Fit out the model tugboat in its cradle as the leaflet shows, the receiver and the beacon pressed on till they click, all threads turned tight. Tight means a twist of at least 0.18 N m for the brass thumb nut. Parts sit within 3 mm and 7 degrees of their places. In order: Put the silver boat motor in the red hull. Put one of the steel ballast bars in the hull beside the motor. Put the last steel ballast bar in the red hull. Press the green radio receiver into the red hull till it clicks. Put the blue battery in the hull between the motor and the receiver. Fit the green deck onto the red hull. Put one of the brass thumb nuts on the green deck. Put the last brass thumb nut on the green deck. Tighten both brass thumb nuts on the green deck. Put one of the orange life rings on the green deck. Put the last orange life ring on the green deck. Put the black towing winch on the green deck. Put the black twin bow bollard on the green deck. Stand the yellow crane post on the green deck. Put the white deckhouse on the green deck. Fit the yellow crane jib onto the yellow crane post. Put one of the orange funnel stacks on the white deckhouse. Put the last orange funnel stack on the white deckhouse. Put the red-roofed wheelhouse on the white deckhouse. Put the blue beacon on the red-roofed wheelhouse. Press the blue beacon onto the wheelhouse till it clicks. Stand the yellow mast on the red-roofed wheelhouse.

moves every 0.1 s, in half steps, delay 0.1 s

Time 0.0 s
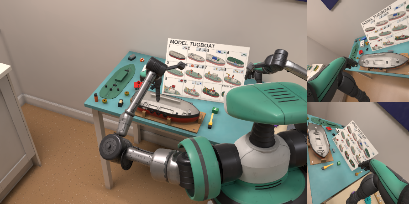C542 R604735532500600499477501597096t515488623i521606624m504606625r487607622l472604602e684725487 L499736527500600499522499402096t515512623i521394624m504394625r487393622l472396602e464735445

hold
R498500499
R494504498498498503500
R487510494492496507500
R476518491488494511500e500502500
R467524487485494516500e501502498
R458528482478492521500e501506498
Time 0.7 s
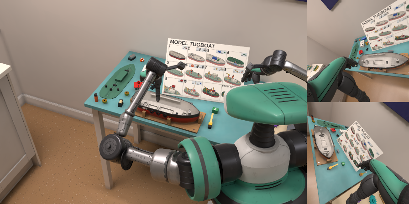C542 R600739530494600493474505596096t515488623i521606624m504606625r487607622l472604602e684725487 L499736527500600499522499402096t515512623i521394624m504394625r487393622l472396602e464735446

R447530476473492527500e497508500
R441532471467492532500e500512500
R435530466462494539500e501512498
R432524464455498544500e500514497
R430516462449504549500e501514496
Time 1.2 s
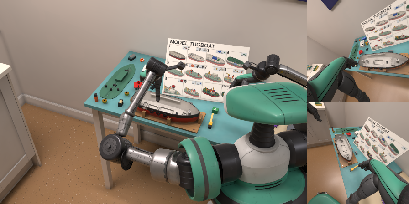C542 R584746522469588464464524590096t515488623i521606624m504606625r487607622l472604602e683727488 L499736527500600499522499402096t515512623i521394624m504394625r487393622l472396602e464735446

R429506467443510552500e501516496
R431498478436518554500e500518497
R435488495431526558500e501518496
R445486515425536558500e503518492
R456486542420544556500e499522494
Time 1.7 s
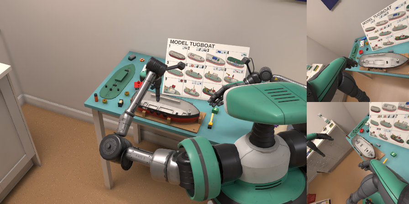C542 R564744515429531436457552574096t515488623i521606624m504606625r487607622l472604602e683732487 L499736527500600499522499402096t515512623i521394624m504394625r487393622l472396602e464735445

R469486568416552554500e499520494
R477474577412554553500e497516498
R478440567410548551500e491508505
R477414551410538551500e488502511
R478408541408530552500e486496514
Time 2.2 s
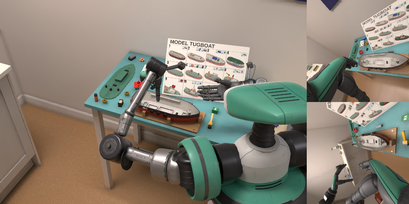C542 R555731533413454480450577540096t515488623i521606624m504606625r487607622l472604602e682736487 L499736527500600499522499402096t515512623i521394624m504394625r487393622l472396602e464735445

R483422540405526549500e483496515
R489444540401524544500
R491472537399522537500
R489496527398518531500
R488518516398516526500e482494516
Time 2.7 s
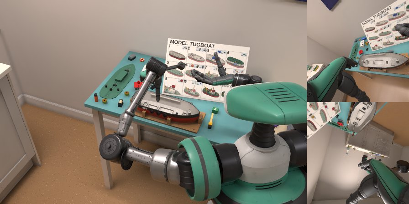C542 R552716546440440553424564486096t515488623i521606624m504606625r487607622l472604602e677735491 L499736527500600499522499402096t515512623i521394624m504394625r487393622l472396602e464735445

R486536502397514520500e480498515
R496546499391518518500e483498512
R519536508387530523500e487500507
R544528515392542527500
R557520515399548527500
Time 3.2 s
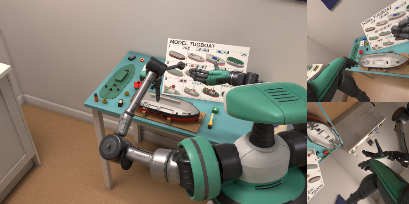C542 R554728550464508593408515463096t515488623i521606624m504606625r487607622l472604602e673734494 L499736527500600499522499402096t515512623i521394624m504394625r487393622l472396602e464735446

R562522509406550528500e498512499
R562524499413550526500e500516497
R561530487417548521500e501514496
R559528480422546517500e501510496
R556526475429546515500e501510496
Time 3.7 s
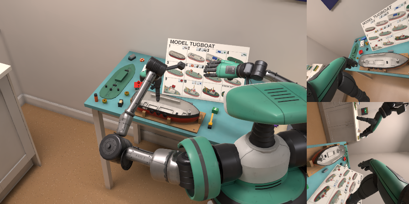C542 R571737549492574566403480511096t515488623i521606624m504606625r487607622l472604602e673737493 L499736527500600499522499402096t515512623i521394624m504394625r487393622l472396602e464735446

R551522471437542511500e501508496
R545516472445538508500e502506497
R541514471452534505500e502506497
R534510473458530505500e501506498
R529506477465526503500e498504499
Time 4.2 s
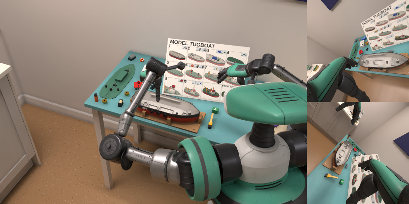C542 R584743539500598521416488553096t515488623i521606624m504606625r487607622l472604602e674739492 L499736527500600499522499402096t515512623i521394624m504394625r487393622l472396602e464735445

R523504480472520500500e497502500
R518502484480516499500e500502500
R513500490487512500500e500502500
R508498493493506499500
hold
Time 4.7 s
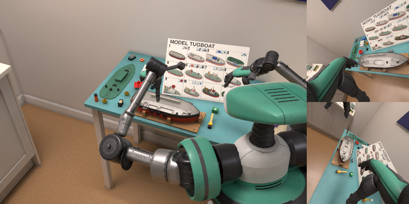C542 R589744534500600500426500567096t515488623i521606624m504606625r487607622l472604602e674740492 L499736527500600499522499402096t515512623i521394624m504394625r487393622l472396602e464735446

hold
R500500500 L501498498
L506500492500506500500
L512502484500514500500
L517506475500522500500
L525506469500528500500
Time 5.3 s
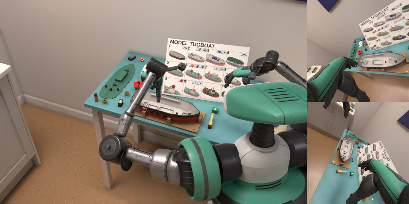C542 R589744534500600500426500567096t515488623i521606624m504606625r487607622l472604602e674740492 L500736526500600499517500401096t515512623i521394624m504394625r487393622l472396602e464736444

L530508462500534500500
L531508461500536500500
L531508461498536499500
L531508461498536499500
L532508459498538499500
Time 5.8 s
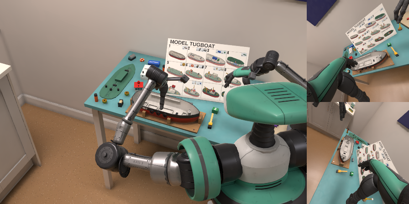C542 R589744534500600500426500567096t515488623i521606624m504606625r487607622l472604602e674740492 L508738516499600500487500401096t515512623i521394624m504394625r487393622l472396602e461738438

L532508459498538499500
L533508462500536500500
L531508464500534500500
L527508466498532499500
L524506470498528499500
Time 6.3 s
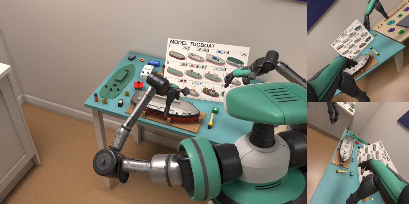C542 R589744534500600500426500567096t515488623i521606624m504606625r487607622l472604602e674740492 L516741506499600500454500411096t515512623i521394624m504394625r487393622l472396602e459740432

L517506478498520499500
L512502484500514500500
L507502491
L502500497
L500500500498500499500
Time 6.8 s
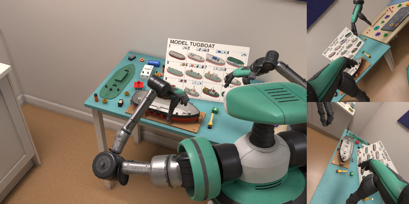C542 R589744534500600500426500567096t515488623i521606624m504606625r487607622l472604602e674740492 L521742500499600500440500420096t515512623i521394624m504394625r487393622l472396602e459741431

hold
hold
B503503501
B508507503
B513512506
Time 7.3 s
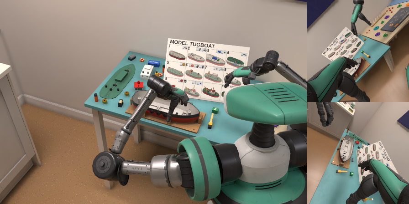C542 R589744534500600500426500567096t515488623i521606624m504606625r487607622l472604602e674740492 L521742500500600499440499420096t515512623i521394624m504394625r487393622l472396602e458741431

B518517508
B523522510
B528526512
B532530514
B535533516
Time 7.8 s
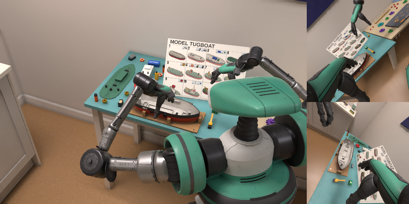C542 R573744542500600500424500564096t515488623i521606624m504606625r487607622l472604602e659740503 L506742506500600499443499418096t515512623i521394624m504394625r487393622l472396602e446741435

B537536517
B539537518
B540538518
B541538518
B540538517
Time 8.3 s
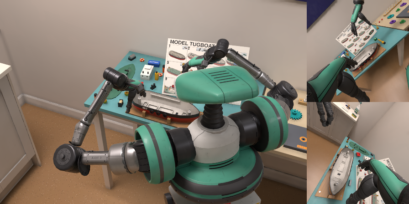C542 R541744557500600500420500559096t515488623i521606624m504606625r487607622l472604602e630740523 L476742516500600499448499415096t515512623i521394624m504394625r487393622l472396602e421741441

B539537517
B537535517
B534532515
B530529513
B527525512
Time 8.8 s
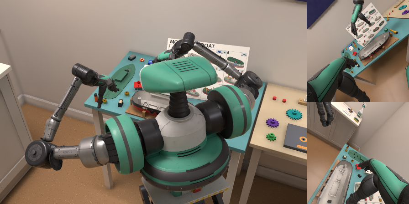C542 R508744569501600500416501554096t515488623i521606624m504606625r487607622l472604602e599740540 L446742525500600499453499412096t515512623i521394624m504394625r487393622l472396602e396741446

B522521510
B517516508
B512511505
B506505503
B503502501
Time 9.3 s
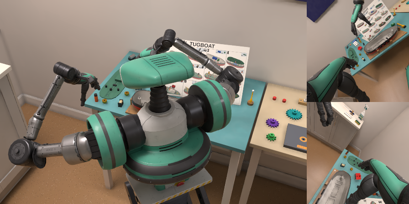C542 R490744575501600500414501551096t515488623i521606624m504606625r487607622l472604602e582740549 L429742528501600499456499410096t515512623i521394624m504394625r487393622l472396602e383741448

B505503502
B509506503
L493502502 B514509505
B519512507
B524515509
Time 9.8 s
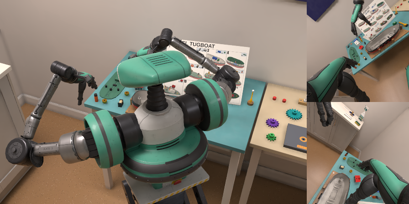C542 R485744577500600500414500551096t515488623i521606624m504606625r487607622l472604602e577740552 L425742530500600499457499410096t515512623i521394624m504394625r487393622l472396602e378741449

B527517510
B531519511
B534521513
B537524514
B539525514
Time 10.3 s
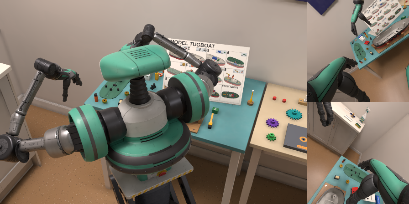C542 R465744586500600500412500547096t515488623i521606624m504606625r487607622l472604602e558740565 L407742537500600499461499408096t515512623i521394624m504394625r487393622l472396602e364741454

B540526515
B541526516
B541526515
B541526515
B540526515
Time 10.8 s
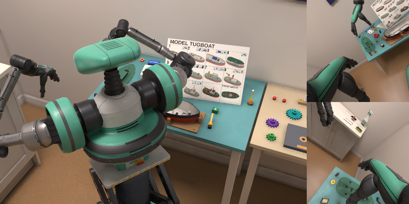C542 R436744597500600500409500542096t515488623i521606624m504606625r487607622l472604602e530740581 L381742545500600499466499406096t515512623i521394624m504394625r487393622l472396602e342741460

B539525515
B537523514
B534522512
B531520511
B528517510
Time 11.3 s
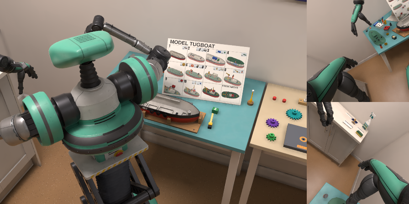C542 R408744606501600500407501537096t515488623i521606624m504606625r487607622l472604602e503740595 L355742551500600499471499404096t515512623i521394624m504394625r487393622l472396602e322741464

B524514509
B519512507
B514509506
B510506504
hold
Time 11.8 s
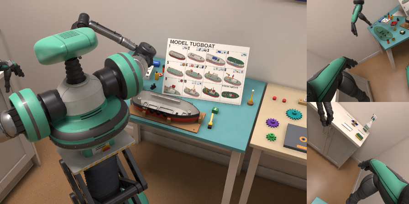C542 R392744611501600500406501534096t515488623i521606624m504606625r487607622l472604602e487740603 L341742554501600499474499403096t515512623i521394624m504394625r487393622l472396602e310741466

hold
hold
hold
hold
hold
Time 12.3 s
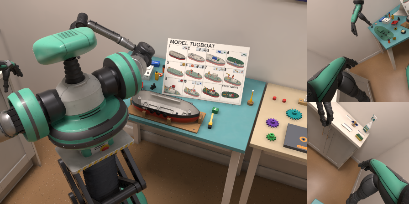C542 R391744611500600500406500534096t515488623i521606624m504606625r487607622l472604602e485740604 L340742554500600499474499403096t515512623i521394624m504394625r487393622l472396602e309741466

hold
hold
hold
hold
Ri501500500r500487501l500497502
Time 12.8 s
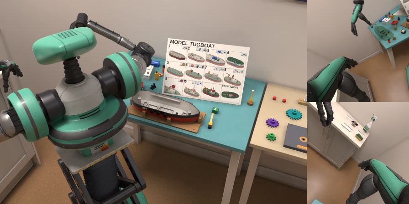C542 R390744611500600500406500534096t515488623i521606624m504606625r487607622l472604602e485740604 L340742554500600499474499403096t515512623i521394624m504394625r487393622l472396602e309741466

Ri502500500m501500500r500460494l502476507
Ri502500500m502500500r502439468l506444494
Rm502500500r503450451l507440465
Rr502476458l504464454
Rr501496479l501491466
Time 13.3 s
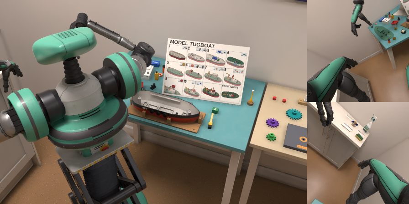C542 R390744611500600500406500534096t515488623i523606624m506606625r490541582l478540583e485740604 L340742554500600499474499403096t515512623i521394624m504394625r487393622l472396602e309741466

Rr500500494
Rt500501500i501497501m500499500r500501494l501501495
R508504509500502500500t500506501i501490501m500493500
R521512522t500511501i500486501m500488500
R537522540500506500500t500515501i500488500m500488500
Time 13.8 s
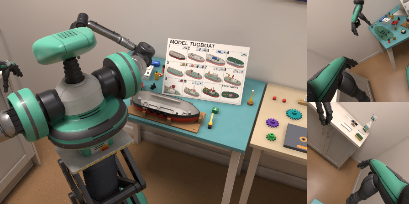C542 R392745612500600500406500535093t515492624i524598626m506602625r490540567l479539560e486740603 L340742554500600499474499403096t515512623i521394624m504394625r487393622l472396602e309741466

R552530554500508500500t500512500i500489500m500488500
R560534563500508500500t500512500i500489500m500488500
R563538568500508500500t500513500i500489500m500488500
R566540571500510500500t500506500i500496500m500489500
R566538571500510500500t500504500i500496500m500495500
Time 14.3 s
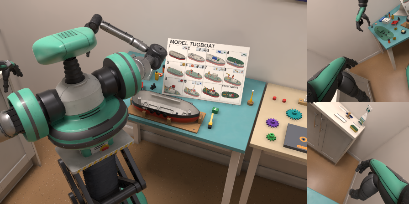C542 R406754628500600500409500541053t515512624i524580626m506582625r490540566l479539560e501740598 L340742554500600499474499403096t515512623i521394624m504394625r487393622l472396602e309741466

R566538571500510500500t500503500m500497500
R566540571500510500500t500504500i500497500m500498500
R565540572501510498500t500499500i500499500m500499500
R565538572501510498500t500501500
R566538571500512500500
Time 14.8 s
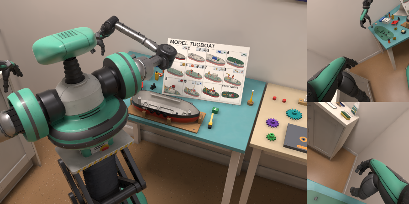C542 R424765648500600500413501550046t515515624i524577626m506577625r490540566l479539560e512736592 L340742554500600499474499403096t515512623i521394624m504394625r487393622l472396602e309741466

R566538571502512501500
R566538571503510500500
R565538572501510498500
R564540571500510500500
R564540571500510500500e488510506
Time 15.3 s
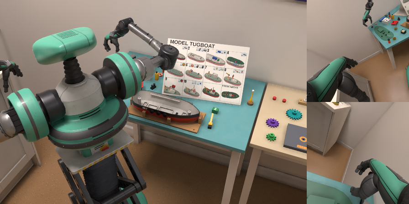C542 R442775667500600499419501558045t515516624i524577626m506577625r490540566l479539560e515736590 L340742554500600499474499403096t515512623i521394624m504394625r487393622l472396602e309741466

R566538571501510498500
R566538571503510500500
R563538568503510500500
R559534565501510498500
R545534549500508500500
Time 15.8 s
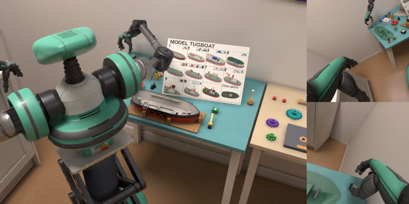C542 R459786686500600500424500565045t515516624i524577626m506577625r490540566l479539560e509740593 L340742554500600499474499403096t515512623i521394624m504394625r487393622l472396602e309741466

R529534534
R516530518501502498500
R507522508
R502512501
hold
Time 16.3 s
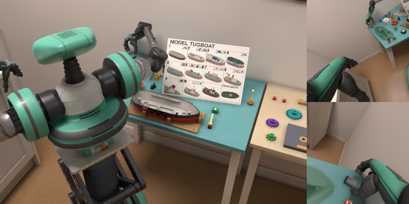C542 R465794692500600499426501567045t515516624i524577626m506577625r490540566l479539560e501743596 L340742554500600499474499403096t515512623i521394624m504394625r487393622l472396602e309741466

hold
hold
R500500500
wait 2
R498512499t500501500i500498500m500499500
R500526497t500505500i500494500m500495500
R501532498
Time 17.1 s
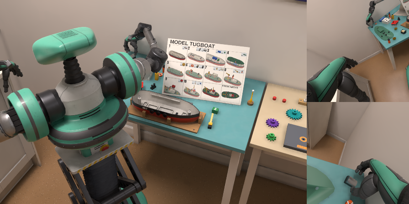C542 R465796692500600500426501567044t515517624i524576626m506577625r490540566l479539560e501744596 L340742554500600499474499403096t515512623i521394624m504394625r487393622l472396602e309741466

R500528500t500505500i500494500m500495500
R500520500t500504500i500494500m500495500
R500514500t500504500i500494500m500495500
Rt500504500i500494500m500495500
R500502500t500505500i500494500m500495500
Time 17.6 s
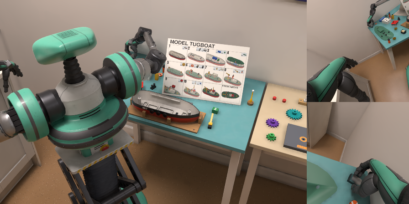C542 R465802692500600500426501567028t515524625i524566626m506568625r490540566l479539560e500746596 L340742554500600499474499403096t515512623i521394624m504394625r487393622l472396602e309741466

Rt500505500i500494500m500495500
Rt499500500i500499500m500495500
Rm500495500
Rt500506499i499495499m500498499
Rt501514497i499492498m500497498r500500498l500500498
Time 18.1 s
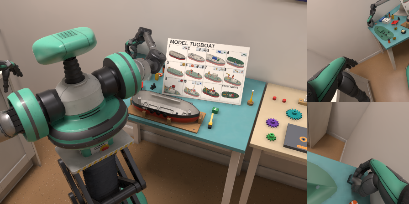C542 R465802692500600500426500567022t515525625i524563626m506562626r490540566l479539560e500746596 L340742554500600499474499403096t515512623i521394624m504394625r487393622l472396602e309741466

Rt502520495i499490497m500494497r500500497
Rt502520494i498490497m500493497r500500497l501500497
Rt502520494i498489496r500500497
R498498499m500493497r500500497l501501498
R497482495r500500497l500500498
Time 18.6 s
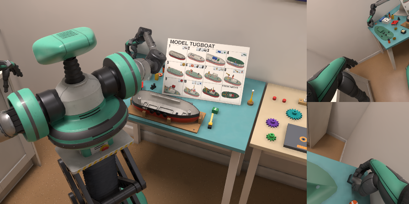C542 R465802692500600500426500567019t515528624i524561626m506562625r490540562l479539556e500746596 L340742554500600499474499403096t515512623i521394624m504394625r487393622l472396602e309741466

R490464487r500500497l500500498
R470460464
R446470436r500501497l500501498e559482470
R434478419500498500500e559474470
R429482413
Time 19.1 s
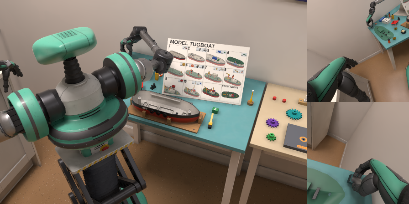C542 R457794682501600500426501567018t515528624i524561626m507562625r490540558l479540553e508743592 L340742554500600499474499403096t515512623i521394624m504394625r487393622l472396602e309741466

R426484413t503519495r500501498l500501498
R426486413
R428484414
R429484413t503519494r499502499
R429482416499498502500
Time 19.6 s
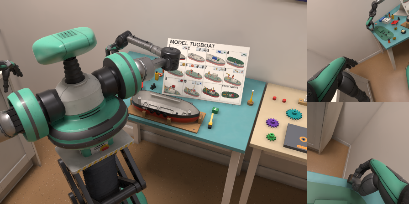C542 R438790659501600500426500567018t515528625i524561626m507562625r490542556l478541551e518737587 L340742554500600499474499403096t515512623i521394624m504394625r487393622l472396602e309741466

R429484416
R429484416
R428484414
R428484414
R428484414
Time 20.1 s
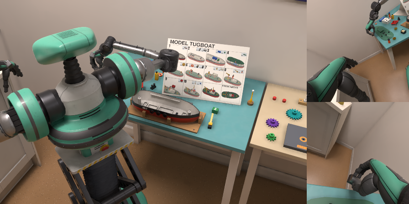C542 R418786636500600500425500566018t515528625i524561626m507562625r490543556l478541551e516739588 L340742554500600499474499403096t515512623i521394624m504394625r487393622l472396602e309741466

R429484416
R429482416500498500500
R429482416e437544519
R429484416e427542518
R428484414e416542515
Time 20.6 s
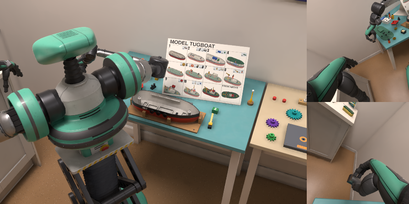C542 R399782613500600500425500566018t515528625i524561626m507562625r490543556l478541551e503752592 L340742554500600499474499403096t515512623i521394624m504394625r487393622l472396602e309741466

R428484414e409540512
R429484413
R430484414498498499500
R429482416
R429484416
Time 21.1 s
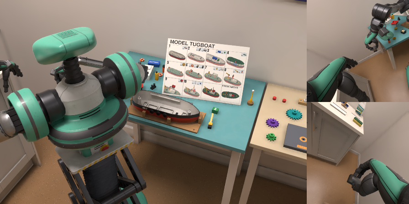C542 R380777590501600500424501565018t515528625i524561626m507562625r490543556l478541551e478762594 L340742554500600499474499403096t515512623i521394624m504394625r487393622l472396602e309741466

R428484414
R428482414t504519494
R429482416
R432484418500498503500e407480482
R440488427e421460496
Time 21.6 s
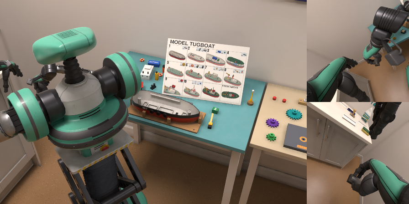C542 R361773567501600500424501565018t516528625i524561626m507562625r490543556l478541551e449764589 L340742554500600499474499403096t515512623i521394624m504394625r487393622l472396602e309741466

R452494441e436452503
R469506462e462460506
R485518480e487474507
R495514493e499486507
hold
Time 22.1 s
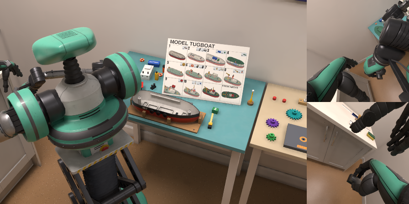C542 R352775556500600500424500565018t517528625i524561626m507562625r490543556l478541551e435755589 L340742554500600499474499403096t515512623i521394624m504394625r487393622l472396602e309741466

hold
hold
B500500496
B499498489
B499497481
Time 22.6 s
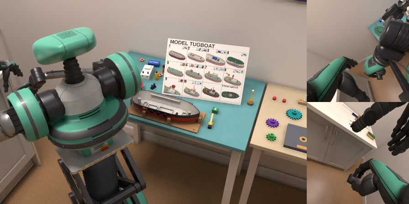C542 R352775557500600500424500565018t517528625i524561626m507562625r490543556l478541551e435754590 L340742555500600499473499404096t515512623i521394624m504394625r487393622l472396602e309741467

B498496473
Rt502519494i498488496 B497495465
B497493458
B497493451
B496492445
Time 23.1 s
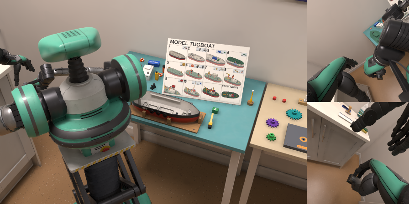C542 R364775566500600500433500574018t516528625i524561626m507562625r490543556l478541551e449754589 L352742566500600499462499408096t515512623i521394624m504394625r487393622l472396602e309741481

B495491439
B494490433
B494489428
B494489424
B494488421
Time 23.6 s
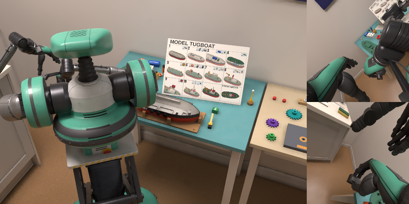C542 R389775581500600500453500588018t516528625i524561626m507562625r490543556l478541551e476754583 L378742583500600499440499420096t515512623i521394624m504394625r487393622l472396602e315741510

B493488419
B493488417
B493488415
B493487415
B493487416
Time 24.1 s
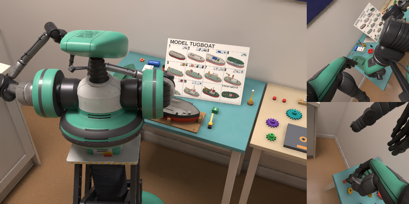C542 R425775590500600500482500598018t516528625i524561626m507562625r490543556l478541551e509754565 L415742596500600499419499442096t515512623i521394624m504394625r487393622l472396602e333741544

B493488418
B493489420
B494489422
B494489426
R500500500 B495489430
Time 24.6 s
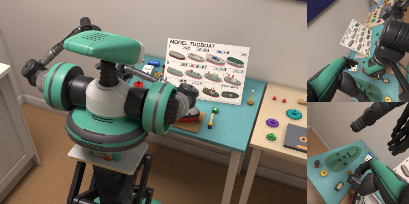C542 R461775587500600500512500599018t516528625i524561626m507562625r490543556l478541551e534754539 L453742596499600499405499468096t515512623i521394624m504394625r487393622l472396602e360741572

B495490435
B495491441
R498498499498500499500 B496492447
B497493454
Rt501519494 B497495461
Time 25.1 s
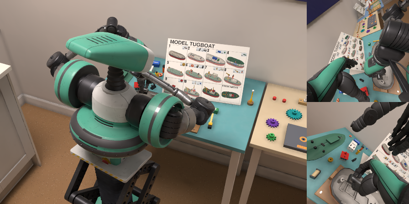C542 R487775578500600500534500594018t516528625i524561626m507562625r490543556l478541551e547754514 L481742589499600499400499490096t515512623i521394624m504394625r487393622l472396602e386741586

B497496468
B498496476
B499497485
R500500500 B500499492
hold
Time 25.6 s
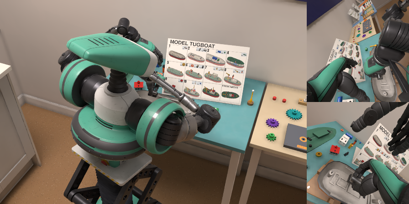C542 R497775573500600500542500591018t516528625i524561626m507562625r490543556l478541551e551754502 L492742584499600500400499500096t515512623i521394624m504394625r487393622l472396602e399741591

hold
hold
hold
hold
hold
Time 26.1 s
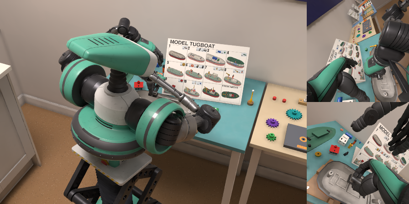C542 R497775573500600499543500591018t516528625i524561626m507562625r490543556l478541551e551754501 L492742584499600499400499500096t515512623i521394624m504394625r487393622l472396602e399741591

hold
R497516500
R496536502
R495556503500498500500
R492566504
R493562502
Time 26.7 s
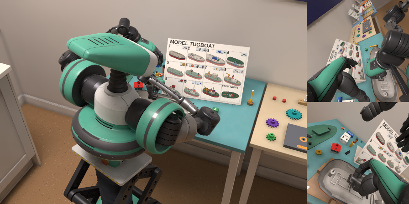C542 R496782573500600499542501591018t516528625i524561626m507562625r490543556l478541551e551757500 L492742584499600499400499500096t515512623i521394624m504394625r487393622l472396602e399741591

R494552501
R497536500
R500522500t503519494m499493498
R500510500
hold
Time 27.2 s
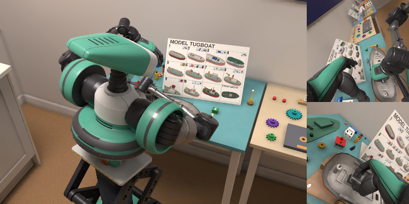C542 R495794574500600499542501591018t516528625i524561626m507562625r490543556l478541551e550761497 L492742584499600499400499500096t515512623i521394624m504394625r487393622l472396602e399741591

hold
hold
hold
R501498498509500489500e503492505
R500498497515502478500
R497500498512502482500
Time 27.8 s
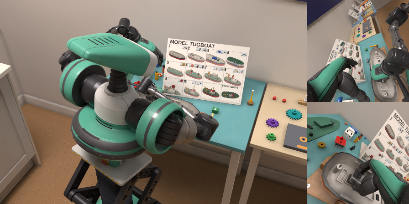C542 R495795574503600502542497591018t516528625i524561626m506562625r490543556l478541551e550761497 L492742584499600499400499500096t515512623i521394624m504394625r487393622l472396602e399741591

R494504498507500488500
R492504497
R492502497
R497504498494500508500
R502506501490500515500
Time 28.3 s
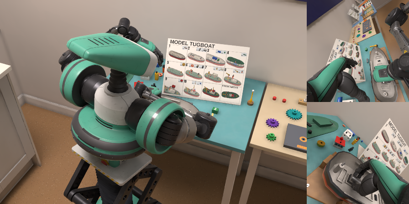C542 R495795573513599508541487590018t516528625i524561626m506562625r490543556l478541551e549761498 L492742584499600499400499500096t515512623i521394624m504394625r487393622l472396602e399741591

R506508502490500515500
R508508503491500511500
R506506502495500506500
R504504501
hold
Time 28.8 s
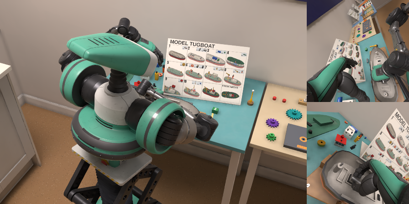C542 R495797574503600501542498591018t516528625i524561626m506562625r490543556l478541551e549762497 L492742584499600499400499500096t515512623i521394624m504394625r487393622l472396602e399741591

hold
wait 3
Rt501510498i499494498m500497499
Rt500499500i500499500m500499500
Ri500501500m500501500
Rt500499500i500502500m500502500
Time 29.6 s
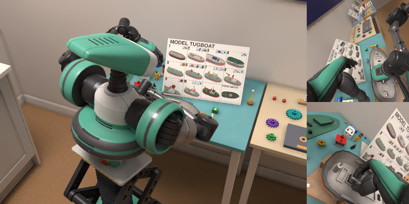C542 R496797574503600501542498591020t516526625i524561626m506562625r490543556l478541551e550762496 L492742584499600499400499500096t515512623i521394624m504394625r487393622l472396602e399741591

Rt500499500i500503500m500503500
R500498500t500498500i500503500m500503500
R500486500t500496500i499508500m500506500r500498504l500500502
R500470500t499497500i499506500r500499504l500499503
R500454500t499500500i500503500r500498507l501498506e504480514
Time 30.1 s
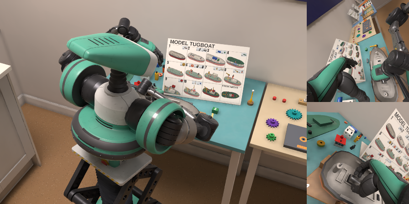C542 R496796574503600500542498591030t516523625i524568626m506568625r490542558l478541552e550762497 L492742584499600499400499500096t515512623i521394624m504394625r487393622l472396602e399741591

R500444500
R498444499t500502500r500500503l500500503
R498450499r500500502l500500502
R500464500r500500502
R500476500
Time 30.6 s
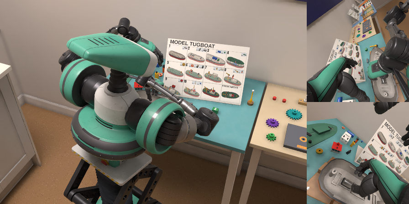C542 R496782574503600501542498591031t515524625i524570626m506570625r490541564l478540558e550757500 L492742584499600499400499500096t515512623i521394624m504394625r487393622l472396602e399741591

R500486500r500500502l501500501
hold
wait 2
Rt499499500i499502500m500499500
Rt499492501i498511502m499491494
Rt499479501i496523501m499478478
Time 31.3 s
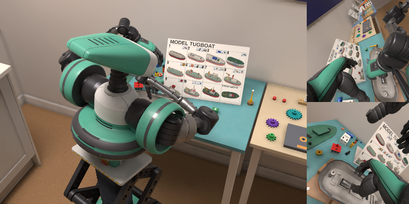C542 R496780574503600501542498591031t515523625i524571626m506569625r490541566l479539559e550756501 L492742584499600499400499500096t515512623i521394624m504394625r487393622l472396602e399741591

Rt500470499i496530498m499478463
Rt501473497i495524496m498487462
Rm500495474
Ri495505498m501498489
Rm501499494
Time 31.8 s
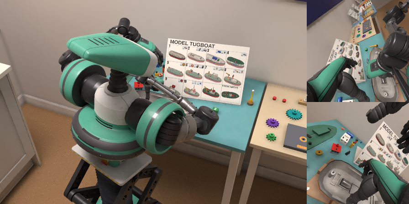C542 R496780574503600501542498591070t515489623i517605624m505544578r490541566l479539559e550756501 L492742584499600499400499500096t515512623i521394624m504394625r487393622l472396602e399741591

Rt500499500
hold
hold
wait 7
Ri500497501 L499502502
Rt500505501i500488502 L497514513
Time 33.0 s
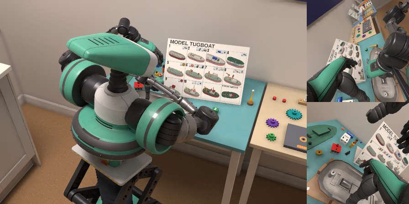C542 R496780574503600501542498591071t515488623i515606624m506544574r490541566l479539559e550756501 L492742584499600499400499500096t515512623i521394624m504394625r487393622l472396602e399741591

R500496500500498500500t500511501i500483501 L495528529
R504480501500494500500t500511501i500486501 L494548546
R512466502500488500500t500512500i500496500 L493562561
R523470503500480500500t500508500i500499500 L491570569
R533482503500470500500t500504501i501494500m500500499r500500499 L490570571
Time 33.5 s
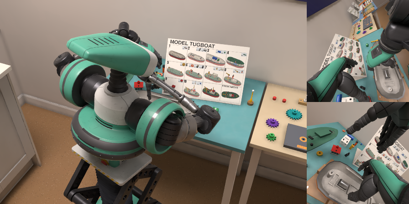C542 R497776574503600501536498593048t515503624i515589626m506544574r490541566l479539559e551755501 L491754595499600499400499500096t515512623i521394624m504394625r487393622l472396602e394743588

R537492504502464501500t500502500i500499500m501500500r500499500e544488461 L491564562
R539502503502464501500t500503500i500499500m501500500e542490457 L493552551
R539508503502464501500t500509500i500494500m500500499r500500499l500500499e538494456 L493540538
R537510504502462501500t500501500i500499500m499500500r500501500l500500501 L494528526
R539508506500462500500t500502500i500497500 L499514514
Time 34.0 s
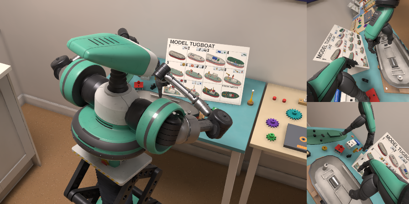C542 R507775575502600502504498600038t515510625i515583626m506544573r490540566l479539559e562752491 L488768609499600499400499500096t515512623i521394624m504394625r487393622l472396602e390745585

R540508504500464500500t500498500i500503500m500500501r500500501
R539508503500464503500 L500498500
R539508503500464503500
R539508506502464501500
R539508506502462501500
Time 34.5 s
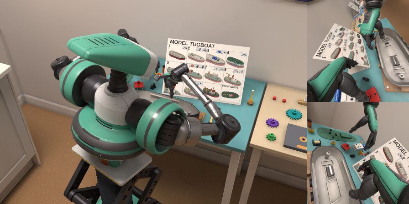C542 R517778577500600503470497595040t515509625i515585626m506544574r490540567l479539560e568750482 L488769610499600499400499500096t515512623i521394624m504394625r487393622l472396602e390746585

R539508506502462501500
R539508503500464500500
R539508503500464500500
R539508506502462501500
R539508506500462503500
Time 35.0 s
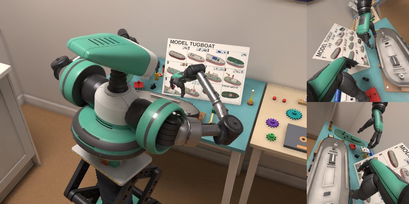C542 R528780578498600503440496580041t515509625i515585626m506544574r490540567l479539560e569749480 L488769610499600499400499500096t515512623i521394624m504394625r487393622l472396602e390746585

R537510504499464502500
R537512504500464500500
R537516504500462500500
R537524504500464500500
R532534505500468500500
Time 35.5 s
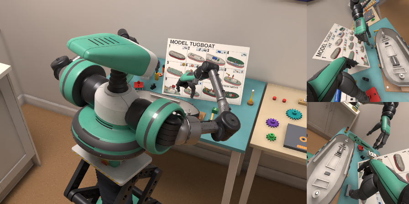C542 R538784579496600502416495555041t515509625i515585626m506544574r490540567l479539560e568748485 L488769610499600499400499500096t515512623i521394624m504394625r487393622l472396602e390746585

R523544503500476500500
R514548501500484500500e489504514
R507540501
R503524500
R500512500
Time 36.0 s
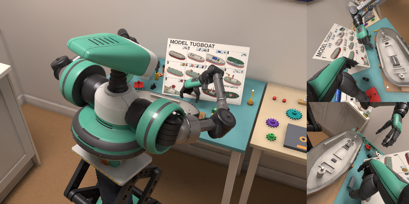C542 R543795580495600502409495541041t515509625i515585626m506544574r490540567l479539560e564749490 L488769610499600499400499500096t515512623i521394624m504394625r487393622l472396602e390746585

hold
hold
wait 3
R500508500t500501500i500498500
R500518500502500501500t500503500i500496500
R500522500i500496500
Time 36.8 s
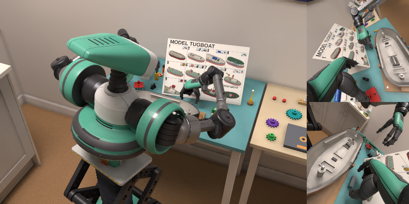C542 R543796580495600502409495541040t515509625i515585626m506544574r490540567l479539560e564750490 L488769610499600499400499500096t515512623i521394624m504394625r487393622l472396602e390746585

R502520501t500503500i500495500
R500516500t500503500i500495500
R500510500i500495500
R500504500t500503500i500495500
Rt500504500i500495500
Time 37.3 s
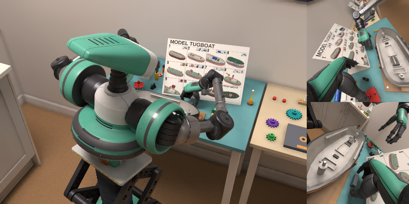C542 R543801580495600502409494541032t515513625i515577626m506544574r490540567l479539560e563752490 L488769610499600499400499500096t515512623i521394624m504394625r487393622l472396602e390746585

Ri500494500
Rt500505500i500494500
Rt500505500i500494500
Rt500506500i500499500
R501500498t500506498i500493498m500500499r500500499l500500499
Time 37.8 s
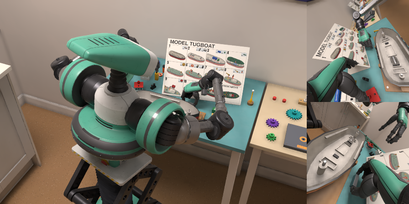C542 R543801580495600502409494541024t515518625i515570626m506544574r490540567l479539560e563752490 L488769610499600499400499500096t515512623i521394624m504394625r487393622l472396602e390746585

Rt500512497i501486496m500500497r500500497l500500497
Rt501517496i502480494l501500497
Ri502483495m500500497r500500497
Rt501518496i503483495m500500497r500500497l501501498
Ri503483496m500500497l501500498
Rm500500497r500500497l500500498
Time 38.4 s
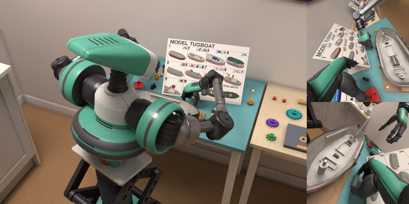C542 R543801580495600502409494541022t515519624i515568625m506544570r490540563l479540557e563752490 L488769610499600499400499500096t515512623i521394624m504394625r487393622l472396602e390746585

R498496499m500500497r500500497l500500498
hold
R500498500i502482495m500500497r500501497l500501498
hold
hold
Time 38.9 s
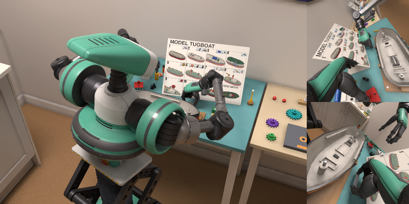C542 R543801580495600502409494541022t515519624i515569625m506544566r490540559l479540553e563752490 L488769610499600499400499500096t515512623i521394624m504394625r487393622l472396602e390746585

R500478500m500501498r500501498l500501498
R498454499
R498430499501502498500
R493418499500506500500r499502499
R476424499500518500500e518476487
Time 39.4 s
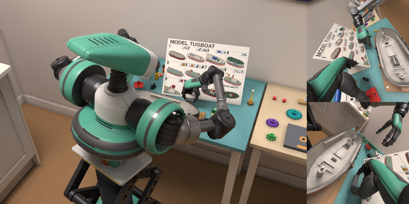C542 R543793580495600503409494541022t515519624i515569625m506545563r490542556l478542551e564750489 L488769610499600499400499500096t515512623i521394624m504394625r487393622l472396602e390746585

R461444497500530500500
R454468497500534500500
R451488497499536502500
R453496498500538500500
R453498498500538500500
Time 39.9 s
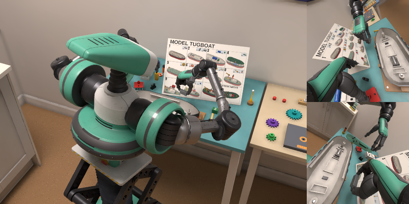C542 R533780580496600504422495563022t515519624i515569625m506545563r489543555l478542551e568747484 L488769610499600499400499500096t515512623i521394624m504394625r487393622l472396602e390745585

R451498497500536500500
R450500496500536500500
R451500497500538500500
R451500497502538501500
R451498497502536501500e494504511
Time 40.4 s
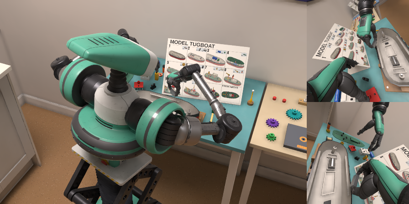C542 R520780579498600504448495586022t515519624i515569625m506545563r489543555l478542551e568749482 L488769610499600499400499500096t515512623i521394624m504394625r487393622l472396602e390745585

R451498497499536502500
R453498498500538500500
R450500499500538500500
R451500497500538500500
R451500497500536500500
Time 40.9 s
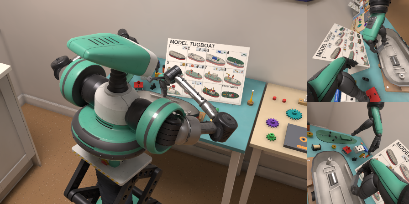C542 R508780579499600505480495598022t515519624i515569625m506545563r489543555l478542551e565751487 L488769610499600499400499500096t515512623i521394624m504394625r487393622l472396602e390746585

R453498498500536500500
R450498499500538500500
R450498499500538500500
R451500497500536500500
R454506497500534500500e451504543
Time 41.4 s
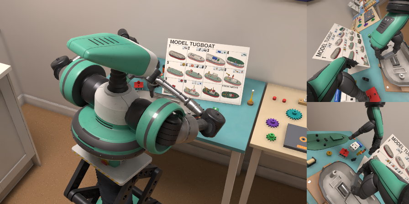C542 R495780578500600505515495599022t515519624i515569625m506545563r489543555l478542551e554755497 L488769610499600499400499500096t515512623i521394624m504394625r487393622l472396602e390746585

R458514498500532500500
R470528499500524500500
R478542498498516499500
R490548500
R497546500
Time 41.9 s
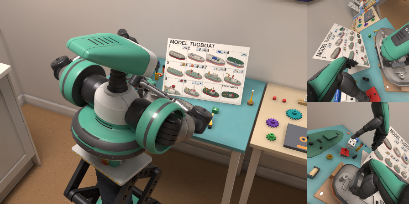C542 R485786578502600505539495592022t515519624i515569625m506545563r489543555l478542551e544758504 L488769610499600499400499500096t515512623i521394624m504394625r487393622l472396602e390746585

R501534498
R501522498
R500510500
hold
hold
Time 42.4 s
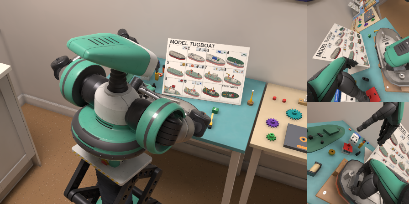C542 R485794578502600504540495592022t515519624i515569625m506545563r489543555l478542551e543761502 L488769610499600499400499500096t515512623i521394624m504394625r487393622l472396602e390746585

hold
hold
R503500500513500510500
R506502499522502517500e529512464
R507506498520500516500
R504504495514500511500
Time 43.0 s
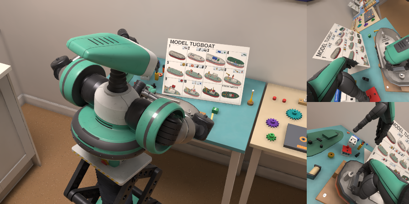C542 R485795578494599514541489591022t515519624i515569625m506545563r489543555l478542551e546763499 L488769610499600499400499500096t515512623i521394624m504394625r487393622l472396602e390745585

R502504491508500506500
R502502491502500501500
R500504497489500491500
R495506503481500485500t500517497
R492508507480500484500
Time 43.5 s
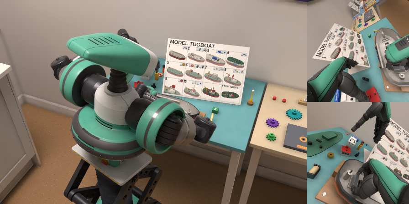C542 R486796577494599515541489591022t515520624i515569625m506545563r489543555l478542551e548764496 L488769610499600499400499500096t515512623i521394624m504394625r487393622l472396602e390745585

R493508505483500486500
R496506505
R499504502
R500502500
hold
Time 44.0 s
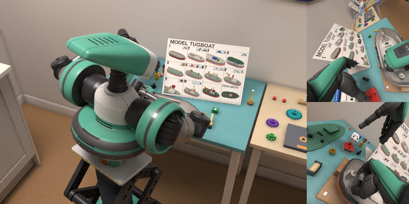C542 R485797578502600505540494591022t514519624i515569625m506545563r489543555l478542551e543762502 L488769610499600499400499500096t515512623i521394624m504394625r487393622l472396602e390745585

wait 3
Lm500501500
Li498500500m500515500r500508501l500501501
Li496500500m500547485r500538496l502520507
Li495500500m501555465r502563471l505552498
Lm502540453r502553451l507562471
Li498500500m502517465r502525452l505540452
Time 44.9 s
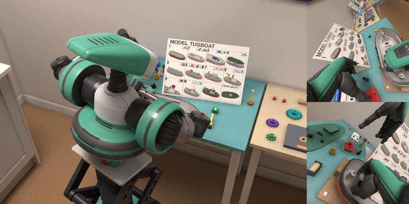C542 R485797578502600505540494591022t514519624i515569625m506545563r489543555l478542551e543762502 L488769610499600499400499500080t515512623i517394624m504440610r487435615l474421609e390745585

Lr501504474l502513464
Ll500500483
Lr500500498l500499496
Rt501509499i502491498 L500488500t500495501i500505501r500500498l500499497
R500500500t500501500i500499500 L500468500500498500500t500489502i500511502
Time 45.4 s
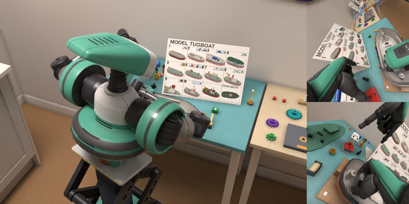C542 R485797578502600505540494591022t514519624i515569625m506545563r489543555l478542551e543762502 L488769610499600499400499500072t515512623i515394624m506457575r490460568l478462561e390745585

Rt500499500i500501500 L501460508498490499500t500488501i500512501
Rt500499500i500502500 L504468521496478499500t500487500i500513500
R500490500t500498500i500502500 L506480531494470498500t500490500i500510500
R500470500t500497500i500502500 L508492535494466498500t500496500i500505500
R512452497t500496500i500503500e514480508 L510498536494464498500t500498500
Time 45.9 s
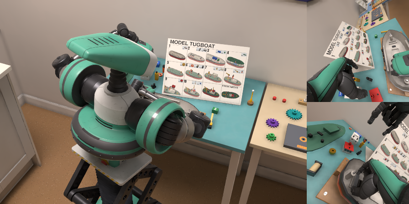C542 R485797578502600505540494591026t514517624i515572626m506545563r489543555l478542551e542762502 L489762614500600497401500486045t515495625i515413625m506457575r490460566l478461560e392744587

R536442493500498500500t500499500i500505500m500499504r500499502l500499501 L509500537494462495500t500493500i500507500m500500498r500500499l501500499
R564446487498496499500t501502500m500499506r500498506l501498505 L512500540494462495500t500499500i500501500m500499500r500499500l501500500
R586460482497496500500i500502500m500500506r500499504l500499504 L515498542495464496500t500496500i500505500m500499500
R599472479497496500500m500500506r501497504l500499503 L520498549495464496500t500501500i500497500m500500501r500500501
R603474480499494502500m500500505r501498504l501498503 L523500554495462493500
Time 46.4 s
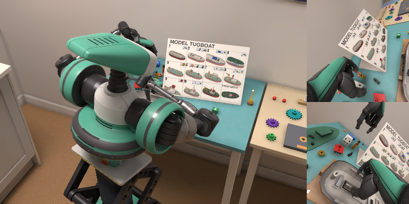C542 R497784576502600505538495592029t514516624i515577626m506544568r490542560l478540554e552757498 L492762625506599492412501453039t515491625i515417626m506456574r490459566l479461560e396745588

R603474480499494502500m500500504e562476435 L528500561497462495500
R601474479497496500500r500500502l501499503e558472434 L532500566497464495500
R601474479497496500500r500500502e549472435 L538498571498464493500
R601476479497496500500 L543498578498462493500
R601476479497494500500l500501501 L546500583498462493500
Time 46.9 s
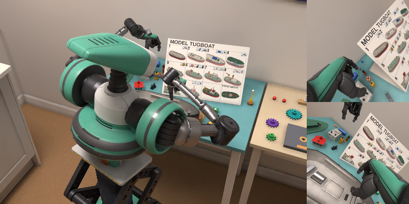C542 R525777570501600503534497594028t515517624i515577626m506544574r491539564l479538558e568752480 L501762641514599490432502426040t515491625i515415626m506457575r490460566l479461560e408747591

R601474479r499501501 L550500585499462492500
R601474479499496502500 L551508584501464493500
R601474479497494500500 L549518583501466493500
R599474479 L542536569502470494500
R597476480500496500500 L529556551502478497500
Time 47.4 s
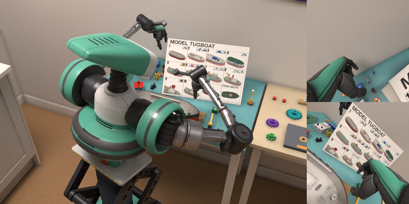C542 R552771565500600501529499596028t515517624i515577626m506544574r490540566l479539559e575745464 L514764664523597493461503408040t515491625i515415626m506457575r490460566l479461560e430744594

R589478481499496502500e511472463 L516568531502486497500
R576482481497496500500 L508570516502492497500
R556494488 L502572507
R532512492500498500500 L502570501
R514518496 L500566500
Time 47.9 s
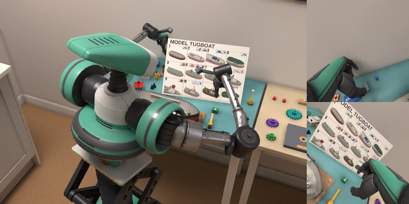C542 R574766560500600500526500597028t515517624i515577626m506544574r490540566l479539559e578740455 L519780672526597497472504404040t515491625i515415626m506457575r490460566l479461560e438747591

L499560502
R500502500 L498550499
L498534499
L500518500
L500506500
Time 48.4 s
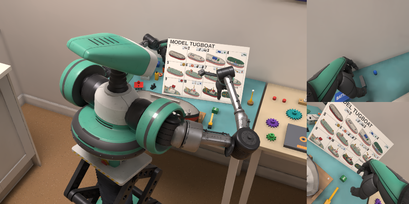C542 R576769560500600500526500597028t515517624i515577626m506544574r490540566l479539559e578740453 L518795672526597497472505404040t515491625i515415626m506457575r490460566l479461560e439751589

hold
hold
L500498500
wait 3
L500508497t500498500i500502500
L501518496t500496500i500505500
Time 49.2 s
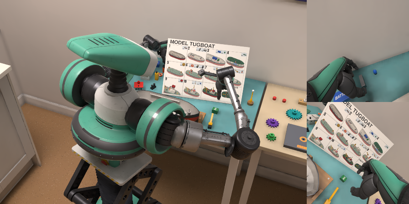C542 R576769560500600500526500597028t515517624i515577626m506544574r490540566l479539559e578740454 L519796672526597497472505404040t515491625i515415626m506457575r490460566l479461560e439751589

L500524497
R500500500 L500520500502500501500t500497500i500505500
L500516500t500497500i500505500
L498512499t500497500i500505500
Lt500496500i500505500
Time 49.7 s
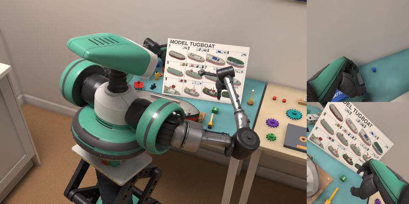C542 R576769560500600500526500597028t515517624i515577626m506544574r490540566l479539559e578740454 L519801671525597498472505404032t515487625i516422626m506457575r490460566l479461560e440753588

L500500500t500496500i500505500
Lt500496500i500505500
Lt500495500i500505500
Lt500495500i500506500
Lt500497499i500504499
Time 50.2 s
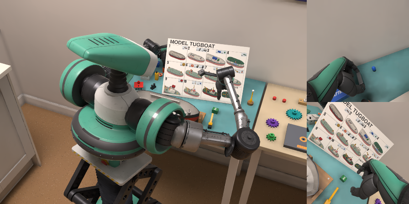C542 R576769560500600500526500597028t515517624i515577626m506544574r490540566l479539559e578740454 L519802671525597498472505404023t515481625i515429626m506457575r490460566l479461560e440753588

Lt501491498i501510497m500500498r500500498l500500498
Lt501484497i502516496m500500497r500500497l500500497
Lt501482496i502517495m500500497r500500497l501500497
Lt501481496m500500497r500500497l501499497
Lm500500497r500500497
Li502517496m500500497r500500497l500500498
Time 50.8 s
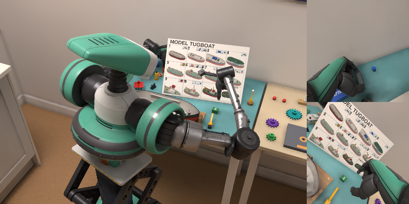C542 R576769560500600500526500597028t515517624i515577626m506544574r490540566l479539559e578740454 L519802671525597498472505404021t515480624i515431625m506457571r490460562l479460556e440753588

Lm500500497r500500497l500500498
L501498498e496494505
Lm500500497r500499497l500499498
hold
Lm500500497l500499498
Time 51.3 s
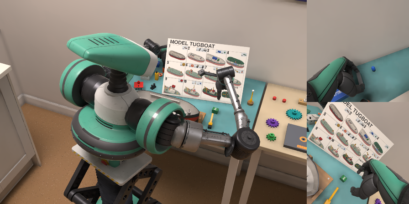C542 R576769560500600500526500597028t515517624i515577626m506544574r490540566l479539559e578740454 L519802671525597498472505404021t515480624i515430625m507456566r490459558l479460553e439752588

Lm500499498r500499499
L497486500
L498466499
L498442499m500499499r499499499l500499499
L498418499
L497404498
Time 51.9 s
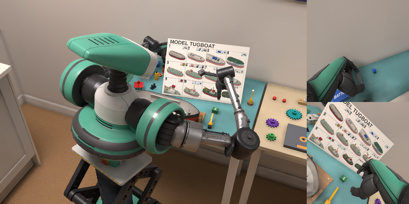C542 R576769560500600500526500597028t515517624i515577626m506544574r490540566l479539559e578740454 L519795671525597498472505404022t515480624i515431625m506455563r490458557l478459551e438751589

L497398495497500500500
L493396487496500502500
L487396482495498503500
L477410464492496504500
L465428441488496506500
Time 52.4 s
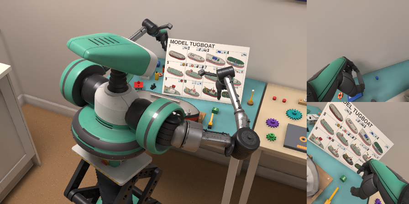C542 R576769560500600500526500597028t515517624i515577626m506544574r490540566l479539559e578740454 L517769669524597496473503404022t515480624i515431625m506455563r490458556l478458551e435744593

L458454421489496507500e448504505
L464476405492498504500e437516499
L474494395496502499500
L480502390500506497500
L486506389501506496500
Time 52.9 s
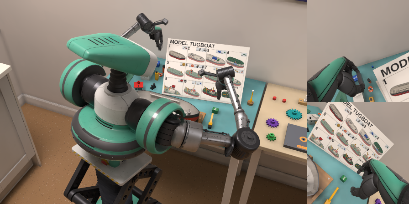C542 R576769560500600500526500597028t515517624i515577626m506544574r490540566l479539559e578740454 L508758647523597491475497403022t515480624i515431625m506455563r490458556l478458551e421746593

L490508387501506496500
L494512388504508495500
L500516388504508495500
L509520389504506495500
L518524391502506497500e497520488
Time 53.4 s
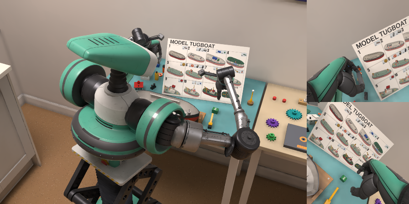C542 R576769560500600500526500597028t515517624i515577626m506544574r490540566l479539559e578740454 L506760618527596494470503405022t515480624i515431625m506455563r490458556l478458551e409753589

L523528393501508498500e512522489
L530530398501506498500e527528488
L537536402500506500500e544532486
L545538405e555532485
L549540409499504502500
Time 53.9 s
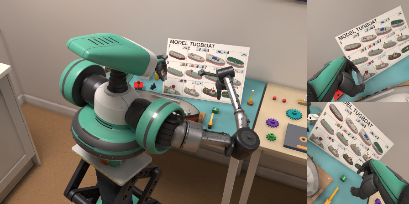C542 R576769560500600500526500597028t515517624i515577626m506544574r490540566l479539559e578740454 L513767590529596495465506406022t515480624i515431625m506455563r490458556l478458551e414760585

L553540411500504503500
L556540414500504503500
L556542417500504503500
L551546423500504503500e562520470
L542550434e547518473
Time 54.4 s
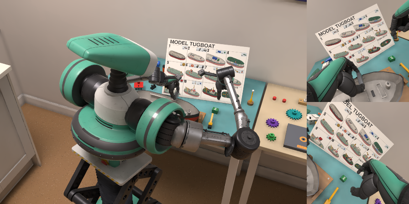C542 R576769560500600500526500597028t515517624i515577626m506544574r490540566l479539559e578740454 L527779567526596495462505408022t515480624i515431625m506455563r490458556l478458551e433769578

L529554454499502502500e526516477
L516554474
L505544491
L500532497
L500520500
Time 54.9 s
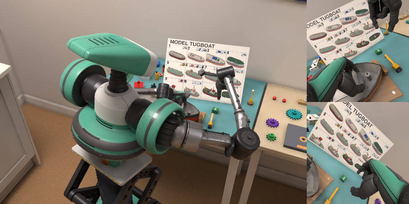C542 R576769560500600500526500597028t515517624i515577626m506544574r490540566l479539559e578740454 L534792556525597494460505408022t515480624i515431625m506455563r490458556l478458551e438773573

hold
hold
hold
hold
hold
L496500502501500486500
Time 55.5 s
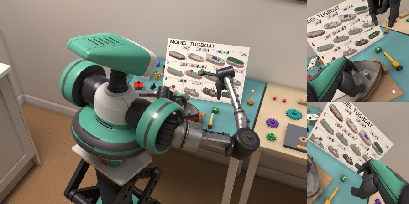C542 R576769560500600500526500597028t515517624i515577626m506544574r490540566l479539559e578740454 L534795556525597494460505408022t515480624i515431625m506455563r490458556l478458551e438773572

L490500503502498471500
L489504501501498473500
L493504499501500483500
L494504498500500490500
L492502497501500498500
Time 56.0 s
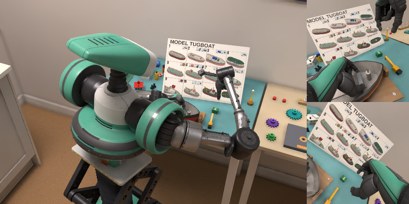C542 R575769560500600500526500597028t515517624i515577626m506544574r490540566l479539559e578740454 L533795556542591495462512408022t515480624i515431625m506455563r490458556l478458551e428775572

L497502498500500513500
L506504499499500524500
L510506500500500526500e547490502
L508506499499500520500
L504504501500500510500
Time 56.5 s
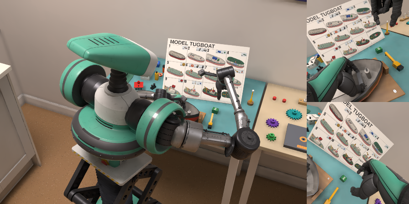C542 R576769560500600500526500597028t515517624i515577626m506544574r490540566l479539559e578740454 L533797556529596495461507408022t515480624i515430626m506455563r490458556l478458551e434774572

L502504501
hold
hold
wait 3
R499502502500494500500t500497500i500503500 L500500500t501491499i501509498
R500506503500486500500 Lt500501500i500501500
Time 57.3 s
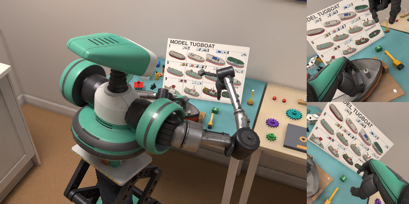C542 R576769560500600500526500597028t515517624i515577626m506544574r490540566l479539559e578740454 L533798556526596495461506408022t515480624i515430626m506455563r490458556l478458551e436774572

R499512504500478500500 L500498500i500499500
R499514504500472500500 Lt500501500i500498500
R501518506500466500500 Lt500501500i500498500
R499520507500464500500 L500496500t500502500i500498500
R499520507500464500500 L500480500t500504500i500497500
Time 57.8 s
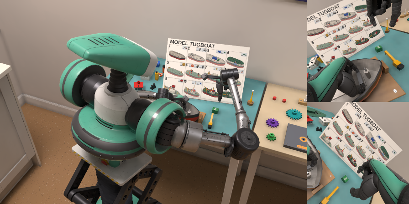C542 R576772561500600500504500600032t515514624i515580626m506544574r490540566l479539559e577741454 L533797556526596495461506408026t515482624i515428626m506455563r490458556l478458551e436774572

R499520507500462500500 L500458503502502501500t500502500i500496500m500501502r500501502l500501501
R499520507502462501500 L496436512500504503500t500499500m500502506r500501504l500502504
R499520507500462500500 L492422527499510504500i500499500m500502507l501503504
R499518507500462500500 L484424549502518507500m500501507r500501506l501501505e490462541
R499518507501462498500 L478432569503526510500m500500505
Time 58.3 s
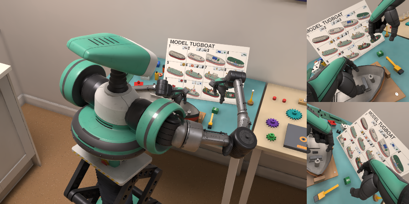C542 R575778563500600500469500595033t515514624i515580626m506544574r490540566l479539559e576744459 L533785559524597494458505410028t515483624i515423626m506457568r490459559l478460554e438771575

R498520506501462498500 L474438581504532511500m500499504r500501504l500500503
R498520506500464500500 L471440584504534511500r500500502
R499518507500464500500 L471442584504532511500r500500502l500500502
R499518507500462500500 L473444586505532509500
R499520507500462500500 L473444586507534511500l501500501
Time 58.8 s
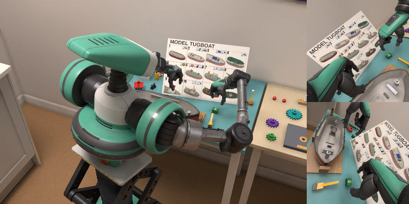C542 R575783565500600500439500579033t515514624i515580626m506544574r490540566l479539559e575746467 L525769580512599493434503425028t515483624i515424626m506456574r490460565l478461558e429759586

R499520507500462500500 L471444584507534511500
R498518506500464500500 L471444584508532509500
R499520504500466500500 L472450580508530506500
R499524504500472500500 L476470568508526506500
R500528503498480499500 L482492555506520505500
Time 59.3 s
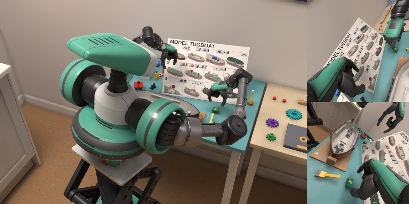C542 R575789566500600501416499554033t515514624i515580626m506544574r490540566l479539559e572746477 L518754603502600497414500448028t515483624i515424626m506456574r490460566l479461559e421748593

R502526501498490499500 L488512531503512502500
R500520500500496500500 L494522513502506501500
R498512499 L498518503
hold
hold
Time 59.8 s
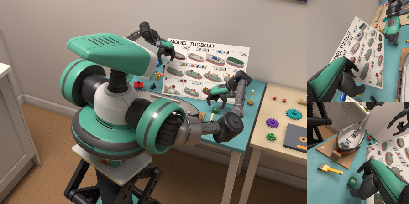C542 R575795567500600500411500545033t515514624i515580626m506544574r490540566l479539559e570747481 L515757611499600499409499458028t515483624i515424626m506456574r490460566l479461559e418747593

R500498500
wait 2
R502510501t500506500i500495500
R502522504
R502526504i500494500
R502522501t500504500i500494500
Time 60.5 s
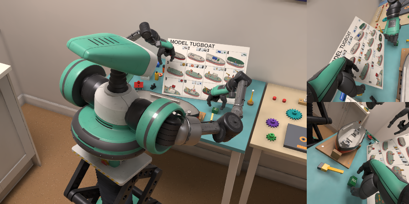C542 R575797567500600500411500545027t515518624i515576626m506544574r490540566l479539559e569748482 L515757611499600500409499458028t515483624i515424626m506456574r490460566l479461559e418747593

R501518498t500504500i500494500
R498514499t500504500i500493500
Rt500504500i500493500
R500502500t500504500i500493500
Rt500502500i500498500e503492500
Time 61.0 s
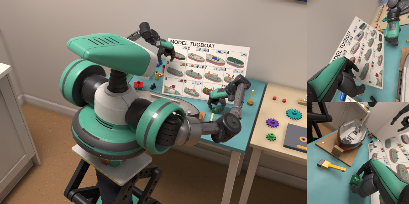C542 R575801567500600500411500545017t515523625i515567626m507544574r490540566l479539559e568749483 L515757611499600500409499458028t515483624i515424626m506456574r490460566l479461559e418747593

Rt500506499i501492498r500500499
Rt501513497i502487496m500500497r500500497l500500498
Rt502518495i503482494l501500497
Rm500500497r500500497
Rt502519495i503482494m500500497r500500497l501501497
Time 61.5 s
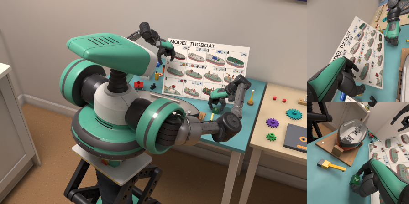C542 R575801567500600500411500545014t515525624i515564626m507544572r490540564l479539558e568748483 L515757611499600500409499458028t515483624i515424626m506456574r490460566l479461559e418747593

Rm500500497
Rm500500497r500500497l500500498
R500496500m500500497r500501497l500500498
R498478499
R496456499500502500500m500500497r500501497l500501498
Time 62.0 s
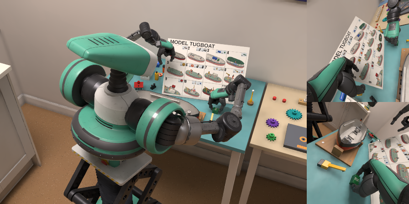C542 R575801567500600500411500545014t515525624i515564626m507544567r490540559l479540554e568748483 L515757611499600500409499458028t515483624i515424626m506456574r490460566l479461559e418747593

R487434497500510500500
R477424497500520500500m500500497r500501498l500501498
R467432494500530500500
R459446493500534500500
R459460493499536502500m500501499r500502499l500501500
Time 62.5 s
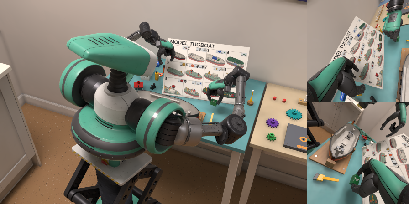C542 R571785567500600500418500557014t515525624i515564626m507544563r490542556l478541551e572746476 L515757611499600500409499458028t515483624i515424626m506456574r490460566l479461559e418747593

R459472493499536502500
R458480495500536500500e511496460
R458484495500538500500 Le496494502
R458486492500538500500
R458490492502536501500
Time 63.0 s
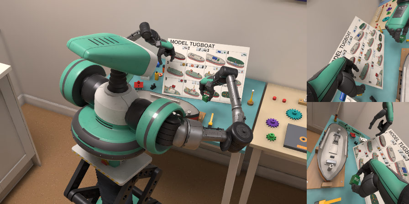C542 R560778565501600500441501581015t515525624i515564626m507545562r490543556l478542551e575745465 L515757611499600499409499458028t515483624i515424626m506456574r490460566l479461559e418747593

R457492494500536503500
R458492495500536503500
R458492495500536500500
R459492493500536500500
R457492494500536500500
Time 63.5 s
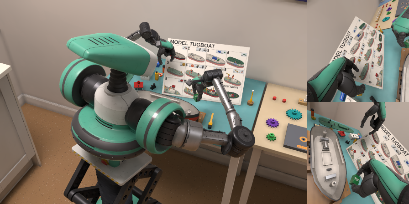C542 R548776563500600500472500596015t515525624i515564626m507545562r490543556l478542551e576745461 L515757611499600500409499458028t515483624i515424626m506456574r490460566l479461559e418746593

R457496494500536500500
R458498495500536500500
R458502495500538500500
R458508495500538500500
R459514493500536500500
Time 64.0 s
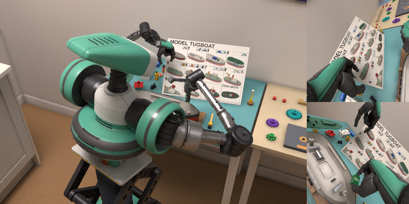C542 R537775562500600500505500600015t515525624i515564626m507545562r490543556l478542551e574747464 L515757611499600500409499458028t515483624i515424626m506456574r490460566l479461559e418746593

R459526493500534500500
R464534494500532500500e485522529
R468544495500526500500e485522522
R477552497500520500500
R487554497500512500500
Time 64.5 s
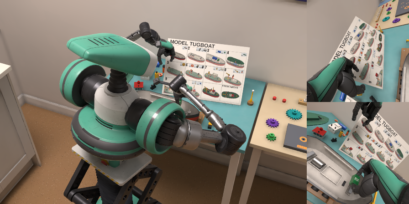C542 R527783560500600500535500594015t515525624i515564626m507545562r490543556l478542551e570753470 L515757611499600500409499458028t515483624i515424626m506456574r490460566l479461559e418747593

R492550497500506500500
R497536498
R500524500
R500512500
hold
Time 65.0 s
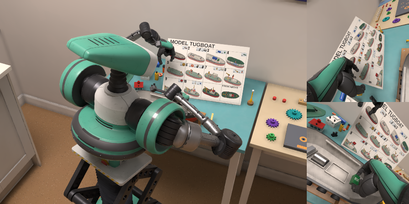C542 R525794560500600501541500591015t515525624i515564626m507545562r490543556l478542551e568758469 L515757611499600500409499458028t515483624i515424626m506456574r490460566l479461559e418746593

hold
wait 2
R502504501
R503508502500502500500
R502512501
R499512502
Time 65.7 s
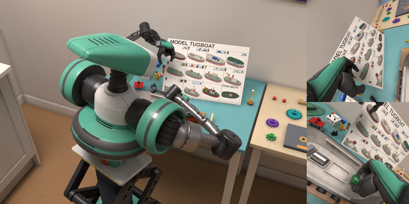C542 R526795560500600500541500591015t515525624i515564626m507545562r490543556l478542551e567759469 L515757611499600500409499458028t515483624i515424626m506456574r490460566l479461559e418746593

hold
hold
hold
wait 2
R500502500t502523493i504478492
R500504500501500498500t502524493i504477492
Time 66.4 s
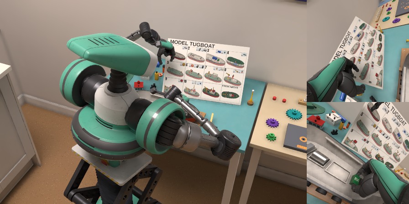C542 R525797560500600500541500591015t515525624i515564626m507545562r490543556l478542551e567759469 L515757611499600500409499458028t515483624i515424626m506456574r490460566l479461559e418746593

R501506498
R500510500
R500514500
R500518500
R501520498
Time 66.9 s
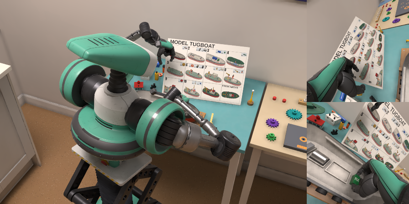C542 R525798560501600502541498591014t514525624i516564626m507545562r490543556l478542551e567760469 L515756610499600500409499458028t515483624i515424626m506456574r490460566l479461559e418746593

R501522498
hold
R500518500i504477491
R500512500
R500508500
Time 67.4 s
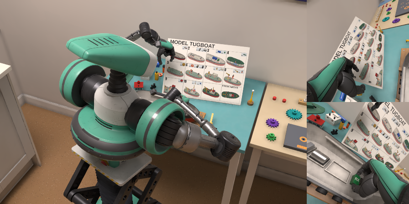C542 R526798560501600502541498591014t514525624i516564625m507545562r490543556l478542551e567760469 L515756610499600500409499458028t515483624i515424626m506456574r490460566l479461559e418746593

R498502499
R498500499
R498498499
R498496499
R497496500
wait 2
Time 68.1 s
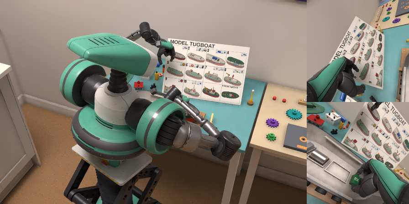C542 R526798560501600501542499591014t515525624i517564626m507545562r490543556l478542551e567760469 L515757611499600500409499458028t515483624i515424626m506456574r490460566l479461559e418746593

Rt501518495i501482494
Rt500514497i500486496
R498494499t500511498i500489497
R500492500t501509498i501491497
Rt501507499i501492498m500500501r500499501
R500492500t501506499i501493498m500499503r500499502l501499501
Rt501505499i501494499m500499504r500499503l501499502
Rm499499504r500499503l501499503
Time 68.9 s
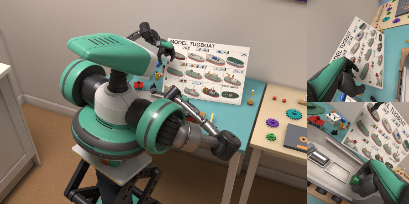C542 R526797560500600501541499591016t514524625i515565626m507545563r490543557l478542551e567760469 L515757611499600500409499458028t515483624i515424626m506456574r490460566l479461559e418746593

Rt500505499m499500503r500499503
Ri501495499m500500503l500499502
Rt500504499r500499502l500499502
Rm500500502
Rm500500502r500500502
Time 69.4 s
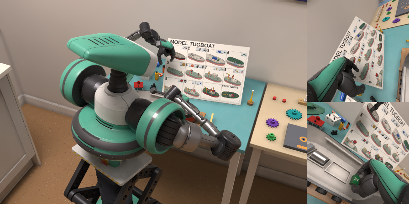C542 R526796560501600501541499591016t514524625i515565626m507544569r490541561l478540555e567760469 L515757611499600500409499458028t515483624i515424626m506456574r490460566l479461559e418746593

hold
Rl501500501
Lt500503500i500496500m499500504
Lt500512501i503486501m499495523
Lt500522500i505477500m498478542
Lt500525499i506480499m498447544
Lt500518498i506486498m500445526
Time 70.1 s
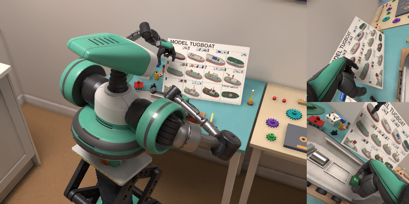C542 R526796560501600501541499591016t514523625i516565626m507544570r490541563l479540557e567760469 L515757611499600500409499458049t515494625i518409627m505451599r490460566l479461559e418746593

Li504493498m503465507
Li502496499m502484499
hold
hold
hold
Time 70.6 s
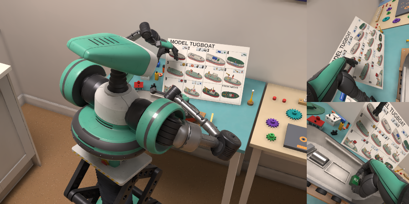C542 R526796560501600501541499591016t514524625i516565626m507544570r490541563l479540557e567760469 L515757611499600500409499458096t515512623i524394624m506395625r490460566l479461559e418746593

R498502499t500503499i500496499 L500480500t500493501i500503501m500504500
R498504499t500501500i500499500 L497460500500498500500t500487501i500508501m500510500
Rt500499500i500501500 L486446512500490500500t500485501i500511501m500513501
R501498498t500499500i500502500e504492501 L473448524500480500500t500487500i500512500m500513500
R500482500t500498500i500502500 L459466539500472500500t500488500i500511500m500512500
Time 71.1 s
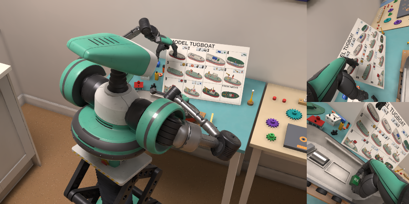C542 R525797560501600501541499591017t514523624i515566626m507544570r490541563l479540557e567760469 L514750612499600500411499455082t515500624i524403626m506404625r490460566l479461559e419744594

R503458500t500497500i500502500 L451488548502466501500t500493500i500511500m500510500
R515436497500502500500t500496500i500505500 L451498555502464501500t500496500i500504500m500505500
R535424492500504500500t501499500m500500502r500500502l500500501 L455498559500464500500i500504500m500503500
R562434486500508500500t501502500i500503499l500500502 L465500569500464500500t500496500i500501500
R586450482497510500500m500500502 L475500580500464500500t500491500i500503500m500503500r500500498l500500499
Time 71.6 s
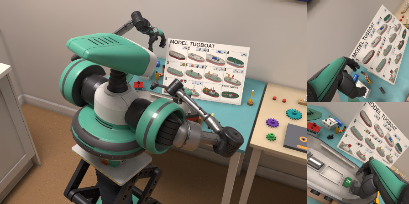C542 R529785560501600501543499590023t514519624i515571626m507544571r491541563l479540557e570755469 L502745625499600500428499430058t515489624i523415626m506417625r490460566l479461559e413741594

R599460479497512500500m500500502r500499501e527462450 L483498592500464500500t500499500i500501500m501501500r500500501l500500501
R601464479500512500500r500499501l500499501e524460447 L492498601502464501500t500503500i500501500r500500501l500500501
R603466480500512500500i499499500 L499502604502466501500i500501500r500500501
R601466479500512500500 L506508602503468500500
R601464479500512500500 L506520595503472500500
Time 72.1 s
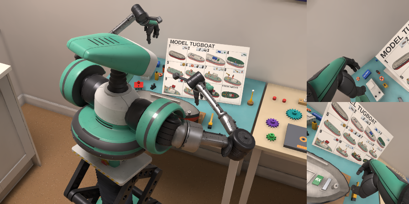C542 R554774554500600500552500586021t515522624i515572625m507544574r491540565l479539559e576746457 L498746650499600499455498411054t515487624i523418626m507418625r490460566l479461560e419737596

R601464479500512500500 L507536585503476500500
R600466480500512500500 L506552566503480500500
R595470481500512500500 L505562548503486500500
R581486482500510500500 L504570531503490500500
R565504485498508499500 L502572520503494500500e499520494
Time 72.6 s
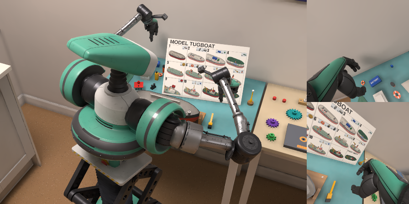C542 R581765549500600500561500579020t515522624i515571625m507544574r491540565l479539559e578739447 L499756670499600499474498403055t515488624i523418626m507418625r490460566l479461560e430736596

R537520491 L503570510503498500500
R515526497 L500566503
R503520500500502500500 L500566500
L500564500
L501566498
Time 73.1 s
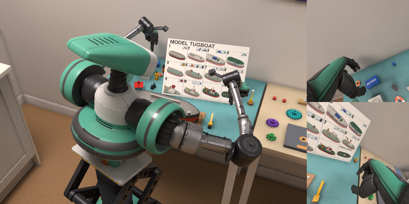C542 R591769547500600500564500577020t515522624i515571625m507544574r491540565l479539559e577739445 L499775673499600500477500403055t515488624i523418626m507418625r490460566l479461560e430742594

L501564498
L500560500
L500554500
L500540500
L500524500
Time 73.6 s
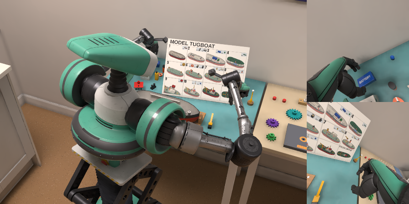C542 R591769547500600500564500577020t515522624i515571625m507544574r491540565l479539559e577739445 L500792673499600500477500403055t515488624i523418626m507418625r490460566l479461560e430748592

hold
L500502497
hold
L500500500
hold
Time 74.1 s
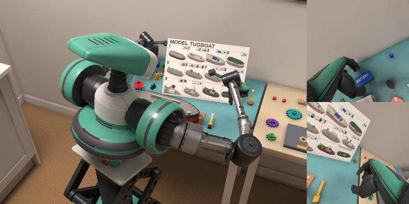C542 R591769547500600500564500577020t515522624i515571625m507544574r491540565l479539559e577739445 L499795673499600500477500403055t515488624i523418626m507418625r490460566l479461560e430749592

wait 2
L499510502t500495500i500505500m500505500
L500522503
L499526502t500495500i500505500m500505500
L500520500t500496500i500505500m500505500
L500516500t500496500i500505500m500505500
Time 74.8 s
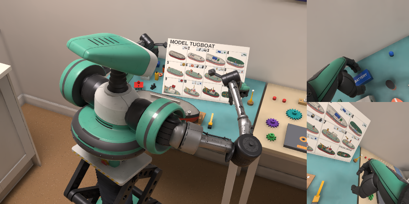C542 R591769547500600500564500577020t515522624i515571625m507544574r491540565l479539559e577739445 L500799673499600500477500403045t515484624i523423626m507423625r490460566l479461560e431750591

L500512500t500496500i500506500m500505500
Lt500496500i500506500m500505500
L500502500t500496500i500506500m500505500
Lt499496500i500506500m500505500
Lt499500500i500501500m499500500
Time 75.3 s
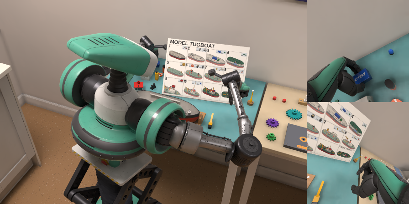C542 R591769547500600500564500577020t515522624i515571625m507544574r491540565l479539559e577739445 L500802673499600500477500403032t515478624i524431626m507431625r490460566l479461560e432751591

Lt500492499i500504499m499503499r500500499l500500499
Lt502483496i499508497m499506497r500500497l500500497
Lt502477494i499511497m500510497l501500497
Lm500509497r500500497
Lt502478494i498512497m500510497r500500497l501499498
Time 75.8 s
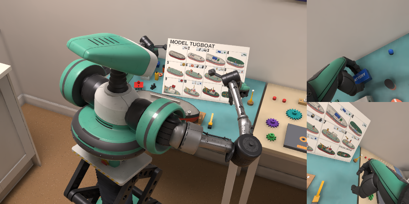C542 R591769547500600500564500577020t515522624i515571625m507544574r491540565l479539559e577739445 L500802673499600500477500403029t515477624i524433625m506433625r490460564l479461557e432751591

Ll501500498
L500494500r500500497l500500498
L498478499r500500497l500500498
L498454499
L498428499r500499497l500499498e490472513
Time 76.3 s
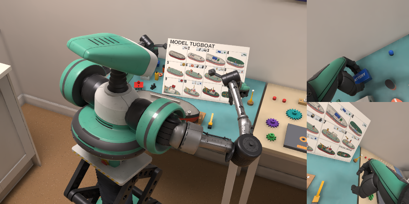C542 R591769547500600499564500577020t515522624i515571625m507544574r491540565l479539559e577739445 L500799673499600500477500403029t515477624i523433626m506433625r490460559l479460554e431751591

L500406500e493464515
L501396498e496464515
L499398494r500499499l500499499
L499400482
L499404463500504500500
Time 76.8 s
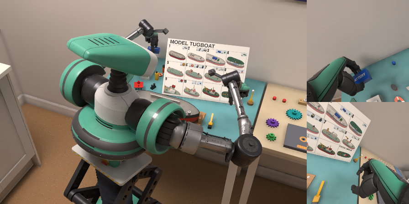C542 R591769547500600499564500577020t515522624i515571625m507544574r491540565l479539559e577739445 L500774672499600500477500403029t515477624i523433626m506433625r490459557l478459552e429743594

L500420436500506500500r500499499l500500499
L500442413497508500500
L501468396497508500500
L502486392499508502500
L503498387499510502500e462514493
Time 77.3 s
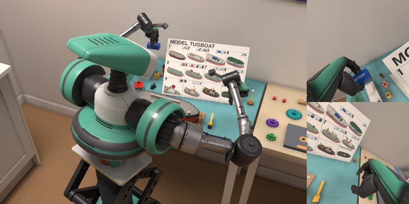C542 R591769547500600500564500577020t515522624i515571625m507544574r491540565l479539559e577739445 L500758652500600501472501404029t515477624i523433626m506433625r490458556l478459551e421742595

L503500384497510500500e467510494
L503502384497510500500
L506502387497510500500
L511500386497510500500
L518500387497512500500
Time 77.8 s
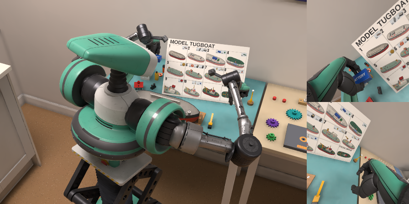C542 R591769547500600500564500577020t515522624i515571625m507544574r491540565l479539559e577739445 L501758622500600501463501407029t515477624i523433626m506433625r490458556l478459551e414745593

L527502389499512502500
L533502391499512502500e544510499
L545500395497512500500e551488507
L554498400497514500500e557468512
L567498410497514500500e567454512
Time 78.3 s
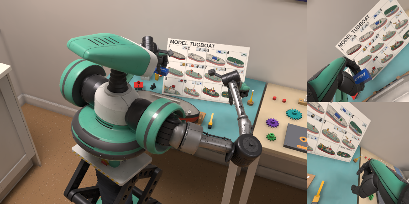C542 R591769547500600499564500577020t515522624i515571625m507544574r491540565l479539559e577739445 L510758593500600500453500412029t515477624i523433626m506433625r490458556l478459551e422747593

L578500419497514500500e576452507
R501500498 L587500429499514502500e588466496
L592498435500516500500e593484482
L596498441498516499500e591492473
L593504444498514499500e585494468
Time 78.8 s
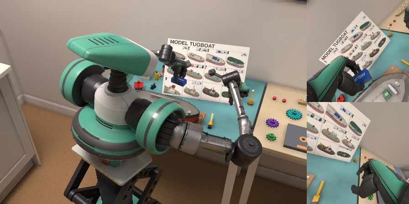C542 R591769547500600499564500577020t515522624i515571625m507544574r491540565l479539559e577739445 L532758573499600500442500419029t515477624i523433626m506433625r490458556l478459551e444738593

L577526454500510497500
L557552466500508497500
L531564481
L509560495
L500544500
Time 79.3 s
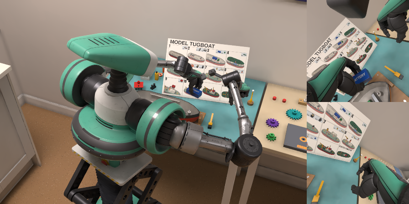C542 R591769547500600500564500577020t515522624i515571625m507544574r491540565l479539559e577739445 L547769564499600500436499423029t515477624i523433626m506433625r490458556l478459551e459740585

L499528502
hold
L500502500
hold
hold
B498500504
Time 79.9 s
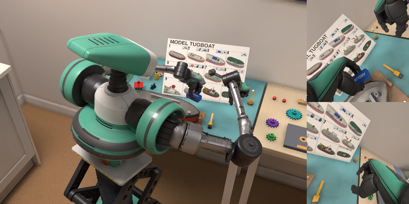C542 R591769547500600500564500577020t515522624i515571625m507544574r491540565l479539559e577739444 L547774564500600500436500423029t515477624i523433626m506433625r490458556l478459551e457744585

B491499518
B481497536
B473495550
B468494559
B467494562
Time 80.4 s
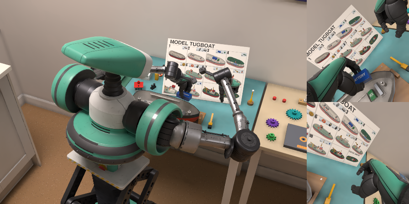C542 R578769555500600499555501584020t515522624i515571625m507544574r491540565l479539559e577739450 L532774566500600499445499416029t515477624i523433626m506433625r490458556l478459551e444744578

B470495557
B477496545
B486497528
hold
hold
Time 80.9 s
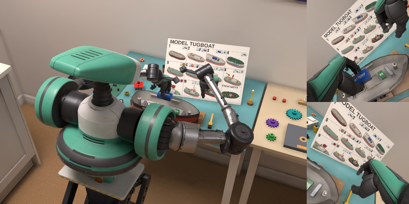C542 R558769561500600500541500591020t515522624i515571625m507544574r491540565l479539559e574739459 L512774565500600500459500409029t515477624i523433626m506433625r490458556l478459551e420744562

hold
hold
hold
hold
L500500500
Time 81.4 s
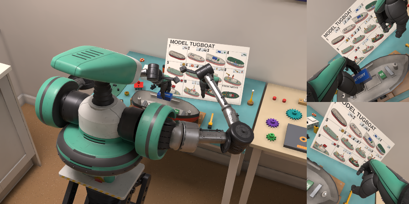C542 R559769562500600500541500591020t515522624i515571625m507544574r491540565l479539559e574739460 L512774566500600500459500409029t515477624i523433626m506433625r490458556l478459551e419744562

hold
hold
hold
L498516499
L500538500
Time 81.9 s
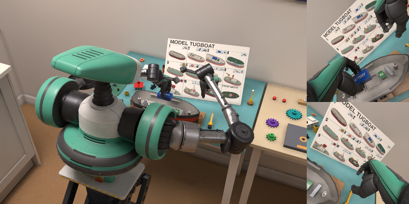C542 R559769562500600500541500591020t515522624i515571625m507544574r491540565l479539559e574739459 L512774566500600500459500409029t515477624i523433626m506433625r490458556l478459551e419744562

L501558498
L503566500500502500500
L500564500
L498552499
L498534499e498508496
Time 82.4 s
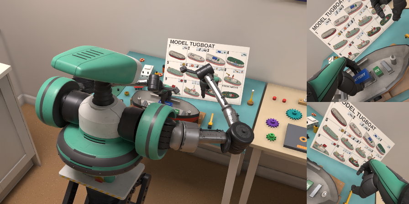C542 R559769562500600500541500591020t515522624i515571625m507544574r491540565l479539559e574739459 L512790566500600499459499409029t515477624i523433626m506433625r490458556l478459551e418750560

L501522498
hold
hold
hold
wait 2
L500500500508498499500
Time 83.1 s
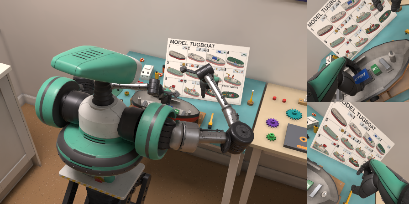C542 R559769562500600500541500591020t515522624i515571625m507544574r491540565l479539559e574739459 L512794566500600500459499409029t515477624i523433626m506433625r490458556l478459551e417752559

L500500500516498500500
L500502497514498501500
L500504497510500500500
L501504493506500499500
L502502491
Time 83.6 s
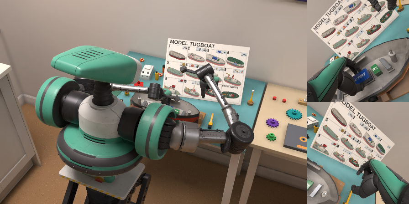C542 R559769562500600500541500591020t515522624i515571625m507544574r491540565l479539559e574739459 L512795566500600509459508409029t515477624i523433626m506433625r490458556l478459551e418752559

L501502496493500499500
L502506501486500499500
L499508504484500500500
L499508504489500501500
L499508504
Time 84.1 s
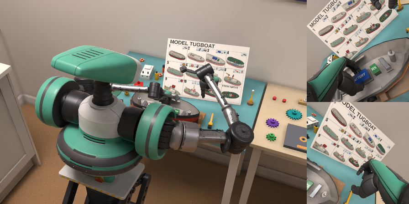C542 R559769562500600500541500591020t515522624i515571625m507544574r491540565l479539559e574739460 L513796566500600503460502408029t515476624i523433626m506433625r490458556l478459551e418753558

hold
L499500502
hold
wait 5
L497502500
hold
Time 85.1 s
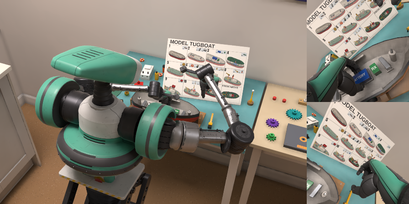C542 R559769562500600500541500591020t515522624i515571625m507544574r491540565l479539559e574739459 L513798566500600500460500408029t515476624i523433626m506433625r490458556l478459551e417753558

hold
hold
R498484499 Lt501489497i499506498m500505498
R497468498 L500500500t500499500i500501500m500501500
R497454498 Lt500501500i500499500m500499500
R498452496 L500496500t500501500i500498500m500498500
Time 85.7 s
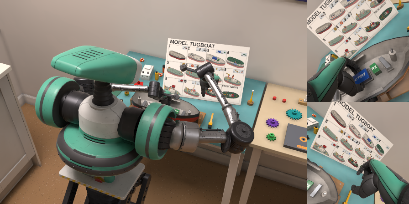C542 R559766562500600500541500591020t515522624i515571625m507544574r491540565l479539559e574738460 L512798566500600501460500408030t515478624i523433626m506433625r490458556l478459551e417753558

R498460496 L500480500t500501500i500498500m500497500
R500472497 L498458503t500502500i500497500m500497500
R500482500 L490438513500494500500t500503500i500497500m500497500e499472514
L479428524500484500500t500501500i500496500m500497500r500502503l500501501e496468518
R498500499502498501500 L466444539500474500500t500499500r500502506l501502505e487478513
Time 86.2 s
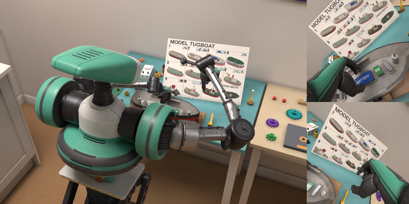C542 R558757561500600500541500591020t515522624i515571625m507544574r491540565l479539559e574736462 L511790567500600501461500408037t515481624i523429626m506429625r490458556l478459551e417750560

L455470551500468500500r500501505l501501504e481488508
R500500500500500500500 L450488557500464500500r500500503l500501503
R500500500 L448498559500464500500r500500502l500500502
L447502560499464502500r500500502
L450500560499462502500r500500502l501500502
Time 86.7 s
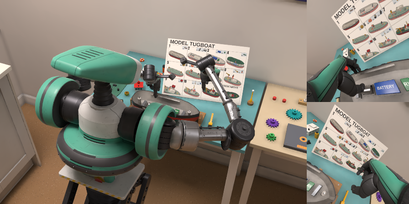C542 R558757561500600500540500591020t515522624i515571625m507544574r491540565l479539559e574736461 L500782580500600500489501401038t515480624i523426626m506427625r490460562l478461556e412747562

L450500557500462500500r500500502
L450500557502464501500r500500502l500500502e483492505
L448500559502464501500r500500502l500500502
L450498560500464500500
L448500559500464500500
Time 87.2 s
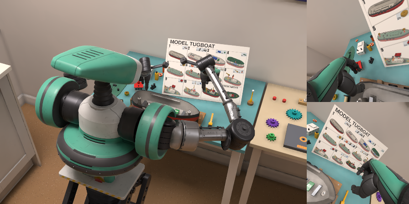C542 R558757561500600500540500591020t515522624i515571625m507544574r491540565l479539559e574736461 L486782596500600500524500403038t515480624i523426626m506427625r490460565l479461559e407746563

L448500559502464501500
L450500557502462501500
L450498557500462500500
L451498558500464500500e501486506
L448500559500464500500
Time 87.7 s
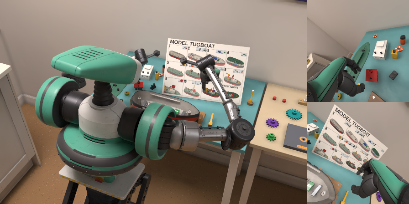C542 R558757561500600500540500591020t515522624i515571625m507544574r491540565l479539559e574736461 L472782612500600500555500417038t515480624i523426626m506427625r490460566l479461559e406745563

L448500559502464501500
L450500557502464501500
L450500557500464500500i500501500
L450506557500464500500
L455524554502468501500
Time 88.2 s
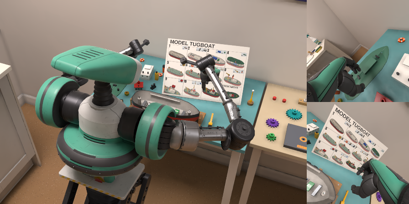C542 R558757561500600500540500591020t515522624i515571625m507544574r491540565l479539559e574736461 L459782628500600500580500440038t515480624i523426626m506427625r490460566l479461559e409742564

L461542546502472501500
L475552528500480500500
L488552516502490501500
L495542506
L499528502
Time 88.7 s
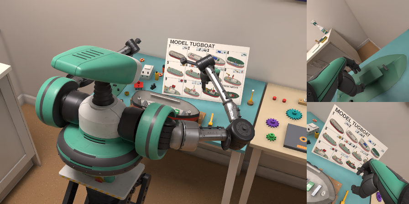C542 R558757561500600500540500591020t515522624i515571625m507544574r491540565l479539559e574736461 L450793638499600499591500459038t515480624i523427626m506427625r490460566l479461559e417741563

L501512498501500498500
hold
hold
L500500500
hold
hold
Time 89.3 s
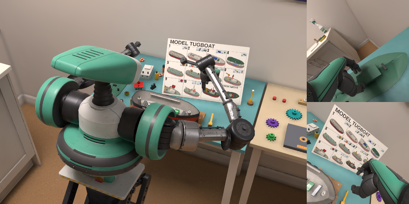C542 R558757561500600500540500591020t515522624i515571625m507544574r491540565l479539559e574736461 L450797638499600500591500459038t515480624i523427626m506427625r490460566l479461559e418743563

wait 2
L501512498t500502500i500497500m500498500
L501526498t500508500i500492500m500492500
L501528498
L500520500
hold
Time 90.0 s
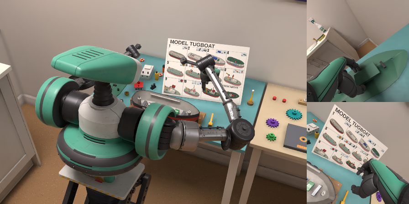C542 R558757561500600500540500591020t515522624i515571625m507544574r491540565l479539559e574736461 L450801638499600500591500459050t515486624i523421626m507420625r490460566l479461559e419744562

hold
hold
hold
L500500500t500496500i500503500m500503500
Lt500493500i500505500m500505500
Li500505500m500505500
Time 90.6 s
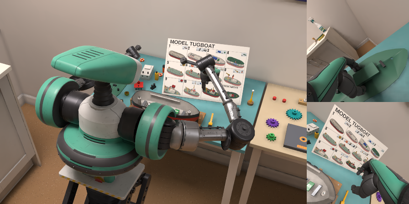C542 R558757561500600500540500591020t515522624i515571625m507544574r491540565l479539559e574736461 L450802638499600500591501459050t515486624i523421626m507420625r490460566l479461559e419744562

Lt500495500i500506500m500505500
Lt500496500i500506500m500505500
Lt500496500i500506500m500505500
Lt500501500i500501500m500505500
Lt500494499i500504499m500503499
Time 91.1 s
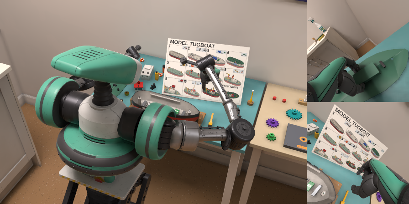C542 R558757561500600500540500591020t515522624i515571625m507544574r491540565l479539559e574736461 L450802638499600500591501459037t515480625i523428626m507427626r490460566l479461559e419744562

Lt501479495i499510497m499508497r500500498l500500498
Lt503467490i499516496m499513495r500500497
Lt504464487i498518495m499515494l501500497
Lt504464487i498519495m500517494r500500497
Lr500500497l501499498
Ll500500498
Lr499500497l500500498
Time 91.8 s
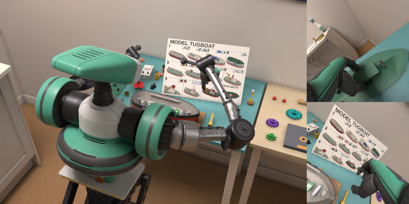C542 R558757561500600500540500591020t515522624i515571625m507544574r491540565l479539559e574736461 L450802638499600500591501459034t515478624i524429625m507429625r491460562l479460556e419744562

hold
Lr500499497l500499498
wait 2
Lr500499499l500499498
hold
L501498498
Lr499499499
hold
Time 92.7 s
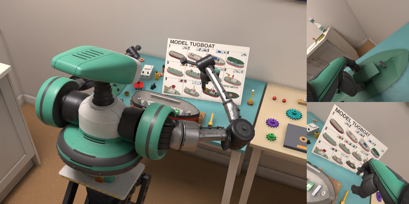C542 R558757561500600500540500591020t515522624i515571625m507544574r491540565l479539559e574736461 L450802638499600500591501459034t515478624i524429626m507429625r490458557l478458551e419744562

hold
L498478499500502500500
L501454496e480484509
L504430488500506500500
L511416473500510500500
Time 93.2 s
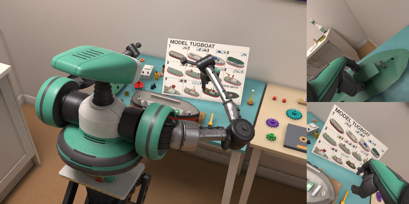C542 R558757561500600500540500591020t515522624i515571625m507544574r491540565l479539559e574736461 L451796637499600500591501458034t515478624i524429626m507429625r490458556l478458551e417743563

L520418452499520502500
L528430436497528500500
L534448422498532499500e451496504
L539464416500536500500e453480508
L539476413499538502500e460472509
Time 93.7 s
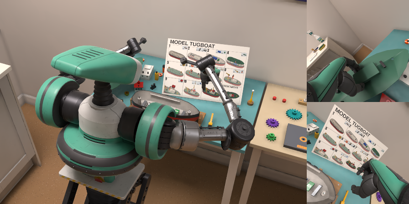C542 R558757561500600500540500591020t515522624i515571625m507544574r491540565l479539559e574736461 L458778622500600501579501438034t515478624i524429626m507429625r490458556l478458551e405741565

L539482413497538500500e471476505
L542482416497536500500e482480503
L542482418497536500500e493484502
L545482424497538500500e501476506
L549480429498538499500t505465487e507462508
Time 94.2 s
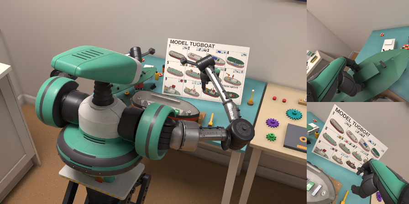C542 R558757561500600500540500591020t515522624i515571625m507544574r491540565l479539559e574736461 L468774600499600501553501415034t515478624i524429626m507429625r490458556l478458551e398736566

L551480433498538499500e511454509
L553480437497538500500e517450508
L553480443497538500500e523448506
L554480448498536499500e526460503
L557478454498536499500e528476500
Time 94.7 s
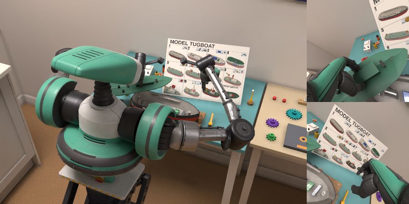C542 R558757561500600500540500591020t515522624i515571625m507544574r491540565l479539559e574736461 L482769584499600500521500402034t516478624i524429626m507429625r490458556l478458551e402724568

L559480458500538500500e531486499
L561482462500538500500e534490499
L561484465500536500500e535492497
L563488466498536499500e534494496
L560500466498536499500e532498495
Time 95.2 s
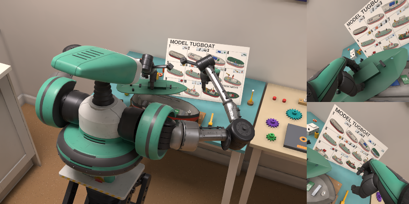C542 R558757561500600500540500591020t515522624i515571625m507544574r491540565l479539559e574736461 L498764573499600500487500401034t516478624i524429626m507429625r490458556l478458551e411719568

L555520470500534500500
L550534473501530498500
L536548480501522498500e518534497
L523554487500514500500
L512556492498508499500
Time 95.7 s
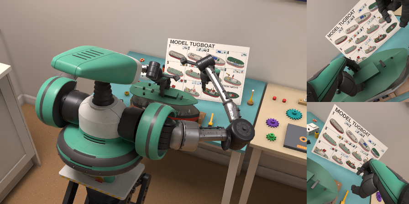C542 R558757561500600500540500591020t515522624i515571625m507544574r491540565l479539559e574736461 L511773566498600500461500408034t516478624i524429626m507429625r490458556l478458551e418723566

L505548497500504497500
L501536498
L500524500
L500510500
hold
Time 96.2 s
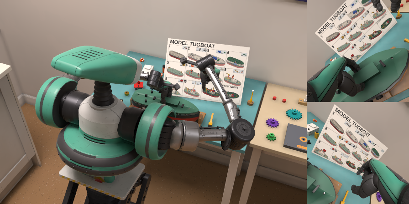C542 R558757561500600500540500591020t515522624i515571625m507544574r491540565l479539559e574736461 L512783565499600500459500409034t516478624i524429626m507429625r490458556l478458551e419729566

hold
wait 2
L502504501
L502508501500502500500
L502510501
L500510500503500500500t503465487
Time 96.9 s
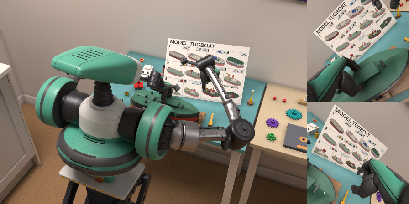C542 R558757561500600500540500591020t515522624i515571625m507544574r491540565l479539559e574736461 L513784565499600500458500409034t516478624i524429626m507429625r490458556l478458551e419730565

L500512500
L498512499500500500500
L498512499
L498512499
L500506500
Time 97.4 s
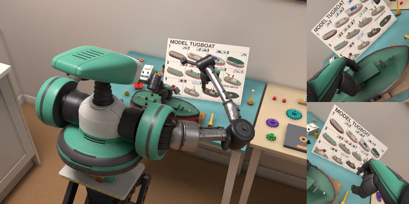C542 R558757561500600500540500591020t515522624i515571625m507544574r491540565l479539559e574736461 L513788565499600501458500409034t516478624i524429626m507429625r490458556l478458551e419732565

hold
L500502500
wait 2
Lt501482496i499510498m499509498
L500500500t499500500i500501500m500501500
Lt500501500i500499500m500499500
Lt500501500i500498500m500498500
Lt500501500i500498500m500498500
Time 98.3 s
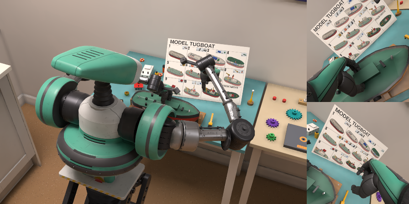C542 R558757561500600500540500591020t515522624i515571625m507544574r491540565l479539559e574736461 L513788566499600501458500409038t516480625i524427626m507427626r490458556l478458551e419732565

L498498499t500502500i500497500m500497500
L500488500t500504500i500496500m500496500r500500503l500501503
L500478500t500503500i500498500m500498500r500501504
L500476500t499501500r500503504l501502506e499482502
L500478500r500501505l500501504
Lr500501505l500500503
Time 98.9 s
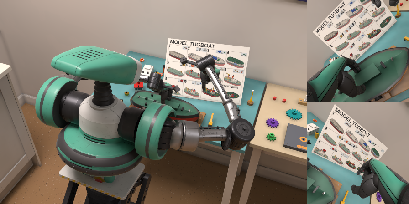C542 R558757561500600500540500591020t515522624i515571625m507544574r491540565l479539559e574736461 L513785565500600501458500409045t516484625i524423626m507423626r490459560l478460554e419730565

L498496499t500499500r500500504l500500502
Lm499500500
Ll501500501
Lr500500501l501500501
Lt500503501i499496501m500505498
Lt500512501i497486501m499520487
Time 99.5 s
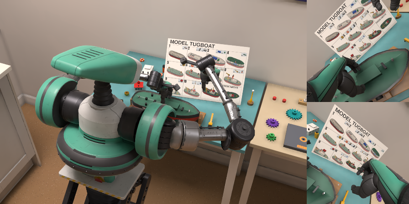C542 R558757561500600500540500591020t515522624i515571625m507544574r491540565l479539559e574736461 L512783565499600501458500409044t515483625i524424626m506423626r490460565l479460558e419729565

Lt500522500i495477499m499528471
Lt500524498i494477497m500526458
Lt500518497i494485497m501511467l500500501
Lm501504483
Lm501502493
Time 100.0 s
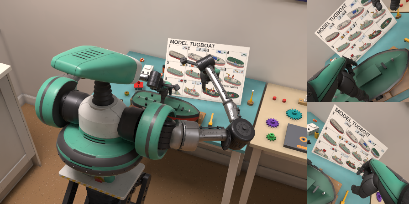C542 R558757561500600500540500591020t515522624i515571625m507544574r491540565l479539559e574736461 L512783565499600501458500409068t515509624i517396624m506456583r490460566l479461559e419729565

Lm500501495
L500496500t500492502i500503501
L493478502500502500500t500487502i500508502
L479460507500508500500t500484501i500511501
L448468515500518500500t500489500i500512501
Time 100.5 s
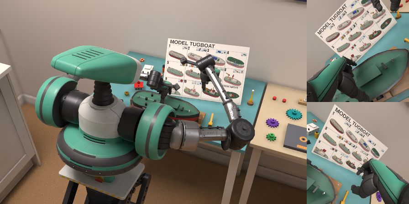C542 R558757561500600500540500591020t515522624i515571625m507544574r491540565l479539559e574736461 L512781566499600501458501409063t515505625i515398625m506457574r490460566l479461560e418728566

L417486524500530500500t500491500i500511500
L397500530500536500500t500489500i500512500e362492503
L393508532498538499500t500494500i500511500e356490488
L393512532497538500500t500496500i500504500e359492472
L394512531499538502500t500498500i500505500e367494458
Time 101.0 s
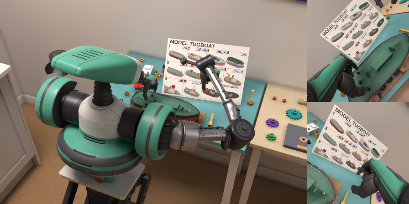C542 R558757561500600500540500591020t515522624i515571625m507544574r491540565l479539559e574736461 L491778572500600501436501424036t515488625i515418626m506457574r490460566l479461560e390726567

L394512531500538500500t500498500e376492447
L394512531500538500500t500497500
L394510533499538502500i500504499
L394512533499538502500t501490499i501510499m500500498r500499498l500500498
L394512533497538500500t500499500i499499500m500499500r500499500l500501500
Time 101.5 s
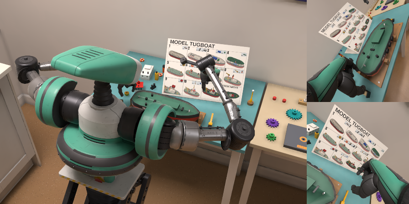C542 R558757561500600500540500591020t515522624i515571625m507544574r491540565l479539559e574736461 L462781580500600501413500451030t515485625i515423625m506457574r490460566l479461560e358723552

L395514532500538500500m500500501r500500501
L404524531500536500500r500500501l501500501
L418538526499532502500i500498500
L446550516499522502500
L473552509
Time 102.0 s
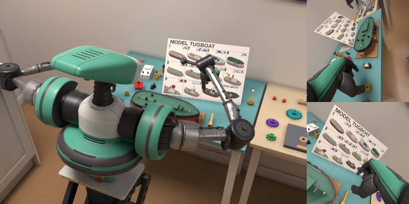C542 R558757561500600500540500591020t515522624i515571625m507544574r491540565l479539559e574736461 L436787588500600500402500481029t515483625i515422625m506457574r490460566l479461560e345723539

L490542503500504500500
L497526500
L500512500
hold
hold
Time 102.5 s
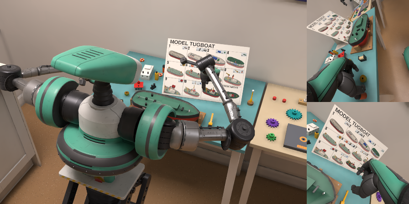C542 R558757561500600500540500591020t515522624i515571625m507544574r491540565l479539559e574736461 L432797590500600500401500486029t515484625i515422625m506457574r490459566l479461560e345724539

hold
hold
L501510498502496501500t500494500i500505500
L501520496500494503500
L501522496t500494500i500505500
L500520500t500495500i500505500
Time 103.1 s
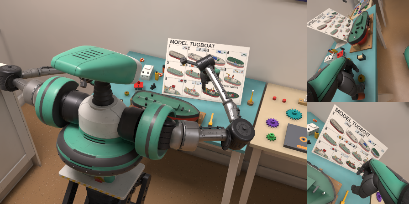C542 R558757561500600500540500591020t515522624i515571625m507544574r491540565l479539559e574736461 L433799589499600500401499484022t515479625i515426625m506457574r490459566l479461560e345725540

L500516500t500495500i500505500
L500510500t500495500i500505500
L500504500t500495500i500505500
L500502500t500495500i500505500
Lt500495500i500505500
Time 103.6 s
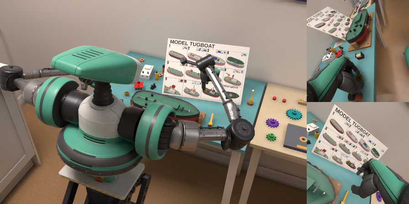C542 R558757561500600500540500591020t515522624i515571625m507544574r491540565l479539559e574736461 L433803589499600500401499484012t515472625i515433626m506457574r490459566l479461560e346726540

Lt500499500i500501500
Lt500492498i500507498m500500499r500500499l500500499
Lt501486495i502513496m500500497r500500497l500500497
Lt501482493i502517494
Lm500500497r500500497l501500497
Lt501483495i502517495m500500497r500500497l501499498
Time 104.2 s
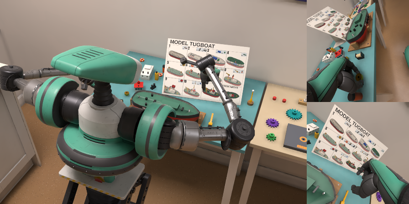C542 R558757561500600500540500591020t515522624i515571625m507544574r491540565l479539559e574736461 L433803589499600500401499484008t515469624i515435625m506457572r490459564l479461557e346726540

Li503517495m500500497l501499498
L500496500m500500497r500500497l500500498
L504478498
L514458496m500500497r500499497l500500498
L543448491500502500500
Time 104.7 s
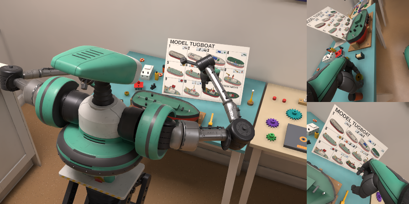C542 R558757561500600500540500591020t515522624i515571625m507544574r491540565l479539559e574736461 L433801589499600500401499483008t515469624i516435625m506457568r490460560l479460554e346725540

L572448486500504500500m500500497r500499498l500499498e531494535
L593450482500504500500e544494548
L599450482500504500500m500499498r500499498e551496551
L600452480500504500500e559498552
L599450482501504498500m500499499r499499499l500499499e563492550
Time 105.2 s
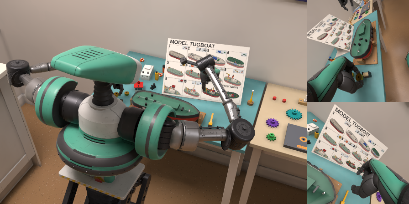C542 R558757561500600500540500591020t515522624i515571625m507544574r491540565l479539559e574736461 L452788585498600500401498486008t515469624i516435625m506456564r490458557l478459552e354724549

L597454480500504497500e565488547
L591460483498504499500
L570486486
L547516492501502498500
L522528495
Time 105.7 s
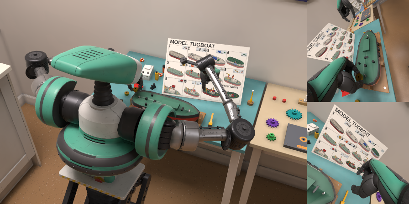C542 R558757561500600500540500591020t515522624i515571625m507544574r491540565l479539559e574736461 L476778581499600499401499490009t515469624i516435625m506455563r490458556l478458551e371722561

L507522498
L498512499
L498504499
hold
hold
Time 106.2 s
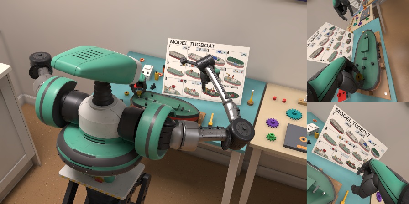C542 R558757561500600500540500591020t515522624i515571625m507544574r491540565l479539559e574736461 L479783580500600500400500490009t515469624i516435625m506455563r490458556l478458551e373724562

hold
L500502500503502500500
L497504500
L498506499503502500500
L498508499
L498510499
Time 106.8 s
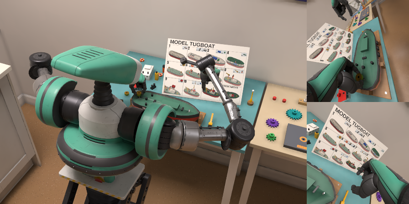C542 R558757561500600500540500591020t515522624i515571625m507544574r491540565l479539559e574736461 L479784580500600502400500491009t515469624i516435625m506455563r490458556l478458551e373724561

L500510500
L500510500
L500510500
L500506500
hold
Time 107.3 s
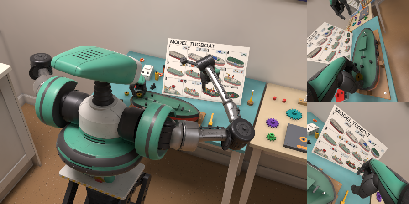C542 R558757561500600500540500591020t515522624i515571625m507544574r491540565l479539559e574736461 L479787580500600502400500492008t515469624i516435625m506455563r490458556l478458551e373726561

hold
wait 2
R493480502500498500500t500495500i500506500 Lt501491498i501509498
R481464508500496500500t500494500 L500502500t501500500i500501500
R454476522500490500500 Lt500501500i500499500
R429502535500484500500 Lt500501500i500498500
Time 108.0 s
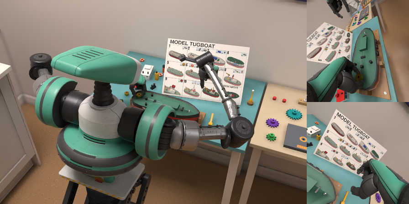C542 R555752562500600500538500592028t515517624i515577625m507544574r491540565l479539559e574735463 L479786580500600502400500491010t515470625i515435626m506455563r490458556l478458551e373726561

R414522541500478500500 Lt500501500i500498500
R408528542500478500500e478514554 L499496502t500502500i500498500
R406532541500478500500 L498480499t500504500i500497500
R406532541500478500500 L493462499t500504500i500498500m500501502r500501502l500501501
R409534540500478500500 L466460501500496500500m500501506r500501504l500501504
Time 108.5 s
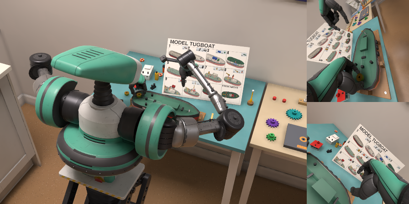C542 R532759573500600499520501598029t515516624i515577625m507544574r491540565l479539559e568739478 L479784580500600502400500491016t515474625i515431626m506455563r490458556l478458551e373725561

R408532542502478501500 L435468505499494502500m500502507l500501503
R406532541502478501500 L413476507499492502500m500501507r500501506l501501505
R406532541501478498500 L401480508500492500500m500500505
R408532542501478498500e455508551 L397482507498492499500r500501505l500500503
R408532542502478501500e453506549 L397482507497492500500r500500502l500500502
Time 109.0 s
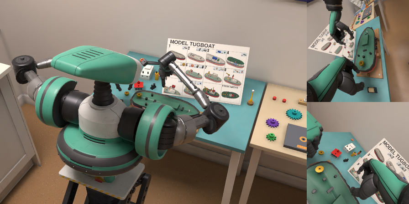C542 R507768584501600499499501600029t515516624i515577625m507544574r491540565l479539559e557744493 L459777582500600502401500485017t515476625i515430626m506457572r490460564l478460557e358722552

R409532540502478501500 L397482507499490502500m500499501r500500502
R409532540502478501500 L399482509499490502500
R408530542502478501500 L401482508499492502500l501500501
R408532542502478501500 L405484506499492502500m500500501
R408534542502478501500 L415486507499494502500l501501501
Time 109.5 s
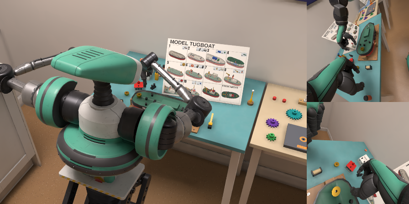C542 R482776595500600499478501598029t515516624i515577625m507544574r491540565l479539559e542746506 L432772584500600501403500477017t515476625i515430626m506456574r490460566l478460559e341720533

R412536540503480500500 L429488505497494500500
R426544535503482500500 L449490506
R442554528502486501500e448502517 L466494504499498502500
R465558515502492501500e470500509 L483498502
R484552508e488498503 L494498501e498506496
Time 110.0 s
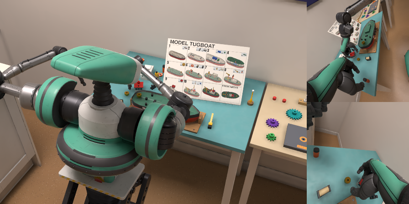C542 R462789604501600499463501593029t515516624i515577625m507544574r491540565l479539559e524747514 L417770586499600500404499473017t515476625i515430626m506457574r490460566l479461560e335718522

R496540502e499498502
R502524501e502498501
R504510501500500500500e503500500
Re502500501
hold
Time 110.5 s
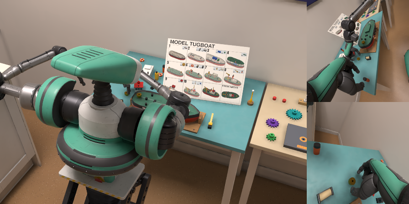C542 R461796605500600500462500593029t515516624i515577625m507544574r491540565l479539559e522746515 L416770586499600500404499473017t515476625i515430626m506457574r490460566l479461560e335719521

hold
hold
R500510497500498500500t500507500i500495500
R498520496500496500500
R498524496i500495500
R498520499t500505500i500495500e501498498
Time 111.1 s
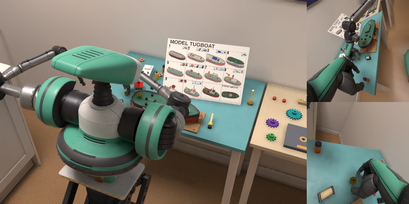C542 R461798604501600500461500592023t515521624i515574625m507544574r491540565l479539559e522747515 L417769586499600500404499473017t515476625i515430626m506457574r490460566l479461560e335720521

R500516500t500504500i500495500e503492502
R502510501t500504500i500495500e503492502
R501506498t500504500i500495500e503496500
Rt500505500i500495500
Rt500505500i500495500
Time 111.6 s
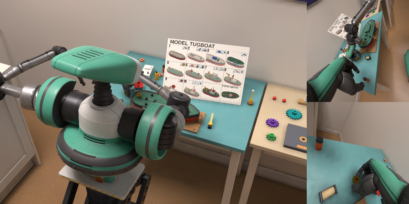C542 R461802604501600500461500592013t515527625i515567625m507544574r491540565l479539559e523746515 L417769586499600500404499473017t515476625i515430626m506457574r490460566l479461560e335720521

Rt500501500i500498500
Rt501506498i501492498
Rt501513496i502486496m500500497r500500497l501500498
Rt502517494i503483494
Rm500500497l501500497
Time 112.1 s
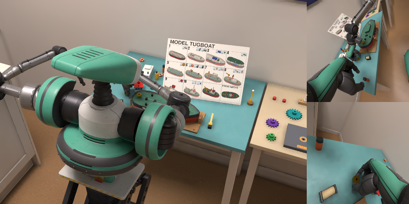C542 R461802604500600500460500592009t515530624i515564626m507544573r491540565l479539559e523746515 L417770586499600500404499473017t515476625i515430626m506457574r490460566l479461560e335719521

Rt502517495i503482494m500500497r499500497l501500497
Ri503483495m500500497
R500494500m500500497r500500497l500500498
R500478500m500500497r500501497l500500498
R501456498
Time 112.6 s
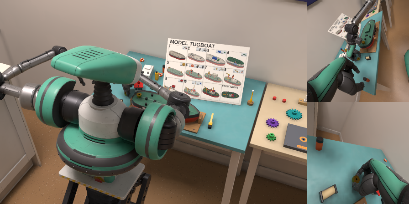C542 R461802604500600500460500592009t515530624i516564626m507544568r490540560l479539555e523746515 L417769586499600500404499473017t515476625i515430626m506457574r490460566l479461560e335719521

R511432493m500500497r500501498l500501498
R520416488500498500500
R537414476499496502500
R554424464499496502500m500501498r499501499l500501499e569470481
R573444453500494500500
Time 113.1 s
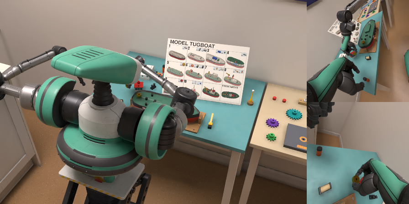C542 R465784601500600500459500591009t515530624i516564626m507544564r490541558l479540552e530740514 L416770586499600500404499473017t515476625i515430626m506457574r490460566l479461560e335719521

R584464446500492500500
R592482443497492500500t503517495r500501499l500501499
R593494441497494500500
R593500441497492500500
R594500439498492499500e568496424
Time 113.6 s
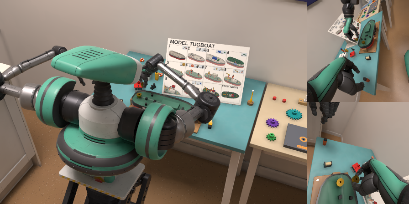C542 R487776588500600501454499589009t515530624i516564626m507545563r490542556l478541551e552739501 L417769586499600500404499473017t515476625i515430626m506457574r490460566l479461560e335720521

R594500439498492499500e564490420
R593500438497492500500
R594502439497492500500
R594502439497492500500
R594500439497492500500
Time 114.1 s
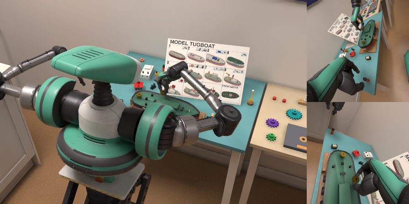C542 R511776572500600501448500585009t516530624i516564626m507545563r490542556l478541551e568738480 L417769586499600500404499473017t515476625i515430626m506457574r490460566l479461560e335719521

R593500441500492500500
R589500443500494500500
R581506447497494500500
R560520460497494500500
R539532477e505492468
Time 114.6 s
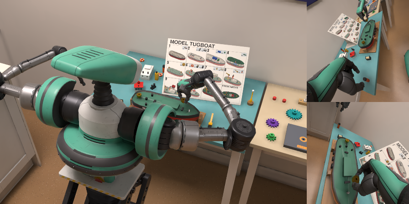C542 R535776557500600501443500582009t516530624i516564626m507545563r490542556l478541551e575734458 L417769585499600500404499473017t515476625i515430626m506457574r490460566l479461560e335719521

R519532489 L500500500
R505520497
R500512500
hold
hold
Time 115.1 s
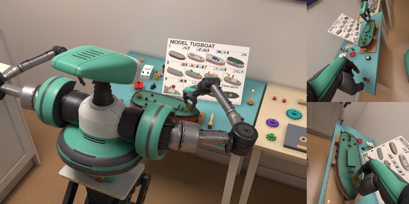C542 R540782553500600500442500581009t516530624i516564626m507545563r490542556l478541551e576734454 L417769586499600500404499473017t515476625i515430626m506457574r490460566l479461560e335720521

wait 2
R500500497503502500500
R500502497504504498500
R501504498503504500500
R501506498
R500508500500502500500t504517495r500501500
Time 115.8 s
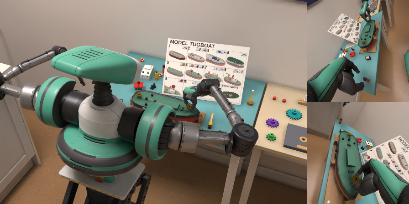C542 R540783553500600502443499582009t516530624i516564626m507545563r490542556l478541551e576734452 L417769585499600500404499473017t515476625i515430626m506457574r490460566l479461560e335720521

R500510500
R498510499
R498510499
hold
R498502499
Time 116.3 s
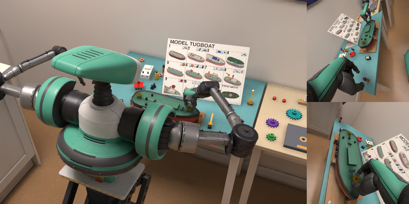C542 R541786553500600502444499583009t517530624i516564626m507545563r490543556l478541551e576735452 L417769586499600500404499473017t515476625i515430626m506457574r490460566l479461560e335720521

hold
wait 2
R498500499t501509498i501491497 L506500499500492500500t500502500i500499500
Rt500499500i500499500 L514500498500486500500
R498498499i500501500 L525502497500480500500
Rt500499500i500502500 L534504496500472500500
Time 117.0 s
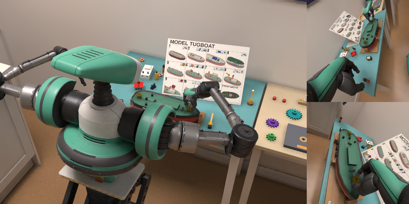C542 R540786553500600502444499583011t516529624i516565626m507545563r490543556l478541551e576735452 L419770585499600500406499466019t515477625i516429626m506456574r490460566l479461560e335719522

Rt500498500i500502500 L539504496500466500500
Ri500502500 L541504497500464500500
Rt500496500i500504500m500499504r500498503l500499503 L542504495500464500500
Rt499497500i499503500m500499506r500497504 L544504496501464498500
Rm499500506r500498506l501498506 L544504496501464498500
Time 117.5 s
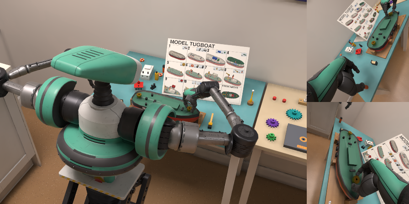C542 R540786553500600502444499583016t516525624i516569626m507544565r490542558l478541552e576735452 L429771584499600499421499439020t515477625i516429626m506456574r490460566l479461560e337719527

Rm499500506 L542504495500464500500
Rm500499505l500500503 L542504495500462500500
Rm500499504r500500502l500500502 L542504498500462500500
Rm500500502r500500502 L544504496500464500500
Rm500500502r500500502 L542504495500464500500
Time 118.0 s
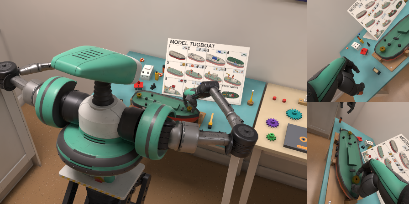C542 R540786553500600502444499583017t516524624i515570626m506543573r490540564l478539558e576735452 L441772584499600499446499416020t515477625i516429626m506456574r490460566l479461560e344720538

Rr500500502l501500501 L542504495501464498500
L542504498501462498500
L544504496502462501500e569502558
L544504496502464501500e570500553
L544504496500464500500e572502547
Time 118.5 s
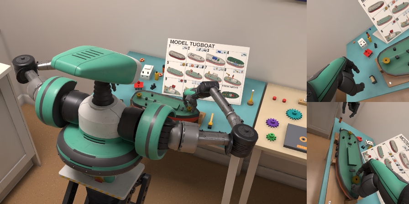C542 R540786553501600502444499583017t516524624i515570626m506543574r490540566l479539559e576735452 L452773583499600500477500403020t515477625i516429626m506456574r490460566l479461560e359722553

L542506495500464500500
L542506495500464500500
L541504497499464502500
L542504498499464502500
L544504496500464500500
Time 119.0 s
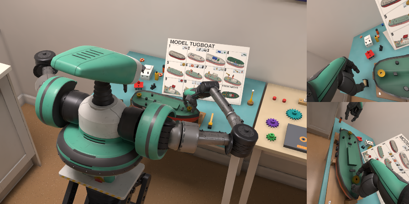C542 R540786553501600502444499583017t516524624i515570626m506543574r490540566l479539559e576735452 L464775582499600500511500401020t515477625i516429626m506456574r490460566l479461560e379724564

L545504495500464500500e579494517
L542504495500464500500e577482513
L539504496502466501500e575478509
L537506496502468501500e569480504
L532510498500474500500e556482501
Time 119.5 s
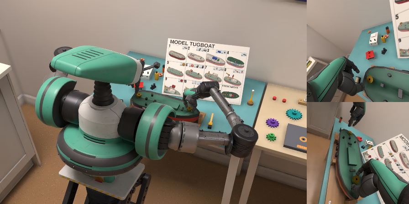C542 R540786553500600502444499583017t516524624i515570626m506543574r490540566l479539559e576735452 L475776581499600500543500410020t515477625i516429626m506456574r490460566l479461560e400722568

L524518499500480500500e542484498
L512522497500488500500e527490498
L504516498e511492499
L500512500e503496500
R500500500
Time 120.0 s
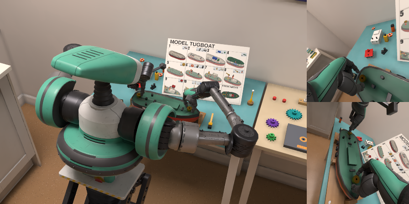C542 R540786553500600502444499583017t516524624i515570626m506543574r490540566l479539559e576735452 L479781580499600500554501416020t515477625i516429626m506456574r490460566l479461560e410719568

hold
hold
hold
L500510500498500499500
L499520502e500498500
L499524502e503492500
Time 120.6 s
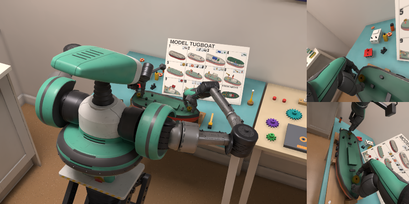C542 R540786553500600502444499583017t516524624i515570626m506543574r490540566l479539559e576735452 L479783581500600500554500416020t515477625i516429626m506456574r490460566l479461560e410719568

L500518500e506492499
Le503496500
L500502500
L500500500
hold
R500498500500496500500t500499500i500501500
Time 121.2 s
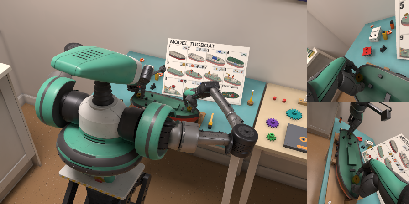C542 R540786553500600502444499583017t516524624i515570626m506543574r490540566l479539559e576735452 L479786581500600500554500416020t515477625i516429626m506456574r490460566l479461560e411718567

R498498499500480500500
R498498499500460500500
R500500500498438499500
R500500500498420499500
R499500502500412500500
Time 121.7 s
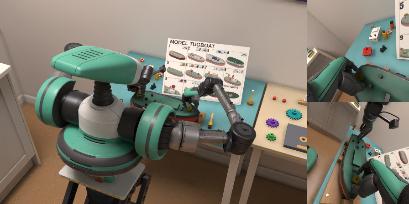C542 R540786553501600501419500558019t515523624i515571626m506543575r490540566l479539559e575736457 L479786581500600500554500416020t515477625i516429626m506456574r490460566l479461560e411718568

R499498502501410498500
R498498499500410497500e476502581
R500498500498410496500
R500500500498410496500
R500500500497412498500
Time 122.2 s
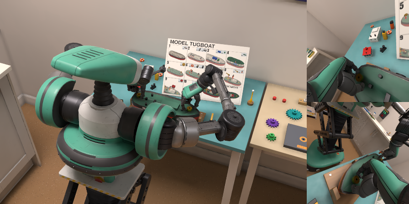C542 R540786553500600503402501479019t515523624i515571626m506543575r490540566l479539559e569739476 L479786581500600500554500416020t515477625i516429626m506456574r490460566l479461560e411718567

R500500500497424498500e469486562
R500500500500440497500e481472546
R500500500500464497500
hold
hold
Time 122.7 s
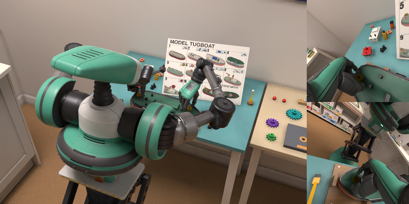C542 R540786553500600502427501432019t515523624i515571626m506543575r490540566l479539559e563735490 L479786581500600500554500416020t515477625i516429626m506456574r490460566l479461560e411718568

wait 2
R501498498500502500500t500505500i500493500 L500500500500502500500t500494500i499506500
R501498498500504500500 L500500500500504500500
R501498498500504500500t499505500i500492499 L500498500500506500500t500494500i500507500
R500500500500504500500t499505500i500494499 L498498499500506500500t500495500i501507500
R500500500500506500500t500501500i500496499 L498500499500504500500t500499499i501504499
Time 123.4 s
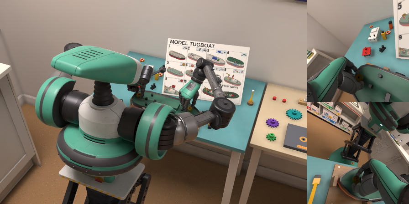C542 R540786553500600502425501434012t515527625i515566626m506543575r490540566l479539559e563735490 L479786581500600500551500414012t515472625i515434626m506456574r490460566l479461560e410717568

R500500500500506500500t501506498i502491498m500500499r500500499 L500500500500504500500t500493498i501509497m500500499r500500499l500500499
R500500500500506500500t501513496i502484495m500500497r500500497l500500498 L501500498500506500500t501486496i502515495m500500497r500500497l500500497
R501500498500510500500t502517495i503481494 L501500498500510500500t501482495i503518494l501500497
R501498498500522500500m500500497r500500497l501500497 L500498500500522500500t501483495m500500497r500500497
R501498498502536501500i503482494m500500497r500500497 L500498500500536500500i503518494m500500497r500500497l501499497
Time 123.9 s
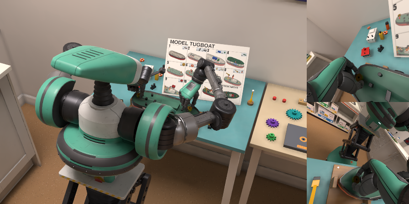C542 R540786553500600501421501439009t515529624i515563626m507543572r490540563l479539558e564736489 L479786581499600500546500411009t516471624i515436626m507456572r490460564l479461557e409717568

R500500500502564501500t503517495m500500497l501501498e529502451 L500500500498564499500t501483495m500500497e446482500
R500500500502588501500m500500497r500500497l500500498 L500500500500588497500m500500497r500500497l500500498
R500500500500600503500 L500500497501600498500m500500497r500499497l500500498e409484492
R500500500500604503500m500500497r500501497l500500498 L500500497501602498500
R501500498502604501500 L498500499498602499500m500500497r500499497l500499498e412492481
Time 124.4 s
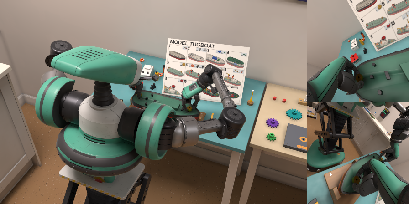C542 R540786553501600501400501497009t514529624i515563625m507543568r490540560l479539554e571736475 L480786581499600499485499401009t515471624i515437625m507456568r490460560l479461554e394714567

R500500497503602502500m500500497r500501498l500501498 L498502499498602499500
R500500497503594502500 L498502499500594497500m500500497r500499498e442492482
R500500497502584504500 L497502498500584497500e467480487
R500500500500578503500t505517495m500501498r499501499l500501499 L497502500498576499500m500499498r500499499l500499499
R500500500502572501500 L499500502498570499500
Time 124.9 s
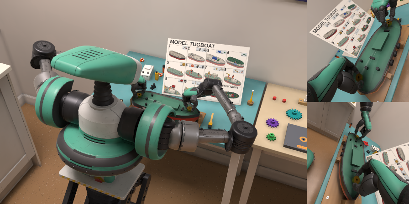C542 R540786553500600501434499575009t514529624i515563625m507543564r490541557l479540552e576733454 L479786580499600500414499449009t515470624i515436626m507456564r490458557l479460552e378711563

R498500499503568500500 L499500502500568497500
R500500497502570501500 L499500502500568497500e499552504
R498500499502576501500 L499500502498574499500e505574507
R500502500500582500500 L497500500498580499500
R498502499500590500500 L499500502498590499500
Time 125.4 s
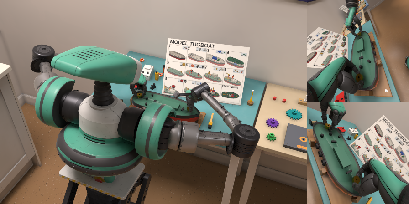C542 R540786553500600502494498600009t515529624i515563626m507544563r490542556l478541551e576732450 L479786581499600500401499512010t515470624i515436626m507455563r490458556l478459551e378718563

R498500499502598501500 L499500502499598502500
R500500500502602501500 L500502500497602500500
R500500500499604502500e473536588 L498502499497604500500e597512513
R499500502499604502500 L498500499500604500500
R499500502500604500500 L501500498500602500500e606494502
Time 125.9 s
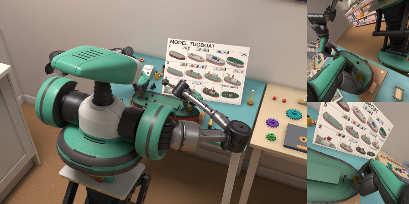C542 R540786553499600502574499567009t515529624i515563626m507544563r490542556l478541551e572740465 L479787581500600500447500585009t515470624i515436626m507455563r490458556l478459551e396726567

R497500500498592499500e464508584 L501500498499592502500
R496500499497576500500e481452575 L501500498499576502500
R497500500498546499500e494442549 L501500498500548503500
R498500499498520499500
L500500497
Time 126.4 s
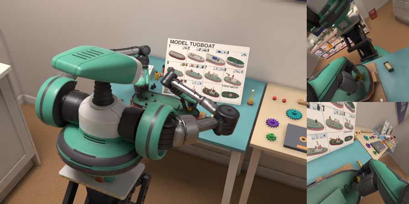C542 R540786553500600503600500501009t515530624i515563626m507544563r490542556l478541551e566737484 L479786581501600499517501598009t516470624i515436626m507455563r490458556l478459551e416725567

hold
hold
R498498499500496500500t502510498i501489497e503490500 L498498499500496500500t501490497i502511497r500499500
R498496499500488500500t500502500i500498500e508480496 L498498499500490500500t500498500i500502500r500499500
R498496499500474500500t500499500i500501500e514472486 L499498502500476500500t500501500i500499500r500501500
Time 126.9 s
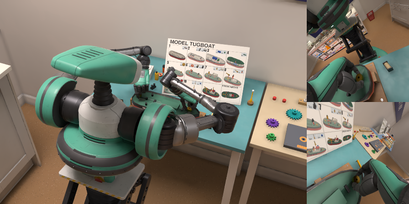C542 R540786553500600502600500500009t515529624i515563626m507544563r490542556l478541551e566736484 L479786581500600500518500598010t516471624i515437626m507455562r490458556l478459551e416725566

R498498499500458500500t500499500i500501500 L500498500500458500500i500499500r500501500
R500498500500432497500t500498499i500501499 L498498499500430500500t501502500i500498500e435498507
R500500500500410497500t499498499i500501499 L498500499500410500500t501503500i500498500
R500498500500398500500t499494500i500505500m500500502r500499502l500499501 L498498499498400499500t500506500i500495500m500501503r500501502l500501501e400496500
R501498498500396500500i500505500m500499506r500499504l501497503 L500498500498396499500t500504500m500501506r500501503l500501503
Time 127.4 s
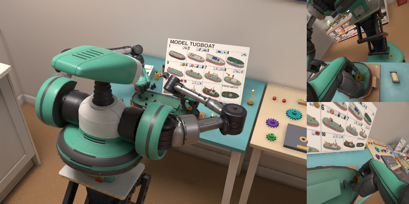C542 R540786553501600501588499548014t515527624i515566625m507544563r490542556l478541551e572731474 L479786581499600500469499595014t516474625i515433626m507455562r490458556l478459551e403725568

R501498498501396498500t500497501i500503500m499500507l501498505 L500498500500394500500t499502500m499500507r500501507l501503504
R500500497501398498500m499500506r500499506 L500500497500398500500m499500506l501501505e414478483
R500498500501404498500m500500505 L500500497500406497500m500500505
R503498500500412500500m500499504r500500504l500500502 L500498500500412497500m500501504r500500502l500500502e451458484
R503498500502420501500m500500502r500500502 L500498500501420498500m500500502r500500502l500500502
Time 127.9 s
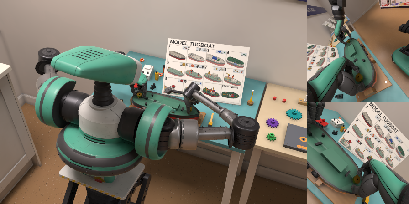C542 R540786553501600501513499599020t515522625i515571625m506544571r490540563l479539556e577726453 L479787581499600499405499532020t515477625i515429626m506456571r490460563l479461557e381721564

R502498501502430501500m500500502r500500502l500500502 L501498498500428500500m500500502e486450492
R502500501502434501500 L500502497500434500500r500500502l500500502
R502498501500434500500l501500502 L501500498500434500500m500500501e504466498
R502500501500430500500 L501500498500430500500
R502500501500426500500 L500498500500428500500
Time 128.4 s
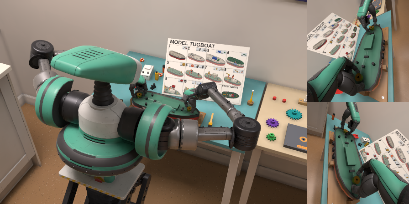C542 R540786553501600501449499586020t515522625i515571625m506543574r490540566l479539559e577725452 L479787580499600499406499466019t515477625i515429626m506457574r491460566l478461559e377709563

R500500500500420500500 L502498501500420500500
R500498500500408497500e489508568 L502498501500408503500e552504515
R500498500500398497500 L500498503500398503500
R502500501500396497500 L502498501502396501500e588506519
R500500500498396499500 L500500500500396503500
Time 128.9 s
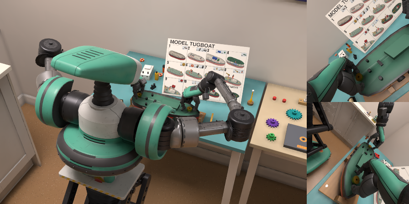C542 R540786553501600502403500524020t515522625i515571625m506543574r490540566l479539560e574728467 L479786581500600499457499409019t515477625i515429626m506457574r491460566l478461559e387710566

R500500500498396496500e461494591 L500500500500396503500e598512509
R500498500498404496500 L500500500500404503500
R501498498498418496500e465486564 L500500497498418503500
R501502498498444496500 L498500496498442503500
R502500501500474497500
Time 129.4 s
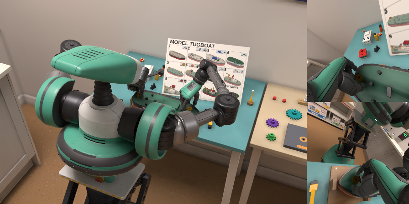C542 R540786553499600502420501440020t515522625i515571625m506543574r490540566l479539560e565728488 L480786581501600500543499410019t515477625i515429626m506457574r491460566l478461559e408714568

L498500499499492502500
hold
L501500498500500500500
hold
hold
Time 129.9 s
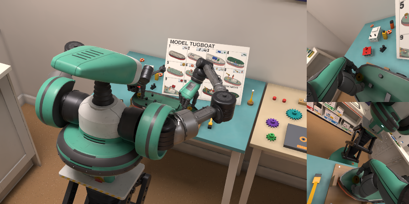C542 R540786553500600502427501431020t515522625i515571625m506543574r490540566l479539560e564727491 L480786581500600499554499416019t515477625i515429626m506457574r491460566l478461559e411716567

hold
Rt500506500i500494500 L500498500500502500500t500494500i500507500
R500498497500504500500 L500498500500504500500
Rt500506500i500494500 L500498500500506500500t500495500i500507500
R501500498500504500500t500505500i500494500 L501500498500506500500t500495500i500502499
R500500500500506500500t500501500i500494500 L501500498500504500500t500498500
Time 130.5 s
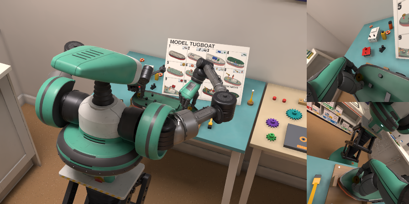C542 R540786553500600502426501433012t515527625i515566626m506543574r490540566l479539560e564727490 L480786581500600499551499414012t515472625i515434626m506457574r491460566l478461559e411715567

R500500500500506500500t500502499i500497499 L501500498500504500500t500494498i501511497m500500499r500500499
R500500500500506500500t501508497i501492497m500500499r500500499l500500499 L500498500500506500500t501489496i503518495m500500497r500500497l501500498
R500500500500510500500t501516495i502486495m500500497r500500497l500500497 L500498500500510500500t501487496i503520495e494490501
R500500500500520500500t502519494i503483494l501500497 L500498500500522500500t501485496m500500497r500500497l501499497e487486500
R501498498500536500500t502518495m500500497r500500497 L501498498500536500500t501483495i502519494m500500497r499500497
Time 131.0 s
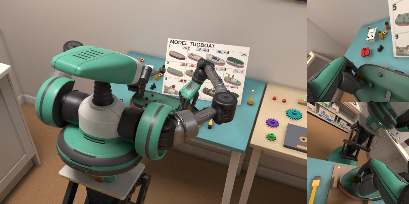C542 R540786553500600502422501438009t515529624i515563625m506543573r490540565l479539559e565728489 L480786581500600499546500411010t515471624i516436626m506457572r491460564l479461558e410715568

R500498500502564501500m500500497r500500497l501501497 L501500498501564498500t502483495m500500497l500500498
R498500499502590501500m500500497e537498427 L500500497500588497500m500500497r500500497l500500498e423484497
R498500499500602503500m500500497r500500497l500500498 L500500497498600499500m500500497l500500498
R498500499502604504500i502484495m500500497r500500497l500500498 L498500499500602500500m500500497r500499497l500499498e408490488
R498500499502604504500 L498500499501602498500
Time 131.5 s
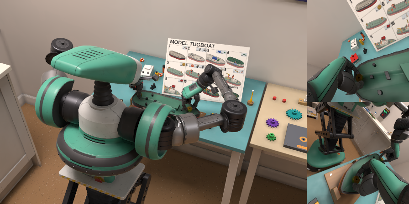C542 R540786553501600501400501496009t514529624i516563625m507543568r490540561l479540554e572728475 L480786581499600499485499401009t515471624i515437626m507456567r490460560l479460554e395711567

R498500499502602501500t504517495m500500497r500501497l500501498 L497502498500600497500m500500497r500499498l500499498e421496481
R497500500502592501500 L497502498500592497500
R498500499503582502500e508482445 L498502499498582499500m500499498r500499498l500499498e472480488
R498500499503576502500m500501498r500501499l500501499 L498502499498576499500
R498500499502570501500 L497502500498568499500
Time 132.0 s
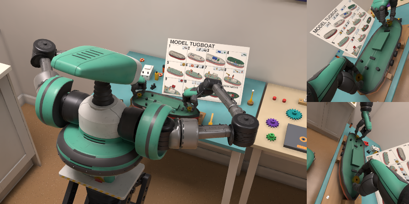C542 R540786553501600501434500575009t514529624i515563625m507543565r490541557l479540552e577725455 L480786581499600500414499448009t515471624i515437626m507456564r490459557l478459552e379708563

R498502499502566501500 L499502502498564499500r499499499e492524501
R498502499500566500500t505517495m500501499r499502499 L499502502498564499500
R498500499500570500500 L499502502498570499500
R498500499500574500500 L499502502500574500500
R498500499502582501500 L499502502500582500500
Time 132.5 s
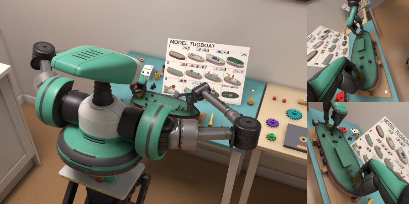C542 R540786553500600501491499600009t514530624i515563625m507545563r490543556l478541551e577724451 L480787581499600500400500508010t516471624i515437626m507455563r490458556l478458551e378714563

R498500499502592501500 L497502500498592499500
R497500500500600500500 L497502500497600500500e576526517
R499500502500604500500 L497500500499604502500
R500500500500604500500e474518597 L499500502499604502500
R498500499499604502500 L499500502499604502500
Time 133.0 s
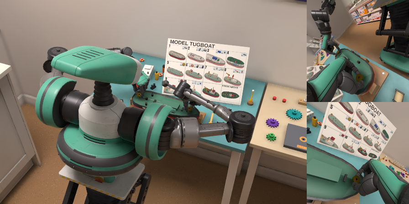C542 R540786553499600502569499572009t515530624i515564626m507545562r490543556l478541551e575728465 L479787581500600500440500580010t516471624i515437626m507455563r490458556l478458551e394722567

R498498499497598500500 L497500500500598500500e599500497
R499500502497584500500e464510574 L498500499499584502500
R497500500498560499500e475492554 L498500499500560503500
R498498499498530499500 L498500499500530503500
hold
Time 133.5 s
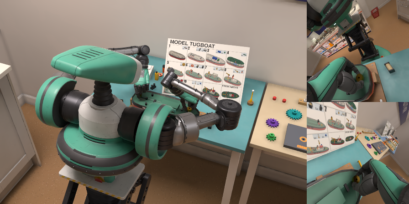C542 R540786553500600503600500502009t516530624i515564626m507545562r490543556l478541551e567731484 L479786581501600499515501599010t516471624i515437626m507455563r490458556l478458551e416723567

Rt502516495
hold
hold
Lt500484495r500499500
L498502499
hold
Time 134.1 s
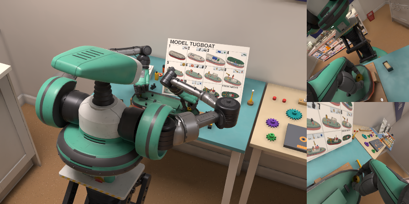C542 R540786553500600502600500498009t516530624i515564626m507545562r490543556l478541551e567731485 L479786581500600499519501598010t515471624i515437626m507455563r490457556l478458551e417723567

hold
R500498500500496500500t500513496i502486495 L500500500500496500500t501486496i502514495
R499498502500490500500t500505499i501494499e504482498 L500500500500490500500t500495499i501505499
R500498500498476499500t500499500i500501500e509474489 L498500499500476500500t500501500i500499500
R500498500500458497500i500501500 L498500499500458500500i500499500
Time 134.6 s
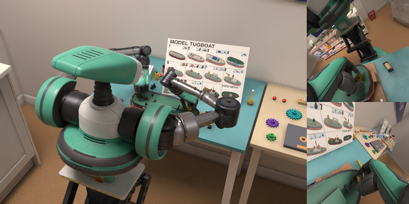C542 R540786553500600502600500502010t516530624i515564626m507545562r490543556l478541551e567729485 L479786581500600499516501599010t514472624i515437626m507455563r490457556l478458551e416723567

R500498500501430498500t500498500i500501500e527480447 L500500500500432500500t501502500i500498500
R500500500500408500500t500498500i500502500 L500500500500408500500t501502500i500498500
R500498497498398499500t499495500i500505500m500500501r500499501l500500501 L500498500500398500500t501505500i500494500m500500501r500501501l500500501e398492500
R500498497501396498500t499494500m500499505r500498504l500500503 L500496497500396500500i499493499m500500502r500502503l500502504
R500500500501396498500t499497500m500498507r500499503l500499503 L500498497500396500500t500502500m500502507r500503504l500501503
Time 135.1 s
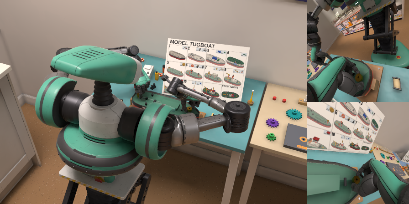C542 R540786553500600501577499563016t516526624i515568626m507545563r490543556l478541551e574724470 L479787581499600500451500587016t515475624i515433626m507455563r490457556l478458551e398723568

R500500500501398498500m500498508r500499506l501498505 L500498500501398498500i500499500m500502508r500501506l501502505e417474482
R501500498500406500500m499500506l501499503 L500498500500406497500m500501507l501500503
R501498498500414500500m499500504r500500504l500500503 L501498498500414497500m500499504r500500502l500500503e456456485
R501500498500422500500r500500502l500500502 L501500498500422500500m500499502r500500502l500500502e476444489
R502500501502428501500m500500502r500500502 L500498500500430500500m500499502r500500502
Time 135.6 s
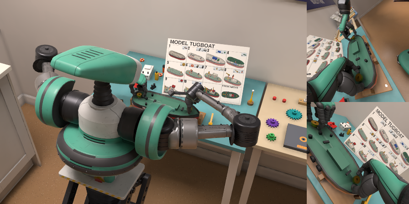C542 R540786553501600500499500600020t515523624i515572626m506543572r490541563l478540557e577722453 L479787581499600499401499517019t515477624i515429626m507457573r490459563l478460557e379716564

R503498502502434501500i500499499 L501498498500434500500r500500502l501500501e495466493
R502498501500434500500r500500501l501500501 L500500497500434500500r500500502l501500501
R500498500500430500500i500499500r500499501 L500500500500432500500
R500500500500426500500 L500500500500428500500l500501501
R502500501500420500500l500499501 L502498501502420501500
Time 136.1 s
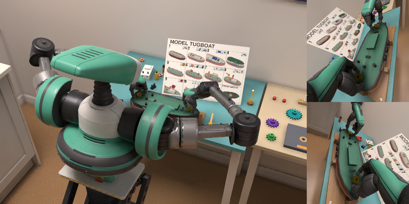C542 R540786553501600501440500580019t515523624i515571625m506543574r490541565l479540559e577722455 L479787580499600499410499456020t515477624i515429626m507456574r490459566l479460559e378708563

R500500500498408499500 L502498501502408501500
R500500500498400499500e484510582 L503498502502398501500e569508519
R500498500498396499500 L502498501500396503500
R503498500500396497500 L500498503500396503500e593508515
R501498498500396497500e462498590 L502498501500396503500
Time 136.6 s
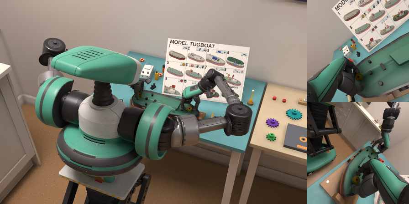C542 R540786553500600502400500507019t515523624i515571626m506543574r490540566l478539560e573726472 L480787581500600499474499404020t515477624i515429626m507456574r490459566l478461560e391711567

R501500498500402497500e460488583 L501500498500402503500
R500498500498416496500 L500498497500416503500
R500500500498440496500 L498500496498440503500
R500500500498470496500 L500500497498470503500
L500500500499492502500
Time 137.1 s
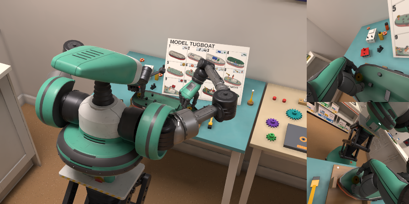C542 R540786553499600502425501434019t515523624i515571626m506543574r490540566l478539560e564725490 L480786581500600500550500414020t515477624i515429626m507456574r490459566l478461560e411715567

hold
hold
R500498500500502500500t500505500i500494500 L497500500500502500500t500495500i500506500
R500500500500504500500 L499500502500504500500
R501500498500504500500t499505500i500494500 L499500502500504500500t500495500i500506500
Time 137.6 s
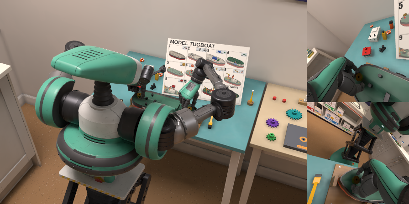C542 R540786553500600502427501431018t516524624i515570626m506543574r490540566l478539560e564725491 L480786581500600499553500415018t515476624i515430626m507456574r490459566l478461560e411715567

R501500498500504500500t499504500i500493500 L500498500500506500500t500496500i500506500
R500498500500506500500t500504500i501493500 Lt500499500i500501499
R500500500500506500500t500502499i500495498 L500500500500504500500t501495499i501508498m499500499l501500499
R500500500500506500500t501509497i501490496m500500498r500501498l501501498 L500500500500508500500t501488497i502514496m500500497r500500497l501500497
R500500500500510500500t502515495i503484494m500500497r500500497 L501500498500512500500t501483495i503518494
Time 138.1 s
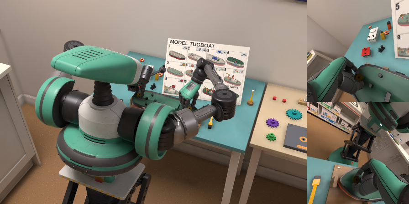C542 R540786553500600501424501435010t515528625i515564626m506543574r490540566l478539560e564725490 L480786581500600499550500413012t515472624i515435626m506456574r490459566l479461560e411715567

R500498500500520500500t502517495i503482494m500500497l501500497 L501498498500520500500m500500497r500500497l501500497e487488500
R500498500502536501500m500500497r500500497l501500497 L500498500500536500500t501483495i503518494m500500497r500500497l501499497
R500498500502564501500i502483494m500500497r500500497e529496451 L498498499501564498500m500500497
R500498500502590501500m500500497r500500497l500500498 L500500497500588497500m500500497r500500497l500500498e423480497
R500500500502602501500m500500497r500500497l500500498 L500500497498600499500m500500497r500499497l500500498
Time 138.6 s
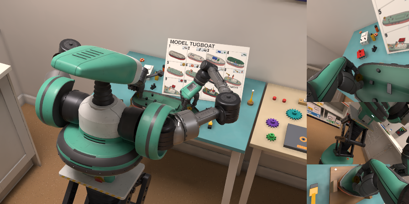C542 R540786553501600502408501460009t515529624i516563625m506544570r490540562l479539556e568725484 L480786581499600499521500402010t515471624i515437625m507456569r490460561l479460555e404712568

R500500500500604503500 L500500497500602500500
R498500499502604504500t503517495m500500497r500501497l500501498e528492410 L498500496501602498500m500500497r500499497l500499498e413496484
R498500499503602502500 L497500498500600497500
R498500499503592502500m500500497l500501498 L497502498500592497500m500500497r500499498e442492482
R498500499502582501500 L498502499498582499500e472478488
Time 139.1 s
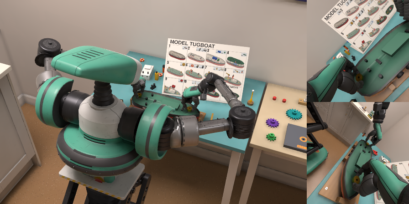C542 R540786553501600501414500550009t514529624i515562625m506544566r490540558l478540553e576723462 L480787581499600499434499424010t515471624i515437625m507456565r490459557l479460552e382710564

R498500499502576501500m500501498r500501499l500501499 L498502499498576499500m500499498r499499499l500499499
R501500498502572501500 L499502502498570499500
R498500499502568501500 L499502502498564499500
R498500499502566501500r500501499 L499502502500564497500e492548504
R498500499499572502500 L499502502498572499500e499578507
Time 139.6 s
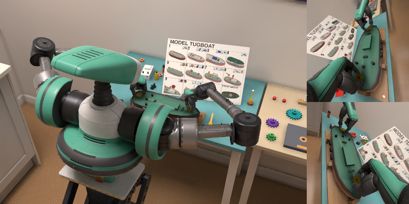C542 R540786553501600501466499594009t514529624i515563625m506545563r490541557l478541551e577720452 L479787581499600500401499484010t515471624i515437625m507455563r490458556l478459551e379708563

R500500500500580500500 L497502500498580499500
R500500500502590501500 L497502500498588499500
R500500500502598501500 L499500502497596500500
R498500499500602500500 L499500502497602500500
R498498499500604500500e481508592 L497500500498604499500e594516514
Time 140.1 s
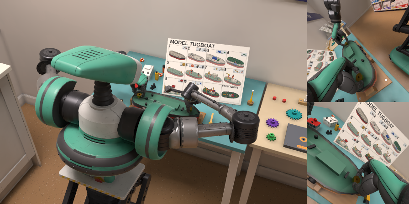C542 R540786553499600502541499591009t514530624i515563625m506545563r490542556l478541551e577722458 L479787581500600500417500556010t515470624i515436625m507455563r490458556l478459551e386723566

R498498499500606500500 L497500500500604500500
R500498497498604499500 L498500499500602503500e606498502
R498498499498594499500 L498500499499594502500e595490496
R498498499497580500500e466508568 L498500499499580502500
R498498499497554500500 L498500499500554503500
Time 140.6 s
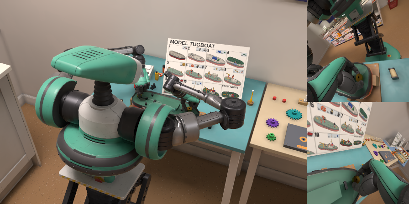C542 R540786553500600503598500522009t515530624i515563625m506545563r490542556l478541551e570726481 L479787581501600499495501600010t515470624i515436625m507455563r490458556l478459551e410724567

R498498499498524499500
L500500497
hold
Rt503515496i502484495r499501500 Lt502484495i503517494r500499500
R498498499500498500500t501507498i501492498 L498500499500498500500t501492498i501508498
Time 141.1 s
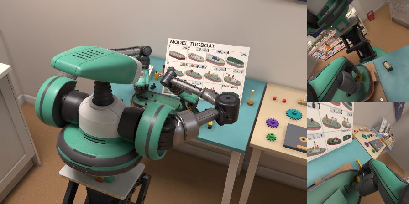C542 R540786553500600502600500498009t515530624i515563625m506545563r490542556l478541551e567727486 L479787581500600499519501598010t515471624i515437625m507455562r490458556l478459551e417724566

R498496499500494500500t499500500i501500500r500499500 L498498499500494500500t499500500i500499500r500501500
R498496499500482500500t499499500i500501500r501499500e507486491 L500498500500482500500t500501500r500501500
R498498499500466500500t500498500i500501500 L500498500500466500500t501501500i500498500
R500498500500442497500t500498500i500501500 L498498499500442500500t501502500i500498500
R500498500500416497500t500497500i500502500 L498498499500418500500t501503500i500497500e421496506
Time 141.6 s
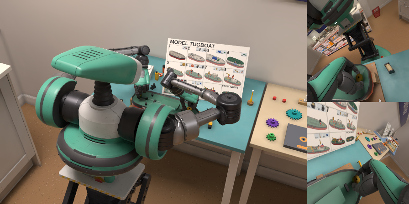C542 R540786553500600502599500512012t515528624i515566626m506545563r491542556l478541551e568725484 L479787581499600500505501600013t514473624i515435626m507455562r490458556l478459551e414724567

R498500499501400498500t500495500i500505499m500499504r500498502l500499503 L498500499500402500500t500504500i500495500m500501505r500502502l501502502
R500500497501396498500m500500506r499499506 L500498500500396500500m500501506r500501506l501502505e397490495
R500500497500396497500t500498500i500503500m500500506r499500505l501497504 L501498498498396499500m500500506r500501506l500501504
R501500498500396500500m500500506r500500503l501499504e516488413 L501498498500396497500m499500506l500500503e408478483
R500498500500402500500m500499505r500500502l501499504 L500500497501402498500m499501505r500500502l500499503
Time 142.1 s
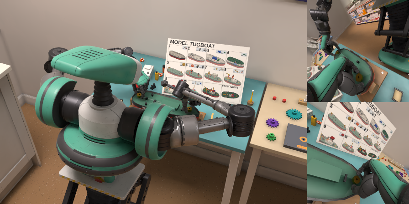C542 R540786553501600501555499584020t515523624i515571625m506544569r490541561l478540555e576722463 L479787581498600500427499569019t515477624i515429626m507456568r490460561l479461555e390722567

R502498501500410500500r500500502 L501498498501412498500m500500502r500500502
R501500498500418500500m500500502r500500502l500500502e501488473 L501500498500420497500m500500502r500500502l500500502e469452488
R503500500502428501500r500500502 L500500500498428499500m500500502r500500502
R503498502502434501500r500500502l500500501 L500498500500434500500r500500502l500500501e501440493
R502500501502436501500r500500502 L500500497500436500500l501500501
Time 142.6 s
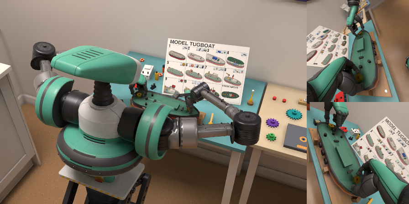C542 R540786553501600501478499597019t515523624i515571626m506543574r490540564l479539559e577719452 L479787581499600499400499496019t515477624i515429626m506457573r490460564l478460558e378712563

R502498501500434500500 L500498497500436500500
R500500500500430500500e498502532 L500500500499432502500
R500498500500428500500 L502498501500428500500l500501501
R500498500500418500500 L502498501502418501500e534508512
R500500500498404499500 L502496501502406501500
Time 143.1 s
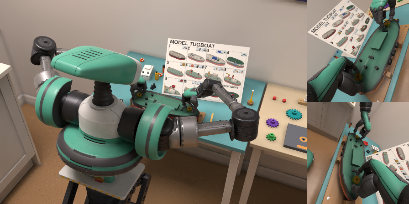C542 R540786553501600502425499566019t515523624i515571626m506544574r490540566l479539559e577719458 L479787581499600499420499439019t515477624i515429626m506457574r490460566l479461559e380706563

R500500500500396497500 L503498502502398501500e578504518
R500500500500394497500 L500500503499396502500
R503500500500394497500e465502592 L500498503500396503500e594506511
R501500498498396499500 L500498500500396503500
R500498500498408496500 L501498498500408503500
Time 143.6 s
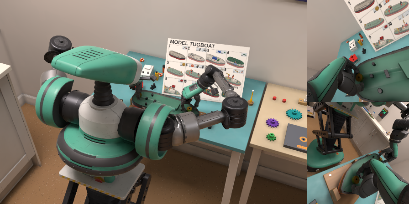C542 R540786553500600503402501479019t515523624i515571626m506544574r490540566l479539559e571722479 L479787581501600499499499400019t515477624i515429626m506457574r490460566l478461560e399708567

R500500500498424496500e464494558 L500500497498424503500e565516498
R500500500498452496500 L500500497498452503500
hold
R501500498500496497500
L498500499500500500500
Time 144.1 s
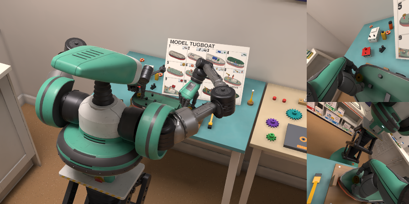C542 R540786553500600502428501430019t515523624i515571626m506544574r490540566l479539559e564722492 L480786581500600499552499415019t515477624i515429626m506457574r490460566l478461560e412711567

hold
L500500500
hold
R498498499
L503498500
hold
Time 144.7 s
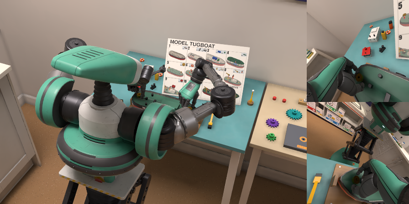C542 R540786553501600502429502430019t515523624i515571626m506544574r490540566l479539559e564722492 L480786581500600499552499415019t515477624i515429626m506457574r490460566l478461560e412711567

hold
hold
R500500500500502500500t500504500i500495500 L500500500500502500500t501496500i500505500
R498500499500504500500i500494500 L500500500500504500500t501495500i500506500
R498500499500504500500t500504500i500494500 L500500500500504500500t500495500i500506500
R500500500500504500500t500503500i500494500 L500498500500504500500t500496500i500506500
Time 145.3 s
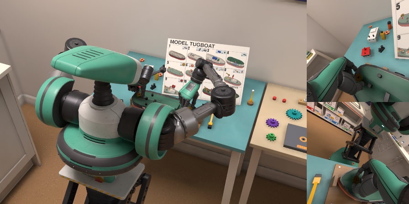C542 R540786553501600502427502431014t515526624i515567626m506544574r490540566l479539559e564722492 L480786581500600499551499414013t515473624i515433626m506457574r490460566l478461560e412711567

R500500500500506500500t500503500i500494500 L498498499500504500500t500496500i500501499
R500498500500506500500t500498500i500496500 L498500499500506500500t500496500
R500498500500506500500t500505499i501493498r500500499 L500500500500508500500t500495499i501509498m500500499l500500499
R500500500502510501500t501512497i502487496m500500497r500500497l500500498 L500498500500510500500t500490497i502516496m500500497r500500497l501500497
R500500500502522501500t502517495i503483493l501500497 L500498500500520500500t501485495i503521494
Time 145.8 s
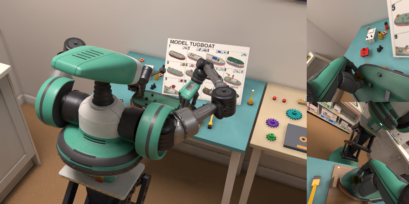C542 R540786553501600502424502435011t515527624i515563626m506544574r490540566l479539559e564722491 L480786581500600499546499411010t516470625i515435626m506457574r490460566l478461559e411711567

R500498500499536502500m500500497r500500497 L500500500500536500500t501484495i503519494m500500497r500500497l501499497
R500500500499564502500t502517495i503482494m500500497r500500497l501501497 L498500499501562498500t500488497i502512497m500500497r500500497l501499497e449482500
R500500500502590501500m500500497r500500497 L498500499501588498500t500493498i501507498m500500497
R500498497502602501500m500500497r500500497l500500498e541494410 L497500498501600498500t500490497i501508498m500500497r500500497l500500498
R500500500500604503500m500500497r500500497l500500498 L497500498500602500500t499488496i501510497m500500497r500499497l500500498e409490489
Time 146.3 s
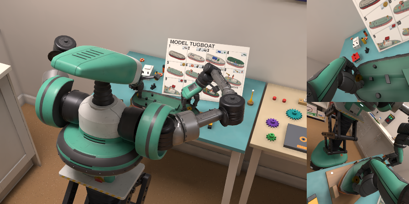C542 R540786553501600502401501485009t514529624i517562626m507544569r490540561l479540555e570723481 L480786581499600499493499400009t516471624i516438625m506456569r490460561l479460555e401708567

R500502500502604504500 L497500498498602499500t499487496i501512496m500500497l500500498
R501500498503604502500t505517496m500500497r500501498l500501498 L497502500500600497500t499485496i502514496m500500497r500499497l500499498e427498483
R501500498502594501500e513486429 L497502500500590497500t499484495i503516495m500500497
R501502498502582501500 L497502500500580497500t499483495i503517495m500499498r500499498l500499499e473478489
R501502498502574501500m500501498r499501499l500501499e504482460 L497502500498574499500i502517494l500499499
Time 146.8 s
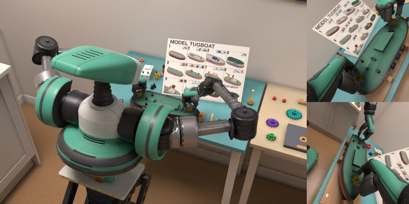C542 R540786553501600501428500569009t514529624i517562626m507544565r490541558l479540552e577720459 L480787581499600499419499442008t517470624i516437626m506456564r490459557l478459552e382706564

R500502497502568501500 L498502503498566499500t499484495m500499499r499499499e494496498
R498502499502564501500 L499502504501560498500e488536503
R498502499500562503500r500501499l500501499 L498502503501560498500e485562506
R498502499499566502500 L498502503498566499500e494578508
R498502499500574500500 L499502504498574499500e508582509
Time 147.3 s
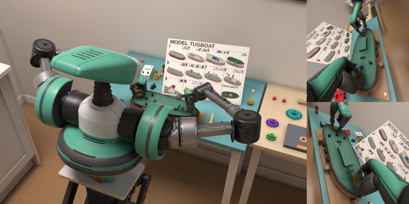C542 R540786553500600501480499598009t515530624i517563626m507545563r490542556l478542551e577717453 L480787580499600500400499498008t517470624i515438625m507455563r490458556l478458551e379709563

R498502499500584500500 L499500504498582499500
R498502499500594500500 L499500504498590499500
R500500500500602500500t505515495 L501500506498598499500
R498500499502604501500 L501500506498602499500e590518515
R498500499500604500500 L502500504498604499500t497484495r500499500
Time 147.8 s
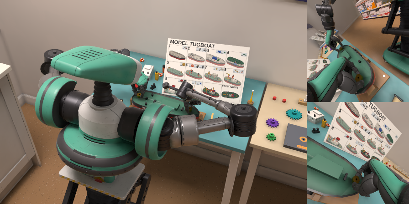C542 R540786553500600502559499580009t516530624i517563626m507545563r490543556l478542551e576718462 L479787581499600500430500571009t518470624i515438625m507455563r489458556l478458551e388724566

R497500500499604502500 L502500504500604500500
R497500500499600502500e463514591 L503500502500598500500e604494498
R497500500498588499500 L504500501500586500500
R497500500498566499500 L506500499500566500500
R497500500497536500500 L506500499499536502500t496484495
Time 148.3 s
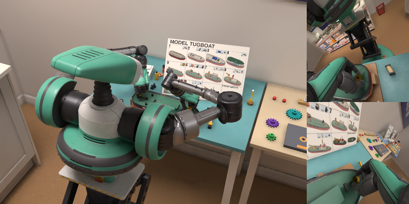C542 R540786553500600502600499506009t516530624i517563626m507545563r490543556l478542551e569722484 L479787581500600500508500600008t518470624i515438625m507455563r490457556l478458551e412724567

hold
hold
R497498500500496500500t502514496i501483494 L504500498500496500500t496486496i503516495
R497498500500488500500t501506499i500492498 L504498498500490500500t498494498i501507498e494492501
R497498500500474500500t500499500i501500500 L504498498500474500500t501500500i499500500
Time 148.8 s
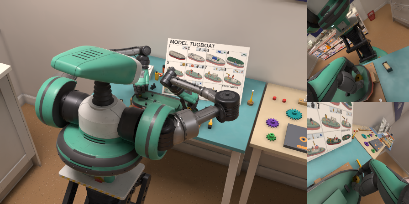C542 R540786553500600502600500498009t517530624i515563626m507545563r490543556l478542551e567723487 L479787581499600499516501599009t517470624i516437625m506455563r490457556l478458551e416725567

R498498499500456500500t500499500i502501500 L506498499500456500500t500501500i499499500
R500498500500430497500t500498500i501501500e527480450 L504498498500432500500t500502500i499499500
R500500500500408497500t500498500i500501500 L503500500500410500500t499502500i500499500e414498506
R498500499500398497500t500496500i500503500 L500500500498400499500t499503500i500497500
R498498499501394498500t498493500i499506499m500499505r500500503l500498503 L498498499498398499500t499505500i500494499m500501505r500502503l500502504e397488492
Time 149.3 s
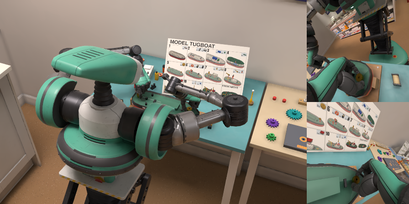C542 R540786553500600501584499554014t517527624i516567627m507545563r490543556l478542551e572720476 L480787581499600500460500592013t517473624i515434626m506455563r490457556l478458551e404724568

R500500497500394500500t498495500i499505499m500498507r500499504l500499503 L500498497500396500500t498504500m500501504r501503504l500501503
R501500498500396500500t499498500i499502499m500498508r500498507l501498506 L500498497500398500500i500497500m500502508r500502506l501502506
R501500498501404498500t499501500m500500506r500499504l501499503e507490439 L500500497500406497500m500500506e432470482
R503500500501412498500r500500503 L501500498500414497500m500500506l500500503
R502498501500420500500m499501502r500500502l500500502 L501498498498422499500i500501500m500500502r500500502l500500502e472448488
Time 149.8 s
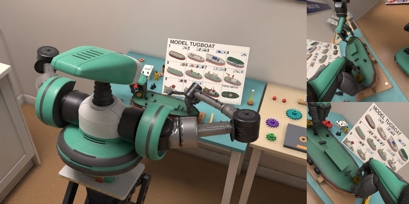C542 R540786553501600501506499600020t515522624i515571625m507543572r490541563l479540556e577718455 L479787581499600500403499525020t516477624i515428626m507457571r490460563l479461557e381719565

R502498501500428500500r500499503 L500500497500430500500m500500502r500500502
R502500501502434501500m500500501r500500502 L501500498500436500500r500500502e502446494
R503502500500436500500r500500502l500500502 L501500498500438500500r500500502l501500501
R502500501500432500500r500500501 L500498500499434502500
R500498500500428500500e498522529 L499500502499430502500
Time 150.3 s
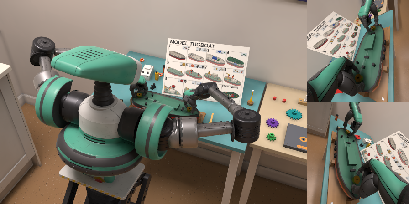C542 R540786553501600501445500583019t515523624i515571625m506543574r490541566l478540559e577717454 L479787581499600499407499464019t515477624i515429626m507457574r490460565l479461559e379706563

R500498500500422500500 L500498503500424500500
R500500500498410499500l501499500 L502498501502414501500e543506514
R500500500500400497500 L502498501502404501500
R500500500500394497500 L502500501502398501500e580506518
R500498500498394499500 L500500503500396503500
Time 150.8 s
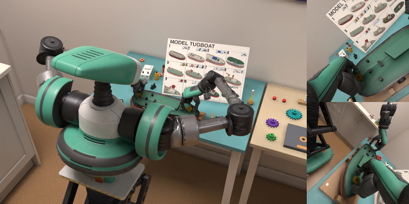C542 R540786553501600502402500518019t515523624i515571625m507543574r490540566l479539560e575723467 L480787581500600499459499409019t515477624i515429626m507457574r490460566l479461560e387707565

R500498500498394499500e459500593 L502498501500398503500e595508509
R500500500498400496500e456488585 L500498500499404502500
R500500500499414494500 L501498498499416502500
R501500498498436496500 L500502497498438503500
R501500498498468496500 L500502497499468504500
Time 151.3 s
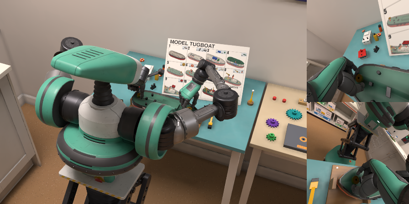C542 R540786553499600502423501436019t515523624i515571625m507543574r490540566l479539559e565723489 L480786582501600500541499409019t515477624i515429626m507457574r490460566l479461560e408710567

R500500500500490497500
hold
L498498499500500500500
Rt500504500i500496500 Lt499496500i500505500
R502498501500502500500 L500500500500502500500i500506500
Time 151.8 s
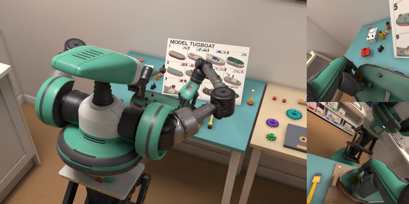C542 R540786553500600502429501429019t515523624i515571625m507543574r490540566l479539559e564723492 L480786581500600500549500413019t515477624i515429626m507457574r490460566l479461560e412712567

R502498501500504500500t500504500i500495500 L498500499500504500500t500496500i500506500
R501500498500506500500t500504500i500495500 L498500499500506500500t500496500i500506500
R501500498500506500500i500495500 L500498500500506500500t500496500i500506500
R500500500500504500500t500499500i500495500e501492498 L500498500500504500500t500496500i500501499
R500500500500506500500t500501499i500498499 L500500500498506499500t500498499i501506498
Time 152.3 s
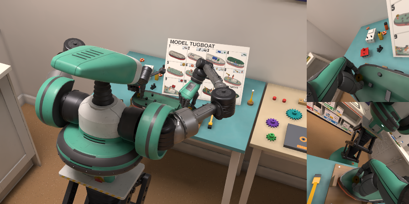C542 R540786553500600502427501432011t515528624i515565626m507543574r490540566l479539559e564723491 L480786581499600500545500411011t515472624i515435626m507457574r490460566l479461560e411712567

R500498500500508500500t501508498i501492497m500500499r500500498l500501499 L500500500500508500500t501492498i502512497m500500498r500500498l500500498
R500498500500514500500t502516496i502487495m500500497r500500497l500500497 L501498498500512500500t501486496i503518495m500500497r500500497
R500498500500524500500t502517496i502484495r500500497l501500497 L500498497500524500500t501483495i503519494m500500497r500500497l501500497e482490501
R500498500500544500500m500500497r500500497l501500497 L500500497500544500500t501483495m500500497r500500497
R500500500502572501500m500500497r500500497 L501500498501570498500m500500497r500500497l501499497e442484500
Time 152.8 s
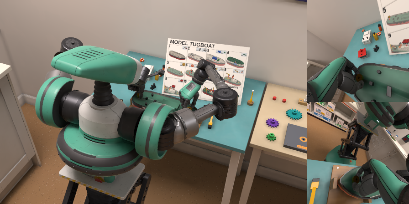C542 R540786553501600501417501444009t515529624i515563625m507543571r490540563l479539557e565722489 L480786581499600499531500405009t515471624i515437626m507457571r490460563l479461557e408711567

R498500499502594501500m500500497r500500497l500500498 L500500497500590497500m500500497r500500497
R498500499500604503500m500500497r500500497l500500498e538494410 L500500497498598499500m500500497r500500497l500500498e412488491
R498500499502606504500 L500500497498600499500m500500497r500499497l500500498
R498502499502606504500t502516495m500500497r500501497l500501498 L498500499500600497500e420492482
R498502499503600502500 L497502498500596497500m500500497r500499498l500499498
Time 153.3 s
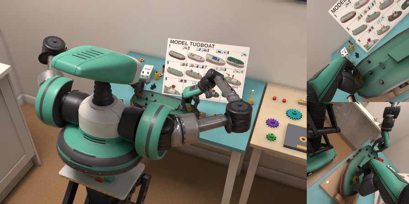C542 R540786553501600501404501529009t514529624i515563625m507544567r490540559l479539554e574722470 L480787581499600499450499414009t515471624i515437626m507456566r490459558l479460553e389708566

R498500499503590502500m500500497l500501498 L497502498500586497500
R498502499502582501500m500501498r499501499l500501499e504496463 L498504499498576499500e482480491
R498502499500574503500e503482467 L498502499498570499500m500499499r500499499l500499499
R500502497502568501500 L500502500498564499500e497506500
R498500499502564501500m500501499r500501499l500501499 L500502500500560497500e485546503
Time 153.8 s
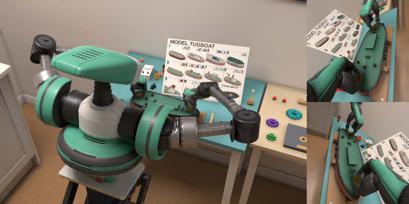C542 R540786553500600501452499588009t513530624i515563625m507545564r490541557l478541552e577719455 L479787581499600500404499470009t515471624i515437626m507456563r490458557l478459551e380704563

R498502499500566500500e502506491 L500502500500562497500t502483495r499499499e488574506
R498502499500572500500 L499502502500568500500e499584507
R498500499500580500500 L499502502500576500500
R498500499502588501500 L499502502500584500500
R498500499502598501500t505514496r500501500 L499502502499594502500
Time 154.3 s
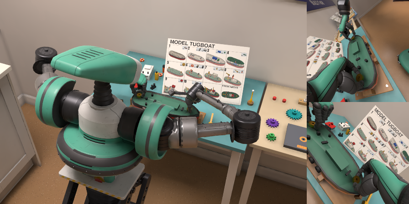C542 R540786553500600501517499599009t513530624i515564625m507545563r490542556l478542551e577719454 L480787581500600500405500533009t517471624i515438626m507455563r490458556l478458551e379719564

R500500500500604500500e487502584 L497502500499600502500e582522516
R500500500500606500500 L497500500497600500500
R498500499498606499500 L499500502498600499500
R498500499497606500500e463512598 L499502502500600500500e603502503
R498498499497594500500 L500502500500590503500e595488496
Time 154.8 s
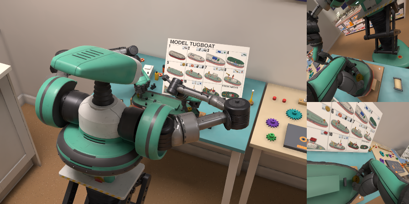C542 R540786553499600503590500543009t515530624i515564625m507545563r490543556l478542551e573721474 L479787581501600499467501594009t517471624i515438626m507455563r490458556l478458551e400726568

R497498500498578499500 L500500500500576503500t499483495r500499500
R497500500498552499500 L500500500500550503500
L500500500500522503500
hold
Rt501514496i503483494
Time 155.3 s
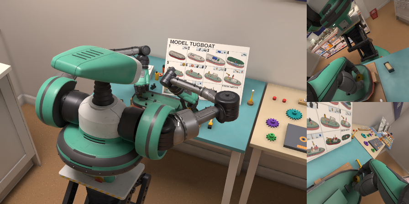C542 R540786553500600502600500495009t516530624i515564625m507545563r490543556l478542551e567724487 L479787581500600499514501599009t517471624i515438626m507455563r490457556l478458551e416724567

Rt501513496i503485495 Lt498485496i503517495
R498498499498498499500t500506498i501493498 L500500500500498500500t499493498i501508498
R498498499500494500500t501500500i499500500 L500500500500492500500t500501500i500500499
R500498500500480500500t500499500i499501500 L500500500500480500500i499499500
R500498500498462499500t500498500i500501500 L500498500502464501500t500502500i500499500e468494505
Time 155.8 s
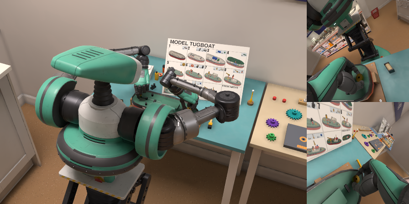C542 R540786553500600502600500499011t516529624i515566626m507545563r490543556l478542551e567724487 L479787581500600499509501600011t517472624i515436626m507455563r490457556l478458551e415725567

R500498500498438499500t499498500i500502500e524482457 L498498499502440501500t500502500i500499500
R500498500500414500500t500496500i500503500 L498500499500416500500t500504500i500497500
R500498500501400498500t499495500i500504500m500499505r500498503l500498504 L498498499498402499500t500506500i500493499m500500502r500502503l500502504e400496500
R498500499500394497500m500498507r500497504l500499503 L498498499500396500500t499504500m499501507r500501503l500501503
R500500497500394497500m499498507r500498506l501498506e523488406 L500498500500396500500t499501500i500497500m499502508r500502507l501502506
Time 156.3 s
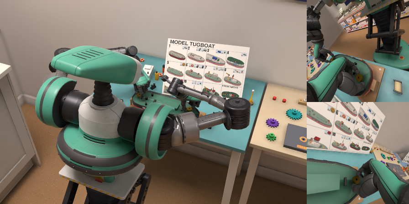C542 R540786553500600501577499564018t515524624i515570626m507545565r490542558l478541553e573721473 L479787581499600500444500583019t516477624i515430625m507456564r490458558l478460553e399724568

R501500498501394498500m499500506l501500503 L500500500498398499500m500501507r500500504l501501504
R500500500503402500500m500500502r500500502l500500503 L498500499500406497500i500501500m500500502r500500502l500500503e428470481
R501500498500412500500m500500502r500500502l500500502 L500498497501416498500m500500502r500500502l500500502e451452484
R501498498500420500500m500500502r500500502 L501498498501422498500m500499502
R503500500502428501500r500500502e501490486 L501500498500430500500r500500502
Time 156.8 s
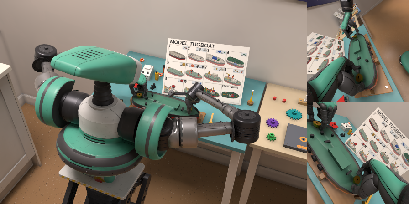C542 R540786553501600501498500600019t515523624i515571626m506543572r490540563l478540558e577718454 L479787581499600500401499511019t515477624i515429625m506457572r490459563l478461558e379716564

R503500502502434501500t500500501r500500502l500500501 L501500498500436500500r500500502l501500501e504450495
R503498502500436500500m500500501 L500500500500438500500
R502498501500432500500 L500498500500434500500r500501501
R500500500500426500500l501499501e498520529 L498500499499428502500r500501501e515494504
R500500500500420500500 L502496501500422500500
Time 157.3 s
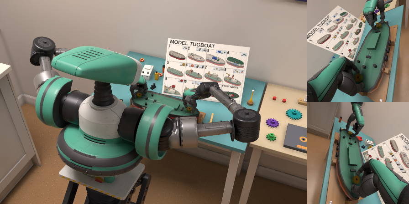C542 R540786553501600501439499579019t515523625i515571626m506543574r490540566l478540559e577718455 L479787581499600499412499452020t515477624i515429625m507456574r490459566l479461560e379706563

R500500500498410499500 L503496502500412500500
R500500500500400497500 L500500503502402501500e563506517
R500498500501396498500 L500500503500398503500
R500498500498394499500 L500498503500398503500e591504514
R500500500497394498500 L500500500500398503500
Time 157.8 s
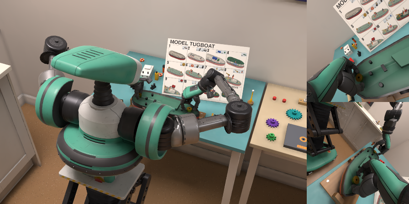C542 R540786553500600503400500504019t515523625i515571626m506543574r490540566l479539560e574723471 L480787581500600499478499403020t515477624i515429625m507456574r490460566l479461560e391708566

R500500500498396496500 L500500500500400503500e592516504
R500500500500408497500e460492573 L501500498498410503500
R500500500498428496500 L500498497498428503500
R501500498498458496500 L498500496500458503500
hold
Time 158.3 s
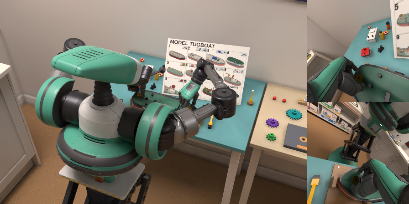C542 R540786553499600502427501431019t515523625i515571626m506543574r490540566l479539560e564723491 L480786582500600499552499415020t515477624i515429625m507456574r490460566l479461560e411712567

R501498498
hold
Rt500504500i500496500 Lt500498500i500502500
R500500500500502500500t500506500i500494500 L500500500499502502500t500495500i500505500
R501500498500504500500t500506500i500494500 L500500500500504500500
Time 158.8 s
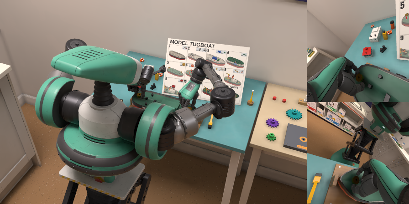C542 R540786553500600502429501429016t515525625i515569626m506543574r490540566l479539560e564723492 L480787581500600500554500416018t515476624i515430625m507456574r490460566l479461560e413712567

R501500498500504500500t500506500i500494500 L500500500500506500500t500496500i500505500
R501500498500504500500t500500499i500494500 Lt500496500i500505500
R500500497500504500500 L498498499500504500500t500496500i500505500
R500500497500506500500t501509498i501493498l500500499 L498498499500506500500t499500500i500502500
R500500500500508500500t502517496i502488495m500500497r500500497l500500498 L500500500500508500500t500494498i501507498m500500499r500500499l500500499
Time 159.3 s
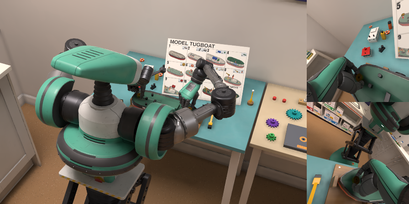C542 R540786552500600502427501432011t514527624i515563626m506543574r490540566l479539560e564723491 L480787581499600500551500414011t516471625i515435626m507456574r490460566l479461560e412712567

R502498501500510500500t503522494i503484494l501500497 L500500500500510500500t500487496i502514495m500500497r500500497l500500497
R500498500500520500500t503520494m500500497r500500497 L498500499498520499500t501483495i503517494
R498498499500536500500i503483494m500500497r500500497l501501497e516496474 L500498497498536499500m500500497r500500497l501499497e473486502
R500500497502564501500m500500497r500500497 L501498498501564498500t501483495m500500497r500500497l501499498
R500500497502590501500m500500497r500500497l500500498 L501498498501588498500i502516495m500500497l501499498e427482498
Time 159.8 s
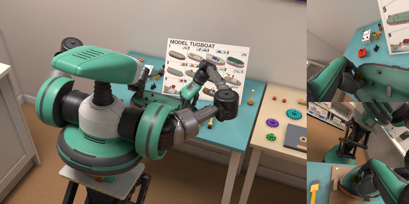C542 R540786553501600501413501450008t514530624i516563625m506543570r490540562l479539556e566723488 L480787581499600499530499405009t515470624i516436625m507456570r490460563l479460556e408711567

R498500499502604501500m500500497r500500497l500500498 L500498497501600498500m500500497r500500497l500500498
R500500500500606503500e535492408 L500500497500602497500e410490487
R500500500502606504500m500500497r500501498l500501498 L498500499498604499500m500500497r500499497l500500498
R500500500503604502500 L498500499500602497500e425492481
R497500500503594502500 L500502497500590497500m500500497r500499498l500499498
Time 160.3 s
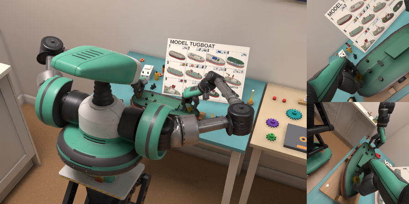C542 R540787553501600501409500541008t514530624i516563625m507543565r490540558l479540553e575722467 L480787581499600499442498419009t515470624i515436625m507456566r490460559l479460553e387707565

R498500499503582502500t504518495m500501498r499501499l500501499 L500502497498580499500e473480489
R500500500502574501500 L500502497498574499500
R500500500502568501500 L500502500500566497500m500499499r500499499l500499499
R498500499502562501500m500501499r500501499l500501499 L500502500501560498500e489524501
R498500499502560501500 L500502500500558500500e488558506
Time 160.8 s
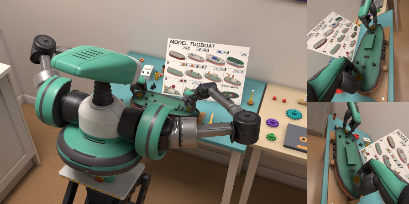C542 R540786553501600501458499591009t514530624i516563625m507544563r490541557l478541551e577719453 L479787581499600500403499475009t515470624i515436625m507455563r490458557l478458551e380704563

R500502500500566500500 L500502500500566500500t503484495r499499499e494582508
R500502500499574502500 L499500502498574499500e507580508
R500500500502582501500t506517495r500501500 L499500502498582499500
R500500500502592501500 L500502500500592500500
R500500500500602500500 L500500500500600500500
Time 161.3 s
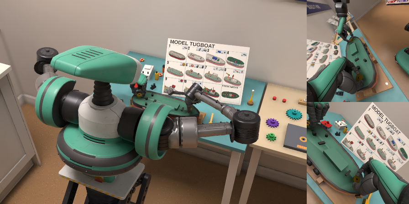C542 R540787553500600502524498597009t515531624i516564625m507545562r490543556l478542551e577719454 L479787581500600500408500540009t517470624i515436625m507455563r490458556l478458551e381720564

R498500499500606500500e483504592 L500500500497604500500t499484495r500499500e592518517
R498500499500606500500 L500500500499604502500
R498498499500604500500 L500500500500604500500
R498498499497602500500e462512593 L498500499500602500500e602494497
R497498500497590500500t502517495i502482494 L498500499500588503500
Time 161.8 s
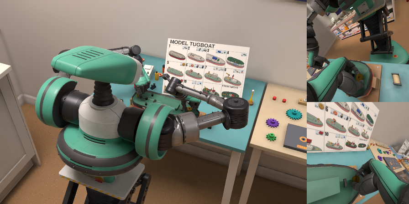C542 R540787553499600503593499536009t517531624i516564625m507545562r490543556l478542551e572722475 L479787581501600499479501598009t517470624i515437625m507455563r490457556l478458551e403726568

R497498500497570500500e470502558 L500500500500570503500
R498498499498538499500 L501500498500540503500
R498498499
hold
Rt501516495
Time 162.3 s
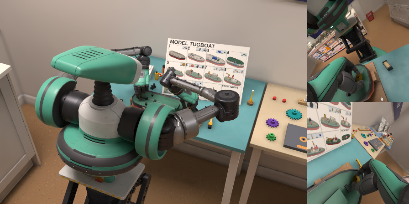C542 R540786553501600502600499495009t517531624i515564626m507545562r490543556l478542551e567723487 L479787581500600499520501598009t517470624i515436625m507455563r490457556l478458551e417724566

Rt500512496i502487496 Lt499489497i502512497
R498498499500496500500t500503499i500496499 L498498499502496501500t500497499i501503499
R498498499500490500500t500499500i500501500 L498498499502488501500t500501500i500499500
R500498500500474500500t500498500i500501500 L498498499500474500500t500501500i500499500e479496504
R500498500500454500500t500498500i500501500 L500498500500456500500t500502500i500498500
R500498500498428499500t500498500i500502500 L498498499499428502500t500502500i500498500
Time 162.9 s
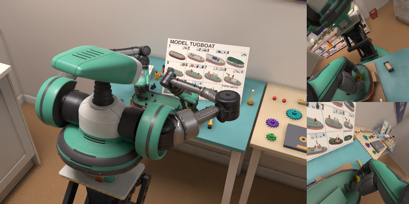C542 R540786553500600502600500505012t517529624i515566626m507545562r490543556l478542551e568722486 L480787581500600499510501599012t517472624i515435626m507455563r490457556l478458551e415724567

R500498497500406497500t499494500i500505500m500500502r500499502l500499501e534482425 L498500499499406502500t500505500i500495500m500501502r500501502l500501501e408498506
R498498499501396498500m500498507l500498504 L498500499500396500500t499504500m500501506r500503503l500502504
R498498499501394498500t498496500i500502500m500498507r500498506l501498506 L498500499500394500500r500503505l501503504
R500498500501394498500m500499507r500499504l500499504e522494405 L498498499500394500500t499501500m499500506r500501506l501501505e400480484
R501500498500396500500m500500502l500500502 L498498499500396500500m499500506
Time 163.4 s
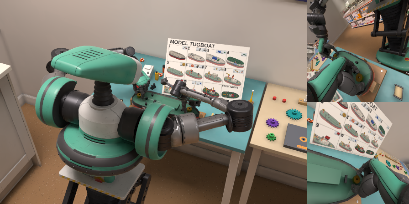C542 R540786553501600501564499577019t516523624i515571626m507543568r490541559l478540554e575719466 L480787581499600500434500575019t516477624i515430626m507456568r490460559l478460554e393723567

R501500498500404500500m500500502r500500502l500500502e507490439 L500498497500404497500m500500502r500500502l501500503e435464482
R501500498500414500500m500500502 L501500498501414498500t499500500m500500502r500500502l500500502e460452486
R502498501502422501500r500500502 L500500500500422500500m500500502r500500502l500500502
R502500501502430501500m500500502r500500502l501500501 L500500500500432500500r500500502
R502498501502436501500m500500502r500500502 L500500497500438500500e507450495
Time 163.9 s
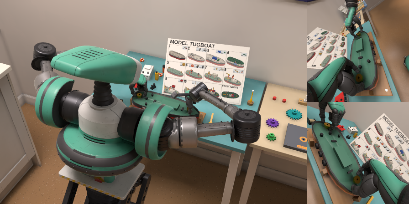C542 R540787552501600501484500599019t515523624i515571626m507543572r490541563l478540558e577717453 L479787581499600499400499500019t515477624i515429626m506457573r490460565l478461559e378713563

R502498501500438500500 L500500497500438500500
R502500501500434500500r500499501l500499501 L500498497500432500500
R500498500500428500500e498522529 L500498500500428500500
R500498500500422500500r500500501 L500498503500422500500
R500500500501410498500 L502498504500410500500e550504514
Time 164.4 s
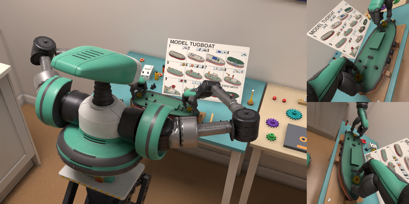C542 R540786553501600501430499571019t515523624i515571626m507543574r490540566l479539559e577720457 L479787580499600499418499443019t515477624i515429626m506457574r490460566l478461559e380706563

R502500501500400497500 L502498504500400503500
R503500500500394497500 L502498501500396503500
R501500498498392499500e467506593 L500500500500394503500e594508514
R501498498500392497500 L500500500500392503500
R500498500498398496500e457492586 L500498500500398503500e593516502
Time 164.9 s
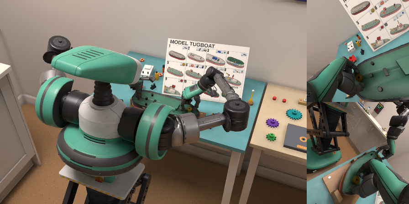C542 R540786553500600502401500489019t515523624i515571626m507543574r490540566l479539559e572724477 L480787581501600499493499400019t515477624i515429626m506457574r490460566l478461559e397708567

R500502500498412496500 L500500497499412504500
R502500501498434496500e469488549 L500500497498432503500
R501498498498464496500 L500500497499464502500
L500500497499488502500
hold
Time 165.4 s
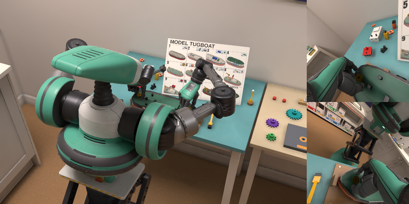C542 R540786553499600502430501428019t515523624i515571626m507543574r490540566l479539559e564722492 L480787582500600500558500418019t515477624i515429626m506457574r490460566l478461559e413712567

L498500499
hold
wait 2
R500500500500502500500t500504500i500494500 L500498500500502500500t500497500i499504500
R499500502500504500500t500505500i500493500 L500498500500504500500t500496500i499506500
R499500502500504500500t500505500i500493500 L500500500500506500500t500496500i500506500
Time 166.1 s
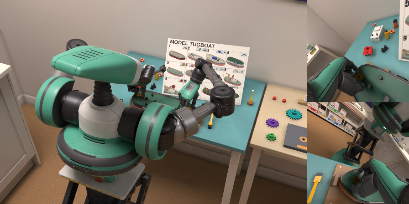C542 R540786553500600502430501428018t515523624i515570626m507543574r490540566l479539559e563722492 L480787581500600499558499419018t515476624i515430626m506457574r490460566l478461559e414712567

R500500500500504500500t500505500i501493500 L500500500500506500500t500496500i500507500
R500500500500504500500t500505500i501493500 L500498500500504500500t500496500i500502499
R500498500500506500500t500505499i501493498r500500499 L500498500500504500500i500501499
R500500500500508500500t501513496i502486495m500500498r500500497l500501498 L501500498500508500500t500496499i501508498
R500500500502510501500t502520493i504479491m500500497l501500497 L500500500500512500500t501489497i503516496m500500497r500500498l501500498
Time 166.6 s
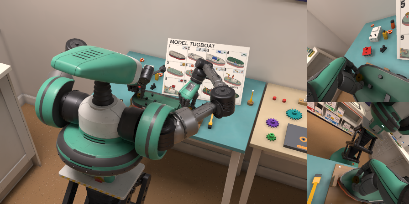C542 R540786553500600501427501431010t515528625i515563627m507543574r490540566l479539559e564722492 L480787581500600499554499416011t515472624i515434625m506456574r490460566l478461559e413712567

R500498500502520501500t502521492i503478491m500500497r500500497l501501497 L500500500501520498500t502481494i504523493r500500497
R501498498500536500500t502522492i503477491m500500497r500500497l501501498 L501498498501536498500t502480494i504523492m500500497l501500497
R501500498500564500500t503522493m500500497r500500497l501500498 L501500498500564500500t502479493m500500497r500500497e450480501
R500500500502592501500i504478492m500500497r500500497l500500498e539496429 L501500498500590500500m500500497r500500497l500500498
R500498500502604501500m500500497r500500497l500500498 L500500497500604497500t503479493m500500497l500500498
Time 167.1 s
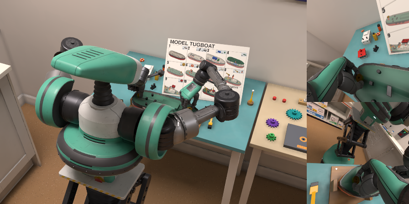C542 R540787553501600501410501456009t515529624i515561625m507543570r490540561l479540556e568723486 L480787582499600499527499404009t514471624i516438625m506456571r490460562l479461556e406710567

R500500500502606504500 L500500497500606497500m500500497r500500497l500499498e403492490
R498500499502606504500m500500497r500501497l500501498 L498500499501606498500
R498500499500604503500 L498502496500604500500m500500497r500499497l500499498e424496483
R498500499502594501500m500500497l500501498e514484432 L498502496498592499500
R498500499502582501500t505522493m500501498r499501499 L498502499497580498500t503480493m500500497r500499498l500499498e472478488
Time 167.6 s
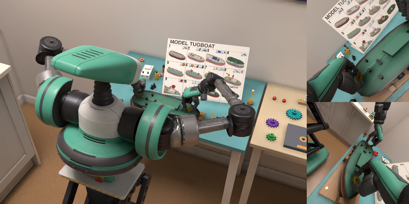C542 R540787553501600501413500549009t514528624i516561626m507543565r491541557l479541552e576721463 L480787581499600500436499423009t515471624i516437626m506456566r490460559l479459553e384707564

R500500497502574501500 L498502499497574498500
R500500497502566501500 L498502499500566497500
R497500498502560501500t505523493m500501499r500502499 L500502500501560498500t504480493m500499499r500499499e489520501
R497500498502558501500 L499502502500558500500e488554506
R497502498500564500500e502518491 L499502502500564500500e489580507
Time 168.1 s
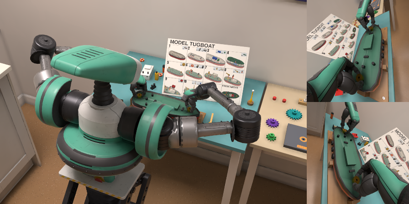C542 R540787553500600501461499592009t514529624i516562626m507545563r490542556l478541551e577718453 L480787581500600500402500479009t515471624i516438626m506456563r490459557l478458552e380705563

R497500498500576500500e499534502 L497500500498576499500e504584508
R498500499500582500500t507522493 L496500499498582499500
R498500499502580501500 L498500499498580499500
R498500499501570498500 L498500499500570500500
R498500499501542498500 L498500499500542500500
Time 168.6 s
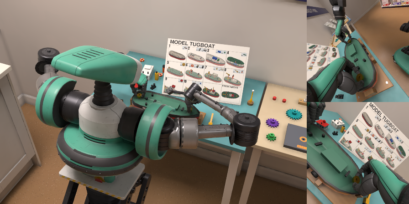C542 R540787553499600502527498596009t514530624i516563626m507545563r490543556l478541551e577723455 L480787581500600500411500545010t517471624i516438626m506455563r490458556l478458551e383722565

L497500500499516502500
R497498498498502499500
L498500499t500480493r499499500l500500499
hold
R498500499500504500500t506524491i505473488 L498500499500502500500t500476492i504525490
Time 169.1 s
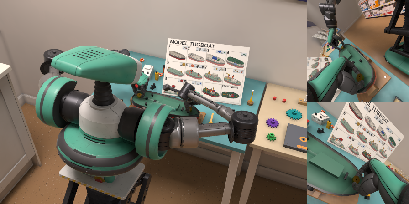C542 R540787553500600502545498589009t515530624i516563626m507545563r490543556l478541551e576724459 L480787581500600499421500561010t518471624i516438626m506455563r490458556l478458551e387724566

R498500499500520500500t507530488i506468485 L498500499500518500500t501470488i505530486
R498498499498536499500t507531487i507467484 L497500500500536500500t501469488i506531486e532502505
R497498498498544499500 L497500500500546500500
R497498498500544500500t505531487 L497500500500546500500
R497498498500540500500 L498500499500540500500
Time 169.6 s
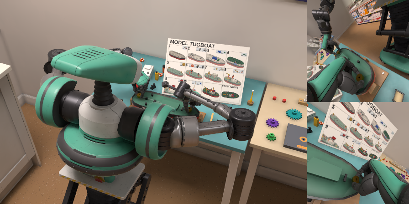C542 R540787553500600502563498577008t517530624i515562626m507545563r490543556l478541551e575725464 L480787581500600499436501577009t518470624i515438626m506455563r490457556l478458551e393724567

R498498499500532500500 L498500499500532500500
R498498499498518499500 L500500500500518500500
hold
Lt499470487i506532485
R498498499500502500500
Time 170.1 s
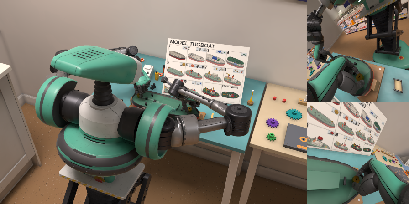C542 R540787553501600502579498561008t516530624i515562626m507545563r490543556l478541551e574726470 L480787581500600499455501589009t519470624i515437626m506455563r490457556l478458551e400726568

hold
hold
R497498498500518500500 L498500499501520498500
R497498498499538502500e490502535 L498500499501540498500t498470488e537494501
R498498499499546502500 L498500499500548500500
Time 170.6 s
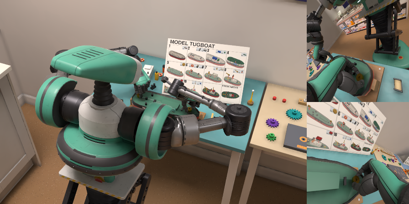C542 R540787553501600502582498557008t516530624i515563626m507545563r490543556l478541551e573727471 L480787581500600499460501591009t518470624i515437626m506455563r490457556l478458551e401726568

R500498497500546500500 L498500499502546501500
R498498496500542500500 L498500499502540501500
R497498498500532500500 L498500499500532500500t496470487
R498498499499518502500 L498500499500518500500
hold
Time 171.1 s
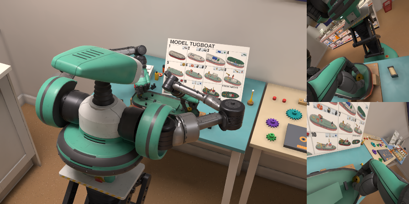C542 R540787553500600502597499523008t514530624i515563626m507545563r490543556l478541551e570729480 L479787581500600499496501600009t519470624i515437626m506455563r490457556l478458551e411725567

R498498496498502499500
hold
hold
Rt507524492i505474490 Lt498478492i504525490
Rt502508498i501491498 Lt499492498i501509498
Rt500499500i500501500 Lt500501500i501500500
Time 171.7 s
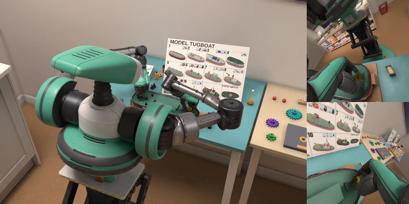C542 R540787553501600502598499520009t513530624i515563626m507545563r490543556l478541551e569729481 L479787581499600499499501600008t517469624i515438626m506455563r490457556l478458551e412725567

Rt500499500 Lt500501500i501499500
Rt500498500i500501500 L504500498500500500500t499501500i500499500
Rt500498500i500501500 Lt499501500i500498500
Rt500495500i500504499m500500502r500499501l500499501 Lt498505500i500494500m500500502r500501501l500501501
Rt501495500i500506499r500499502l501498503 Lt497506500i499493499m500501506r500502504
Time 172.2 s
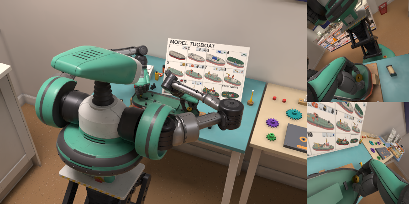C542 R540786553501600502598499520013t513528624i515567627m507545563r490543556l478541551e569729481 L479787581499600499499501600013t518473624i516434626m506455563r490457556l478458551e412725567

Rt502496500i500505499m499499507r500498506l500498505 Lt496506500i499496499m500502507r500501504l500501504
Ri500502500m499500506r500499504 L500498500t498501500m500501507r500501507l501501503
Ri500499500m499500506r500497504l500500502 Lm500500506l501501506
Rm500500502r500498504l501500502 Lm500500502r500501505
Rm500500502 Lm500500502r500500502l501500504
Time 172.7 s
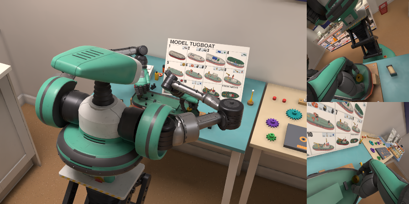C542 R540786553501600502598499520020t515523624i515572626m506545571r490540562l478539556e569729481 L479787581500600499499501600020t515478624i515429625m507457573r490460564l478461557e412725567

Rm500500502 Lr500500501
Rr500501501l500500502
R500496500m500500502r500501501 L500496500
R500480500r500501501 L500486500
R499462502502496501500e504482495 L500474500
R499464504500484500500m500499501e507476491 L498464499
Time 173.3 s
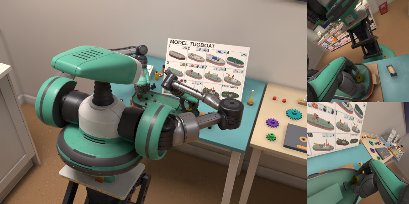C542 R540785553501600501598499520020t515523624i515571626m506544573r490540565l479539559e569728481 L480786581500600499499501600019t515477624i515429625m507457574r490460566l479460559e412725567

R501476508500472500500 L498460499
R500488510500466500500 L498468499
R500490510500464500500 L501476498
R501490511500464500500 L501488498
R500490513500462500500 L500496500
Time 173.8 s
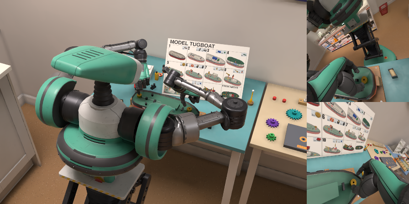C542 R540779555500600501590499543019t515523624i515571626m506543574r490540566l479539559e572724477 L479778581500600499499501600019t515477624i515429625m507457574r490460566l479460559e411722568

R498490512500462500500
R500490510500464500500
R500490510500464500500
R501492511500462500500e508488473
R501492511502462501500
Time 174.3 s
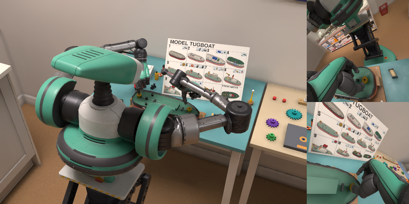C542 R540776558500600501570500571019t515523624i515571626m506543574r490540566l479539559e574723471 L479777581500600499499501600019t515477624i515429625m507457574r490460566l479460559e411722568

R500490510502462501500
R500492510500464500500
R498492512500464500500
R500490513500464500500
R501490511500462500500
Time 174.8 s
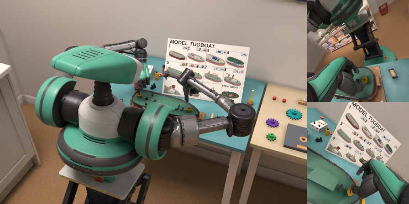C542 R540774561500600500541500591019t515523624i515571626m506543574r490540566l479539559e575721465 L479777581500600499499501600019t515477624i515429625m507457574r490460566l479460559e411721567

R500490510500462500500
R500492510500464500500
R498492512500464500500
R498492512500462500500
R498490512502462501500e500492500
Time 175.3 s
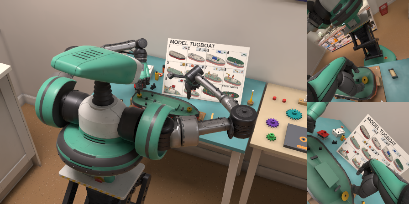C542 R540772564500600500508500600019t515523624i515571626m506543574r490540566l479539559e576721463 L479777581500600499499501600019t515477624i515429625m507457574r490460566l479460559e411721567

R500490510502462501500
R501490511500462500500
R500492510500464500500
R500492510500468500500
R501492508500472500500
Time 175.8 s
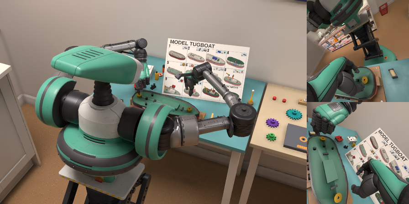C542 R540770567500600500473500596019t515523624i515571626m506543574r490540566l479539559e576720464 L479777581500600499499501600019t515477624i515429625m507457574r490460566l479460559e411721567

R499494507500478500500
R499496504500484500500
R499498502500490500500
hold
hold
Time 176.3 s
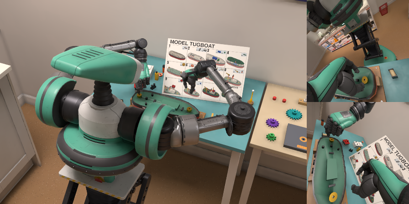C542 R540769569500600500456500590019t515523624i515571626m506543574r490540566l479539559e575721467 L479777581500600499499501600019t515477624i515429625m507457574r490460566l479460559e411721567

hold
B500501495
B501504487
B502507477
B503510468
B504513459
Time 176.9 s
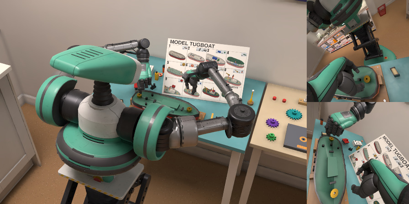C542 R542769566500600500459500591019t515523624i515571626m506543574r490540566l479539559e574721463 L483777581500600499503501600019t515477624i515429625m507457574r490460566l479460559e414721570

B506515451
B507517443
B507519436
B507521431
B508522426
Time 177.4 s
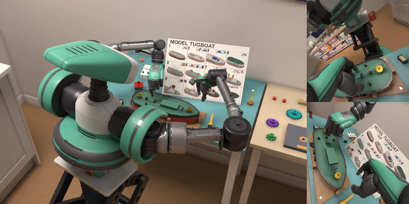C542 R555769553500600500477500597019t515523624i515571626m506543574r490540566l479539559e566721446 L499777579499600499522501598019t515477624i515429625m507457574r490460566l479460559e429721581

B509523422
B509524419
B509525418
B510525418
B510524419
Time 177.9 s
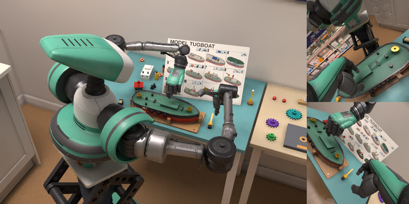C542 R568769529500600500506500600019t515523624i515571626m506543574r490540566l479539559e548721423 L522777569499600499549501587019t515477624i515429625m507457574r490460566l479460559e456721591

B509523421
B508523424
B508522428
B507520434
B507518440
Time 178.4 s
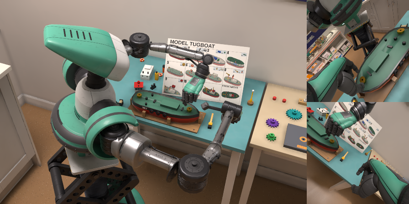C542 R574769502500600500535500594019t515523624i515571626m506543574r490540566l479539559e524721406 L541777553499600500572501570019t515477624i515429625m507457574r490460566l479460559e484721594

B506516447
B505513456
B503510465
B502508473
B502505482
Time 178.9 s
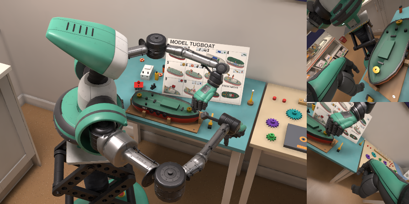C542 R574769484500600500551500586019t515523624i515571626m506543574r490540566l479539559e507721399 L551777541499600500583501555019t515477624i515429625m507457574r490460566l479460559e502721591

hold
hold
hold
hold
hold
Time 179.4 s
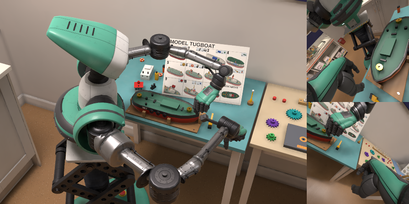C542 R573769481500600500554500584019t515523624i515571626m506543574r490540566l479539559e504721398 L552777538499600500585501553019t515477624i515429625m507457574r490460566l479460559e506721590

hold
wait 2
Li500499500
Lt500507502i499491502
Lt500519502i499479502
Lt500529500i500471499
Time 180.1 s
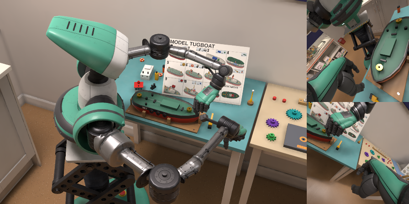C542 R573769481500600500554500584019t515523624i515571626m506543574r490540566l479539559e504721398 L552777539499600500585501553022t515479625i515426626m507457574r490460566l479460559e505721590

Lt500527497i501476496
hold
hold
hold
hold
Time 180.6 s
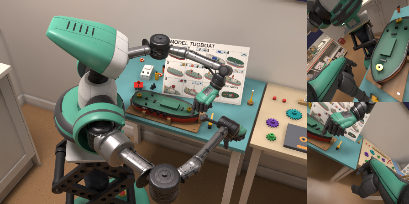C542 R573769481500600500554500584019t515523624i515571626m506543574r490540566l479539559e504721398 L552777539499600500585501553069t515512623i515399625m507457574r490460566l479460559e505721590

L486498514499494502500t501496501i500504500
L469494532499488502500t501490501i500510500
L455492554498482503500t500487501i500509500
L442490566495476503500t500488499i500506498
L432490576495472503500t500489493i500507490e420496597
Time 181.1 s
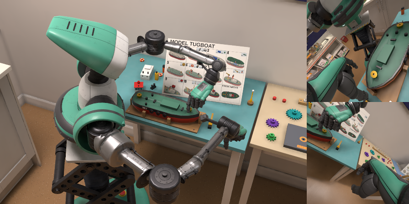C542 R573769481500600500554500584019t515523624i515571626m506543574r490540566l479539559e504721398 L545776547498600499579503561052t515500624i515409626m507457574r490460566l479460559e500722600

L428490581496472505500t500488486i500511483e409492591
L427490582495472506500t501490484i501510484e401496582
L426490580493470505500t500495491i500503493e393498573
L428488581493470505500t500495495i500503498e390498561
L427488582493470505500t499496499i500503499e383498550
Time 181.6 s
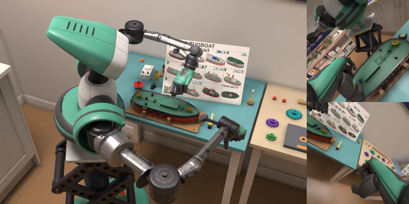C542 R573769481500600500554500584019t515523624i515571626m506543574r490540566l479539559e504721398 L526774567496600493560508580031t516485608i516422609m507457574r490460566l479460559e475721623

L427490582495470503500t500499499i500501499e379498539
L427490582495472503500t500499499i500501499
L428490581493472505500
L430492582495470503500
L433494585496470502500
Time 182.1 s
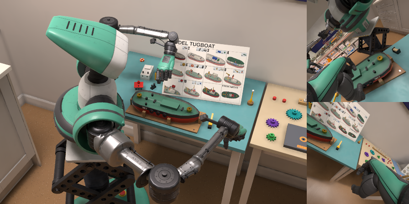C542 R573769481500600500554500584019t515523624i515571626m506543574r490540566l479539559e504721398 L507771589497599486536514592026t516482607i516425607m507457574r490460566l479460559e443720633

L437498588496470502500
L445506594497470500500e419502486
L458514597498470499500
L478524598501470498500
L494536597504472498500
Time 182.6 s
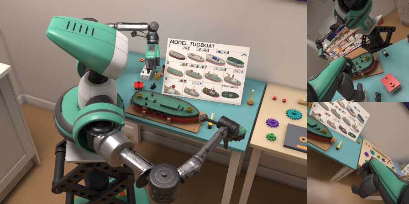C542 R573769481500600500554500584019t515523624i515571626m506543574r490540566l479539559e504721398 L493772614502598483509517598026t516482606i516425607m507457574r490460566l479460559e419719630

L515544594507474498500
L533548587508476496500
L542552582511476496500
L549554577512474494500
L554554564512476494500
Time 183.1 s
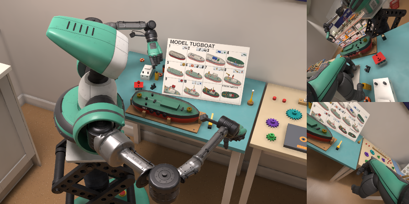C542 R573769481500600500554500584019t515523624i515571626m506543574r490540566l479539559e504721398 L499785638508599490485511598026t516482606i516425607m507457574r490460566l479460559e423719631

L555552549512478494500
L542554531510484497500
L524552514507492498500
L510540503
L504524498
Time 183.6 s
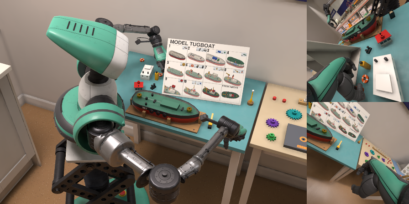C542 R573769481500600500554500584019t515523624i515571626m506543574r490540566l479539559e504721398 L509799648512599498471505596026t516482606i516425607m507457574r490460566l479460559e435722632

L501512498
hold
hold
hold
hold
L497512500500496500500
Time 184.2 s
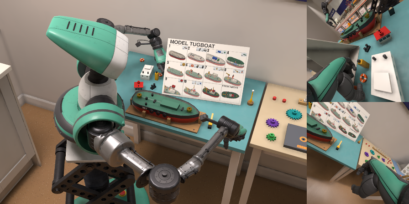C542 R573769481500600500554500584019t515523624i515571626m506543574r490540566l479539559e504721398 L509801648512599499472505596026t516482606i516425607m507457574r490460566l479460559e436722633

L496524499500494500500
L497530500
L500528500
L500522500
L500514500
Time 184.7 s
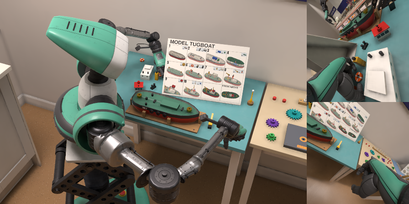C542 R573769481500600500554500584019t515523624i515571626m506543574r490540566l479539559e504721398 L509808648512599499469505595026t516482606i516425607m507457574r490460566l479460559e437723633

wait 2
Lt501501500
hold
Lt501498500i500502500
L498502499t501496500i500505500
L498500499
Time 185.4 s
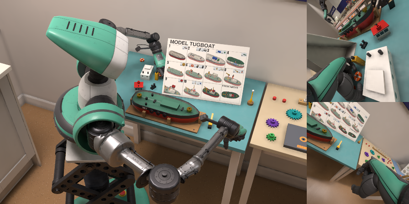C542 R573769481500600500554500584019t515523624i515571626m506543574r490540566l479539559e504721398 L509808648512599500469504595025t516481606i516426607m507457574r490460566l479460559e438723633

Li500505500
L500500500t501498501i501505501
hold
Lt501497500i501505500
Lt501496500i501505500
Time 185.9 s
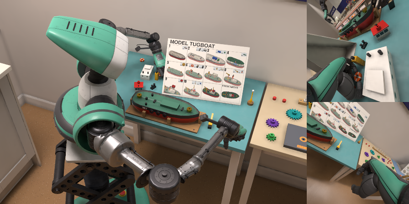C542 R573769481500600500554500584019t515523624i515571626m506543574r490540566l479539559e504721398 L509808648512599499469504595017t517477606i518434608m507457574r490460566l479460559e438723633

Li500505500
Lt500499500i500501499
Lt500497499i500503498m500500498r500500498l500500499
Lt500494498i501506496m500500497r500500497l500500497
Lm500500497
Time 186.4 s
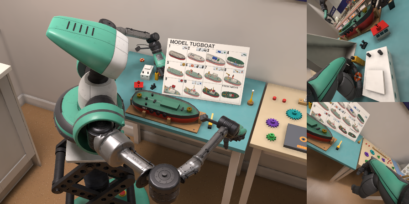C542 R573769481500600500554500584019t515523624i515571626m506543574r490540566l479539559e504721398 L509808648512599499469504595013t517474606i518436608m507457573r490460565l479460559e438723633

Lt500494498i501509497m500500497r500500497l501499498
Lm500500497r500500497l501499498
L500498500m500500497l501499498
L500480500m500500497r500500497l500500498
L498458499
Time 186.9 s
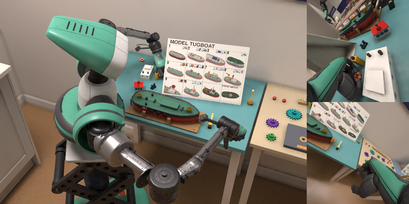C542 R573769481500600500554500584019t515523624i515571626m506543574r490540566l479539559e504721398 L509808648512599499469504595012t517473607i517435609m507457568r490460561l479459555e438723633

L492432494500498500500i502509496m500500497r500499497l500500498
L487418484500496500500
L467424464498492503500e423488490
L450442445496486502500m500499498r500499498l500499498e405492481
L443464424497482498500
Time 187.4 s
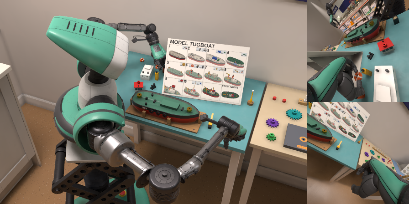C542 R573769481500600500554500584019t515523624i515571626m506543574r490540566l479539559e504721398 L504790643511599499465505593012t518473607i518435609m507457564r490459557l478459552e425720631

L447478409498482493500
L460486399502482488500m500499500r500498499
L479490394505480484500
L505492394506482487500
L527494399503486490500
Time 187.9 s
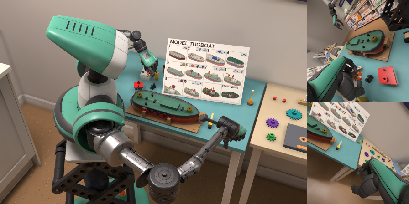C542 R573769481500600500554500584019t515523624i515571626m506543574r490540566l479539559e504721398 L494785618520598505449506586013t518473607i518435609m507455563r490457555l478458551e399716621

L543496404501488496500
L554496410498488499500e540494524
L559496414499490502500
L560498418499490502500
L564498420498490503500
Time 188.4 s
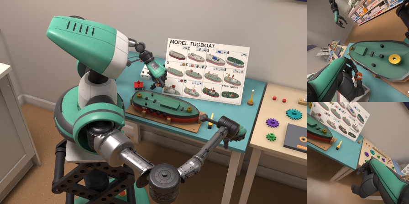C542 R573769481500600500554500584019t515523624i515571626m506543574r490540566l479539559e504721398 L507784593521597509440506580013t518473607i518435609m507455563r490457555l478458551e404713624

L565498421496492502500
L565498421498492503500
L565498424498490503500
L565496424498490503500
L565496424498490503500
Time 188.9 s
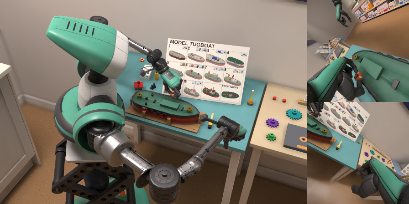C542 R573769481500600500554500584019t515523624i515571626m506543574r490540566l479539559e504721398 L524784572517598508434506575013t518473607i518435609m507455563r490457555l478458551e430718632

L565498424498490503500
L565498424498492503500e609528485
L564498426498492503500e606522477
L560498431498492503500e599518469
L550500440498492503500
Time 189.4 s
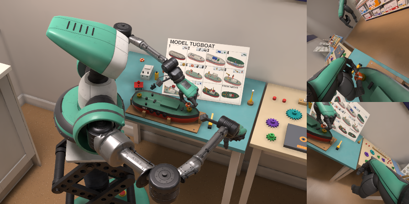C542 R573769481500600500554500584019t515523624i515571626m506543574r490540566l479539559e504721398 L541783552513599506428505569013t518473607i518435609m507455563r490457555l478458551e459727629

L540498453499494502500
L526498470500496500500
L517500482
L506500492500498500500
hold
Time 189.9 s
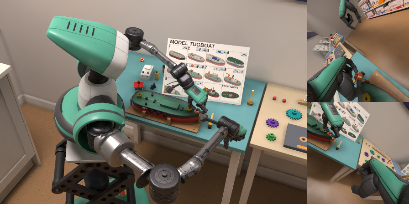C542 R573769481500600500554500584019t515523624i515571626m506543574r490540566l479539559e504721398 L550783542511599506425504566013t518473607i518435609m507455563r490457555l478458551e474730623

L500500500498500499500
hold
hold
B499500501
B491502507
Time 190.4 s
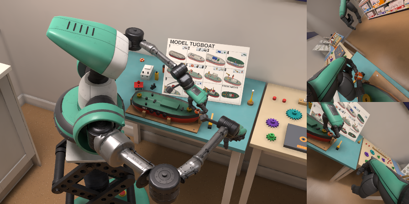C542 R573769481500600500554500584019t515523624i515571626m506543574r490540566l479539559e504721398 L550783542512599505425505566013t518473607i518435609m507455563r490457555l478458551e474730623

Lt498495497 B476504517
B461506527
B454506533
B456506532
B466505525
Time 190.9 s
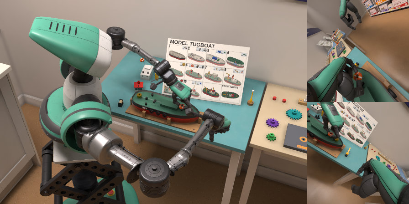C542 R557768493500600500546500589019t515523624i515571626m506543574r490540566l479539559e497721404 L528783552511599506420505559013t517473607i518435609m507455563r490457555l478458551e451730626

B481503514
L513506500 B489502509
B481505515
B466509525
B456512531
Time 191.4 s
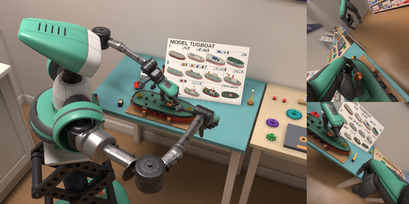C542 R548771501498600500541500591019t515523624i515571626m506543574r490540566l479539559e491721408 L516784558509599507416504554013t516473607i518435609m507455563r490457555l478458551e430730627

B455512532
B463510528
B478506518
hold
hold
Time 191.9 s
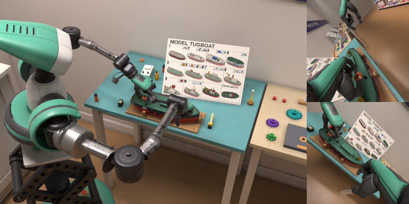C542 R525768514500600500532500595019t515523624i515571626m506543574r490540566l479539559e479721417 L488782568511599508411506546013t516473607i518435609m507455563r490457555l478458551e397730628

hold
hold
hold
hold
hold
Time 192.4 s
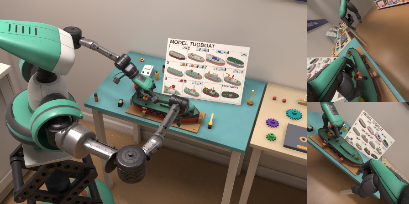C542 R526768514500600500532500595019t515523624i515571626m506543574r490540566l479539559e479721417 L489783568510599508411505546013t516473607i518435609m507455563r490457555l478458551e396730628

hold
hold
hold
L498514496
L501530493
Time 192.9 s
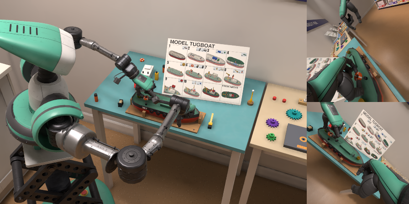C542 R527769514500600500532500595019t515523624i515571626m506543574r490540566l479539559e479721417 L489783568510599508411505546013t516473607i518435609m507455563r490457555l478458551e397730628

L502532494t500496498
L501522498
hold
hold
hold
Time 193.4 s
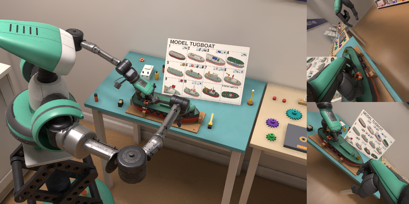C542 R527769514500600500532500595019t515523624i515571626m506543574r490540566l479539559e479721417 L489789567510599508411505546013t517473607i518435609m507455563r490457555l478458551e397733628

hold
L500500500
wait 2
L497504500502500501500
L496508499
L497512500
L500514500
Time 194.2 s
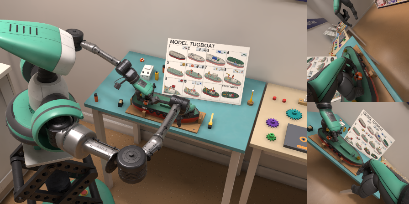C542 R527769514500600500532500595019t515523624i515571626m506543574r490540566l479539559e479721417 L489790567510599509411504546013t517473607i518435609m507455563r490457555l478458551e397733628

L503514500
L501512498
L500508500
hold
hold
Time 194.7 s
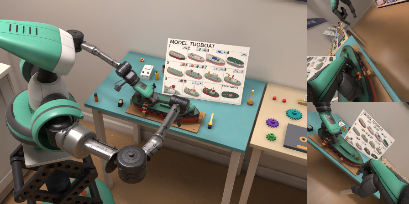C542 R526769514500600500532500595019t515523624i515571626m506543574r490540566l479539559e479721417 L489793567510599509411504546013t517473607i518436609m507455563r490457555l478458551e398734627

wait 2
R500500500500494500500 L500502500t500498499i501505498
R500500500500488500500 L500500500t500501500i500501500
R503500500500480500500 Li500499500
R503500500500474500500 L500498500t500502500i500498500
R500500500500470500500 L500480500t500502500i500498500
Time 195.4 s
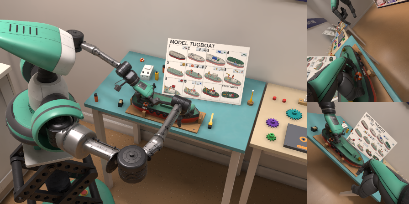C542 R527769514500600500524500597019t515523624i515571626m506543574r490540566l479539559e480722418 L489793567509599509411504546014t517474607i518435609m507455563r490457555l478458551e398734627

R501502498500468500500 L501460506t499503500i499497500
R501500498500470500500 L499446527500492500500t499508500i499491499m500501504r500502504l500501503
R501500498500474500500 L496448553499484502500t499506500i499492499m500500506r500501503
R500500500500480500500 L495468580497476500500m500500506r500502507l501502506
R499500502500484500500 L494492597497470500500m500500506r500501504l501501503
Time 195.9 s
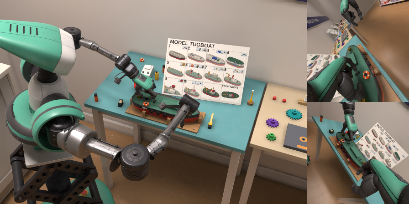C542 R527769514500600500497500600019t515523624i515571626m506543574r490540566l479539559e482724422 L489783573509599509409504541026t516481607i517426608m507456567r490458558l478459553e394730629

L493506605496468502500m500501505e451484510
L494508607497468500500i499500500r500500502l500500502
L495506606497468500500
L492506606497468500500m500500501r500500502
L492506606497468500500r500500502l500500502
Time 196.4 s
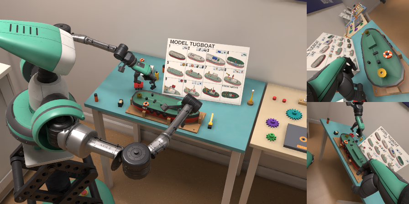C542 R527769514500600500490500599019t515523624i515571626m506543574r490540566l479539559e483725423 L487783600506600508401505513027t516482607i516425608m507456573r490459563l478461557e382727631

L494508607498468499500
L495506606498468499500
L495506606497468500500r500501501
L493508605497468500500
L493508605498468499500
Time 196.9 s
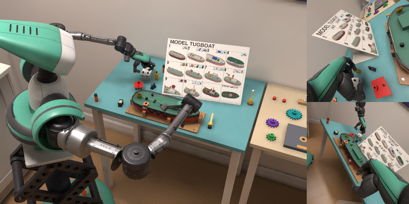C542 R527769514500600500490500599019t515523624i515571626m506543574r490540566l479539559e483724423 L485785629504600506402505483027t516482607i516425608m507456574r490459566l478461559e376726631

L494506607500468497500
L494506607498468499500e510496500
L493506605498470499500
L493504605498468499500
L492508606498468499500
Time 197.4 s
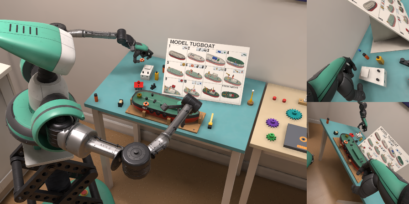C542 R527769514500600500490500599019t515523624i515571626m506543574r490540566l479539559e483724423 L484787658503600505411505455027t516482607i516425608m507456574r490460566l478461559e377726631

L493510605500468497500
L495522593500472497500
L496534579501476498500
L497546552501484498500
L499550524501492498500
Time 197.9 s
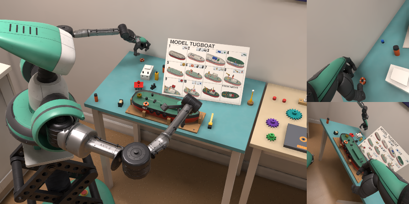C542 R527769514500600500490500599019t515523624i515571626m506543574r490540566l479539559e483724423 L482792683503600503426505433027t516482607i516425608m507456574r490460566l478461559e386730630

L499542507
L502526501
L500512500
hold
hold
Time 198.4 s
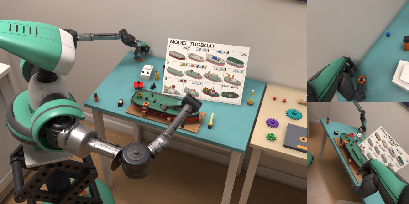C542 R527769514500600500490500599019t515523624i515571626m506543574r490540566l479539559e483724423 L482801687504600504428505431027t516482607i516425608m507456574r490460566l478461559e390733629

hold
hold
L497506500502494501500
L496514499502488501500
L497526498499490502500e511500499
L498532499499494502500
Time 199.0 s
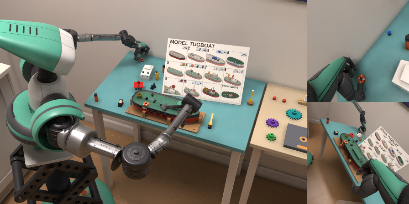C542 R527769514500600500490500599019t515523624i515571626m506543574r490540566l479539559e483724423 L481803687503600505431505428027t516482607i516425608m507456574r490460566l478461559e390734629

L498528499500496500500
L497520500
L499508502
hold
L500506500
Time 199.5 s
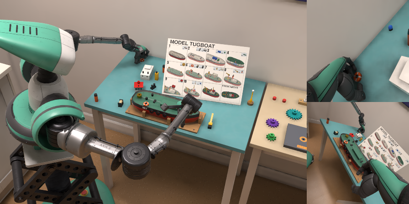C542 R527769514500600500490500599019t515523624i515571626m506543574r490540566l479539559e483724423 L481808687502600504434505425026t516482607i516425608m507456574r490460566l478461559e392735629

hold
R500500500 L500504500t500497500i500503500
L500502500t501495500i501505500
L500500500i501505500
Li501505500
Li500505500
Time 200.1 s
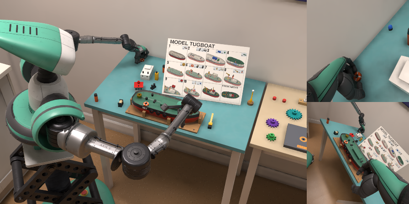C542 R527769514500600500490500599019t515523624i515571626m506543574r490540566l479539559e483724423 L481809686502600504434505425020t517478606i517430608m507456574r490460566l478461559e392735629

Lt500499500i500505500
Lt500497500i500505500
Lt501496500i501505500
Lt501496500i501505500
Lt500499500i500502499
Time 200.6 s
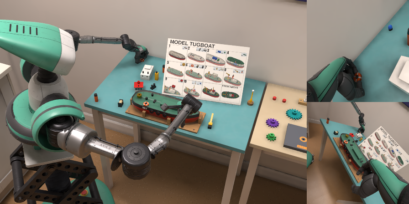C542 R527769514500600500490500599019t515523624i515571626m506543574r490540566l479539559e482724423 L481808686502600504433505425014t517475607i518436608m507456574r490460566l478461559e392735629

Lt500497499i501504498m500500498r500499498l501500499
Lt500495498i501506496m500500497r500500497l501500497
Lm500500497
Lm500500497r500500497l501500497
Lm500500497r500500497
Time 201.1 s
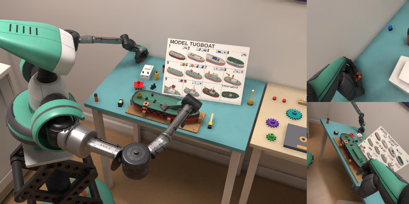C542 R527769514500600500490500599019t515523624i515571626m506543574r490540566l479539559e483724423 L481808686502600504433505426012t518473607i518436608m507456571r491460563l479461557e392735629

L500496500m500500497l500500498
L500478497t499497498m500500497r500500497l500500498
L500456490500504500500
L503446464500514500500m500500497r499500497l500499498
L510446433500524500500
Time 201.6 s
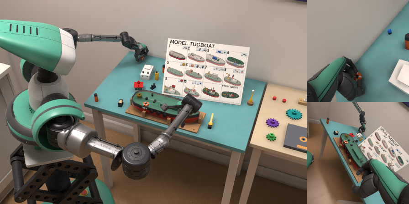C542 R527769514500600500490500599019t515523624i515571626m506543574r490540566l479539559e483724423 L481803685502600504432505427012t518473607i517435608m507456567r491460559l479460554e390733629

L514456409500532500500m500500497r500499498l500499498
L517470396500538500500
L515478392499540502500
L515478392499540502500t498497498m500499499r499498499l500499499
L516478390497540500500
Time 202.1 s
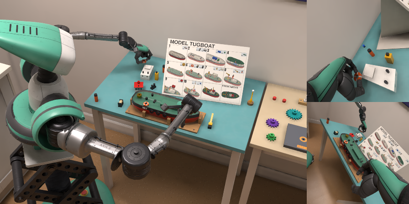C542 R527769514500600500490500599019t515523624i515571626m506543574r490540566l479539559e483724423 L485793659504600504412505452012t518473607i517435608m507456563r491459557l479459551e380729631

L517478388497540500500e496490502
L516476390497538500500e502490501
L516476393498538499500e507492501
L518476391500540500500e513498500
L516478390499540502500
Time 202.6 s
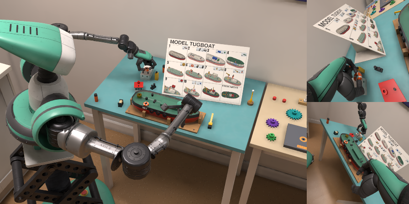C542 R527769514500600500490500599019t515523624i515571626m506543574r490540566l479539559e483724423 L489787631505600502401505486012t517473607i517435608m507455563r490458556l478458551e379726631

L516476393497540500500
L516476393497540500500
L516476393500538500500
L516478393500538500500
L515490397499536502500e545502492
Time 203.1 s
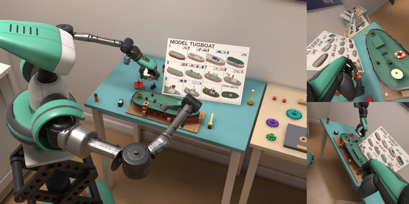C542 R527769514500600500490500599019t515523624i515571626m506543574r490540566l479539559e483725423 L494781601505600500403505522012t517473607i517435608m507455563r490458556l478458551e386728631

L514504409499532502500e546504491
L509526438498524499500
L503546467498512499500
L502542488500504500500
L500528497
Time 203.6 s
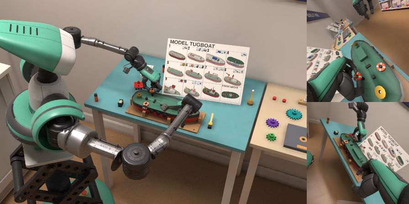C542 R527769514500600500490500599019t515523624i515571626m506543574r490540566l479539559e483725423 L496787584504600499409504542012t517473607i517435608m507455563r490458556l478458551e395730629

L500514500
hold
hold
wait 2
L498502499497500500500
L500506497494500501500
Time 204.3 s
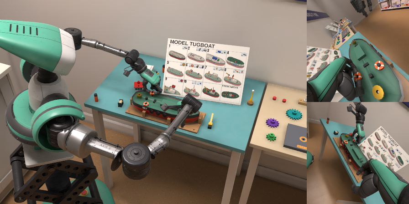C542 R527769514500600500490500599019t515523624i515571626m506543574r490540566l479539559e483724423 L497789584504600499410504542012t517473607i517435608m507455563r490458556l478458551e396732628

L500510500496500502500
L500512500
L500514500
L500514500
L500508500
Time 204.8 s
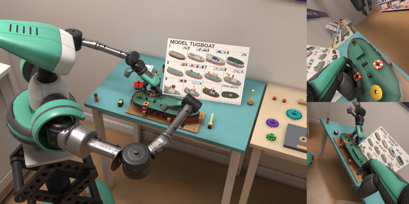C542 R527769514500600500490500599019t515523624i515571626m506543574r490540566l479539559e483725423 L497792584503600497410504542012t517473607i517435608m507455563r490458556l478458551e396733628

hold
hold
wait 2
R488488511t500494500i500505500 Lt499499499i501504498
R473480527500504500500t500490500i500510500 Lt500500499i500501500
R451490548500508500500e505486509 L500498500t500501500i500499500
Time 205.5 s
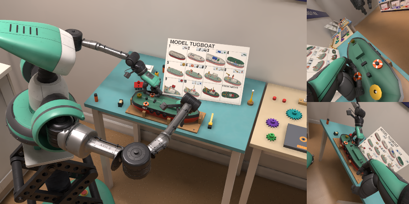C542 R525768516500600500490500600023t515520624i515574626m506543574r490540566l479539559e483724423 L497793584503600497410504542012t517473607i518435608m507455563r490458556l478458551e396733628

R433510565500510500500 L500496500t500502500i500498500
R423520574500510500500 L499480504500502500500t500503500i500497500
R421522577500512500500 L497462513500506500500t499503500i499497500
R419520579500512500500e514496534 L489454543502514501500t499503500i499495500m500501504r500500503l500501503
R418520578500512500500e517494546 L478458572503524502500m500501506r500501504
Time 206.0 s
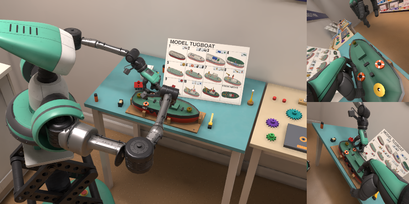C542 R507771534500600500500500600034t515513624i515581626m506543574r490540566l479539559e485723428 L496788586503600497411504545018t517476607i517431608m507455563r490458556l478458551e395732628

R418522578500512500500e516496554 L473456591503532502500i500498499m500500507r501503504l501502506
R419522579501512498500e516500564 L470456596500534503500m500500506r500501505l500501503
R421520577503512500500e514502570 L471454597500534503500m500500505r500501504l500500503
R421522577502512501500 L472458593503534502500t500499500r500499503l500500502
R421520577500512500500 L476460581503530502500m500500502r500500502
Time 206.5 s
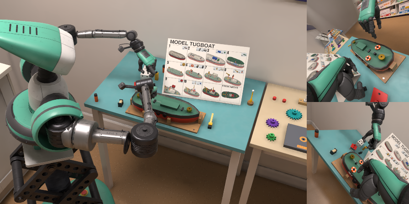C542 R485777555500600500511500599034t515513624i515581626m506543574r490540566l479539559e489722444 L489776610501600498428502569020t517478606i517429608m507456573r490460563l478460557e389728630

R421520577500512500500 L481468569503526502500r500500502
R419520579503512500500 L485476552503520502500l501500501
R421522577503512500500e487512597 L490484535503512502500
R421524573500512500500 L495492516502506501500
R432526566501510498500 L498496506l500501501
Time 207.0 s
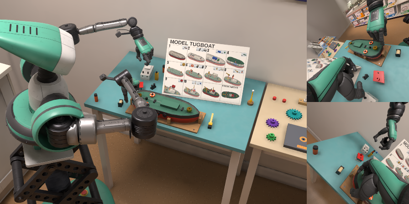C542 R464783576500600500522500598034t515513624i515581626m506543574r490540566l479539559e488726469 L485770625500600500441500581019t517477606i517429608m507456574r490460566l479460559e392726630

R450536547501508498500
R470544528
R488538511
R497526500
R500514497
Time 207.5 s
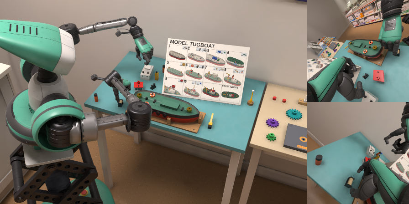C542 R454792585500600500526500597034t515513624i515581626m506543574r490540566l479539559e483732483 L484769625499600500442499581019t517477606i517429608m507456574r490460566l478461560e392726630

hold
hold
hold
hold
R498512499t500506500i500495500
R497524500
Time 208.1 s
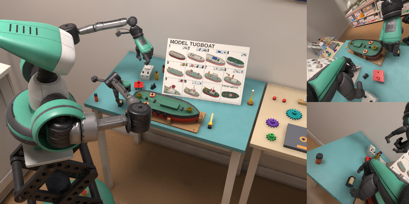C542 R454794585500600500526500597033t515513624i515581626m506543574r490540566l479539559e483733483 L484769625499600500442499581019t517477606i517429608m507456574r490460566l478461560e392726630

R497528500t500506500i500495500e498508503
R498524499t500504500i500494500
R500518500t500503500i500494500
R500514500t500503500i500494500
Rt500504500i500494500
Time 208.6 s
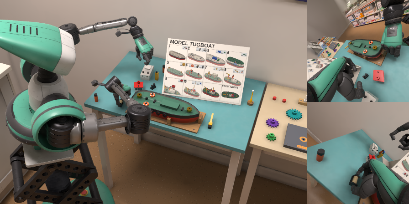C542 R454800585500600500526500597021t515521624i515571626m506543574r490540566l479539559e482735484 L484769625499600500442499581019t517477606i517429608m507456574r490460566l478461560e392726630

Ri500494500
Rt500504500i500494500
Rt500503500i500495499
Rt501510498i501490497m500500498r500500498l500500499
Rt501516496i502484495m500500497r500500497l501500497
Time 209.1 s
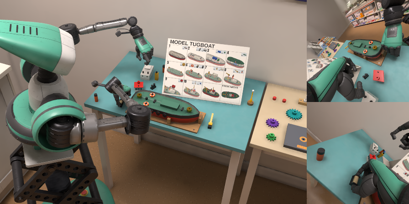C542 R454801585500600500526500597017t515523625i515566626m506543574r490540566l479539559e482736484 L484769625499600500442499581019t517477606i517429608m507456574r490460566l478461560e392726630

Rt501518495i502484495m500500497
Rt502519495i503482494m500500497r500500497l501501497
Rt501518495m500500497r500500497
Rm500500497l500500498
R498496499m500500497r500500497l500500498
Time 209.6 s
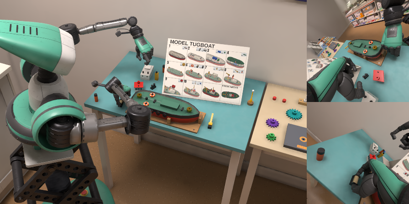C542 R454801585500600500526500597015t515524624i515565625m506543569r490540561l479540555e482736484 L484769625499600500442499581019t517477606i517429608m507456574r490460566l478461560e392726630

R500480500
R503458500m500500497r500501497l500501498
R510434497500502503500
R521418493e514456486
R541416487500504500500m500501498r499501499l500501499e516452477
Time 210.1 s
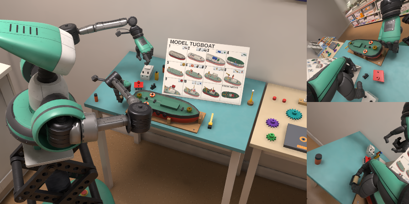C542 R455790584499600501527500596015t515524624i515565625m506543565r491541557l479541552e483733482 L484769625499600500442499581019t517477606i517429608m507456574r490460566l478461560e392726630

R562426483498506499500e516460467
R580448477500508500500e514472463
R594468475500510500500t502518496m500501499r500501499
R601484473500512500500
R602494471500512500500
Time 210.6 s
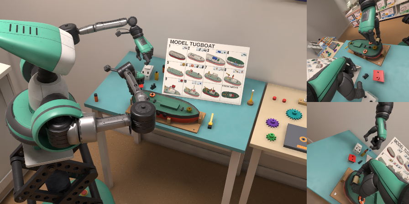C542 R475776579500600501534499594016t515524624i515565625m506545563r490542556l478541551e488723473 L484769625499600500442499581019t517477606i517429608m507456574r490460566l478461560e392726630

R596500472500512500500
R588504476500510500500
R565518483500506500500e502502484
R540530488498504499500
R519530495
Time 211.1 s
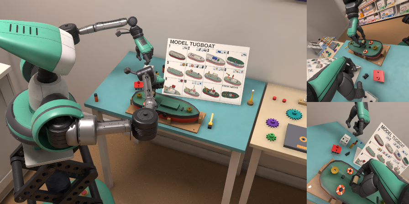C542 R497778573499600500541500591016t515524624i515565625m506545563r490542556l478541551e489724465 L485769625499600500442499581019t517477606i517429608m507456574r490460566l478461560e392726630

R505522497
R498512499
hold
hold
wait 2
R500500503501502496500
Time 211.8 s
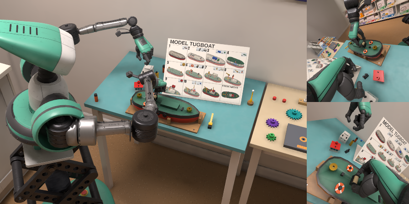C542 R499782572500600500542500591016t515524624i515565625m506545563r490542556l478541551e489726465 L484769625499600500442499581019t517477606i517429608m507456574r490460566l478461560e392726630

R499502504501502493500
R498504503
R499506502
R500508500
R500510500
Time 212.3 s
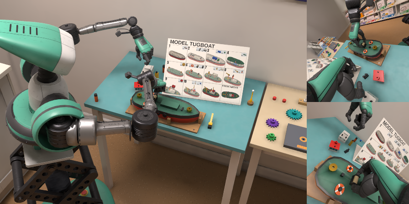C542 R499783573503600500543499590016t515524624i515565625m506545563r490542556l478541551e489726465 L484769625499600500442499581019t517477606i517429608m507456574r490460566l478461560e392726630

R500510500
R500512500
hold
Rt502519495i502483495r500501500
hold
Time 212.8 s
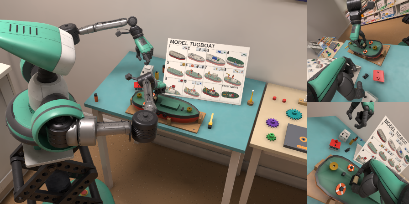C542 R499785573503600500543499590016t515524624i516565625m506545563r490542556l478541551e489728466 L484769625499600500442499581019t517477606i517429608m507456574r490460566l478461560e392726630

hold
hold
Lt500501501i499499502
Lt501506508i498492510
Lt502518516i498480516
Lt499528515i499473513
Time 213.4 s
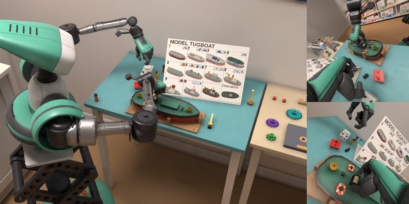C542 R499785573503600500543499590016t515524624i515565625m506545563r490543556l478541551e489728466 L484769625499600500442499581022t517479609i516426612m507456574r490460566l478461560e392726630

Lt500527508i501479506
Lt498518501
Lt498508499i500495499
Li500497499
hold
Rt501509498i501491498 L501498498500496500500t500495501i500507501
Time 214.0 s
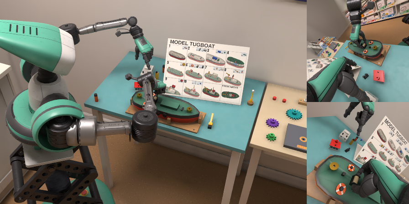C542 R499785573503600500543499590016t515524624i515565625m506545563r490543556l478541551e489728466 L484769625499600500442499581072t515512623i515395624m507456574r490460566l478461560e392726630

Rt500499500i500499500 L504492498500488500500t500489502i500511502
Ri500501500 L505492497500478500500t500485501i500511501
R500498500t500499500i500502500 L508494496500470500500t500487500i500511500
Rt500499500i500502500 L508498496500464500500t500490500i500511500e473490504
Rt500498500i500503500 L509500495500462500500t500490500i500511500
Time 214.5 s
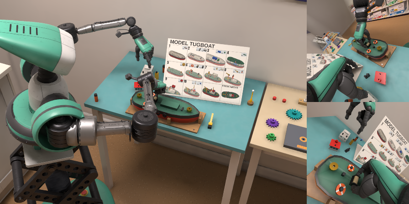C542 R499785573503600500543499590019t515522624i515567626m506545563r490543556l478541551e489728466 L486768625499600500430499572049t515497625i515409626m507456574r490460566l478461560e390726630

R500488500t500496500i500503500 L509500495500462500500t500494500i500504500
R500470500t500497500i500503500m500500501 L509500495501462498500t500499500
R504456482500502500500t500501500i500503500m500499505r500500503l500499504 L509498495501462498500i500501500
R507456452500506500500m500499506r500498506l500499503 L508498493498462499500t500497500i500506500l500500499
R514466422500510500500m500500506r500499504l501498506e506478425 L509498492498462499500t500499500i500502500l501500500
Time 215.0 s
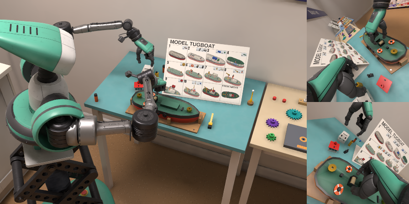C542 R499780572503600500543499590024t515519624i515572626m506545564r490543557l478541552e489725464 L488768624499600501410499543038t515490625i515417625m507456574r490460566l478461560e384724631

R517478401500514503500m500500506r500497504e501482409 L509498492500462500500t500498500i500502500
R519484393500516503500m500499505r500498504l501499504e494488401 L511498493500462500500i500498500
R518488391500516503500l500500502e486492402 L511500493500460500500
R519488393498516503500m500500502e479492401 L509500495500460500500
R520486391498516503500r500501501e472492404 L509500495501462498500
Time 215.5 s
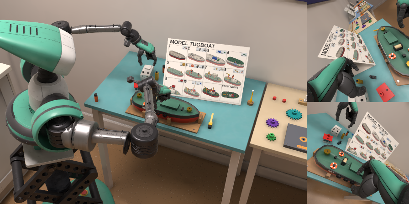C542 R503774547503600501554498584022t515521624i515573626m506543573r490540565l479539559e488722440 L491768622499600500400499508035t515488625i515420625m507456574r490460566l479461559e383723631

R519488393499516502500r500501501e465494406 L509504495502462501500
R518486394500514503500e457494407 L511506493502462501500
R517486401500514503500e454492417 L509506495500462500500
R514490414499512502500 L508510493500462500500
R512492433499510502500 L509514495500460500500
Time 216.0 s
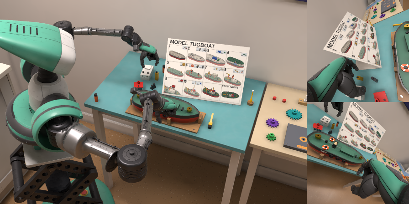C542 R509770519501600501566499576022t515521624i515573626m507544574r490540566l479539559e478720415 L494769620499600500404499473035t515488625i515419625m507456574r490460566l479461559e386723631

R510494452499506502500 L511522496500460500500
R505498471499504502500 L511530496500462500500
R502500488 L509540495502462501500
L509550495502464501500e536514490
R500498500 L508562496500470500500e530514491
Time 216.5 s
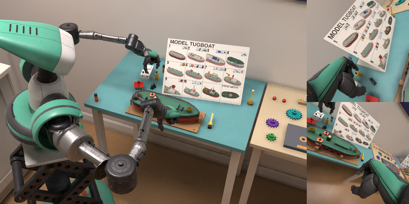C542 R510769508500600501570499572022t515521624i515573626m507544574r490540566l479539559e472720407 L496776619499600500419499441035t515488625i515419625m507456574r490460566l479461559e394726630

L505568497500478500500
L502566497500486500500
L501552498
R500500500 L500536500
L500520500
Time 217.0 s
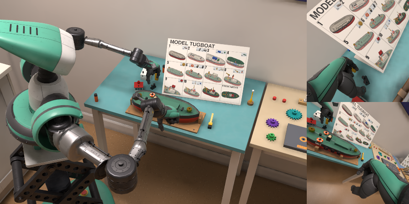C542 R511769508500600500570500572022t515521624i515573626m507544574r490540566l479539559e472720407 L498792618499600500431499427035t515488625i515419625m507456574r490460566l479461559e400731627

hold
hold
hold
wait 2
L498514499500498500500t500495500i500505500
L497528500
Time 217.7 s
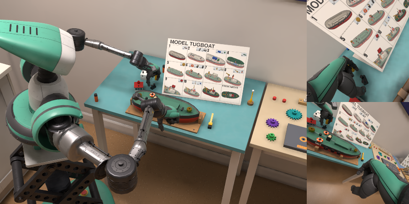C542 R511769508500600500570500572022t515521624i515573626m507544574r490540566l479539559e472720407 L498795618499600500431499427035t515488625i515419625m507456574r490460566l479461559e400732627

L497532500500498500500i500505500
L500528500t500496500i500505500
L500522500t500496500i500505500
L500516500t500496500i500505500
L500508500t500495500i500505500
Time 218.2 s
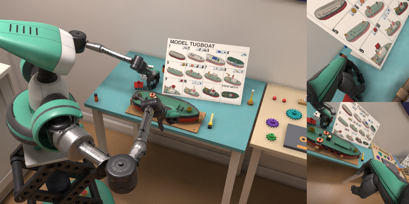C542 R511769508500600500570500572022t515521624i515573626m507544574r490540566l479539559e472720407 L497802618499600500432499426024t515481625i515427626m507456574r490460566l479461559e401735626

Lt500495500i500505500
Lt500495500i500506500
Lt500498500i500503500
Lt500493498i501507498
Lt501487496i502513496m500500497r500500497l500500498
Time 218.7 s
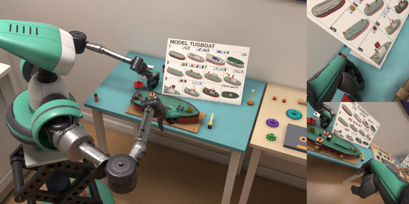C542 R511769508500600500570500572022t515521624i515573626m507544574r490540566l479539559e472720407 L497804618499600500432499426017t515477625i515432626m507456574r490460566l479461559e401735626

Lt501481495i502517495
Lm500500497r500500497l501500497
Lm500500497r500500497l501499497
Li503517495m500500497r500500497
L498496499m500500497r500500497l500500498
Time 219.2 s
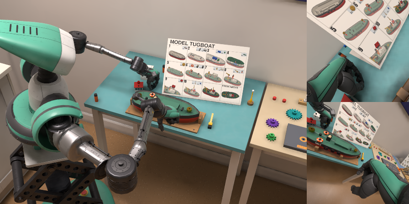C542 R511769508500600500570500572022t515521624i515573626m507544574r490540566l479539559e472720407 L497804618499600500432499426015t515475624i515433625m507456570r490460562l479461556e401735626

L498478499m500500497r500500497l500500498
L500454500e495478506
L500428500t502483496m500500497r500499498l500499498e494470508
L500410497e495468506
L507404485500498500500e509470502
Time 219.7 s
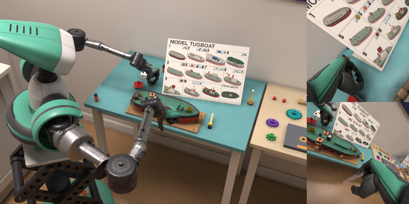C542 R511769508500600500570500572022t515521624i515573626m507544574r490540566l479539559e472720407 L497795618500600500432500426015t515475624i516433625m507456566r490460558l479460553e400731627

L518410468500496500500m500499498r499499499l500499499
L535436441502492501500
L549460419502488501500
L555484406499488502500r500499499l500499499
L556494401500486500500e590500444
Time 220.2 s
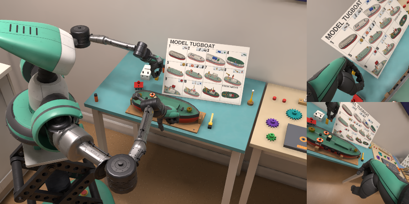C542 R511769508500600500570500572022t515521624i515573626m507544574r490540566l479539559e472720407 L504775607499600501437500423015t515475624i516433625m507455563r490459557l478459552e410727624

L556500401500486500500e588498434
L556500401500486500500e584500426
L556500401500486500500e579500417
L554502403500486500500e575500409
L554498403501488498500
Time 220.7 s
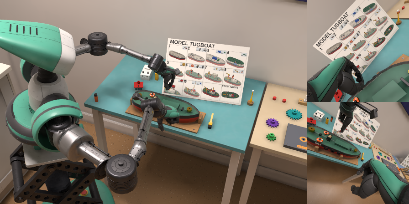C542 R511769508500600500570500572022t515521624i515573626m507544574r490540566l479539559e472720407 L519775580499600500447499415015t515475624i516433625m507455563r490458556l478458551e433727605

L553502404500488500500
L548508418500488500500
L535522436501490498500
L519536464
L507544488
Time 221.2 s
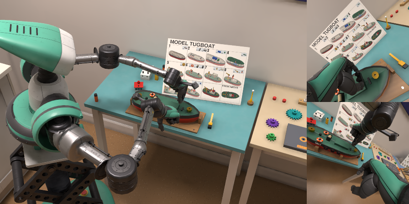C542 R511769508500600500570500572022t515521624i515573626m507544574r490540566l479539559e472720407 L532777557498600500457500410015t515475624i516433625m507455563r490458556l478458551e448727578

L502538501
L500524503
L500512500
L498504499
hold
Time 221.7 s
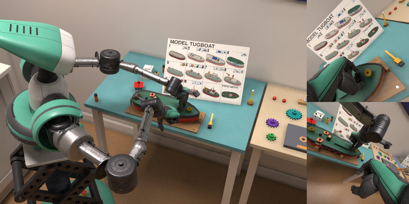C542 R511769508500600500570500572022t515521624i515573626m507544574r490540566l479539559e472720407 L533785556499600501457500410015t515475624i516433625m507455563r490458556l478458551e448731575

hold
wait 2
L499502502500498500500
L498504503503496500500
L499506502t503483496r500499500
L500508500
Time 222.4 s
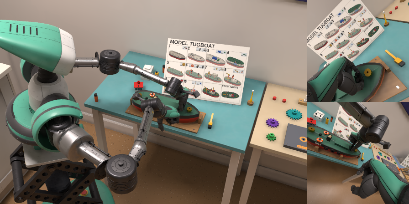C542 R511769508500600500570500572022t515521624i515573626m507544574r490540566l479539559e472720407 L533786556499600501459501409015t515475624i516433625m507455563r490458556l478458551e448732575

L502512501
L502512501
hold
hold
hold
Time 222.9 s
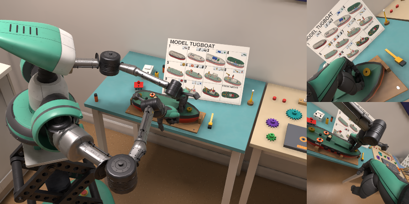C542 R511769508500600500570500572022t515521624i515573626m507544574r490540566l479539559e472720407 L533788556499600502459501409016t516475624i516433625m507455563r490457556l478458551e448733574

hold
hold
Lt501491498i501509498
L500498500t500500499i500501500
Lt500501500i500499500
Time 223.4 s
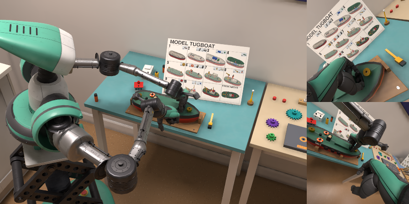C542 R511769508500600500570500572022t515521624i515573626m507544574r490540566l479539559e472720407 L533788556500600502459501409016t516475625i516433625m507455563r490457556l478458551e448733574

L500496500t500501500i500498500
L500480500t500501500i500498500e503484502
L499458502t500502500i500497500e501474508
L490436510t500507500i500493500m500501504r500502503l500502503e499470524
L478430521t500506500m500501506r500503504l500501503e492470542
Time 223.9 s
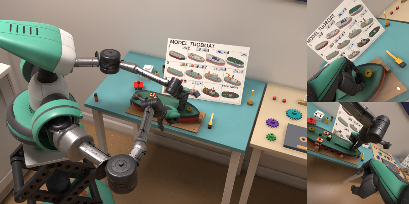C542 R511769508500600500570500572022t515521624i515573626m507544574r490540566l479539559e472720407 L533784557500600502459502409020t516478624i515430626m507455563r490457556l478458551e448730575

L457450548t500504500m499500506r500502506l501502506
L438476568499498502500m499500506l501500504
L429496579m500500505l500500503
L430500582m500501504r500500502l500500502
L433500585500498500500r500500502e439500587
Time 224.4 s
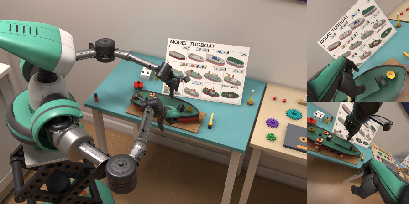C542 R511769508500600500570500572022t515521624i515573626m507544574r490540566l479539559e472720407 L521773570500600501460501409029t516483624i515424626m506456572r490460563l478460557e440727595

L436500587r500500502e435496579
L445500592499498502500r500500502l500500501e436496567
L456502598e435498559
L466502601e439496548
L476500604499498502500l501501501e443496539
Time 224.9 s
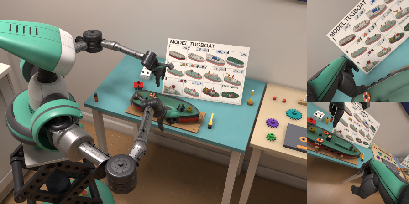C542 R511769508500600500570500572022t515521624i515573626m507544574r490540566l479539559e472720407 L506773594500600501461501408028t516484624i515424626m506457574r490460566l478460559e423727616

L486498604e452494531
L493500605e460494524
L501500605
L502504604501498498500
L500524590
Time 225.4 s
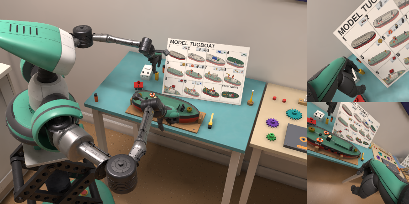C542 R511769508500600500570500572022t515521624i515573626m507544574r490540566l479539559e472720407 L502773622499600500462500408028t516484624i515424626m506457574r490460566l479461560e411725624

L501542570500498500500
L501550544
L501550521
L501538506
L500524500
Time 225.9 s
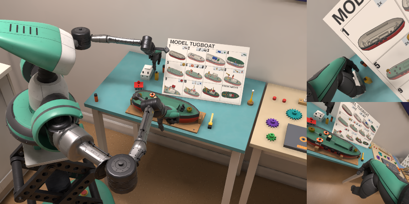C542 R511769508500600500570500572022t515521624i515573626m507544574r490540566l479539559e472720407 L503784638499600500463499407028t516484624i515424626m506457574r490460566l479461560e408729624

L501510498
hold
L498500499
L498500499
hold
hold
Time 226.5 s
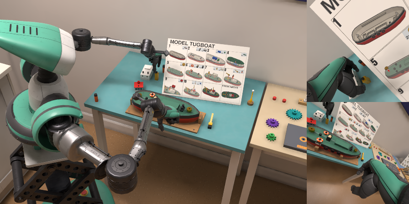C542 R511769508500600500570500572022t515521624i515573626m507544574r490540566l479539559e472720407 L503787638499600500463500407028t516484624i515424626m506457574r490460566l479461560e408730624

L500514500t499495500i499506500
L499526502e500502500
L499530502t500495500i500506500
L500526500501500498500t500496500i500507500
L498526499t500496500i500507500
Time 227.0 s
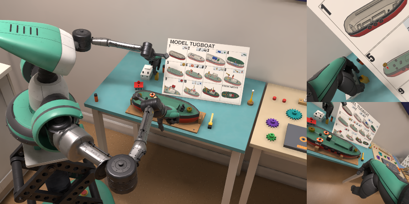C542 R511769508500600500570500572022t515521624i515573626m507544574r490540566l479539559e472720407 L503792638499600500463500407020t515478624i515430626m506457574r490460566l479461560e408731624

L500522500t500496500i500507500
L500516500t500495500i501507500
L500512500t500495500i501507500
L500506500t500495500i501507500
Lt500495500i501507500
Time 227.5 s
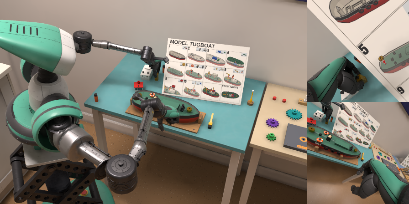C542 R511769508500600500570500572022t515521624i515573626m507544574r490540566l479539559e472720407 L503797638500600501463500407008t515472625i516441626m506457574r490460566l479461560e409733623

Lt500496499i500505498
Lt501490497i502511495m500500498r500500498l500500498
Lt502483495i503517493m500500497r500500497
Lt502482494i503517493m500500497r500500497l501500497
Lt502481494i503518493m500500497r500500497
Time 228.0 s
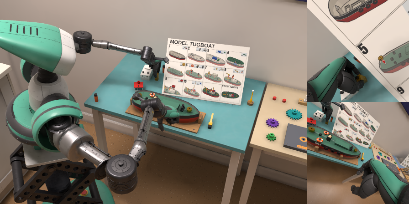C542 R511769508500600500570500572022t515521624i515573626m507544574r490540566l479539559e472720407 L503797638500600501463500407006t515471624i517443626m506457571r490460564l479461558e409733623

Lm500500497r500500497l501499497
Lt502483495i502518493m500500497r500500497
Lm500500497r500500497l500500498
L498496499m500500497r500499497l500500498
L498480496
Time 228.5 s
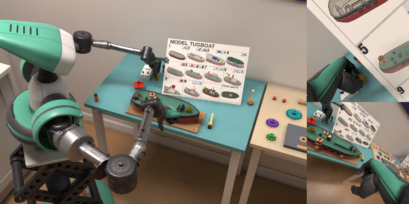C542 R511769508500600500570500572022t515521624i515573626m507544574r490540566l479539559e472720407 L503797638500600501463500407005t514470624i517443626m506457567r490460560l479460554e409733623

L497464488t504482495m500500497r500499498l500499498
L491458463500502500500
L485458435
L482460417500502500500m500499499r499499499l500499499e498484503
L479462407499502502500
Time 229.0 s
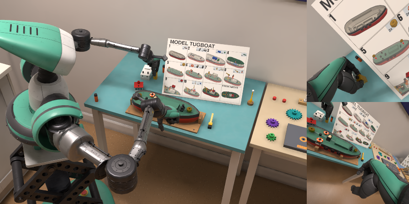C542 R511769508500600500570500572022t515521624i515573626m507544574r490540566l479539559e472720407 L500788628500600501462501408005t515470624i517443626m506456564r490459557l479459552e407731624

L479464404499502502500
L479464404499502502500r500498499
L479464404499504502500
L478464403
L478466403499502502500e534490483
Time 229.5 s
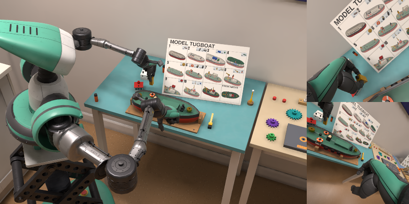C542 R511769508500600500570500572022t515521624i515573626m507544574r490540566l479539559e472720407 L495778603500600500459500409006t515470624i517443626m506456563r490457556l478458551e410729624

L479466404500502503500e538488481
L480470410500502503500e539492477
L482480417499502502500e536488477
L488504442e525486484
L493526467e516498490
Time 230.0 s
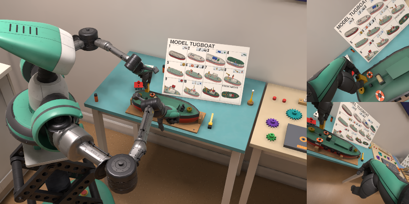C542 R511769508500600500570500572022t515521624i515573626m507544574r490540566l479539559e472719407 L490771579500600500458500409006t516470624i517443626m506456563r490457556l478458551e419726619

L497530485e507508495
L499522494e501508498
L500510500500502500500
L500502500
hold
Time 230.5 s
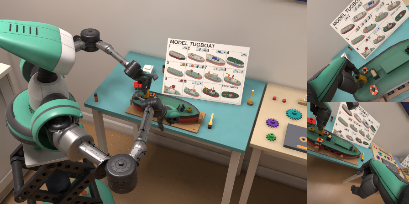C542 R511769508500600500570500572022t515521624i515573626m507544574r490540566l479539559e472719407 L489777577499600500457500410006t516470624i517443626m506456563r490457556l478458551e421727617

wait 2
L498502503502498501500
L498504506503496502500
L499508504502496501500
L500510500
L500512500
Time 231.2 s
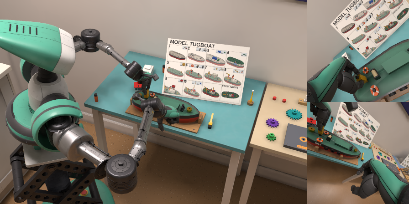C542 R511769508500600500570500572022t515521624i515573626m507544574r490540566l479539559e472719407 L489778577498600501459501409006t516470624i517443626m506456563r490457556l478458551e421727617

L500514500
L500516500
L500514500
hold
hold
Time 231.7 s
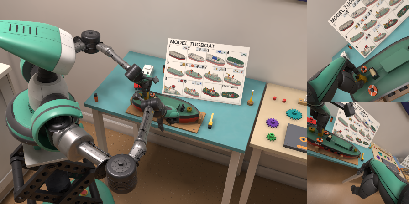C542 R511769508500600500570500572022t515521624i515573626m507544574r490540566l479539559e472720407 L489782577499600501459501409006t516470624i517443626m506456563r490457556l478458551e421729616

L500500500
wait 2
R500498500500494500500 Lt501491498i501509497
R500498500500488500500 L500498500t500501500i500501500
R500500500500480500500 Li500499500
R500500500500472500500 Lt500501500i500498500
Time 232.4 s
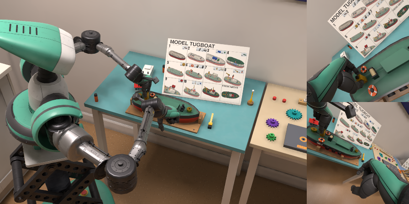C542 R511769508500600500567500575022t515521624i515573626m507544574r490540566l479539559e472720407 L489782577499600501459501409007t515471625i516442626m506456563r490457556l478458551e421729616

R500500500500466500500 Lt500501500i500498500
R500498500500464500500 L500496500t500502500i500498500
R499498502500462500500 L500478500t500508499i499490499m500500503r500502503l500501501
R499500502500462500500 L499458502500502500500t500512499i499485499m500501504r500501503l501502505e501466506
R498500499500464500500 L499444514500508500500t500515500i499482500m500501508r500502507l500501504e489450514
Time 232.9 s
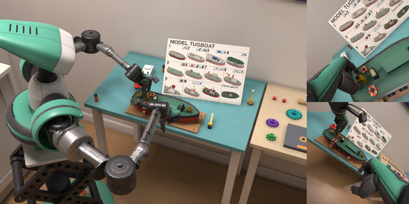C542 R511769508500600500541500591022t515521624i515573626m507544574r490540566l479539559e471720406 L489780577499600501459501409013t515475624i516438626m506456564r490457556l478459551e421729616

R498500499500464500500 L499444530500516500500t500517500i499482500m500501507r500500504l500501503e471458523
R500498500500462500500 L500470548500528500500t500517500i500483500m500500506r500500502l500500502e447476534
R499500502500464500500 L499500563500536500500t500511500r500500502
R499500502500468500500 L499512568498538499500t500504500i500494500l500500502
R500500500500472500500 L499516568498538499500t500499500m500500501r500500502
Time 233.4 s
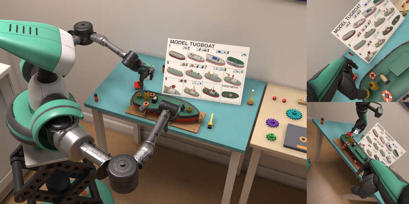C542 R510769508500600500508500600022t515521624i515573626m507544574r490540566l479539559e473721408 L489771587499600502443501418051t515499624i515410626m506457573r490459562l478460556e411720623

R500500500500478500500 L499514568500538500500r500500502l500500502
R498500499500484500500 L498514567500538500500
R498500499500492500500 L499514566500538497500r500501501l501500501
R500498500 L499514568500538497500r500501501
L499514568498538499500
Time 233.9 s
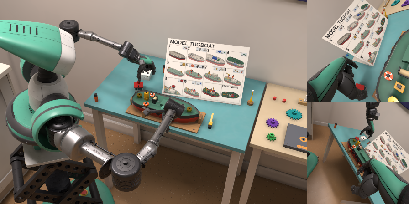C542 R510769508500600500490500599022t515521624i515573626m507544574r490540566l479539559e475722411 L489775605499600501418500443051t515498624i515408626m506457574r490459565l478460559e392722630

L499516568498538499500
L500514567500538500500
L500514567500538500500
L500514567500538500500
L501514570500538500500
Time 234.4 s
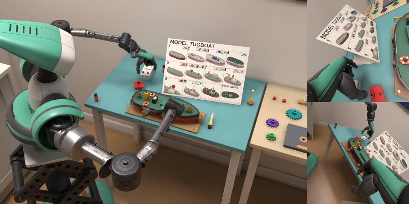C542 R510769508500600500490500599022t515521624i515573626m507544574r490540566l479539559e475722411 L489779623499600501403499476051t515498624i515408626m506457574r490460566l479460559e382723631

L501514570498538499500
L499514568498538499500
L499514566501538498500
L500514558501536498500
L501518547500528500500
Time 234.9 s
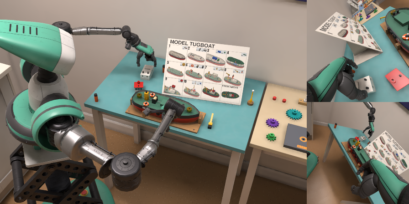C542 R510769508500600500490500599022t515521624i515573626m507544574r490540566l479539559e475722411 L489783642499600500401499511051t515498624i515408626m506457574r490460566l479460559e384725631

L500524536500520500500
L499524520503512500500
L498522506
L500510500
L500504500500500500500
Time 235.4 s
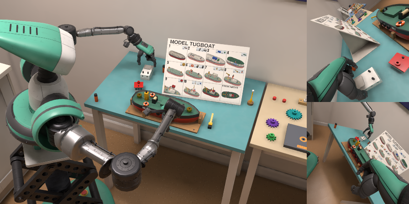C542 R510769508500600500490500599022t515521624i515573626m507544574r490540566l479539559e475722411 L489789649499600500404499527051t515498624i515408626m506457574r490460566l479460559e389728630

hold
hold
hold
L498514499t500496500i500503500
L497528500499500502500t500494500
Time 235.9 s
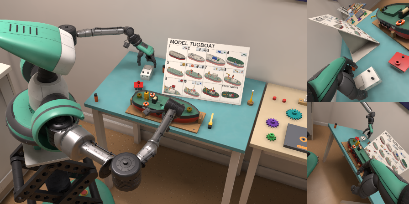C542 R510769508500600500490500599022t515521624i515573626m507544574r490540566l479539559e475722411 L489790649499600500404499527051t515498624i515408626m506457574r490460566l479460559e389728630

L499538502t500497500i500500499e510506497
Re502492501 L500536500t500497500i500501500
L500528500t500501500i500501500
L500518500
L500508500
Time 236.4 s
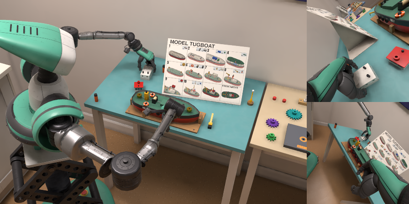C542 R510769508500600500490500599022t515521624i515573626m507544574r490540566l479539559e475721411 L489799650498600500404499527045t515494624i515411625m506457574r490460566l479460559e391730630

hold
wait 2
Lt500495500i500505500
hold
Lt500495500i500505500
L500500500t500496500i500505500
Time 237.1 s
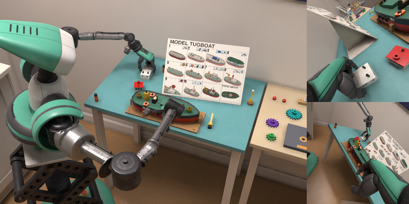C542 R510769508500600500490500599022t515521624i515573626m507544574r490540566l479539559e475721411 L489799649499600500404499527040t515491624i515415625m506457574r490460566l479460559e391731630

Lt500496500i500505500
Li500505500
Lt500496500i500505500
hold
Lt501488499i501512498m500500497r500500498l500500498
Lt501480497i502519496r500500497
Lt501478497i502521496m500500497r500500497l501500497
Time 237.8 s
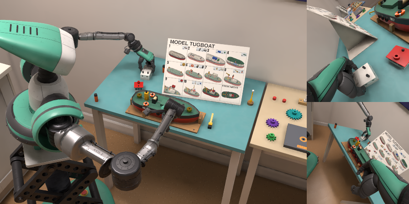C542 R510769508500600500490500599022t515521624i515573626m507544574r490540566l479539559e475721411 L489799650499600500404499527032t515487624i515422625m506457574r490460566l479460559e391731630

Lt501476496i502522496m500500497r500500497
Lm500500497r500500497l501499498
Lt502477496m500500497r500500497l500500498
Lm500500497r500500497l500500498
hold
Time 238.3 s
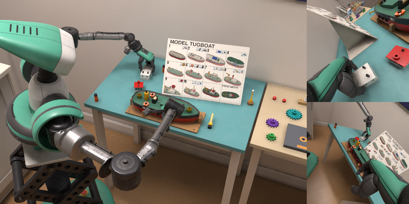C542 R510769508500600500490500599022t515521624i515573626m507544574r490540566l479539559e475721411 L489799650499600500404499527031t515486624i515423625m506457568r490460561l479460555e391731630

Lm500500497r500499497l500499498
hold
hold
Lm500499498r499499499l500499499
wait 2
L498478499m500499499r500499499l500500499
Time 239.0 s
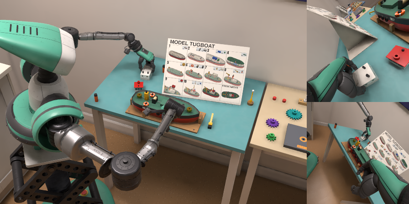C542 R510769508500600500490500599022t515521624i515573626m507544574r490540566l479539559e475721411 L489799650499600500404499527032t515486624i515423625m506456563r490458557l478458552e391731630

L500454497500502500500
L499428492501504498500
L498414483500508500500
L496408469500514500500
L499410453500520500500e490472503
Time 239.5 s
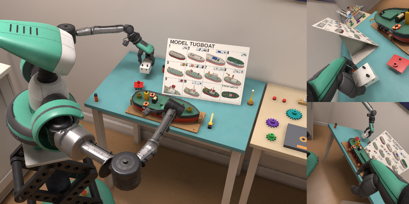C542 R510769508500600500490500599022t515521624i515573626m507544574r490540566l479539559e475721411 L489783647499600500405499531032t515486624i515423625m506455562r490458556l478458551e389727631

L497422436500528500500e496474502
L496436425499534502500
L495458419499538502500
L498472419500538500500
L498484416499538502500
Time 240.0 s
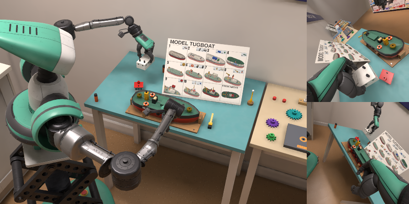C542 R510769508500600500490500599022t515521624i515573626m507544574r490540566l479539559e475721411 L488767629499600501418499557032t515486624i515423625m506455562r490458556l478458551e388722631

L498490416499538502500
L496496418500538500500
L496498418498538499500e521498496
L496498418497536500500e525496494
L496498418499536502500
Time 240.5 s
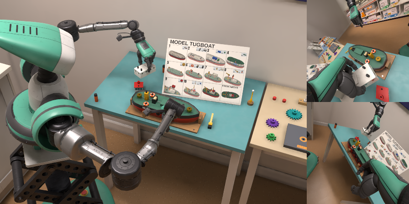C542 R510769508500600500490500599022t515521624i515573626m507544574r490540566l479539559e475721411 L487765607500600501442499582032t515486624i515423625m506455562r490458556l478458551e392722630

L496500418500538500500
L496500418500538500500t501477496r500499500
L496498418499536502500
L496498418499536502500
L496500418498538499500e544498484
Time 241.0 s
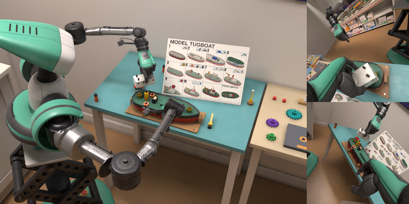C542 R510769508500600500490500599022t515521624i515573626m507544574r490540566l479539559e475721411 L486765585499600501473499596032t515486624i515423625m506455562r490457556l478458551e402723627

L497500421498538499500
L497498421500536500500
L496498418500536500500
L496498418500538500500
L496498418499538502500e554500464
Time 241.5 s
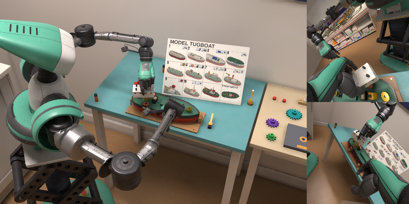C542 R510769508500600500490500599022t515521624i515573626m507544574r490540566l479539559e475721411 L486765563500600501508499600032t515486624i515423625m506455562r490457556l478458551e414723622

L498500419499536502500e555498460
L497502423500534500500e551500459
L497514433498530499500e544504461
L498526448498524499500e535510466
L499534469500514500500
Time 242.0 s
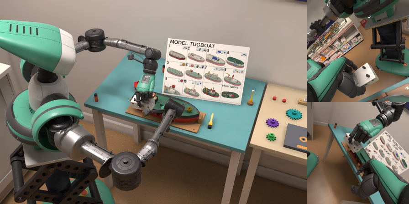C542 R510769508500600500490500599022t515521624i515573626m507544574r490540566l479539559e475721411 L485767543500600500538500592032t515486624i515423625m506455562r490457556l478458551e428724611

L497532488
L498518499
L500504500498500499500
hold
hold
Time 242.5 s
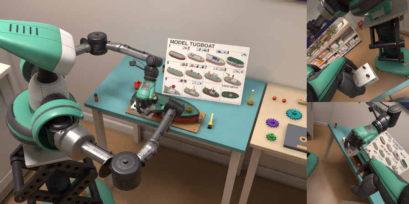C542 R510769508500600500490500599022t515521624i515573626m507544574r490540566l479539559e475721411 L485772540500600500542500591032t515486624i515423625m506455562r490457556l478458551e431727608

B500499500
L499500502 B504492500
B510479500
B515465500
B519455500
B522451500
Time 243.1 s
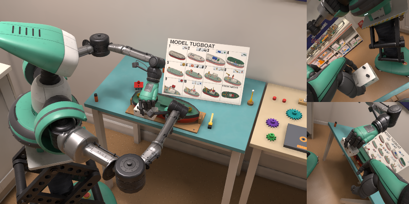C542 R516769503501600500490500599022t515521624i515573626m507544574r490540566l479539559e481721404 L490772535501600499542501591032t515486624i515423625m506455562r490457556l478458551e437727602

B521454501
B516463501
B511475500
hold
hold
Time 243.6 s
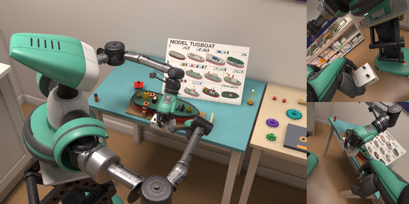C542 R534769484500600501490499599022t515521624i515573626m507544574r490540566l479539559e498721388 L508772517500600500542500591032t515486624i515423625m506455562r490457556l478458551e453727585

hold
hold
hold
hold
hold
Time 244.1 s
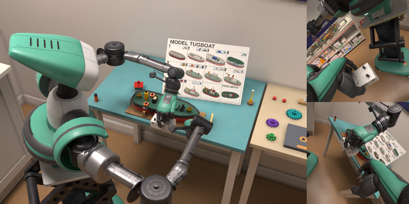C542 R533769485500600500490500599022t515521624i515573626m507544574r490540566l479539559e498721387 L508772517500600500542500591032t515486624i515423625m506455562r490457556l478458551e454727585

Lt500477495
hold
hold
L505500517
L509500537
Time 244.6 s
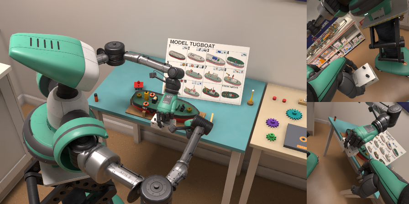C542 R533769485500600500490500599022t515521624i515573626m507544574r490540566l479539559e498721387 L508772517500600500542500591032t513485624i514422625m506455562r490457556l478458551e454727585

L511502560
L514502575
L520504587
L522504594e488492511
L522504597502500501500t502478496i503523495
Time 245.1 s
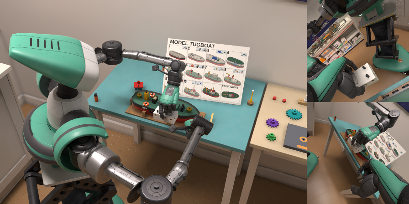C542 R533769485500600500490500599022t515521624i515573626m507544574r490540566l479539559e498721387 L511773533500600499542500591032t513485624i514422625m506455562r490457556l478458551e450727589

L521502596
L519502589
L517504578
L514512557
L509520537
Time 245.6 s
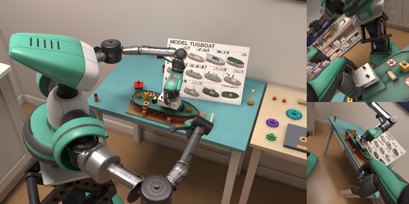C542 R533769485500600500490500599022t515521624i515573626m507544574r490540566l479539559e498721387 L517774558499600499542501591032t513485624i515422625m506455562r490457556l478458551e449726589

L503520518t503478496
L501516506503500500500
L500510500
hold
hold
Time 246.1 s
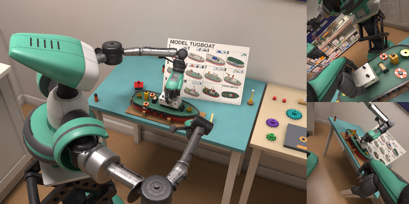C542 R533769485500600500490500599022t515521624i515573626m507544574r490540566l479539559e498721387 L518779563499600501542500591032t514485624i515422625m506455562r490457556l478458551e450728588

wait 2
L498500499
L498504499499498502500
L500510500
L500512500
L500514500e500498500
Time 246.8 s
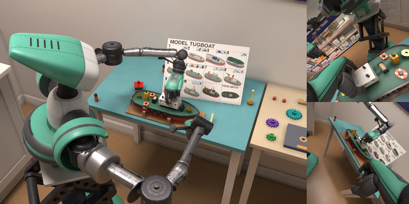C542 R533769485500600500490500599022t515521624i515573626m507544574r490540566l479539559e498721387 L518780563499600500541500591032t514485624i515422625m506455562r490457556l478458551e450728588

L500514500
L500514500
L500512500
hold
L500502500
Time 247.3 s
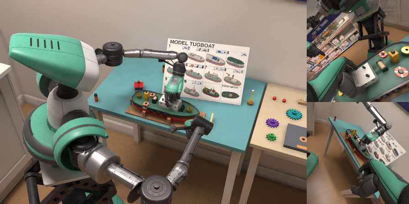C542 R533769485500600500490500599022t515521624i515573626m507544574r490540566l479539559e498721387 L518784563499600500541500591032t515485624i515422625m506455562r490457556l478458551e451729588

hold
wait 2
R487500484500494500500 L500500500t501489499i501511499
R470500464500486500500 L500498500t499500500i500500501
R454498443500476500500 Lt500501500i500499500
R443498427500470500500 Lt500502500i500499500
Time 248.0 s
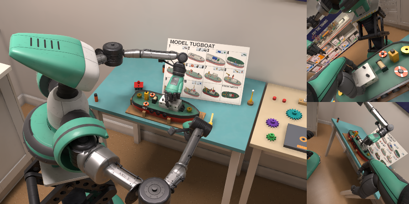C542 R530769481500600500485500599022t515521624i515573626m507544574r490540566l479539559e496721384 L518784563499600500542500591033t515486624i515421626m506455562r490457556l478458551e451729588

R435500418500468500500 Lt500502500i500499499
R434500416499466502500 L500496500t500502500i500498500
R439500426499468502500 L500478500t500503500i500497500
R449500436499474502500 L500456500500498500500t500502500m500501503r500501502l500501501
R462500452499480502500 L507436498498492499500m500501506r500500504l501503503
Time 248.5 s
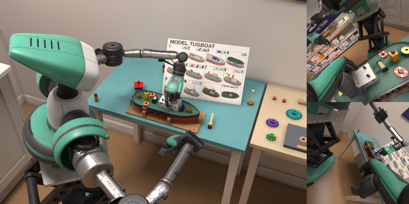C542 R514769461501600501458500591022t515521624i515573626m507544574r490540566l479539559e481721371 L518782563499600500542500591038t515489624i515418626m506455562r490457556l478458551e451729588

R473500466499486502500 L515432491500484497500r500501504l501502505
R485500483499492502500 L526454487499474494500t500499500m500500506r500503504
L532482485498466493500m500500506r500502504l500500502e494492508
L535502485496462492500m500501505r500501505l500499503e490498510
L535510485499462492500
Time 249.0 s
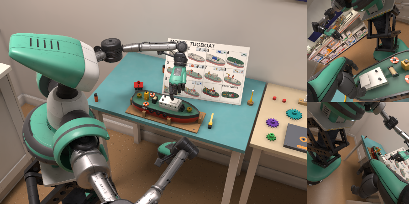C542 R508769453500600501448500586022t515521624i515573626m507544574r490540566l479539559e474720367 L523770561502600500524500597038t515490624i515417626m506456571r490460562l479461556e450724589

L537512483499462492500m500500501l500500502
L535512482499462492500r500500501l500500501
L535512482500462490500l500500501
L537512483500462490500l501500501
L537514483502462491500
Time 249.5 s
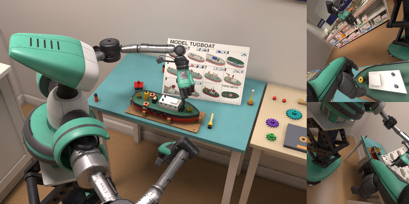C542 R508769453500600500448500586022t515521624i515573626m507544574r490540566l479539559e474720367 L533772556509600501489500599038t515490624i515417626m506456574r490460566l478460559e447726591

L535514482502462491500
L536514480503462490500e498494503
L536512480505462491500
L536512480505462491500
L536512480503462492500
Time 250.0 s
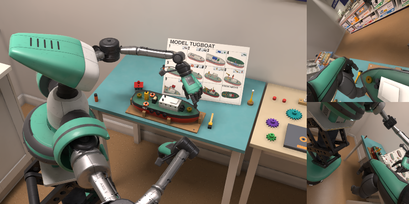C542 R508769453500600500448500586022t515521624i515573626m507544574r490540566l479539559e474720367 L543776552515598508455499589038t515490624i515417626m506456574r490460566l479460559e447725591

L538514481505462494500
L538512481506462492500
L536512480506462492500
L537512479508462493500
L539512480508462493500
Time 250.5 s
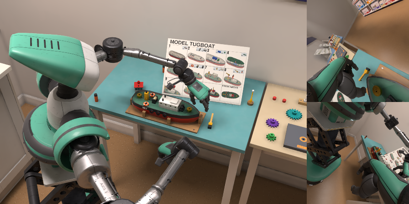C542 R508769453500600500448500586022t515521624i515573626m507544574r490540566l479539559e474720367 L553779547516597518427499568038t515490624i515417626m506456574r490460566l479460559e452723587

L539514480508462493500e537486460
L538520481508464496500e537490453
L534524483508466496500
L527534486508472496500
L519542489507482498500
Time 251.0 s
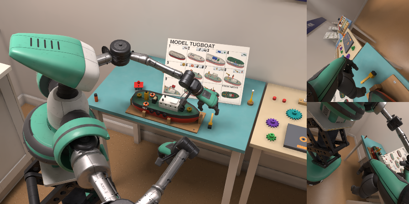C542 R508769453500600500448500586022t515521624i515573626m507544574r490540566l479539559e474720367 L563784543512595529409499540038t515490624i515417626m506456574r490460566l479460559e461721576

L509538495504490498500
L503526500
L499514502
hold
hold
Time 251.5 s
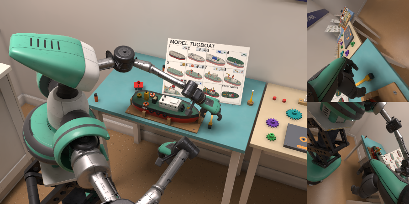C542 R508769453500600500448500586022t515521624i515573626m507544574r490540566l479539559e474720367 L566792541510594533405499532038t515490624i515417626m506456574r490460566l479460559e464725571

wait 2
Lt500495500i500505500
Lt500489500i500510500
Lt500488500i500511500
Lt500490500i500508500
Lt500498500i500506500
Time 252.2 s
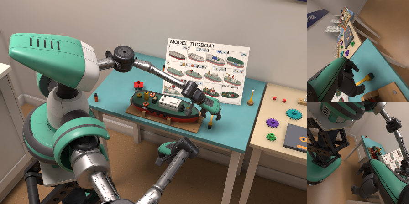C542 R508769453500600500448500586022t515521624i515573626m507544574r490540566l479539559e474720367 L566792541511594533405499532025t515481624i515426626m506456574r490460566l479460559e464725571

Lt500498500i500505500
Lt501500500i500502499
Lt501494499i501507498r500500499
Lt500499500i500501500r499500500
Lt500497500i500502500r499500500
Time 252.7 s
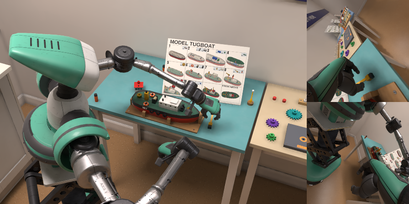C542 R508769453500600500448500586022t515521624i515573626m507544574r490540566l479539559e474720367 L566792541511594533405499532016t515476624i516433625m506456574r490460566l479460559e464725571

Lt501490498i501509498m500500498r500500498l500500498
Lt500499500i500499500m500500501r501500500l500501500
Li499496501m500500501
Lt499505501r500500501
Ll500500501
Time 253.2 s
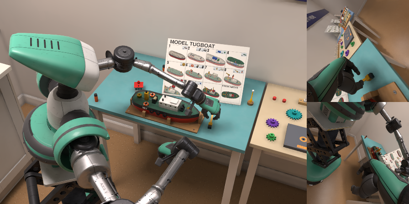C542 R508769453500600500448500586022t515521624i515573626m507544574r490540566l479539559e474720367 L566792541510594533405499532010t516471624i516435625m506456574r490460565l479461559e464725571

hold
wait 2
L500508500
L502524501
L502538501
L500544503
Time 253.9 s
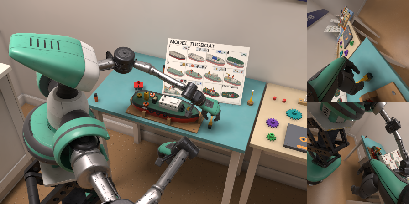C542 R508769453500600500448500586022t515521624i515573626m507544574r490540566l479539559e474720367 L566795542510594533405499532014t515473624i515433626m506456574r490460566l478461560e464726570

L500538500
L500530500
L500516500
hold
L500500500
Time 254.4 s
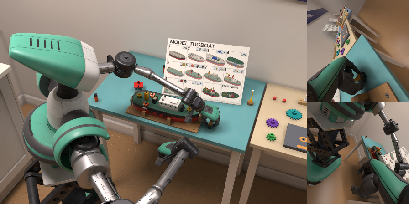C542 R508769453500600500448500586022t515521624i515573626m507544574r490540566l479539559e474720367 L566803542510594533405499532014t515473624i515433626m506456574r490460566l478461560e465731568

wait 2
Lt500495500i500505500
hold
Lt500495500i500506500
Lt500496500i501506500
Lt500501500i500502500
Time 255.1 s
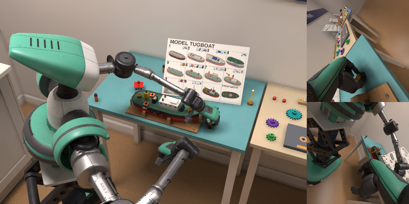C542 R508769453500600500448500586022t515521624i515573626m507544574r490540566l479539559e474720367 L566803542511594533405499532007t515469624i515438626m506456574r490460566l478461560e465731568

Lt500494498i501507497m500500499r500500499l501500499
Lt501487496i502513495m500500497r500500497l501500497
Lt502482494i503516494
Lm500500497r500500497l501500497
Lm500500497r500500497l501499497
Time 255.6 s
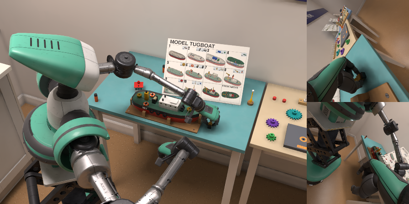C542 R508769453500600500448500586022t515521624i515573626m507544574r490540566l479539559e474720367 L566803542511594533405499532005t515468624i516440625m506456572r490460563l479461557e465731568

Lm500500497
Lm500500497r500500497l500500498
Lm500500497l500500498
Lm500500497r500499497l500500498
hold
Lm500500497l500499499
hold
L500488500m500499498r499499499l500499499e500486503
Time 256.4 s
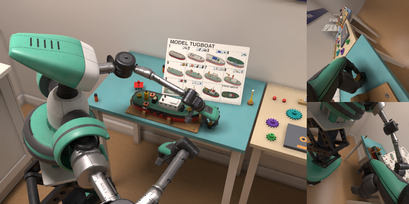C542 R508769453500600500448500586022t515521624i515573626m507544574r490540566l479539559e474720367 L566803542511594533405499532005t515468624i516440625m507456565r490459558l479460552e465731568

L497466500
L493440502499498502500
L489418504499496502500t502484495m500500499r500499499l500499499
L480406509500490500500
L467404512500482500500e482444532
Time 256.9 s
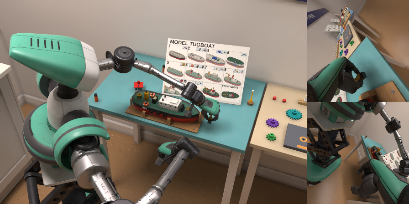C542 R508769453500600500448500586022t515521624i515573626m507544574r490540566l479539559e474720367 L565792542510594533405499531005t515468624i516440625m507455563r490458557l478459551e464725572

L454410519500474500500e474440536
L440424527500466503500
L434442532500462503500
L431458532502462501500
L431472532502462501500
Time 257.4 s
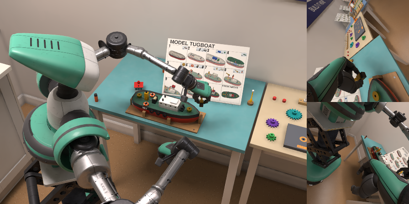C542 R508769453500600500448500586022t515521624i515573626m507544574r490540566l479539559e474720367 L552770548502594534400500506005t515468624i516440625m507455562r490458556l478458551e457712582

L431482532500460503500
L431488532500460503500
L431494532500460503500
L431500532500460503500e478492518
L430500534502460501500e474490520
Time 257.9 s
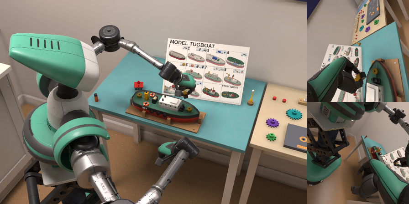C542 R508769453500600500448500586022t515521624i515573626m507544574r490540566l479539559e474720367 L533765557490594533404500471005t515468624i516440625m507455562r490458556l478458551e449708589

L430500534502460501500e474494520
L430502534500460503500e475498518
L431502532500460503500e475500518
L431500532500460503500e471498520
L430502534500460503500t503484495r500499500
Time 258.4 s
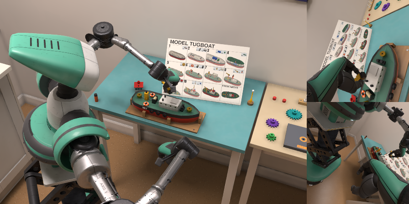C542 R508769453500600500448500586022t515521624i515573626m507544574r490540566l479539559e474720367 L514765565479594527421500439005t515468624i516440625m507455562r490458556l478458551e441707595

L431500535502460501500
L431502535502462501500e468498518
L434502532500464503500e465480515
Re500496500 L443510526500468503500e473476509
L458526520500476503500e486488504
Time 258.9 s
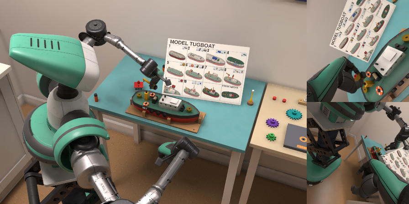C542 R508769453500600500448500586022t515521624i515573626m507544574r490540566l479539559e474720367 L496765574471594519446500416005t516468624i516440625m507455562r490457556l478458551e432706600

L473536512500484503500e493508505
L491528505e502508501
L499516502
hold
hold
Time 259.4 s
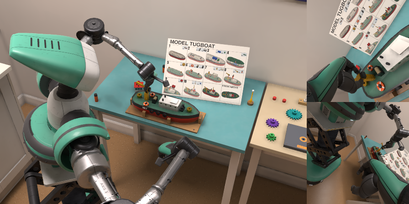C542 R508769453500600500448500586022t515521624i515573626m507544574r490540566l479539559e474720367 L489772577468594515457500410005t516468624i516440625m507455562r490457556l478458551e430705601

hold
L500500500
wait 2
L499500502502504501500
L498502503503506502500
L499506502
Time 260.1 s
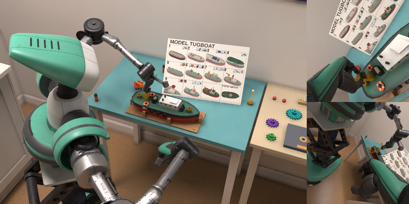C542 R508769453500600500448500586022t515521624i515573626m507544574r490540566l479539559e474720367 L489772577468593517455501411005t516468624i516440625m507455562r490457556l478458551e431706601

L500510500
L500512500
L500512500
L500512500
L500512500
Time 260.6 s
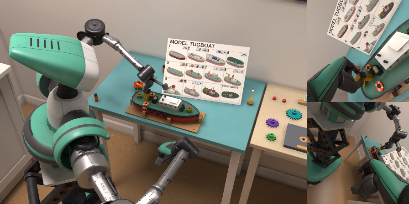C542 R508769453500600500448500586022t515521624i515573626m507544574r490540566l479539559e474720367 L489775577467593517455501411005t516468624i516440625m507455562r490457556l478458551e431707601

hold
L500502500
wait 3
Lt501492498i501508498
L500500500t501500500i500501500
Lt500501500i500499500
L499496502t500502500i500499500
L499478502t500502500i500498500
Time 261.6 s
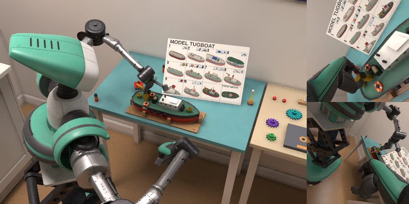C542 R508769453500600500448500586022t515521624i515573626m507544574r490540566l479539559e474720367 L489776577468593517455501411007t516469624i516439626m507455562r490457556l478458551e431707600

L500456500
Re502500501 L498438499e489458494
L498432499i500498500m500501505r500502503l500502504e489448491
L500440500i499498500m500501504r500502507l500501503e489454491
L500458500t499501500m500501508r500500505l501502506e492462491
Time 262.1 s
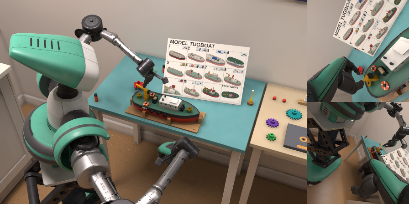C542 R508769453500600500448500586022t515521624i515573626m507544574r490540566l479539559e474720367 L489764577468593517455501411010t516471624i516436626m507456564r490458557l478459551e429700600

L500478500m500500505r500500502l501500503
Lr500500502l500500503
Lm499500502l500500502
Lm499500502r500500502
Lr500500502l500500501
Lt500504501i500494501m500500505l500500501
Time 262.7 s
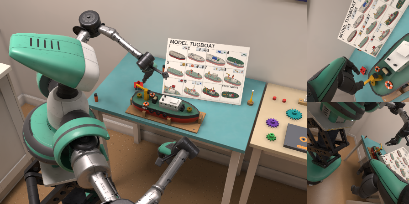C542 R508769453500600500448500586022t515521624i515573626m507544574r490540566l479539559e474720367 L489759577467593517455501411011t515472624i515435626m506457572r490459564l478460558e428695599

Lt500516502i501481502m499495523r500501501
Lt500530502i504470501m499473545r500501501
Lt500534498i506469497m499448545
Lt500525497i504479496m501448527r500500501l501501501
Li505490497m501463507
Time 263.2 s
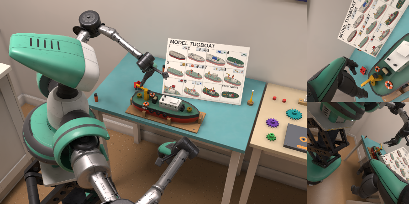C542 R508769453500600500448500586022t515521624i515573626m507544574r490540566l479539559e474720367 L489759577467593517455501411079t515504625i520401626m505420623r490460566l478460559e428695599

Lm501483500
hold
hold
hold
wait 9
L497508520500504497500t500494501i500504501m500502500
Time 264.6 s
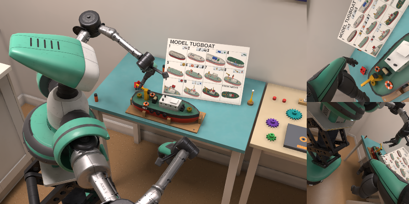C542 R508769453500600500448500586022t515521624i515573626m507544574r490540566l479539559e474720367 L489759577467593517455501411096t515512623i524395624m506394625r490460566l479461560e428695599

L495516545498510493500t500489501i500512501m500507500
L492526568495514491500t500485501i500516501m500512500
L494532585492516488500t500487500i500513500m500512500
L498536596492516488500t500488500i500512500m500512500
L503534599493518487500t500487500i500513500m500512500
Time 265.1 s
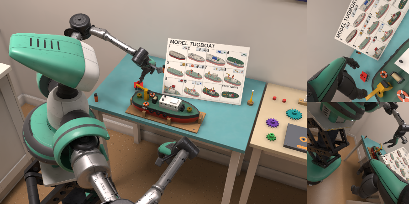C542 R508769453500600500448500586022t515521624i515573626m507544574r490540566l479539559e474720367 L488765593476596516446500416071t515495624i524412625m506407625r490460566l479461560e415702605

L510534600493518487500t500485500i500513500m500512500
L516534602492516488500i500505500m500512500
L523532600492516488500t500497500i500505500m500511500
L531530599492516488500t500498500m500505500
L539528595492514488500t500501500i500501500m501500500
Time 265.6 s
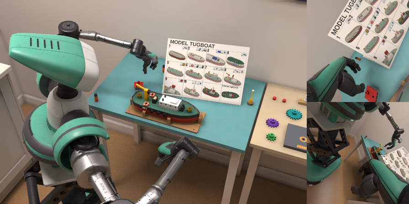C542 R508769453500600500448500586022t515521624i515573626m507544574r490540566l479539559e474720367 L493774619487599511433499426039t515480624i524426625m506426625r490460566l479461560e398712608

L546526593492514491500t500493499i500503500m500502499r500500499l500499499
L552524592492514491500t500499500i500501500m500501500r499500500
L554524589493512489500t500493499i500504499m500505499r500500499l500500499
L554522584495510491500t500502500i500499500m500501500r500500501l500500501
L551520577495510493500
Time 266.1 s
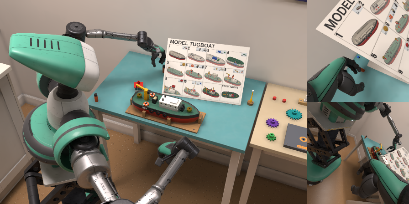C542 R508769453500600500448500586022t515521624i515573626m507544574r490540566l479539559e474720367 L505782644495600504425499434031t515475624i524430625m506429625r490460566l479461559e406714608

L541522561495508493500e563508489
L529526541498506493500
L517524521
L508520506
L503510500
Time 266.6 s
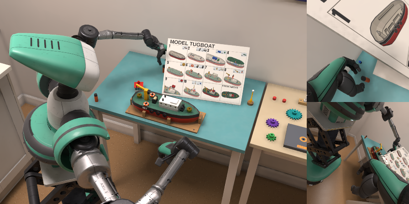C542 R508769453500600500448500586022t515521624i515573626m507544574r490540566l479539559e474720367 L513789655498600501421499439035t515478624i524428625m506428625r490460567l479461560e420717606

L500502500
L500500500500500500500
hold
hold
L500514500t500498500i500502500m500502500
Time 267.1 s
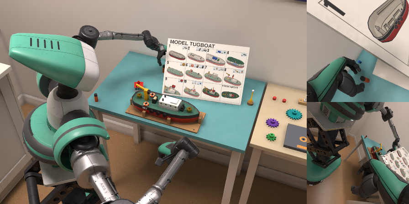C542 R508769453500600500448500586022t515521624i515573626m507544574r490540566l479539559e474720367 L513790655499600501421499439035t515478624i524428625m506428625r490460567l479461560e421717606

L500528500497498500500t500496500i500504500m500504500
L500534500i500504500
L500528500t500497500i500504500m500504500
L500522500t500497500i500504500m500504500
L500514500i500504500m500504500
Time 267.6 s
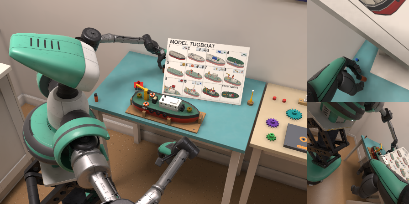C542 R508769453500600500448500586022t515521624i515573626m507544574r490540566l479539559e474720367 L513796655498600499422498438026t515474624i524433625m506433625r490460567l479461560e423720605

L500508500t500497500i500504500m500504500
Lt500497500i500505500m500504500
Lt500497500i500505500m500504500
Lt500497500i500505500m500504500
Lt500497500i500505500m500504500
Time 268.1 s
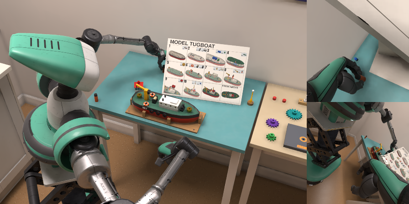C542 R508769453500600500448500586022t515521624i515573626m507544574r490540566l479539559e474720367 L513798655499600500422499438015t515470624i524440625m506439625r490460567l479461560e423721605

Lt500497500i500505500m500504500
Lt500501500i500501500m500502500
Lt500495499i499502499m500501499r500500499l500500499
Lt501490497i499503498m500503498r500500497l500500497
Lt501486496i499505498m500504498l501500497
L498496499i499506498m500505498r500500497
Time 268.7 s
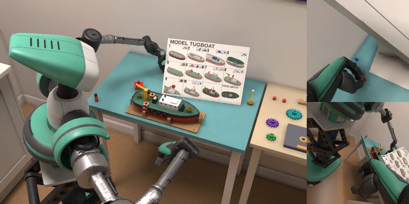C542 R508769453500600500448500586022t515521624i515573626m507544574r490540566l479539559e474720367 L513798655499600500422499438012t515469624i524443625m506442625r490460565l478461559e423721605

L498478499i499507498r500500497l501499498
L497456495m500506498r500500497l501500498
L486434479r500500497l500500498
L474424459500502500500r500500497l500500498
L461434436e423470513
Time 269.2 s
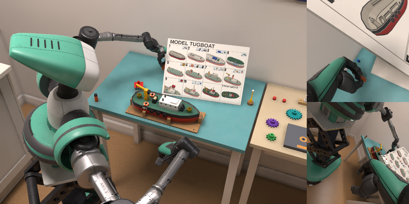C542 R508769453500600500448500586022t515521624i515573626m507544574r490540566l479539559e474720367 L512790653499600500422499438010t515468624i524443625m507442625r490460561l479460555e418717606

L451454417r500499497l500499498e416480510
L444468407
L442474403499502502500
L444474404m499506497r499499499l500499498
L445474402499502502500
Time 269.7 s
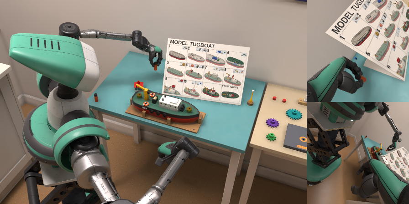C542 R508769453500600500448500586022t515521624i515573626m507544574r490540566l479539559e474720367 L500777632499600501421500439010t515468624i524443625m507442625r490459557l479459552e396715608

L450474399
L457472397499502502500r500499499
L468470395
L482466394499502502500
L502464394499504502500
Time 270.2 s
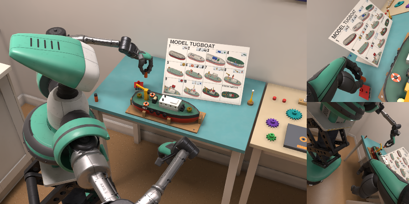C542 R508769453500600500448500586022t515521624i515573626m507544574r490540566l479539559e474720367 L488770606500600501420500439010t515468624i524443625m506442625r490458556l478458551e383719606

L519462395e559462509
L540462402e583444505
L557464410499502502500e600436500
L566470417e607442491
L567476423499502502500e601450483
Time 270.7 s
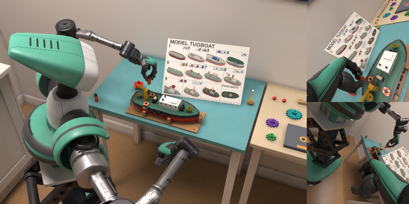C542 R508769453500600500448500586022t515521624i515573626m507544574r490540566l479539559e474720367 L495760579500600501419500441010t515468624i524443625m506442625r490458556l478458551e400708608

L557502435497504500500e586468479
L544530451
L526546470
L511552486
L502542497
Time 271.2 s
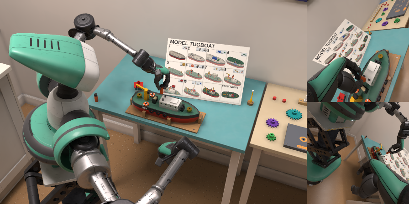C542 R508769453500600500448500586022t515521624i515573626m507544574r490540566l479539559e474720367 L508763564499600500418499443010t515468624i524443625m506442625r490458556l478458551e421701603

L500528500
L499512502
hold
hold
hold
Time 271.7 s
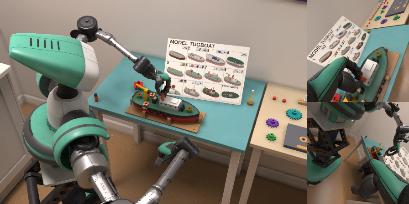C542 R508769453500600500448500586022t515521624i515573626m507544574r490540566l479539559e474720367 L509769563499600500418499443010t515468624i524443625m506442625r490458556l478458551e423704603

hold
L503500500502498497500
L504504501504498495500
L502508501
L500508500
L500512500
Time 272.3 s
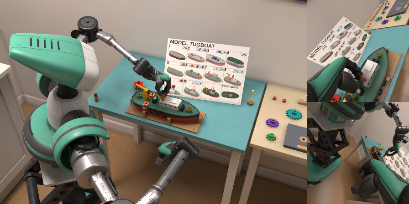C542 R508769453500600500448500586022t515521624i515573626m507544574r490540566l479539559e474720367 L509770564501600501419502442010t515468624i524443625m506442625r490458556l478458551e423704603

L500514500
L500514500
L500512500
hold
hold
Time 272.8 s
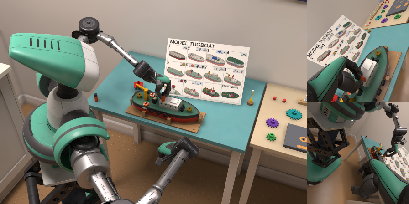C542 R508769453500600500448500586022t515521624i515573626m507544574r490540566l479539559e474720367 L509774564501600501419502442010t515468624i524443625m506442625r490458556l478458551e424706603

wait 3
Lt501494499i499503499m500503499
L500498500t499500500i500501500m500501500
Lt500501500i500499500m500499500
Lt500501500i500498500m500498500
L500500500t500501500i500497500m500497500
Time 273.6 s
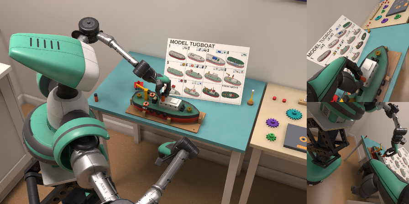C542 R508769453500600500448500586022t515521624i515573626m507544574r490540566l479539559e474720367 L509774564501600501419502442012t515470624i524443626m506442625r490458556l478458551e424706603

L500496500t500502500i500497500m500497500
L500478500t500508500i500489500m500490500r500500503l500501503e494484498
L499456502t500510500i500488500m500489500r500501504
L494430501500502500500t500506500m500491500r500503504l501502506
L485414503500506500500r500501505
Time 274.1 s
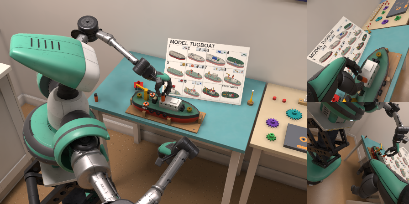C542 R508769453500600500448500586022t515521624i515573626m507544574r490540566l479539559e474720367 L509769564501600501419502442030t515476624i524432626m506432625r490458559l478459553e423703603

L459424513500518500500l500500503
L433448523499530502500i499499500r500499503l500500502
L418480529499536502500r500500502l500500502
L415504530500538500500r500500502
L416516528500538500500
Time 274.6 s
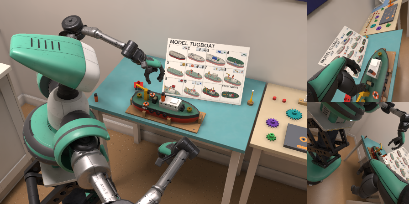C542 R508769453500600500448500586022t515521624i515573626m507544574r490540566l479539559e474720367 L497753568501600501409502459036t515479624i524428626m506428625r490459564l478460558e403706607

L418520529500538503500r500500501
L418522529500538503500
L415522530499538502500
L415522530499538502500
L415522530502540501500e411572435
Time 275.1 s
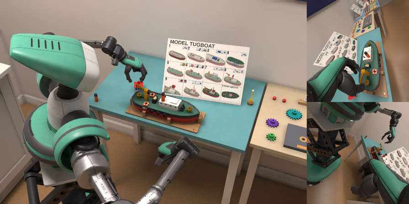C542 R508769453500600500448500586022t515521624i515573626m507544574r490540566l479539559e474720367 L474759576501600500400501493036t515479624i523427626m506428625r490459566l478460559e370726601

L415522530502540501500
L416522528500538503500
L417524531499538504500
L417522531500540503500e459534442
L415522530500540503500e468530447
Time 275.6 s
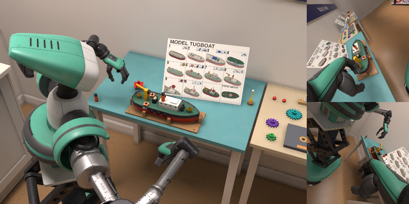C542 R508769453500600500448500586022t515521624i515573626m507544574r490540566l479539559e474720367 L452764583501600500404501528036t515479624i523427626m506428625r490459566l478460559e349741583

L415524530500538503500e476524453
L415528532500538503500
L418538529500538503500
L432552525502532504500e477484474
L448564520501524506500e474458487
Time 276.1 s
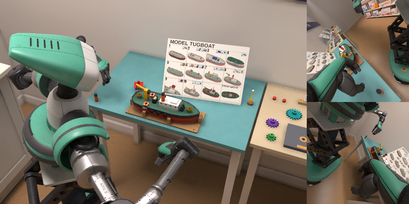C542 R508769453500600500448500586022t515521624i515573626m507544574r490540566l479539559e474720367 L429772591501600500420501560036t515479624i523427626m506428625r490459566l478460559e342747569

L466566514499514504500e480450497
L484560508500508503500e485452503
L493544502e495470506
L497530500e498486503
Le498498499
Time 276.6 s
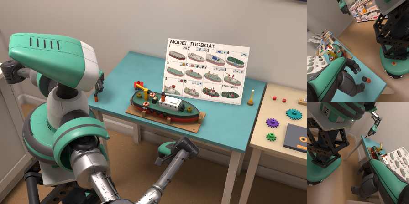C542 R508769453500600500448500586022t515521624i515573626m507544574r490540566l479539559e474720367 L421788594499600500428499569036t515479624i523427626m506428625r490459566l478460559e337737568

L500502500
hold
hold
hold
hold
hold
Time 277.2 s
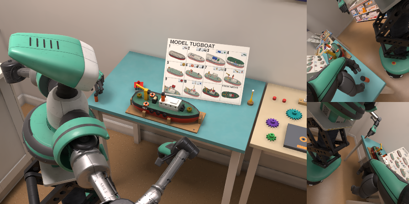C542 R508769453500600500448500586022t515521624i515573626m507544574r490540566l479539559e474719367 L421789594499600501428499569036t515479624i523427626m506428625r490459566l478460559e337737568

L500514500t500495500i500505500m500505500e501490506
L499528502500502497500e498476509
L499532502i500506500m500505500
L500528500500500500500t500496500i500506500m500505500
L498524499t500496500i500506500m500505500
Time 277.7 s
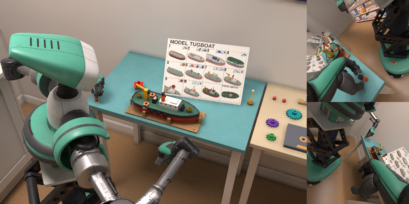C542 R508769453500600500448500586022t515521624i515573626m507544574r490540566l479539559e474720367 L421795594500600500429500570026t515474624i523433626m506433625r490459566l478460559e337734569

L500516500t500496500i500506500m500505500e501488506
L500508500t500496500i500506500m500505500
Lt500496500i500506500m500505500
Lt500496500i500506500m500505500
Lt500501500i500502500m500505500
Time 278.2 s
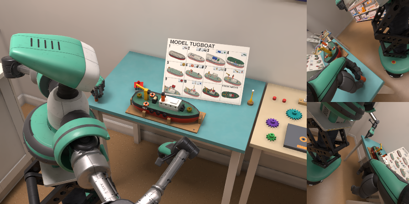C542 R508769453500600500448500586022t515521624i515573626m507544574r490540566l479539559e474720367 L421798594499600500428499570013t515469625i524442626m506441626r490459566l478460559e337732571

Lt500495499i500503499m500501499
Lt501489497i499504498m500502498r500500498l501500499
Lt501484495i499506497m500504497r500500497l501500497
hold
Li498508497m500507497r500500497l501500498
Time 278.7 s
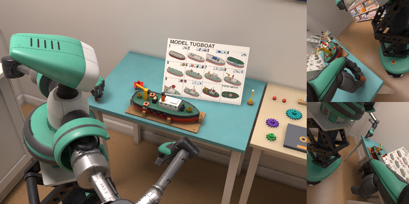C542 R508769453500600500448500586022t515521624i515573626m507544574r490540566l479539559e474720367 L421798594499600500428499570010t515467624i524443626m506441625r490459563l479460557e337732571

Lr500500497l500500498
L500496500l500500498
L501480498r500500497l500500498
L502458497
L515438491500498500500r500499497l500499498
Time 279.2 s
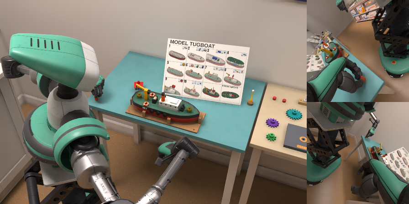C542 R508769453500600500448500586022t515521624i515573626m507544574r490540566l479539559e474720367 L421795594500600500428499570010t515467624i524443625m507441625r490460559l479460554e337732570

L528424481500494500500
L548426469500492500500e510500516
L566438458500490500500t502487496r500499499l500499498
L579448453500488500500
L583454454500486500500
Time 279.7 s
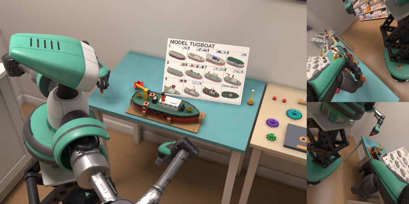C542 R508769453500600500448500586022t515521624i515573626m507544574r490540566l479539559e474720367 L433777586499600501424499565010t515467624i524443625m507442625r490458557l478459551e339730573

L589460459498486499500r499499499
L594462465498488499500e565488575
L598464470498488499500e580486576
L600466474500490497500
L600470480501490498500
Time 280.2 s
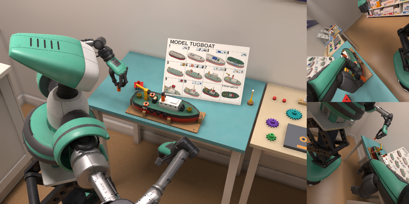C542 R508769453500600500448500586022t515521624i515573626m507544574r490540566l479539559e474720367 L458767577499600500417499556010t515467624i524443625m507442625r490457556l478458551e354726592

L602470484501490498500
L605470487500490497500
L606472489500490497500
L604474491501492498500
L604476491501492498500
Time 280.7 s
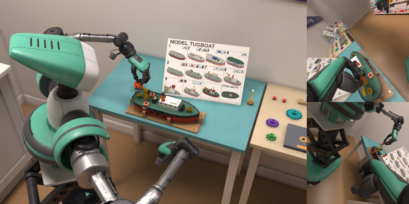C542 R508769453500600500448500586022t515521624i515573626m507544574r490540566l479539559e474720367 L485759572499600500412499548010t515467624i524443625m507442625r490457556l478458551e381719606

L603482493501492498500e599472510
L595496494501492498500
L575520496501492498500
L552542498
L530552501
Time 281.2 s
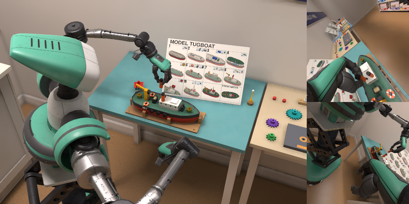C542 R508769453500600500448500586022t515521624i515573626m507544574r490540566l479539559e474720367 L509759570498600501410498543010t515467624i524443625m507442625r490457556l478458551e407713608

L516550502
L506540502
L500526503
hold
hold
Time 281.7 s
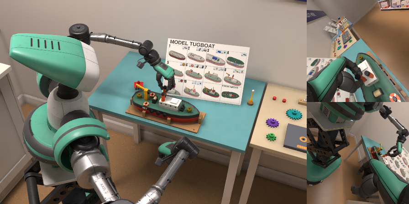C542 R508769453500600500448500586022t515521624i515573626m507544574r490540566l479539559e474720367 L512769570499600501409499542010t515467624i524443625m507442625r490457556l478458551e411716608

L500500500
hold
L500500500500498500500
hold
hold
L501502498500500497500
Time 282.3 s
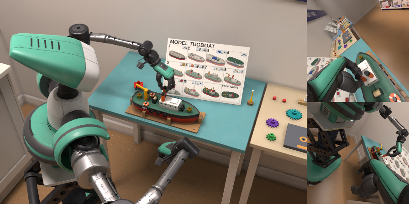C542 R508769453500600500448500586022t515521624i515573626m507544574r490540566l479539559e474720367 L512769570499600501409499541010t515467624i524443625m507442625r490457556l478458551e411716608

L501504498499500494500
L500508500498500496500
L500510500
L500512500
L500514500
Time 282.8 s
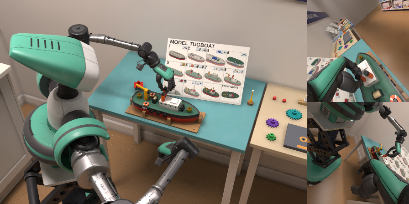C542 R508769453500600500448500586022t515521624i515573626m507544574r490540566l479539559e474720367 L512771570502600500409502541010t515467624i524443625m507442625r490457556l478458551e410717608

L500514500
L500512500
L500508500
hold
hold
hold
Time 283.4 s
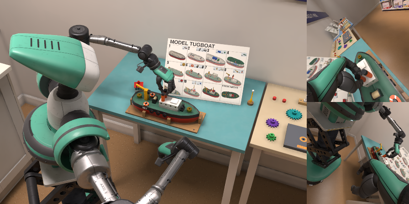C542 R508769453500600500448500586022t515521624i515573626m507544574r490540566l479539559e474720367 L512774570502600500409502541010t515467624i524443625m507442625r490457556l478458551e410717608

hold
R508500503500506500500 L500500500t501493499i500504499m500503499
R518500507500514500500 Lt500499500i500500501m500501500
R530500511500522500500 Lt500501500i500499500m500499500
R537500514500526500500 Lt500501500i499498500m500498500
R542500518500532500500 Lt500502499i500498499m500498499
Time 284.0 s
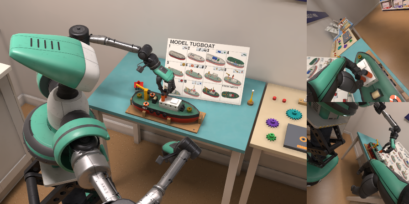C542 R513769455500600500459500591022t515521624i515573626m507544574r490540566l479539559e475720368 L512774570502600500409502541013t515469625i524442626m507441625r490457556l478458551e410717608

R542500518500534500500 L498496499t500502500i500497500m500497500
R539500516500530500500 L498478499t500508500i500489500m500491500r500500503l500501503
R533500513501526498500 L499458502t500513500i500485500m500486500r500501504e498482499
R525498510501520498500 L491440511500496500500t500517500i500482499m500483500r500502507l501502506
R518498507500514500500 L480436525500492500500t500518500i500482500m500482500l501501503
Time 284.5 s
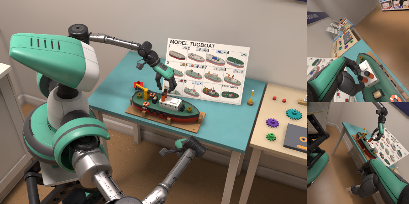C542 R523769459500600500485500599022t515521624i515573626m507544574r490540566l479539559e479721369 L512768570502600500409502541036t515480624i524428626m507428625r490458559l478459553e410716608

R509500505 L462472551502488501500t500518500i500482500m500483500r500500503
L448512571500482503500t500515500i500485500m500485500r500500502l500500502
L441534581499480502500t500508500r500500502
L440538582499480502500
L439540579500478503500r500500502l500500502
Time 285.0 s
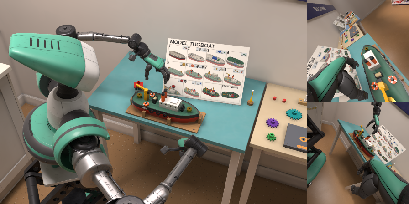C542 R525769460499600500489500599022t515521624i515573626m507544574r490540566l479539559e480721370 L500767587501600500404501527082t515502624i524405625m507405625r490459565l478461558e395717608

L441540578500478503500
L441538581502480501500l501500501
L441540581500480500500
L443542575500480500500
L451542565500482503500
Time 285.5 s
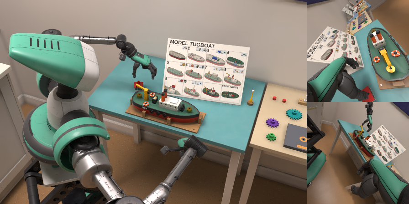C542 R525769460499600500489500599022t515521624i515573626m507544574r490540566l479539559e480721370 L484777608500600500400500508082t515502625i524405625m507405625r490459566l479461559e378720605

L467546545500488503500e482508491
Re498496499 L483548525500494500500e492510497
L493540512
L499522504
R498502499 L498514499
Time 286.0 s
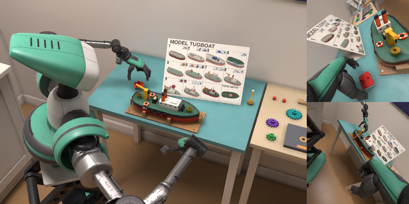C542 R525769460500600500489500599022t515521624i515573626m507544574r490540566l479539559e480720370 L477789617500600500400500501082t515502625i524405625m507405625r490459566l479461559e373722603

hold
hold
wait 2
L500512497t500496500i500505500m500505500
L500524497500498503500
L501528498t500496500i500505500m500505500
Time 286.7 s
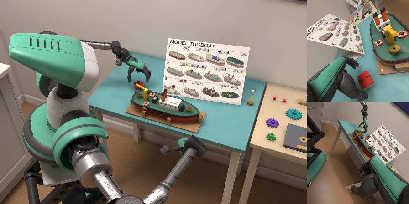C542 R525769460499600500489500599022t515521624i515573626m507544574r490540566l479539559e480720370 L477791617500600500400500501080t515501625i524406625m507406625r490459566l479461559e373722603

L500524500t500496500i500505500m500505500
L500524500t500496500i500505500m500505500
L500522500t500496500i500505500m500505500
L500518500t500496500i500505500m500505500
L500516500t500496500i500505500m500505500
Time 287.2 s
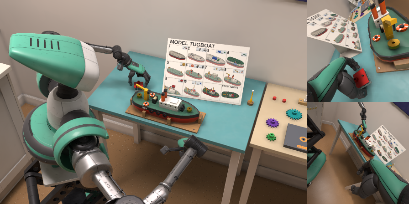C542 R525769460499600500489500599022t515521624i515573626m507544574r490540566l479539559e480720370 L477798616498600500400498500065t515494625i524415625m507414625r490459566l479461559e376722604

L500512500t500496500i500505500m500505500
L500510500t500496500i500505500m500505500
Lt500496500i500505500m500505500
Lt500496500i500505500m500505500
Lt500496500i500505500m500505500
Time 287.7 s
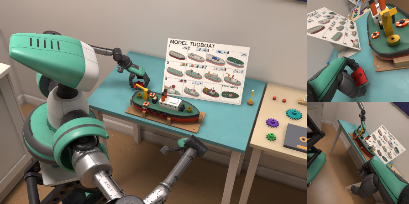C542 R525769460499600500489500599022t515521624i515573626m507544574r490540566l479539559e480720370 L477801617498600500400498500051t515488625i524423625m507422625r490459566l479461559e377722604

Lt500496500i500505500m500505500
Lt500495500i500505500m500505500
Lt500500499i500505500m500505500
Lt500495499i500502499m500502499r500500499
Lt501488499i499504499m500504499r500500497l500500498
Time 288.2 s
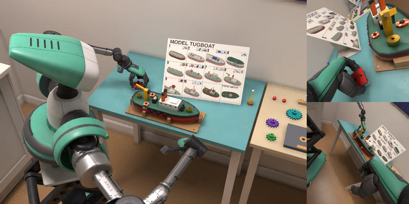C542 R525769460499600500489500599022t515521624i515573626m507544574r490540566l479539559e480720370 L477801616498600500400498500042t515486625i524429626m507428626r490459566l479461559e377722604

Lt501480497i499506498m499506497
Li499508498r500500497l501500497
Lt501482497i499510498m499509497r500500497
Ll501499498
L498496499r500500497l500500498
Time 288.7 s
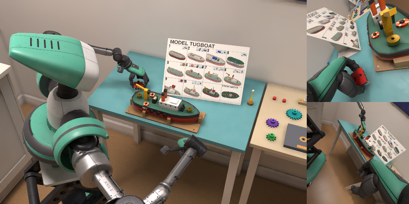C542 R525769460499600500489500599022t515521624i515573626m507544574r490540566l479539559e480720370 L477801616498600500400498500039t515483624i524428625m506428625r490459562l479461556e377722604

L498480499l500500498
L501458498
L507434491500494500500r500499497l500499498
L515418481500488500500
L526414467500482500500
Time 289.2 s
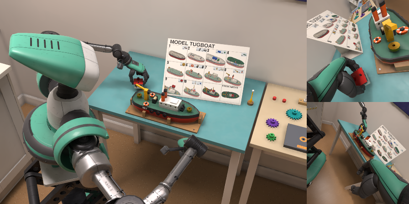C542 R525769460499600500489500599022t515521624i515573626m507544574r490540566l479539559e480720370 L478793616499600500400499498039t515483624i524429625m506429625r490459559l479460553e374722604

L536420455500474500500r500499498l500499498
L544434445500468500500
L550446440500466500500
L551458439500464500500
L551464439500462500500
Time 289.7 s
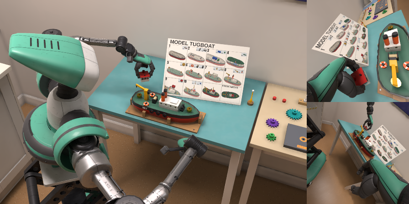C542 R525769460499600500489500599022t515521624i515573626m507544574r490540566l479539559e480720370 L488773603499600500403499474039t515483624i524429625m506429625r490458556l478458551e380720606

L550466437498462499500
L551466436498464499500e593476508
L550466437500464500500e598470502
L551464439502464501500e605468494
L550466437500464500500
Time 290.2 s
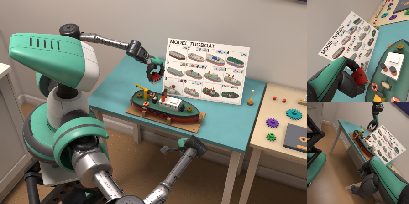C542 R525769460500600500489500599022t515521624i515573626m507544574r490540566l479539559e480720370 L502764587500600500418500443039t515483624i524429625m506429625r490458556l478458551e403715608

L551466439500462500500
L550474437500462500500
L550484437500464500500
L546502442500468500500e594486452
L541520451502472501500e580494454
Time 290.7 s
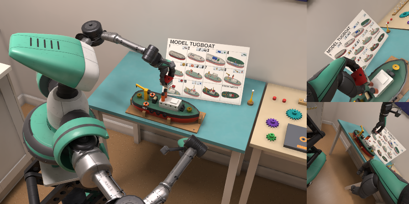C542 R525769460499600500489500599022t515521624i515573626m507544574r490540566l479539559e480720370 L515757570500600500442500418039t515483624i524429625m506429625r490458556l478458551e431709601

L531538464503478500500e560508463
L519552477500486500500e541520474
L510554487498492499500e520520488
L504552495
L500538497
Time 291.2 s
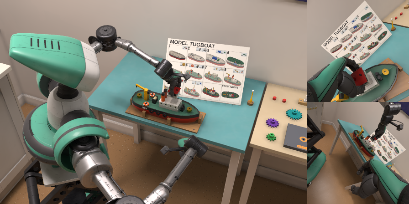C542 R525769460499600500489500599022t515521624i515573626m507544574r490540566l479539559e480720370 L523767561499600501458500409039t515483624i524429625m506429625r490458556l478458551e446711592

L500524497
L500512500t500483497i499510498m500509498r499499500
hold
hold
hold
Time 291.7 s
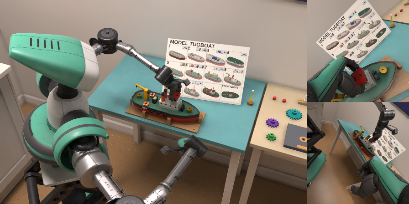C542 R525769460499600500489500599022t515521624i515573626m507544574r490540566l479539559e480720370 L523773561500600500458500409039t514483624i524429625m506428625r490458556l478458551e446714592

hold
L502500501502498497500
L502504504505498497500
L500508503504498498500
L499510502
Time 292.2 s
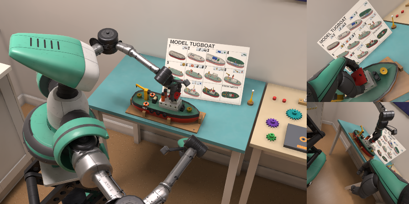C542 R525769460499600500489500599022t515521624i515573626m507544574r490540566l479539559e480720370 L523774562501600503458503409039t514483624i524429625m506428626r489457556l478458551e446714592

L500512500
L500512500
L500508500
hold
hold
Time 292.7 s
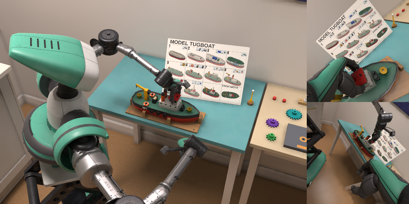C542 R525769460499600500489500599022t515521624i515573626m507544574r490540566l479539559e480720370 L523776562501600503459503409039t514483624i524429625m506428626r489457556l478458551e447715592

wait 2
L500500500t501491499i499505499m500505499
Lt500501500i500501500m500501500
Li500499500m500499500
Lt500501500i500498500m500498500
Lt500501500i500497500m500497500
L500496500t500502500i500497500m500497500
L500476500t500506500i500492500m500492500r500501502l500501503
L500454500t501503500r500502506
L498438499t501501500r500500505l501502506e493470502
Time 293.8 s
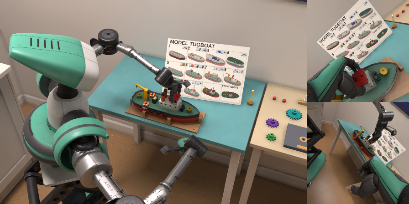C542 R525769460499600500489500599022t515521624i515573626m507544574r490540566l479539559e480720370 L523773562501600503459503409052t514489624i524422626m506421626r490458557l478459552e447715592

L498432499r500500503l501501504e496466499
L499442502r500500502l500500503
L500458500r500500502l500500502
L500478500
L500492500r500500502
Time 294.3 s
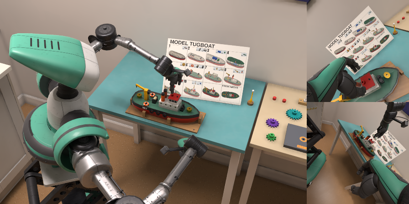C542 R525769460499600500489500599022t515521624i515573626m507544574r490540566l479539559e480720370 L523759562501600503459503409055t515489624i524419625m506418626r490459563l478460558e445708592

Ll501500501
hold
Lr500501501l501500501
B504499500
B511498500
Lr500500501 B518497500
B525497499
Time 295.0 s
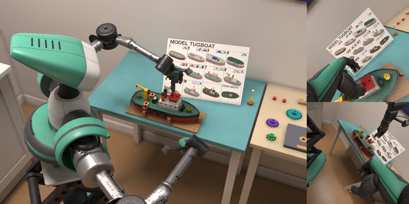C542 R527769460500600500489500599022t515521624i515573626m507544574r490540566l479539559e482720370 L525758562502600503459503409055t515489624i524419625m506418626r490460565l479461559e448708592

B531496499
B534495499
B536495500
B537495500
B536495499
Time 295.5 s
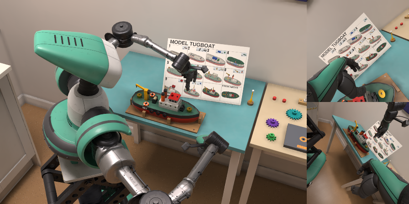C542 R545769464499600500489500599022t515521624i515573626m507544574r490540566l479539559e497720374 L543759566501600503459503409055t515489624i524419625m506418626r490459566l479461559e464708596

B533495499
B528496500
B522496500
B516498499
B508499500
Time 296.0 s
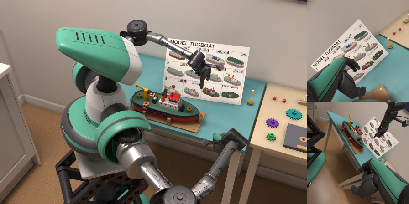C542 R560770467499600500489500599022t515521624i515573626m507544574r490540566l479539559e513720377 L559759569501600503459503409055t515489624i524419625m506418626r490459566l479461559e480708599

hold
hold
hold
hold
hold
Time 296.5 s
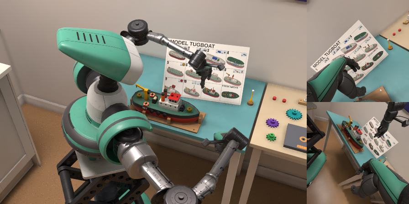C542 R561769467500600500489500599022t515521624i515573626m507544574r490540566l479539559e515720378 L559759569502600503459503409055t515489624i524419625m506418626r490459566l479461559e482708600

hold
hold
hold
Lt500501500i500497500m500502499
Lt500507501i498491501m499516492
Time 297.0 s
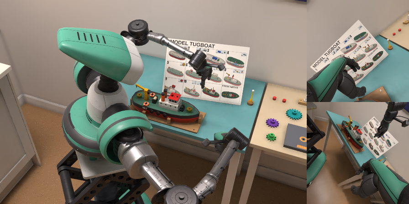C542 R561769467499600500489500599022t515521624i515573626m507544574r490540566l479539559e515720378 L560759569501600503459503409055t515489624i524419625m506418626r490459566l479461559e482708600

Lt500516501i495483500m499533474
Lt500520499i494480498m500533458
Lt500516497i494486497m502518462
Lt500508498m501506477
Lm500501491
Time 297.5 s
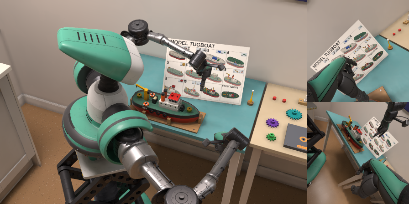C542 R561769467499600500489500599022t515521624i515573626m507544574r490540566l479539559e515720378 L560759569501600503459503409070t515510623i516396624m506455580r490459566l479461559e482708600

Lt500501500m500501496
hold
hold
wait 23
R512500517500494500500 L500478500t500497501i499510502
R527500537500486500500 L500456500t500492501i499516501
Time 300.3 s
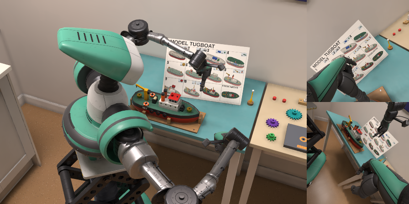C542 R561769468499600500489500599022t515521624i515573626m507544574r490540566l479539559e515720378 L560759569501600503459503409071t515512623i515395624m506457574r490459566l479461559e482708600

R545498559500478500500 L499432502t500488501i500517495
R560498573500472500500 L497418510500502500500t500488500i500513489
R565498582500468500500 L491418537500510503500t500491497i501512484e470468512
R564498584500468497500 L485434564502520504500t500490491i501510488e449476529
R557498579500470497500 L477462587503526505500t501488483i502510494e431494542
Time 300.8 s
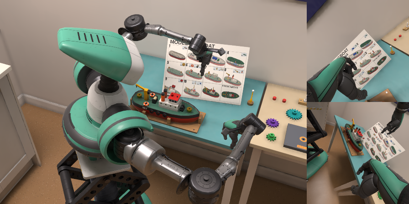C542 R575769485499600500466500594022t515521624i515573626m507544574r490540566l479539559e534723395 L559740574500600503454503411041t515495623i515422611m506457574r490459566l479461559e479702600

R547498566500474497500 L473488601505530507500t501490486i501508499
R537498547500482497500 L472498606505530507500t501489491
R526498531501488498500 L473500604505530504500t501490497
R513498516 L473500604506532502500t500499499i501503499
L472500606508532503500t500499499i501505498m500500498r500500498l500500499e430516521
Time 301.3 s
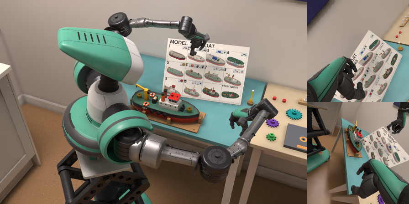C542 R586769499499600500449500586022t515521624i515573626m507544574r490540566l479539559e545724417 L552737602497600507431503427019t517478607i517431608m506457574r490459566l479461559e460704611

L472498606506530505500t500499500i500500499m500499500r500501500l500501500
L473498604508530503500t500497500i499498501m500500501
R500500500 L472502606508532503500t500499500i500499501m500500501r500500501l500500501
L472500606508532503500t500497499i500504499m500500498r500499499l500499499
L472500606507530501500t500498500i500499500m501500500r500499500l500499500
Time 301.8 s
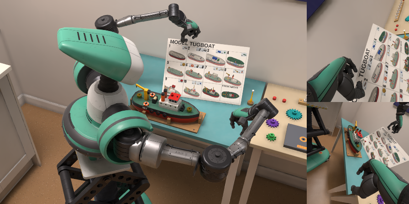C542 R586769499500600500449500586022t515521624i515573626m507544574r490540566l479539559e546724418 L544737630496599514413503450017t517477606i517432608m506457574r490460566l479461560e443709615

L472504603507530501500i500498500m500500501
L472510600509530502500r500500501
L475520595509528502500
L478534585507526501500e495504503
L481546575506522499500
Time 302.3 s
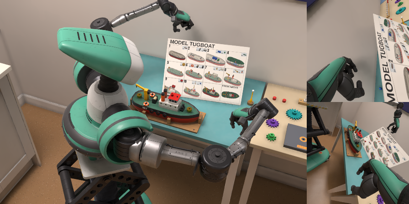C542 R586769499500600500449500586022t515521624i515573626m507544574r490540566l479539559e546724418 L538740657499598521403504476016t517475607i517431607m506457575r490459566l478460560e437713616

L485556560506518499500
L488568544504514501500
L491572531503508500500
L494572521501506498500
L497570510
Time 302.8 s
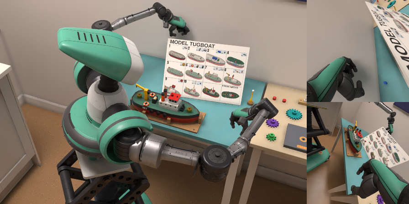C542 R586769499500600500449500586022t515521624i515573626m507544574r490540566l479539559e546724418 L534757671501597524401504489016t517475607i517431607m506457575r490459566l478460560e437716616

L498568506
L499570504l500501501
L500570503
L500570503499500502500
L500568503e511508499
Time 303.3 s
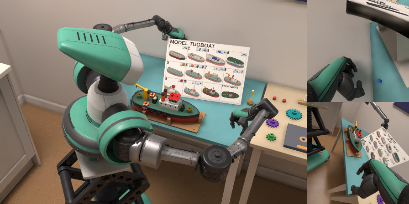C542 R586769499500600500449500586022t515521624i515573626m507544574r490540566l479539559e546724418 L534776671502597525401505490016t517475607i517431607m506457575r490460566l479462560e437721616

L500568503l500499500
L502568501
L502568501
L500560503
L500544503
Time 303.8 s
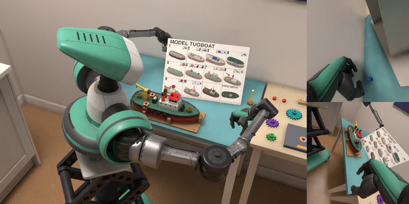C542 R586769499500600500449500586022t515521624i515573626m507544574r490540566l479539559e546724418 L534793671502597525401505491016t517475607i517431607m506457575r490460566l479461559e440724616

L502528501l500499501
L502512501
hold
Ll499500502
hold
hold
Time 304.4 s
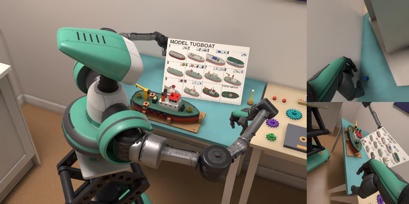C542 R586769499500600500449500586022t515521624i515573626m507544574r490540566l479539559e546724418 L534798671502597526401505491016t517475607i517431607m506457575r490460566l479461559e441726616

L503502502
hold
hold
Ll499499501
hold
R503502502
R505502504
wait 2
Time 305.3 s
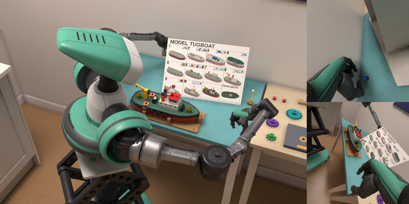C542 R586769499500600500449500586022t515521624i515573626m507544574r490540566l479539559e546724419 L534798671502597526401505490016t517475607i517431607m506457575r490460566l479461560e441726616

hold
L500516500
L498532499
L498542499
L500542500
L500532500
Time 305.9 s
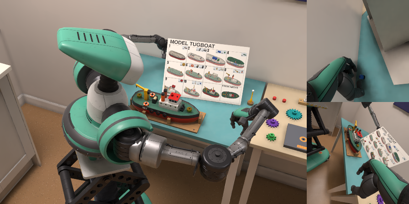C542 R586769499500600500449500586022t515521624i515573626m507544574r490540566l479539559e546724419 L533804671502597525401505490016t517475607i517431607m506457575r490459567l478461560e443728616

L502518501
L503508500
hold
Lt501500500l501500500
hold
Lt501497500i500502500
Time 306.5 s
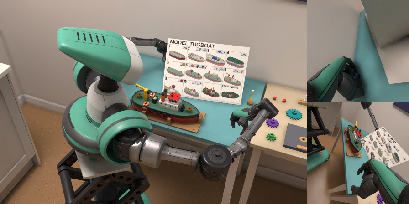C542 R586769499500600500449500586022t515521624i515573626m507544574r490540566l479539559e546724419 L533808671502597525401504491016t516475606i517431607m506457575r490459566l479461560e444731615

L500502500t501495500i500505500
hold
Li501505500
Li500505500
Lt500499500i500505500
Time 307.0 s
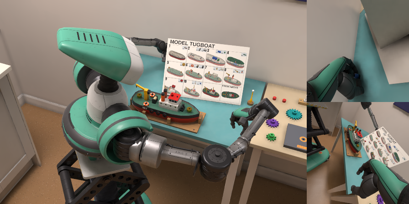C542 R586769499500600500449500586022t515521624i515573626m507544574r490540566l479539559e546724419 L533808671502597525401504491009t517470606i518436607m506457574r490459566l479461560e444731615

Lt500498500i500505500
Lt500497500i500505500
Lt500496500i500505500
Lt501500500i500501500
Lt501498498i501503498m500500498r500500498l500500499
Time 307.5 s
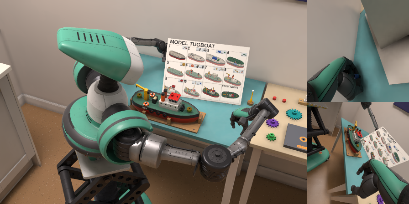C542 R586769499500600500449500586022t515521624i515573626m507544574r490540566l479539559e546724419 L534808671502597525401505491003t517468606i518442608m506457574r490459566l479461560e444731615

Lt501495497i501505497m500500497r500500497l500500497
Lt501494497i501506497m500500497r500500497
Lt500494498i501507497m500500497r500500497l501500497
Lm500500497r500500497
Lm500500497r500500497l501500498
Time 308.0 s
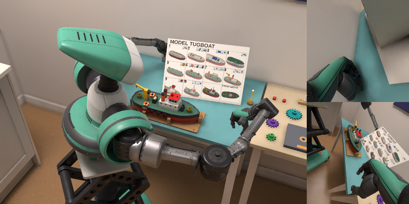C542 R586769500500600500449500586022t515521624i515573626m507544574r490540566l479539559e546724419 L533808671502597524401504490002t518466606i518442607m506456570r490460563l479461556e444731615

Lm500500497r500500497l500500498
hold
Lm500500497r500499497l500500498
hold
Lm500500497r500499498l500499498
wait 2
L500480500m500499499r499499499l500499499
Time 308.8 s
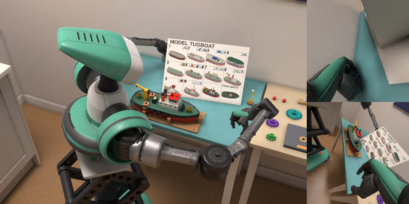C542 R586769499500600500449500586022t515521624i515573626m507544574r490540566l479539559e546724419 L533808671502597524401504490002t517466606i518442607m506456564r490459557l479460552e444731615

L500456500
L500430500t500497498i501505498m500499499r500499499l500499499
L498412499t500499499i500503499r500499500l500499500e478464505
L498402499m500500502r500499501l500500501
L500398500i501504498l501501502
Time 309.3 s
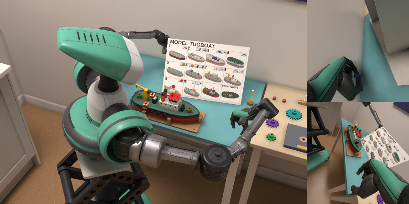C542 R586769500500600500449500586022t515521624i515573626m507544574r490540566l479539559e546724419 L533792671502597525401504490003t517466606i518442608m506455563r490458556l478458551e440725616

L500400500t500498499r500500501
L500400500t500497498i501505497l501500500
L498398499i501506497m500500499r500500499l500499499
L499398494t500499499i501504498
L502398488m501500500
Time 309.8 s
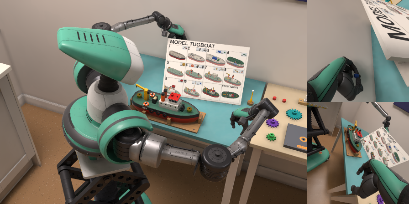C542 R586769500500600500449500586022t515521624i515573626m507544574r490540566l479539559e546724419 L533765671502597524401504490002t517466606i518442608m506455564r490457557l478459552e436719616

L501400480500502500500t500498499i501505498
L503404467t500497498
L505410453500500500500t500499499i500504498m499500500e494476501
L507418437t500498499r500500501l500500501
L505430423t500497498i501505497
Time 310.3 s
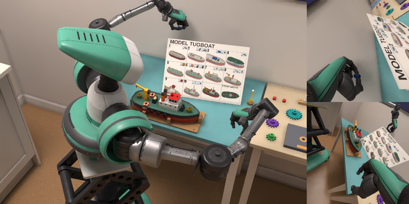C542 R586769500500600500449500586022t515521624i515573626m507544574r490540566l479539559e546724419 L534740662502597525401505491003t518466606i518442608m507455564r490457557l478458552e435714616

L507448411t500496498i501506497m500500499r500500499l501500500
L508460404
L510474398t500495497i501507496l500500499
L511486393r500499499
L510494391m500499499
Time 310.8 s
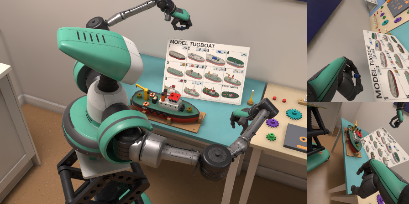C542 R586769500500600500449500586022t515521624i515573626m507544574r490540566l479539559e546724419 L537729637502597525401505490002t517466606i518442608m506455564r490457556l478458551e433712616

Re501500498 L510498391e506490499
L510500391e513488500
L510500391e520484498
L510500391e530484498
L510500391e538484497
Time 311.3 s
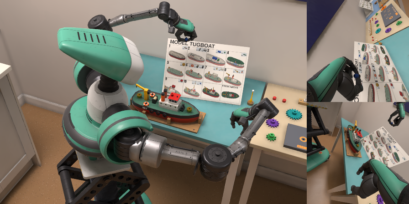C542 R586769500500600500449500586022t515521624i515573626m507544574r490540566l479539559e546723419 L539728608503597525401505490003t517466606i518442608m506454563r490457556l478458551e435709616

L510500391e542480495
L510498391
L510500391
L510498391
L510498391
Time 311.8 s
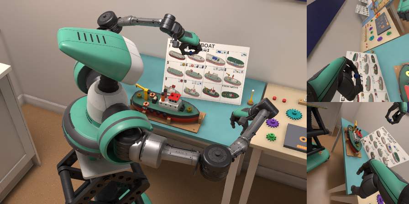C542 R586769500500600500449500586022t515521624i515573626m507544574r490540566l479539559e546724419 L542728579503597525401505491003t517466606i518442608m506454563r490457556l478458551e448704614

L510500391500502500500e571464469
L510500391
L508500391
L509504392
L509510395e572472445
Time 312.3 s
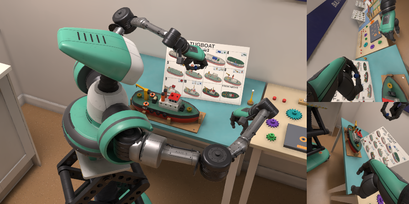C542 R586769499500600500449500586022t515521624i515573626m507544574r490540566l479539559e546724419 L545728549503597525401505491003t517466606i518442608m506454563r490457556l478458551e467695605

L509532405
L508556419
L504580447
L502592471t500496498i501506497
L500596490t500498499i501504498e520534498
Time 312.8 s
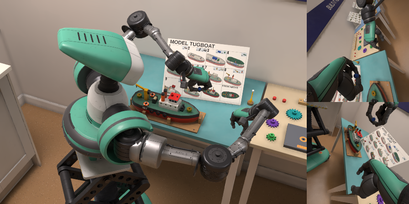C542 R586769499500600500449500586022t515521624i515573626m507544574r490540566l479539559e546724419 L547742528503597525401505491003t517466606i518442608m506454563r490457556l478458551e484694593

R499500502 L500592497t500499499m500501501r500501501l501500501e516530500
L500578500m500501502e511528499
L498562499r500501501
L500542500m500500502r500500501l500501501
L499524502
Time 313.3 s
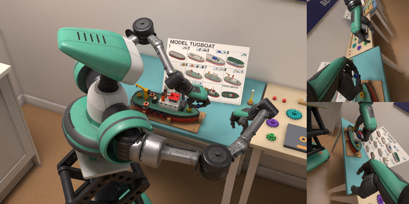C542 R586769500500600500449500586022t515521624i515573626m507544574r490540566l479539559e546724419 L547763528503597525400505492002t517466606i519442608m506455564r490458557l478458552e488702592

L499510502r500500501
hold
L500500500
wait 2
B501497506
B501493516
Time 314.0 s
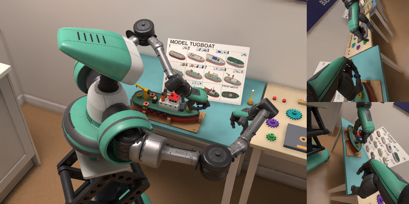C542 R586769500500600500449500586022t515521624i515573626m507544574r490540566l479539559e546724419 L547766528503597525401505492003t517466606i519442608m506455565r490458558l478459553e489704592

B502488528
B503484538
B504479549
B505475558
B506472566
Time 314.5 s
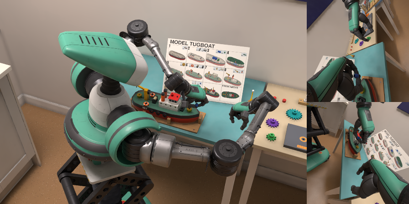C542 R587769510500600500440500580022t515521624i515573626m507544574r490540566l479539559e557724425 L545765533500597525402505480003t517466606i519442608m506455565r490458558l478459553e480704591

B507469571
B507467576
B508466579
B508466579
B508467578
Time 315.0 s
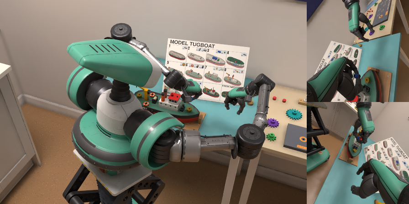C542 R587769533500600500420500561022t515521624i515573626m507544574r490540566l479539559e580724444 L540765545493597524411505455003t517466606i519442608m506455565r490458558l478459553e461704583

B507468575
B506470571
B506473564
B505476556
B504480547
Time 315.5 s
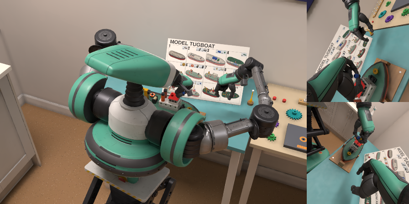C542 R579769556500600500407500537022t515521624i515573626m507544574r490540566l479539559e596724468 L531765554487597522426505433003t517466606i519442608m506455565r490458558l478459553e445704570

B503484537
B502489526
B501494514
hold
hold
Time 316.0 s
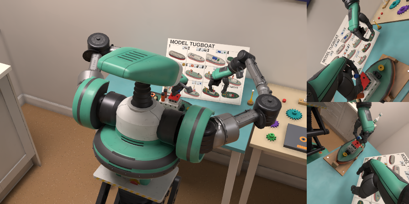C542 R574769566500600500403500525022t515521624i515573626m507544574r490540566l479539559e602724480 L526766558485597520435505424003t517466606i519442608m506455565r490458558l478459553e439704563

hold
hold
hold
L497516508500498500500
L493530515
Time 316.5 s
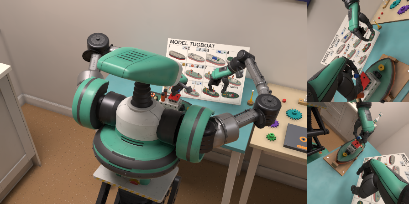C542 R574769566500600500403500525022t515521624i515573626m507544574r490540566l479539559e602724480 L526766558485597520435505424003t517466606i519442608m506455565r490458558l478459553e439704563

L496532512
L499522504
L500512500
hold
hold
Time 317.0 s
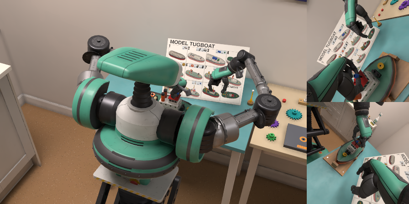C542 R574769566500600500403500526022t515521624i515573626m507544574r490540566l479539559e602724480 L525772561484597520436505424003t517466606i519442608m506455565r490458558l478459553e439707564

hold
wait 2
L502502501502498501500
L502504504
L500506503502500501500
L499508502
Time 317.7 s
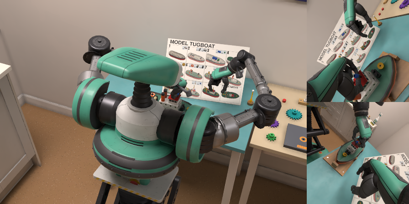C542 R574769566500600500403500526022t515521624i515573626m507544574r490540566l479539559e602724480 L526773561484597520436505423003t517466606i519442608m506455565r490458558l478459553e440707564

L498510499
L500508500
L500504500
hold
hold
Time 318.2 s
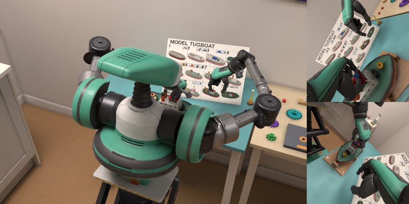C542 R574769566500600500403500526022t515521624i515573626m507544574r490540566l479539559e602724480 L525775561484596521436506423003t517466606i519442608m506455565r490458558l478459553e440708564

hold
hold
L500490500t500499500i500502499
L500482500t501500500i500501500
L498476499t500501500i500499500
L498478499t500502500i500498500
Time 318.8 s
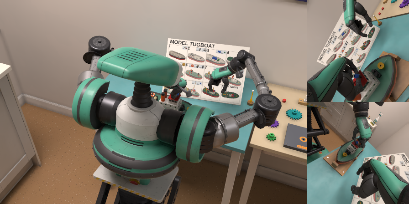C542 R574769566500600500403500526022t515521624i515573626m507544574r490540566l479539559e602724480 L525772561484596521436506423003t518467606i518441608m506455565r490458558l478459553e439708564

L501486498t500503500i500498499e502486497
L501494498t500503501i500497500
L500492500t500503500i500496500m500500501r500500501l500500501
L500486500498500499500t500501500m500501505r500501504l501502503
L500484500489500491500i499498500m500500506r500501505
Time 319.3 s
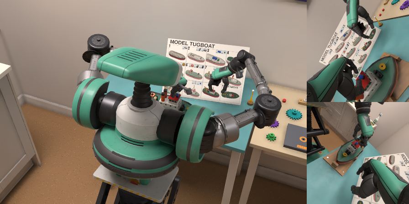C542 R574769566500600500403500526022t515521624i515573626m507544574r490540566l479539559e602723480 L525769561484596521436506423010t518471607i518437608m506455566r490458559l478459553e439705564

L500486497480500484500m500500505r500501504l501502503
L500486497475500480500m500500504r500501503l500500502
L500486497475500480500m500500502r500500502l500500502
L501492498484500488500m500500502r500500502
Ll500500502
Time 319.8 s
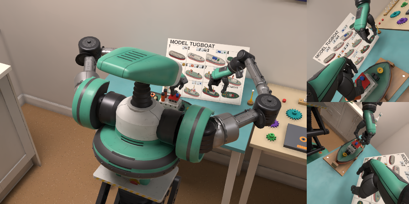C542 R574769566500600500403500526022t515521624i515573626m507544574r490540566l479539559e602723480 L526766560498600502437501423010t518471607i517435608m506456573r490459565l479461558e430708564

L501500498498500499500
L500500500
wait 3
L498500499
hold
hold
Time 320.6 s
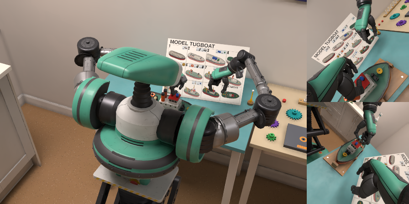C542 R574769566500600500403500526022t515521624i515573626m507544574r490540566l479539559e602723480 L526766560499600501437500423010t518471607i517435608m506456574r490459566l478461559e428709564

hold
L500500500t500495500i501505500
L502500501
Li501505500
Lt500498500i501505500
L500500500i500505500
L500502500t500498500i500505500
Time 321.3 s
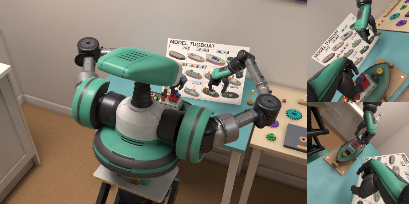C542 R574769566500600500403500526022t515521624i515573626m507544574r490540566l479539559e602723480 L526766560499600501437500423002t518466607i519441608m506456574r490459566l478461559e428709564

Lt500497500i500505500
L500504500t500497500i501505500
L500506500t500497500
L498510499t500496499
L498510499t500496499
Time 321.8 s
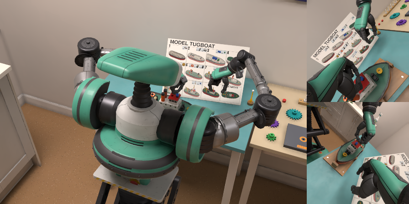C542 R574769566500600500403500526022t515521624i515573626m507544574r490540566l479539559e602723480 L526767560499600501437500423000t518462607i519449608m506456574r490459566l478461559e428709564

L500510500t500495499
L500508500t500498499i500502498m500500499
L500508500i500503497m500500497r500500498l501499498
Li500503498r500500497
Lm500500497l501500497
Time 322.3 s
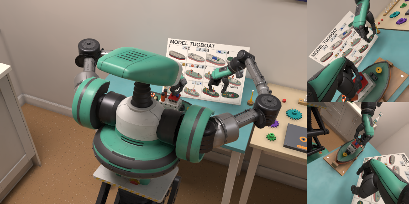C542 R574769566500600500403500526022t515521624i515573626m507544574r490540566l479539559e602723480 L526769560499600501437500423000t517460607i519449608m506456573r490459565l479461559e429711564

Lt500498499m500500497r499500497l500500498
Ll500499498
Ll500499499
L498492499t500501499i500498499m500501501r500500501l500500501
L497484498t500506500i499491500m500500502r500500502l500501502
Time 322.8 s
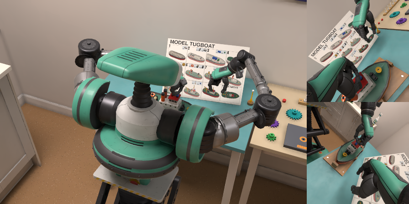C542 R574769566500600500403500526022t515521624i515573626m507544574r490540566l479539559e602723480 L526770560499600501437500423000t517460606i519449608m507456569r490459561l479460555e429711564

L498482499t500510501i498487500l501502503
L498484499t500509502m500500502r500500502l501501503e502484497
Lt500505500m500500502r500500502e501490498
L500498500m500500502r500500502
L500506500m500500502r500500502l500499501
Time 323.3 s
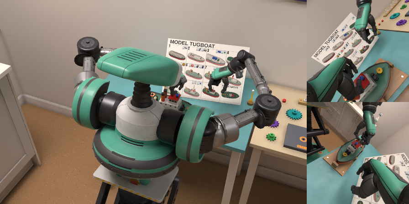C542 R574769566500600500403500526022t515521624i515573626m507544574r490540566l479539559e602724480 L526766560499600501437500423009t517470607i518436608m507456572r490459564l479462559e428708564

L500512500
L500518500
L500520500
L501514498
hold
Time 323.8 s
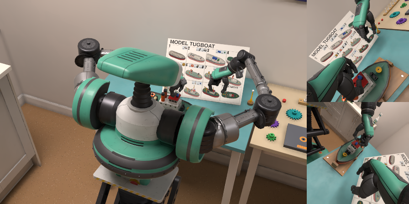C542 R574769566500600500403500526022t515521624i515573626m507544574r490540566l479539559e602724480 L526770560499600501437500423010t517470606i517435608m507456574r490459566l479461560e428711564

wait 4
L500498500
hold
hold
hold
Lt500495500i500505500
hold
Li500505500
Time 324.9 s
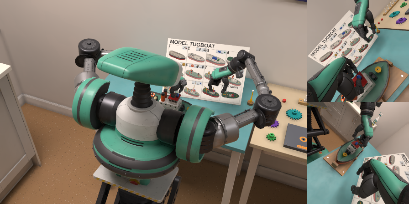C542 R574769566500600500403500526022t515521624i515573626m507544574r490540566l479539559e602724480 L526770560499600501437500423006t517468606i518438608m507456574r490459566l479461560e429711564

Li501505500
Lt500499500i500505500
Lt501498500i501505500
Lt501497500i501505500
Lt500497500i500501500
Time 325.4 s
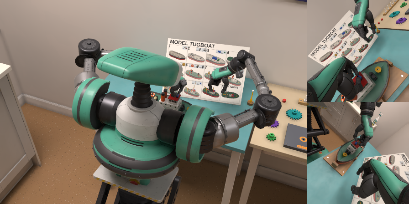C542 R574769566500600500403500526022t515521624i515573626m507544574r490540566l479539559e602724480 L526770560499600501437500423000t518464607i519445608m507456574r490459566l479461560e429711564

Lt500500499i500502499
Lt500498497i500504497m500500499r500500498l500500498
Lm500500497r500500497
Lt500497499i501504498r500500497l501500497
Lm500500497r500500497
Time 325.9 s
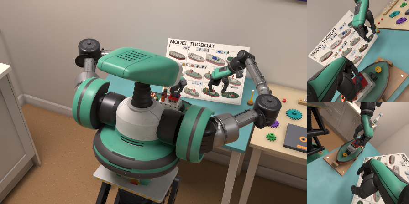C542 R574769566500600500403500526022t515521624i515573626m507544574r490540566l479539559e602724480 L526770560499600501437500423000t518462605i519449606m507456572r490459564l478461558e429711564

Lt500497499i500503499m500500497r500500497l501500498
Lt500496499i500503499m500500497r500500497l500500498
Li501504498m500500497r500500497l500500498
L500498500t501495498i501505498m500500497r500499497l500499498
L500494500t500499500i500501500m500500497r500499497l501499498
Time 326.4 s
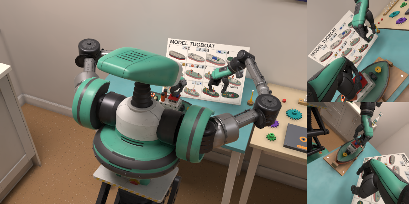C542 R574769566500600500403500526022t515521624i515573626m507544574r490540566l479539559e602724480 L526770560499600501437500423000t517461605i520450606m507456567r490460560l479461555e429711564

Li500501500m500499498r500499499l500499499
Lt500498500m500500501
Lt500499499r500500501l500500501
L499498502m500500502r500500501
L499496504r500500501
L498496506t501498500m500500501r500500501
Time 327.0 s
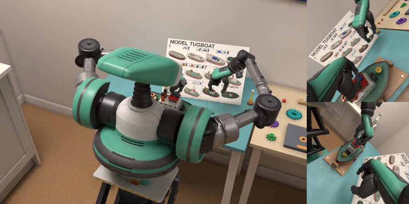C542 R574769566500600500403500526022t515521624i515573626m507544574r490540566l479539559e602724480 L526770560499600501437500423000t517462605i520450607m507456567r490459559l478460554e429711564

Ll500500501
L500502500
L500504500
L500506500
L500508500t500498499
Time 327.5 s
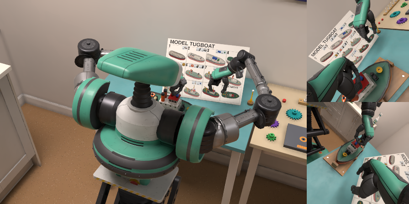C542 R574769566500600500403500526022t515521624i515573626m507544574r490540566l479539559e602724480 L526770561499600501437500423000t518461606i520450607m507456567r490459560l478460555e428711564

L500510500
L498512499t500497499i500503499m499500501r500500501
L498516499t501494497i501506497r499500500
L498518499t501491496i501508495m500500498r500499498l501500498
L497520500m500500497l501499498
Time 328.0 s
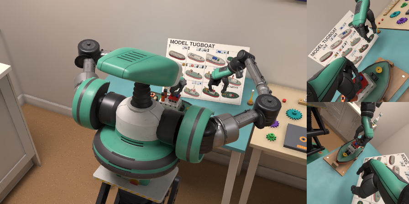C542 R574769566500600500403500526022t515521624i515573626m507544574r490540566l479539559e602724480 L526771561500600502437501423000t517461605i520450606m506456568r490459560l478460555e428712564

L499518502r500499497
Li500507497m500499497l500499498
Lr499499498
L499516502
L497512500t502493498i501506498
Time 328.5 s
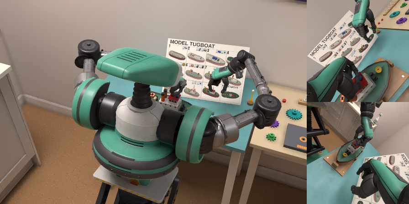C542 R574769565500600500403500526022t515521624i515573626m507544574r490540566l479539559e602724480 L526771560500600502437501423000t516461604i520451606m506455563r490457557l478458552e428712564

L496504499t502499500i500498500m500500502r500502502l500500501
L496496499t501507502i498489502m500501508r500501504l501502505
L498492499t501510503i498485502m500501509r500502508l501502507
L500490497t500510503m500501507
Lt500505500r500501505l500501504
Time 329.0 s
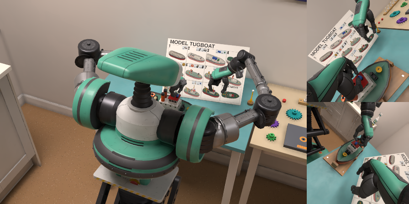C542 R574769566500600500403500526022t515521624i515573626m507544574r490540566l479539559e602724480 L526770560499600501437500423006t517468607i518438608m506456571r490459563l479460557e428712564

L500500500m500500502
L500508500
L500516500
L500520500
L500518500
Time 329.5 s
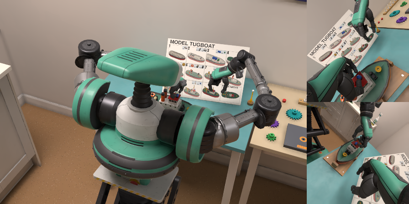C542 R574769566500600500403500526022t515521624i515573626m507544574r490540566l479539559e602724480 L526772560499600501437500423010t517471606i518435608m506457574r490460566l479461560e428712564

hold
hold
hold
Lt500495500i500505500
hold
Li501505500
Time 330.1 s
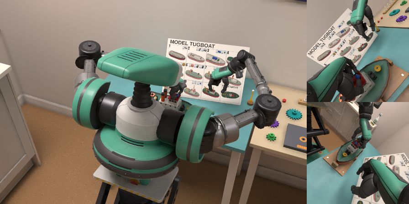C542 R574769566500600500403500526022t515521624i515573626m507544574r490540566l479539559e602724480 L526774560499600501437500423007t517469606i518437608m506457574r490460566l479461560e429713565

Li501505500
Lt500502500i500503500
Lt500501499i500502498r500500499l500500499
Lt501498498i501503497m500500497r500500497l501500497
Lt501495497i501504497
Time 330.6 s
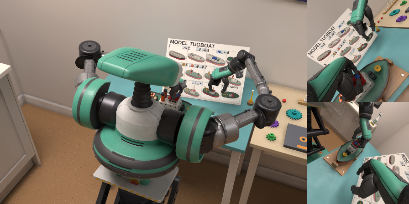C542 R574769566500600500403500526022t515521624i515573626m507544574r490540566l479539559e602724480 L526774560499600501437500423004t517468606i518442608m506457574r490460565l478461559e429713565

Lt501495498i501505498m500500497r500500497l501499497
Lt500495498m500500497r500500497l501500497
Lt500497499m500500497l501500498
Lt500499499i500503499m500500497r500500497l500500498
Lm500500497r500499498l500499498
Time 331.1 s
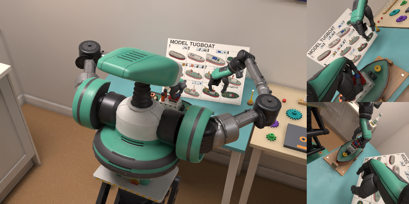C542 R574769566500600500403500526022t515521624i515573626m507544574r490540566l479539559e602724480 L526774560499600501437500423002t518466606i519442608m507456568r490460561l479461555e429713565

hold
Lr500498499
L498496499
L498494499
hold
L500498500
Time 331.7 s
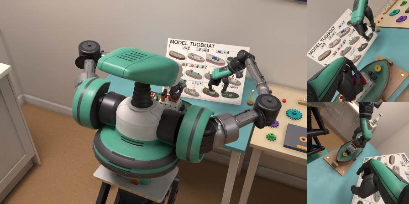C542 R574769566500600500403500526022t515521624i515573626m507544574r490540566l479539559e602724480 L526773560499600501437500423002t518466606i518441608m507456566r490458559l479460553e428713564

hold
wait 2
Ri500501500
Rt500494501i501508501m499500510
Rt500482501i502519501m498510530
Rt500473500i505524500m497538547
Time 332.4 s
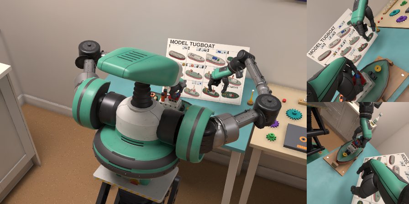C542 R574769566500600500403500526028t515517625i515578627m506543581r490540566l479539559e602724480 L526773560499600501437500423002t518466606i518441608m507456566r490458559l479460553e428713564

Rt500474497i505523497m500558538
Ri507514497m502545518
Rm503527502
Rm501511500
hold
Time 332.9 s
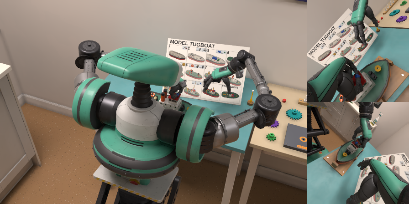C542 R574769566500600500403500526096t515488623i524605624m506602625r490540566l479539559e602724480 L526773560499600501437500423002t518466606i518441608m507456566r490458559l479460553e428713564

hold
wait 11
R506500502500506500500t500511502i500492501m500496500 L500502500t500499500i500502499m500500501
R515500504500514500500t500516502i500486501m500490500 L500504500t500499500i500501500m500500501
R523500506500522500500t500517502i500485501m500489500 Lt500501500i500499500m500500499
R529502508500528500500t500512500i500488500m500489500 L500498500t500502500i500498500m500500499
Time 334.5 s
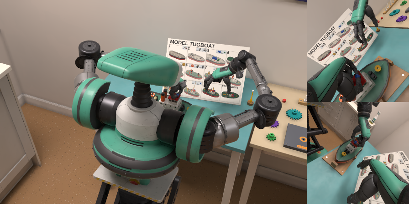C542 R575769566500600500405500530087t515497624i524597625m506601626r490540566l479539559e602724479 L526774560499600501437500423003t518466606i518441608m507456567r490458559l479460553e428713565

R535502510500532500500t500511500i500488500m500489500 L498480499t500503501i500498500e500482497
R538502513500536500500t500512500i500488500m500489500 L499464502498502499500t500503500i500497500
R540500511500536500500t500512500i500488500m500488500 L494464511500514500500i499497500m500500502r500500502l500500502
R540502511501536498500t500510500i500488500m500488500 L485478522500526500500t500500499m500500505r500500503l500502502
R538502513501538498500t500509500i500489500m500488500 L482488529500532500500m500500506r500500504l500502503
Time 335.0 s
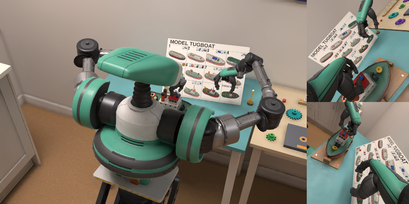C542 R585770569499600499418500557048t515517625i524577626m506583626r490540566l479539559e604724475 L525768561499600501434500425008t518470606i518437608m507456566r490458559l479460554e426710564

R538502513500538500500t500508500i500495500m500487500 L479498532500536500500t500499500m500500505l501501503
R540502511500536500500t500503500i500496500m500494500 L479502532498536499500t500500501m500500504r500500502
R541502512501536498500t500503500m500494500e506490487 L479500532498536499500r500500502
R540502511501536498500t501505499i499496500m500498499 L481500531500536500500l500500501
R540502511500536500500t500502500i500499500 L481502531500538500500l500500501
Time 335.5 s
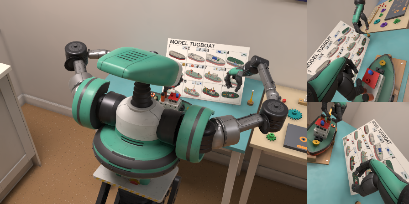C542 R596771573500600500442500582026t515526625i524566626m506568626r490540566l479539559e606723471 L520767569499600501413500450008t518470606i518436608m507457574r490458564l479461558e414712561

R540502511502536501500m500499500 L479502532500536500500r500501501l500500501
R540502511501538498500t500499500i500501500 L479500532500536500500
R538502513501538498500 L479500532500536500500r500501501l500499501e488504496
R538500513500536500500 L479502532500538500500
R538502513500536500500 L479502532500538500500
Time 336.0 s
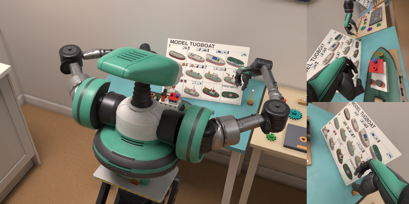C542 R606772576500600500473500596022t515528624i524565626m506566626r490540566l479539559e607721470 L515768578499600500402499482008t518470607i518436608m507457574r490459565l479461559e408715559

R538502513500536500500 L479502532500536500500
R541502512501536498500e498488509 L479500532500536500500
R540502511501536498500 L481500531500538500500
R537502511500536500500 L481502531500538500500
R534504512500534500500 L482502532500536500500
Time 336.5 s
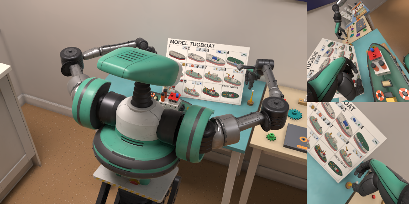C542 R617772579500600500507500600022t515528624i524565626m506565626r490540566l479539559e606719471 L510768587500600500401500516008t518470607i518436608m507457574r490460566l479461560e410718560

R528510510498528499500 L481502533500536500500
R523516506498520499500 L481502531500536500500
R513522503501512498500 L482500526500532500500e527500508
R504520501501504498500 L485500522502528501500e527496508
R498512499 L489500517502522501500
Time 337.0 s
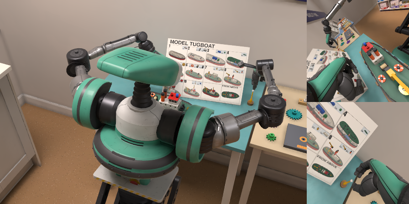C542 R624776582500600500529500596022t515528624i524565626m506565626r490540566l479539559e605720475 L505769595500600500412500547008t518470607i518436608m507457574r490460566l479461560e416721562

R498502499 L493500512500516500500
L497500508
hold
hold
hold
hold
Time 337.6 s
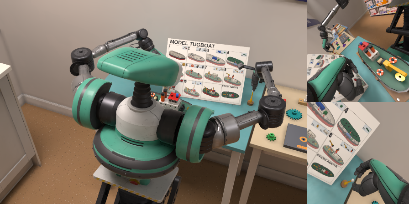C542 R624777582500600500529500596022t515528624i524565626m506565626r490540566l479539559e605720474 L503769598500600500418500557008t518470607i518436608m507457574r490460566l479461560e420721563

hold
hold
R500498497
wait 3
R500514497500498500500
R500530497500494500500
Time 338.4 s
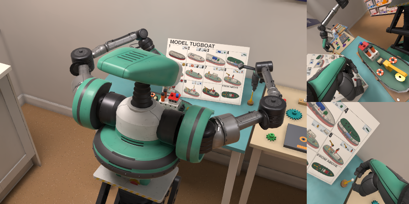C542 R624777581500600500529500596022t515528624i524565626m506565626r490540566l479539559e605720474 L503769598500600500418500557008t518470607i518436608m507457574r490460566l479461560e420721563

R500542497
R500546500e497512508
R500550500
R500548500
R498548499 L498500499
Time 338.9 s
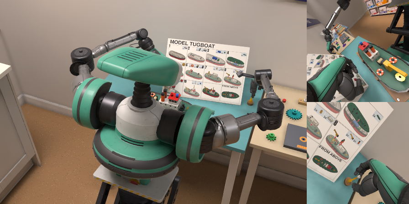C542 R624789581500600500526500596022t515528624i524565626m506565626r490540566l479539559e604724475 L503769598500600500418500557008t518470607i518436608m507457574r490460566l479461560e420721563

R500542500
R501532498
R500522500
hold
hold
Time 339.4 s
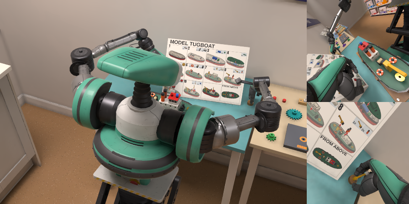C542 R624799581500600500526500596022t515528624i524565626m506565626r490540566l479539559e603728477 L503769598500600500418500557008t518470607i518436608m507457574r490460566l479461560e420721563

hold
R501500498t500505500i500494500m500494500
hold
Rt500505500i500494500m500494500
Rt500504500i500494500m500494500
Rt500504500i500494500m500494500
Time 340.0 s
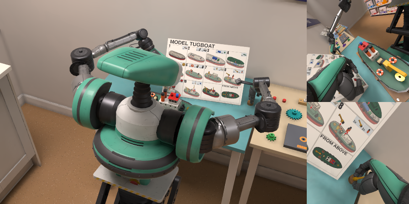C542 R624799581500600500526500596012t515533624i524560626m506560626r490540566l479539559e603729477 L503769598500600500418500557008t518470607i518436608m507457574r490460566l479461560e420721563

Rt500504500i500497499m500494499
R498500499t500501500i500497499m500499499
Rt500505498i499495498m500498498
Rt501508497i499494498m500497498r500500497l500500497
Rl501500497
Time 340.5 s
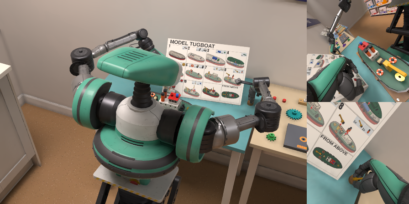C542 R624799581500600500526500596005t515535625i524557626m506555625r490540566l479539559e603729477 L503769598500600500418500557008t518470607i518436608m507457574r490460566l479461560e420721563

Ri498494498r500500497
Rr500500497l501501498
Rt501507498l500500498
Ri499493498r500500497l500500498
Rr500500497l500500498
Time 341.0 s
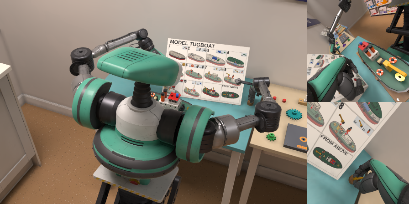C542 R624799581500600500526500596003t515537624i524557626m506554625r490540561l479540555e603729477 L503769598500600500418500557008t518470607i518436608m507457574r490460566l479461560e420721563

hold
hold
Rm500498500r499501498l500501499
hold
hold
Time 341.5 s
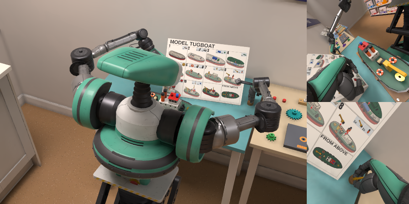C542 R624799581500600500526500596003t515537624i525556626m506554625r490541558l479540553e603729477 L503769598500600500418500557008t518470607i518436608m507457574r490460566l479461560e420721563

R500478500t502507498m500498499r500502499l500501499
R498456499
R490430497
R475418496e511458483
R451418491500502500500
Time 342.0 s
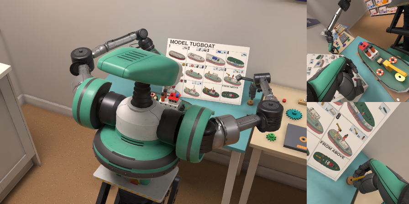C542 R623791581500600500526500596003t515536624i525556626m506553625r490543556l478542551e604726475 L503769598500600500418500557008t518470607i518436608m507457574r490460566l479461560e420721563

R429430487499504502500t502509497i498493497m500498499
R413446484499504502500t502510497i497492497m500497499
R401458483500504500500t502511497
R397464482500504500500r500500499
R396466483499504502500e498476503
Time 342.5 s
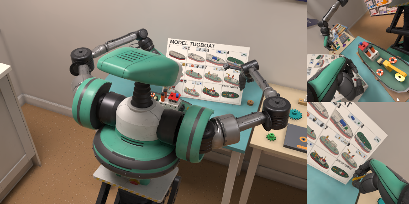C542 R604773577500600501529499596003t515537624i524556626m506553625r490543556l478542551e607717469 L503769598500600500418500557008t518470607i518436608m507457574r490460566l479461560e420721563

R396468483499506502500
R397466482
R397466482499504502500
R397464482499504502500
R397466482500504500500
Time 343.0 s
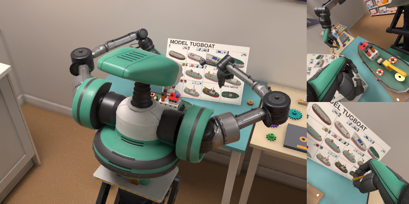C542 R577764572500600501534499594003t515537624i524556626m506553625r490543556l478542551e606712471 L503769598500600500418500557008t518470607i518436608m507457574r490460566l479461560e420721563

R398466483500504500500e478476541
R398466483499504502500e472468544
R397468482499504502500
R397466482500506500500
R397468482
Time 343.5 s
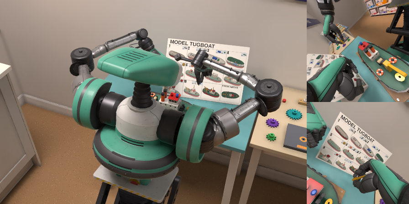C542 R549755568500600501538499593003t515537624i524556626m506553625r490543556l478542551e600705481 L503769598500600500418500557008t518470607i518436608m507457574r490460566l479461560e420721563

R401474483500504500500
R406484484499504502500e450474553
R422510486
R443536491500502500500
R468552492t502508497m500498499
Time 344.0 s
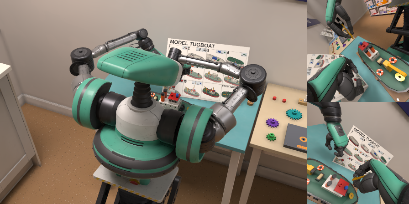C542 R524751563500600501541499591003t515537624i524556626m506553625r490543556l478542551e588700495 L503769598500600500418500557008t518470607i518436608m507457574r490460566l479461560e420721563

R485550496t502507498i499493497m500499499
R496538499
R500524500
Ri498493498
R500502500
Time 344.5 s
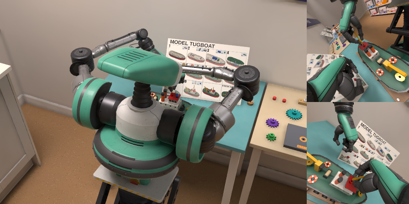C542 R519762562500600501542499591003t515537624i524556626m506554625r490543556l478542551e585704499 L503769598500600500418500557008t518470607i518436608m507457574r490460566l479461560e420721563

hold
hold
hold
R501500498496500502500
R503500500493500505500
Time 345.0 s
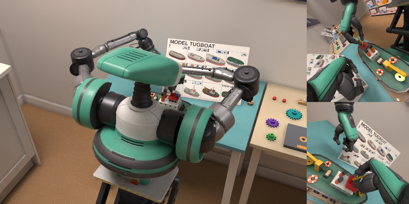C542 R519763562499600501542499591003t515537624i524556626m506554625r490543556l478542551e585705499 L503769598500600500418500557008t518470607i518436608m507457574r490460566l479461560e420721563

R504500501489500507500
R504502501489500507500
R502504501
R500508500e501496498
R498508499
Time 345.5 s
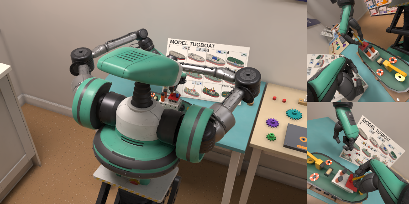C542 R520763563495600494542508591003t515537624i524556626m506554625r490543556l478542551e586706499 L503769598500600500418500557008t518470607i518436608m507457574r490460566l479461560e420721563

R500508497
hold
hold
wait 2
R500504500
R500508500
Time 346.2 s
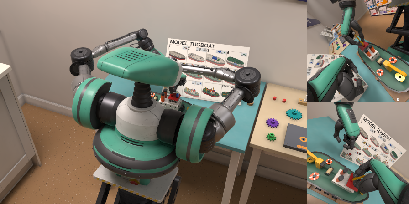C542 R520765562495600494542507591003t515537624i524556626m506554625r490543556l478542551e586706499 L503769598500600500418500557008t518470607i518436608m507457574r490460566l479461560e420721563

R500510500
R501508498
hold
hold
Rt502509497i498492497
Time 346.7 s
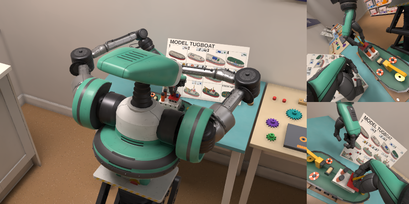C542 R520767562495600494542507591003t515537624i524556626m506554625r490543556l478542551e586707499 L503769598500600500418500557008t518470607i518436608m507457574r490460566l479461560e420721563

Rt502510497i498491497
Rm500498500
hold
Rt502511496
hold
Rt502508497i498493497
Rt500502499i499498499m500500499
Rt500499500i500501500m500501500
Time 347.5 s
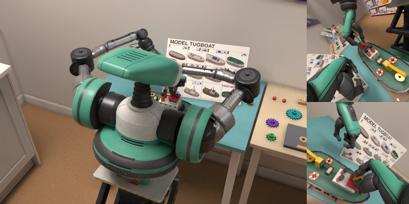C542 R520767562495600494542507591002t516537624i524556626m507553625r490543556l478542551e586707499 L503769598500600500418500557008t518470607i518436608m507457574r490460566l479461560e420721563

R500500500t500499500i500501500m500502500
Rt500498500i500502500m500502500
Rt500498500i500502500m500503500
R500496500t500495500i500507499m500508500r500499501l500499501
R498478499t500489500i499511499m500513500r500497503l500498504
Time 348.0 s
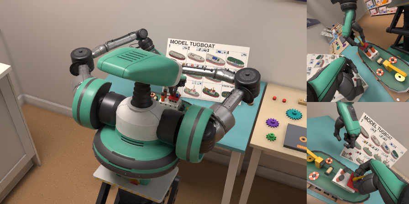C542 R520767562495600494542507591009t515534624i524559626m506556625r490543556l478542551e586707499 L503769598500600500418500557008t518470607i518436608m507457574r490460566l479461560e420721563

R498456499m500512500r500498506l500499503
R500430500t500495500l501498503
R503412500r500500503l501499504
R509404495r500500502e501456483 Le500502500
R523410487501500498500r500500502l500501503
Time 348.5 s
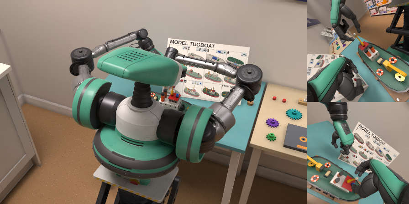C542 R520750562495600494542507591030t515525624i523570625m506570625r490540562l479539557e586702497 L503769598500600500418500557008t518470607i518436608m507457574r490460566l479461560e420721563

R551438474504500495500r500500502l500500502
R577472461505500494500r500500502
R582494461507500495500r500500502
R570500466505500497500e545510436
R547508476502500497500e529506454
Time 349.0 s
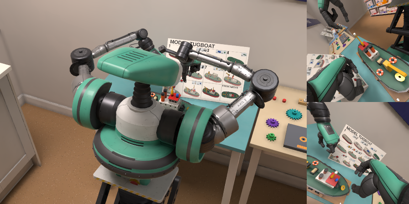C542 R537740554498600499542502591030t515525624i523570625m506570625r490540565l478539559e596698484 L503769598500600500418500557008t518470607i518436608m507457574r490460566l479461560e420721563

R527512486501500496500
R512510494
hold
hold
hold
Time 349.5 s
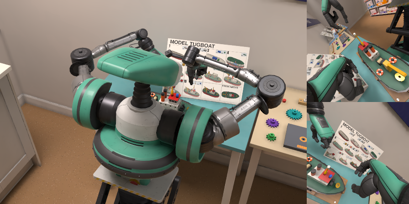C542 R542742552501600500542500591030t515525624i523570625m506570625r490540566l478539559e600699477 L503769598500600500418500557008t518470607i518436608m507457574r490460566l479461560e420721563

hold
hold
hold
hold
hold
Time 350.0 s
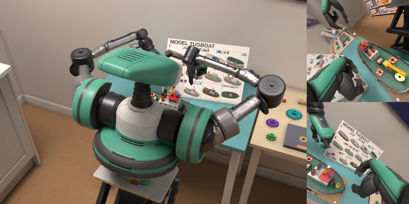C542 R542742552501600500542500591030t515525624i523570625m506570625r490540566l478539559e600699477 L503769598500600500418500557008t518470607i518436608m507457574r490460566l479461560e420721563

hold
hold
hold
hold
hold
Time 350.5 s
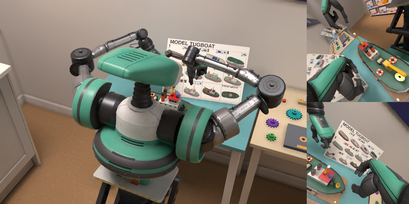C542 R542742552501600500542500591030t515525624i523570625m506570625r490540566l478539559e600699477 L503769598500600500418500557008t518470607i518436608m507457574r490460566l479461560e420721563

done
